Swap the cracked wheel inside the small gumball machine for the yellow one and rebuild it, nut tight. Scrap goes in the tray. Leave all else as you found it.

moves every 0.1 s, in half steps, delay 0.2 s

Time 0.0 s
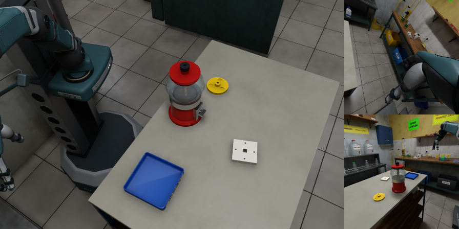C553 R402637325501600500509500400096t515488623i521606624m504606625e387623433

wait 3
Re500484508
Re499474511
R500500500e499468514
Re499468514
R500502500e498462515
Re498458515
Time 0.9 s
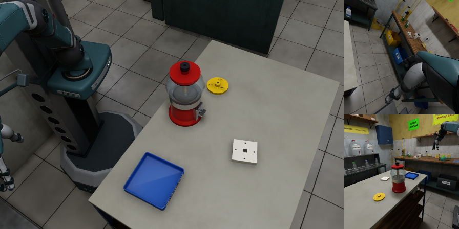C553 R402637325501600500509500400096t515488623i521606624m504606625e387617436

Re498456515
Re499454514
Re498452513
Re499450511
R500502500e498450510
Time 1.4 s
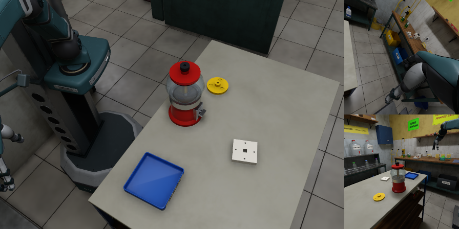C553 R402637325501600500509500400096t515488623i521606624m504606625e387606440

Re500450508
Re500452508
Re500454506
Re498456504
Re500456503
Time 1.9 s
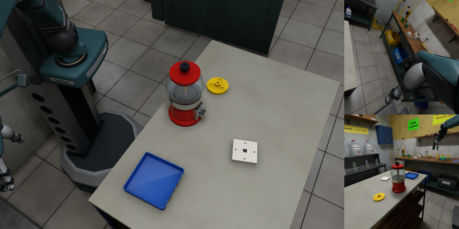C553 R402637325501600500509500400096t515488623i521606624m504606625e387593442

Re500456503
Re500456500
Re500456500
Re500458500
R500498500e500464497
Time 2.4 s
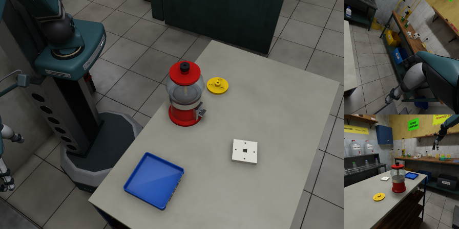C553 R402637325501600500509500400096t515488623i521606624m504606625e387582442

R500498500e500472497
Re500478497
Re500482500
hold
R500498500e500492500
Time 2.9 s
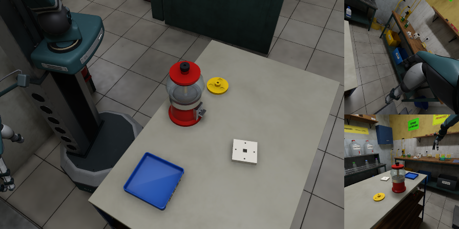C553 R402637325501600500509500400096t515488623i521606624m504606625e387575441

hold
hold
hold
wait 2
Ri499500500m500495500
Ri497500500m500471496
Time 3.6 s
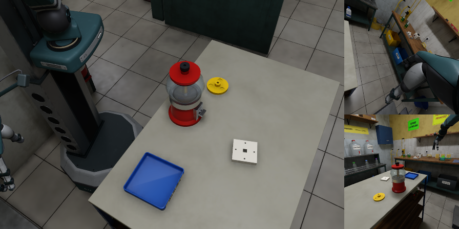C553 R402637325501600500509500400096t515488623i521606624m504606625e387574441

Ri495500500m501446477
Ri495500500m502446460
Rm502466454
Rm501488469
hold
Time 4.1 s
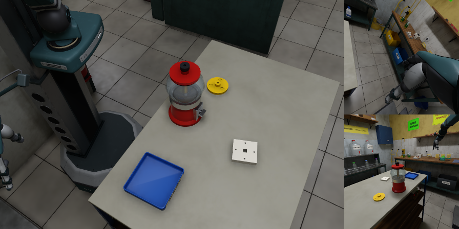C553 R402637325501600500509500400072t515488623i516605624m506546589e387574441

hold
hold
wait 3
R504500504t500501501i500498501
R520502525500500497500t500511502i500483502
R540502550499500493500t500512501
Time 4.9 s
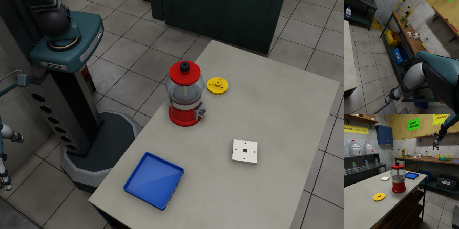C553 R402637326501600500509500400072t515488623i515605624m506544575e387574441

R556502571499500490500t500514501
R564502580501500489500i500491499
R566504580501500489500i500490500
R569506580501498489500t500502498i500489500
R571506582502496490500t500508499i500495500
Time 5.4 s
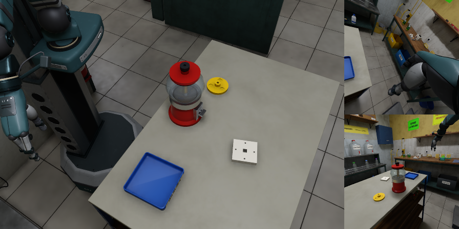C553 R416638342509600499509499400044t515504625i515584625m506544575e388568456

R569504583503496489500t500511500i500496500
R569504580503496489500t500511500
R568504579503496489500t500508500i500488499m500500499
R560504570502496490500t500502500i500499500
R549504555503496492500t500506499i500493499
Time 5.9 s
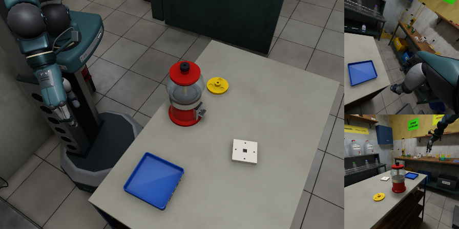C553 R433639363518598501512499401029t515516624i515575626m506544574e386565470

R531502531t500501500i500505500
R515500514501498499500m500500501
hold
hold
hold
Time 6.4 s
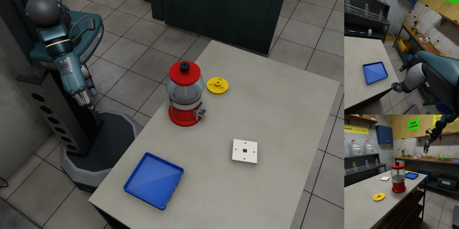C553 R439640371522598503514499401027t515518624i516575625m506544574e385565475

hold
R520502522500496497500
R540504547500492497500
R556504568500486494500
R563504573500484494500
R567506577503484495500
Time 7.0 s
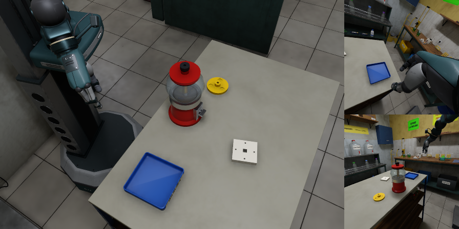C553 R445640377523597504518499402027t515518624i516576625m506544575e384564478

R568504579503484495500
R568504579503482495500
R569504580502482493500
R569506580503482495500
R569506580503482495500
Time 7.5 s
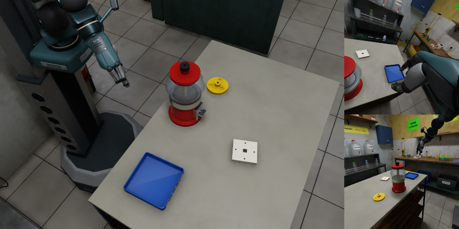C553 R461641396527596509533499406027t515518624i516576625m506544575e380564483

R569504580503480495500
R568504579503482495500
R560504570504484496500
R548504556504488496500
R529502533503492497500
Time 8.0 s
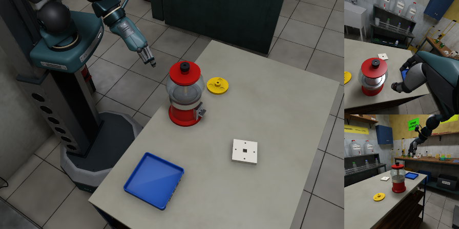C553 R477643415529594515548500412027t515518624i516576625m506544575e380564482

R513500515
hold
hold
hold
hold
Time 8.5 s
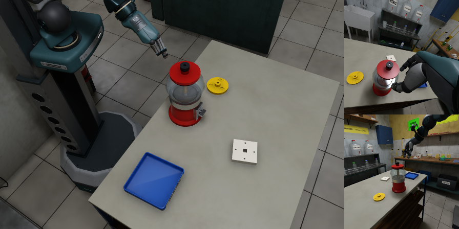C553 R482643421529594518552500414027t515518624i516576625m506544575e380564482

R529508490497492503500t500504500i500497500m500500499
R559516482495486507500t501511499i501490499m500500497
R579522475492482510500t500505500i500496500m500500499
R578524476492482510500t500498500i500501500m500500501
R559528482493484507500
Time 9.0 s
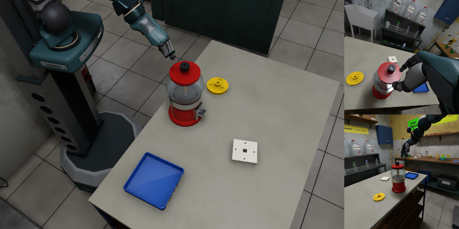C553 R492646418524596517558500419017t516525624i516570625m506544573e390565475

R540534488496490504500i499503500
R522536494
R507536499
R500524500500500500500
hold
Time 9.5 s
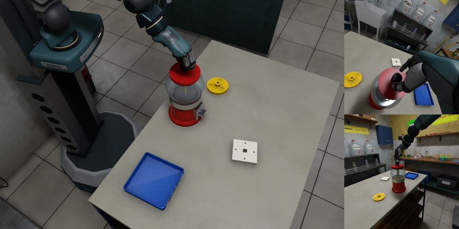C553 R501654415519597516565500424024t515519624i515574625m506544574e401567469

hold
hold
Rt500507500i500495500
Rt500513500i500489500
Ri500489500
Rt500502499i500498499
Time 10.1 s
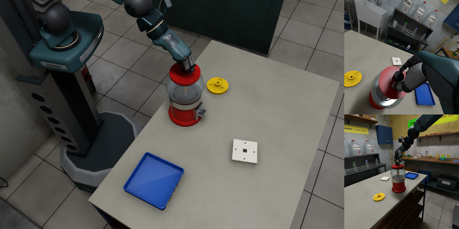C553 R501655415518597516565500424017t515524624i515570625m506544574e402567468

R500500500t501512496i502490496m500500498
Rt502524491i504478491m500500497
R500498500499498501500t503531488i504472489
R501498501493486507500m500500497
R503496503485474513500t503531488i505471489m500500497
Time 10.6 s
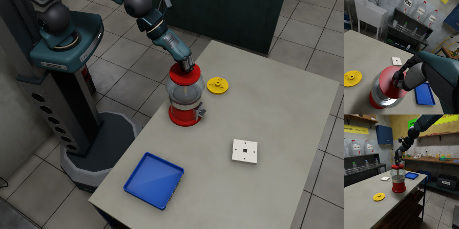C553 R501655415518597516565500424012t516528624i515566624m506544572e402567468

R503496503482468516500m500500497
R503498503482466516500i505471488m500500497
R504498504481466515500m500500497
R504498504479466513500
R503498506479466513500t506531488m500500497
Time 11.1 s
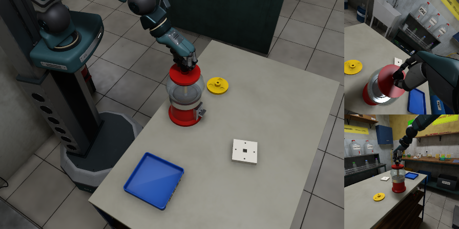C553 R501655415503600504583500444011t514528624i520566625m506544568e404568468

R503498506478466512500
R503500506477466510500t507531488m500500497
R501500507475464509500
R500498508470460508500
R498498510463452507500t507531487m500501499
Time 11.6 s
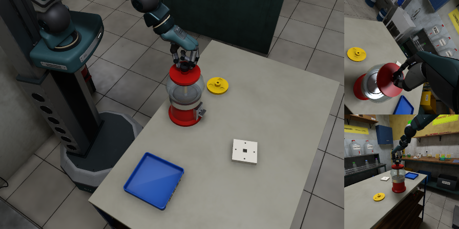C553 R501655416495598483596500472012t514528624i519566625m506544564e404568468

R495500512450444504500
R494504514441440500500
R492506512438446494500
R492508510445458493500
R495506507466476495500
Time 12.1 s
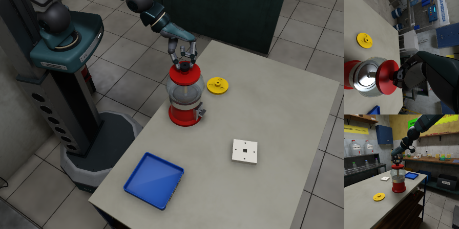C553 R501655416512581443598499519012t517528624i519566625m506545563e399566472

R497504503487492498500
hold
hold
Rt504524492i501476491
R500504503t501508498i499492498
Rt500499500i500501500
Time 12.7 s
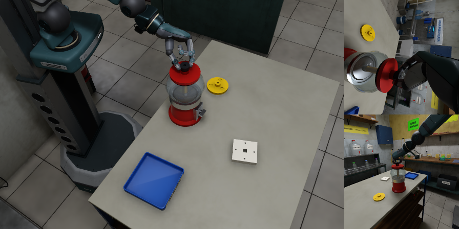C553 R501655416520571433596500529012t517528624i519566625m506545563e398566473

R499504501503502500500t500497500i500503500
R499502501507504502500t501496499i501505500
R500498500514508504500
R503494495535524506500t500497500m500500501
R508490490558546507500t499497500i498500500m500499505
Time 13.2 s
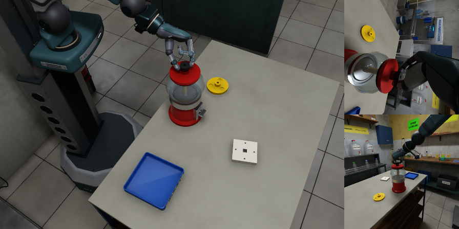C553 R501656417518574435596500527018t517524624i520570625m506545563e398566473

R508490488572566502500t498498501i497501500m500498507
R505492485575580497500i496501500m500498508
R501494486570588485500m500500506
R496496487564592475500m500501504
R492500488557592465500i499501500m500501503
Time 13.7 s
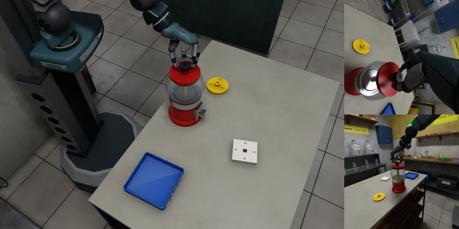C553 R501654416496598481597499476022t516520624i516572625m506543570e404568468

R488502489552592456500
R485506492548588443500
R483508496542580433500
R486510499534564430500
R489512502526546436500
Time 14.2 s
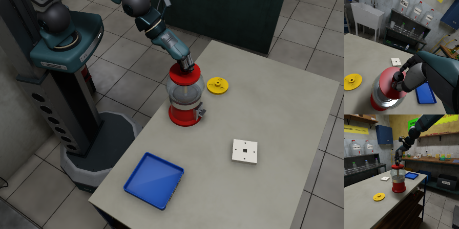C553 R501655415536591519549499413023t516520624i515573625m506543574e398566470

R493508501515526460500
hold
hold
hold
Rt499512500i500489500
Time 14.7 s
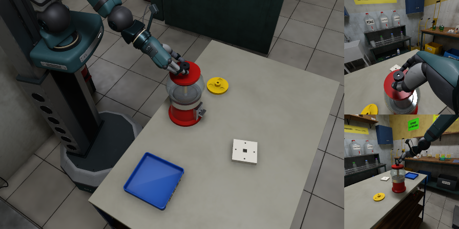C553 R500656415572568517522500402023t516520624i515573625m506543574e397566471

hold
Rt500505500i501494500
Rt501508498i502492498m500500499
Rt502520493i503480493m500500497
Rt504532487i505470487
R504498499495492512500t503531487m500500497
R509494498488478538500t504533486i506468486m500500497
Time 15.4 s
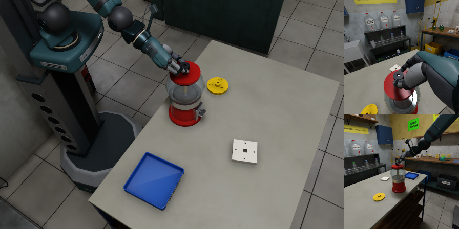C553 R500656415571568517522500403012t515528624i515567625m506544572e397566471

R510492496483466550500m500500497
R509492498480462550500i506469487m500500497
R510494499481460541500
R508496500481460536500m500500497
R508496500480460531500
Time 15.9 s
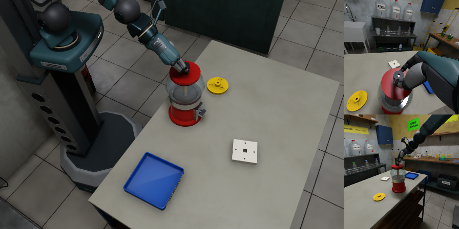C553 R500655415541589520545500411012t516528624i515566625m506544568e399567470

R508496500479460527500
R507498502478460523500t502533487m500500497
R505498503478460520500
R505498503478460520500
R505496503476456519500m500501499
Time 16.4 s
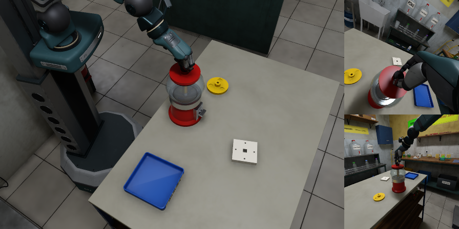C553 R501655415511599511573500432012t516528624i515566625m506544564e403568468

R505496506469450517500
R504496507461442516500
R501498510457436515500
R501500510451436512500
R498500510446438506500
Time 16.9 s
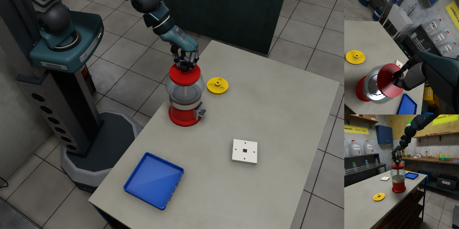C553 R501655416496599485595500470012t516528624i515566625m506545563e404568468

R495502510443440500500
R495504510442448495500
R494506508447458491500
R496506504461474492500
R497502503482488495500
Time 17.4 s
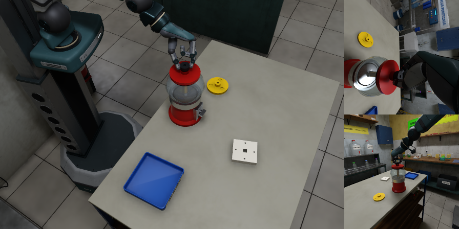C553 R501655416513580441598500521012t516528624i515565625m506545563e398566472

hold
R500500500500500500500
hold
Rt501518495i503484495
Rt500501500i500499500
Rt500498500i500502500
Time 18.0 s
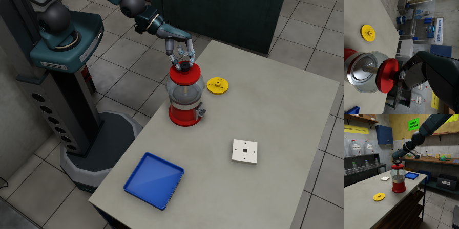C553 R501655416520572433596500529014t516526625i515567625m506545563e398566473

R500502500501500501500t500496500i500504500
R500500500504502502500t500493500i500507500m500499503
R500498500507504502500t499493500i500507500m500499506
R501496499522516504500t499496500i500503500m500500507
R505492493548534508500t499500500m500500506
R506490489566556505500t500501500m500500506
R506490486575574500500
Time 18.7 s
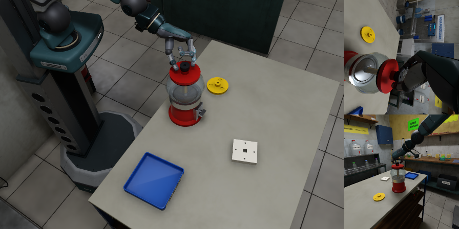C553 R501655417513579441598499521024t515519625i515574625m506544569e399566472

R504492486573584491500
R501496486568590482500
R494500487561592469500
R489502488555594459500
R485502492551590449500
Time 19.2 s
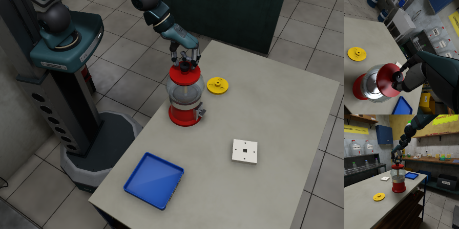C553 R501654416499600498588500453023t515520625i515573625m506544574e403568468

R485506495546584437500
R485510498538572431500
R487512501529556431500
R490510501520536447500
R496504498510516472500
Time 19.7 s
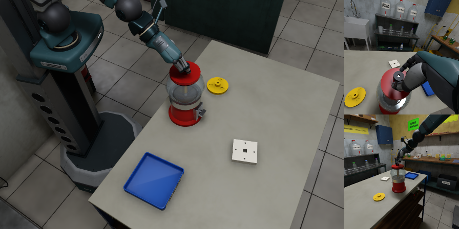C553 R500655415556581519533499406023t515520625i515573625m506544574e397566471

hold
R500500500
hold
R500500500t500506500i500495500
R501500499500498503500
R501500499498498504500
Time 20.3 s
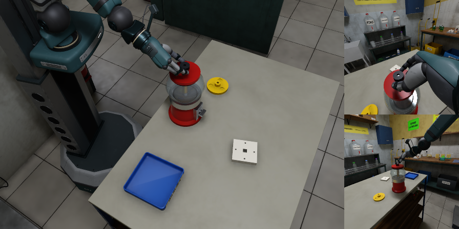C553 R500656415572568516522500402023t515520625i515573625m506544574e397566471

R501498499498496507500t500504500i500495500
R501496499495492515500t500505499i501495499
R504494499491484529500t501519494i502483495m500500498
R507492499485470543500t503532487i505471488m500500497
R510490499477456553500t503533486i505470487m500500497
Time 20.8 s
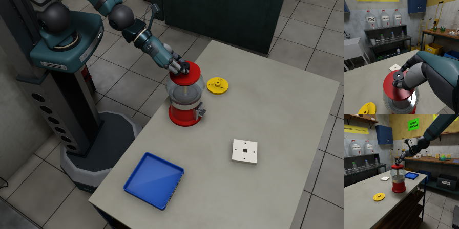C553 R500656415565574518527500404014t516526625i515567625m507544574e397566471

R511490501472446555500t503532487i505470488m500500497
R511492501468438551500t503530488i505471488m500500497
R511492503464434543500t502528490i504473490m500500497
R511494506461430538500t502525491i502477491m500500497
R508496509460430530500t501522493i502479493m500500497
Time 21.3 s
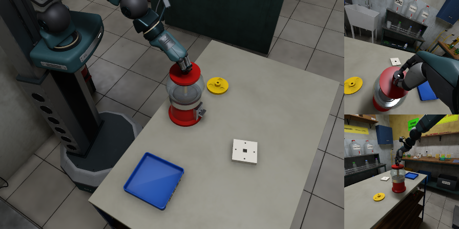C553 R501655415518597515566500425012t516528624i517566625m507544569e402567468

R505496509456430523500t501519494i502482494m500500497
R504498510452430519500t501516495i503485496m500500497
R501500513448430514500t500515496i502487497
R498502513444432507500t500514496m500501498
R495504512439436501500t500515496i502486496
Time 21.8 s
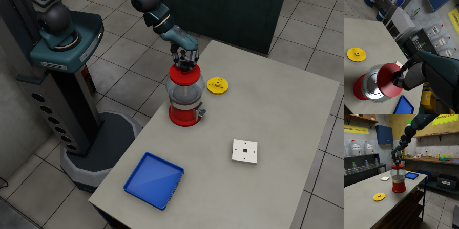C553 R501655416496598479597499478012t516527624i515566625m507544564e403568469

R494506511441446497500
R494508508445456493500t500514496
R494506505459472494500
R497504503479486495500
Rt500517495i502483495
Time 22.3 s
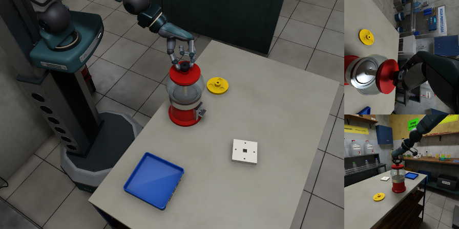C553 R501655416517575436597500526013t516528624i515567625m507545563e398566473

R500500500500500500500t501519494i503482494
Rt501520494i504481494
R500500500501502501500t501510498i502490498
R500498500505504503500t500499500i499500500
R501496499524514506500t500498500i499502500
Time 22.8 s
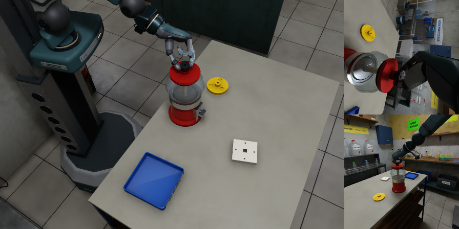C553 R501655416520571433596500529013t516528624i516566625m507545563e398566473

R504492496548534508500t500496500i499504500
R506490489568556506500t500496500i500504500
R506490486575574500500
R505494485573584491500t500497500m500499504
R499496484568590482500m500498507
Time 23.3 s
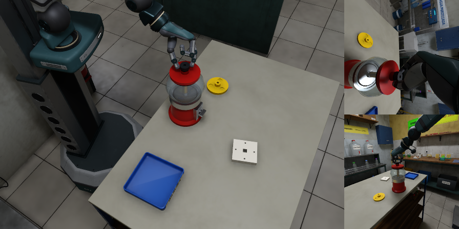C553 R501655416501592461600499499020t516523624i515571625m507545563e402567470

R494498487561594469500i500501500m500498508
R489500488556594461500m500500506
R486502491551590449500m500501505
R485506495546586437500
R485510498539574430500
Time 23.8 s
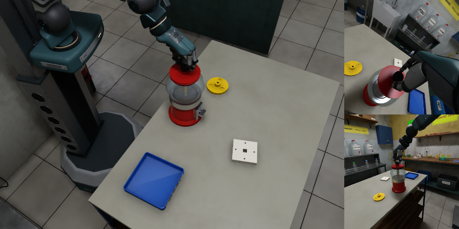C553 R501654415516598514568499427022t515521624i515573625m507543571e401567469

R487512501529556431500
R490510501519536446500
hold
R499500499502504493500
hold
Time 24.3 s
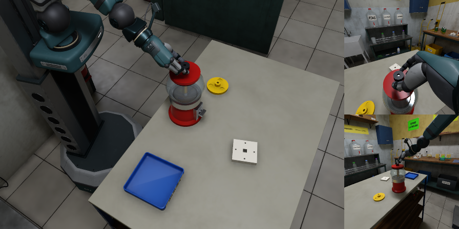C553 R500656415571568517523500403022t515521624i515573625m507544574e397566471

R500500500500500500500
hold
Rt499505500i500495500
R501500499500498503500
R501500499498498504500t500505500i501495500
R501498499498496507500t500504500i500495500
R503496500496492514500t501510498i501490498m499500499
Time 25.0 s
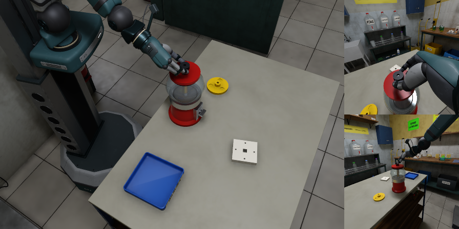C553 R500656415570569517523500403016t515525624i515569625m507544574e397566471

R504494499493484528500t503525492i504475491m500500497
R507492499485470543500t504536485i506465484
R510492499477456553500t503530488i505471487m500500497
R511490501472444555500t503529489i504472488m500500497
R513492502468438551500t502526491i503474490m500500497
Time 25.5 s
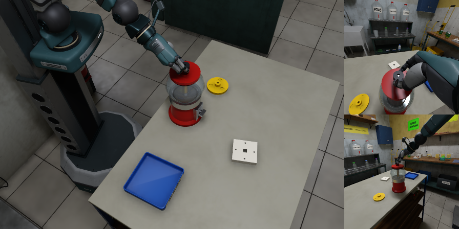C553 R500655415544588520542499409012t515528624i516566625m507544571e398566470

R511494503464434543500t502523492i504478492m500500497
R508494506463430536500t501518495i503483495m500500497
R507496507459430529500t500514496i502487496m500500497
R505498512456428523500t500511497i501489497m500500497
R502498511452428519500t500509498i501491498m500500497
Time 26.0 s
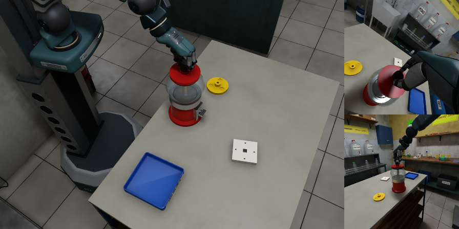C553 R501655415501600501586500448013t516527624i515566625m507544566e404568468

R499500511448430514500
R498502513444434507500t500513497i503487497m500501498
R495504512440438502500i502486496
R494506511441446497500
R492508510445456493500t499512497i501487497
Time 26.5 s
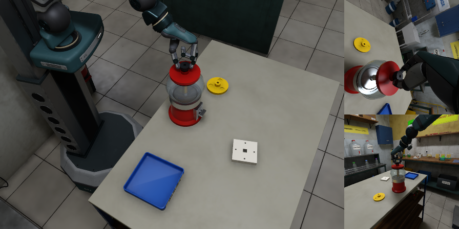C553 R501655416504589454600499507013t516527624i516566625m507545563e401567471

R494506505459472494500
R497504503480486496500t499511497i502488497
Rt499509498i502489497
R500502500500500500500t499508498i502491498
Rt500507498
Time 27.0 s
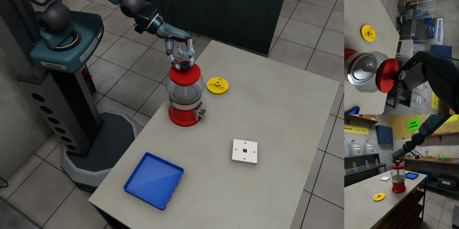C553 R501655416520572433596500529013t515527624i515567626m507545563e398566473

R500500500t500504499i501496499
R500498500504502502500t500501500i499500500
R501496499522516504500t500498500i499502500
R506492495549536510500t500496500i500504500
R508490490568556506500t500494500i500506500m500499503
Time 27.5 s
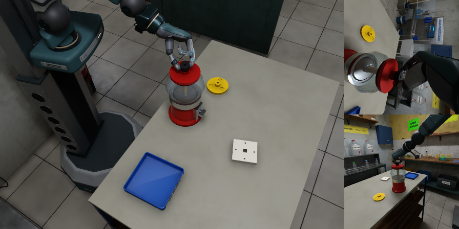C553 R501655417517576437597499525016t515526625i514568626m507545563e398566473

R506490486574572501500m500499507
R504492486573584491500t500498500i500502500m500498507
R499496484569592481500m500499507
R495498486562594471500m500500505
R489500488556594461500
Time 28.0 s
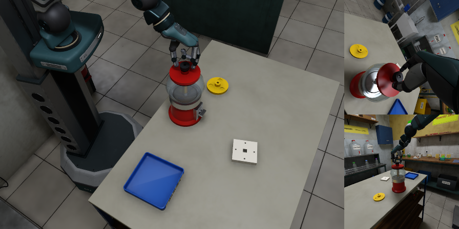C553 R501654416497600492592499461022t515521624i515573626m507543570e404568468

R486502491551590449500
R485506495546586437500m499500502
R485510498538572431500
R487512501529556431500
R490510501519536446500
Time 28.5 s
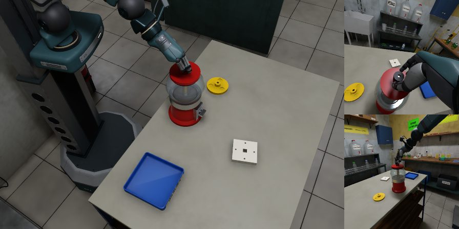C553 R500655415550585520538499408022t515521624i515573626m506543574e397566471

R496506501510516472500
hold
hold
R499498499500500500500
Rt500505500i500493500
R501500499499498501500
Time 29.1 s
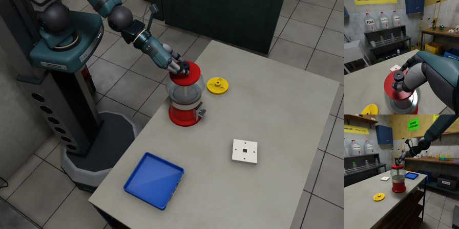C553 R500656416572568517522500403022t515521624i515573626m506543574e397566471

R501500499498498504500t500505500i500493500
R501498499498496507500t500502500i500498500
R501496499495492515500t501508498i502490497m500501499
R504494499491482529500t502519494i503480493m500500497
R507492499485470543500t503524492i504475491
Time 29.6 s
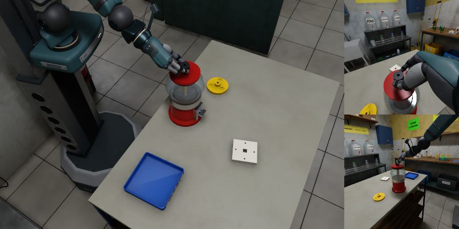C553 R500655415569571517524500403015t515525625i515568626m506543574e397566471

R510490499477456553500t502525492i503476491m500500497
R511490501473446554500t502526491i504474490m500500497
R511492503468438551500m500500497
R510492505464434543500t502524492i504477491m500500497
R510494508463430536500t501521493i503479492m500500497
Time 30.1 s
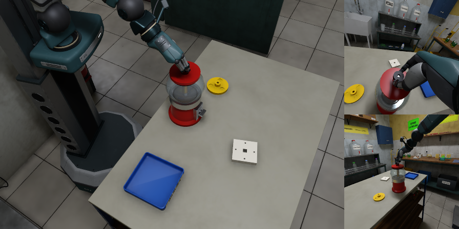C553 R501655415528594518556500417012t516527624i515565625m506543570e401567469

R507496510460430530500t501519494i503481494m500500497
R504496510456428523500t501517495i503483495m500500497
R502498511452430519500t501515496i503485496m500500497
R498500513448430514500t500513496i502486496
R498502513444434507500t500512497i502487496m500501498
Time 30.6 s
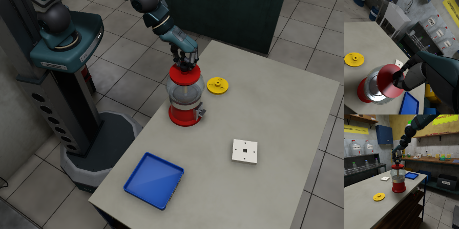C553 R501655415496599488594499466013t516527624i516566625m506543565e404568468

R495504512440438502500
R494506511441446497500t500516496i502484495
R492508510445456493500t501519495i503481494m500501499
R493506507458470492500t501521494i503480493
hold
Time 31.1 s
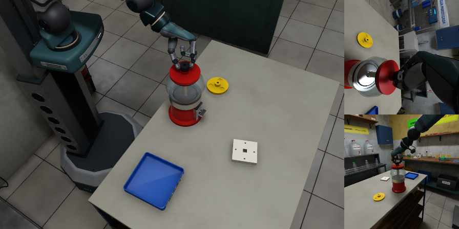C553 R501655416512581442598499520013t515526624i516566625m506544563e398566472

Rt501519494
hold
hold
R500500500504502502500t501510498i501490498
R500498500511508503500t500501500i500500501
R502494496536526508500t500498500i500502500
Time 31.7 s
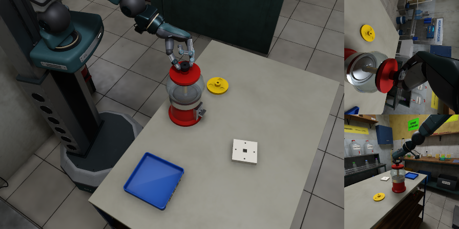C553 R501655417520572433596500529014t515527624i516566625m506545562e398566473

R506492492559546509500t500496500i500504500
R506490486573566504500t500496500i500504499
R505492485575580497500
R501494486570588485500t500498500m500499503
R496496487565592477500m500499506
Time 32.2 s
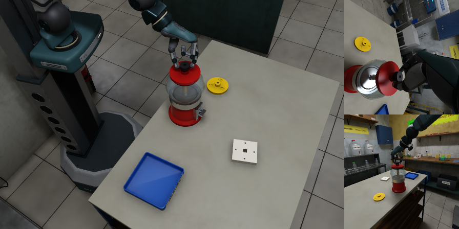C553 R501654416497596473599499484020t515522624i516571625m506545562e403567469

R492498488558594466500i499501500
R489502488553592455500m500500506
R485506492547588442500m500500506
R483508496542580433500i500501500m500500502
R483510499535564431500m500500502
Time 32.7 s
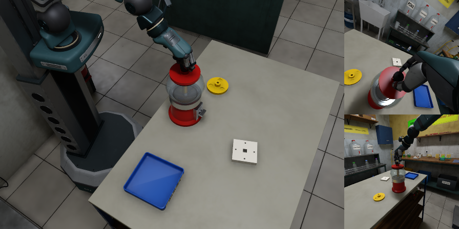C553 R501654415529594518556499417021t515521624i515572625m506544570e400567470

R489512499526548436500m500500502
R494508500514526458500
R497504500505510482500
R500500500m500500501
hold
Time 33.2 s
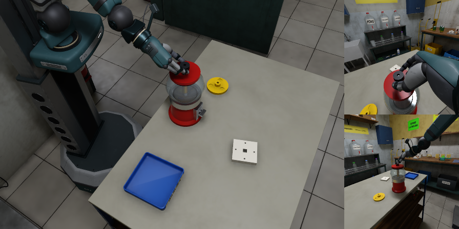C553 R500655415572568516522500402022t515521624i515573625m506544573e397566471

Rt500505500i500496500
R501500499500498503500
R501500499498498504500i500496500
R500498500500498506500t500504500i500496500
R500498500498496510500t500499500i500496500
R501494499493488522500t500504499i500496499
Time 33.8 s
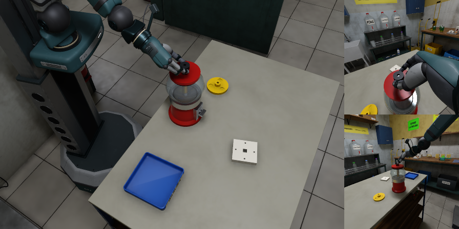C553 R500655415571569517523500403016t515525624i516570625m506544574e397566471

R506494497488476535500t502521494i503481494m500500498
R510492499482464549500t504535486i505467486m500500497
R511492501474450555500t504539483i506465483m500500497
R513492502469440552500i505464483m500500497
R513492502466436546500t504536484i505466484m500500497
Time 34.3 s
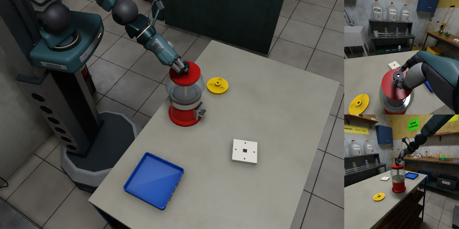C553 R500655415544588520542500409012t515528624i516566625m506544572e399566470

R510494505464432541500t504533487i505469487m500500497
R510496508460430533500t503528490i503474490m500500497
R507496510457428527500t503524492i503478493m500500497
R504498510455428522500t502520494i503483495m500500497
R501500510450430516500t501515496i502486496m500500497
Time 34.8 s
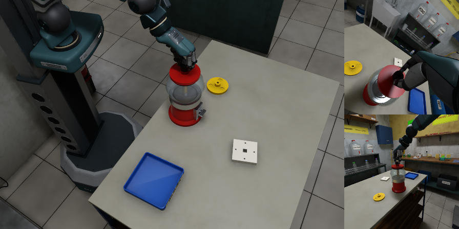C553 R501655415501600501586500449012t515528624i515566625m506544567e404568468

R498500513447432510500t500512497i502489497m500500497
R496504514442436504500t500511497i502491497m500501498
R495506512439440498500
R494508511442450495500t500514496i502487496
R495508507451462493500t501520494i503480494
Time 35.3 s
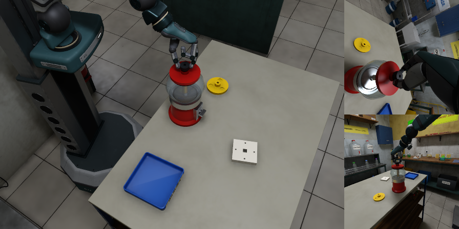C553 R501655416504589454600499507013t516527624i515567625m506544563e400567471

R496506504471480494500t502529489i504473490
R497502503489492497500t503530488i505472489
hold
R500500500500500500500t503528490i505474490
Rt502521494i504480494
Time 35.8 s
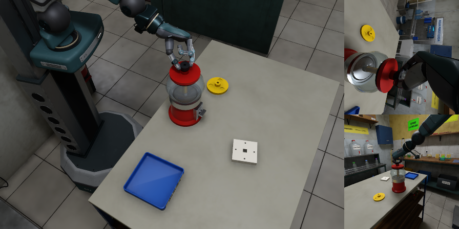C553 R501655416520571433596500529012t515528624i515566625m506545563e397566473

R500500500504502502500t501507498i501493498
R500500500511508503500t500499500i499501500
R503496497536524508500t500497500i498503500
R505490493559546509500t500496500i499505500
R508490488573566504500
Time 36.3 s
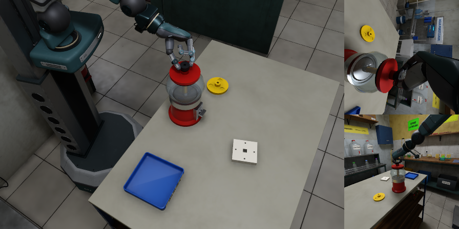C553 R501655417517575437597500525015t515526624i516568625m506545563e398566472

R505492485575580497500t500497500i500502500m500500501
R502494485570588485500t500497500m500499505
R497496484565594477500t500498500i500501500m500498507
R492498488558594466500m500499507
R488502489553592455500m500500506
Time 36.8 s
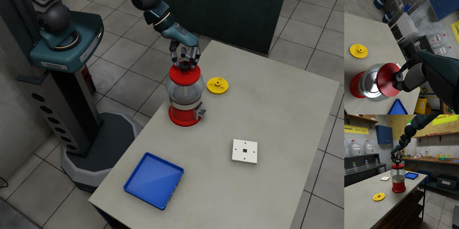C553 R501654416497600492592499461021t515522624i515572625m506544566e404568468

R486506494547588442500m500501504
R483508496542580433500m500500502
R485510498535564431500m500500502
R489512499526548436500
R493508501514526458500
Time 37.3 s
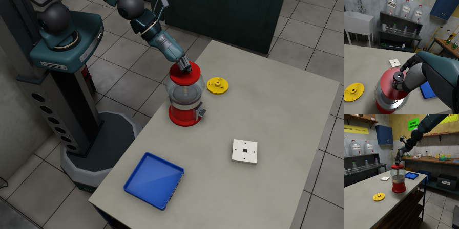C553 R500655415550584520538499407022t515521624i515573625m506543573e397566471

hold
R500500500500502497500
hold
hold
Rt500505500i500496500
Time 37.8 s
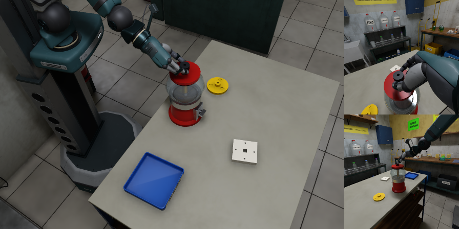C553 R500655415572568516522500402022t515521624i515573625m506543574e397566471

R501498499498498504500
R501498499498496507500
R501498499498496510500t500504500i500496500
R503496500495488521500t500499500
R504494499488478535500i500496500
R509492498480462550500t501515496i502486497m500500499
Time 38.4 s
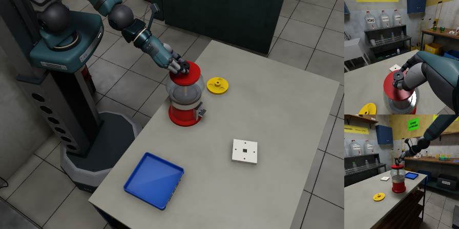C553 R500655415567572517525500403015t515526624i515568625m506543574e396566471

R513492499474450555500t503532489i505471489m500500497
R513492502470442554500t505542481i507463481
R511494503466436546500t505538483i506466483m500500497
R511494506462432539500t506535485i504467484m500500497
R510496508460430533500t505532487i504471487m500500497
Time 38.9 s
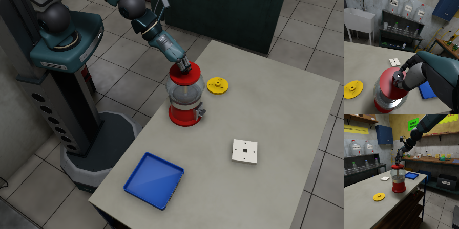C553 R500655415523596517561500421011t514528624i517566625m506543572e401567469

R507496510457428527500t504527491i504476491m500500497
R505498512455428522500t503522493i503481494m500500497
R502500511450430516500t502517495i501484495m500500497
R499500514447432510500t502515496i501488496m500500497
R496504514442436504500t501513497i501489497m500500497
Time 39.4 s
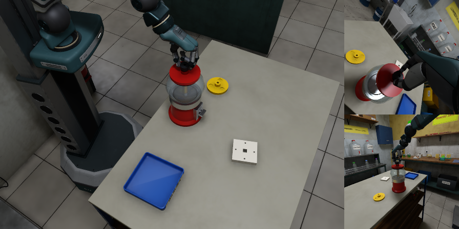C553 R501655415495599484596500472012t515527624i516566625m507543567e403568469

R495504512439440498500t501511497i502490497m500501498
R494506511442450495500t501514497i502487497m500501498
R494508508449462492500t502518495i503484495
R494506505469480493500t502521494i503481494m500501499
Rt502520494i503482494
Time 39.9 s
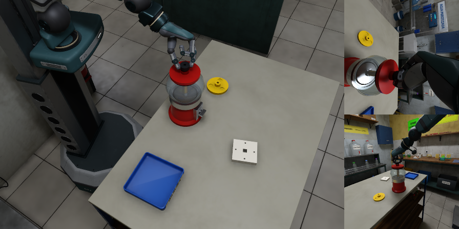C553 R501655416515578439597500523013t516527624i515566625m507544563e398566473

Rt502519494
Rt502518495i503483495
Rt501513497i502488497
R500500503504502502500t500505499i500496499
R501498501511508503500t500499500i500501500
R503496497536524508500t500497500i500503500
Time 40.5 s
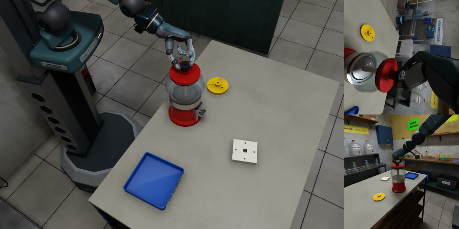C553 R501655416520572433596500529014t515527625i515567625m507545563e397566473

R506492492559546509500t500496500i500505500
R506490486573566504500t500494500i500506500m500499505
R505492485575580497500t500496500i500503500m500499506
R501494486572588487500m500500506
R496496487565594477500m500500506
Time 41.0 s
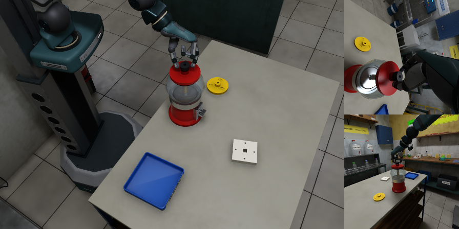C553 R501654416497596473599499485022t515521625i515573625m507544566e403567469

R492498488559594464500m500500506
R488502489553592455500
R485506492548588443500
R485508495543580434500
R486510499534564430500
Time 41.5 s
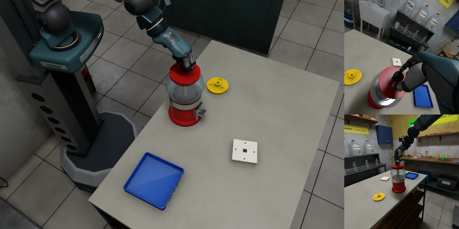C553 R501654415529594518556499417023t515520625i515573625m507544574e400567470

R487512501525546435500
R493508501514526458500
hold
hold
R500500500500500500500
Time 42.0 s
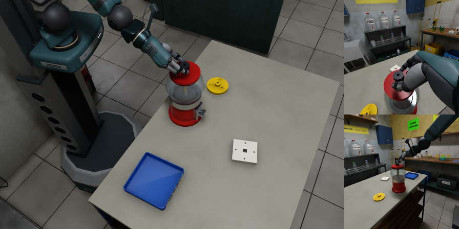C553 R500655415572568516522500403023t515520625i515573625m507544574e396566471

hold
Rt500506500i500496500
hold
R501500499500498503500i500496500
R501498499498498507500t500504500i500496500
R501498499498496510500t500504499
R501496499493488522500t502520493i503481494m500500498
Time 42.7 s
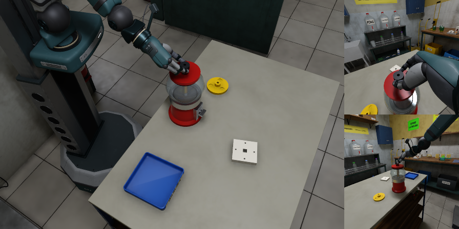C553 R500655415570569517523500403016t515526625i515569625m507544574e397566471

R504494499488478535500t504535485i506468486m500500497
R509492498482464549500t504536485i506467485
R511490498474450555500t503535486i506468486m500500497
R511490501469440555500t503533486i506470487m500500497
R511492503465434548500t502530488i505473489m500500497
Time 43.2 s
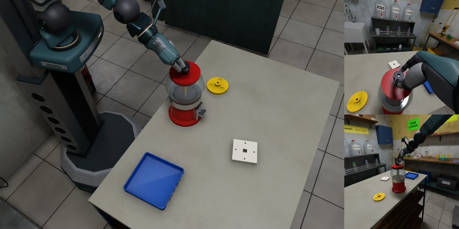C553 R500655415539590520546499411012t516528624i515566625m507544571e399566470

R510494505462432539500t501525491i504478492m500500497
R508494506460430533500t500521493i503481494m500500497
R507496507457430527500t500519494i503483495m500500497
R504498510455428522500t500517495i502485496m500500497
R502498511451430517500t500516496i503486496m500500497
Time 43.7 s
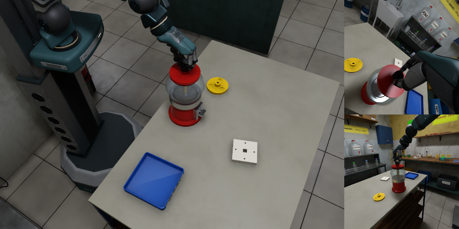C553 R501655415499600497589499454012t516528624i515566625m507544566e404568468

R499500511446432511500t500514496i502487496m500501498
R497502511442434504500t500515496m500501498
R495504512439440498500t500516495i501485496
R494506511444450494500t500520494i502482494
R494508508449462492500t501522493i503479493
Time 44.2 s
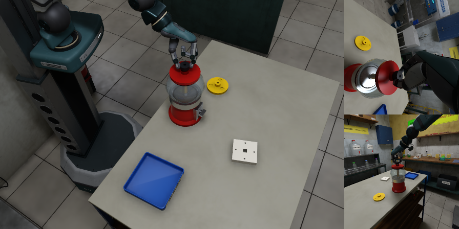C553 R501655416507586450599499512013t516527624i516567625m507545563e400567471

R496506504469480493500i503480493
hold
R500502500499498501500t501521493
R500500500
hold
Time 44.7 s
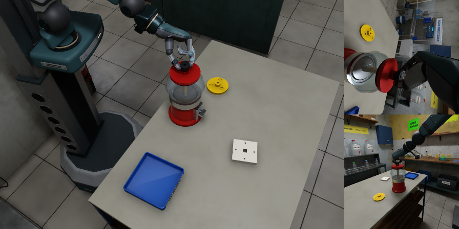C553 R501655416520571433596500529013t515528624i515566625m507545562e397566473

Rt501516496i503485496
R500498500504502502500t500506499i501495499
R500498500513508502500t500499500i500501500
R503494497535524506500t500497500i500503500
R506490492559546509500t500495500i499505500
R508490488573566504500i500503500
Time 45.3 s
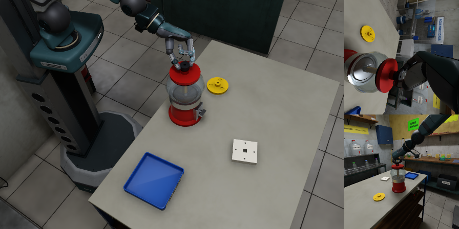C553 R501655417517576437597500525015t515526624i515568625m507545562e398566472

R505492485574580495500t500496500m500499502
R501494486570588485500m500499507
R495496486565592477500i500501500m500498507
R492500488558594466500m499499507
R489502488553592455500m499500506
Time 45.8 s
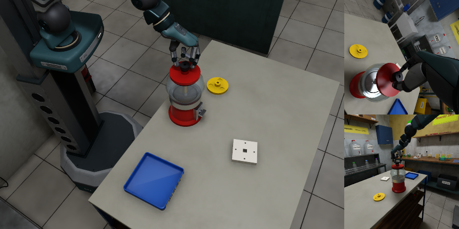C553 R501654416497600492592499461021t515521624i515572625m507544566e403568468

R486504494547588442500
R483506496542580433500
R486510499535564431500
R489512499526546436500m500500501
R493510501514526458500
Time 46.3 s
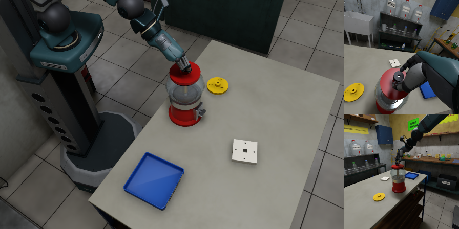C553 R500654415550584520538499407022t515521624i515573625m506543573e397566471

hold
hold
R501500499500500500500
hold
Rt500505500i500496500
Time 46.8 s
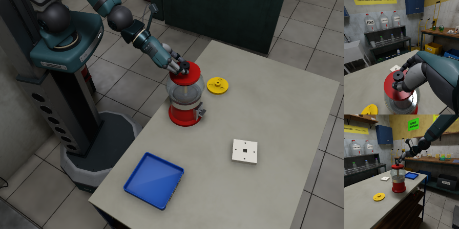C553 R500655415572568516522500403022t515521624i515573625m506543574e397566471

R500498500
R500498500498498504500t500505500i500496500
R500498500498496507500t500504500i500496500
R501498499498496510500t500503500i500496500
R504496499495488521500t501510498i501491498m500500499
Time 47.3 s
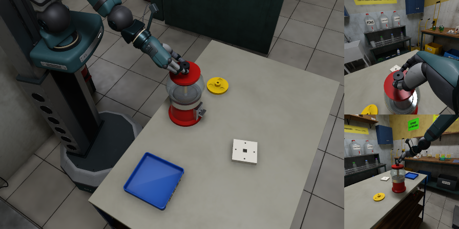C553 R500655415570569517523500403016t515525624i515570625m506543574e396566471

R506494497488478535500t503525492i504476492m500500497
R509492498482462549500t504537483i506466484
R510490499474450555500t503533486i505470487m500500497
R511490501469440552500t503532487m500500497
R513492502466434546500t502530489i504472489m500500497
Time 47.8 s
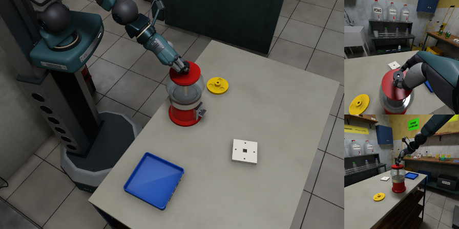C553 R500655415544588520542500409011t516528624i516566625m506543571e398566470

R510494505464432541500t502527490i504475491m500500497
R510494508461430535500t502523493i501479493m500500497
R509496510457428527500t506521493i497480493m500500497
R504498510454428520500t506519494i502482494m500500497
R501498510450430516500t504516495i502487496m500500497
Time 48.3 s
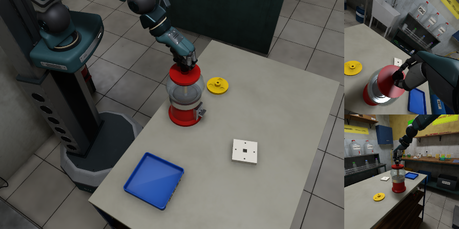C553 R501654416500600501586500448012t513528624i515566625m506543567e404568468

R499500514447432510500t501513497i500489497m500501498
R496504514442436504500
R494504511439440498500t500515496i502486496m500501499
R492506510442450495500m500501499
R495508507449462492500
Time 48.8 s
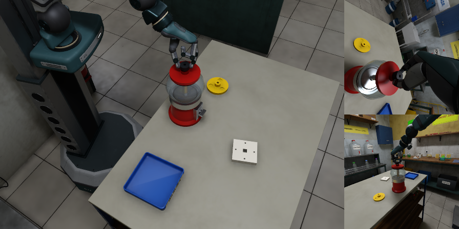C553 R501654416504589454600499507013t517527624i515567625m506544563e400566471

R497506505469480493500
hold
R500502500
Rt500516496i503485496
Rt500512497i502488497
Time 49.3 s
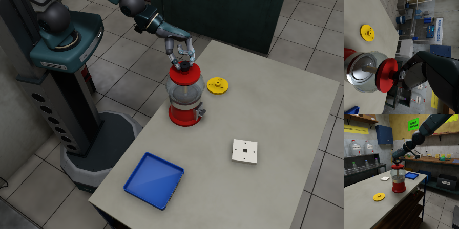C553 R501655416520571433596500529013t516528624i515567625m506545562e397566473

R500500500504502502500t500504499i501496499
R500498500511506503500t500499500i499501500
R504494496534524507500t500497500i499503500
R507490493559544509500t501495500i500505500
R508490488573566504500t500494500i500505500m500499505
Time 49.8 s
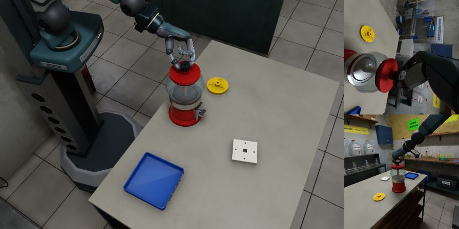C553 R501655417517576437597500525015t516526624i515568625m506545562e398566472

R505492485575580497500i501503500m500499506
R501494486570588485500t499498500m500500506
R496496487564592475500m500500506
R492498488557594465500m500500506
R488502489553592455500
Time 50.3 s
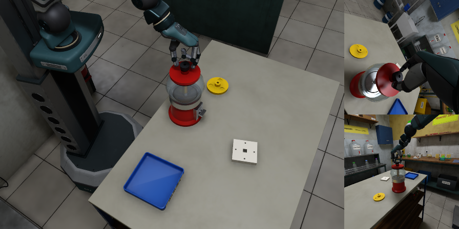C553 R501654416497600492592499461023t516521624i515573625m506544568e403568468

R485506492548588443500m500500502
R483508496543580434500m500500501
R486510499534566430500
R490512501525548435500
R494508500514526458500
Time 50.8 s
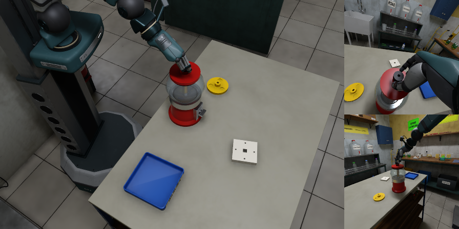C553 R500654415550585520538499407023t515521624i515573625m506544574e397566471

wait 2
R500500500500500500500
hold
Rt500505500i500495500
R500500500500500503500
R500498500498498504500t500505500
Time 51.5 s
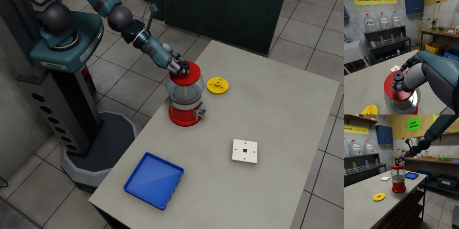C553 R500655415572568516522500402022t515521624i515573625m506544574e397566471

R500498500498498504500t500504500i500495500
R501498499497496508500t500510498i501490498m500500499
R504496499493488522500t502526491i503475491m500500497
R506494497490478536500t504539482i506463482
R510492499482464549500t504535485i506468485m500500497
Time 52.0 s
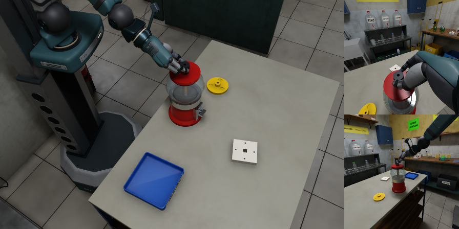C553 R500655415565574518527500404013t516527624i515566625m506544573e396566471

R510490499474450555500t503533487i506469487m500500497
R511490501469440555500t503529489i505472489m500500497
R511492503465434548500t501525492i504477492m500500497
R510494505462432539500t500520494i503482494m500500497
R508496506460430533500t500515496i503486496m500500497
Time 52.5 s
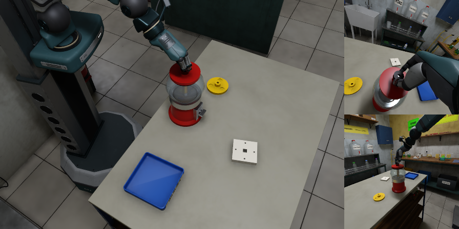C553 R501654415518597515566499425012t516528624i515566625m506544568e401567469

R505496509457430527500t499511497i502490497m500500497
R504498510455428522500t499510497i501492498m500500497
R501500513451430517500i501491498
R498500513448432511500t500514496i502486496m500501498
R497502511442436504500t500520494i503480494
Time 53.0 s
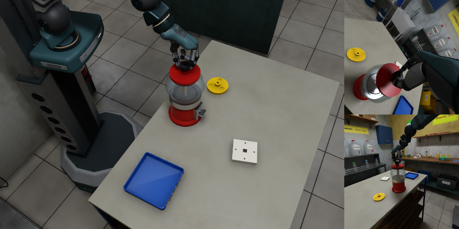C553 R501654416496598479598499478013t516527624i515567625m507544564e403568469

R494504511439440498500t501522493i504478493
R494508511441450494500t501523493
R494508508449462492500t500522493
R496506504471480494500t500521493i502479493
Rt501520494i502480493
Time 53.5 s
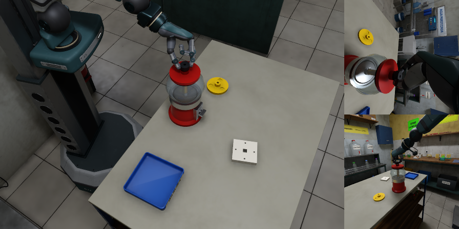C553 R501654416518575436597499526013t516528624i517566625m506545563e398566473

R499502501499498501500t501519494i502481494
Rt501518495i502482495
R500502500500500500500t501517495i502483495
Ri502484495
Rt501515496i502485496
Rt501511497i502490497
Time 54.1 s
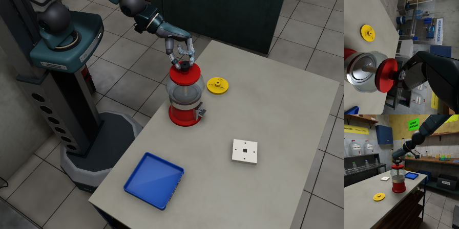C553 R501655416520571433596500529013t515527624i515566625m506545563e397566473

R500500500504502502500t500504499i500496499
R500498500511508503500t500499500i500501500
R502494496535524506500t500497500i500503500
R506490492559546509500t500495500i500505500
R506488486573566504500t500494500i500505500m500499505
R505492485575580497500t500496500m500499506
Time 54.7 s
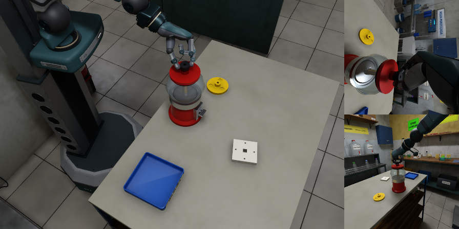C553 R501654417507586449599499512018t515524624i515570625m506545563e399566472

R501494486570588485500m500500507
R498496486565592477500t501500500m500500506
R494498487557594465500m500500505
R488502489553592455500m500499504
R483506493548588443500i500499500m500500502
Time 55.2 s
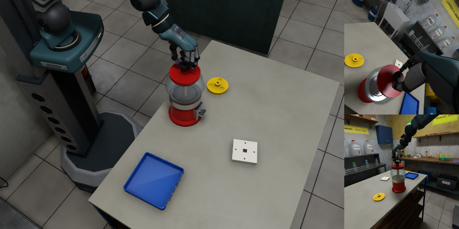C553 R501654415506600507579499439023t515521624i515573625m506544572e403568468

R483508496542580433500
R486510499534564430500m500500501
R490512501525546435500
R493508501514526458500
hold
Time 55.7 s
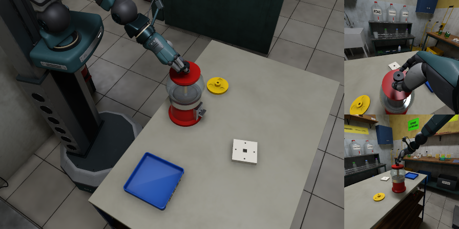C553 R500655415566573517526499404022t515521624i515573625m507543574e396566471

hold
hold
R501500499500500503500t500505500i500495500
R501500499500498503500
R501500499500498506500i500495500
R501498499498496510500t500504500i500496500
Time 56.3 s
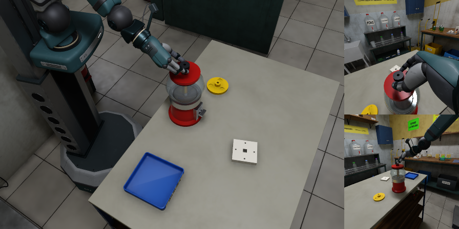C553 R500655415571568516522500403019t515523624i515571625m507543574e396566471

R503494500493488522500t500507498i501492498m500500499
R504492499488476535500t502524492i504476491m500500497
R510492499480462550500t504537484i507464482
R510490499474450555500t504535485i506466484m500500497
R511490501469442552500m500500497
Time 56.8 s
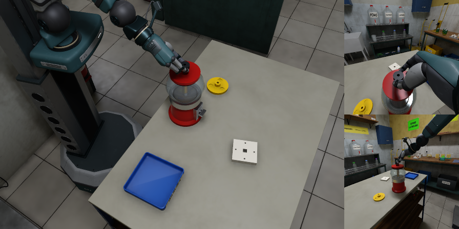C553 R500655415554582519534500406012t516527624i516566625m507543573e397566471

R511492503466436546500t503533486i506468485m500500497
R510494505464432541500t502529489i505471488m500500497
R508494506460430533500t501524491i504476491m500500497
R507496510457428527500t500520494i502480494m500500497
R505498512455428522500t501517495i501482495m500500497
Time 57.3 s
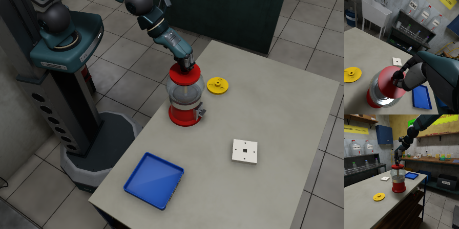C553 R501654415506600508578500438012t516527624i517565625m507543568e403568468

R501498510450430516500t500515496i503484496m500500497
R498500513447432510500t500511497i502488497
R495504512443436505500t499508498i501491497m500501498
R494506511441440500500i501492497
R492508510441450494500t500510498i502489497
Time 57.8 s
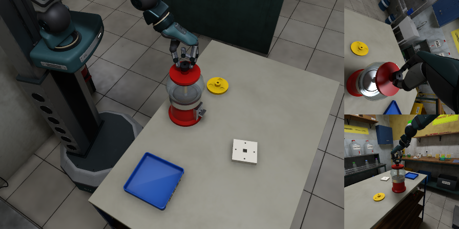C553 R501654416499593464600499495013t516527624i515566625m507544564e401567470

R494508508449462492500t500516496i503483495m500501500
R496504504471480494500t501525492i504474491
R497502503487492498500t502528490i505471489
R499502501t502527490
Rt502525491i505474490
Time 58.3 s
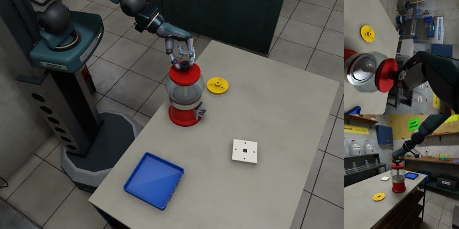C553 R501655416520572433596500529013t516528624i515566625m507545563e397566473

R500500500503502500500t501518495i503481494
R500500500504502502500t500506499i501493499
R500498500511508503500t500499500i499501500
R503494497535524506500t500497500i500503500
R506490492559546509500t501495500i500505500
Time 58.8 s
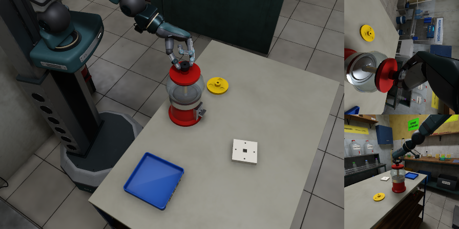C553 R501655417519573434596500528014t515527624i515567625m507545563e397566473

R506490486573566504500t500495500i500505500m500499505
R505492485575580497500t500496500m500500506
R502494485570588485500m500500506
R498496486565592477500m499500506
R492498488557594465500
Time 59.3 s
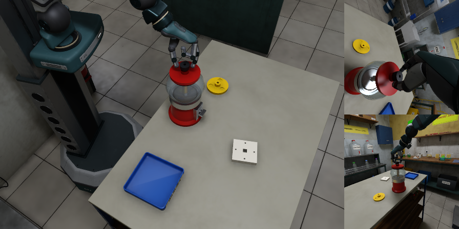C553 R501654416496598480597500477022t515521624i515573625m507545568e403568469

R488502489553592455500m500499504
R483504493548588443500m500500502
R483508496542580433500i500499500
R486512499534564430500m500500501
R490512501525548435500
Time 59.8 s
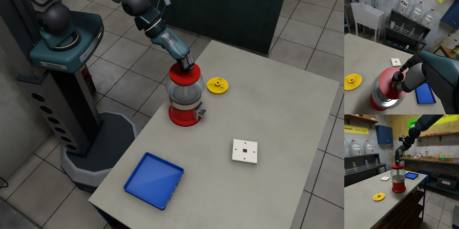C553 R500654415536591519549499413023t515521624i515574626m506544574e398566471

R494508500515526460500
R497502500505510485500
hold
hold
Rt500505500i500494500
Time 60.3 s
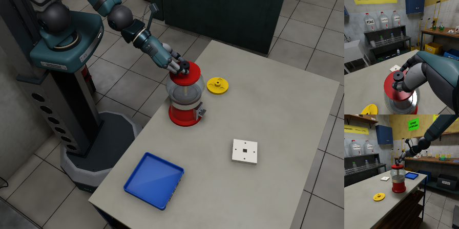C553 R500655415572568516522500402022t515521624i515573626m506544574e396566471

R501500499500498503500
R501500499498498507500i500494500
R501498499498494510500t500504500i500496500
R503496500493488522500t500506499i501492498
R504494499488478535500t502521493i504478492m500500497
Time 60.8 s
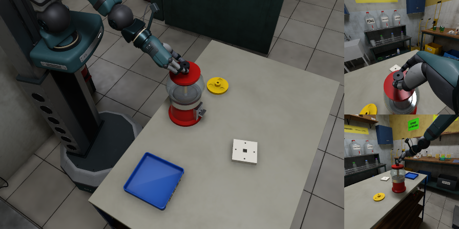C553 R500655415569571517524500403016t515525624i515568626m506544574e396566471

R510492499480464547500t503533487i506466485
R511490501474450555500t503530488i505470487m500500497
R513490502469440555500m500500497
R511492503466436546500t502528489i504471488m500500497
R510494505462432539500t502526491i504474490m500500497
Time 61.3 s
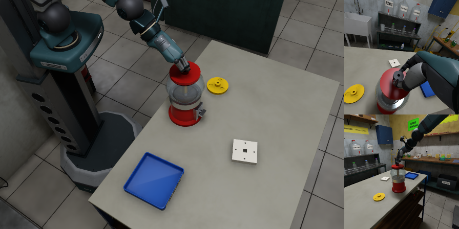C553 R501655415527594518556500417012t516527624i516565625m506544571e400567469

R510494508460430533500t502522493i502477492m500500497
R507496510457428527500t503520494i499479492m500500497
R505498512455428522500t505518495i499481493m500500497
R499498511451430517500t504516496i502484495m500500497
R498500513447432510500t502513497i502487497m500500497
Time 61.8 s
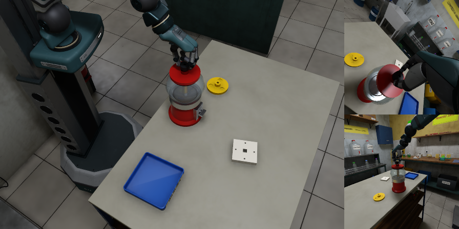C553 R501654415496599488594500466013t516527624i515565625m507544566e404568468

R495504512442436504500t500511497i501488497m500501498
R492504512439440498500t500512497
R492508510442450495500i502487496m500501499
R494508508449462492500t500512497i503485496
R496506504469480493500t500513497
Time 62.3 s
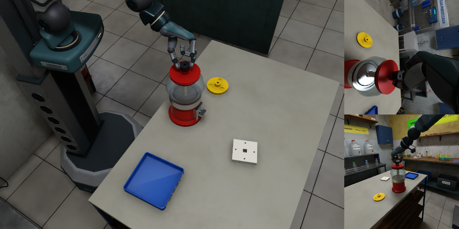C553 R501654416512580442598500520013t517527624i515566625m507545563e398566472

Rt500515496i503483495
R499502501
hold
R499502501501500501500t500512497i502487496
R499500501504502502500t500504499i500495499
R500498500511508503500t500499500i500501500
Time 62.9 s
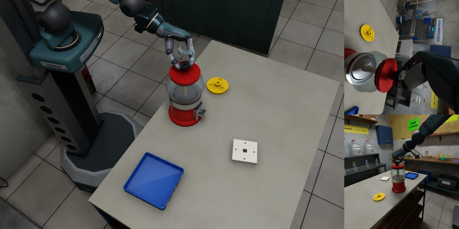C553 R501655416520571433596500529013t516527624i515566625m507545562e397566473

R502494496535524506500t500497500i500503500
R506490492559546509500t501495500i501505500
R508490488573566504500t500494500i501505500m500499505
R505492485575580497500t499497500i500504500m500499506
R501494486570588485500
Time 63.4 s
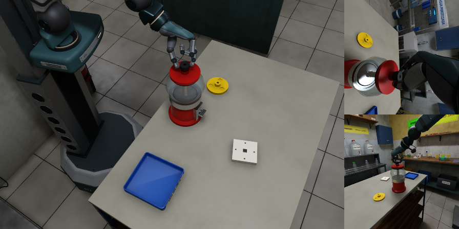C553 R501654416501592461600499499021t516522624i516571626m507545563e401567471

R498496486565592477500i499500500m500500506
R492498488557594465500m500500506
R488502489553592455500
R485506492548588443500
R483508496543580434500
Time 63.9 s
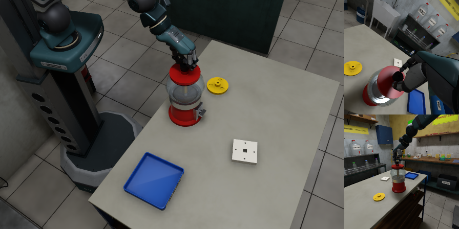C553 R501654415517598514568499427022t515521624i515573626m507544573e401567469

R486510499534564430500
R489512499525548435500
R493508501514526458500
hold
hold
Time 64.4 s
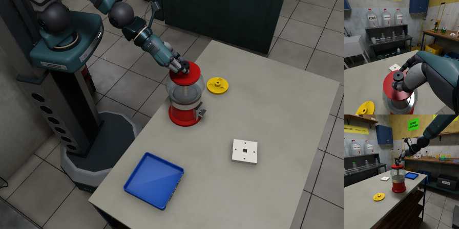C553 R500655415571569516523500403022t515521624i515573626m507544574e396566471

R501500499500500500500
hold
Rt500504501i500494500
R500500500500500503500
R500498500498498504500t500504500i500493500
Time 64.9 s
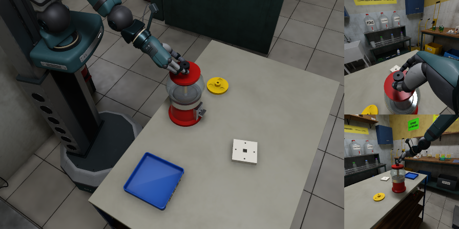C553 R500655415572568516522500402021t515522624i515572626m507544574e396566471

R500498500498498504500i500497499
R501498499497496508500t500510498i501490498m500500499
R503496500493488522500t501519495i503482494m500500497
R504494499490478536500t502527491i504474490
R508490500482464549500i504474490m500500497
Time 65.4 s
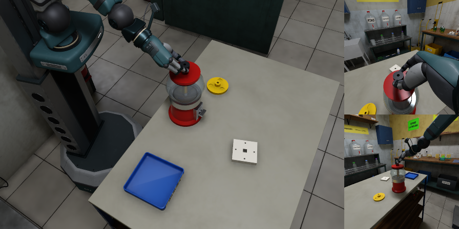C553 R500655415565574518527500404014t516526624i515566625m507544573e396566471

R510490499474450555500t502524492i504476492m500500497
R511490501470440554500t502522493i504478493m500500497
R511492503466436546500t501520494i503481494m500500497
R510494505462432539500t500516495i503485495m500500497
R507496507460430533500t500511497i502489497m500500497
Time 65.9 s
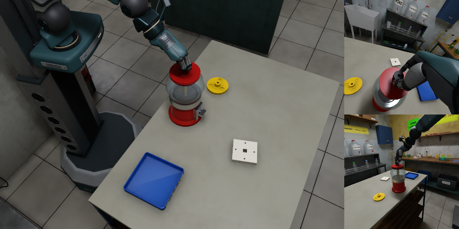C553 R501654415518597515565500424013t516527624i515565625m507544568e401567469

R507496510457428527500t499508498i502491498m500500497
R504498510455428522500t499507498i501492498m500500497
R501500513451430517500t499509498i501490498m500501498
R498500513447432513500t499510497i501489497
R495502512442436504500t500513497i502486496
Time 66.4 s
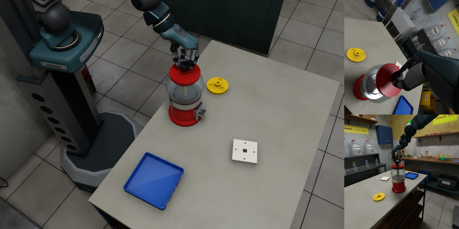C553 R501654416496598479598499478014t516526624i515566626m507544564e403568469

R494504511439440498500i502487496
R492506510441450494500i502486496
R494508508449462492500
R496506504471480494500
hold
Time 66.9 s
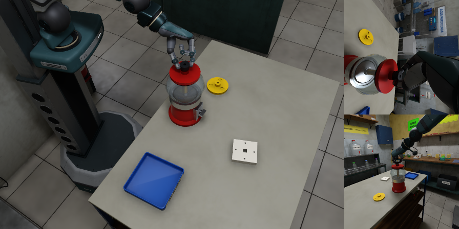C553 R501654416517575436597500526014t516527624i515566625m507545563e398566473

hold
R499500501500500500500
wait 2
R500500500504502502500t500509498i502489497
R500498500511508503500t500503499i501496499
R502494496535524506500t500499500i500501500
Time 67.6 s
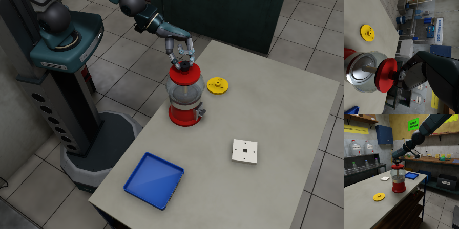C553 R501654416520572434596500528014t516527624i515566625m507545563e397566473

R506490492559546509500t500497500i500503500
R506490489573566504500t501495500i500505500
R505492485574580495500t500494500i500506500m500499505
R502494485570588485500t500496500i500504500m500498507
R497496484565592477500t500499500i500501500m500498508
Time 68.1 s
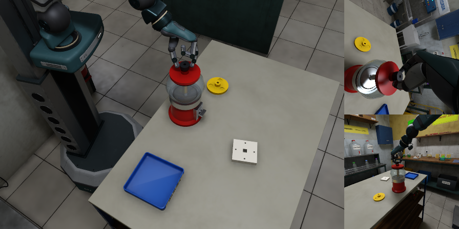C553 R501654416497596473599499484021t516522624i515572626m507545564e402567469

R492498488558594466500m499500506
R488502489553592455500m499501504
R486504494547588442500
R483508496542580433500m500500502
R486510499534564430500
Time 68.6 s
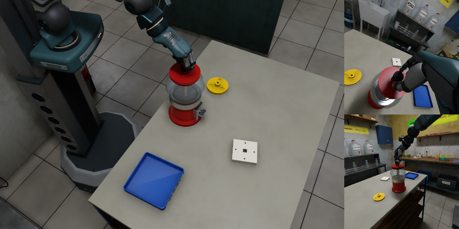C553 R501654415529594518555499417022t516521624i515573626m506544573e399567470

R489512499525548435500
R493508501515526460500
hold
hold
hold
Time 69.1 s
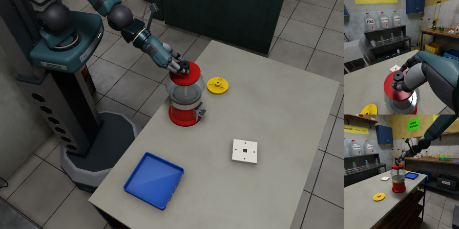C553 R500655415572568516522500402022t516521624i515573626m506543574e396566471

R501500499t500505500i500494500
R501500499499498501500
R501498499498498504500i500494500
R501498499498496510500t500504500i500496500
R503496500493488522500t500506499i501492498
R504494499487476536500t501521494i503478493m500500497
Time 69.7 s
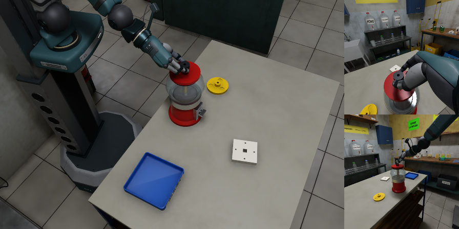C553 R500655415569570517524500403015t515525624i515568626m506543574e396566471

R510492499480462550500t503533487i506467485
R511490501474450555500t502529489i505471488m500500497
R511490501470442554500t502527491i505473490m500500497
R511492503466436546500t501524492i504476491m500500497
R510494505462432539500t501520494i503480493m500500497
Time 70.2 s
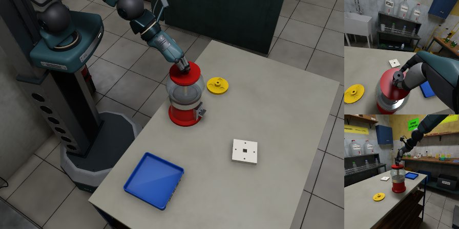C553 R501654415528594518556499417012t516527624i515565625m506543571e400567469

R508496509460430533500t502516495i499483494m500500497
R505496509457430527500t501512497i501487497m500500497
R504498510455428522500t500509498i501490498m500500497
R499498511451430517500t499507498i501492498m500500497
R498500513447432510500t499506499
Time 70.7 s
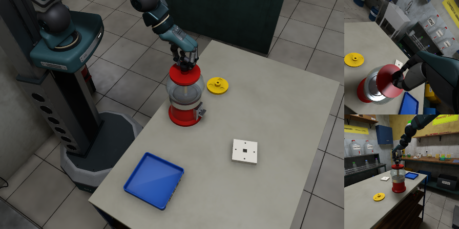C553 R501654415496599488594499466013t517526624i515566626m506543566e404568468

R495504512442436504500t498505499i501494498m500501499
R494504511439440498500t498506499i501492498m500501501
R492508510442450495500t499510498i502488497m500501500
R494508508449462492500t500514496i503484495
R496506504471480494500t500515496i503483495m500501499
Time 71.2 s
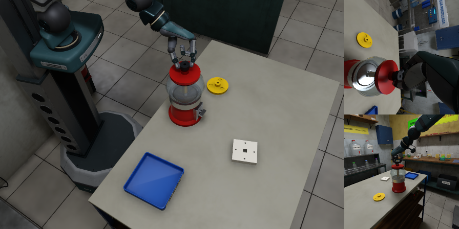C553 R501654416512580442598500520014t516526624i515567626m506544565e398566472

Rt500514496
R499502501499500501500t500515496m500500499
R499502501500500500500i502483495m500500499
hold
Ri503483495
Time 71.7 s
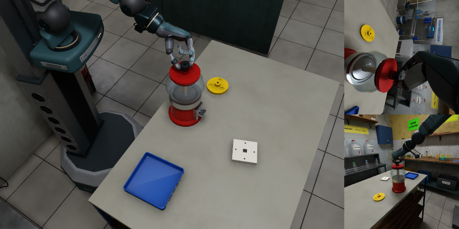C553 R501654416520571433596500529013t515527624i515566625m506545563e397566473

R499500499t501511497i502487497
R500498500504502502500t500504499i500496499
R500498500511508503500t500499500i500501500
R503494495535524506500t500497500i500503500
R506490492558544510500t500495500i500505500
R508488488572564505500t500494500i500505500m500499505
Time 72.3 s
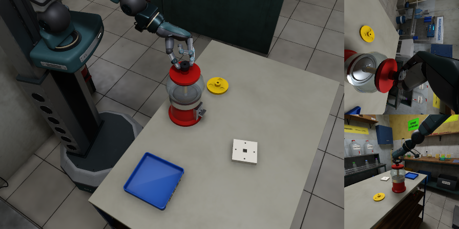C553 R501655417517576437597500525016t515526624i515568626m506545563e398566472

R505492485575580497500t500496500m500499506
R501494486572590484500i500501500m500500506
R497496484564594475500m500500506
R492498488557594465500m500500505
R488502489553592455500m500500502
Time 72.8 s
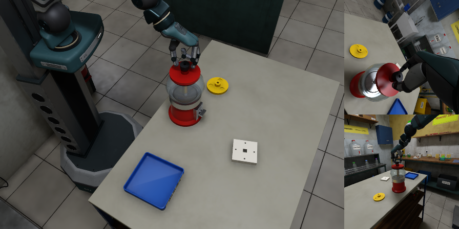C553 R501653416497600492592499460023t515520624i515573626m506544569e403568468

R486506494548588443500m500500502
R483508496542580433500
R486510499534564430500
R487512501525548435500m500500501
R493508501515526460500
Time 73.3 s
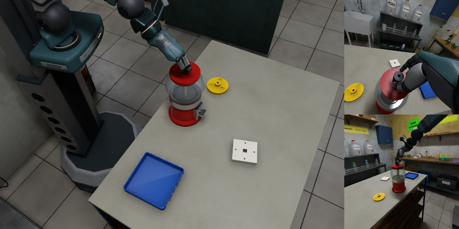C553 R500654415550584519538499407023t515520624i515573626m507544573e396566471

hold
R501500499500502497500
hold
hold
R500500500500498503500t500505500i500494500
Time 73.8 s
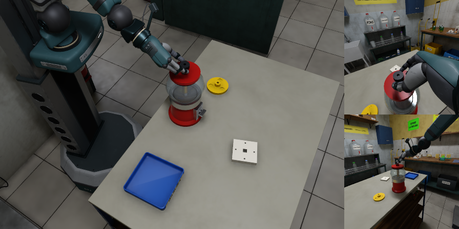C553 R500655415572568516522500402023t515520624i515573626m507544574e396566471

R500498500498498504500
R501498499498498504500i500494500
R501498499497496508500t500504500i500496500
R503496500493488522500t500499500
R506494500490478536500t501514497i502484496m500500499
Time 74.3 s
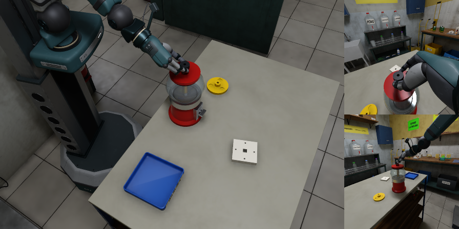C553 R500655415570570517523500403016t515524624i515568626m507544574e396566471

R510492499482464549500t502527491i505472489m500500497
R511492501474450555500t503530489i506469487
R513492502469440555500t502526491i505473489m500500497
R511494503468436548500t502522493i504477491m500500497
R510494505462432539500t501519494i503480493m500500497
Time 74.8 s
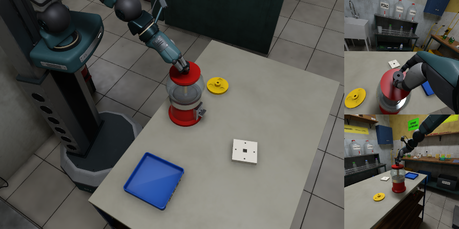C553 R501654415533592519552499414013t515527624i515565625m507544571e400567469

R508496509460430533500t501515496i501483495m500500497
R507496510457428527500t501512497i502487496m500500497
R502498511455428522500t500510498i502489497m500500497
R501500513450430516500t500507499i502491498m500500497
R498502513447432510500i501492498m500500497
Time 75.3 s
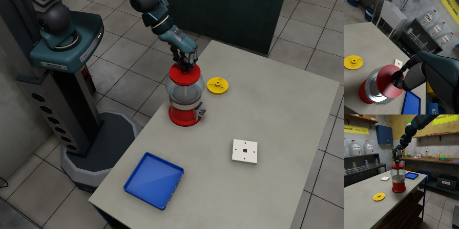C553 R501654415497600492592500460014t516526624i515565626m507544567e404568468

R495504512443436505500t500508498i501490497m500501498
R492504512441440500500
R492508510441450494500i501490498
R493508507449462492500t500510498i502487497
R494506505469480493500t500515496i503482495
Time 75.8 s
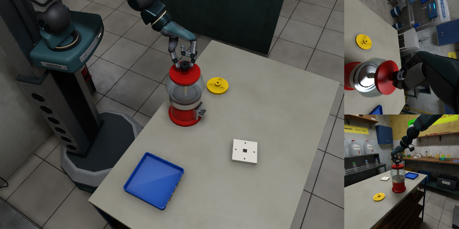C553 R501654416509583446599500516014t516526624i515566626m507545563e398566472

R499504501489492497500
Rt500513497i503483495
Rt500511498i502485496
Rt500508498i502490497
R500500500504502502500t500503499i501497499
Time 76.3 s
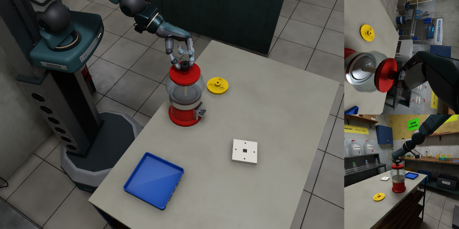C553 R501654416520571433596500529014t516527624i515566626m507545563e397566473

R500498500511508503500t500499500i500501500
R502494496535524506500t500497500i500503500
R506490492559546509500t500495500i500505500
R508490488573566504500t500494500i500507500m500499505
R505492485575580497500t500497500i500505500m500498507
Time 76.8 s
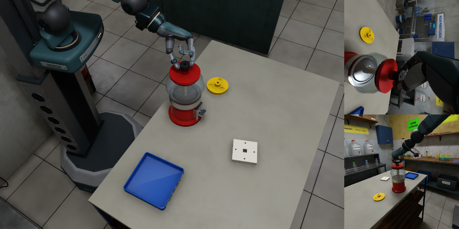C553 R501654417511582444598499518017t515524624i515569626m507545563e399566472

R501494486570588485500i500502500m500498508
R496496487565592477500m499500506
R492498488557594465500i500499499m499501504
R489500488553592455500
R486504494548588443500i500499500
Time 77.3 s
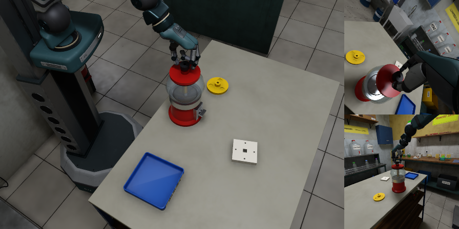C553 R501653416502600503584500446023t515520624i515574626m506543572e403568468

R483508496542580433500m500500501
R485512498534566430500
R489512499525548435500
R493508501514526458500
hold
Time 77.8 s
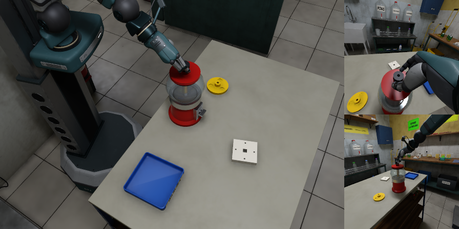C553 R500654415562577518529499404023t515521624i515574626m506543574e396566471

hold
hold
R501500499t500504500i500494500
R501500499500498503500
R501500499500498506500t500504500i500494500
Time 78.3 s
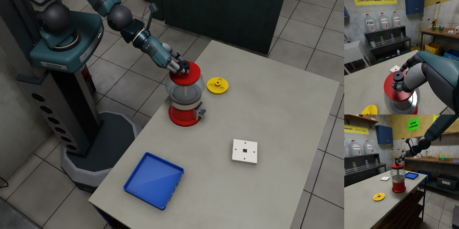C553 R500655415572568516522500403022t515521624i515573626m506543574e396566471

R503498500498494510500t500504500i500496500
R503496500493488522500t500501500
R504492499490478536500t501514496i502484495m500500499
R510492499482464549500t503529490i505470488m500500497
R511492501474450555500t503534487i506466484
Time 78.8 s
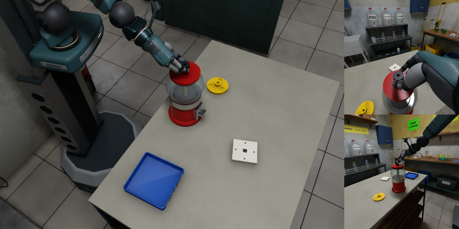C553 R500654415559579519531500405015t516525624i515567626m506543574e396566471

R511490501469440552500t503531489i506470487m500500497
R511492503466436546500t502530489m500500497
R508494506462432539500t502527491i505473490m500500497
R507496507460430533500t501522493i504477492m500500497
R507496510457428527500t500518495i503482494m500500497
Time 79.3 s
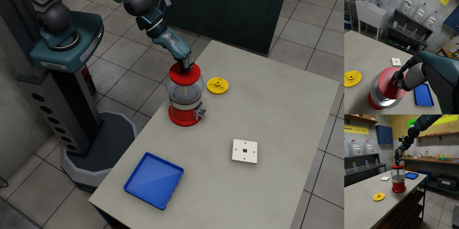C553 R501654415510599510574499433013t516526624i515565625m506544569e402568468

R504498510453428523500t500513497i503486496m500500497
R499498511451430517500t500509498i502489497m500500497
R498500513448432511500t499507498i501492498m500500497
R495504512442436504500t499506498i500492498m500501498
R492506512439440498500t499509498i501489497
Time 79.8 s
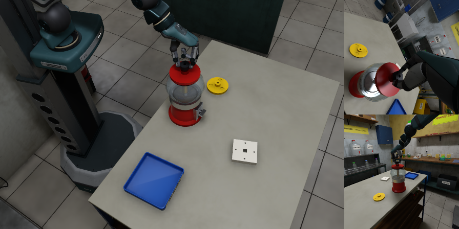C553 R501654416497595469599500490014t516526624i515566625m506544565e402567470

R492506510441450494500t500514497i503485496m500501499
R493508507449462492500t500518495i503479493
R494506505471480494500t500519495i503479493
Rt500518495i503480493
Rt500516495i503481494
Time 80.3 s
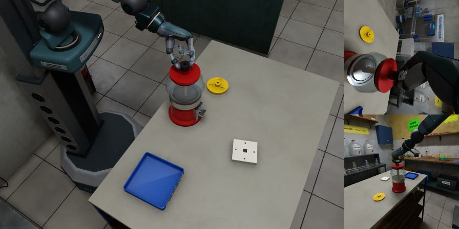C553 R501654416520572433596500529013t515527624i515566625m506545563e397566473

R499500501500500500500t501515496i503482495
Ri503483495
Rt501514496
Rt500511497i502487496
R499500499504502502500t500504499i500496499
R499498499511508503500t500499500i500501500
R502494496535524506500t500497500i500503500
R506490492559546509500t500495500i500504500
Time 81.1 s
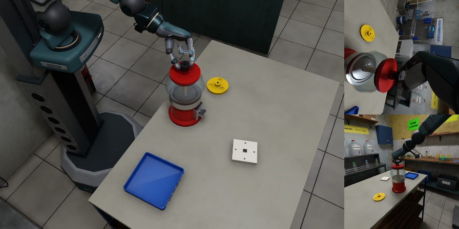C553 R501654416519573434596500528015t515526624i515567626m506545563e397566473

R508490488573566504500t500494500i500506499m500499505
R505492485575580497500t500497500i500505500m500498507
R501494486570588485500i500502500m500498508
R495496486565594477500m500500506
R492498488557594465500m500501504
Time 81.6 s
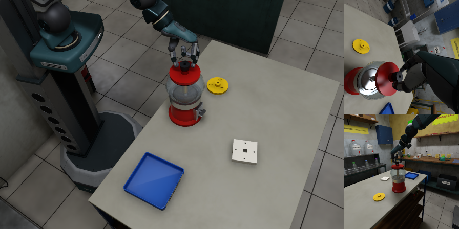C553 R501653416496598480597499477023t515521624i515574625m506543568e403568469

R489502488553592455500m500500502
R486506494548588443500m500500502
R483508496542580433500
R486510499534564430500
R489512499525548435500
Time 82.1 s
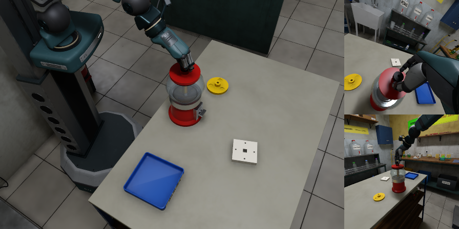C553 R501654415536591519549499413022t515521624i515573625m506543573e398566471

R493508501515526460500
hold
R500500500500502497500
hold
hold
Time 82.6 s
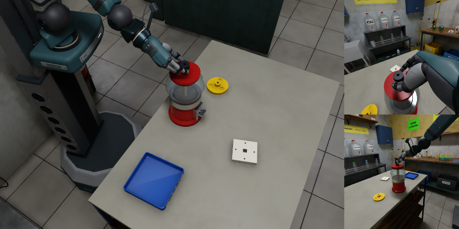C553 R500654415572568516522500402022t515521624i515573625m506543574e396566471

R501500499500498503500t500504500i500494500
R501498499498498504500
R501498499498498504500i500494500
R500498500497496508500t500503501i500496500
R503496500493488522500t500502500i501496499
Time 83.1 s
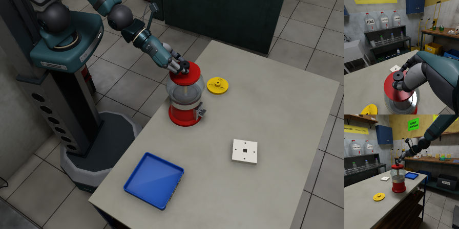C553 R500654415571569516523500403017t515524624i515569626m506543574e396566471

R506494500490478536500t501519495i503480494m500500498
R510492499482464549500t503533487i506466485m500500497
R511492501474450555500t503534486i506466484m500500497
R511492501469440555500t503533487i506467485m500500497
R511492503466436546500t503529489i505470487m500500497
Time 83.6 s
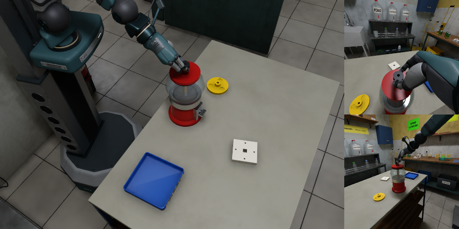C553 R500654415544587520542499409012t515527624i515565625m506543572e398566470

R510494505462432539500t502526491i504474490m500500497
R507496507460430533500t502520494i503479493m500500497
R505496509457428527500t501515496i503484496m500500497
R504500510455428522500t500510497i502488497m500500497
R501502510451430517500t500507499i502491498m500500497
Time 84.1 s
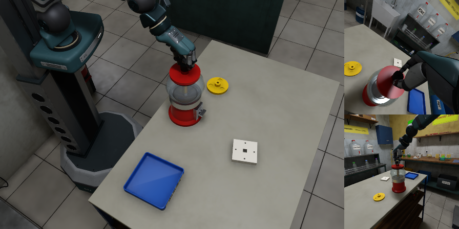C553 R501654415501600500586499449012t516527624i515565625m507543567e403568468

R498502513448432511500t500505499i500493498m500501498
R495504512442436504500t500506499i501491498
R494506511439440498500t500509498i501490497m500501499
R492508510441450494500t500510498i501489497m500501499
R493508507449464492500i502488497
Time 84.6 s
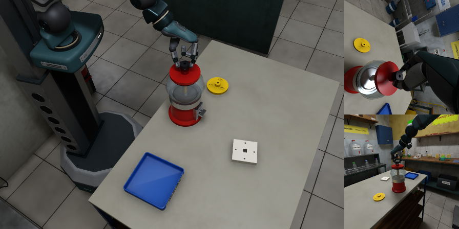C553 R501654416504589454600499507014t515526624i515566626m507544564e399566472

R496506504469480493500t501512497i502487496
hold
Rt501511497
R499500499t502512497i502486496
Rt502515496i502484495
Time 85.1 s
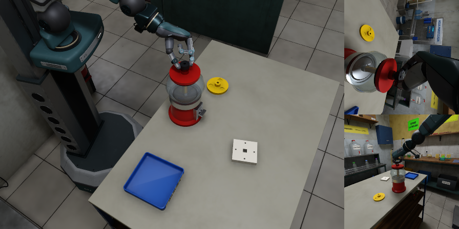C553 R501654416520571433596500529014t515526624i515566625m507545563e397566473

Rt502517496i503482495
R499500499501502501500t500508498i501491498
R500498500505504503500t499500500i501500500
R501496499522514504500t500497500i500502500
R503492495548534508500t500495500i500504500
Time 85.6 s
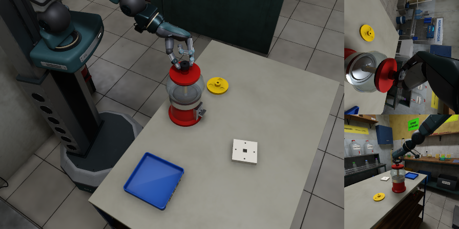C553 R501654416520572434596500528014t516527624i515566626m507545563e397566473

R506488489568556506500t501494500i500505500m500499503
R506488486575574500500t500496500i500505500m500499506
R504492486573584491500i500503500
R499494484568590482500m500500506
R495498486562594471500m500500506
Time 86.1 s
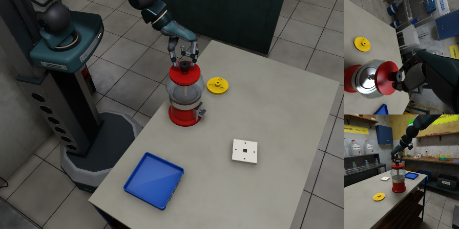C553 R501653416497596473599499484023t515520624i515573626m507544567e403567469

R491500490556594461500t500501500
R486502494551590449500
R483504496545586436500
R483510496539574430500
R487512498529556431500
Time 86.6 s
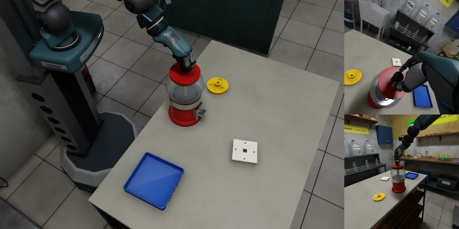C553 R501653415529594518556499417022t515521624i515573626m507544574e398566470

R492510500519536446500
hold
R500500500503504492500
hold
R500500500
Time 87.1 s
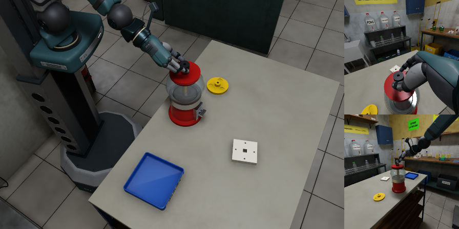C553 R500654415572568516522500402022t515521624i515573626m507544574e396566472

Rt500505500i500494500
R500500500500498503500
R501500499498498504500i500494500
R501498499498496507500t500504500i500494500
R501496499495492515500t500501500i500497499
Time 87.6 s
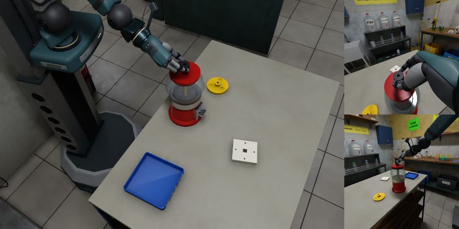C553 R500654415571569517523500403016t515525624i515568626m507544574e396566472

R504494499491482529500t500505499i500494498m500500499
R507492499485470543500t500509498i501491497m500500497
R510492499479456554500t500511497i501490497
R511494501472444555500i501490498m500500497
R511494503468436551500m500500497
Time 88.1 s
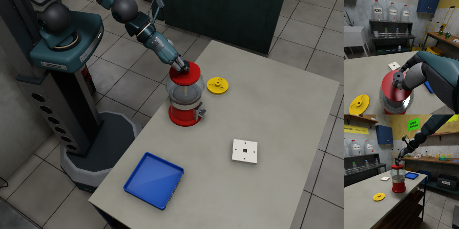C553 R500653415544588520542499409014t515526624i515566625m507544572e397566471

R510496505464432543500m500500497
R507496505461430538500i502489497m500500497
R505498506457430530500
R505500509456428523500m500500497
R502504509455434519500
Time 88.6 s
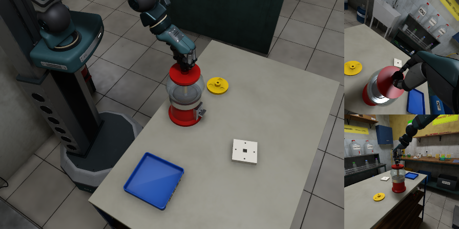C553 R501653415500600500586500450013t516526624i516566625m507544568e403568468

R500506508458442513500
R498502507468460507500m500500497
R498496504486480502500
R500494500
R499490499500500500500
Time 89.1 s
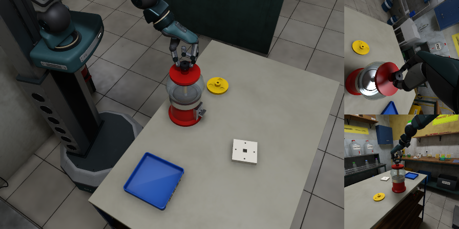C553 R501653416497595469600500490013t515526624i516566625m507544564e402567470

R499484499
R499482499
R499488499
R500494500
hold
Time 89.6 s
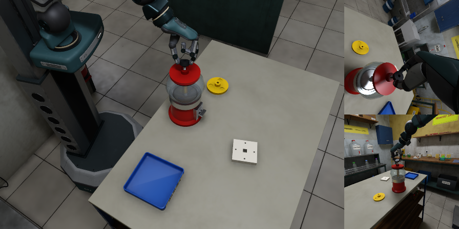C553 R501650416497595469600500490013t515526624i516566625m507544563e401567470

hold
hold
R500492500
R499484499500502500500
R489472491506510497500
R478468482512520495500
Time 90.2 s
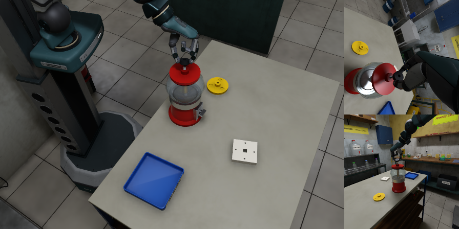C553 R501648416497595469599500490013t515526624i516566625m507544563e401567470

R472480474515528492500
R467500473516532491500
R465510470516534491500t502510498m500501500
R465512470516534491500
R465514470516534491500
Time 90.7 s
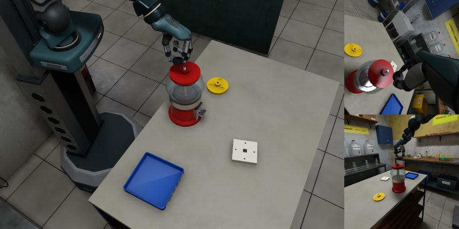C553 R494645411497598482594496466014t515526624i516566625m507544563e397566471

R465514470515534489500
R465516470515532489500
R463516471515532489500
R463524471515534489500
R465534470515534489500
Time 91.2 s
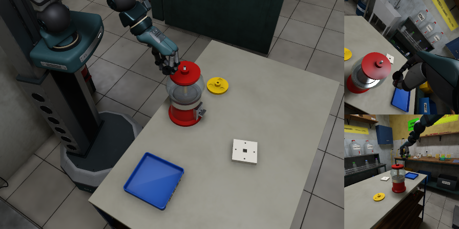C553 R486649404503600496579495439014t516526624i516566625m507545563e394566471

R465556470515532489500
R466576471512532489500
R470594476510526491500
R474604480507522493500
R478610485507518493500
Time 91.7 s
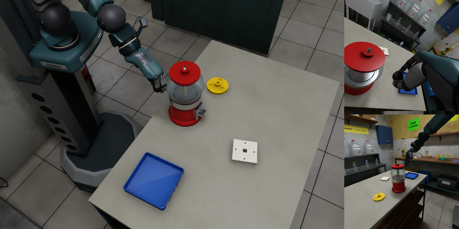C553 R478665398514599506559497419014t516526624i516566625m507545563e397567467

R480610486506516495500
R481608485506516495500
R482606486506516495500
R485600489503512495500
R486594491502510496500
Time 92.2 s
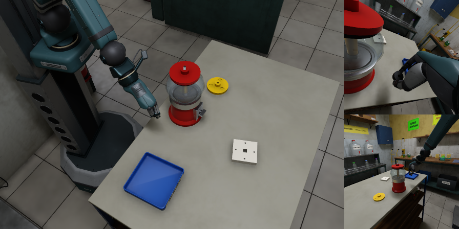C553 R474693394520597510546500411014t516526624i516566625m507545563e409573452

R492582494
R497566497
R499544499500500500500
R497526500
hold
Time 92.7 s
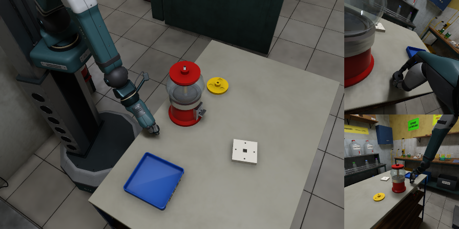C553 R472712393522597510542500409014t516526624i516566625m507545563e419583441

R500504500
hold
hold
Rt500508498i500493498
Rt500503500i500498500
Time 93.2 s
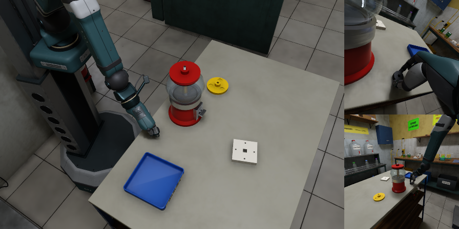C553 R472714393522597510542500409014t516526624i516566625m507545563e420584440

Rt500499500i500501500
Rt500497500i501503500
Rt500495500i500505500
Rt500490500i500511500m500499505
Rt500493500i500509500m500498507
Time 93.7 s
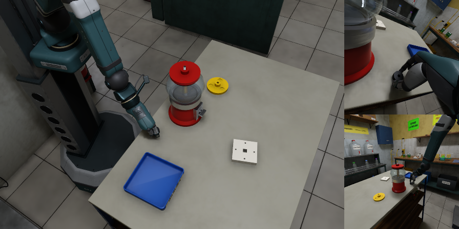C553 R472714393522597510542500409018t516523624i516569625m507545563e420584440

Ri500505500m499499508
Rm499500506
Rm500500504
Rm500500503
R500496500
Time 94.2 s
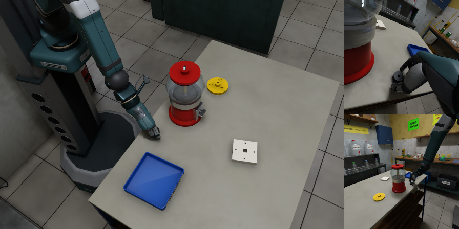C553 R472714393522597510542500409029t516516624i515577625m506543572e420584440

R500490500
R500474500
R500456500
R503428503
R508408506
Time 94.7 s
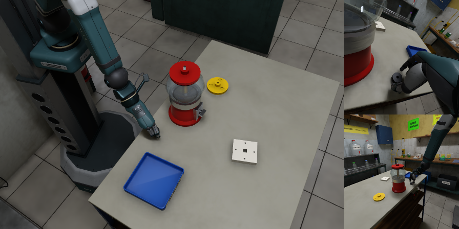C553 R472709393522597510542500409029t516516624i515577625m506543574e417581443

R512398511501498499500
R515398511
R515398511501498499500
R516398512500498497500
R516396512500498497500
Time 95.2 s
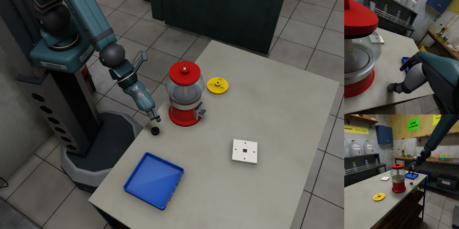C553 R475684395523597511543500410029t516516624i515577625m506543574e405570458

R518398514501498499500
R522400515503498497500
R529404520503498497500
R541414531503494495500
R554430543502492493500
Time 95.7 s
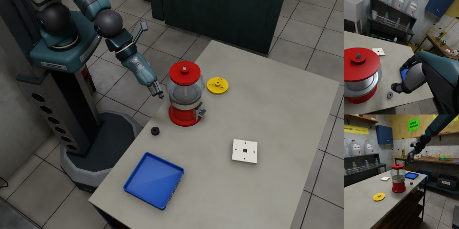C553 R480658399525596512545500410029t516516624i515577625m506543574e394566470

R569456553505492490500
R576478558508492490500
R572494553506494492500
R559500544505494493500
R534502529503496495500
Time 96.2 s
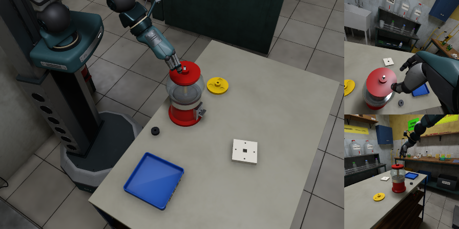C553 R496647411531593518550500414029t516516624i515577625m506543574e395566471

hold
R504500504
hold
R501504501i500499500
R500530500t500505500i500495500m500500499
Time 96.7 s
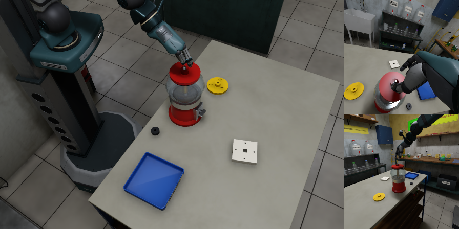C553 R501647415532593520552500414029t516516624i515577625m506543574e397566471

R500554500t499500500i500499500m500500501
R500558500t500505500i500496500m500500499
R500542500t500499500i500502500m500500501
R499520499
hold
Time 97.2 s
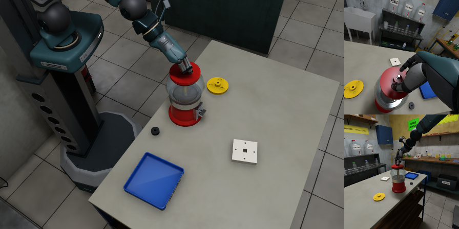C553 R501657415533593520552500414024t516519624i516574626m506543574e401567469

hold
R500500500
Rt500505500i500495500
hold
Ri500495500
Rt500504500i500495500
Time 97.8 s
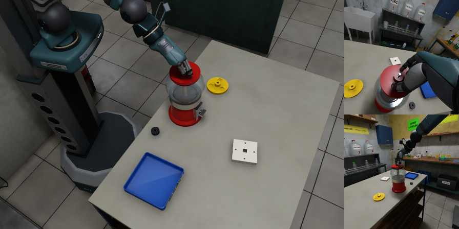C553 R501658415532593520552500414022t516521624i516573626m506543575e401567468

Rt499503500i499495500
Rt499504500i499495500
Rt500504500i500494500
Rt500504500i500494500
Rt500504500i500494500
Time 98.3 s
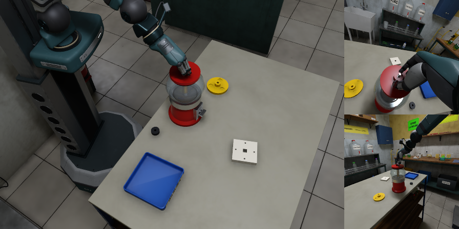C553 R501658415532593520552500414014t515526624i515566626m506543575e401567468

Rt500502500i500495499
Rt501510497i502489496m500500498
Rt502517495i503482493m500500497
Rt502520494i504480493
Rt502520494m500500497
Rm500500497
R500494500m500500497
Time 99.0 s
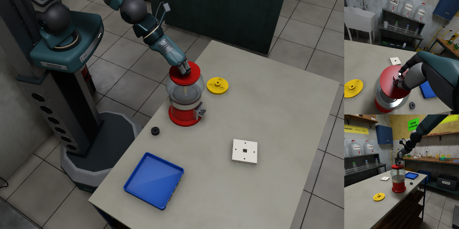C553 R501659415532593520552500414010t515528624i517563626m506543572e401567468

R500488500m500500497
R500472500
R500458500m500500497
R500444500
R500438494t503519494m500500497
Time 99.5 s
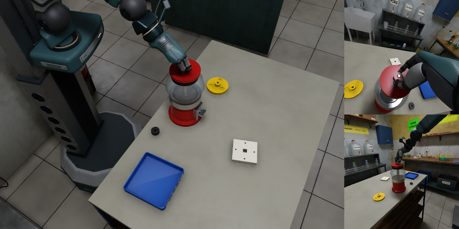C553 R501654415532593520552500414010t515528624i517563626m506544567e399567470

R506444468500504500500
R512458435500510500500m500501498
R516488410500514500500
R517516399500514500500
R517540399500514500500
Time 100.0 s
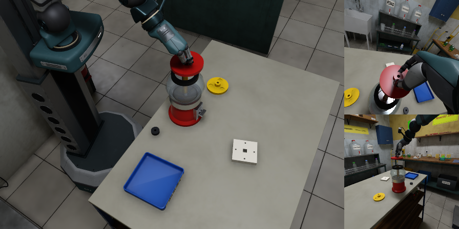C553 R503642404533593518547500411010t515528624i517563626m506544564e401567467

R515554403500512500500
R515564409499512499500t504519494m500501499
R512568411499510499500
R512572414499510499500
R510574416499510499500
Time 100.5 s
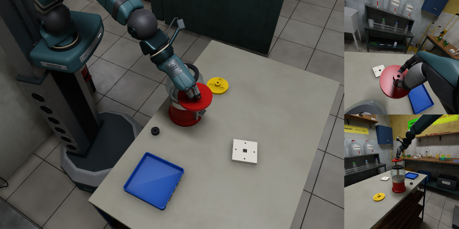C553 R508656380535593515537501407011t516528624i517563626m506545563e414575452

R512576417499508499500
R512574417499508499500
R513572416499508499500
R512574414500508500500
R513574416500508500500
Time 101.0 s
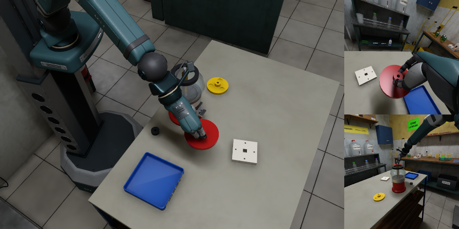C553 R511674359536593512530500405011t517528624i517563626m506546563e425589437

R512574417499506499500
R513574419499506499500
R511574420499506499500
R511576431499506499500
R507576448
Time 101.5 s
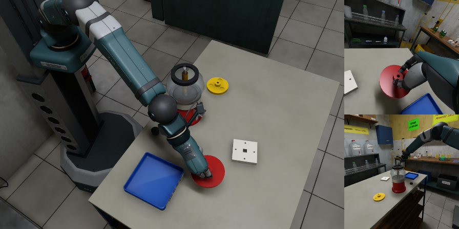C553 R515693338536593510524501403011t517528624i517563626m506546563e433612422

R502572469
R501564486
R500544497
R499528501
hold
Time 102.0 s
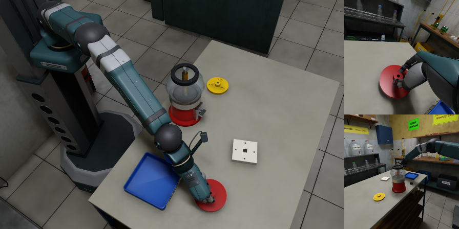C553 R516710331537593509522500403011t517528624i517563626m506546563e435628416

hold
R500498500
R500500500
Rt502514496i500485495
Rt501505499i500495499
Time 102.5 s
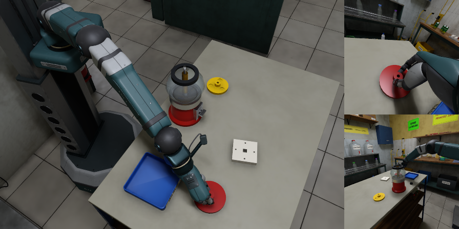C553 R516712331537593508522500403011t517528624i517563626m506546563e435629416

Rt500499500i500501500
Rt500497500i501503500
Rt500495500i501505500
Rt499489500i500513500m500499505
R500500500500500500500t499492500i499511500m500498507
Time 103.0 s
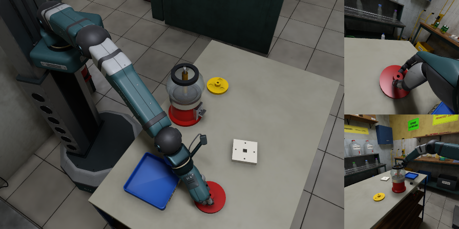C553 R516712330537593508522500403016t517525624i517566626m506546563e435629416

Rt499495500i499507499m500498507
Ri499501499m500499507
Rt499501500
Ri499500500
R500496500
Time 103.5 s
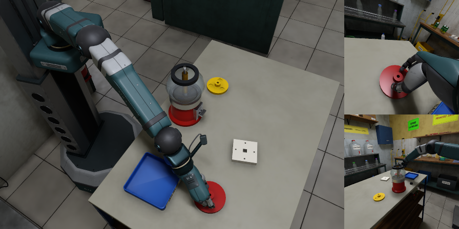C553 R516712330537593508522500403027t516517624i516576625m506543573e435629416

R500492500
R500476500m500500501
R498456504
R493432522500496503500
R483418544497490505500
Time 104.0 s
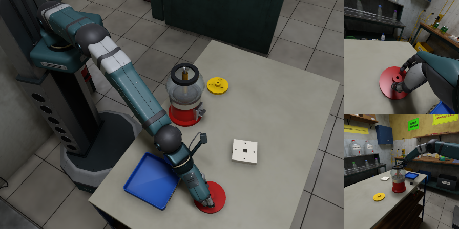C553 R516707331537593508522500402026t515518624i515576625m506543574e435626417

R477416564497486508500
R472424576495484510500
R472430582497482511500
R471432585495480512500
R471432585495480512500
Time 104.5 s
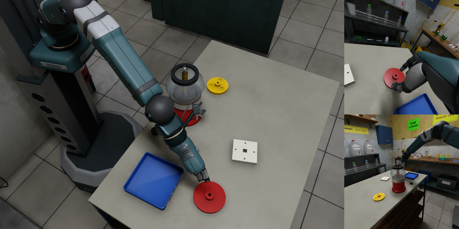C553 R510687346530595508533498406026t515518624i515576625m506543574e429601428

R471434585497480511500
R471434585497480511500
R473432586497480511500
R471432585494478511500
R473432586494478511500
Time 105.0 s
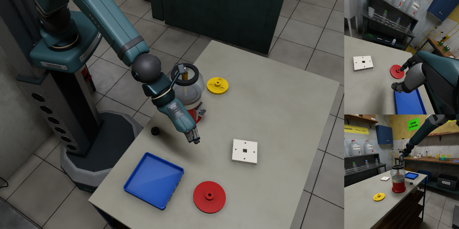C553 R502670368519598508549497413026t515518624i515576625m506543574e419581444

R475436589497478511500
R480438591495476512500
R492450599495470512500
R504462604494468511500
R520478606494464511500
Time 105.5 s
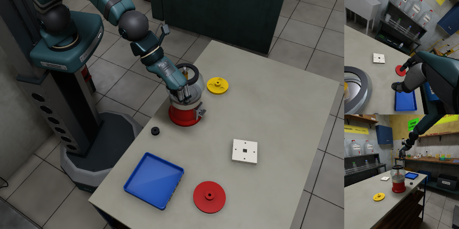C553 R495654390509599505567497426026t515518624i515576625m506543574e406570460

R528490604494464511500
R532498590494468508500
R527500572495474507500
R519502545
hold
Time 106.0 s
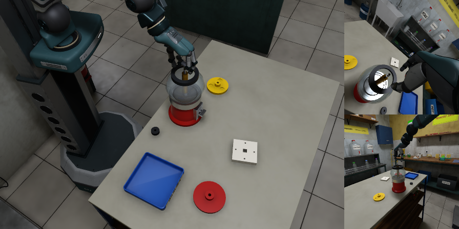C553 R500651413500600500585499448026t515518624i515576625m506543574e403568468

R504500504500500500500
hold
R501500501500500500500t500493500i500506500
R501504501t500482500i500518500
R500510500t500472499i500525500
R500512500t500476498i500521499
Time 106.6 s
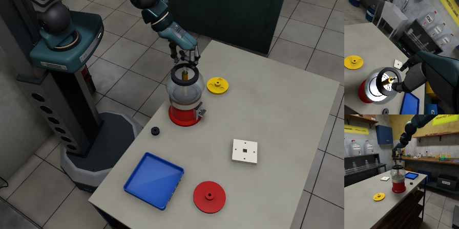C553 R501652415500600500586500450030t515515624i515579625m506543574e403568468

R500514500i500513498
R500514500
R500512500
R500512500
R500512500
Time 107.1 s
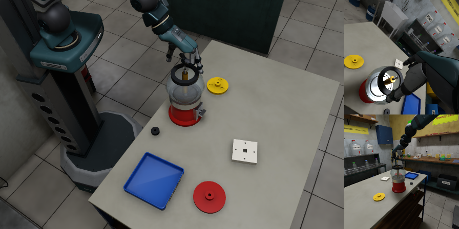C553 R501655415500600500586500450070t515489623i515605624m506543574e404568468

R500512500
R500512500
R500512500
R500512500
R500512500
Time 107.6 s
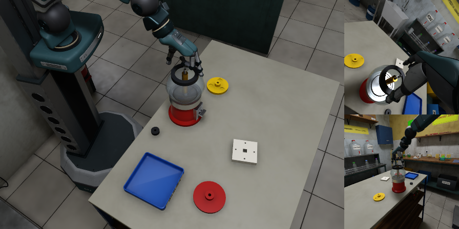C553 R501658415500600500586500450070t515488623i515605624m506543574e405568467

R500512500
R500512500
R500510500
R500510500
R500510500
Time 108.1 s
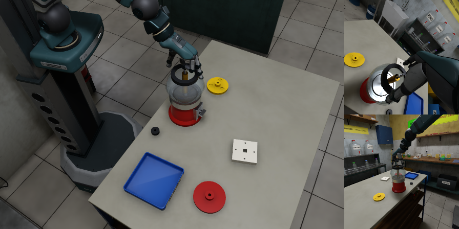C553 R501661415500600500586500450070t515488623i515605624m506543574e406569466

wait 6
Rm500501500
hold
hold
hold
Rt500510502i500495502
Rt500511502m500499500
Rt500510501
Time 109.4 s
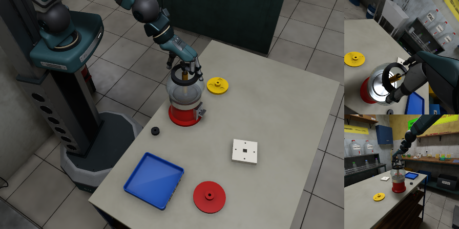C553 R501663416500600500586500450071t515488623i515605624m506544574e407569466

Rt500506500i500495500
Rt500503501i500496501
Rt500509502i500490503m500500498
Rt501516502i501484503m500500497
Rt501517501i501483503
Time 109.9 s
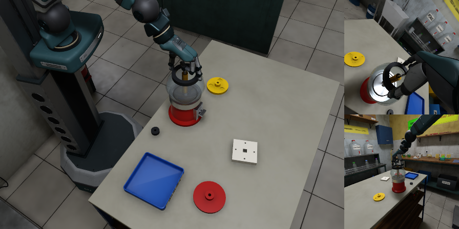C553 R501663415500600500586500450060t515497624i515600625m506544574e407569466

Rt501517501m500500497
Rm500500497
Rm500500497
R500498500m500500497
R500490500
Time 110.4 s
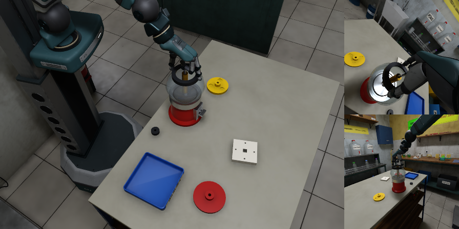C553 R501663416500600500586500450058t515498625i515599626m506544569e407569466

R500470500m500500497
R500448500
R500434500m500500497
R504428502500498500500
R526430511500494500500
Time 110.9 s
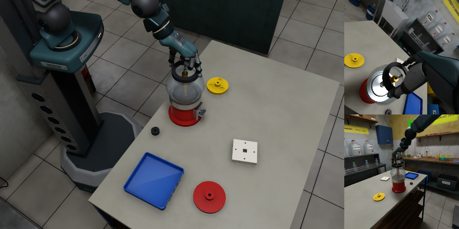C553 R501655416500600500586500450058t515498625i515599626m506544566e404568468

R554438524500490500500m500501498
R579466534500486500500
R593498538500486500500
R593530540500486500500
R586552539500488500500
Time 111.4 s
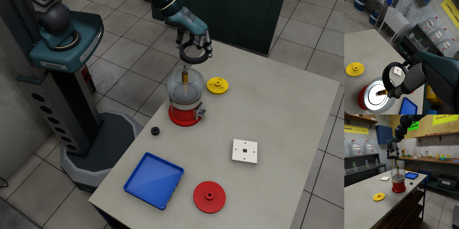C553 R513641420500600500590500457058t515498625i515599626m506545563e410570467

R577568535500490500500
R573576534500490497500
R570580534500490497500
R568580531499492499500
R568580531500492500500
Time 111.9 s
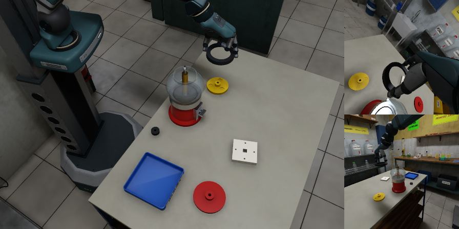C553 R534657429499600500594500466058t515498625i515599626m506545562e428579464

R568580531500492500500
R566580532500492497500
R566580532500492497500
R568580531499492499500
R568580528500494500500
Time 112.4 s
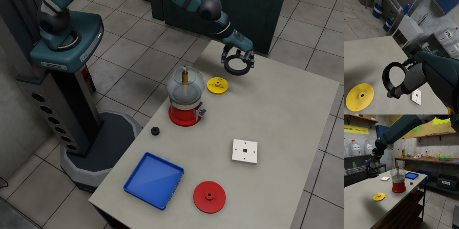C553 R551677437499600500596501473058t515498625i515599626m506545562e445594463

R566580529501494499500
R562578527500494497500
R553578523500494497500
R540578518
R522572510
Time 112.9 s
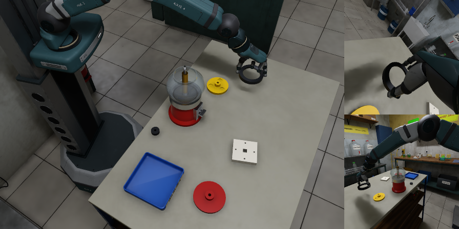C553 R568698444499600500598501479058t515498625i515599626m506545562e459616464

R510562505
R501542501499498499500
R500526500
R500512500
hold
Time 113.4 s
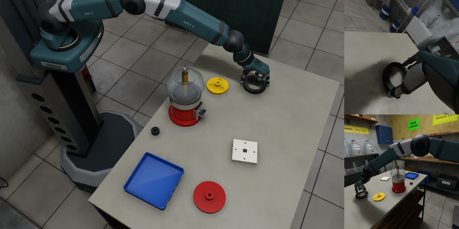C553 R572713446500600500598500481058t515498625i515599626m506545562e463627464

hold
Rt500508501i500492502
Rt500499500i500499500
Rt500498500i500502500
Rt500496500i500503499
Rt500493499i500506498m500499503
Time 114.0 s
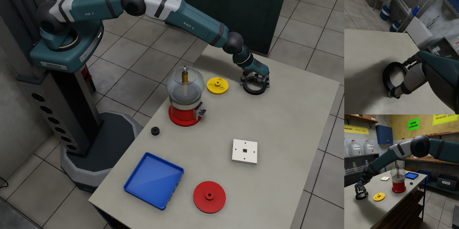C553 R572714446500600500598500481060t515497624i515599626m506545562e463627464

Rt500492498i500507498m500499507
Rm500498508
Rt500498499i500503499m500499507
Rm500500505
hold
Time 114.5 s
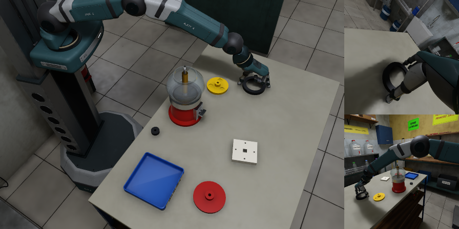C553 R572714446500600500598500481072t515488623i515606624m506543569e463627464

Rm500501502
hold
Rm500500501
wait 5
R499498499
R499496499
R500484500
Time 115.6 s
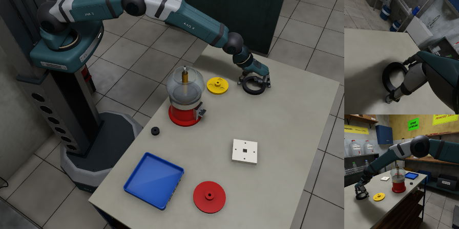C553 R572714446500600500598500481071t515488623i515605624m506543574e463627464

R500466500
R500454500
R500450500
R500462500
R500480500
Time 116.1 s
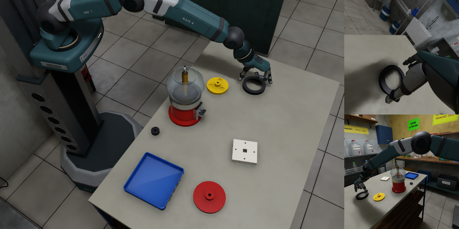C553 R572706446500600500598500481071t515488623i515605624m506543574e462622464

hold
hold
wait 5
Rt500497500i501504499m500501504
Rt500490496i502512494m499510522
Rt500483491i504515491m497542540
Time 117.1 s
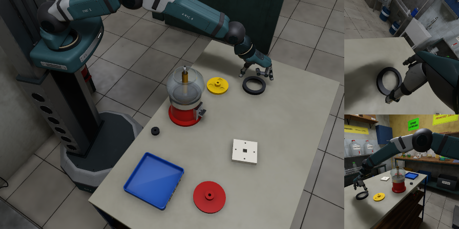C553 R572703446500600500598500481072t515487623i515606624m506543575e461621464

Rt503480486i505521485m498574533
Rt502484487i504515488m500573514
Rt501491491i502510490m499548496
Rt497497496i501504496m500523492
Rt498499498
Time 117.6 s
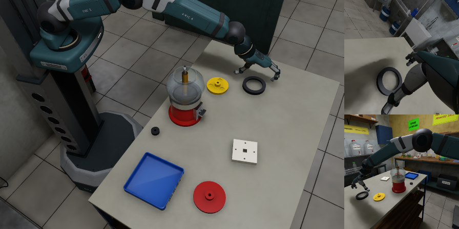C553 R572703446500600500598500481096t517464608i521628609m504621612e462621464

R497498500t499503503i500496504m500499503
R475480496500502500500t500511509i500489509m500489509
R448460490500504500500t500512510i500488510m500488510
R427442485500506500500t500511508i500488509m500488509
R416436484500506500500t500507504i500488508m500488507
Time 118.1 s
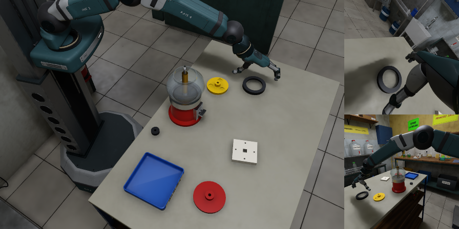C553 R567699445500600500598500480096t515472613i521621615m504620617e458613464

R413434484500506500500t500505502i500487507m500488506
R413434484500506503500t500504502i500487506m500488504
R413434481500506503500t500504502i500494503m500496502
R413434481500506503500t500506504i500497501m500497501
R415434483501506501500t500507504i500498500m500498500
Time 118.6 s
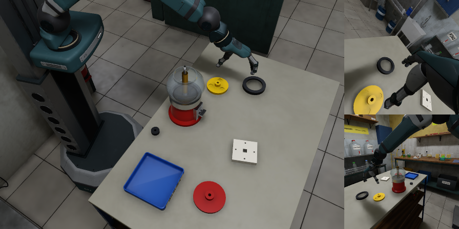C553 R545683441501600500597499474096t515481619i521604625m504604625e441589465

R415434483501508501500t500509504m500497500
R413434478501508501500t500504501i500496501m500497500
R414436473500508503500t500502500i500500501m500499500
R416440463500512503500t500502500
R418444450501514501500t500502501
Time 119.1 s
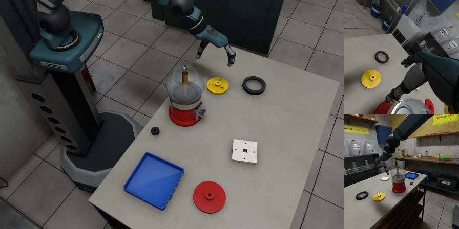C553 R523666436501600500595499468096t515489623i521601625m504601625e420574467

R424452436500518500500
R430458425499518501500
R442470426500518503500
R454478434500516503500
R473488457500510500500
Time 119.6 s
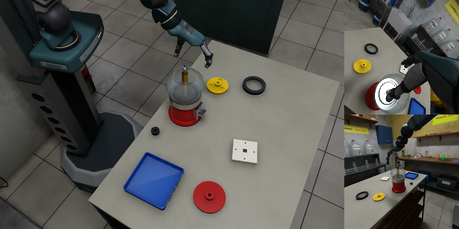C553 R505655421500600500589500454095t515491624i521602625m504601625e405568469

hold
hold
hold
hold
R499516499
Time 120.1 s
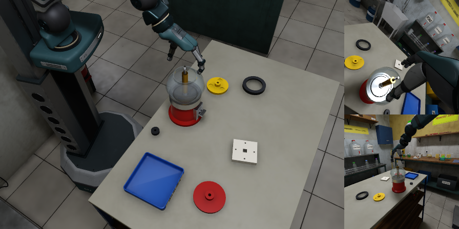C553 R502653416500600500587500450095t515491624i521602625m504601625e403568468

R499532499
R500538497
R500536497
R499536499
R500532500500500500500
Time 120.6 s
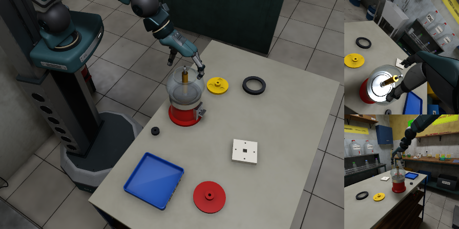C553 R501660416500600500587500450095t515491624i521602625m504602625e406569467

R500520500
hold
hold
hold
Rt500506500i500495500m500494500
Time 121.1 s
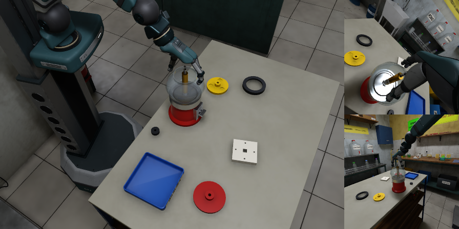C553 R501665416500600500587500450095t515491624i521602625m504602625e408569466

hold
hold
Rt500504500i500497499m500494500
Rt500505500i500496500m500495500
Rt500506500i500495500m500495500
Rt500505500i500494500m500495500
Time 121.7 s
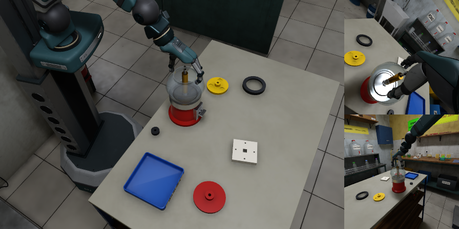C553 R501665416500600500587500450081t515498624i521595625m504594625e408569466

Rt500501500m500499500
Rt500505500i500498500m500499500
Rt500514501i500495501m500497500
Rt501522500i500490501m500494500
Rt501522500i500487501m500493500
Rt501521499i499486500m500492499
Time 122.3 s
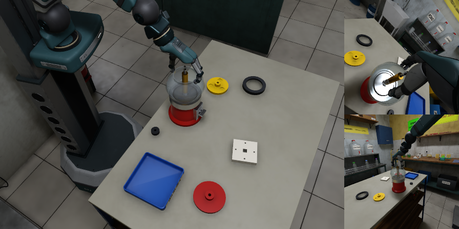C553 R501665416500600500587500450074t515503624i521592625m504591625e408569466

hold
hold
R500496500m500492500
R500488500
R500462500
R500434500
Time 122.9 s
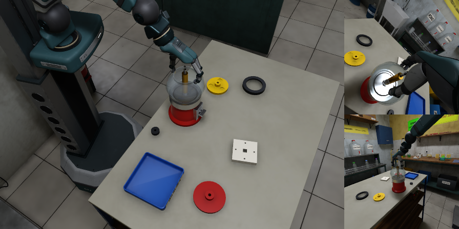C553 R501664416500600500587500450072t515503624i521591625m504591625e407569466

R500412500
R499406501
R500406500
R500406500
R500406500
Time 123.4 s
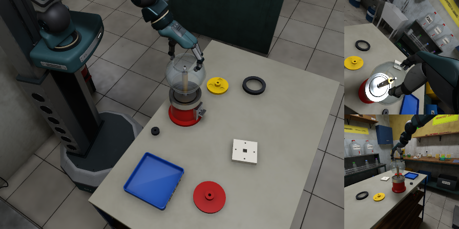C553 R501646416500600500587500450072t515503624i521591625m504591625e401567470

R506408500
R531416499500498500500
R560434498500494500500
R581484497500492500500
R588534499500492500500
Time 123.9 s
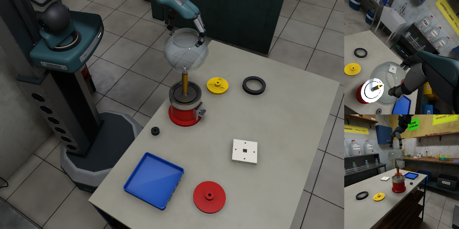C553 R505623416500600500587500451072t515503624i521591625m504591625e402567469

R581570497500494500500
R571588498500494500500
R564596499t499521499i500487500
R561596499499496499500
R559596500499496499500
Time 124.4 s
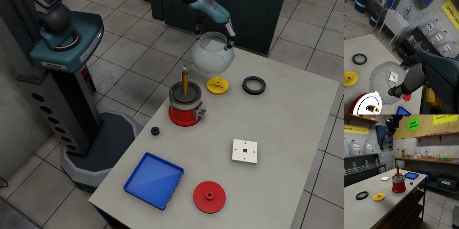C553 R525635415499600500590501457072t515503624i521591625m504591625e420575462

R559598500499496499500
R561598499499496499500
R561596499
R558596499500496500500
R555594499t502521499m501492499
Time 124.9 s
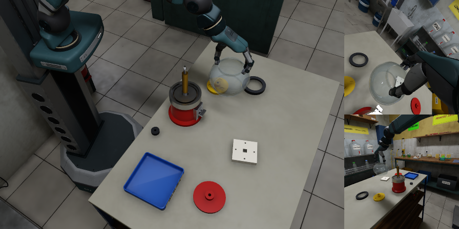C553 R541660414499600500592501460072t514503624i521591625m504591625e436587457

R548592500500498497500
R538588501500498497500
R521578500
R507566499
R500546500
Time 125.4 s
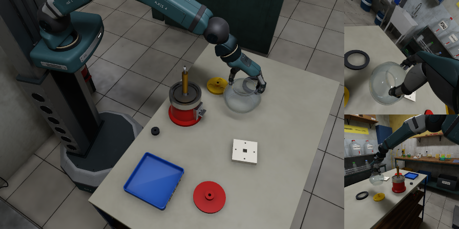C553 R553684414499600500593501462072t515503624i521591625m504591625e449603453

R499526501
R499510501
hold
hold
hold
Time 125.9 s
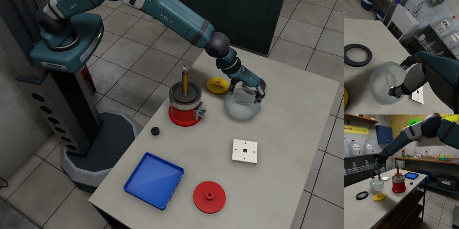C553 R553693414500600500593500462072t515503624i521591625m504591625e450605452

Rt501516500i499490501m500495500
Rt500506500i500497500m500498500
Rt500499500i500501500m500501500
Rt500497500i500503500m500503500
Rt500495500i500505500m500505500
Rt500489500i500510500m500511500
Rt500491500i500508500m500509500
Rt500495500i500504500
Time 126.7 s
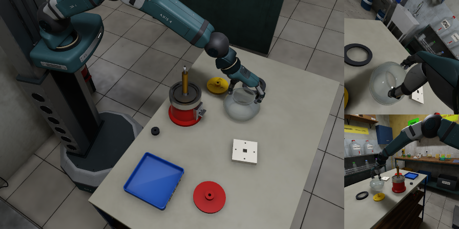C553 R553693414500600500593500462085t515497624i521598626m504597625e450605452

Rm500501500
R500498500
R500492500
R500474500
R500458500
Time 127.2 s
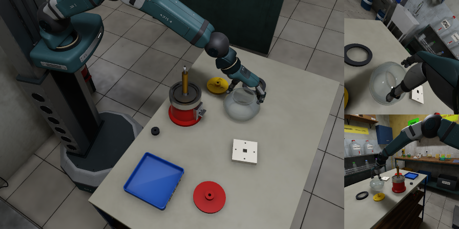C553 R553692414500600500593500462095t515491624i521602626m504602625e450605452

R500450500
R500454500
R501470499
hold
hold
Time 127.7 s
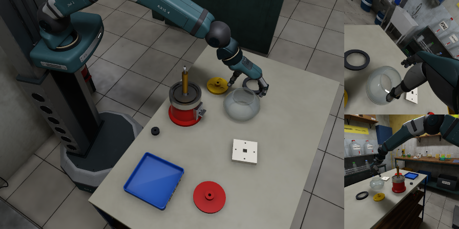C553 R553682414500600500593500462095t515491624i521602626m504602625e448601453

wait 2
Ri499501500m500493500
Rt500499500i497502499m500472494
Rt500497499i495503498m501449473
Ri495504498m502451456
Rt501497499i498505498m500470460
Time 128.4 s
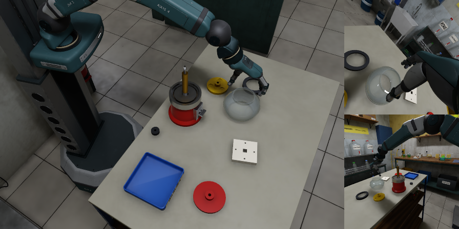C553 R554682414500600500593500462087t515491624i520601626m504585623e448601453

Ri498505498m500490477
Rm501498490
Ri499503499m501499494
hold
hold
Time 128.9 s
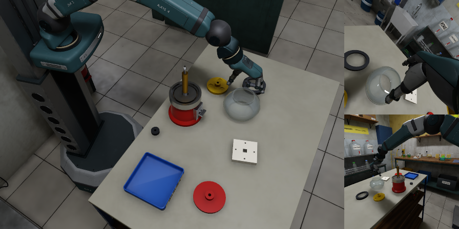C553 R553682414500600500593500462070t515488623i516602625m506544578e448601453

Rm500500499
hold
hold
R467482505504508496500t500515501i500491501
R433466512507516493500t500517501i500489501
R407448516512522492500t500515501i500487501
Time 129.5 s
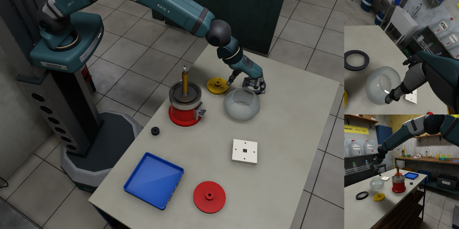C553 R552681414501600501592500460068t516490623i516603624m506544574e446599454

R403448517513526491500t499513500i499487500
R403448517515528489500t499514500i499487500
R400448517515528489500t500514500i500488500
R397448517515526489500t500512500i500488500
R397450511516528491500t501500500i500497500
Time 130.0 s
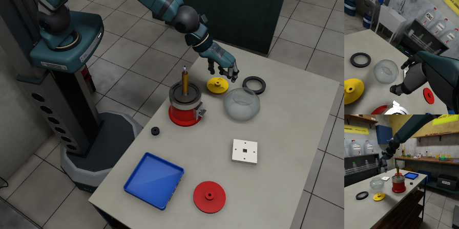C553 R528668419512599511581497441033t515514624i515582625m506544574e424578461

R400460499516530491500t501506499i501492499m500500498
R402470483515532489500t500502500i500496500m499500500
R408484467513534491500m500500501
R416494454513534491500t500502500i500497500m500500501
R432504451509532492500t500511498i501488498m500500497
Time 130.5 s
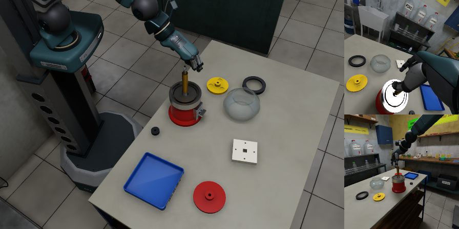C553 R503659418526595518561498421022t516521624i515573625m506543574e403567469

R446506455507526493500t500503500i500496500m500500499
R470504470t500498500i500502500m500500501
R488502487m500500502
R497502494500500500500
hold
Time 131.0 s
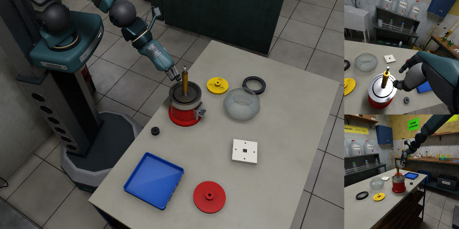C553 R492659410534593517546500411019t515523624i516571625m506543574e397566469

R499500499500500500500
R504500502
R521508511500496500500
R538518522500492500500
R541526525500490500500
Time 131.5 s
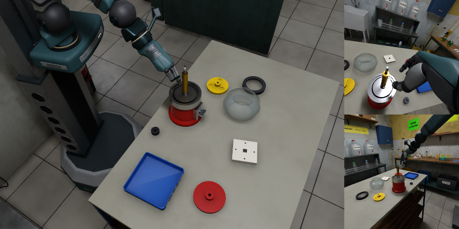C553 R494660411534592518547500412021t515522624i516572625m506543574e398567469

R534528523500492500500
R520518514
R508506506500498500500
hold
hold
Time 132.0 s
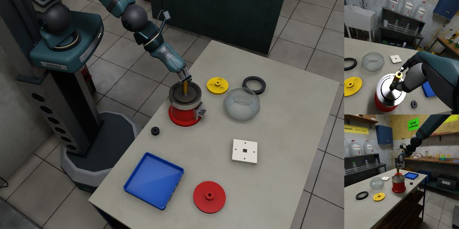C553 R501665415532593520552500414021t515522624i516572625m506543574e404568467

Rt500504500i500497500
hold
hold
Rt499503500i499497500
Rt499503500
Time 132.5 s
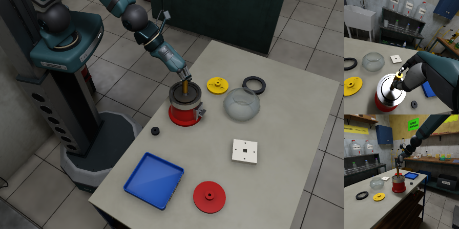C553 R500665415532593520552500414015t515526624i515569625m506543574e404568467

Ri500497500
Rt500503500i500496500
Rt500503500
Ri500497500
Rt500503500i500496500
Rt500503500
Ri500496500
Rt500499500i500499500
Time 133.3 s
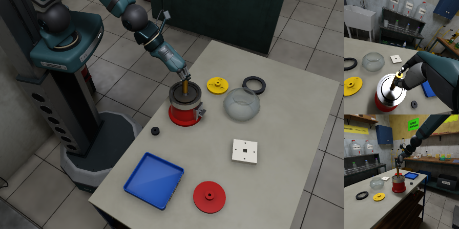C553 R500665415532593520552500414007t515531624i515563625m506543574e404568467

Rt501505498i501494498m500500499
Rt501511497i502489496m500500497
Rt501515495i502486495
Rt501514496i502488496m500500497
R500496500i502488496m500500497
R500486500m500500497
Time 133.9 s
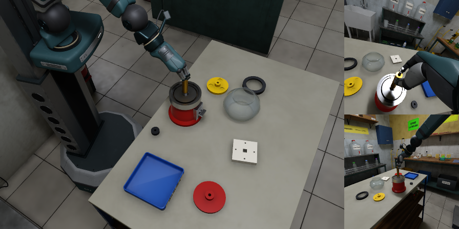C553 R500665415532593520552500414004t515532623i516561625m506544571e404568467

R500454500i502487496m500500497
R500420500m500500497
R500396500
R500388500t502513496m500500497
R500388500
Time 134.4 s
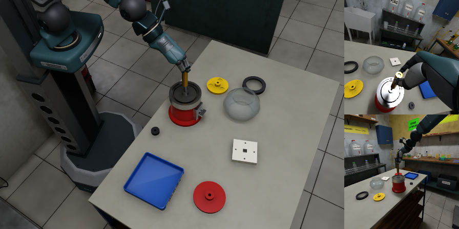C553 R501651415532593520552500414004t515533624i516561625m506544567e398566470

R503394506m500500497
R514430530500492500500
R527476559500486500500
R534520577500482500500m500501499
R537544583500482500500
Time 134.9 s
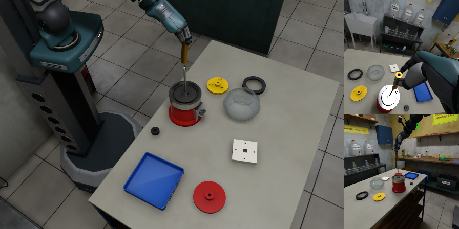C553 R503631421531593521556500417004t515533624i516561625m506544563e392565475

R535562581500482500500
R533568578500482500500
R530576572500484500500
R528580567501486499500
R525586558501488499500
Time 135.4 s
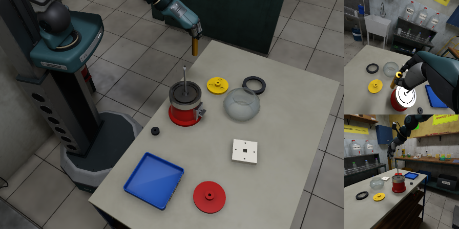C553 R511646440527593525568500427005t515533624i516561625m506545563e398566474

R523588555500488500500
R521590554500488500500
R521588554500488500500
R521588551501490499500
R519588548501490499500
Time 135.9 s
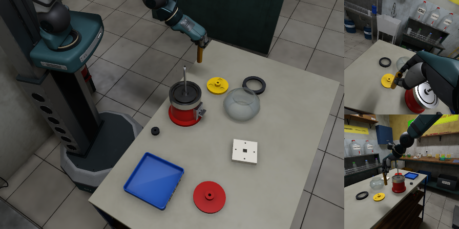C553 R517669454524593528576500435005t515533624i516561625m506545563e411570473

R515586540500492500500
R511580530500494500500
R508570517500496500500
R503560506
R500542500
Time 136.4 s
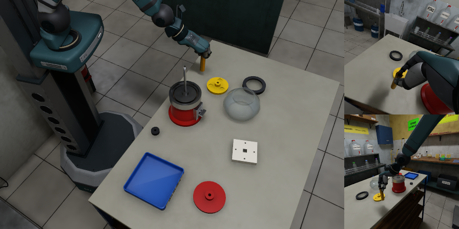C553 R521691463522593530580500440005t515533624i516561625m506545563e427577472

R500526500
hold
hold
hold
hold
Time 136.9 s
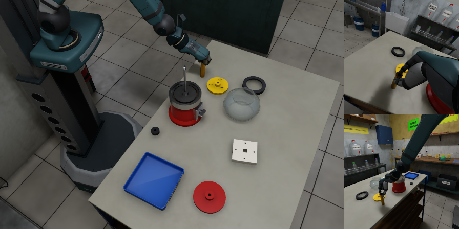C553 R521697463522593530580500440005t515533624i516561625m506545563e431580471

R499502499t501507498i501494498
Rt499500500i500499500
Rt500498500i500502500
Rt500496500i500504500
Rt500491500i500510500m500500502
Rt500490500i499510500m500497504
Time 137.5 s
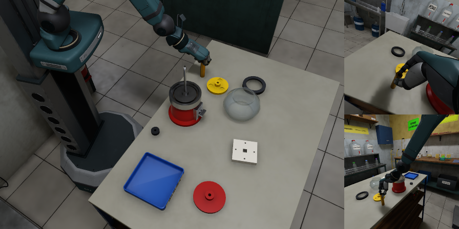C553 R521697463522593530580500440008t515531624i516562625m506545563e431580471

Rt500493500i499507500m500498508
Rm500499507
Rm500501506
Rm500501504
R500498500
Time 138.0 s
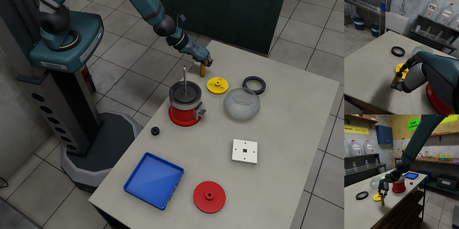C553 R521697463522593530580500440021t515521624i515572625m506543571e431580471

R500494500
R500484500
R500466500m500500501
R496442493500502500500
R488416481500504500500
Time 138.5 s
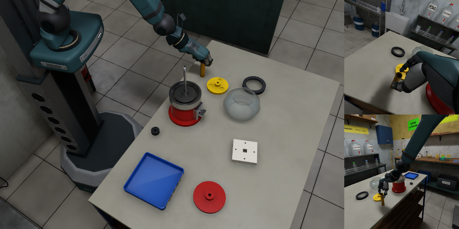C553 R521695463522593530580500440022t515521624i515572625m507543574e429578472

R479404465500508500500
R474402453500512500500
R470406446500512500500
R469408445500512500500
R469408442500514500500
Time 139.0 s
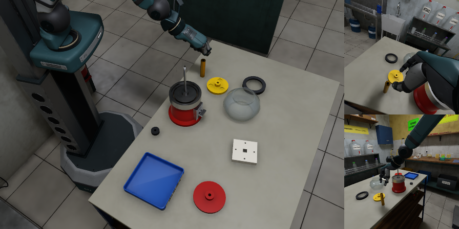C553 R517673456525592529576500435022t515521624i515572625m507543574e411570473

R468408440500514500500
R465414434500516500500
R461424427499516501500
R456440418499520501500
R451458410500522500500
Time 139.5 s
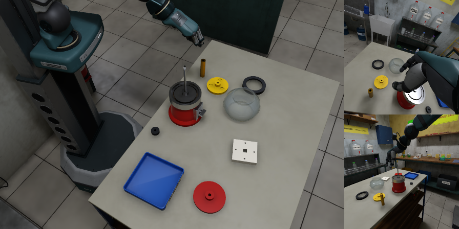C553 R508650440529592526567500426022t515521624i515572625m507543574e396566475

R449482404500524500500
R447508402499524501500
R454540413499520501500
R464574433500516500500
R477598456500510500500
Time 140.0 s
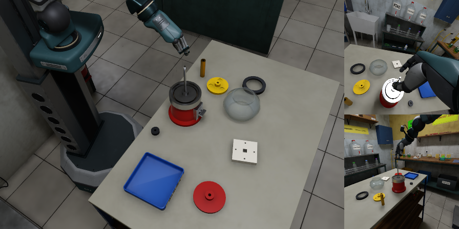C553 R496644418533592520551500414022t515521624i515572625m507543574e392565474

R487608477
R493604490
R496590496500500500500
R499562499
R497530500
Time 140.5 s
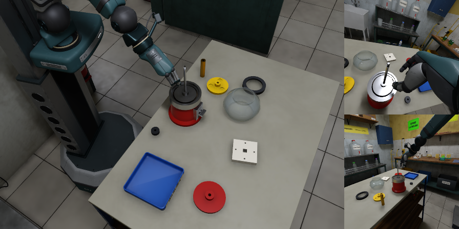C553 R492669410534593517546500411022t515521624i515572625m507543574e403568465

hold
hold
hold
R521508511500496500500t500499500i500501500
R540518523500490500500
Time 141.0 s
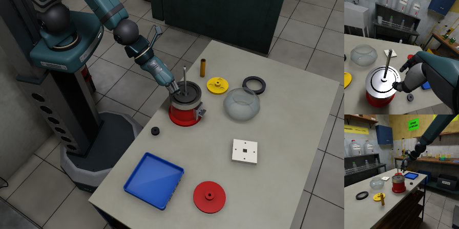C553 R492675410534593517546500411022t515521624i515572625m507543574e405569464

R545532527500490500500
R536540522500492500500
R521540511
R508534506
R501520501
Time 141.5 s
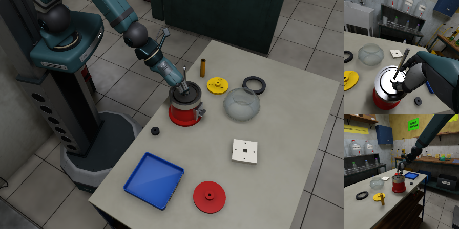C553 R500682415532593519551500414023t515520624i515573625m507543574e413572461

hold
hold
hold
Rt500504500i500496500
hold
Ri500496500
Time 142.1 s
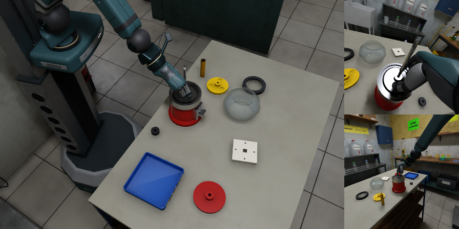C553 R501685415533593520552500414022t515521624i515573625m507543574e415573460

Rt500503500i500496500
Ri500496500
Rt500502500i500496500
Rt500503500i500496500
Ri500496500
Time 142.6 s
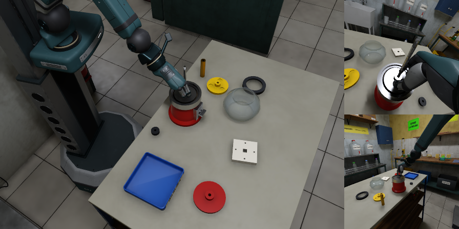C553 R501685415533593520552500414014t515525624i515567625m507543574e415573460

Rt500503500i500496500
Rt500503500i500495500
Ri501495500
Ri500497499
Rt501509498i502490497m500500498
Rt502516495i503484494m500500497
Rt501518494i503482493
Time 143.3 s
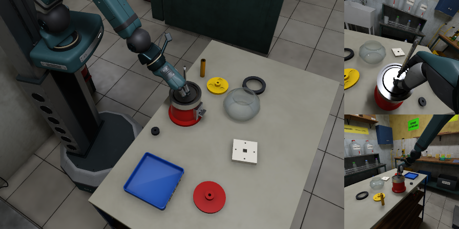C553 R501685415533593520552500414009t515528624i515562625m507543574e415573460

R499494501t502519494i503481493m500500497
R500476500m500500497
R500446500m500500497
R500422503m500500497
R500408503
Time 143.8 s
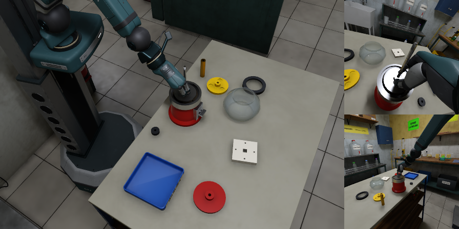C553 R501680415532593520551500414007t515530624i516561625m507543569e412572462

R500406500m500500497
R500404500
R501404501m500500497
R501406501
R504412486500502500500
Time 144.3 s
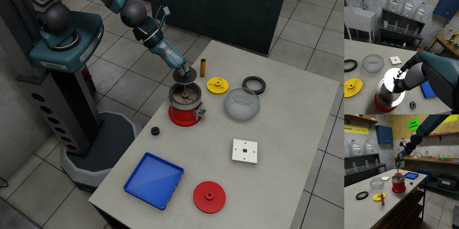C553 R500656415533592519551500414007t515530624i516561625m507544566e400567469

R511420458500506500500m500501498
R518456430500510500500
R522508413500512500500
R520554415500512500500
R517580423500510500500
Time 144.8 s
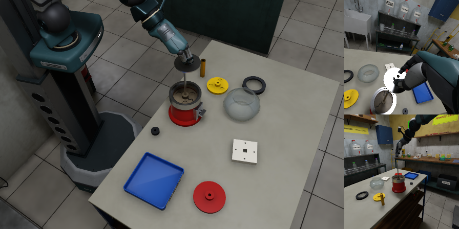C553 R504642403534593518546500411008t515530624i516561625m507545563e402568467

R514592431500508500500
R512598433499508499500
R512598435499508499500
R510598437499506499500
R512598438499506499500
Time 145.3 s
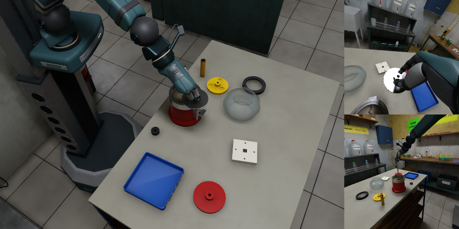C553 R508665385535593515539501408008t515530624i516561625m507545563e416576452

R512598438499506499500
R512598438500506500500
R510598440500506500500
R509596444499506499500
R508592452499504499500
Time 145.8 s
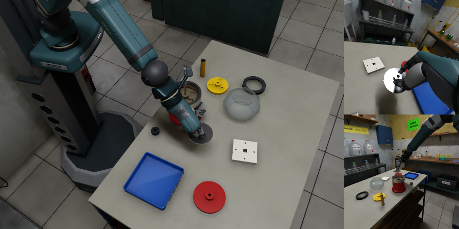C553 R512690370535593514534501406008t515530624i516561625m507545563e428591438

R506586468
R501576483499502499500
R497558494
R497536500
R499518501t503518495
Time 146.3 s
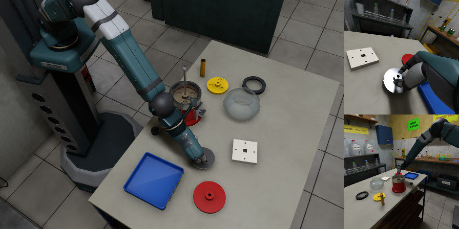C553 R513710363536593512532500405008t515530624i516561625m507545563e435605429

hold
hold
hold
Rt501509497i501490497
Rt499500500i500499500
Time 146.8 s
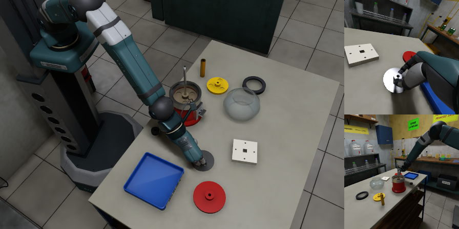C553 R513713363536593512532500405008t516530624i516561625m507545563e435606428

Rt500498500i500502500
Rt500496500i500504500
R500502500t500490500i500512500m500500502
Rt500490500i500512500m500499506
Rt499494500i499508500
Rt499499500m500500506
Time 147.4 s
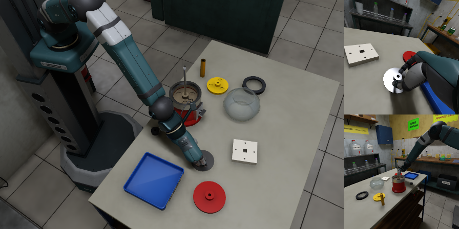C553 R513713363536593512532500405022t516521624i516572626m507544565e435606428

Rm499500506
hold
R500498500
R500494500m500500502
R500484500
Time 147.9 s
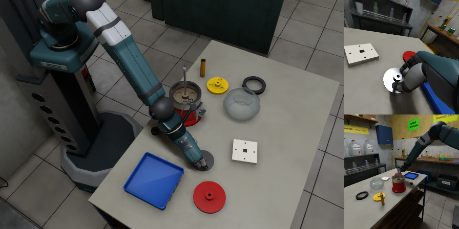C553 R513713363536593512532500405024t515520624i515574626m506543573e435606428

R500466500
R500454500
R500450500
R500462500
R500480500
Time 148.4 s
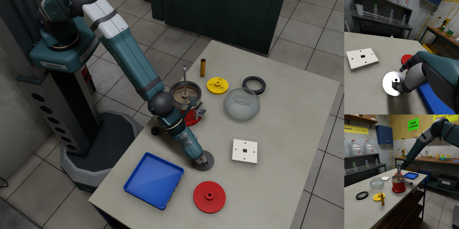C553 R513704363536592512532500405024t515520624i515574626m506543574e433601431

hold
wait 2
Rt500498501i500503500m500500501
Rt500486501i500517498m500503509
Rt499467498i501534494m498527535
Rt500454488i505547485m498565539
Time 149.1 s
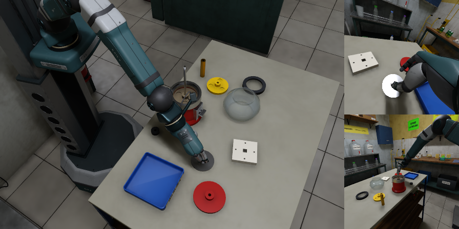C553 R513702363536593512532500405029t515517625i515579625m506544576e432600431

Rt499460484i506536486m498580523
Rt498473484i505524487m500561503
Rt500488490m500529493
Rt501494494i501505496m500512495
hold
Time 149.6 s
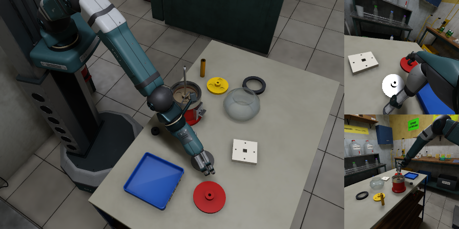C553 R513702363536593512532500405096t513466609i521628609m504624611e432600431

R490484504t501506505i500494505m500498504
R477456510500502500500t500510508i500495505m500496504
R462428518t500507506i500495504m500495504
R455412522500504500500i500494504m500494504
R450410528
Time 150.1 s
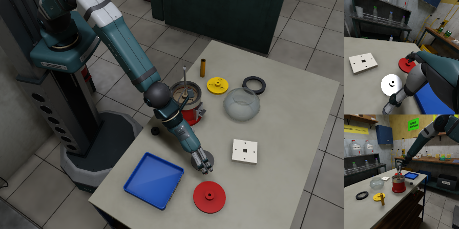C553 R509694364536592511531500405096t515472613i521625612m504625613e428593435

R450412540
R454430560501498501500t500501500
R462452580501494501500t500501501
R474480596501490501500
R483502604501488501500t500499499
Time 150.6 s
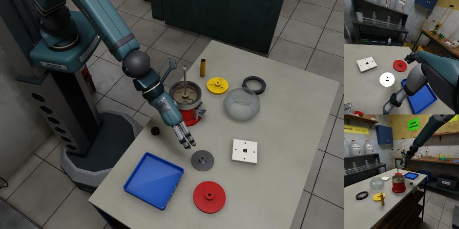C553 R497675377536592511531500405096t515472614i521620615m504620616e414577448

R489518607501486501500t500503501i500496502m500497501
R493522609500484500500t500500499i500501500m501500500
R496522600500484500500t500507503i500497502m500498501
R497518586501486501500t500499500i500502499m500501500
R498514561501490501500m500501500
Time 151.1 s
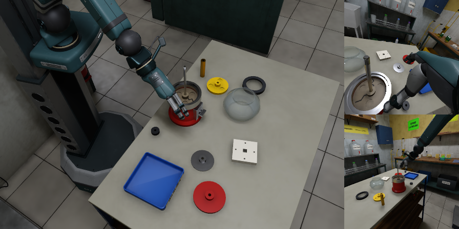C553 R493678403535593515543499410096t515475615i521619616m504619617e409571460

R500506530
Ri500501500
hold
hold
hold
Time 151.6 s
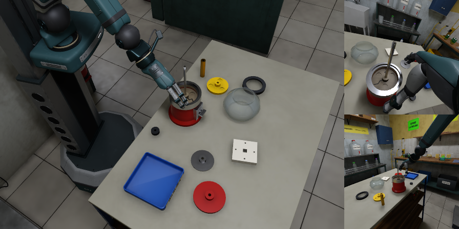C553 R492680411533593517547500412096t515474615i521620615m504620617e408570462

R520510514500496500500
R540520523500492500500
R545534527500490500500
R536538522500492500500
R520538514
R508534506
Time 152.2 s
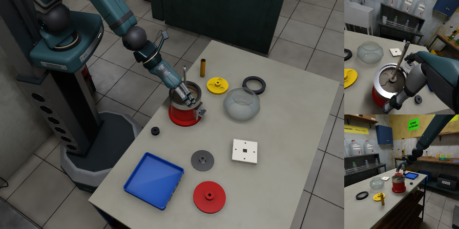C553 R499685415532593519551500414096t515474615i521620616m504620617e415573460

R501520501
R500508500
hold
hold
Rt500502502i500494504m500495504
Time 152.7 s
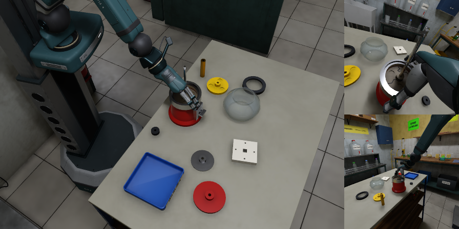C553 R501690416532593520552500415096t515474615i521620616m504620617e418575458

Rt500505503
Ri500494504m500495504
Rt500504502i500494504m500494504
Ri500499500m500494503
Rt500502501m500494503
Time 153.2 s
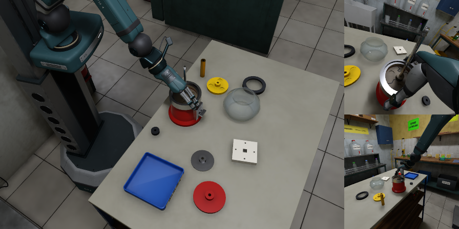C553 R501690416532593520552500415096t515478618i521615620m504614621e418575458

Rt500502502i500501499m500494503
Rt500503502m500499500
Rt500505503
Rt500506502i500497501m500496501
Rt500512504i500493503m500492502
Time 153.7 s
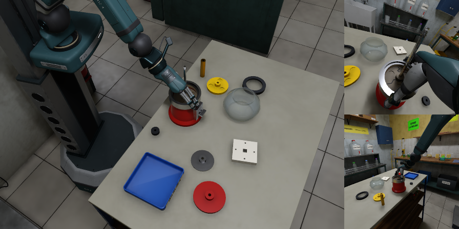C553 R501690416532593520552500415096t515481620i521614620m504611623e418575458

Rt500519504i500488504m500489502
Rt500520504i500488504m500488502
Rt500520504m500488502
hold
Ri499490503
hold
R501496501
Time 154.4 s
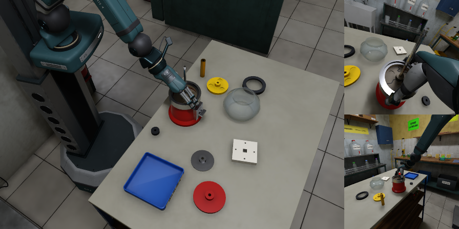C553 R501690416533593520552500415096t515485621i522611621m504610624e418575458

R501488501
R500458500t499517504m501487502
R500424500
R500400500
R500394500
R500394500
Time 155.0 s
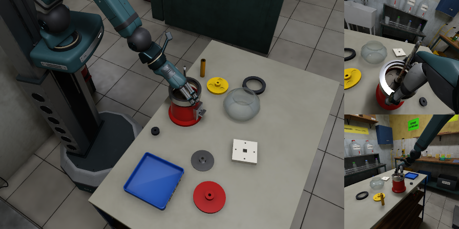C553 R501680416532593520552500415096t515485621i521611621m504610624e410571463

R501394501
R501394501
R504400504500498500500
R521422529500492500500
R539450559500484500500
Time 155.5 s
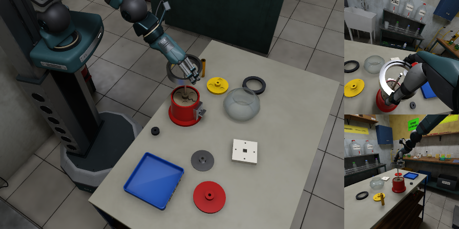C553 R501653416532593520552500415096t515484621i521611621m504610624e398566471

R557482581500480500500
R563506591500478500500
R566518594500478500500
R566518594500478500500
R564518596501478499500
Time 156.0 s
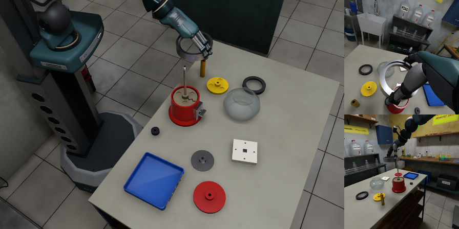C553 R512645433528593524565500424096t515484621i522611621m504610624e401567473

R564522596501478499500
R562532593501480499500t500517504i498490503m502487502
R559546590501482499500
R552564579501484499500
R545578568500486500500
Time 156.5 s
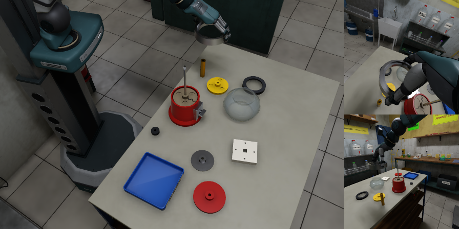C553 R528652456523593529578500437096t515484621i521611621m504610624e414570474

R535592554500490500500
R527602543500492497500
R522606537500494497500
R521606535500494500500
R522604534500494500500
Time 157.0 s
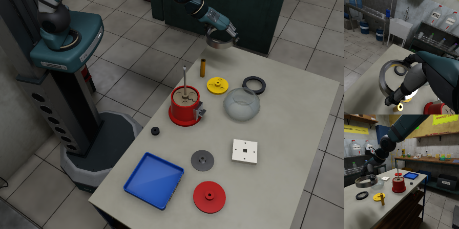C553 R538674471520593532584500446096t515484621i521611621m504610624e430579475

R521602532500494500500
R517598525
R512592519501496499500
R507580510
R501566504
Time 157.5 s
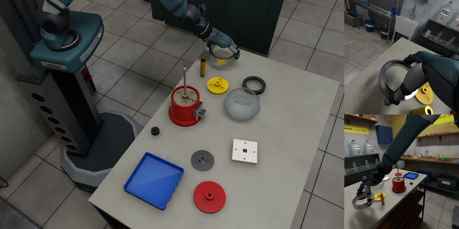C553 R543701479518593533586501450096t515484621i521611621m504610624e446592477

R500542500
R499524499
hold
R499502499500500500500
Rt500516504m501486502
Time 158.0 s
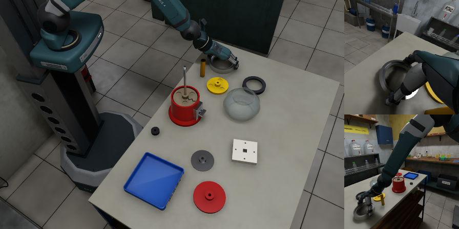C553 R544713480519592533587500450096t515484621i521611621m504610624e451598477

hold
Rt500512503i499493502m500490502
Rt500504501i500498501m500497501
Rt500499499i500501499m500501499
Rt499497498i500503498m500503498
Rt499494497i500505497m500505497
Rt501490494i499511493m500511492
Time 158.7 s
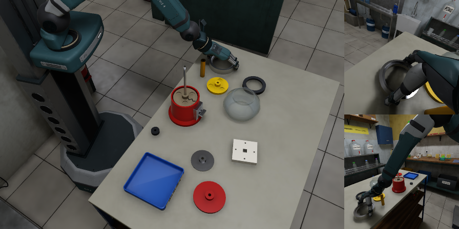C553 R544713479519593533587500450096t516483620i522613620m504612623e451598476

Rt499492495i499508494m500508493
R500500500t498496497i500502499m500505496
Rt499499499i500499501m500500499
hold
hold
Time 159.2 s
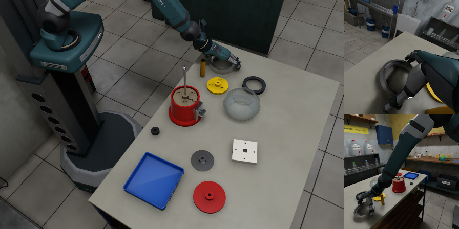C553 R544714480519593533587500450096t514474615i521621615m504621616e451599477

R500496500
R500492500
R500476500
R500460500
R500450500
R500452500
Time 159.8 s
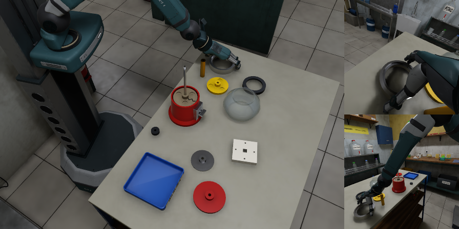C553 R544710480519592533587500450096t515473615i521620615m504620616e449596477

R500470500
hold
hold
R500500500
hold
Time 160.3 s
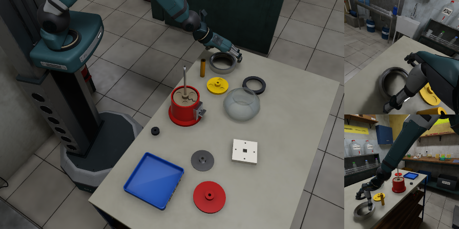C553 R544703480519592533587500450096t515473615i521620615m504620616e446592477

Rt500502501i499498502m500493502
Rt500505504i497493505m500463501
Rt500510506i495489507m501434482
Rt501512507i495487507m502435462
Rt503510505m502459462
Rt501506503m501486476
hold
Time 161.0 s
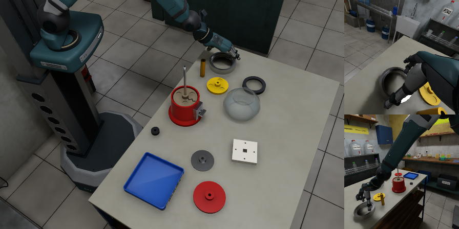C553 R544703480519592533587500450081t515483621i516609623m505551593e446592477

Rt499501500m500499494
R499496496t499506502i500495502
R491474478500504500500t499514502i500489502
R483448457500508500500i500488501
R476428441500510500500t500511500i500487500
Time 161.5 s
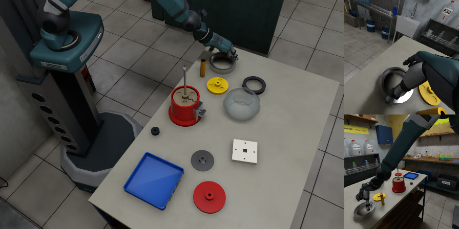C553 R544702479519593533587500450069t516490624i515603625m506544575e444591476

R475422434500512500500i500490500
R474420432500512500500i500488500
R474418429500514500500t500502498i500488500
R473418431500514500500t500509500i500489500
R473418431499514501500t500511500i500495500
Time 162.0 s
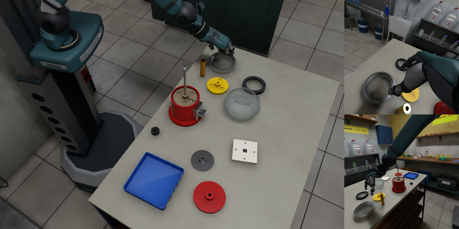C553 R538683464523592531581500442045t516504625i515583626m506544575e431580472

R473418428499514501500t500511500i500496500
R471420426499514501500t500510500
R463428426500514500500t500501499i500494499m500500499
R453436424500516500500t500502500i500499500
R439450423500518500500t500503499i500495499
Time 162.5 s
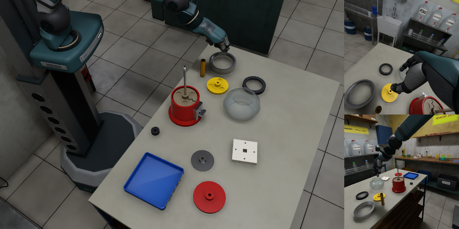C553 R531662446526592528573500432027t515517625i515575626m506544575e418573469

R429464424500518500500t500512498i501489498m500500497
R420482426499518501500t500502500i500498500m500500501
R415494429500520503500i499505501m500500501
R410502430501520501500i499508501
R412512432500522500500
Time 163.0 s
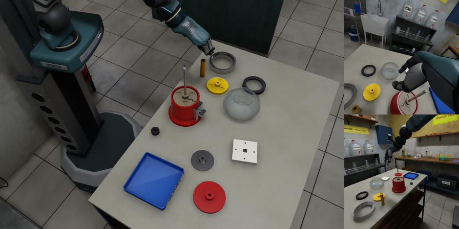C553 R514653427530592523561500421017t515523624i516567625m506543573e404568470

R420534438500520500500
R432560445499516501500
R454586461499510501500
R474598477499506501500
R488592489
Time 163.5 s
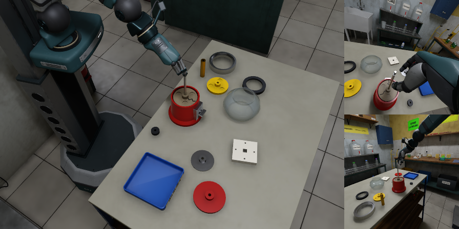C553 R494661412534592518547500412024t515520624i515574625m506544574e400567468

R495576494500502500500
R497544497
R499516499
hold
hold
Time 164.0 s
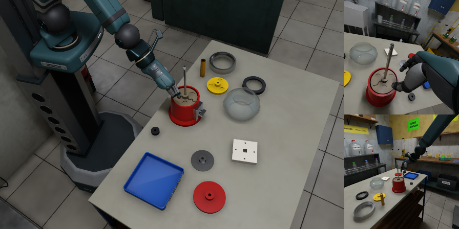C553 R492679410534592517545500411024t515520624i515574625m506544574e408570462

R522508513500494500500
R540520523500490500500
R545532527500490500500
R536538522500492500500
R519538512
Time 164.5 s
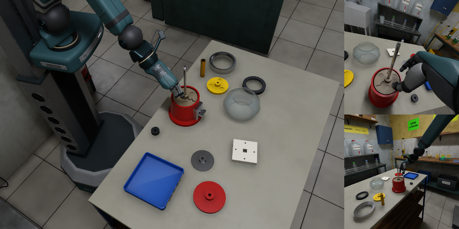C553 R497682413533593519549500413024t515520624i515574625m506544574e412572460

R508534506
R503520503
R500508500
hold
hold
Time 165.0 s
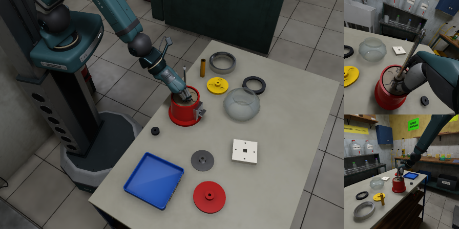C553 R501690415533593520552500414024t515520624i515574625m506544574e418575458

Rt500506500i500496500
hold
Ri500496500
Rt500504500i500496500
Rt500504500i500496500
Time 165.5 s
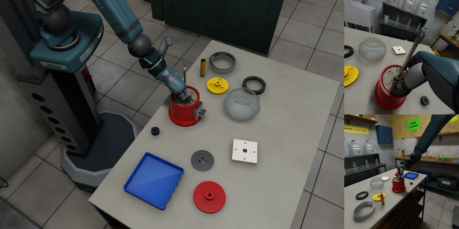C553 R501690415533592520552500414017t515525624i515570625m506544574e418575458

Ri500496500
Rt500504500i500496500
Rt500504500i500496500
Ri500496500
Rt500499500i500495500
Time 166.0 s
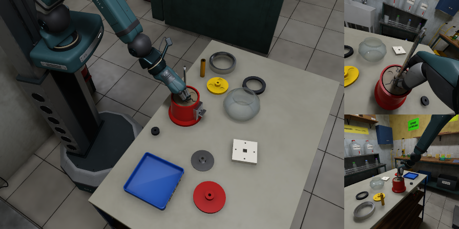C553 R501690415533593520552500414009t516530625i516565625m506544574e418575458

Rt500506498i501494498m500500499
Rt501514496i502487496m500500497
Rt502521493i503483493
R500496500m500500497
R500486500i502483494m500500497
R500454500m500500497
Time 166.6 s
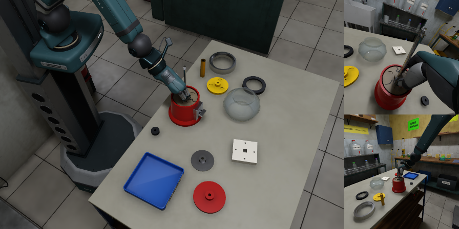C553 R501690415533593520552500414007t516531624i516563625m506544571e418575458

R500422500m500500497
R500398500
R500392500m500500497
R501390501
R501390501
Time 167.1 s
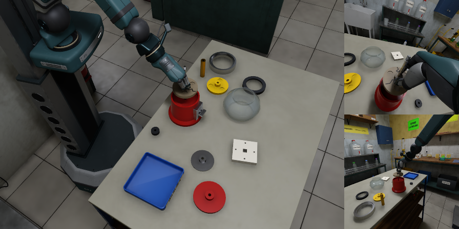C553 R501670415533592519552500414007t516531624i515563625m506544567e407569465

R500388500i503482494m500500497
R499394496
R489416470500506500500
R476448438500514500500
R466490415500518500500
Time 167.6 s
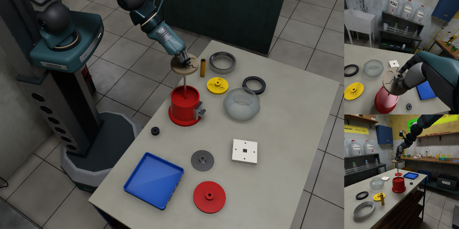C553 R500644413533593519550500414007t516532624i515563625m506544563e396566472

R463524407500520500500t501518494m500501499
R462550410500520500500
R464564414500518500500
R465574419500516500500
R466578420500516500500
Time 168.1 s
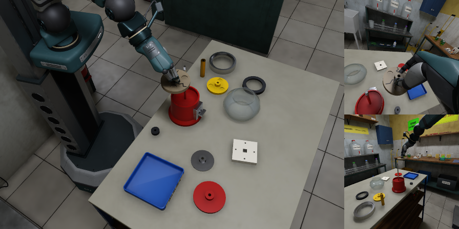C553 R491650391536592514535500406007t515532624i515563625m506545562e400567465

R466578423500514500500
R466578423499514501500
R466580423497514500500
R466580423499514499500
R466578426500514500500
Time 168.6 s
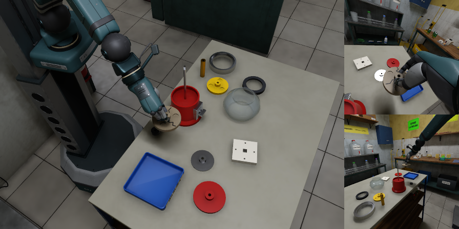C553 R484670372537593509523500403007t515532624i515563625m506545562e407574451

R466578426500512500500
R467580425500512500500
R469578426499512499500
R471568435499510499500
R476552449499508499500
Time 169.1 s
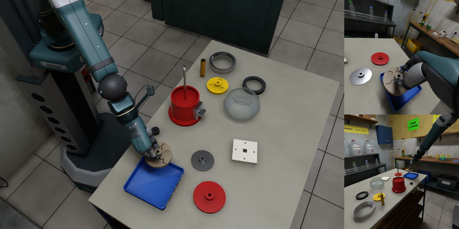C553 R476691353538593505511501401007t515532624i515563625m506545562e413585434

R483530469
hold
R496500498500500500500
hold
R499502499
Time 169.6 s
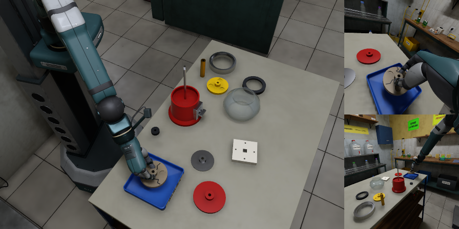C553 R473698346538592503508500400007t515532624i515563625m506545562e414590428

R499520501
R497540503
R497548503
R499546501
R500534500
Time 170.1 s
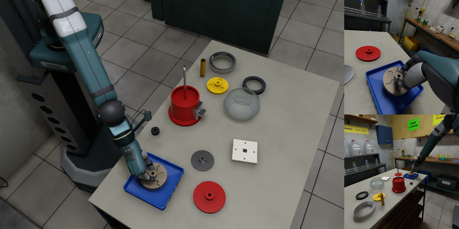C553 R472705346538593503507500400007t515532624i515563625m506545562e416593425

R500522500
R500510500
hold
hold
R499500501500500500500t501509497i502491497
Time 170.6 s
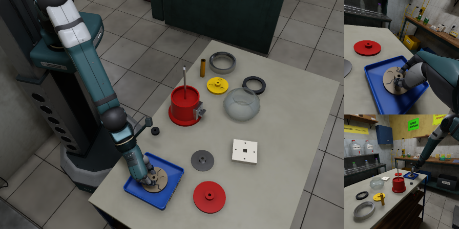C553 R473710346538593503507500400007t515532624i515563625m506545562e417596423

Rt501500500i500499500
R500500500t500498500i500502500
Rt500496500i500504500
Rt500490500i500510500m500500502
Rt500490500i500510500m500498507
Rt500493500i500506500m500498508
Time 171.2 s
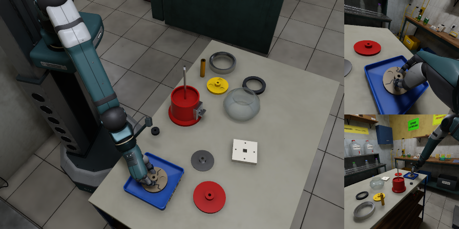C553 R472710346538593503507500400012t515528624i515566625m506545562e417596423

Rm500499508
Rm500500506
hold
R500498500
R500496500
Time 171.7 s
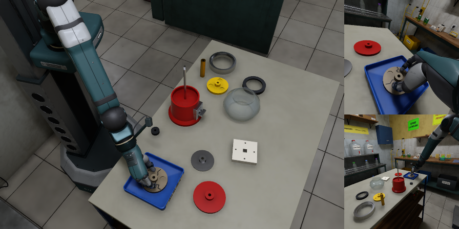C553 R472710346538593503507500400023t515520624i515574625m506543573e417596423

R500484500
R500466500
R509444510500498500500
R525428528500494500500
R543424545500488500500
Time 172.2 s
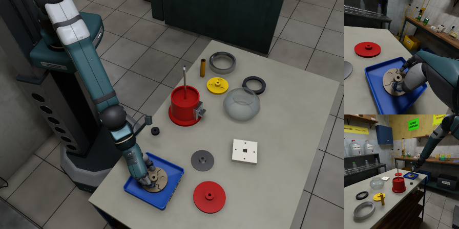C553 R473705346538592503507500400024t515520624i515574625m506543574e416593426

R558432558500486500500
R564440566500484500500
R567444569500482500500
R567444569500482500500
R568442570501484501500
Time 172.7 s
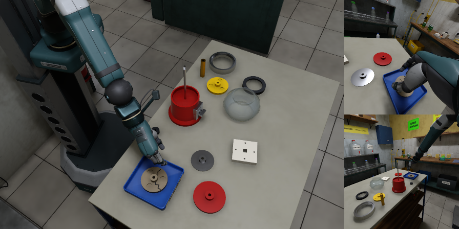C553 R485688359537593507519500402024t515520624i515574625m506543574e416583438

R568442570503484500500
R568444570500482500500
R568446570500482500500
R568448573500482500500
R565452579501482499500
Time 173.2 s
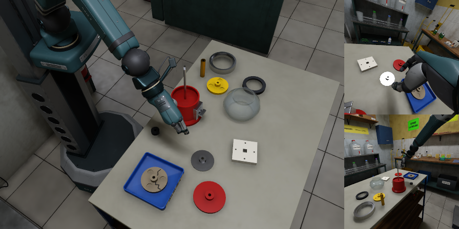C553 R501673377535593512534500406024t515520624i515574625m506543574e417578449

R561462585500482500500
R556470592500482500500
R551482599500480500500
R547490603500480500500
R543496604500480500500
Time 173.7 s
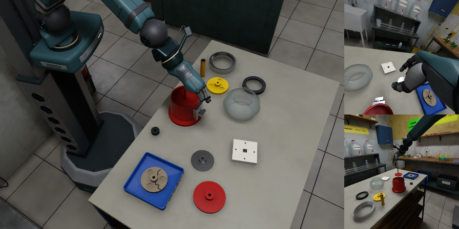C553 R516663398533593518548500413024t515520624i515574625m506543574e417575457

R541500606501480499500
R540500607501480499500
R540502607500480500500
R540504607500480500500
R539520600500482500500
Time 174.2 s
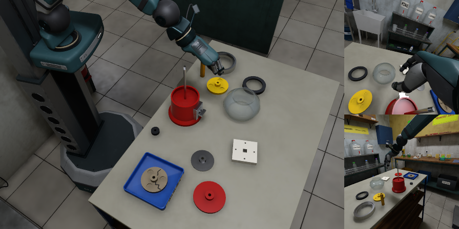C553 R526662424529593524563500423024t515520624i515574625m506543574e419574464

R535544590500484500500
R526572571501486501500
R516592545
R507604523501496499500
R502608509
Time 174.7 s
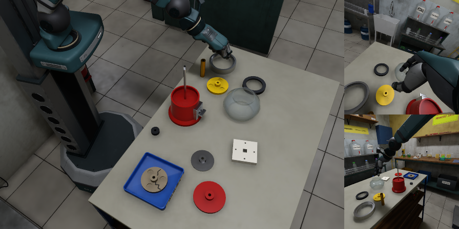C553 R534673446525593528574500433024t515520624i515574625m506543574e428578468

R500602503
R500586500
R500558500
R500526500
R499506499500500500500
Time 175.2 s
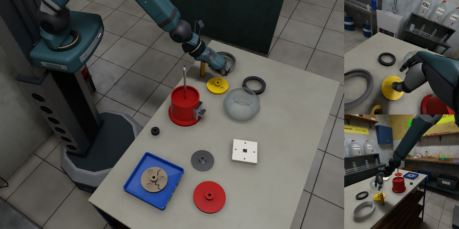C553 R535698447525593528575500433024t515520624i515574625m506543574e439588465

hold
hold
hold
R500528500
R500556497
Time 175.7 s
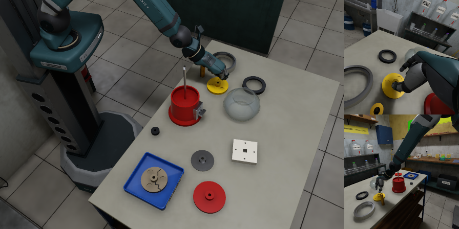C553 R535700447525593528575500433024t515520624i515574625m506543574e440588465

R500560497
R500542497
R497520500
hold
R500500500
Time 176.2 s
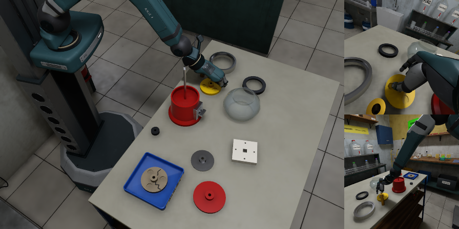C553 R535711447525593528575500433024t515520624i515574625m506543574e445594463

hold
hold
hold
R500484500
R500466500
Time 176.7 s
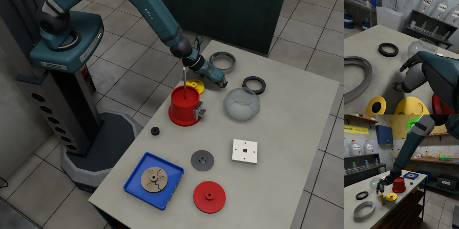C553 R535711447525593528575500433024t515520624i515574625m506543574e445594463

R500452500
R500450500
R500466500
R500486500
hold
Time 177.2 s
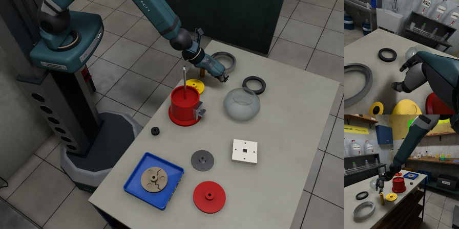C553 R535701447525593528575500433024t515520624i515574625m506543574e440589464

hold
R469498498500502500500
R437496495500504500500
R412494495500506500500
R407496495500506500500
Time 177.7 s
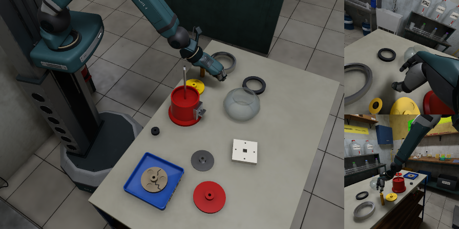C553 R529701447526593528574500432024t515520624i515574625m506543574e437586464

R417496497500506500500
R434496498
R463498498
R487500498501502501500
hold
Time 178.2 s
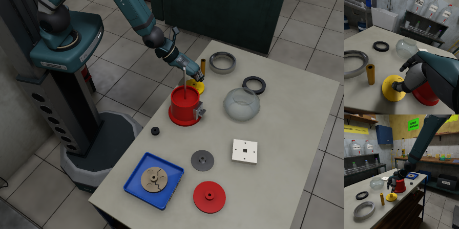C553 R510700446527593527571499429024t515520624i515574625m506543574e428579465

R500500500500500500500
hold
hold
R501516499
R500532500
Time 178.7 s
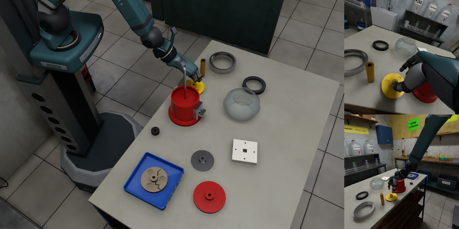C553 R510700446527592527570500429024t515520624i515574625m506543574e428579465

R500540500
R501536501
R500534500
R500532500
R500522500
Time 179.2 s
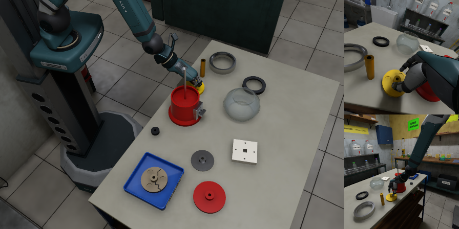C553 R510708446527592527570500429024t515520624i515574625m506543574e434584463

hold
hold
hold
Rt500504500i500496500
hold
Rt500504500i500496500
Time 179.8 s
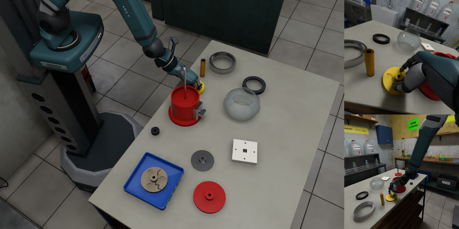C553 R510711446527592527570500429024t515520624i515574625m506543574e436585462

Rt500503500i500496500
Rt500503500i500496500
Rt500503500i500496500
Rt500503500i500496500
Rt500503500i500496500
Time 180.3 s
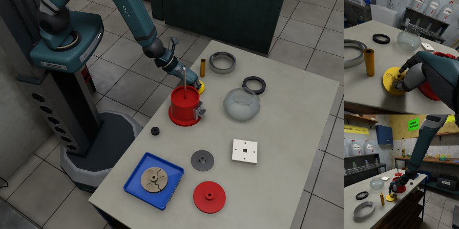C553 R510711446527592527570500429015t516525624i516568625m506543574e436585462

Rt500503500i500496500
Rt500498500i500495500
Ri500495500
Rt500504499i500496499
Rt500513497i501490496m500500498
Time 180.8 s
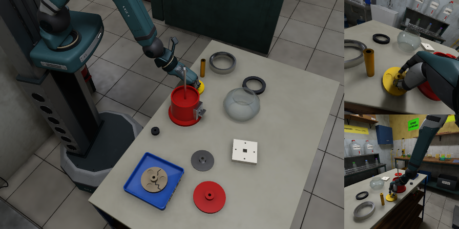C553 R510711446527592527570500429011t516527624i516563626m506543574e436585462

Rt501520495i502485494m500500497
R500498500t501519494i503483493
R500494500t502519495m500500497
R499472499i503482493m500500497
R500440500m500500497
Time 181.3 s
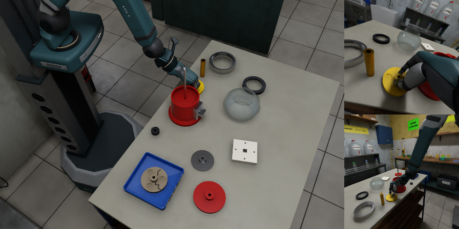C553 R510711446527592527570500429008t515529624i516560625m506543571e436585462

R500412500t502519494m500500497
R500398500
R500392500i503483494m500500497
R500388500
R501386501m500500497
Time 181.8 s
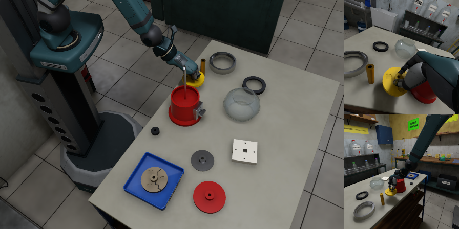C553 R510692446527592527570500429008t515529624i516560625m507543567e420574467

R501386501
R500386500
R500386497i503482493m500501498
R497390484500504500500
R489400464501508501500
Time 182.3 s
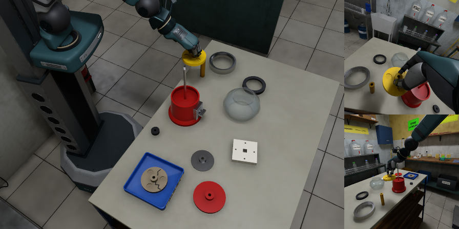C553 R510663446527592527570500429008t515529624i516561625m507543564e402567474

R481418439501514501500
R473442416500518500500
R468466402500522500500
R467486398500522500500
R471508411500518500500
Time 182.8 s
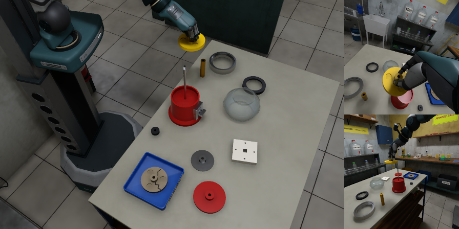C553 R506642432530592524562500422008t515529624i516561625m507544562e394565475

R479532435500514500500
R487536461
R492522483
hold
R496500498500500500500
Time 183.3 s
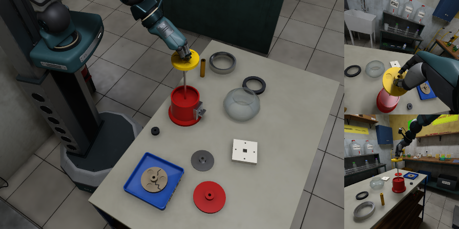C553 R501646416532592520552501414008t515529624i516561625m507544562e397566471

R499500499
hold
hold
R500508500
R501518499
R501522499
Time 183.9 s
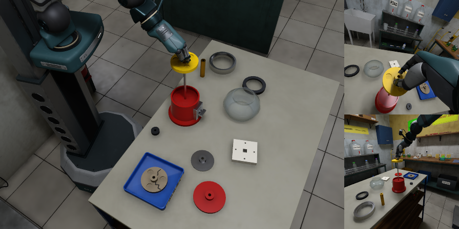C553 R501646415532593520552500414008t515529624i516561625m507544562e397566471

R501516499
R500508500
hold
hold
hold
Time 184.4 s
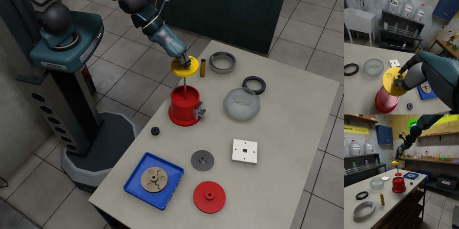C553 R501650415532593520552500414008t515529624i516561625m507544562e398566470

R500522500
R500544500
R500566500
R500574500
R499582499
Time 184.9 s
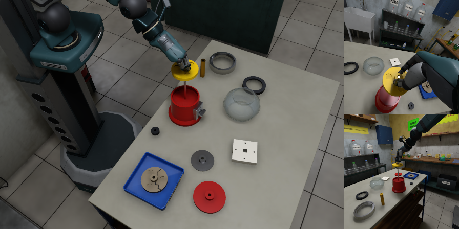C553 R501658415532593520552500414008t515529624i516561625m507544562e401567468

R499582499
R499584499
R500582500
R500574500
R500562500
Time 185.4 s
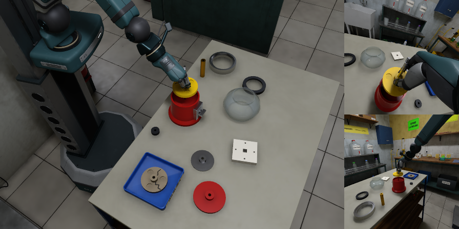C553 R501680415532593520552501414008t515529624i516561625m507544562e412572462

R497544500
R497528500
R499512499
hold
hold
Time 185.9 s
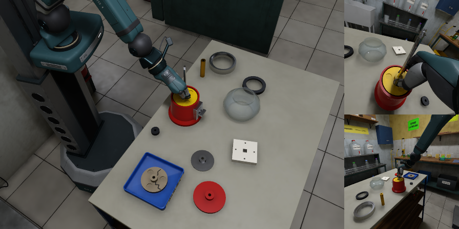C553 R501690415532593520552500414008t516529624i516561625m507544562e418575458

Rt501514496i502487496
Rt501505499i501495499
Rt500499500i500501500
Rt500497500i500503500
Rt500495500i500505500
Rt500490500i500512500m500499505
Rt500492500m500499506
R500500500t500496500i500507500m500500506
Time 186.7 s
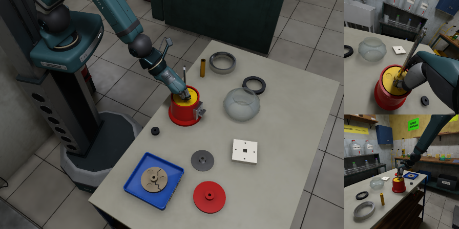C553 R501690415532593520552500414016t516524624i516567625m507544563e418575458

Rm500500506
Rm499500506
hold
R500496500
R500492500m500500501
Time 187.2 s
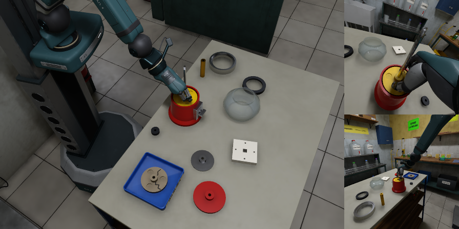C553 R501690415532593520552500414024t516520624i516574625m506543573e418575458

R500478500t499500500
R496466498
R479458489500504500500
R463458480500508500500
R457468476500510500500
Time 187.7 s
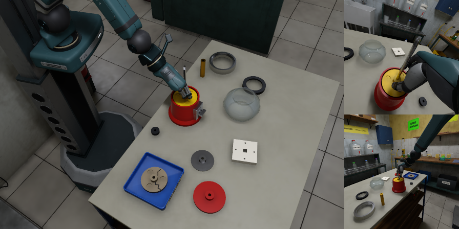C553 R499684414532593519551500414024t515520624i516574625m506543574e414573460

R463482480500508500500
R478492487
hold
hold
R499500499500500500500
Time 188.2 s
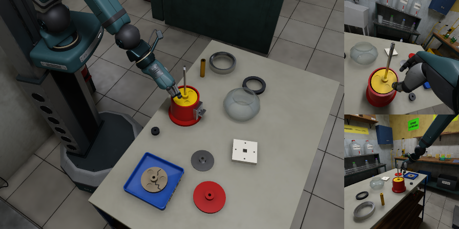C553 R492679410534593517546500411024t515520624i516574625m506543574e407570462

hold
R500500500
Rt500498500i499503500m500500501
Rt500486502i500518499m500503510
Rt499467498i501535494m498527535
Rt500454488i505543488m498565539
Rt500460484i506537485m498580523
Rt499473484i505524486m500561503
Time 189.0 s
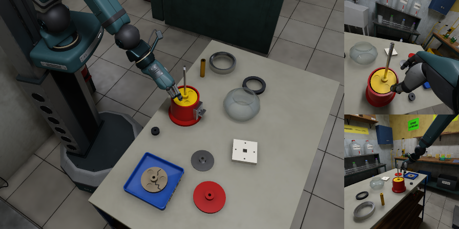C553 R492679410534593517546500411061t514500625i516598623m505553597e407570462

Rt501488490i502512491
Rt501494494m500512495
Rm500506497
R500482500t500504504i500491508m500497504
R501448501t500506506m500496504
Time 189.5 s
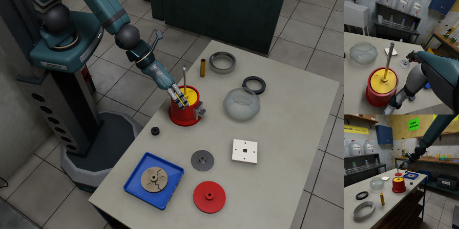C553 R492679410534593517546500411096t515464607i521629607m504628610e407570462

R514420509500496500500t500508506i500496504m500495504
R531410523500492500500t500504503i500496503m500495504
R553424538500486500500
R572450553500482500500t500501501
R584474564500480500500t500502501
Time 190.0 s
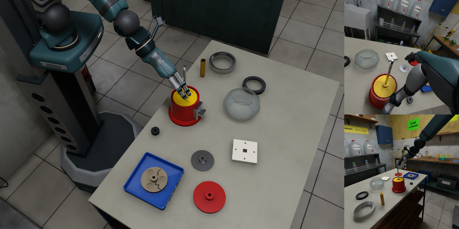C553 R496663413533593518549500413096t515471613i521622614m504623615e401567468

R591492569500480500500t500502501
R591502571501480499500t500501500i500498501m500498501
R587512575501480499500i500501500m500499500
R578524578500480500500i500501500
R569538580500482500500
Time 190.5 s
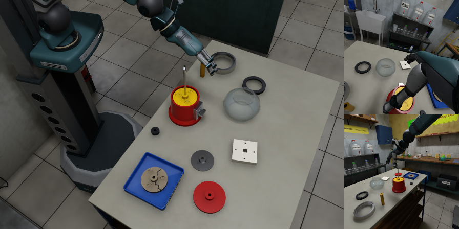C553 R517659429529593524564500423096t515474614i521619616m504620617e411570468

R558552582501482499500m500501500
R545564580500484497500t500499500
R537572580500484497500
R531576577501486499500
R530578578500486500500
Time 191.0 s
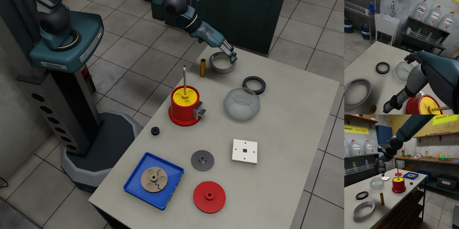C553 R532671449525593528575500434096t515473614i521620616m504621617e425576470

R528578577500486500500
R528578577500486500500
R528578577500486500500
R526570571501488499500
R522560561501490499500
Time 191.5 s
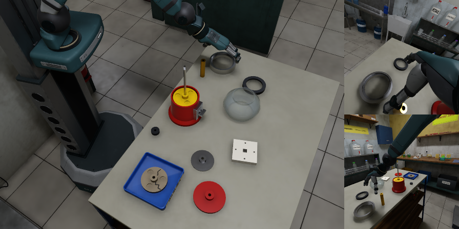C553 R540691469520593532583501445096t515473615i521620616m504621617e439586474

R515542543499492499500
hold
R500504506
hold
hold
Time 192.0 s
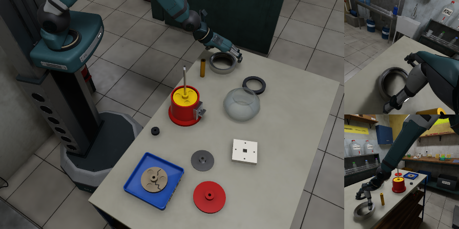C553 R544702480518593533587500451096t515473615i521620616m504621617e446592477

R500514500
R497530500
R497538500500500500500
R497536500
R499534501
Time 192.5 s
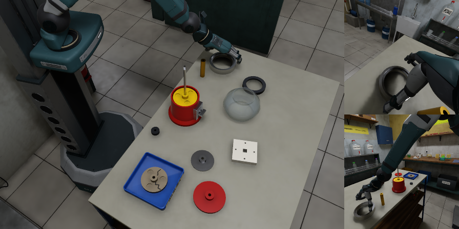C553 R543706480519593533587500451096t515473615i521620616m504621617e448595477

R499532499
R500520500
hold
R500500500
hold
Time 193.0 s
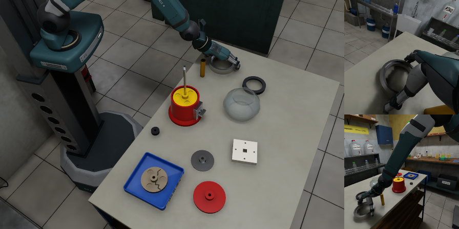C553 R543714480519593533587500451096t515473615i521620616m504621617e451598477

Rt500503502i500492505m500495504
Rt500505503
Ri500492505m500494504
Rt500504502i500498501m500494504
Rm500494503
Rt500502501m500494503
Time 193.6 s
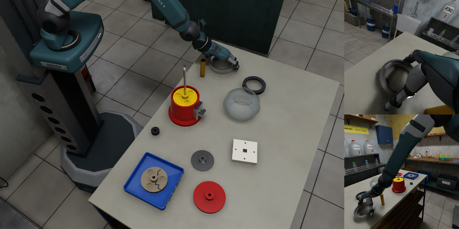C553 R543713480519593533587500451096t515477617i521613620m504615621e451598477

Rt500502502m500494503
Rt500503502m500499500
hold
Rt501505502i500496502m500497501
Rt500512503i500491503m500493501
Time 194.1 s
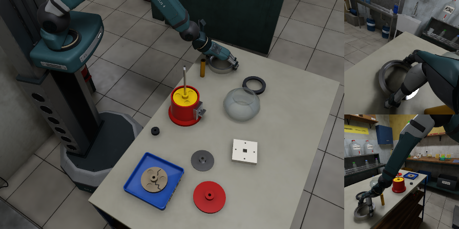C553 R543713480519593533587500451096t515481619i521613620m504611623e451598477

Rt501519504i500487504m500490502
Rt500519505i500488504
Rm500490501
Ri499489504m501490502
Ri499489503
hold
R500498500
R500488500
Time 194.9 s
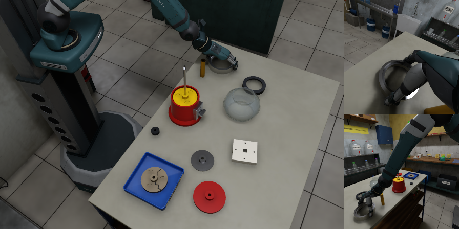C553 R543713480519593533587500451096t516484621i522611621m504610624e451598477

R499458499
R497424494500502500500
R489400485t498516503m501489501
R486394478500504500500
R482394474500506500500
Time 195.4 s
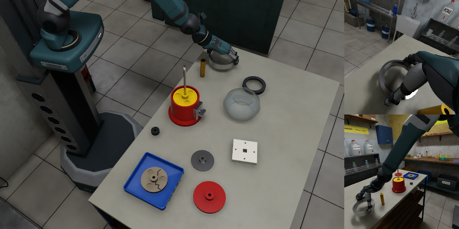C553 R542700479519593533587500450096t515484621i522611621m504610624e444590476

R479394471500506500500
R478392466500506500500
R476392465500506500500t499514503i498487504m501487502
R474394462500508500500
R471398456500508500500
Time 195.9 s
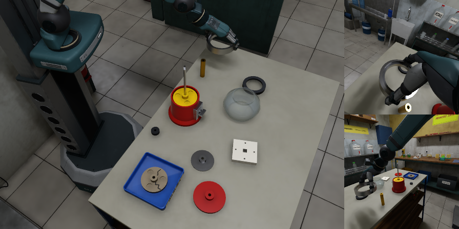C553 R537673471521592532584500445096t515485621i522611621m504610624e427577475

R463408444500512500500
R455422432500514500500
R448440421500516500500
R442456412499518501500
R438470407500520503500
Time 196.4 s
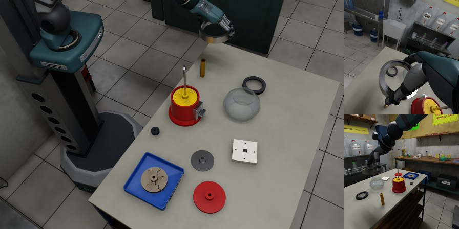C553 R527651456525592529577500436096t515485621i521611621m504610624e411569474

R437478406500522500500
R434480403500522500500
R434480403500522500500
R436484402499524501500
R440494406499522501500
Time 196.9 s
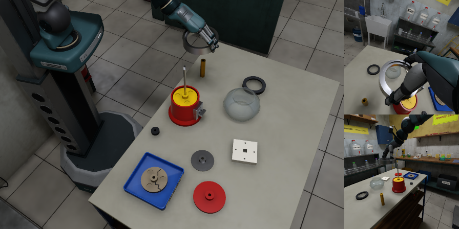C553 R511645432530592524563500423096t515485621i521611621m504610624e399566473

R453524427499518501500
R469558453500512500500t499513503m501487502
R484582474
R493588490
R496590496
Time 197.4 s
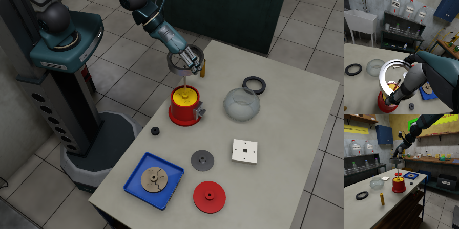C553 R501654417533592520552500415096t515484621i521611621m504610624e399567470

R499592499
R499592499
R499588499
R499578499500500500500
R499564499
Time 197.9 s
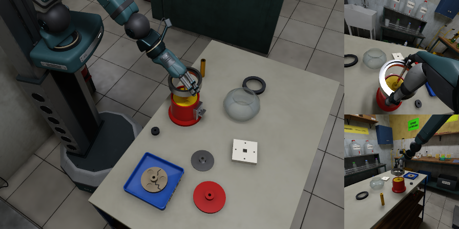C553 R501677417532592520552500415096t515484621i521611621m504610624e410571463

R497536500
hold
hold
R500498500
R501500499
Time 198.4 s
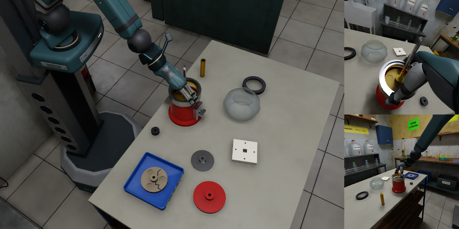C553 R501686417532592520552500415096t515484621i521611621m504610624e416574460

R500504497
R499506496
R500510497t499513503m501487502
R500512497
R500512500
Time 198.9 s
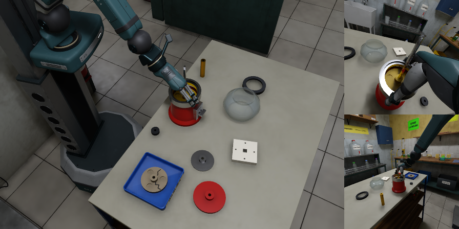C553 R501688416532593520552500415096t515484621i521611621m504610624e417574459

R500512500
hold
hold
R499500499500500500500
hold
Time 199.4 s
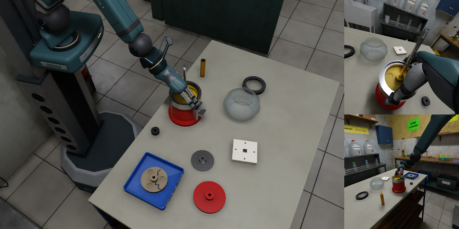C553 R501690416532593520552500415096t515484621i521611621m504609624e418575458

R500502500t499509502i499490503m501490502
Rt500503501i500497501m500497501
Rt500499499i500501499m500501499
Rt500497498i500503498m500503498
Rt499495497i500505497m500505497
Rt502490494i500510493m500511492
Rt498492495i500508494m500509493
Rt498496497i500503498m501505496
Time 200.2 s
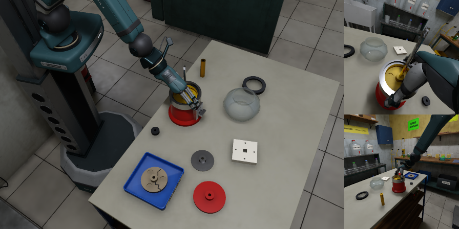C553 R501690416532593520552500415096t515478618i522617617m503616621e418575458

Rt499499499
R499496499t501500500
R499490499
R500478500
R497466500
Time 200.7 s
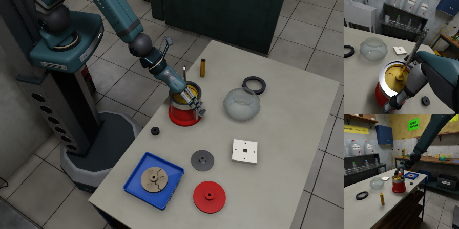C553 R501689416532593520552500415096t515473615i522620615m504621617e418575458

R481460490500504500500
R464460481500508500500
R459470478500510500500
R461482481500508500500
R478494487
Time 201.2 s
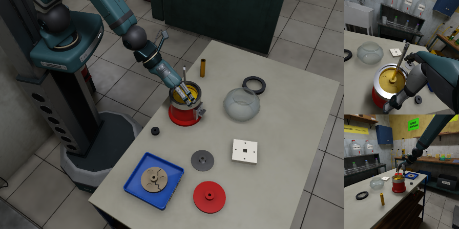C553 R495680413534592518548500413096t515473615i522620615m504621617e410571462

R492498494
hold
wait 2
Rt500502502i499498502m500492502
Rt501506504i497494505m499468501
Rt501510506i495489507m500434481
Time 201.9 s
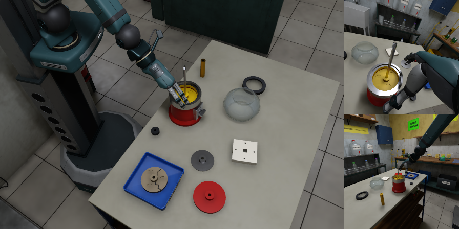C553 R493679411534593517547500412096t515473615i522620615m504621617e408570462

Rt502512507i495488507m502434462
Rt500510505m503457461
hold
Rt498503501m500497491
Rm500498494
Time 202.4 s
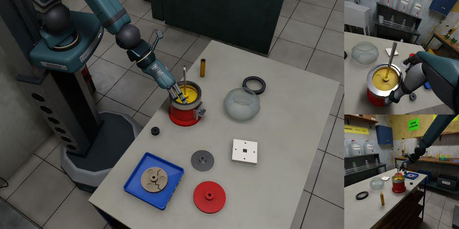C553 R493680411534593518547500412075t517486622i516606624m506546582e408570462

hold
hold
R498496464500506500500t500505501i499494501
R497492428500514500500t500511501i499487501
R498494399500518500500t500514501i500487501
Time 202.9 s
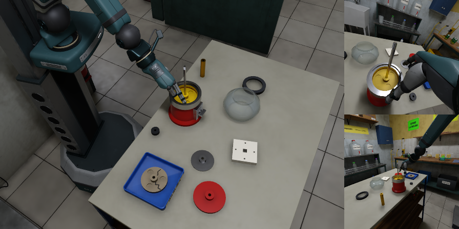C553 R493679411534593517547500411071t515488623i516604624m506543574e408570461

R502498391500518500500t500513500
R513512392500514500500t500512500i500492499
R525528397500512500500t500513500i500490500
R540548407t500514500i500489500
R551560419t500511500i500489500
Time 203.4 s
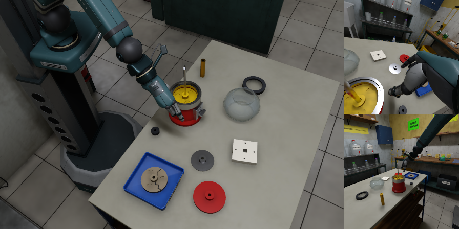C553 R495680386536593513534501406043t515506624i515587626m506543574e415577449

R558570429t500504500i500496500m500500499
R560572438i500496500m500501500
R554566449t500502500i500497500
R545552460i500494499
R525530477t501512498i501487497m500500497
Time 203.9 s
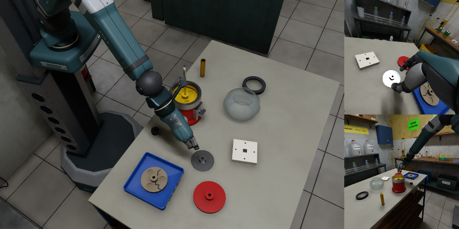C553 R509696367535593513532501405027t515517624i515576626m506544574e430595434

Rt500501500i499500500m500499500
R499500499i500503501m500500501
R499498499m500500502
R500502500
R501516501
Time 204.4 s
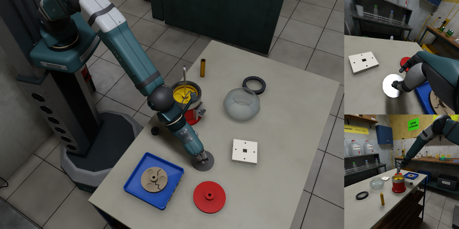C553 R513701363536593512532500405022t515521624i515572625m506543574e432600431

R503530503
R501536501
R501536501
R500534500
R500532500
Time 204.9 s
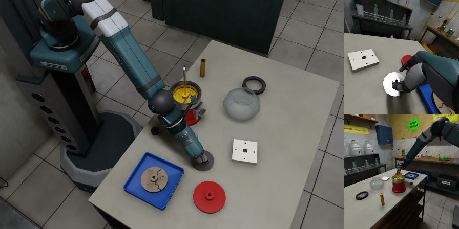C553 R513707363536592512532500405023t515520624i516573626m506544574e434604430

R500522500
hold
hold
hold
Rt500506500i499494500
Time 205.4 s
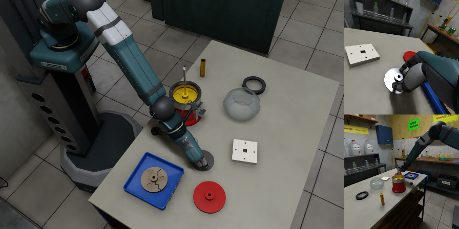C553 R514713363536592512532500405023t515520624i516573626m506544574e435606429

hold
Ri500494500
Rt500505500i500493500
Rt500504500i500493500
Rt500504500i500493500
Rt500504500i501493500
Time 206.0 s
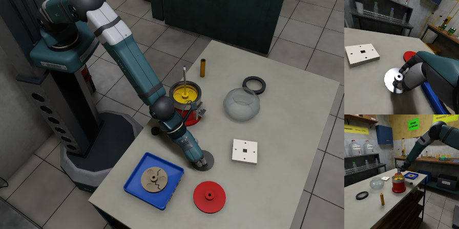C553 R513713363536592512532500405013t515527624i515565626m506544574e435606429

Rt500503499i501494498
Rt501511497i502488496m500500498
Rt502519494i503482493m500500497
R500498500t502521493i503482492
R500494500t502521493i504480492m500500497
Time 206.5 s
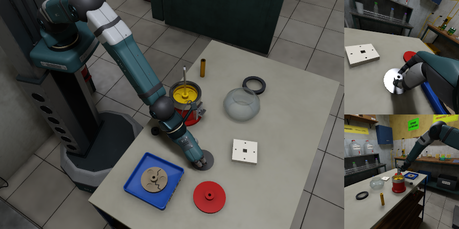C553 R513713363536592512532500405009t515528624i516560626m506544573e435606429

R499474501i503481493m500500497
R498444504m500500497
R498420513500498500500t502520494m500500497
R494410527500496500500
R489410539500496500500i504479492m500500497
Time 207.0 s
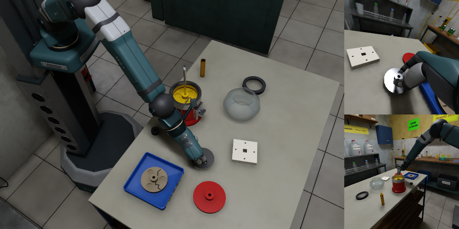C553 R513705364536592512532500405007t515530624i515561626m506544569e433600432

R489410548500496500500
R489412553500494500500
R490412558501494501500m500500497
R487410557501494501500
R487410557500494500500
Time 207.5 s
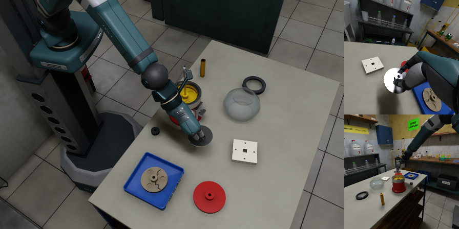C553 R510682375536592513536500407008t515530624i517561626m506544566e423584444

R488412556500494500500
R490412558501494501500
R490412558501492501500
R488412559500492500500
R488416562500492500500t504520494i502480492m500501499
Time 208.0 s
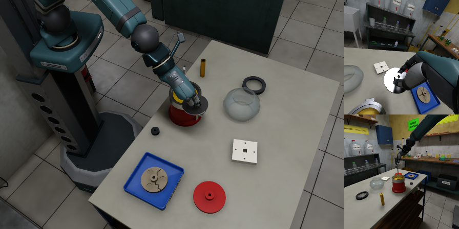C553 R507660389535592515541500409008t515530624i517561626m506544563e411572457

R486422569501492501500
R483444577501490501500
R481476587501488501500
R485512576500490500500
R490538549500492500500
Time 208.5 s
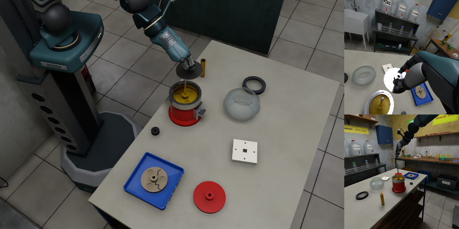C553 R503641406533593518548500412008t517530624i517561626m506545562e398566470

R499542523
R502524509
hold
hold
hold
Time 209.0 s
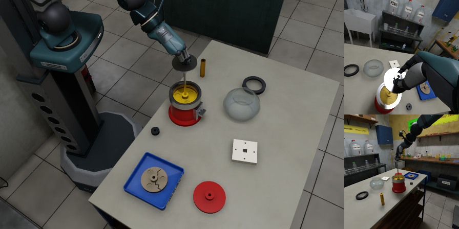C553 R501648415532593519552500415008t517530624i517561626m506545562e397566471

R500510497
R499518496
R499520499
R499516499
R500510500
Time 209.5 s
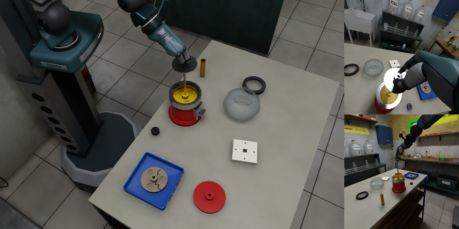C553 R501650415532593519552500414008t517530624i517561626m506545562e398566470

hold
R500500500
hold
R500504500
R500524500
R500546500
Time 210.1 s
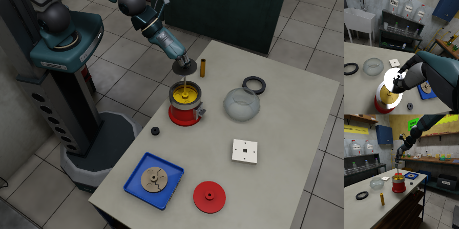C553 R501652415532593519552500414008t517530624i517561626m506545562e399566470

R500568500
R500582500
R500588500
R499588499
R499578499
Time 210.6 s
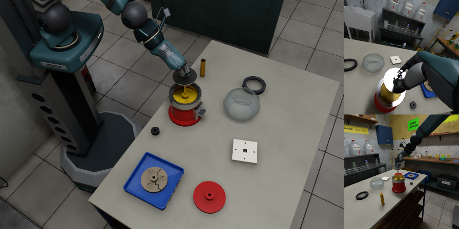C553 R501667415532593519552500414008t517530624i517561626m506545562e407569465

R497568500
R500548500
R500530500
R499512499
hold
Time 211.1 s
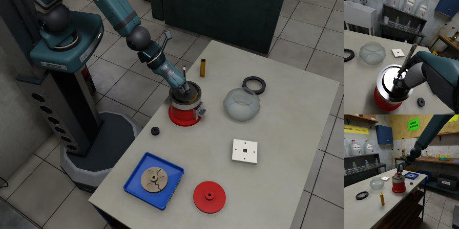C553 R501685415532593519552500414008t517530624i517561626m506545562e415573460

hold
hold
Rt501515496i501485495
Rt500505499i500495499
Rt500499500i500501500
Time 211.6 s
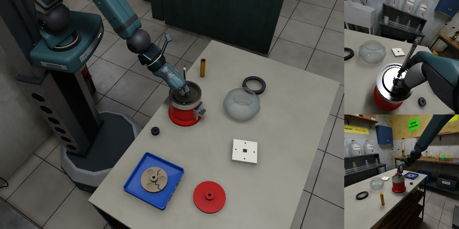C553 R500685415532593519552500414008t517529624i517561626m506545562e415573460

Rt500497500i501503500
Rt500495500i501505500
Rt499489499i500514499m500499505
Rt498492500i499512500m500498507
Rt498496500i498507500m500499508
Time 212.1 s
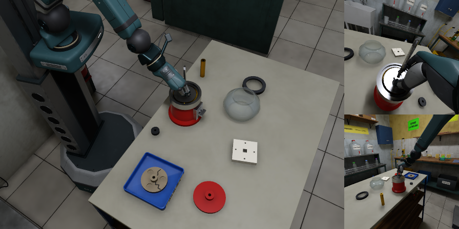C553 R500686415532593519552500414015t517525625i517565626m506545562e415573460

Ri499501500m500500506
Rm500500505
hold
R500498500m500500502
R500492500
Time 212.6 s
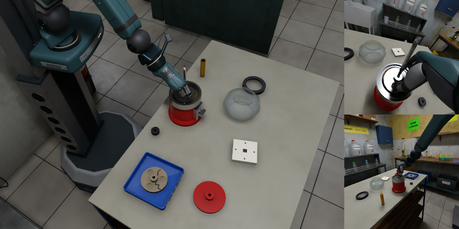C553 R500685415532593519552500414024t515519625i515574626m506543573e415573460

R500478500
R496464498500502500500
R471448486500506500500
R449434473500512500500
R453414475500510500500
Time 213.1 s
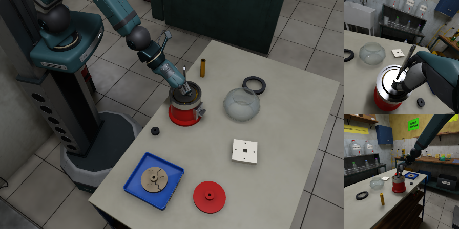C553 R500680414533593519551500414024t515519625i516574626m506543574e410571462

R474398486500506500500
R493390498
R505390509501498501500
R517402531501492501500
R531422555500486500500
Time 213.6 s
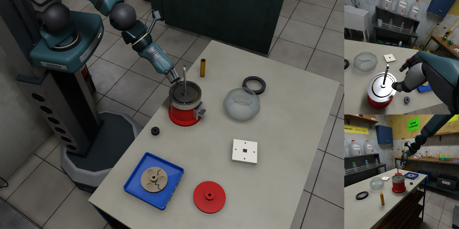C553 R492656411534592517546500411024t515519625i516574626m506543574e395566472

R542456580500480500500
R549492593500476500500
R552528593500476500500
R549554588500478500500
R541576579501482499500
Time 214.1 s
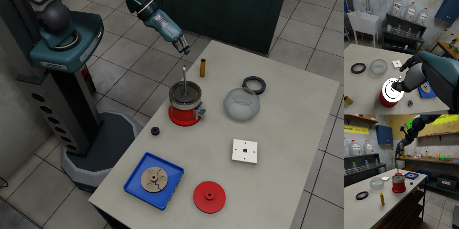C553 R501643428531593522559500419024t515519625i516574626m506543574e393565475

R536588570501484499500
R532594563500486500500
R530598557500486500500
R528598555500488500500
R527594554501488499500
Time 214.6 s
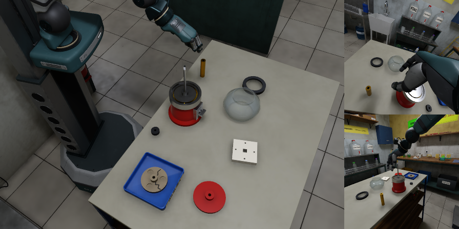C553 R510664445527593526571500429024t515519625i516574626m506543574e406568472

R524584548501490499500
R518568538500492500500
R510538523
hold
R500500503
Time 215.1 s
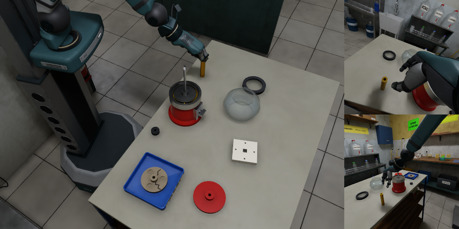C553 R516685457524593529577500436024t515519625i516574626m506543574e421574471

R499500501500500500500
R503502503t500501500i500499500
R511512515500496500500t500506499i500494499
R520524528500494500500t500501500i500499500
R522536531500492500500t500501500
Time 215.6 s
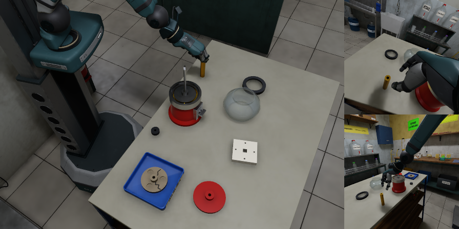C553 R517686458524593529577500436024t515520625i516574626m506543574e422574471

R519542524
R509540513
R504532504
R500520500
R500508500
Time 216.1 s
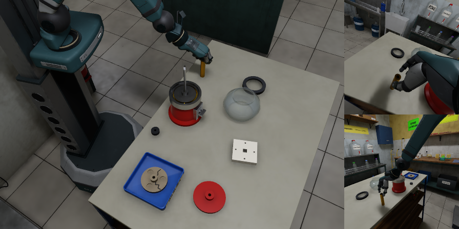C553 R521695463522593531580501440021t515522624i516573625m506543574e430579472

hold
hold
Rt500505500i500495500
hold
Rt500505500i500495500
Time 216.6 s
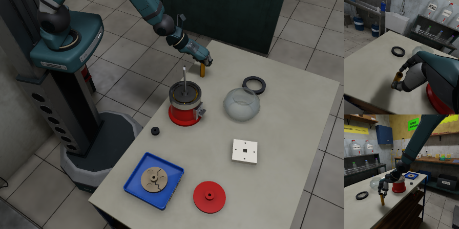C553 R521697463523592531580500440020t515522624i516572626m506543574e431580471

Rt500504500i500495500
Rt500504500i500495500
Rt500504500i500495500
Rt500504500i500494500
Rt500504500i500494500
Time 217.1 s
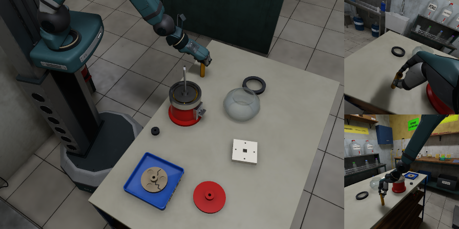C553 R521697463523592531580500440009t516529624i516564626m506543574e431580471

Rt500504500i500496500
Rt500503499i501496499
Rt500509497i501490496m500500498
Rt501515495i502484494m500500497
R500498500t501516495
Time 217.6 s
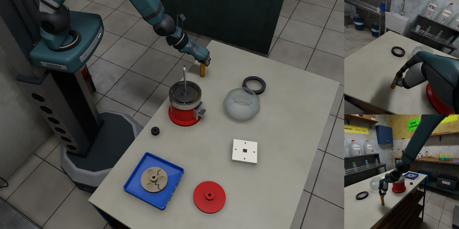C553 R521697463523592531580500440006t515531625i516561626m506544574e431580471

R500494500t502517495i503485495m500500497
R499474499m500500497
R497442497t502516495m500500497
R494416487500502500500i502484494m500500497
R489406475500506500500
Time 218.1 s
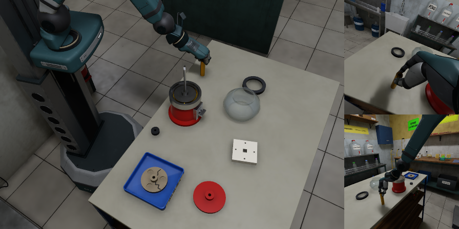C553 R520692463523593530580500440004t515532624i517560626m506544569e427577472

R485404462500508500500m500500497
R481404455500510500500
R480406451500510500500
R479406449500510500500m500500497
R477408448500512500500
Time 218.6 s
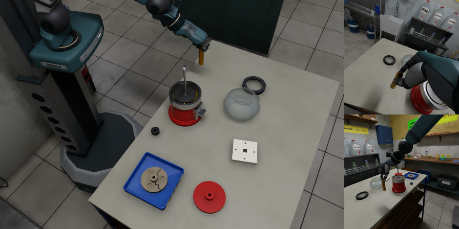C553 R517668454525592529575500434004t515532624i516560625m507544565e410569473

R476406443500512500500
R473410441500514500500
R474414435500514500500
R471422429500516500500
R469428423499516501500
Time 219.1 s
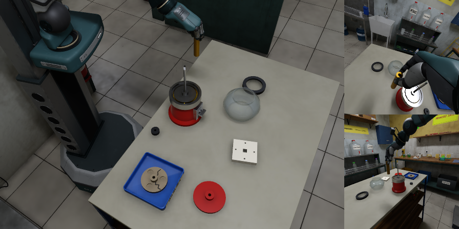C553 R511644439529592526567500426004t515532624i516560625m507544563e397566475

R465436419500518500500
R464444414500520500500
R467468425500518500500
R476502443499512501500
R485520465499506501500
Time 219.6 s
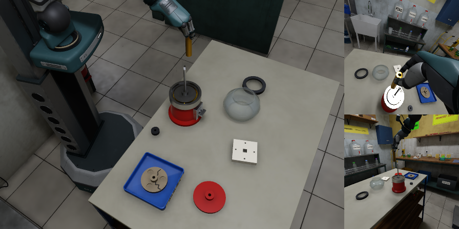C553 R503630420532592521554500416004t515532624i516560625m507544563e392565475

hold
hold
hold
R499500499
hold
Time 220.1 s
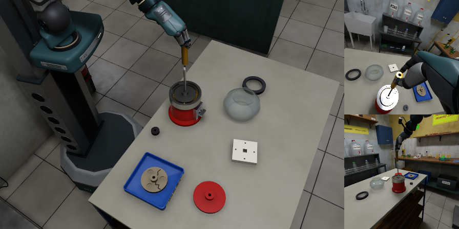C553 R501632416532593520552500415004t515532624i516560625m507544563e393565474

hold
R500508500
R503516500
R503520500
R500516500
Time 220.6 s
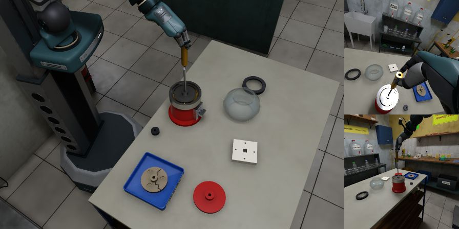C553 R501634415532593520552500415004t515532624i516560625m507544563e393565473

hold
hold
R501502499
hold
R499502501
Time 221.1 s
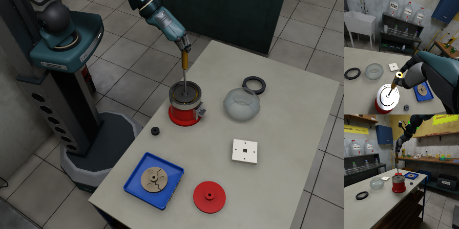C553 R501636415532593520552500415004t516532624i516560625m507544563e394565473

R499518499
R499540499
R499560499
R500568500
R499574501
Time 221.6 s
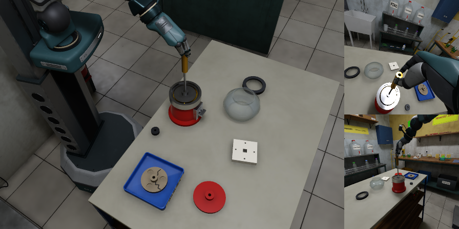C553 R501644415532593520552500415004t516532624i516560625m507544563e396566472

R497574500
R499568499
R499556499
R500540500
R500526500
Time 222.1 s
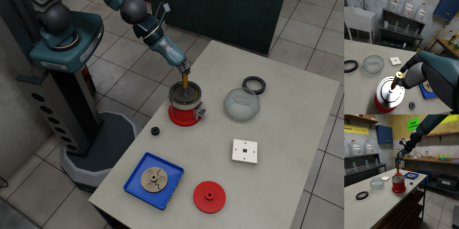C553 R501662415532593520552500415004t516532624i516560625m507544563e403568468

hold
hold
R497500500
hold
R500500500t500512496i502488496m500501500
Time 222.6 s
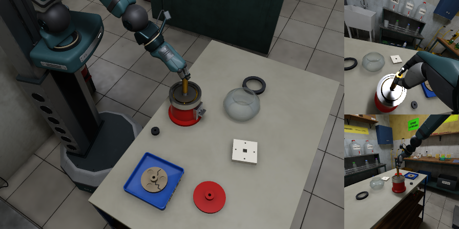C553 R501665415532593519552500415004t516532624i516560625m507544563e404568467

Rt500504499i501496499
Rt500499500i500501500m500499500
Rt500497500i499503500m500499500
Rt500495500i499505500
Rt500489500i500512500m500501504
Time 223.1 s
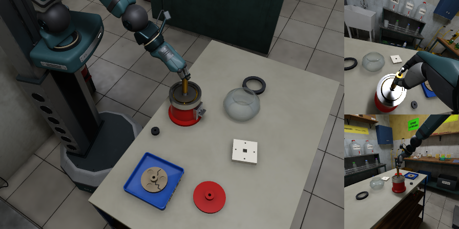C553 R501665415532593520552500415007t515530624i515562626m507544563e404568467

Rt500491500i500510500m500500504
Rt500495500i500506500m500500508
Rm500499507
Rm500500506
Rm499500504
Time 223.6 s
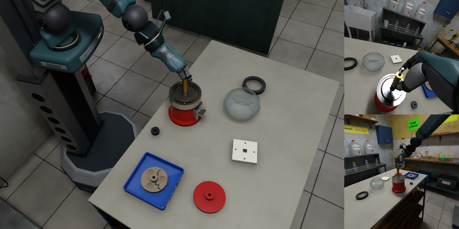C553 R501665415532593520552500415021t515521624i515572626m507543570e404568467

R500498500
R500494500
R500490500
R496488498500502500500
R481482488500506500500
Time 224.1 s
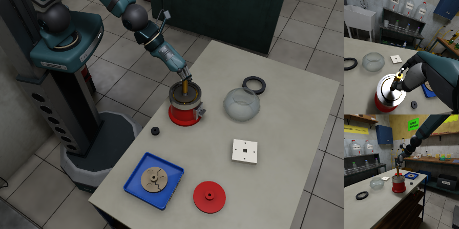C553 R501664415532593520552500415021t515521624i515572626m506543574e404568467

R463476480500508500500
R457478476500510500500
R463486480500508500500
R478496487
R490500492500502500500
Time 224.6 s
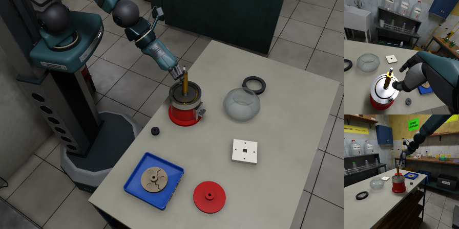C553 R493659411534592518546500411021t515521624i515572626m506543574e398566469

hold
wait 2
Rt500493501i500509500m500501505
Rt499475500i501528496m499512523
Rt500455492i501546488m498546540
Rt499452484i505547483m498578531
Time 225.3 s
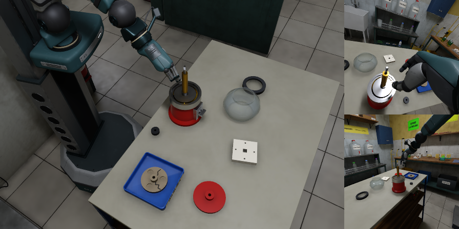C553 R492660410534592517546500411026t515518625i515577626m506543577e397566470

Rt499464482i504532484m499576511
Rt499482487i505515490
Rt501493494
Rt501498497m500505497
R506498500499498501500t501503503i500495505m500495505
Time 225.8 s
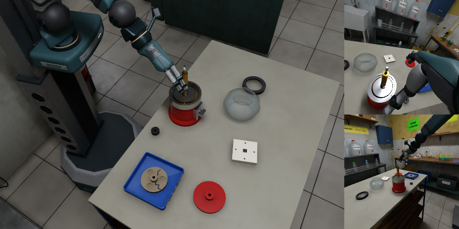C553 R492660410534592517546500411096t514465608i520629608m504627610e397566470

R531496502497490505500t500511509i500488510m500489510
R561494505492480510500t500512509m500489509
R583494506489472512500t500511507i500487509m500488509
R595492507487468512500t500507504i500488508m500487508
R599496508487468512500i500489507m500488507
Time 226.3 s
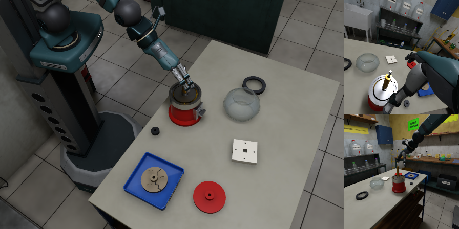C553 R500659411528594517554499416096t515474615i521619616m504619618e404568466

R603504510487468512500t500503502i500488506m500488504
R603520510487468512500t500504502i500493503m500494502
R601536511485468511500t500507504i500495502m500495501
R596552511487470509500i500498501m500498500
R592562509488472508500t500505503
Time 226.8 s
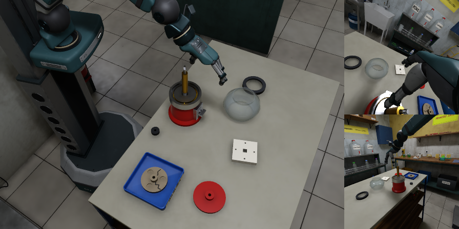C553 R525661412512599512576498436096t515482620i521604625m504604625e424578459

R589568509488474508500t500506502
R586568509488474508500t500506502
R573560507490478507500t500506502i500497501m500498500
R559548506491482505500t500502501i500499500m501500500
R534528505m501500500
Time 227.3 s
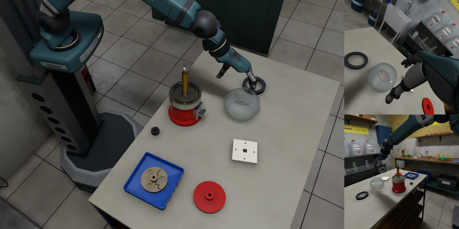C553 R547677414501600503590500457096t515491624i521602625m504602625e444596454

R513510502i500501500m500501500
R500498500499500499500
hold
R500500500i500503499
R500502500
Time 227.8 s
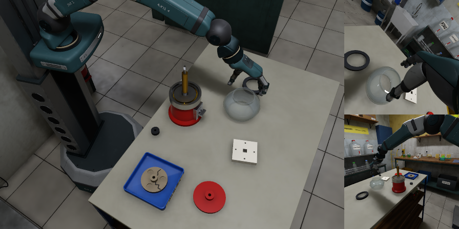C553 R553681414499600500593501462094t515492624i521599626m504602625e448601453

R500514500
R500530500
R501538501
R500538500
R500534500
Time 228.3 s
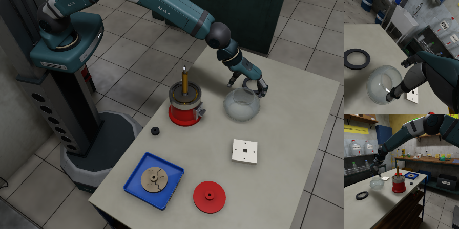C553 R553687414499600500593501462094t515492624i521599626m504602625e449603453

R500532500
R499522501
hold
hold
hold
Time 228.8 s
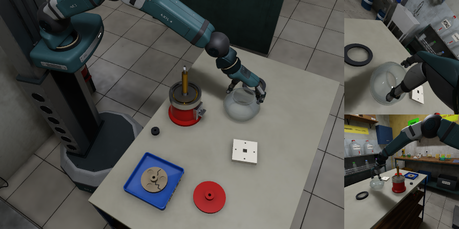C553 R553693415500600500593500462094t515492624i521599626m504602625e450605452

Rt500505500i500500499m500495500
Ri500500499
Rt500505500i500501499m500495500
Rt500504500m500495500
Rt500505500m500495500
Rt500505500m500495500
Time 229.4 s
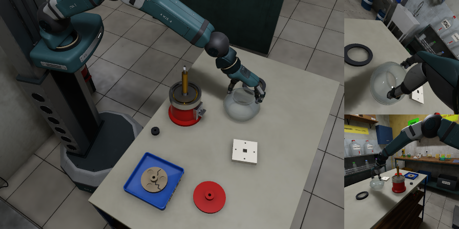C553 R553693414500600500593500462084t515497624i521596627m504597625e450605453

Rt500505500i500508498m500495500
Rt500501500m500495500
Rt500506501i500503500m500498500
Rt500514501i500494502m500496500
Rt501522500i500488503m500494500
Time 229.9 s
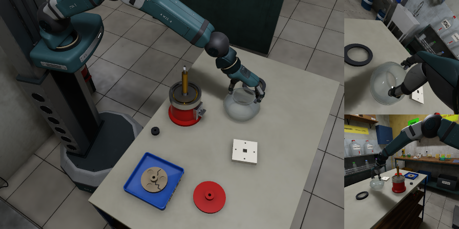C553 R553693414500600500593500462080t515501624i521602625m504592625e450605453

Rt500519499m500492499
Ri500493501m500489499
R501496499
R500486500500500500500
R497456500
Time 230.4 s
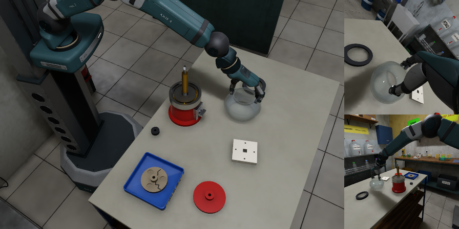C553 R553693415500600500593500462073t516506625i521595627m504593625e450605453

R493424501
R482402500
R469396501500502500500
R457394501
R452394500500504500500
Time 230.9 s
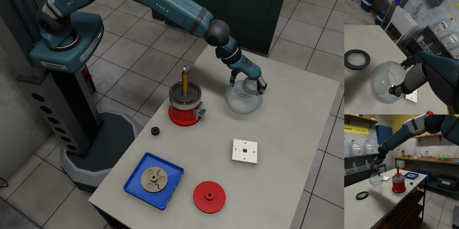C553 R551677415500600500593500462073t516506625i521595627m504593625e444596455

R452394500
R452394500
R453394502501502501500
R450394502501504501500
R443400503500504500500
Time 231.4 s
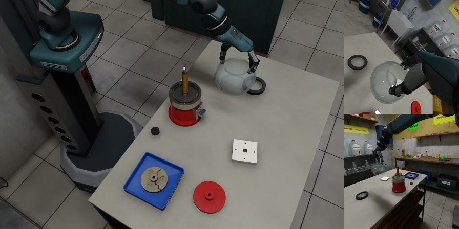C553 R539650415500600500592500460073t516506625i521595627m504593625e430582459

R433406501500504500500
R421420501500506500500
R408436502501508501500
R397460502501508501500
R394486501501508501500
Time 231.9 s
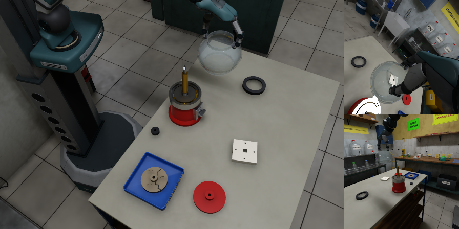C553 R522626416501600500590499456073t516506625i521595627m504593625e412571465

R418526501501508501500t498517499m501490499
R446560500
R476588497
R492600497
R499606499500500500500
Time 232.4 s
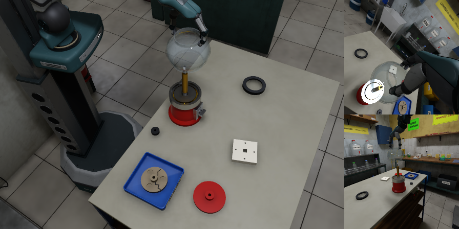C553 R502631416500600500587500450073t514506625i521595627m504593625e399566471

R499604499
R499594499t501517499
R499578499
R500546500
R500516500
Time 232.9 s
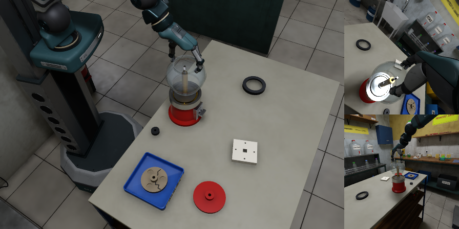C553 R501657416500600500587500450073t514506625i521595627m504594625e405568467

hold
hold
R493502504495500491500
R487506506492500485500
R487508506492500488500
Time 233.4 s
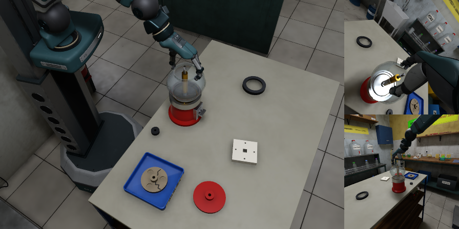C553 R501661416500600500587500450073t515506625i521595627m504594625e405568467

R494506503
R494506503
R490504504501500501500
R496506501504500504500
R507510496507500510500
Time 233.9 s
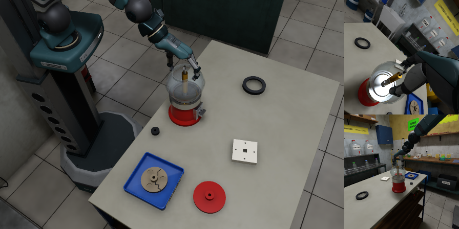C553 R499663417507600496586492450073t515506625i521595627m504594625e403567469

R516512491507500510500t502517500i499494501m501489500
R515508492505500509500
R507502496
hold
hold
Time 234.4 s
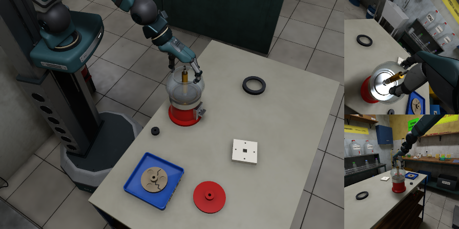C553 R501665416500600500587500450073t516506625i521595627m504593625e407569466

hold
Rt500513500i499496501m500492500
Rt500504500i500499500m500497500
Rt500499500i500501500m500501500
R499502499t500497500i500502499m500503500
Rt500495500i500505499m500505500
Rt499488499i500509496m500508500
Rt499489499i500513495m500506500
Ri500508497
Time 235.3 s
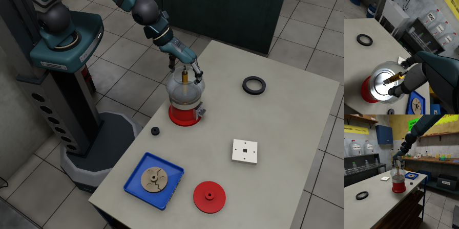C553 R501665416500600500587500450081t516501625i521598627m504597626e407569466

Rt500498500i501502500
R500496500i501498501
R500490500
R500474500
R500458500
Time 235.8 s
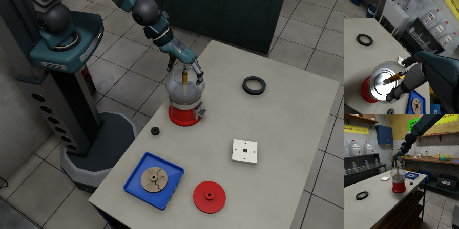C553 R501665416500600500587500450096t515492624i521603625m504602626e407569466

R500446500
R500444500
R500462500
hold
hold
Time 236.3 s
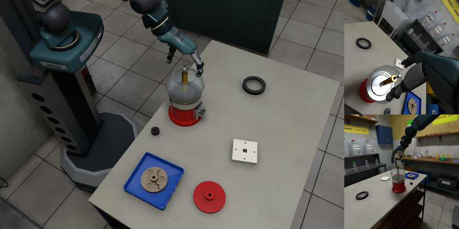C553 R501653416500600500587500450095t515492624i521602625m504602626e403568468

hold
R500500500i499500500m500499500
Rt500499500i498501500m500483498
Rt500497499i496502499m500457484
Rt500496499i495503499m502446461
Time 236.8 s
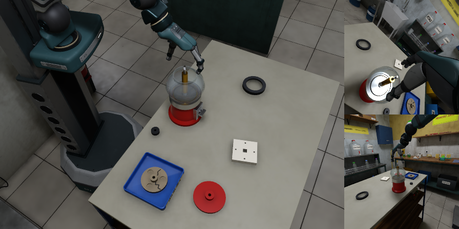C553 R501652416500600500587500450093t515492624i521602625m504599625e403568468

Ri496504498m502460454
Rm502482465
hold
Rm500499494
hold
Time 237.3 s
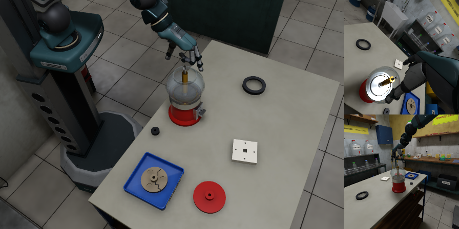C553 R501652416500600500587500450071t515488623i516605624m506544577e403568468

hold
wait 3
R521500529500492500500
R542502559500484500500
R562510576500480500500
R574520576500480500500
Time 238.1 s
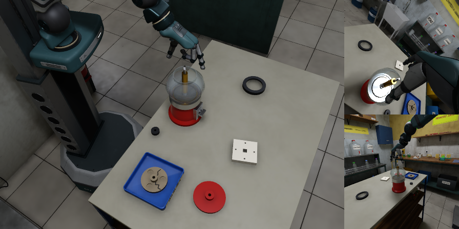C553 R505653421500600500589500455071t515488623i516606623m506544574e404568469

R583536568501482499500
R586548557501484499500
R588560542500488500500
R588568529500490500500
R587572522500492497500
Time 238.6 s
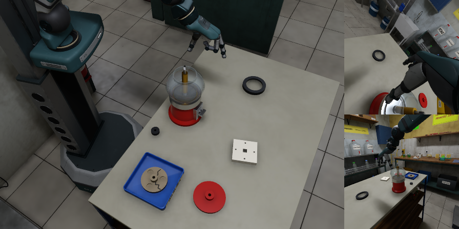C553 R525662436499600500595501469071t515488623i516606623m506544574e420574468

R587572519500492497500
R585572517500494497500
R585574517500494500500
R584574516499494499500
R585574517500494497500
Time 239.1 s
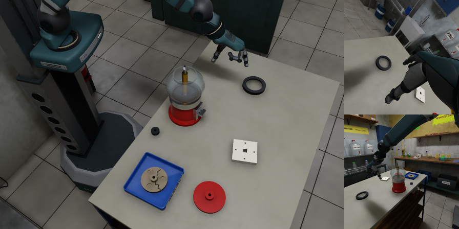C553 R547681441499600500597501475071t515488623i516606623m506544574e441590465

R586574515500496497500
R584572513500496497500
R573564512499496499500
R559550512499496499500
R534528505
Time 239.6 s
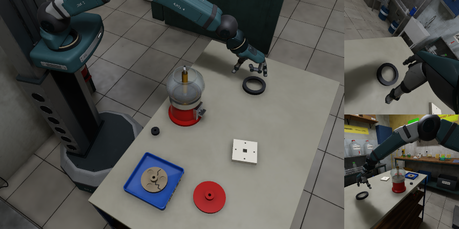C553 R568699445499600500598501480071t515488623i516606623m506544574e459614464

R513510502
hold
hold
hold
hold
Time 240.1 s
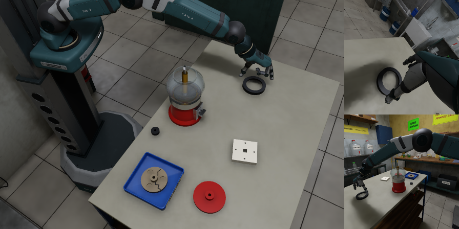C553 R572703446500600500598500481071t515488623i516606623m506544574e462621464

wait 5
R500516500
R500530500
R500538500
R501536499
R500536500
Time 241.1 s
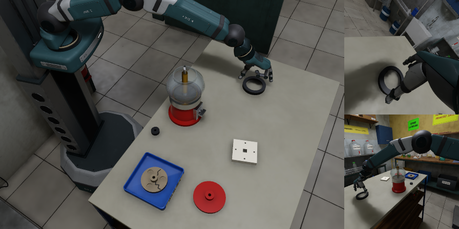C553 R572708446500600500598500481071t515488623i516606623m506544574e462623464

R500532500
R500520500
hold
hold
hold
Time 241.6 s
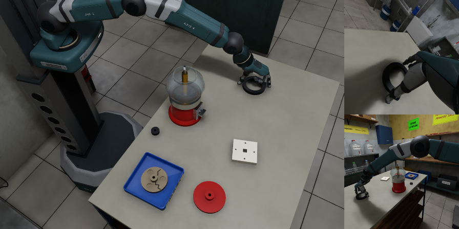C553 R572714446500600500598500481071t515488623i516606623m506544574e464627464

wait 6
Rt500503501i500494502
Rt500504501i500489502
hold
Rt500507501i500493501
Rt500504501i499500500
Rt500506502i500495501m500500499
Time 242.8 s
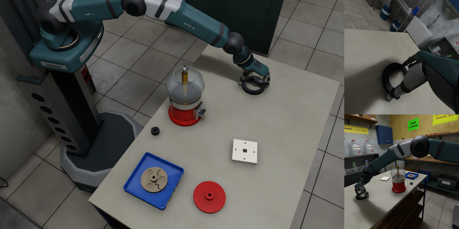C553 R572714446500600500598500481062t515492624i516596625m506544574e463627464

Rt500511502i500487501m500500497
Rt500516502i501481501
Rm500500497
Rt500517502m501500497
Rm501500497
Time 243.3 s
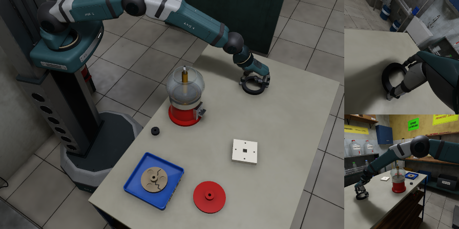C553 R572714446500600500598500481060t515494625i515594626m506544571e463627464

R500496500m500500497
R500490500
R496466498m500500497
R492436497
R478414490500502500500
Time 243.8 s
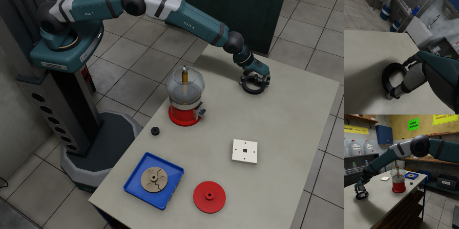C553 R572711446500600500598500481059t515494625i515594626m506544567e463625464

R458412484500504500500m500500497
R443414476500506500500
R435416472501506501500
R434418471501508501500m500501499
R432420469501508501500
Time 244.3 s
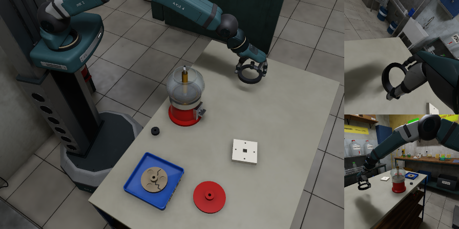C553 R561689441500600500597500477059t515494625i515594626m506544564e453604463

R431418468500508500500
R429418469499506501500
R429418469500508503500
R431420468500508503500
R431420468501508501500
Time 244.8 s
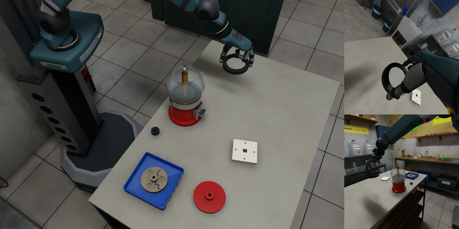C553 R544669434501600500596499470060t515494625i515594626m506545563e436585464

R431418468501510501500
R428420468501510501500
R427424466499510501500
R421434463499510501500
R413446460501514501500
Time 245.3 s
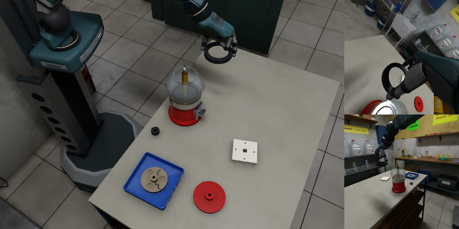C553 R526648426500600500593500462060t515494625i515594626m506545563e418573466

R406474458501516501500
R407502457500516500500
R428538465499512501500
R456566478500508503500
R479578489
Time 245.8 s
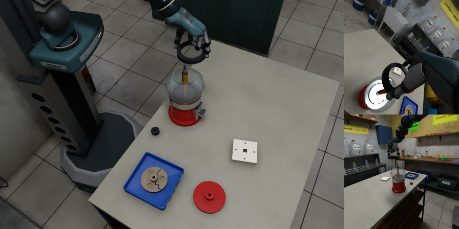C553 R504644417501600500587499451060t515494625i515594626m506545563e403567469

R492572494
R497546497
hold
hold
R499500499
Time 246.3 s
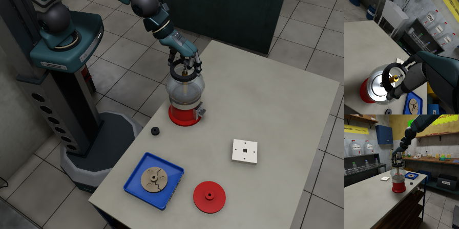C553 R501659416500600500587500450060t515494625i515594626m506545563e405568467

hold
R500500500
R503502500
R506508500
R507514499
R504514499
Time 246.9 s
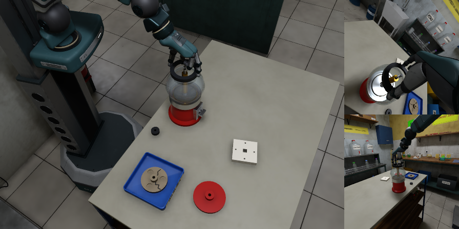C553 R501659416500600500587500450060t515494625i515594626m506545563e406569467

R501514499
R497512500
R497510500
R497506500
hold
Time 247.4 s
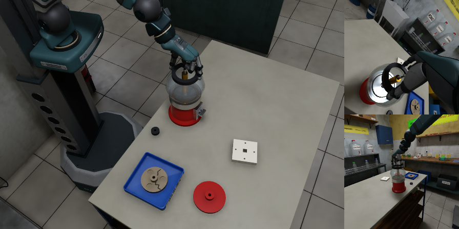C553 R502663415500600500587500450060t515494625i515594626m506545563e408569466

hold
R500500500500500500500
Rt499510502i500490501
R500502500t500502500i500498500
Rt500498500i500502500
Rt500497499i500504500
Rt500495499i500510499m500500502
Rt500496499i500510498m500499506
Ri500506498m500498507
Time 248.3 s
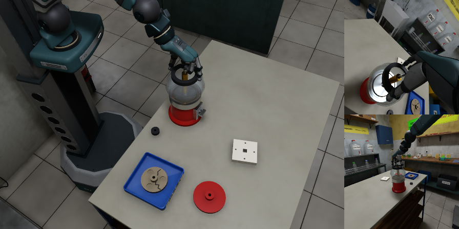C553 R502663415500600500587500450065t515491624i515598625m506545563e407569466

Rm500499507
Rm500500505
Rm500501504
Rm500500503
Rm500501503
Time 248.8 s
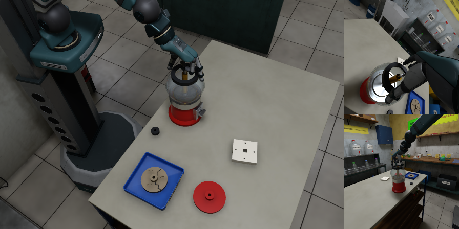C553 R502663415500600500587500450071t515488623i515605623m506543572e407569466

R500500500m500500503
hold
Rm499500500
Rm500500499
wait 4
R500498500
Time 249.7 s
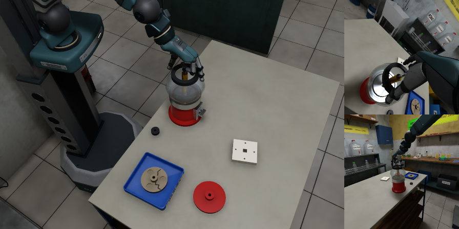C553 R502663415500600500587500450072t515488623i515606623m506544575e408569466

R500496500
R500486500
R500470500
R496454490501504499500
R486444464503514497500
R477448435504524496500
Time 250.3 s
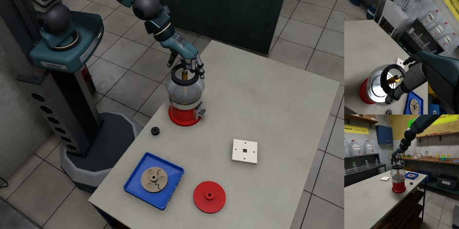C553 R502658415500600500586500449072t515488623i515606623m506544575e405569467

R469470415506530492500
R471498402506534492500
R480520394508534490500
R494538395508532490500
R507552400506528489500
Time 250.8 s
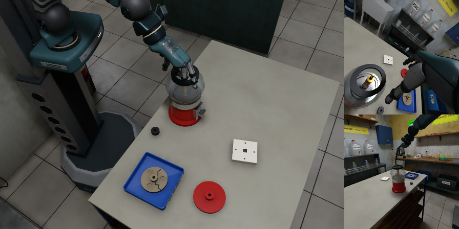C553 R496652394507600505570499429072t515488623i515606623m506544575e406570462

R516562407505526490500
R523566412505522490500
R527568414505522490500
R529570415503520489500
R527570416503520489500
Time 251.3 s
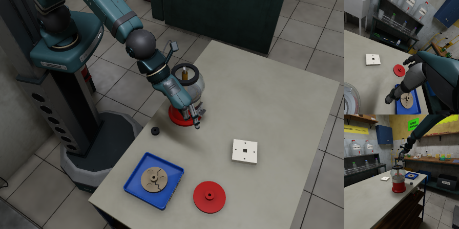C553 R501667371517598509552499415072t515488623i515606623m506544575e417580446

R527568416503520489500
R529568415505520488500
R529570415503520489500
R528570418503518489500
R527570416503518489500
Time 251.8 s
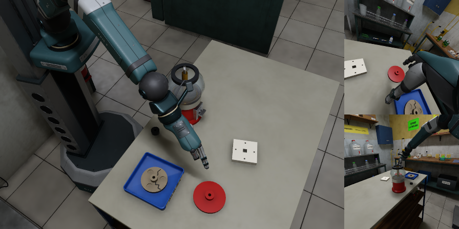C553 R509684350528596509536499407072t515488623i515606623m506544575e428598430

R527566422503518489500
R525558432505514490500
R517542450502510493500
R509522474
hold
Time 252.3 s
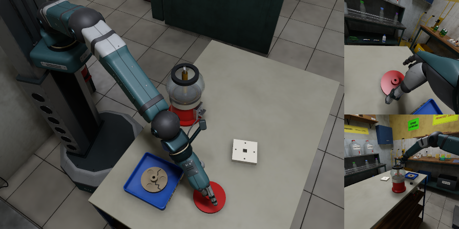C553 R516699332536593509523501403072t515488623i515606623m506544575e434621418

hold
hold
hold
hold
hold
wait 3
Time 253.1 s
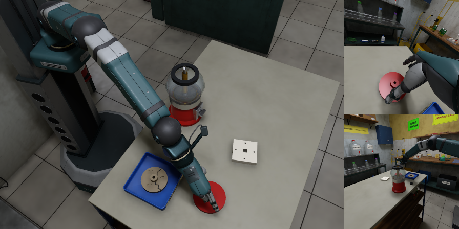C553 R516700331537593508523500403072t515488623i515606623m506544575e434623418

R500506500t500504501i500492502
R500512500t500512501i500481502
R501516501t500511501i500482502
R501516501t500513500i500486500
R501516501t500512500i500488500
R500514500t500513500i500489500
R500514500t500513500i500495500
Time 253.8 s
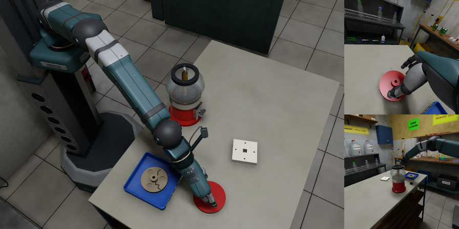C553 R516703331537593508523500403048t515502624i515585625m506544575e435625417

R500514500t500501500
R500516500t500504500i500495500m500500499
R500516500i500498500
R500514500t500504500i500498500
R500512500t500504500
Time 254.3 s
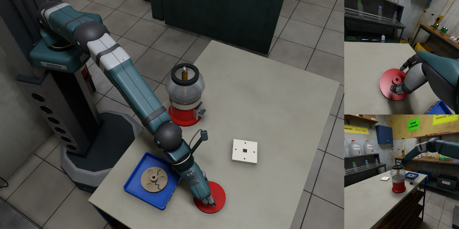C553 R516707331537593508523500403032t515513624i515576625m506544574e435627417

R500510500t500505499i500494499
R500510500t500502500i500501500
R500510500t500501500i500501500
R500512500
hold
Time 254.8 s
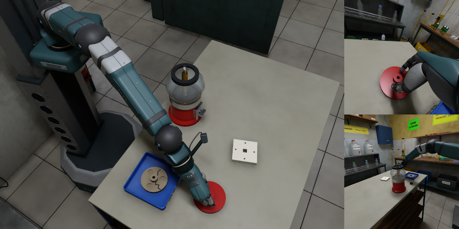C553 R516710331537593508523500403025t515518624i515574625m506544574e435629416

hold
hold
Rt500505500i500496500
hold
Ri500496500
Rt500504500i500496500
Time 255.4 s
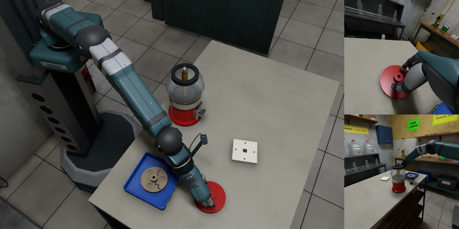C553 R516712331537593508523500403024t515520624i515574625m506544574e436629416

Rt500504500i500496500
Ri500496500
Rt500504500i500496500
Rt500504500i500496500
Rt500504500i500496500
Rt500499500i500496500
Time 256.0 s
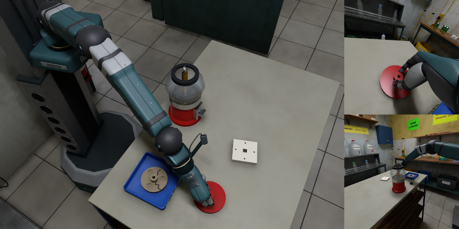C553 R516712331537593508523500403012t515527624i515566625m506544574e436629416

Rt500503499i500496499
Rt500511497i501490497m500500498
Rt501519494i502484494m500500497
Rt502520494i503483494m500500497
Rt502520494i503483494m500500497
Rm500500497
Rm500500497
R500496500m500500497
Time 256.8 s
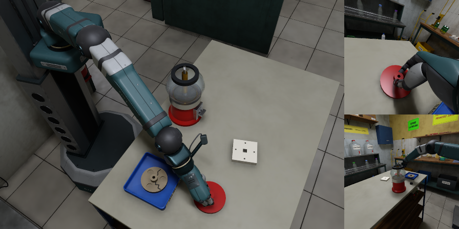C553 R516712331537593508523500403010t515529624i516564625m507544570e436629416

R499486501
R500456506m500500497
R496428514
R494412535500498500500
R490414555500496500500m500501498
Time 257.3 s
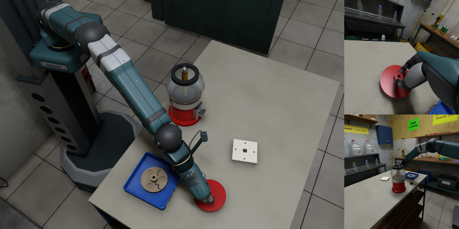C553 R516704332537593508523500403010t515529624i516564625m507544565e435623418

R488418570500494500500
R486422580501494501500
R485424586501494501500
R485426586501492501500
R485426586501492501500
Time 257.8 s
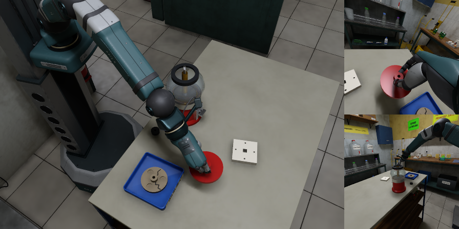C553 R513683349537592510527500404010t515529624i516564625m507545564e429598430

R487424587501492501500
R487424587500492500500
R488424586500492500500
R487426584501492501500
R488426586501490501500
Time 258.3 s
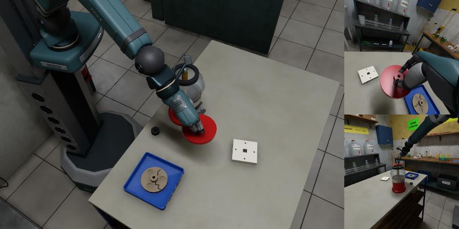C553 R509664371536592512534499406010t515529624i516564625m507545564e419580446

R488428589501490501500
R485430591501488501500
R485438594501488501500
R485448600501486501500
R484466605501486501500
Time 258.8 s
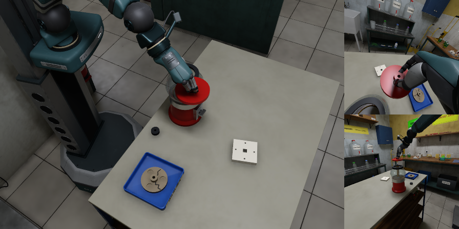C553 R504647393535593515542499409010t515529624i516564625m507545564e406570462

R486484601500486500500
R490512579500488500500
R494532551501492501500
R500528524
hold
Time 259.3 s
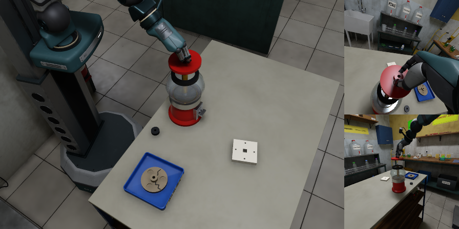C553 R500645414533593519551499414010t515529624i516564625m507545564e396566471

R501500504
hold
hold
R500500500
R500506500
R500518500
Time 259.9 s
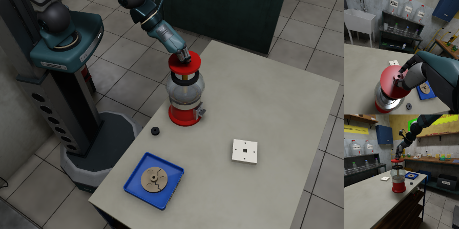C553 R501647415532593520552500414010t515529624i516564625m507545564e397566471

R500526500
R500524500t503519494m500500499
R500514500
R500506500
hold
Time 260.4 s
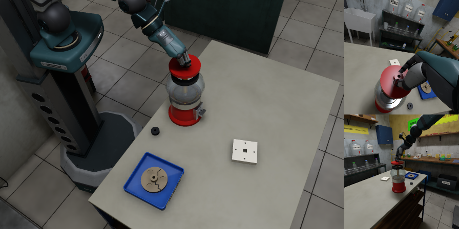C553 R501652415532593520552500414010t515529624i516564625m507545563e398566470

hold
hold
R500516500
R500532500
R500534500
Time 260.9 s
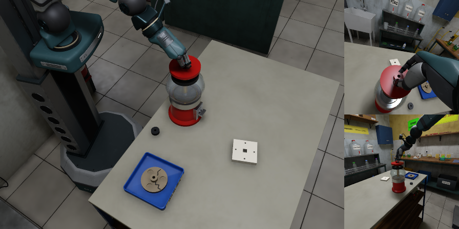C553 R501653415532593520552500414010t516529624i516564625m507545563e399567470

R500524500
hold
R500504500
hold
hold
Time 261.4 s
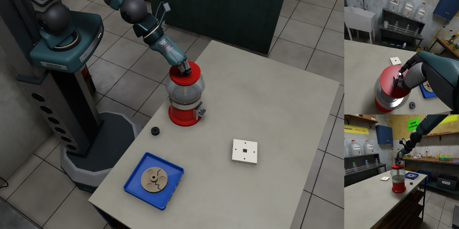C553 R501658415532593520552500414010t516529624i516564625m507545563e401567468

R500502500t501510498i501491498
Rt499500500i500499500
Rt500498500i500502500
R500502500500500500500t500496500i500504500
Rt500491500i500510500m500499503
Rt500489500i500511500m500499507
Rt499489500i500507500m500499509
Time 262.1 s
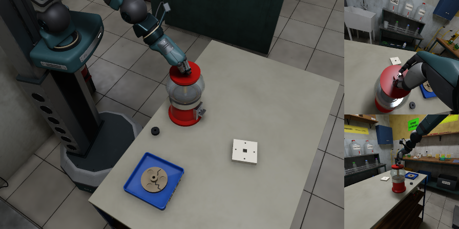C553 R501659415532593520552500414015t516526624i515567625m507545563e401567468

Rt499492500
Rm500500505
hold
R500498500t499499500
R500496500t499500500
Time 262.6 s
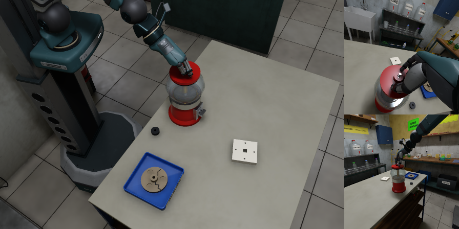C553 R501659415532593520552500414030t515514624i515576625m507543573e401567468

R500484500t500502500
R500466500t500504500
R486454491499502501500m499500501
R463450474497504503500
R443466457495506507500
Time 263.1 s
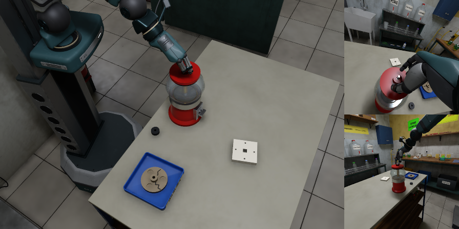C553 R500653415532593519551500414028t515516624i515576625m507543574e398566470

R428492447495508510500
R425522444495510510500
R426540445495510507500
R433558450495508507500
R444574459497508508500
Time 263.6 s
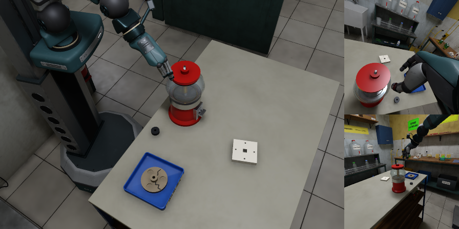C553 R483653403528595514545500411027t515517624i515576625m506543574e393565472

R456588466
R470596476498504504500
R478600482
R481600485499502501500
R481600485499504501500
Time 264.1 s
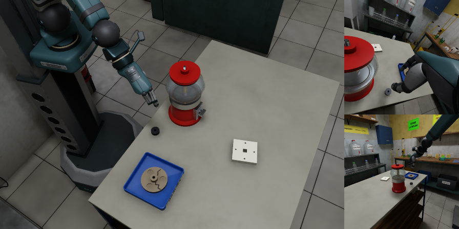C553 R473675395524596511541500409027t515517624i515576625m506543574e400568462

R481600488
R482592489499502501500
R485576489
R489552491500502503500
R495524497
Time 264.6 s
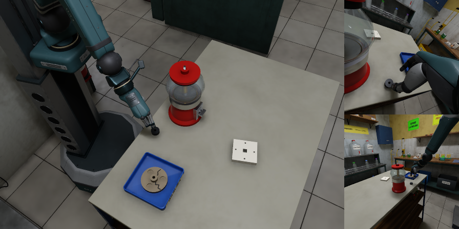C553 R469699392523597510539500408027t515517624i515576625m506543574e411575448

R499506499500500500500
hold
hold
R510512505500498500500t500499500i500502500
R519528510500496500500
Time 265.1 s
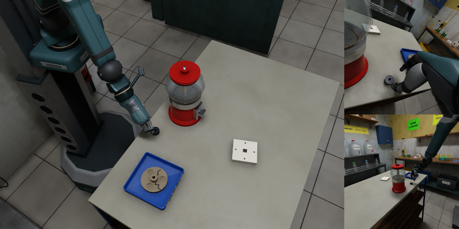C553 R469702392522597510539500408027t515517624i515576625m506543574e412577446

R521538511500494500500
R515538508
R507536505
R501534501
R500522500
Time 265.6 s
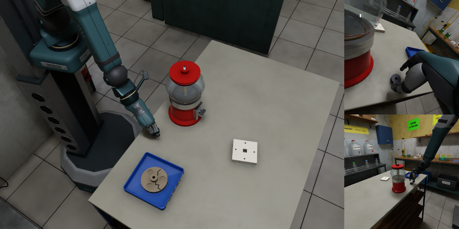C553 R472711393522597510542500409029t515516624i515578625m506543574e418582442

hold
hold
hold
Rt500505500i499496500
hold
Rt500505500i500496500
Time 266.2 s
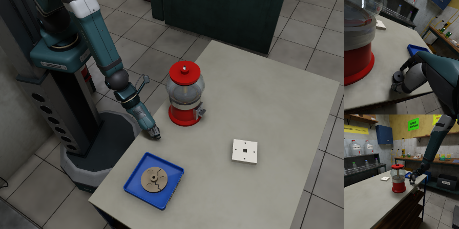C553 R472714393522597510542500409028t515517624i515577625m506543574e420584440

Rt500504500i500496500
Rt500504500i500496500
Rt500504500i500496500
Rt500504500i500496500
Rt500504500i500496500
Rt500504500i500496500
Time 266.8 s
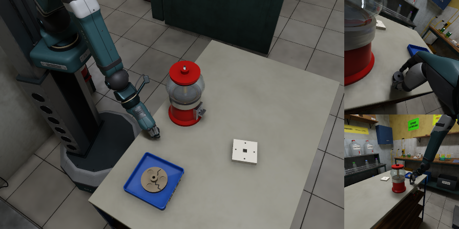C553 R472714393522597510542500409018t515524624i515571625m506543574e420584440

Rt500504500i500496500
Rt500502500i500498500
Rt501505499i501494499m500500498
Rt501509497i501490497m501500497
Rt501510497
R500498500t500511497i501489497m500500497
R500494500i501490498m500500497
R501474501m500500497
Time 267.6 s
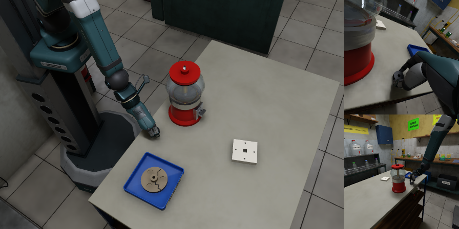C553 R472714393522597510542500409013t515528624i515567625m507543572e420584440

R501442501t501511498m500500497
R505416503500498500500
R508404506m500500497
R511398509500496500500
R515396511500496500500m500500497
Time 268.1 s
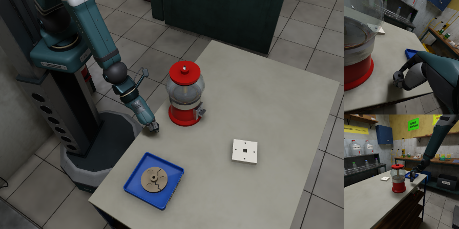C553 R473701394522597510543500409012t515528624i515568625m506543567e412576449

R516394512500496500500
R518392514500496500500
R519392512500494500500m500501498
R518392514500494500500
R523396517501494501500
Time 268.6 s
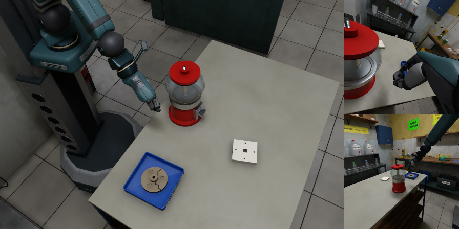C553 R476674397522597511546500411012t515528624i515568625m506543564e399567464

R531400523501492501500
R546410534500488500500
R560428546500484500500
R574452555500480500500
R580478560500480500500
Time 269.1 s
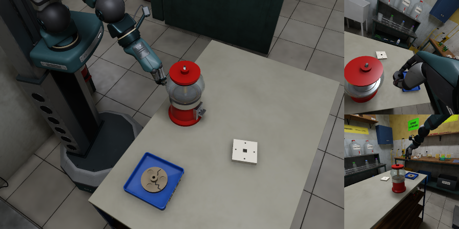C553 R484648403521597513553500415013t515528624i515568625m506544563e393565472

R572504553501482499500
R550528541501488499500
R527534524
R511522512
R504506504
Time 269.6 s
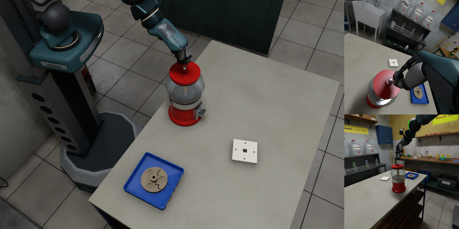C553 R500647415518597516564500423013t515528624i515568625m506544563e399567470

hold
hold
R500510500500498500500
R499518501
R499520501
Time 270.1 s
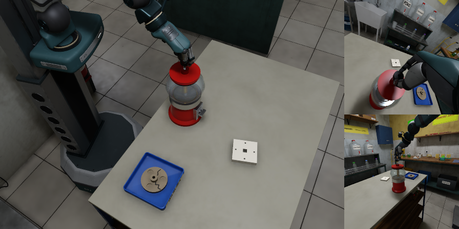C553 R501649415519597516565500424013t515528624i515568625m506544563e400567470

R500516500
R500510500500500500500
hold
hold
R500500500
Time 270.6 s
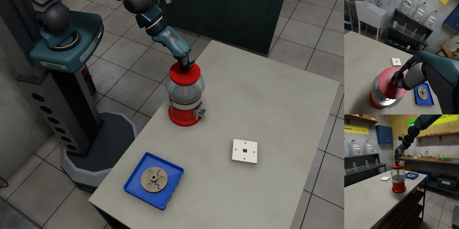C553 R501653416518597516565500424013t515528625i515568625m506544563e401567469

hold
R501502499
R501504499501502499500
R500504497503508495500
R499504499508516490500
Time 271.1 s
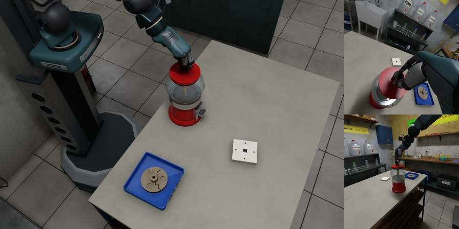C553 R501653416518597516565500424013t515528625i515567625m506544563e401567469

R497504497512526481500
R495504497517536471500
R490506498522544459500
R490508498523546450500
R492510500521540449500
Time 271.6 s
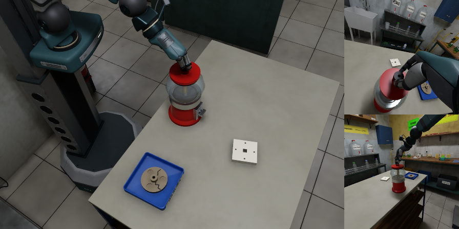C553 R501653416538590520547499412013t514527625i515567625m506544563e398566471

R493510501515530454500
R496508501509516471500
Rt503511497m500501500
hold
R501504499500500500500
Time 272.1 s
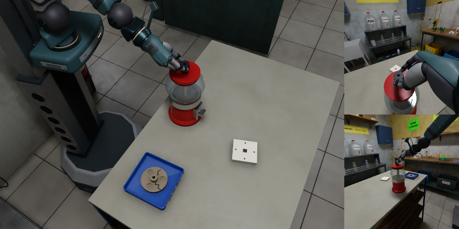C553 R500654416571568516523500403013t514528625i515567625m506544563e396566472

hold
Rt502508498i501493498
R501502499t500503500i500498500
Rt500499500i500501500
Rt500497500i500503500
R501502499500498503500t500495500i500505500
R501500499500498506500t500494500i500506500m500499505
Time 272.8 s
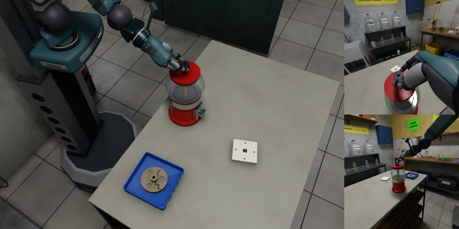C553 R500654415572568516522500403016t515526625i515569625m506545563e396566472

R501496499496494514500t500496500i500503500m500498507
R506492500488478535500m500499508
R510490499479458557500m500499507
R514490501467438568500
R515490502460424566500m500500503
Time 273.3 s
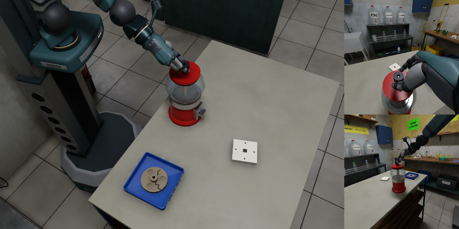C553 R500654415551584520537499407023t515521625i515573625m506544571e397566471

R514492506453414558500
R511496509448408547500
R506500513443406535500
R503502516438408526500
R498506515430410515500
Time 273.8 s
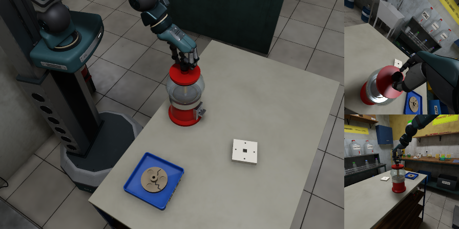C553 R501653416498600493591499459023t515520625i515573625m506543574e403568468

R495508515425416506500
R494510511425432497500
R494510508435450491500
R497508505461472492500
R499502501485490498500
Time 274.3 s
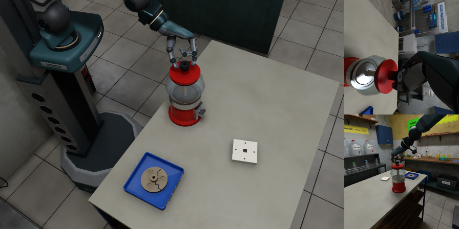C553 R501654417516576437597500525023t515520625i515573625m506543574e398566473

R500500500497498500500
hold
hold
Rt500506500i500495500
R501502499504502502500
R501502499507504502500i500495500
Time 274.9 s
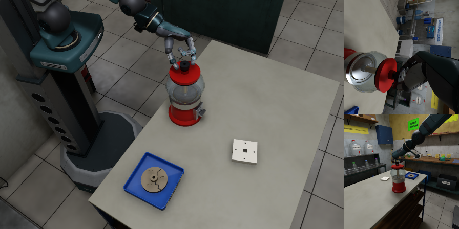C553 R501654417520571433596500529022t515521625i515572625m506543574e397566473

R500500500510506502500t500504500i500495500
R501496499520514504500t501510498i501491498m500500499
R504494496534524507500t503524492i504478492m500500497
R506492492549540507500t504534486i505469486
R505492490558554505500t504530488i504473489m500500497
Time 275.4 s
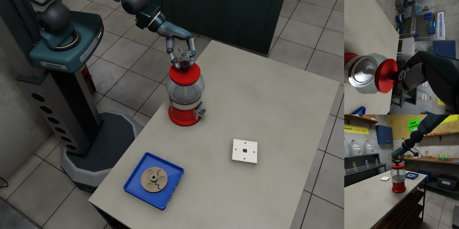C553 R501654417511581443598500519013t514527624i516566625m507544573e399566472

R505492490560562498500t504531488i503473489m500500497
R502494490556566493500t505530489m500500497
R499494490552570486500t507529489i500475490m500500497
R498496489548572481500t507526491i502478492m500500497
R495496488544570474500t506521493i502482494m500500497
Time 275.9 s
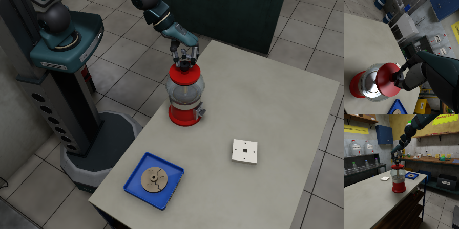C553 R501654416496599489594500465012t512527624i516565625m507544568e404568468

R492498491540570470500t505518495i502485496m500500497
R492498494537568464500t504515496i502488497m500500497
R490500495536566457500t503513496i502489497m500501498
R487504498533564447500t503511497i501490497
R487506498529558442500i501491498m500501499
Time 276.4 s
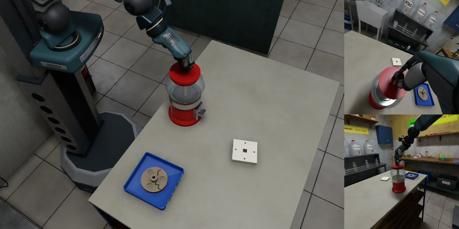C553 R501654415528594519556500417013t515527624i516566625m507544564e400567469

R489508499523546445500t503514497i501488497
R490508501517534450500t503521494i503481494
R496506501510518469500i503480493
R497502500505506488500i503480494
Rt503520494i503482494
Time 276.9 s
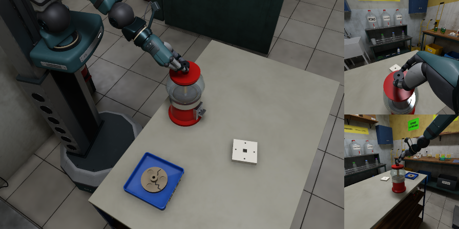C553 R500655416571568517523500403013t515528624i515566625m507545563e396566471

R500500500500500500500
Rt502514496i502487496
R500498500498498504500t500505499i500495499
R501496499497494511500t500499500i500501500
R506492497488478535500t500497500i500503500
R510488499480460558500t500495500i500505500
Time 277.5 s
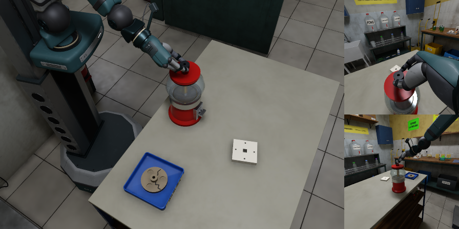C553 R500654415570569517523500403014t515527624i515567625m507545563e396566472

R514488501468438569500t500495500i500506500m500499505
R515492502459424569500i500504500m500499506
R514494506453414558500t500498500m500500506
R511496509448408547500m500500506
R506498513441406537500m500500506
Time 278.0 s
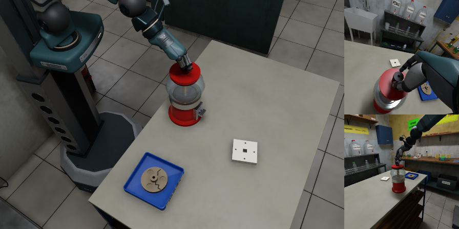C553 R501653415518597515566499425022t515521624i515573625m507544567e402567469

R503502516438406526500
R499506517430410515500
R496508517425416506500
R492510512425430497500
R494510508434448492500
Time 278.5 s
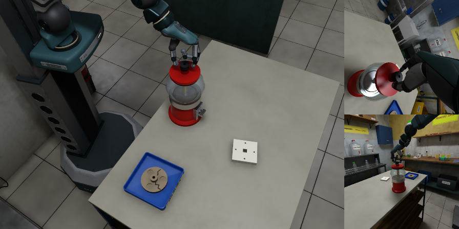C553 R501654416500592462600499498023t515520624i515573625m507544574e400567471

R496508504461472492500
R499502501485490495500
R500500500497498500500
hold
hold
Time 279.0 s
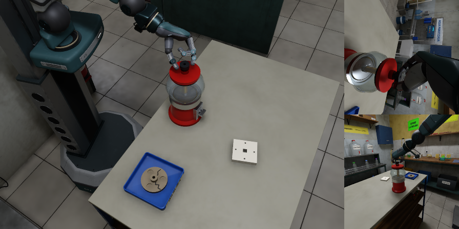C553 R501654417521571433596500529023t515520624i515573625m507544574e397566473

R500502500503502500500t500505500i500496500
hold
R501500499504504502500t500505500i500496500
R501498499510506502500t500504500i500496500
R503496497521514505500t500499500i500496500
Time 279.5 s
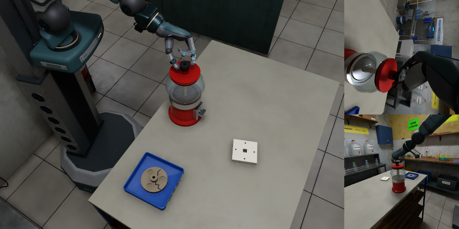C553 R501655417520572434596500529017t515524624i515570625m507544574e397566473

R504494496535526506500t500504499i500496499
R505494493549540507500t501518495i502484495m500500498
R505492490558554505500t503532488i504473489m500500497
R503494489558562499500t505538484i506467485
R503494489556566493500t505536484m500500497
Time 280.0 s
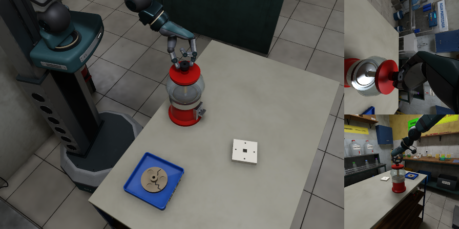C553 R501654416503589455600500506013t514527624i516566625m507544573e401567471

R501494489552570486500i506467485m500500497
R498496489546572480500t505533486i506470487m500500497
R495496491544570474500t504529489i505474490m500500497
R492498491540570470500t503524492i503478492m500500497
R490500492539570462500t503521494i503481494m500500497
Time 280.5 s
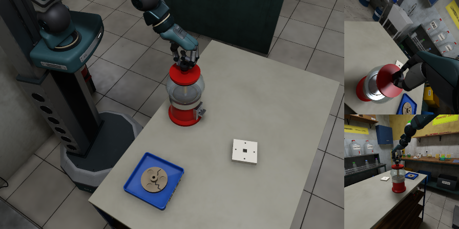C553 R501654416501600501585500448012t515528624i515566624m507544568e403568468

R490502495535568455500t504519494i499482494m500500497
R487504498531562448500i502483495m500500497
R487506498529556442500t504517495i502485496m500501498
R489508499524546443500m500501498
R492508500518534451500t503518495i502483495
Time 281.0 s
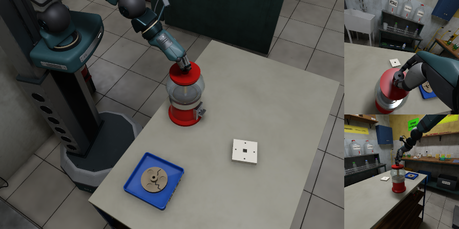C553 R501654416545587520542499409012t515528624i515566625m507544564e397566471

R494506500510518469500
hold
hold
hold
R500498500498498504500t501509498i501492498
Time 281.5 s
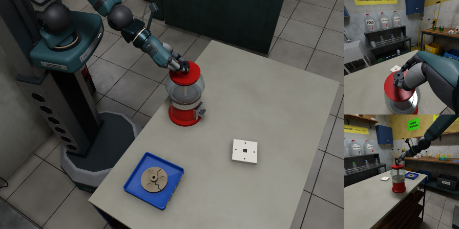C553 R500655415572568516522500403013t515527624i515566625m507545562e396566471

R501496499497494511500t499500500i500500501
R506492497488478535500t500498500i500502500
R510490499480460558500t500496500i500504500
R514488501468440569500t500495500i500506500m500499503
R515490502459424569500i500505500m500499506
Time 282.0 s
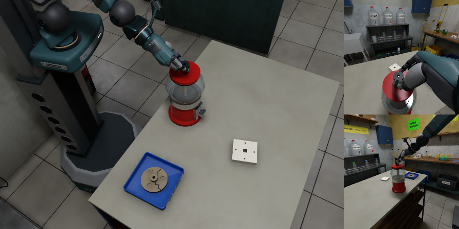C553 R500654415551584519537499407017t515524624i515568625m507545562e397566471

R514492506453414558500m499500507
R511496509448408547500t500499500m499500506
R506500513441406537500m500500506
R503502516436406528500m500499504
R499504517430410515500m500500503
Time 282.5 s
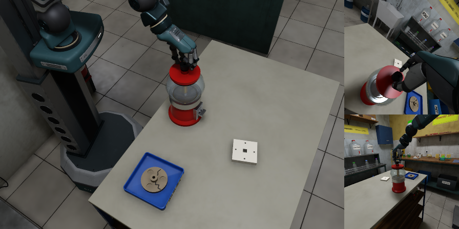C553 R501653416498600493591499459023t515520624i515573625m506544571e403568468

R496508517425416506500
R492510512425432497500m500500501
R494510508435448491500
R496508504459472494500
R499504501485490498500
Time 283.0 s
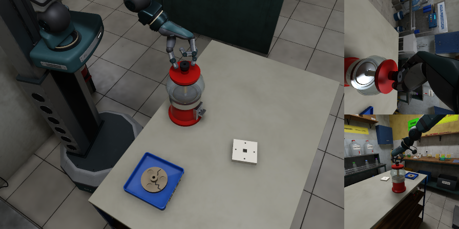C553 R501654417516576437597500525023t515520624i515573625m506543574e398566473

hold
hold
Rt500505500i500495500
R500498500503502500500
R501498499506504500500t500505500i500495500
R501498499510506502500t500504500i500495500
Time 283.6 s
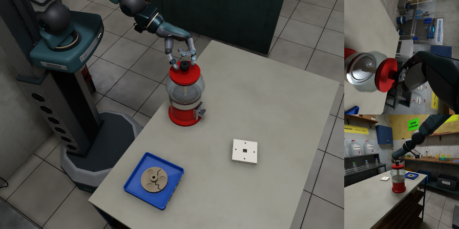C553 R501655417520572433596500529020t515522624i515572625m506543574e397566473

R501498499521514505500t501505499i501495499
R504494496536526508500t502518495i503482495m500500498
R506492492549540507500t504532488i505469487m500500497
R506492492558552505500t504535485i505467485m500500497
R505494490558562499500m500500497
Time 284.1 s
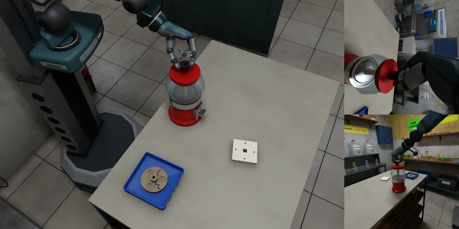C553 R501654416508584447599500515013t515527624i516566625m506543573e400567471

R502494490556566493500t505532487i503470487m500500497
R499494490552570486500t506530489i503473489m500500497
R498496489546572480500t506525491i502477491m500500497
R495496491544572474500t505521494i502481494m500500497
R492498491540570470500t504516496i503486496m500500497
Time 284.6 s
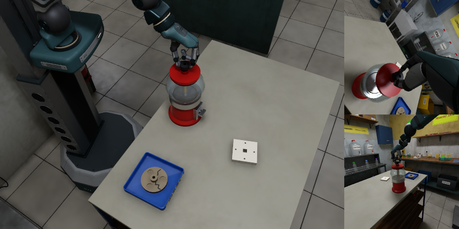C553 R501654416497600493591500459012t514527624i515565625m506544568e404568468

R492500494537568464500t503513497i502489497m500500497
R489500497535566455500t502510498i501492498m500500497
R487504498531562448500t502509498i500493498m500501498
R486506499530556444500t503510498i501492498
R489508499524546443500t503512497i502489497m500501499
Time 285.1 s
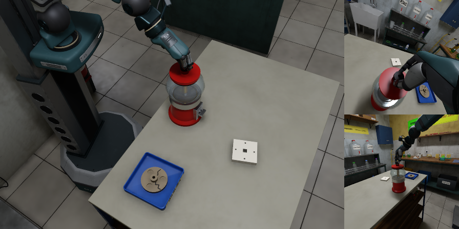C553 R501654415534592519551499414013t514526624i515566625m507544564e398566470

R492508500518534449500t503514496i502486496
R494506500510518469500t503516495i502484495
R497502500503506489500t503518495i502483495
Rt503520494i503481494
R500500500t503522493i503479493
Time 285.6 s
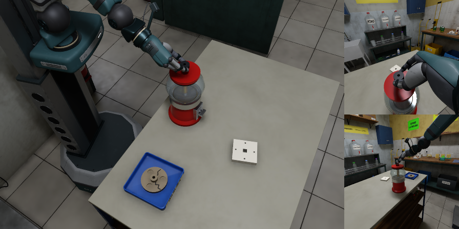C553 R500655415571568516523500403013t515527624i515566625m506545563e396566471

Rt502517495i502484495
R500500500500498503500t501506499i501495499
R501498499497494511500t500499500i500501500
R504494499488478535500t500497500i500503500
R509490498480460558500t500495500i500505500
R514488501468440569500
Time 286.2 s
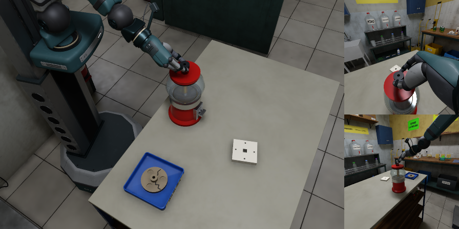C553 R500654415567572517526499403015t515525624i515567625m507545562e396566471

R515490502459424569500i500502500m500500501
R514494506453414558500i500501500m500499505
R511496509448408547500i500501500m500498507
R509500513441406537500m500499509
R503502516436406528500
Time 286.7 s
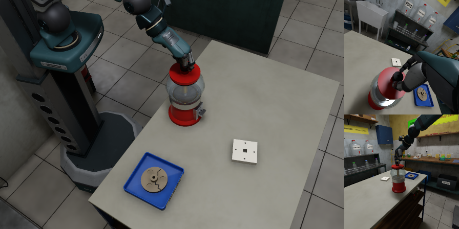C553 R501654415508599508577499437021t515521624i515571625m507544565e403568468

R499504517428410516500m500501505
R496506517425416506500m500500502
R492510512425432497500m500500502
R494512508434448492500
R496508504459472494500
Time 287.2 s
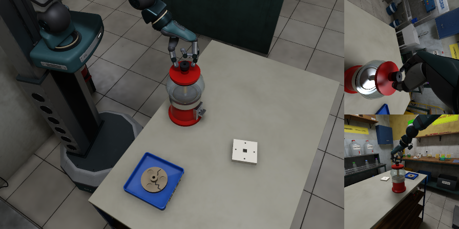C553 R501654417506586450599499511022t515521624i515573625m507543574e399566472

R499502501485490498500
hold
hold
Rt500505500i500496500
R500500500503502500500
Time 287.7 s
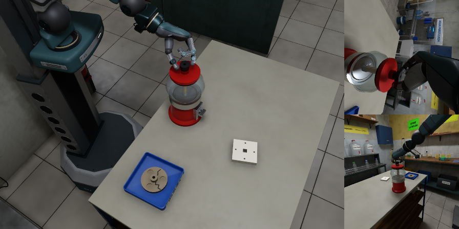C553 R501655417520571433596501529021t515521624i515573625m507543574e397566473

R500500500506504500500t500505500i500496500
R501498499510506502500t500504500i500496500
R503496497521514505500t500503499
R504494496536526508500t501518495i502484495m500500498
R506492492549540507500t503533487i505469487m500500497
R505492490556552503500t505538483i506465483m500500497
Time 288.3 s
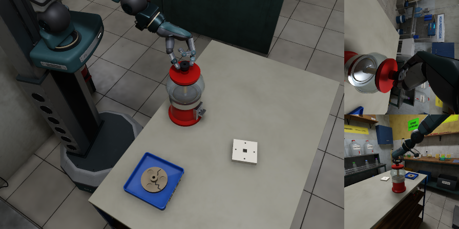C553 R501654417513579440598500522015t515526624i515568625m507543574e399566472

R505492490558562499500t505536484i505468485m500500497
R502494490556568493500t506537484i504467485m500500497
R501494489552570486500t506535485i504469486m500500497
R498496489546570480500t506531488i504473489m500500497
R496496490544570474500t505526491i504477492m500500497
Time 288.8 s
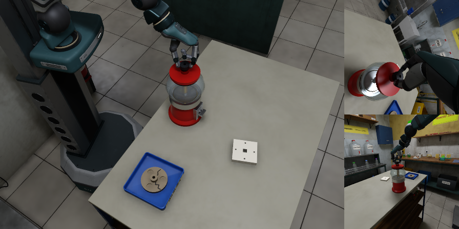C553 R501654416495599484596500471011t514528624i516566625m507543570e404568468

R492498491540570470500t504521493i503482494m500500497
R490498492539570462500t503518495i503485496m500500497
R490500495536568457500t502515496i502487497m500500497
R487502498531562448500t502514496i502488497m500501498
R487506498529556442500i501489497m500501498
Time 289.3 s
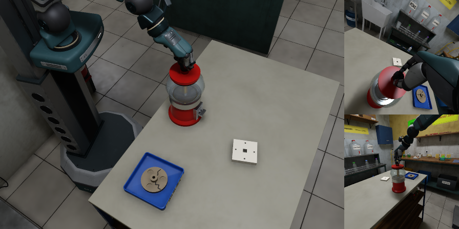C553 R501654415523596517561500420012t515527624i515566625m507543565e400567469

R489508499524546443500t503513497
R490508501518534449500t504515496i502487496m500501499
R494506500510518469500t503518495i502485495
R497502500503506489500i502484495
R500500500t503521493i503482494
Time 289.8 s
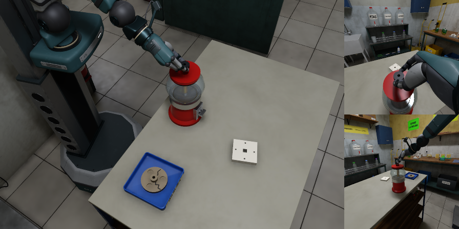C553 R500655415570569517523500403013t515527624i515566625m507545563e396566471

Rt503524492i503479493
Rt503518495i503484495
R500500500500498503500t501506499i501495499
R501498499497494511500t500499500i500501500
R506494497488478535500t499497500i499503500
R510490499480460558500t499495500i499505500
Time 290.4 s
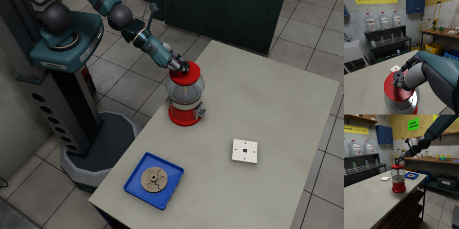C553 R500655415569570517524500403015t516526624i515567625m507545562e396566471

R514488501468440569500
R515490502459424569500t500497500i500502500m500500501
R514494506453414558500i500501500m500499505
R511496509446408548500m500499506
R506498513441406537500i500501500m500500506
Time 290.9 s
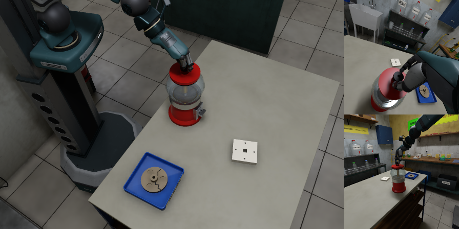C553 R501654415513599512572499431022t515521624i515571625m507545564e402567469

R503502516438406526500m499500506
R499506517430410515500m499500505
R496508517425416506500m500499504
R492508512425432497500m500500502
R494510508435448491500m500500502
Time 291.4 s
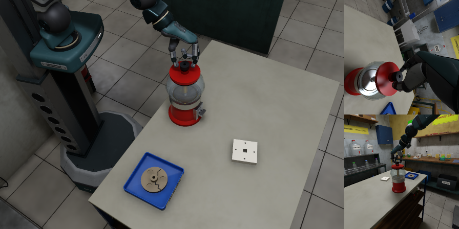C553 R501654416503590456600499505022t515521624i515573625m506544572e400567471

R496508504459472494500
R499504501485490498500
hold
hold
Rt500505500i500496500
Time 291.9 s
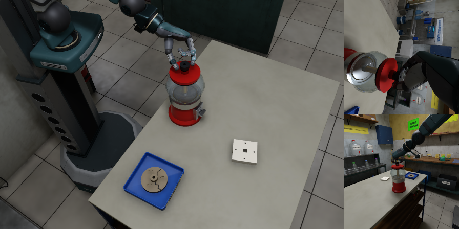C553 R501655417520572433596500529022t515521624i515573625m506543574e397566473

R501498499503502500500
R501498499506504500500t500505500
R501498499510506502500t500504500i500496500
R501496499521514505500t500499500i500496500
R504494496535524509500t501505499i501496499
R506494492549540507500t502518494i503484495m500500498
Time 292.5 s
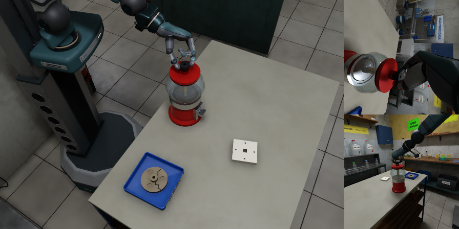C553 R501654417516577438597500524015t515525625i515568625m506543574e398566473

R505492490558554505500t504532488i505472489m500500497
R503494489560562498500t505539483i506466484
R502494490554566492500t505540481i504463481m500500497
R500496492550568487500t507541480i502464481m500500497
R498496489548572481500t507539482i505466483m500500497
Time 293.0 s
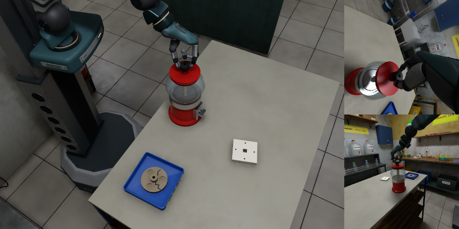C553 R501654416496598479597499477012t513527624i517565624m506544571e403568469

R495496488544572474500t508534486i504470487m500500497
R492498491540572470500t507529489i503475490m500500497
R490500492537568464500t506525492i503479493m500500497
R490500495535566455500t504520494i503484495m500500497
R487502498531562448500t502516495i502487496m500500497
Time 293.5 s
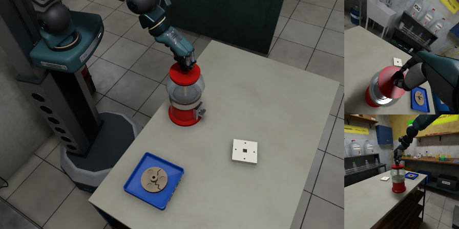C553 R501654415518597516565500424012t516527624i515566625m506544566e401567469

R487506498530556444500t502514496i502489497m500501498
R489508499524546443500t502513496i501490497m500501498
R490508501518534449500t502517495i502486496
R494506500509518468500t503524492i503479493
Rt504529489i505474490
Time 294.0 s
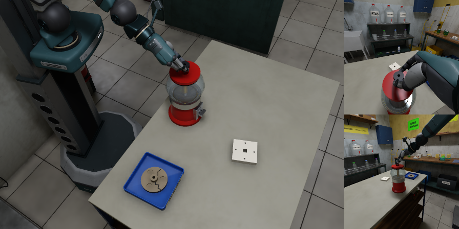C553 R500655415567572517525500403013t516527624i515567625m506545563e396566471

R500500500501502499500t504530488i505473489
R500500500t504532488i504472488
Rt504535486i500467485
Rt503530489i497469486
R499500499498498504500t502511497i505489497
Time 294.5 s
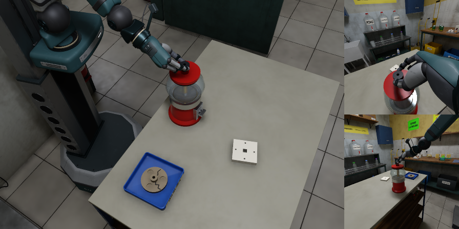C553 R500655416572568516522500402012t516528624i516566625m506545563e396566471

R501498499495494512500t501499500i507501501
R509492498487478536500t500497499i504503500
R511488498477458558500i502503500
R514488501468438569500i502502500
R515490502461424567500t500498500i500501500m500500501
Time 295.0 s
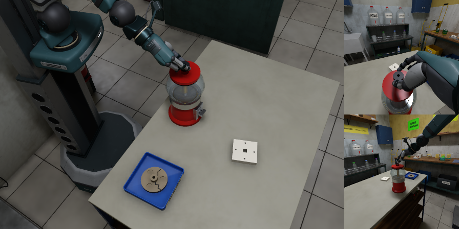C553 R500654415551584519537499407017t516524624i523568625m506545563e397566471

R514492506453414558500i499499500
R511496509448408547500
R506500513441406536500t500499500
R503502516438406526500i497502500m500499504
R501504516430410515500t499499500m500499505
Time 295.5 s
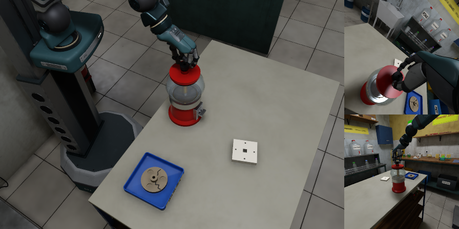C553 R501653416498600493591499459019t516523624i523568625m506545563e403568468

R496508517425416506500i497503500m500499505
R492510512425432497500t499499501i496502500m500500505
R492510510435448491500i496502500m500500505
R496508504459472494500m500500504
R499504501483490496500i498501500m500500503
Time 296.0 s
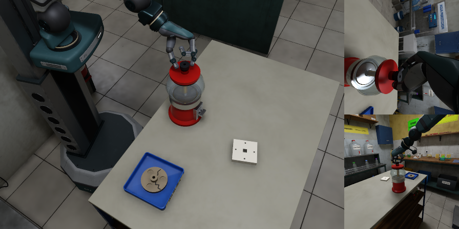C553 R501655417516576437597500525021t515521624i517572625m506543571e398566473

hold
hold
R500498500503502500500t500506500i500496500
R501498499504502502500
R501498499505502503500i500495500
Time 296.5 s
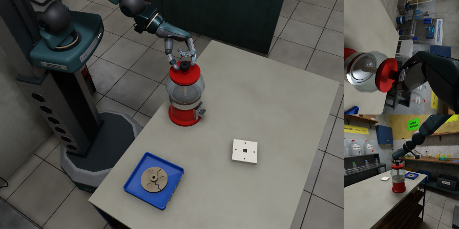C553 R501655417520571433596500529021t515522624i516572625m506543574e397566473

R501500499508506503500t500501500i500495500
R501496499521514505500t501510498i501491498m500500499
R504494496535526506500t502525492i503477492m500500497
R505494493551540506500t504537484i505467484
R505492490558554505500t504533486i504470487m500500497
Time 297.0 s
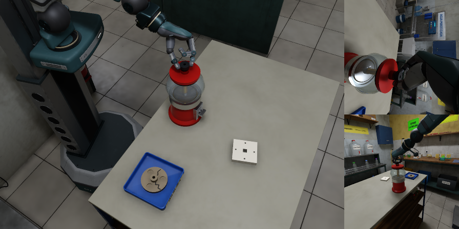C553 R501655417511582443598500519013t515526624i516566625m506543573e399566472

R505492490558562499500t504532487m500500497
R503494489554566492500t504531488i503472488m500500497
R499494490552570486500t505529490i501474490m500500497
R498496491548570481500t506526491i499477491m500500497
R495496491544570474500t508524492i500479492m500500497
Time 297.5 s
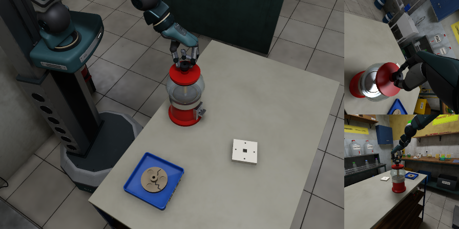C553 R501654416496599489594500465012t512528624i519565625m506544568e404568468

R492496491540570470500t506520494i503483495m500500497
R490498492539570462500t504516495i502486496m500500497
R490500495536568457500t503515496i501487496m500501498
R489502497531562448500t502513497i501489497
R487504498529556442500t503513497m500501499
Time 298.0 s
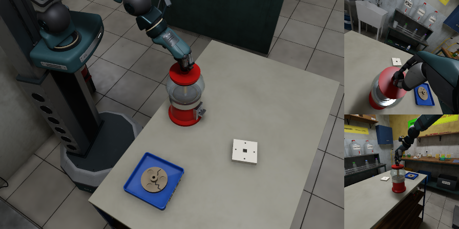C553 R501654415528594519556500417013t515527624i515566625m506544564e400567469

R487506501524546443500t503516496i502487497
R490508501518534451500t503517495i502486496
R494506500510518469500
Rt502516496i502486496
hold
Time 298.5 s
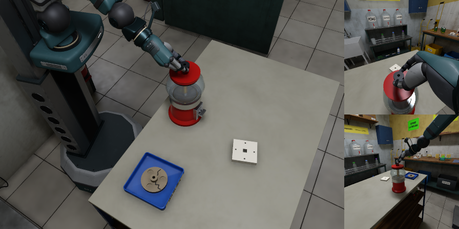C553 R500655415571569517523500403013t515527624i515566625m506545563e396566471

R500500500500500500500
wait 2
R500500500500498503500t502512497i502490497
R501498499497494511500t501504499i501497499
R506494497488478535500t500499500i500501500
R509490498480460558500t500497500i500503500
R513488499468440569500t499495500i499505500
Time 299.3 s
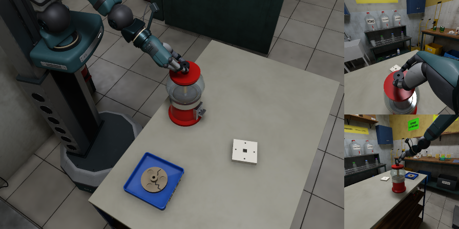C553 R500655415567572517526499403014t516526625i515567625m506545563e396566471

R515490502459424569500t499494499i500506500m500499505
R514494506453414558500t499496500i500503501m500498507
R512496511448408547500i500501500m500498508
R508498515441406537500t500501500m500500506
R503502516436406528500t500501500m500501505
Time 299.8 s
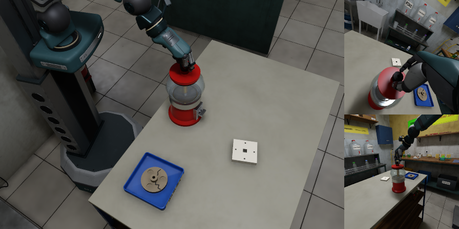C553 R501654415508599508577499437023t515520624i515573626m506543568e403568468

R499506514428410516500m500500502
R496508517425416506500m500500502
R494508514427432496500
R492510510435450491500
R496508504459472494500
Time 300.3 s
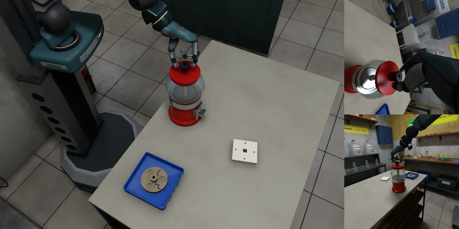C553 R501654417506586450599499512022t515521624i515573625m506543573e399566472

hold
R500500500497498500500
R500500500
hold
Rt500505500i500496500
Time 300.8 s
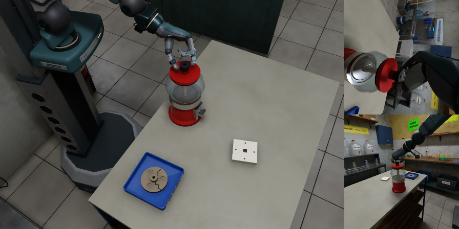C553 R501655417520571433596500529022t515521624i515573625m506543574e397566473

R501500499503502500500
R501500499504502502500t500505500i500496500
R500500500504502502500t500504500i500496500
R500500500508506503500t500501500i501500500
R503496497521514505500t501511498i502490498m500501499
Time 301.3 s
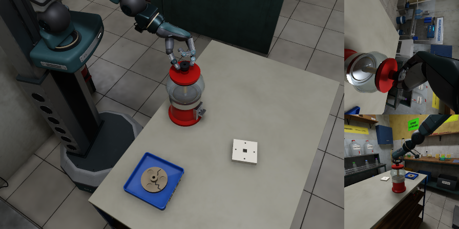C553 R501655417519573434596500528015t515525624i515569625m507543574e397566473

R504494496535526506500t503526491i504475491m500500497
R505492493549540507500t505540482i506463482
R505492490558554505500t505538482i505465483m500500497
R505492490558562499500t504537484i505466484m500500497
R503492489554566492500t504534486i505468486m500500497
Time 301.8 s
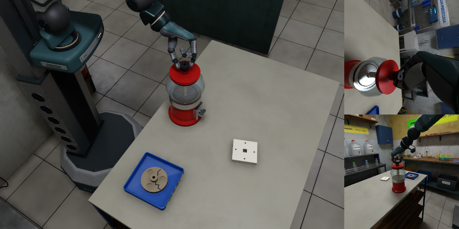C553 R501655416500592460600500501011t515528624i516566625m507543571e401567470

R501494489550570484500t504529489i504472489m500500497
R498496489546572480500t504525491i503477492m500500497
R496496490544572474500t503520494i503482495m500500497
R492498491540570470500t503515496i503486496m500500497
R490500492537570464500t502512497i501490497m500500497
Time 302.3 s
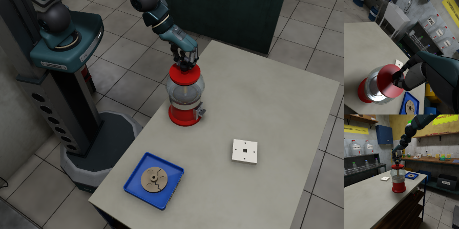C553 R501654416504600505582500443012t514527624i516566625m507543566e403568468

R490500495536566457500t502509498i501493498m500501498
R487504498532562449500t502508498i500494498
R486506499529556442500t503512497i501491498m500501499
R489508499523546442500t504517495i502485496
R492508500518534449500t504521494i503480494
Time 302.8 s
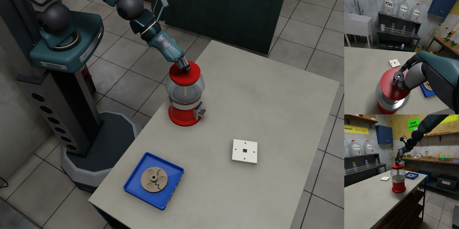C553 R500654415550584520538499407014t514527624i515567625m507544563e397566471

R494506500510518469500t503523493i503479493
Ri503479493
Rt503522493
Rt503521494i503481494
hold
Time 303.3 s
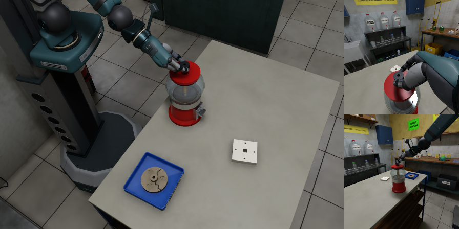C553 R500655415571568516523500403013t515527624i516566625m507545563e396566471

Rt503519494i502482494
Rt501510498i500491498
R500498500500498506500t499500500i499500500
R504496499493488522500t500498500i501502500
R509492498483468547500t500496500i501504500
R511488498472448565500t500495500i500505500m500499503
R514488501464430570500t500495500m500499506
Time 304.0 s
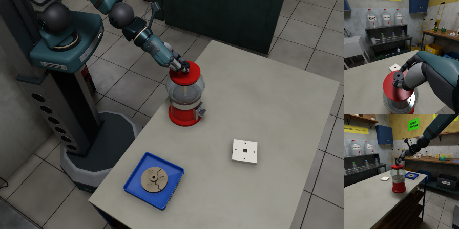C553 R500655415558580519532499405017t515524625i516568625m507545563e397566471

R514492504457418563500t500497500
R512496508450410553500t500499500m500500506
R511498512445406541500m500500506
R508500515439406531500
R501502516432408520500
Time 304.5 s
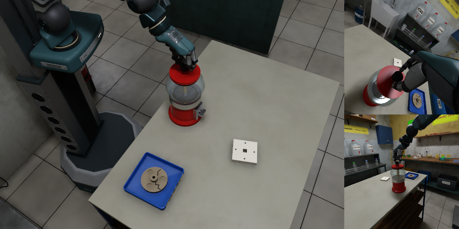C553 R501654415500600499587499451022t515520625i515572625m507543571e403568468

R496506517427412512500
R494508514425424503500
R494512511430440493500
R495510507445460490500
hold
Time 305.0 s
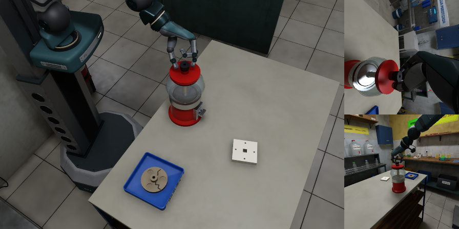C553 R501655417513580441598500521022t515520625i515573625m507543574e398566472

R499500501492494500500
R500500500
R500500500500500500500
hold
Rt500506500i500495500
R500500500503502500500
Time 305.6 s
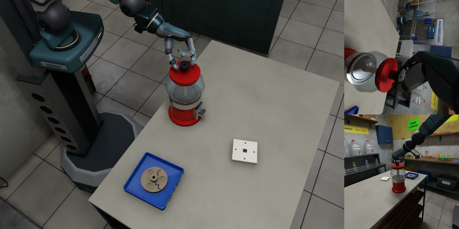C553 R501655417520571433596500529022t515520625i515573625m507543574e397566473

R500500500504504502500t500506500i500495500
R500500500507504502500t500501500i500499500
R501498499514510504500t501512497i501489497m500500499
R503496497528520507500t503526491i504475491m500500497
R505494493544532507500t504535486i505467486
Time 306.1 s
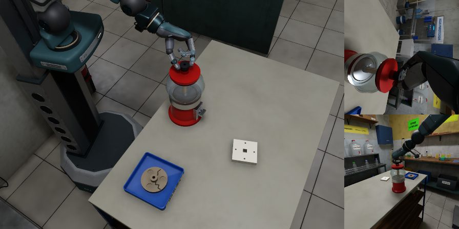C553 R501655417517575436597500526014t515526625i515568625m507543573e398566473

R506492492554548506500t504532487i505469487m500500497
R505492490558558502500t504532487m500500497
R503492489558564496500t505530488i504472488m500500497
R501494489553568490500t504526491i505475491m500500497
R499494487549570483500t503522493i503480493m500500497
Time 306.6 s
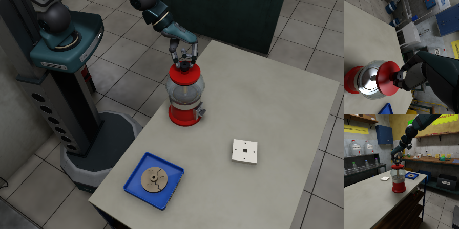C553 R501655416496597475599500483012t514528624i515566625m507544569e403568469

R496496490544572477500t502518495i503483495m500500497
R495498491541572471500t503516495i500485495m500500497
R492498494539570465500t503515496i502486496
R489500494536568459500t503514496i502488497m500501498
R489502497535564452500
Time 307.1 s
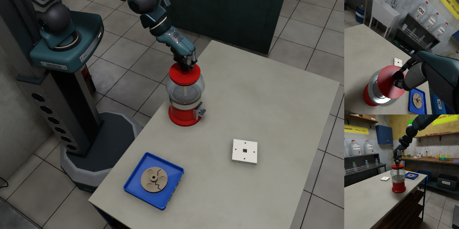C553 R501654416514598513570499429013t515527624i516566625m507544564e402567468

R487504498531560445500t503516496i502485496
R489506499527552443500t503518495i501483495m500501499
R490508501521540446500i502482494
R493508501514526458500i502483495
R494504500505512479500t504517495i503484495
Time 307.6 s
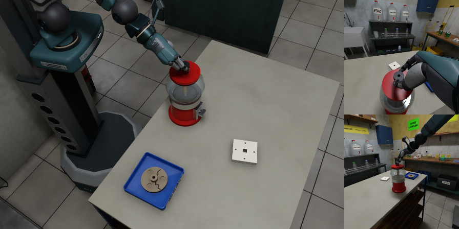C553 R500655415564575518527500404013t514527624i515566625m507545563e396566471

hold
Rt503516496i502485496
R500500500
Rt501508498i501492498
R500498500500498506500t499500500i500500499
R504496499493486522500t500498500i500502500
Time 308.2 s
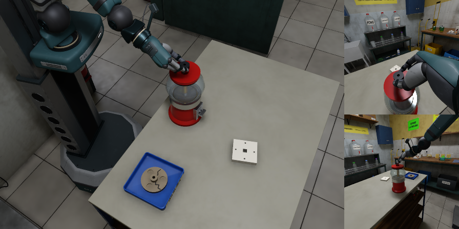C553 R500655415571568516523500403014t515527624i516566625m507545562e396566471

R509492498483468547500t500496500i500504500
R511488498472448565500t500495500i500505501m500499503
R514488501464432570500t500495500i500504500m500499506
R515492505457418563500t500497500
R512496508450410553500t500499500m499500506
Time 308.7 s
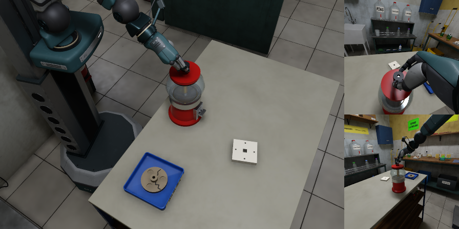C553 R500654415538590519548499412021t515522624i516571626m507545564e399567470

R509498510445406541500m499500506
R505500514440406532500
R501504516434408522500i499500500m500500502
R496506517426412510500m500500502
R495508515425424500500
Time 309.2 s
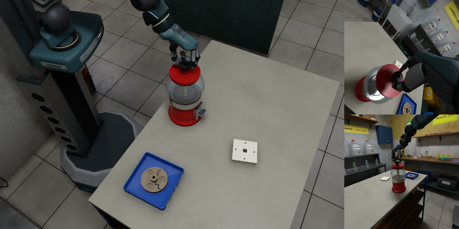C553 R501654416496598481597500474023t515520624i516573625m506544573e403567469

R494510511428440492500
R495510507447460491500
R497506503472482496500
hold
R500500500500500500500
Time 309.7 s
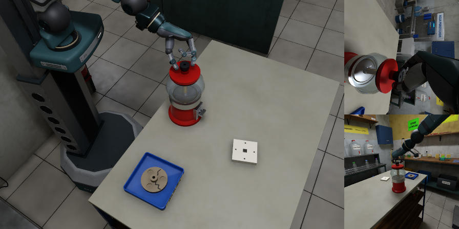C553 R501655417520572434596500528023t515520624i515573625m506544574e397566473

hold
Rt500505500i500495500
R501500499503502500500
R501500499504502502500t500505500
R500498500505504503500t500505500i500495500
R501496499514510504500t500510498i501490498m500500499
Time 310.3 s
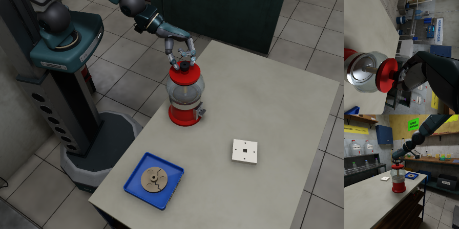C553 R501655417520572434596500528017t515524624i515569625m506544574e398566473

R503494497528520507500t502525492i503476492m500500497
R505494493544532507500t504537484i506464483
R506492492554548506500t504533486i506469486m500500497
R505492490558558502500t504531488i506471488m500500497
R503492489557564495500t503527490i504474490m500500497
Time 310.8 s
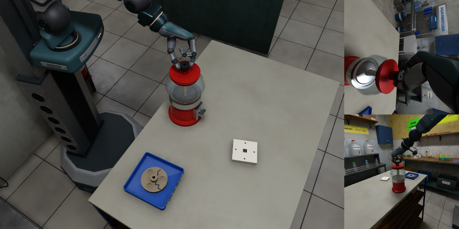C553 R501655416506587451599500511012t515528624i515566625m506544571e401567471

R501494489552568489500t503522493i504478493m500500497
R499496490549570483500t502517495i503483495m500500497
R496496490547572477500t502513496i502487496m500500497
R495498491543572473500t501510498i501490498m500500497
R492500494539570465500t502508498i501493498m500500497
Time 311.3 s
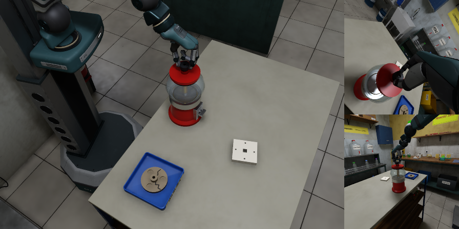C553 R501654416499600497589500454013t514527624i515566625m506544567e404568468

R489500494536568459500i501492498
R488502495534564454500m500501498
R487506498531560445500t503511498i501490498
R487508501527552443500t503517496i502485496
R490508501521540446500t504518495i503483495
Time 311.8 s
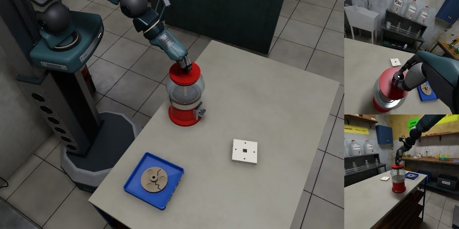C553 R501654415539590520546499411014t514526624i515566625m506545563e398566471

R493508501514526458500t503516495i503484495
R497504500505512479500t503514496i502486496
Rt502512497i501488497
R500502500t502514496i501487496
Rt503515496i502485496
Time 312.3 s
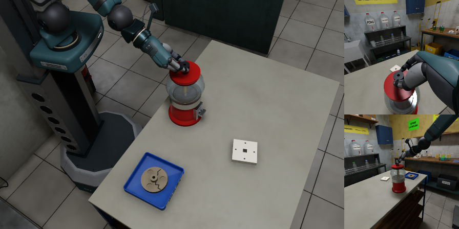C553 R500655415572568516522500403013t515527624i515566625m506545563e396566471

R500500500500500503500t501508498i501492498
R500498500500498506500t499500500i501500500
R504496499493488522500t500498500i500502500
R509492498483468547500t500496500i500504500
R511490498472448565500t500495500i500506500m500499503
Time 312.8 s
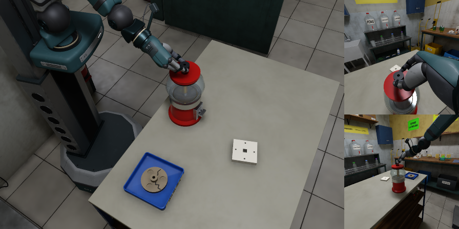C553 R500655415569570517524500403015t515526624i515567625m506545563e396566471

R514490501464430570500t500495500i500505500m500499507
R515490505457418563500t500497500m500498508
R512494508450410553500m500499507
R509498510445406541500t501500500m500500505
R505500514439406531500i500499500
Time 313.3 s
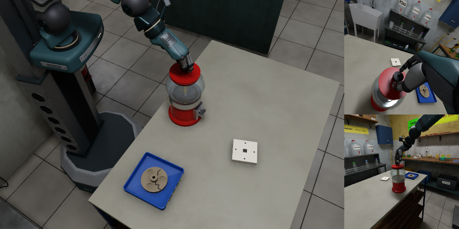C553 R501654415512599512572499431023t515520624i515573625m506543570e402568468

R502504517432408520500
R496506517427412512500m500500501
R494508514425424503500
R494512511430440493500
R495510507447460491500
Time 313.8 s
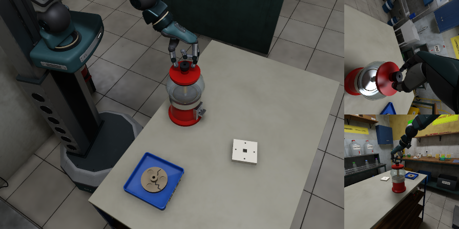C553 R501654416503590456600499505023t515520624i515573625m506543574e400566471

R497504503472482496500
hold
R500500500500500500500
hold
Rt500505500i500495500
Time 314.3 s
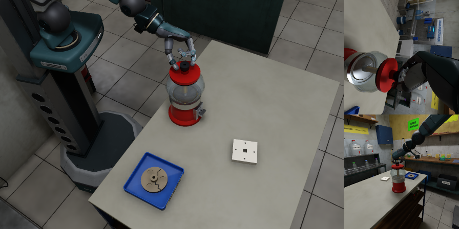C553 R501655417520572433596500529022t515520624i515573625m506543574e397566473

R500500500503502500500
R501500499504502502500i500495500
R501500499507504502500t500504500i500496500
R501498499514510504500t499500500i500499500
R503496497527520506500t501516496i502483495m500500499
R505494493544532507500t503531488i505469487m500500497
R506492492554548506500t505536484i506464483
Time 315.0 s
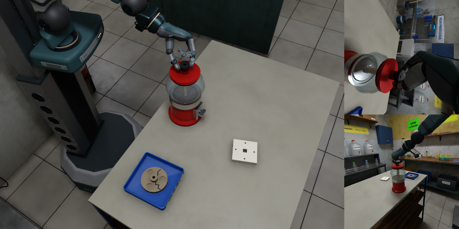C553 R501655417515577438597500524015t515525624i515568626m506543574e398566472

R505492490558558502500t504533486i506468485m500500497
R503492489557564495500t504532488i506469487m500500497
R501494489552568489500t503528490i505472489m500500497
R498494489549570483500t503523492i504476491m500500497
R496496490547572477500t502517495i503482495m500500497
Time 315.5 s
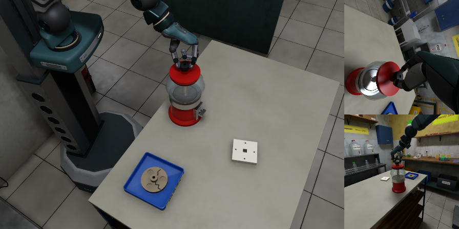C553 R501655416495598479597500477012t515527624i515565625m506543569e404568468

R493498490543572473500t501513497i502487497m500500497
R490498492539570465500t501509498i501491498m500500497
R489500497536568459500t501507498i501493498m500500497
R487502498534564454500t502505499i501495499m500501498
R486506499531560445500t502507499i501493498m500501500
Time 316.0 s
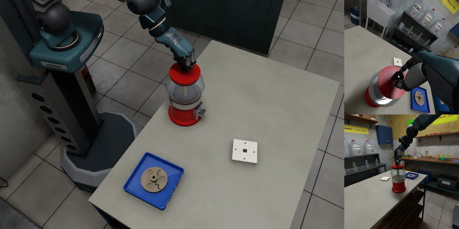C553 R501654415519597515565499424013t514526624i515566625m507543565e400567469

R486508499527552443500t503511498i502489497
R490510501521540446500t503517496i503483495
R493508501514526458500t502517495m500501499
R496504501507512478500t502518495i502481494
hold
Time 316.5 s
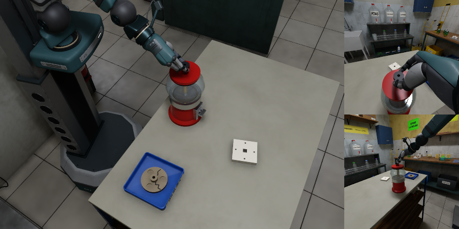C553 R500655415567572517525500403013t515527624i516566625m507544564e396566471

hold
R499500499500498506500t502513496i502486496
R501498499496494514500t501505499i501495499
R506494497488478535500t500499500i500501500
R509490498479458557500t499497500i500504500
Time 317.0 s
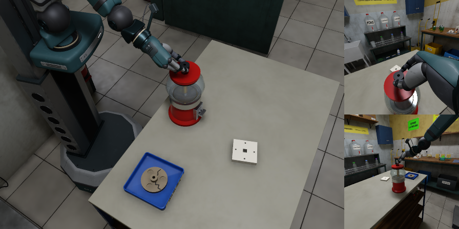C553 R500655415570569517523500403014t515527624i515566625m507545563e396566471

R514488501468438569500t499496500i500506500
R515490502461424567500t499495500i500506500m500499505
R514494506453414558500t500497500i500504500m500500506
R511496509448408547500i500501500m500500506
R508498515441406536500m500500506
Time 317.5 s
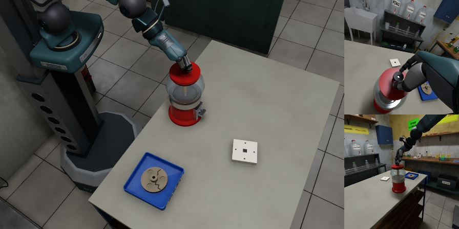C553 R501654415518597515566499425022t515521624i515572625m507544565e402567468

R503502516436406528500
R499506517428410516500m500500502
R496508517425416506500m500500502
R494508514425432497500
R494510508435448491500
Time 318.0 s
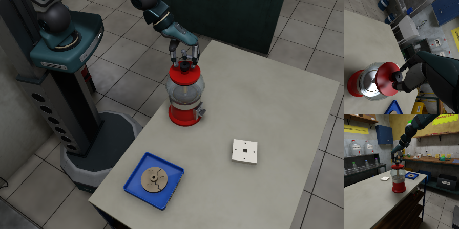C553 R501654416500592462600499498023t515521624i515573625m507544572e400567471

R496508504459472494500m500499501
R499504501485490498500
hold
hold
Rt500505500i500495500
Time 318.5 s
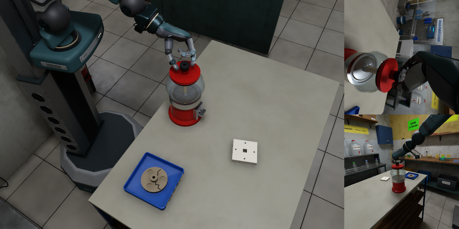C553 R501655417520571433596501529022t515521624i515573625m507543574e397566473

R501498499503502500500
R501498499506504500500t500505500i500495500
R501498499510506502500t500504500i500496500
R501496499521514505500t501504499i501495499
R504494496536526508500t502520494i503480494m500500498
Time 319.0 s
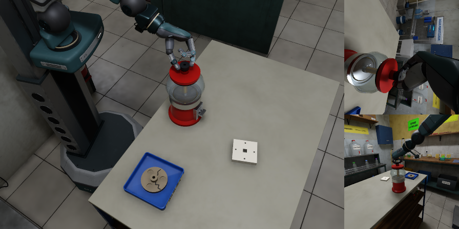C553 R501655417518574435596500527015t515525624i515568626m507543574e398566473

R505494493549540507500t504534486i506467485m500500497
R505492490556552503500t504535486i505467485m500500497
R503492489558562499500m500500497
R503494489556566493500t504531488i505470487m500500497
R499496490552570486500t504528490i503473489m500500497
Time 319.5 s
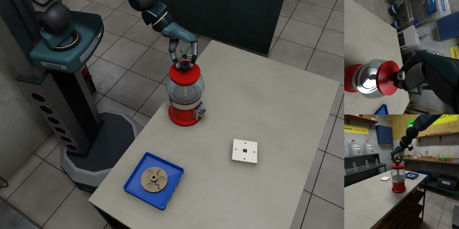C553 R501655416497595470599500489012t514527624i517565625m507543571e403567469

R496496490546572480500t504524492i501478492m500500497
R495498491544572474500t505519494i501482494m500500497
R492498491540570470500t505516496i500485496m500500497
R489500494537568464500t504513497i502489497m500500497
R489500497536566457500t503510498i501491498m500500497
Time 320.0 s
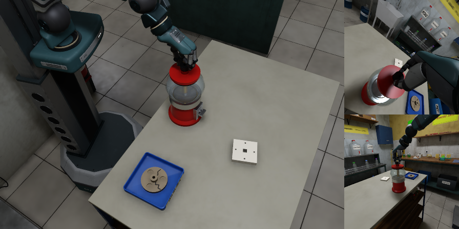C553 R501655415510599511574499433013t515527624i515566625m507543566e402568468

R487504498532562449500t502508498i501493498m500501498
R486506499530556444500t502507498
R487508501524546443500t502509498i501492498m500502499
R490508501518534449500t502512497i502487497m500501500
R494506500510518469500t503519495i503481494
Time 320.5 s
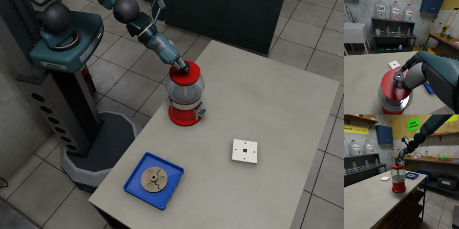C553 R500655415560578519530499405014t515527624i515567625m507545563e396566471

R497502500503506489500t503522493i504478492
R500500500
Ri503479493
Rt502516496i502484496
R500498500500498503500t500506499i500495499
R501498499497494511500t500499500i500501500
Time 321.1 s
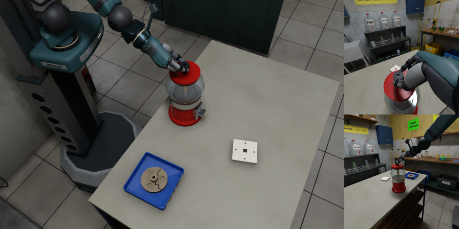C553 R500655415571568516523500403013t516527624i516566625m507545563e397566471

R507494499488478535500t500497500i500503500
R510490499480458558500t500496500i500505500
R513488499468440569500
R514490501460424566500t500497500m500499502
R514494506453414558500m500499505
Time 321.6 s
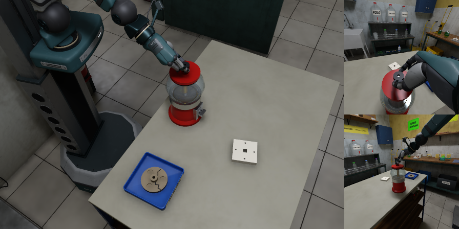C553 R500655415545587520542499409019t516523624i516570626m507545563e398566470

R512496511448408550500i500501500m500498507
R509500513441406536500t500499500m499499507
R503502516436406528500m499500506
R498504515430410515500
R496506517425416506500
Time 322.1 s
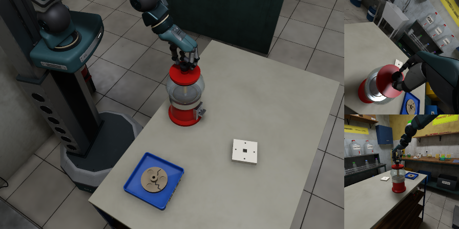C553 R501654416497599487594499466021t516521624i516572626m506543571e403568469

R494510514425432497500m500500501
R494512508434448492500
R496508504459472494500m500500501
R499502501483490496500
hold
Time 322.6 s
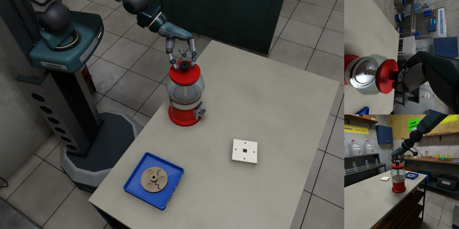C553 R501655417518573435596500527022t515521624i516573626m506543574e398566473

hold
R500500500503502500500t500505500i500495500
R500500500504502502500
R501500499505504503500i499495500
R501498499508506503500t499504500i499496500
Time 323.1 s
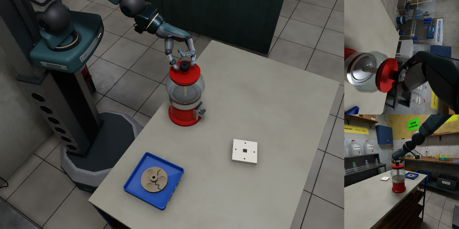C553 R501655417520572433596500529019t516523624i516571626m506543574e397566473

R503496497521514505500t500511498i501488497m500500499
R504494496535526506500t502526491i504473490m500500497
R505494493551540506500t504535485i506465484
R505492490556554503500t504530488i505472488m500500497
R503492489558562499500t504528490i505473489m500500497
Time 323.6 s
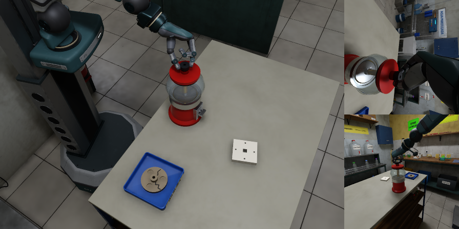C553 R501655417509584447599500515012t515527624i515566625m506543572e400567471

R503494489556566493500t503524492i504475491m500500497
R501494489552570486500t502520494i503480493m500500497
R496496490546570480500t502516496i502485496m500500497
R495498491542570475500t501512497i502489497m500500497
R492498491540570470500t501509498i501492498m500500497
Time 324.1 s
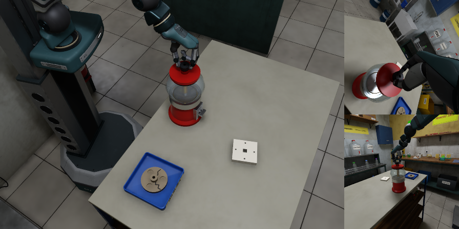C553 R501655416497600493591500459013t515527624i515566625m506544568e404568468

R489500494539570462500t502507499i501493499m500500497
R489502497536568457500t502508498m500501498
R487504498532562449500t502510498i501491498
R486506499527556443500t502508498i501491498m500501499
R487508501523546442500t502507499i501493498
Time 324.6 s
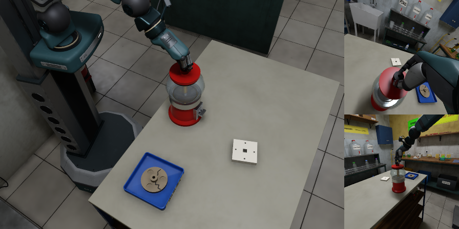C553 R501655415534592520551500414014t514526624i515567626m506544564e399566470

R490510501518534449500t502506499
R496506501510518469500m500500501
Rt502508498i501491498
R500502500t502512497i502488497
R500502500500500500500t502514496i502486496
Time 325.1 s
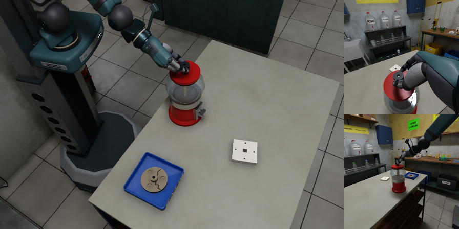C553 R500655415572568516522500403014t515526624i515567626m506545563e397566471

Rt502514496i502485496m500500499
Rt502515496i502484495
Rt501512497i501487497
R500498500500498506500t500504499i500496499m500500501
R501496499498494513500t500499500i500501500m500500501
R506494497488478535500t500497500i500503500
R509490498479460557500t500495500i500505500
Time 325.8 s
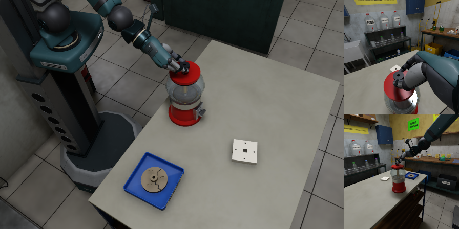C553 R500655415570570517523500403014t515527624i515567626m506545564e396566471

R513488499468440569500t500495500i500505500m500499505
R515490502461424567500m500499507
R515494505453414558500t500498500m500499507
R512498511448408547500m500500505
R508500515441406536500m500500504
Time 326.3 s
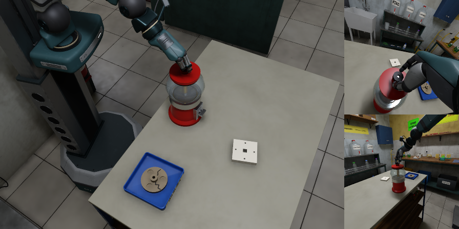C553 R501654415518597515566499425022t515521624i515573626m506543569e402567468

R503502516436406528500
R498504515428410516500
R495506515425416506500
R494508514425432497500
R495510510435448491500
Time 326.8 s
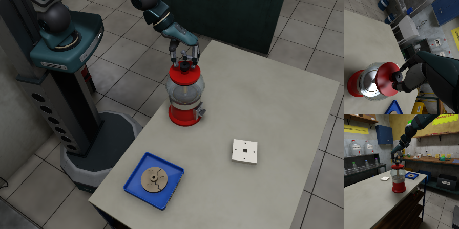C553 R501654416500592462600499498023t515520624i515573626m506543574e400567471

R496508504459472494500
hold
R500502500497498500500
hold
hold
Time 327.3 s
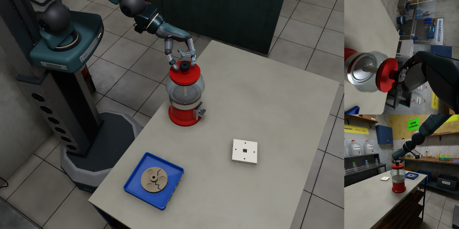C553 R501655417520571433596500529023t515520624i515573626m506543574e397566473

R500500500503502500500t500505500i500494500
hold
R501498499506504500500i500494500
R501498499510506502500t500504500i500496500
R501496499521514505500t500499500i500499500
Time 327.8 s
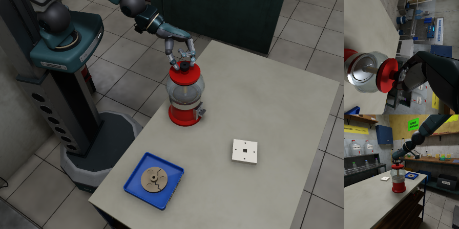C553 R501655417520572434596500529017t515524624i516569626m506543574e398566473

R503494495535526509500t501515496i502483495m500500499
R505492493549540507500t503530489i505469487m500500497
R505492490556554503500t504535486i506465484
R503492489560562498500t504531488i506469486m500500497
R502494487556566493500t503530489i506470487m500500497
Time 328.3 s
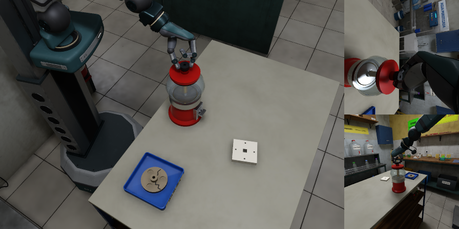C553 R501655417503589455600500506012t515527624i515565625m506543572e401567470

R498494489550568487500t503527491i505473489m500500497
R496496490546570480500t502522493i504477492m500500497
R495496491544572474500t501517495i503482494m500500497
R492498491541572468500t501513497i502486496m500500497
R489500494539570462500t501509498i502489497m500500497
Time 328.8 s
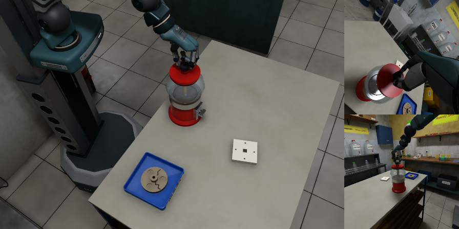C553 R501655416501600501586500448013t515527624i515565625m506544568e403568468

R488500495535566455500t501508498i502491498m500500497
R487504498532562449500m500501498
R486506499530556444500t501513497i501487497
R487508501524546443500t502517495i502482494m500501499
R490508501517534450500t503519494i503480493
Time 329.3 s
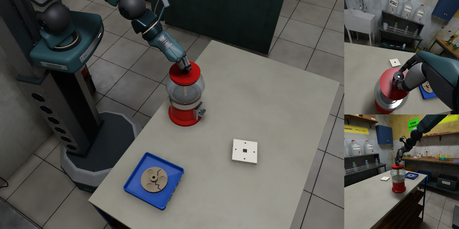C553 R501655415545587520542499409014t514526624i516566626m507544564e397566471

R493506501510518469500t503518495i503481494
Rt503517495i503482494
Rt502519495i502481494
R499500501500500500500
hold
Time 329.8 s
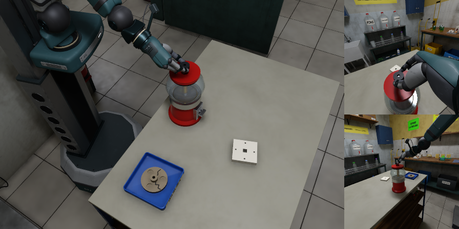C553 R500655415572568516522500403013t515526624i516565625m507545563e397566471

Rt502517495i503482494
Rt502513497i502487496
R500500500498498504500t501504499i501495499
R500498500496494514500t500499500i500501500
R504494499490478536500t500497500i500503500
R510490499479458557500t500495500i500505500
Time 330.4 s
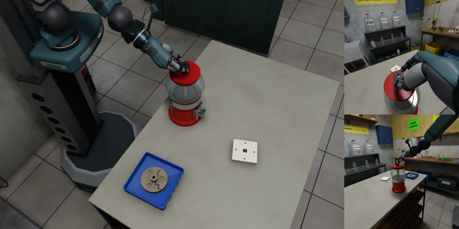C553 R500655415570569517523500403015t515526624i515566625m507545563e396566471

R514488501467438568500t500494500i500506500m500499505
R515490502459424569500t500497500m500498507
R514494506453414558500i500502500m500498508
R511498509448408547500m500500506
R506500513441406537500m500501504
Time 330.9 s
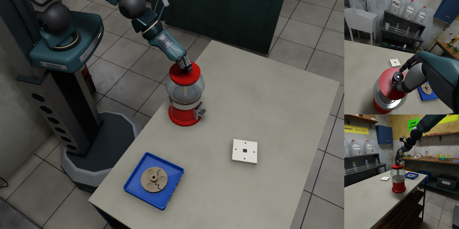C553 R501654415518597515566499425023t515520624i515573626m507543568e402567468

R503500516438406526500m500501503
R501504516430410515500
R496508517425416506500
R492510512425432497500
R494510508435448491500
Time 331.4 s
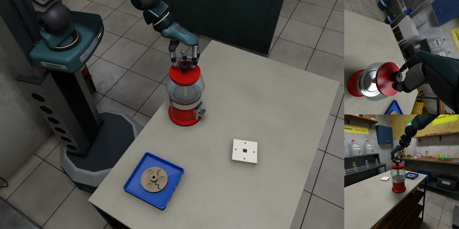C553 R501655416501592462600499498023t515520624i515573626m507543574e400567471

R496508504459472494500
R499502501485490498500
hold
hold
Rt500505500i500494500
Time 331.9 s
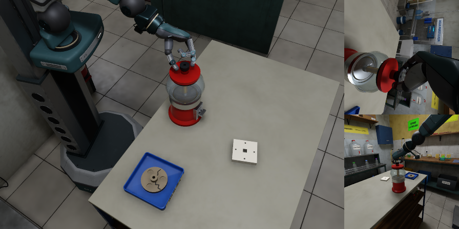C553 R501655417520571433596500529023t515520624i515573626m507544574e397566473

R500500500503502500500
R501500499506504500500i500494500
R501498499510506502500t500504500i500496500
R503496497521514505500i500499499
R504494496536526508500t501514496i502484495m500500499
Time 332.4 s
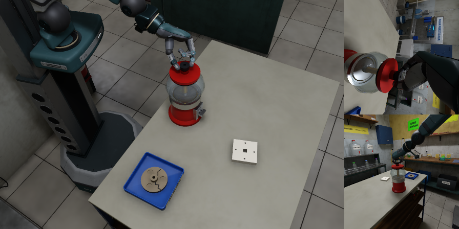C553 R501655417518574435596500527016t515525624i515568626m507544574e398566473

R505494493549540507500t503528490i505470488m500500497
R505494490558552505500t505535485i506465484
R503492489558562499500t504534486i506467485m500500497
R501494489556566493500t504532487m500500497
R499496490552570486500t504530488i505470487m500500497
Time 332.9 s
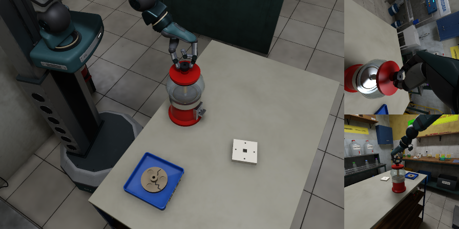C553 R501655416497595470599500489012t515527624i515565625m507544571e403567469

R498496491546572480500t503526491i503473490m500500497
R495498491544570474500t503521493i502478492m500500497
R492498491540570470500t504517495i503481494m500500497
R489500494537568464500t503513497i502486496m500500497
R488502495536568457500t503509498i502490498m500500497
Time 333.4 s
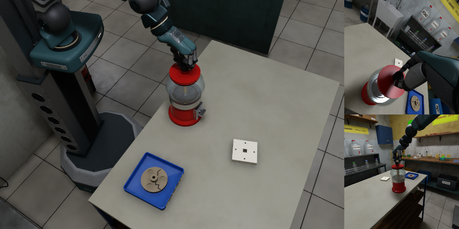C553 R501655416510599511574500433013t514527624i515566625m507544566e403568468

R487504498532564449500t502508498i502491498
R486506499530556444500m500501498
R489508502523546445500t502513497i502486496
R491508502517534450500t502517495i502482494
R496506501509518468500t503520494i503479493
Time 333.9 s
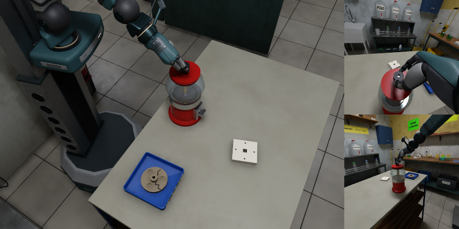C553 R500655415560578519530500405014t515526624i516566625m507545563e397566471

Rt503520494i503478493
Rt503521494
R500500500
Rt502516496i502484495
R500500500500498503500t501505499i501494499
R500498500498494513500t500499500i500501500
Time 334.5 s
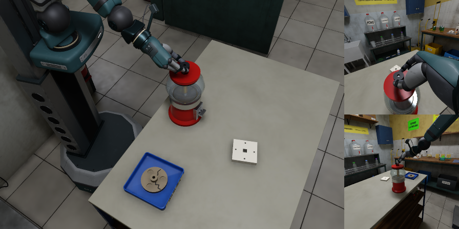C553 R500655415572568516523500403013t515527624i515566625m507545563e397566471

R504494499490478536500t500497500i500503500
R510490499479460557500t500495500i500505500
R514490501467440568500
R515490502459424569500t500498500i500504500m500500502
R515494505453414558500t500499500m500499506
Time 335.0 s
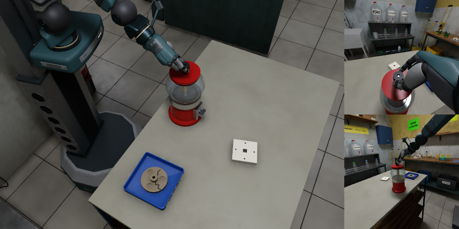C553 R500655415545587520542499409019t515523624i515570626m507545563e398566470

R511496509448408547500
R506498513441406536500m499500506
R503500516438406526500m499500506
R499506517430410515500
R496508517425416506500
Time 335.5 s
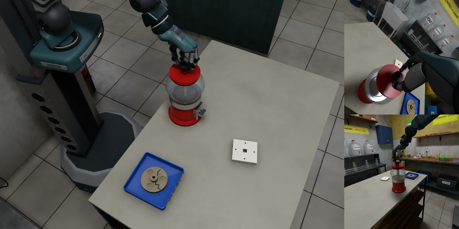C553 R501654416497599487594499467022t515521624i515573626m506544569e403568469

R492510512425430497500m500500502
R494510508435448491500
R496508504461472492500
R499502501485490498500
hold
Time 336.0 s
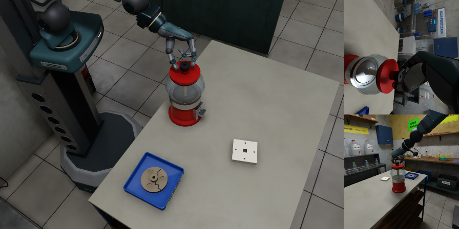C553 R501655417519573435596500527022t515521624i515573626m506543574e398566473

hold
R500500500503502500500t500504500i499494499
hold
R501500499504504502500t500504500i500494500
R501500499510506502500t500503500i500496500
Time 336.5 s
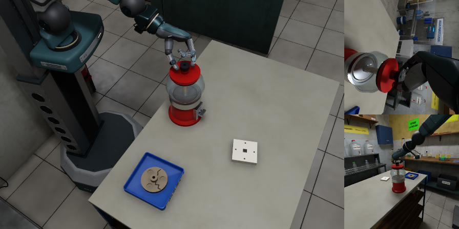C553 R501655417520572433596500529019t515523624i515571625m506543574e397566473

R503496497521514505500t500503500
R503494495535526506500t501514497i502485496m500500499
R505494493549540507500t504530489i505470488m500500497
R505492490558554505500t505538483i507463482
R503494489558562499500t504534485i505467484m500500497
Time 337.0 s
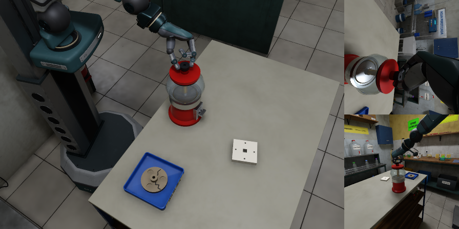C553 R501655417509584447599499515013t515526624i515567625m506543574e400567471

R502494490556566493500t505534486i504467485m500500497
R499494490550568487500t504531488i504470487m500500497
R498496489548570481500t504526491i503474490m500500497
R495498491544572474500t504521493i503480493m500500497
R492498491541572468500t503517495i502483495m500500497
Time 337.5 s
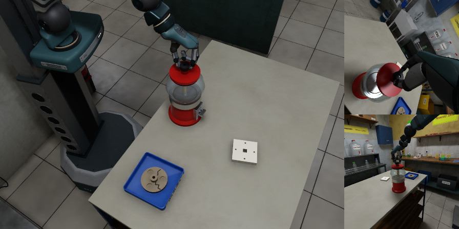C553 R501655416497600493592500460012t514527624i516566625m506544569e404568468

R489500494539570462500t502514496i502487496m500500497
R489502497535566455500t502511497i502489497m500500497
R487504498531562448500t502510498i502490498m500501498
R486506499530556444500t502513497i502487497m500501498
R489508499523546445500t503519495i503481494
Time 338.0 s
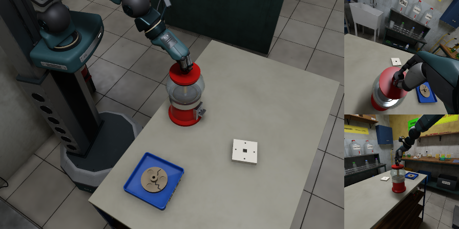C553 R501655415534592519551499414013t515527624i515566625m506544564e398566470

R490508501517534450500t503521494i503479493
R494506500510518469500
Rt502519495i502481494
R500500500501502499500t502518495i502482494
Rt502517495i502483495
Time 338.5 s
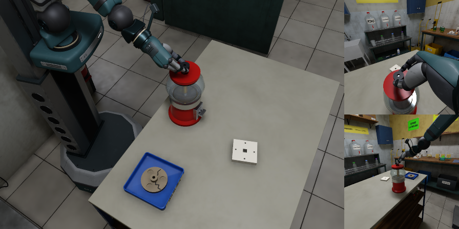C553 R500655415571568516523500403013t515527624i516566625m506545563e397566471

R500500500500500500500t502516496i502484496
Rt502512497i502489497
R500500500498498504500t501504499i501496499
R500498500497494511500t500499500i500501500
R504494499488478535500t500497500i500503500
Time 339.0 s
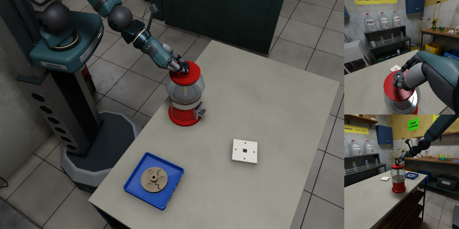C553 R500655415571569517523500403014t516526624i515566625m506545563e397566471

R510490499480460558500t500495500i500505500
R514488501468440569500t500494500i500506500m500499505
R515490502461424567500t500496500i500504500m500498507
R515494505453414558500t500499500m500498508
R511496509448408547500m500500506
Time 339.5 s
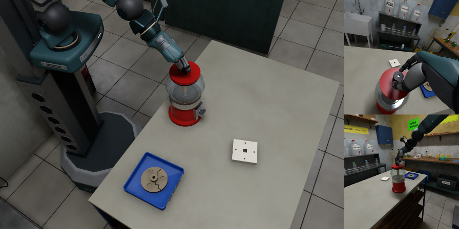C553 R501655415524595517560499420023t516520624i515573626m506543567e400567469

R506500513441406537500m500501505
R503502516436406528500
R501504516428410516500
R496508517425416506500
R492510512425432497500
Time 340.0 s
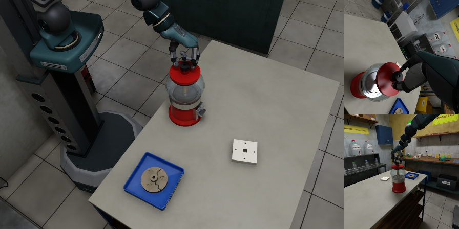C553 R501655416498595468600499490022t516521624i515573626m506543574e402567470

R492510510435448491500
R496508504459472494500
R499502501485490498500
hold
hold
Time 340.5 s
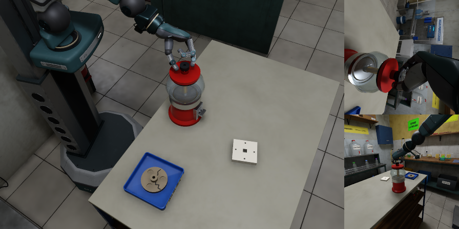C553 R501656417520571433596500529022t516521624i515573626m506543574e398566473

Rt500506500i500494500
Rt500503500i500496500
Rt500513497i501487497m500500498
Rt500504500i500494500m500500501
Rt499500500i499501500m500500501
Rt500509498i501489498m500500499
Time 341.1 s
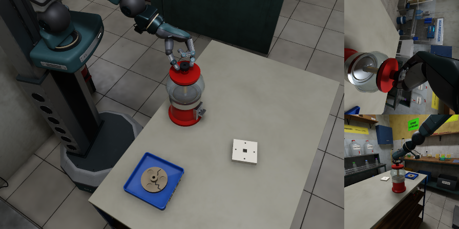C553 R501655417520572433596500529014t516527624i515568625m506543573e398566473

Rt502523493i503477492m500500497
Rt503531488i505468487
R500500500503502500500i505470487m500500497
R501498499515510502500t503532488i505469487m500500497
R503496497531520507500m500500497
R506494495551538508500m500500497
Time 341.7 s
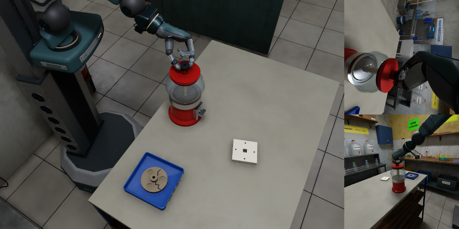C553 R501655417519573434596500528012t515528624i517566625m506543570e398566473

R506492492562554506500t504532487m500500497
R503492489565566501500
R503494489563572495500t506533487m500500497
R501496489557576486500
R498500489551574481500
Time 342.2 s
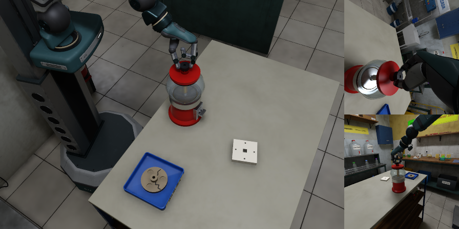C553 R501655416497596473599499485012t513527624i517565625m506543566e403568469

R495500491538560482500t508533487m500501498
R495500494526546484500
R496500496519536483500
R496502498518534481500
R496502498518534481500
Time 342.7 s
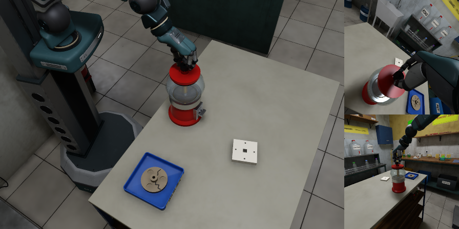C553 R501655416507599509577500437012t514528624i518565625m506544563e403568468

R496502498520534480500
R496502498517534477500t508532487
R494502500517534474500
R494502500517534471500
R494502500516534467500
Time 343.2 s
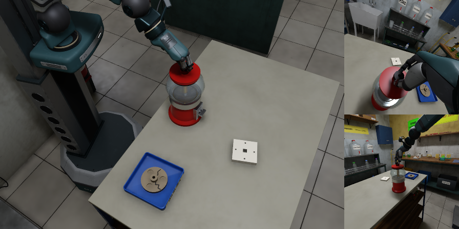C553 R501655415529594519555500416012t515528624i517566625m506545563e400567469

R493504501516534461500
R493506501517534453500
R491508502516534440500
R491510502515532433500
R493506501511520452500
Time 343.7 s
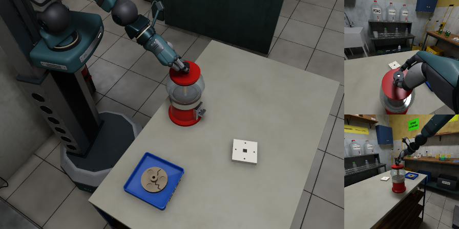C553 R500656415565574518527499404012t516528624i517566625m506545563e397566471

hold
hold
hold
hold
hold
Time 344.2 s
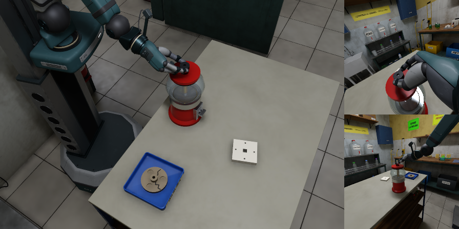C553 R500656416584553513515500401012t516528624i517566625m506545563e399567469

R500496500t507532487
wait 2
Rt504517495i501484495
R499496499t499500500i500499500
Rt500498500i500502500
R499498499501500501500t501496500i501504500
R499498499500498506500t501494500i500507500m500499503
R500498500498496513500t500494500i499506500m500499506
R504494499491486535500t499496500i498503500m500500507
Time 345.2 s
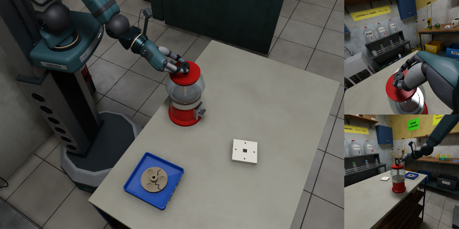C553 R500655415583554513515500401017t516524624i517569626m506545563e398566470

R507490499486472559500t499499500m500500506
R511488498476456572500i499499500m500500506
R513490499472444574500t500501500
R514494501465432566500t500501500
R512496505463426557500
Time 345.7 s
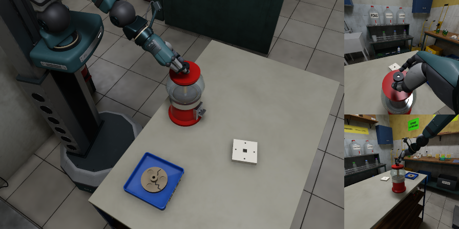C553 R500655415549585519539498408023t515520624i515573626m506543572e398566470

R508498506462430545500
R507502505467440532500
R504502504479462516500
hold
hold
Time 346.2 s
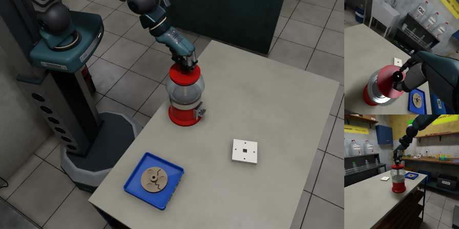C553 R501655415502600504583500444022t515521624i515573626m506543574e404568468

hold
hold
hold
R500502500
hold
hold
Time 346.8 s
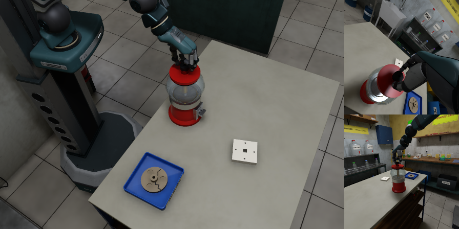C553 R501655416502600502584500446022t515521624i515573626m506543574e404568468

hold
R500500500t500506500i500493500
Rt500503499i500496499
Rt501513497i502486497m500500499
Rt500504500i500494500m500500501
Rt500499500i499500500
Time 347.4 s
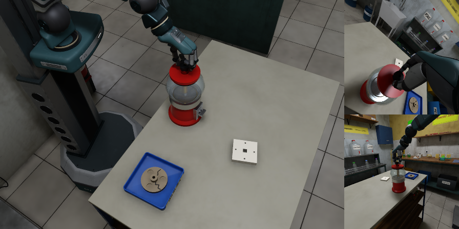C553 R501655416502600502584500446015t516525624i516568625m506543574e404568468

Rt500511498i501488497m500500499
Rt502524492i504476491m500500497
Rt503531488i505470487
R500500500500502500500m500500497
R500500500507510496500t503531488i504469486m500500497
R499500499513522491500m500500497
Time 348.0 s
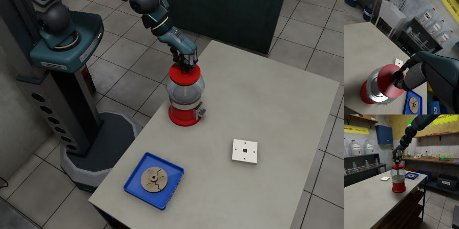C553 R501655416502600502584500446012t516528623i517565625m507543571e404568468

R497500500516528488500i504470487m500500497
R496500498516530485500t505531488m500500497
R495500497516530485500
R495500497514528485500t507531488m500500497
R496500498509518489500
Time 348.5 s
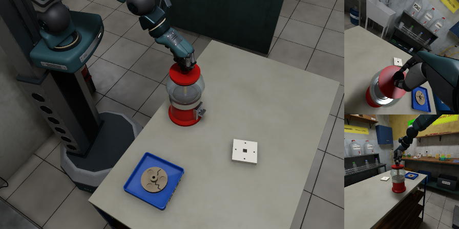C553 R501655416514598514570500428012t513528623i515566625m507544567e402567468

hold
R499500499m500501498
hold
R499500499500502500500
R496500498505510493500
R496502498511518488500
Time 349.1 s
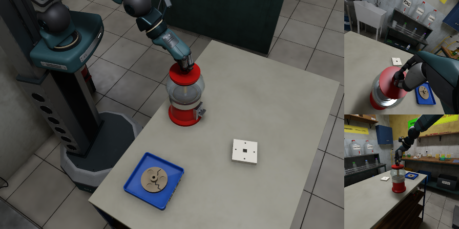C553 R501655416520597516564500423012t513528624i515566625m507544563e401567469

R496502498512524484500
R495502497512524481500
R493502498511524479500t508531488
R494502500511520482500
R496502498506512489500
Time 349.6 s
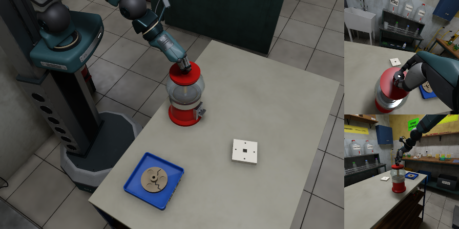C553 R501655416537591520548500412012t514528624i515566625m507545563e399567470

hold
hold
R497502500505510488500
R494502500510520478500
R493504501513524470500
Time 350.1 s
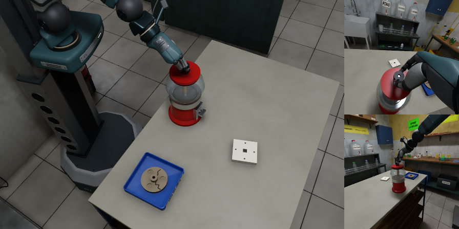C553 R501655415545587520542500409012t515528624i515566625m507545563e398566470

R493504501512524465500
R493506501512524462500
R493506501510520464500
R494504500506512476500
R497502500502506490500
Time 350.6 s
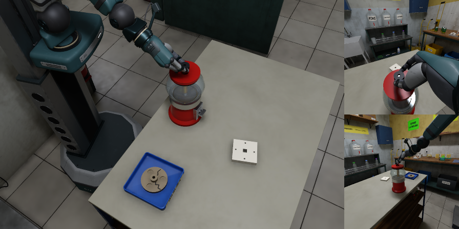C553 R500656416572568517523500403012t514528624i515566625m507545563e397566471

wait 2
R499500499t506523492i504476491
Rt502508498i501492498
Rt500499500i500501500
R499500499500500503500t500497500i500503500
R499500499498498504500t500495500i500504500
R500498497497496511500t501493500i500506500m500499505
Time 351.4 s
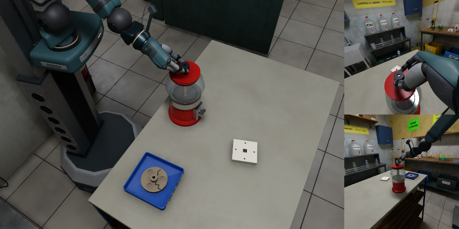C553 R500656416574565516521500402015t514526624i515569625m507545563e397566471

R506494497491484529500m500500506
R509490498484468552500t501497501i500501500m500501507
R511488498475454562500m500500506
R513490499470442562500m500499505
R513494502464432556500
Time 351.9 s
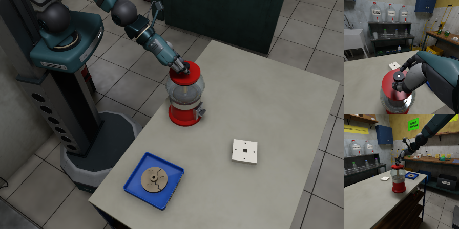C553 R500655415546586520541499409024t515520624i515573625m507545570e398566471

R511498506462428548500
R510500508463432536500m500500501
R507502507469444525500
R504502504481466515500
hold
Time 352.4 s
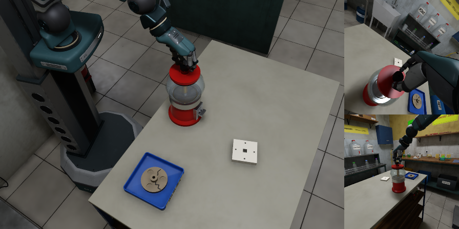C553 R501655416502600502584500446023t515520625i515573625m507543574e404568468

hold
R500500500500500500500
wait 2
Rt500506500i500494500
Rt500503500i500496500
Rt501514497i501487497m500500498
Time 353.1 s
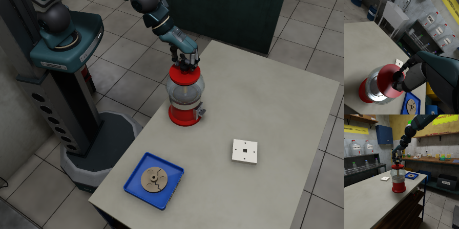C553 R501655416499600499587500451021t515521625i515572625m507543574e404568468

Rt500505500i500495500m499500500
Rt499500500i499500500
Rt501512497i502489497m500500499
Rt503525492i504476491m500500497
Rt504532488i505469487
R500500500501502499500m500500497
R500500500507512496500t503532487i504470487m500500497
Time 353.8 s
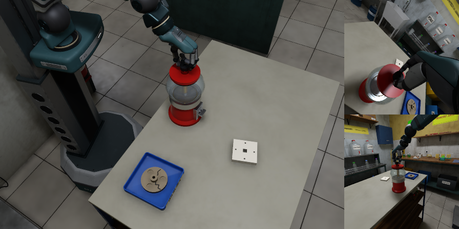C553 R501655416499600499587500451012t515527624i516566625m506543571e404568468

R497500500513522491500m500500497
R496500498516528488500t504532487m500500497
R497500497516530488500t506531488m500500497
R496500496516530485500
R496500496515528487500t509531488m500500497
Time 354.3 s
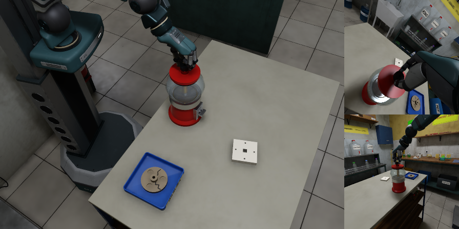C553 R501655416506600508579500438011t511528624i516566625m506543567e403568468

R496500496509518492500
Rt513531488m500501498
hold
R497500497
hold
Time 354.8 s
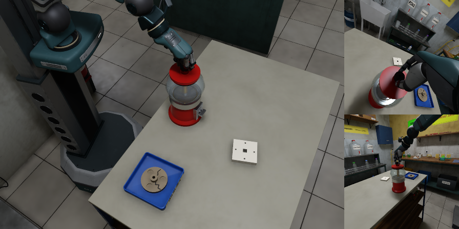C553 R501655416515598515568500427011t509528623i517566625m506544564e402567468

Rt514531487m500501499
R496500496
hold
R496500496
hold
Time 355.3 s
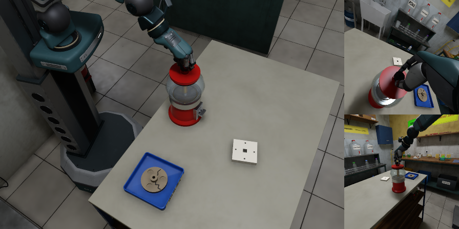C553 R501655416515598515568500427012t512528624i517566625m506545562e402567468

hold
R496500496505510493500t512531487
R496500496509518489500
R496500496509518489500
R496500496508516490500
hold
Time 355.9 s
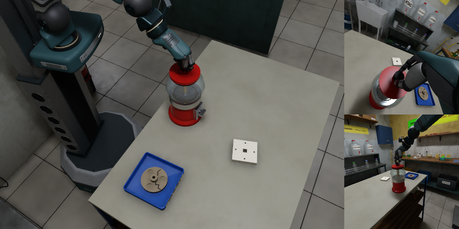C553 R501655416521596517563500422012t513528624i517566625m506545562e401567469

R496500496503506497500t514532487i504470487
hold
hold
Rt509525491i504477492
Rt501509498i501492498
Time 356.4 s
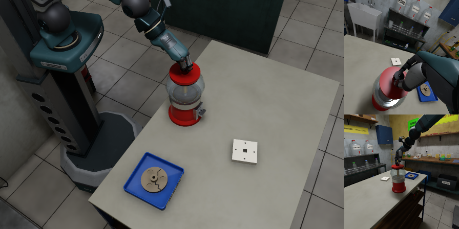C553 R501655415525595518559500419013t516528624i515566625m506545562e401567469

Rt498499500i501501500
Rt498497500i500503500
Rt499495500i500505500
Rt500488500i500512500m500499505
Rt501490500i500510500m500498507
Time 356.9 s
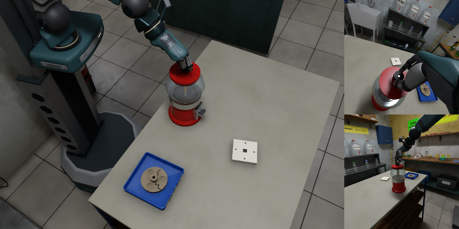C553 R501655415525595518558500419018t514524624i515569625m506545562e401567469

Rt501494500i500505500m500498508
Rt501499500m500500507
Rm500500505
R500496500
R500480500m500500502
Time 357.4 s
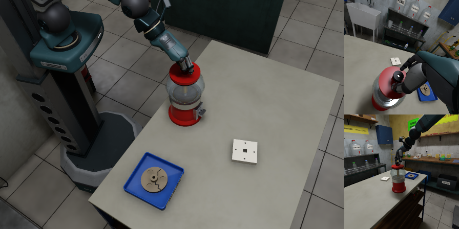C553 R500655415525595518558500419029t515516624i515577625m506543572e401567469

R499462501499498501500
R485444511496494504500
R469438520493488507500
R452446530488480511500
R443460535485476513500
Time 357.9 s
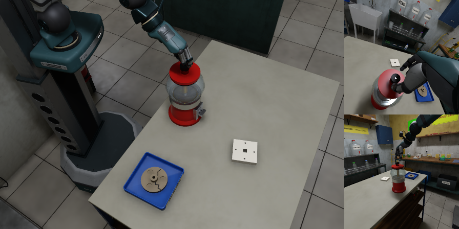C553 R497645417522596517562499421029t515516624i515577625m506543574e395566473

R439468536485474516500
R437472538485472516500
R438472539485472516500
R440474538486474515500
R449476533488476514500
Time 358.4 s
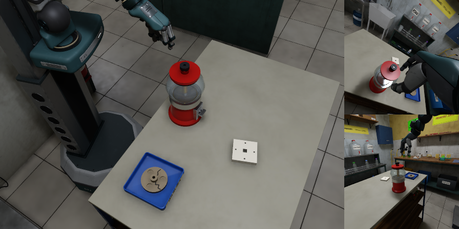C553 R481637426507600506578498438029t515516624i515577625m506543574e379564482

R460482525491482511500
R478490514495490507500
hold
hold
R501500499500500500500
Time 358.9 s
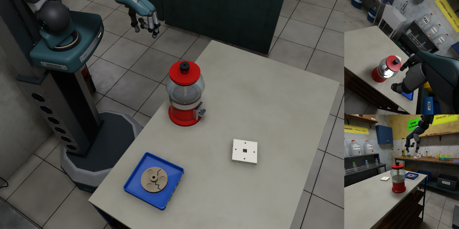C553 R472633431500600500586500449029t515516624i515577625m506543574e371566487

R500500500
hold
hold
hold
hold
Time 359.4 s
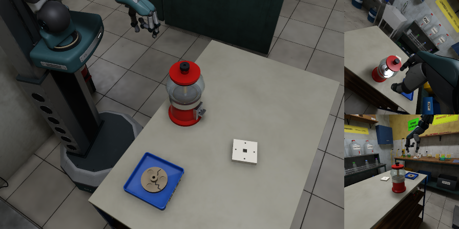C553 R472633431500600500586500449029t515516624i515577625m506543574e371566487

hold
hold
hold
hold
hold
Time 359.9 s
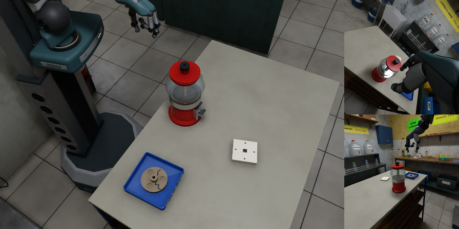C553 R472633431500600500586500449029t515516624i515577625m506543574e371566487

done
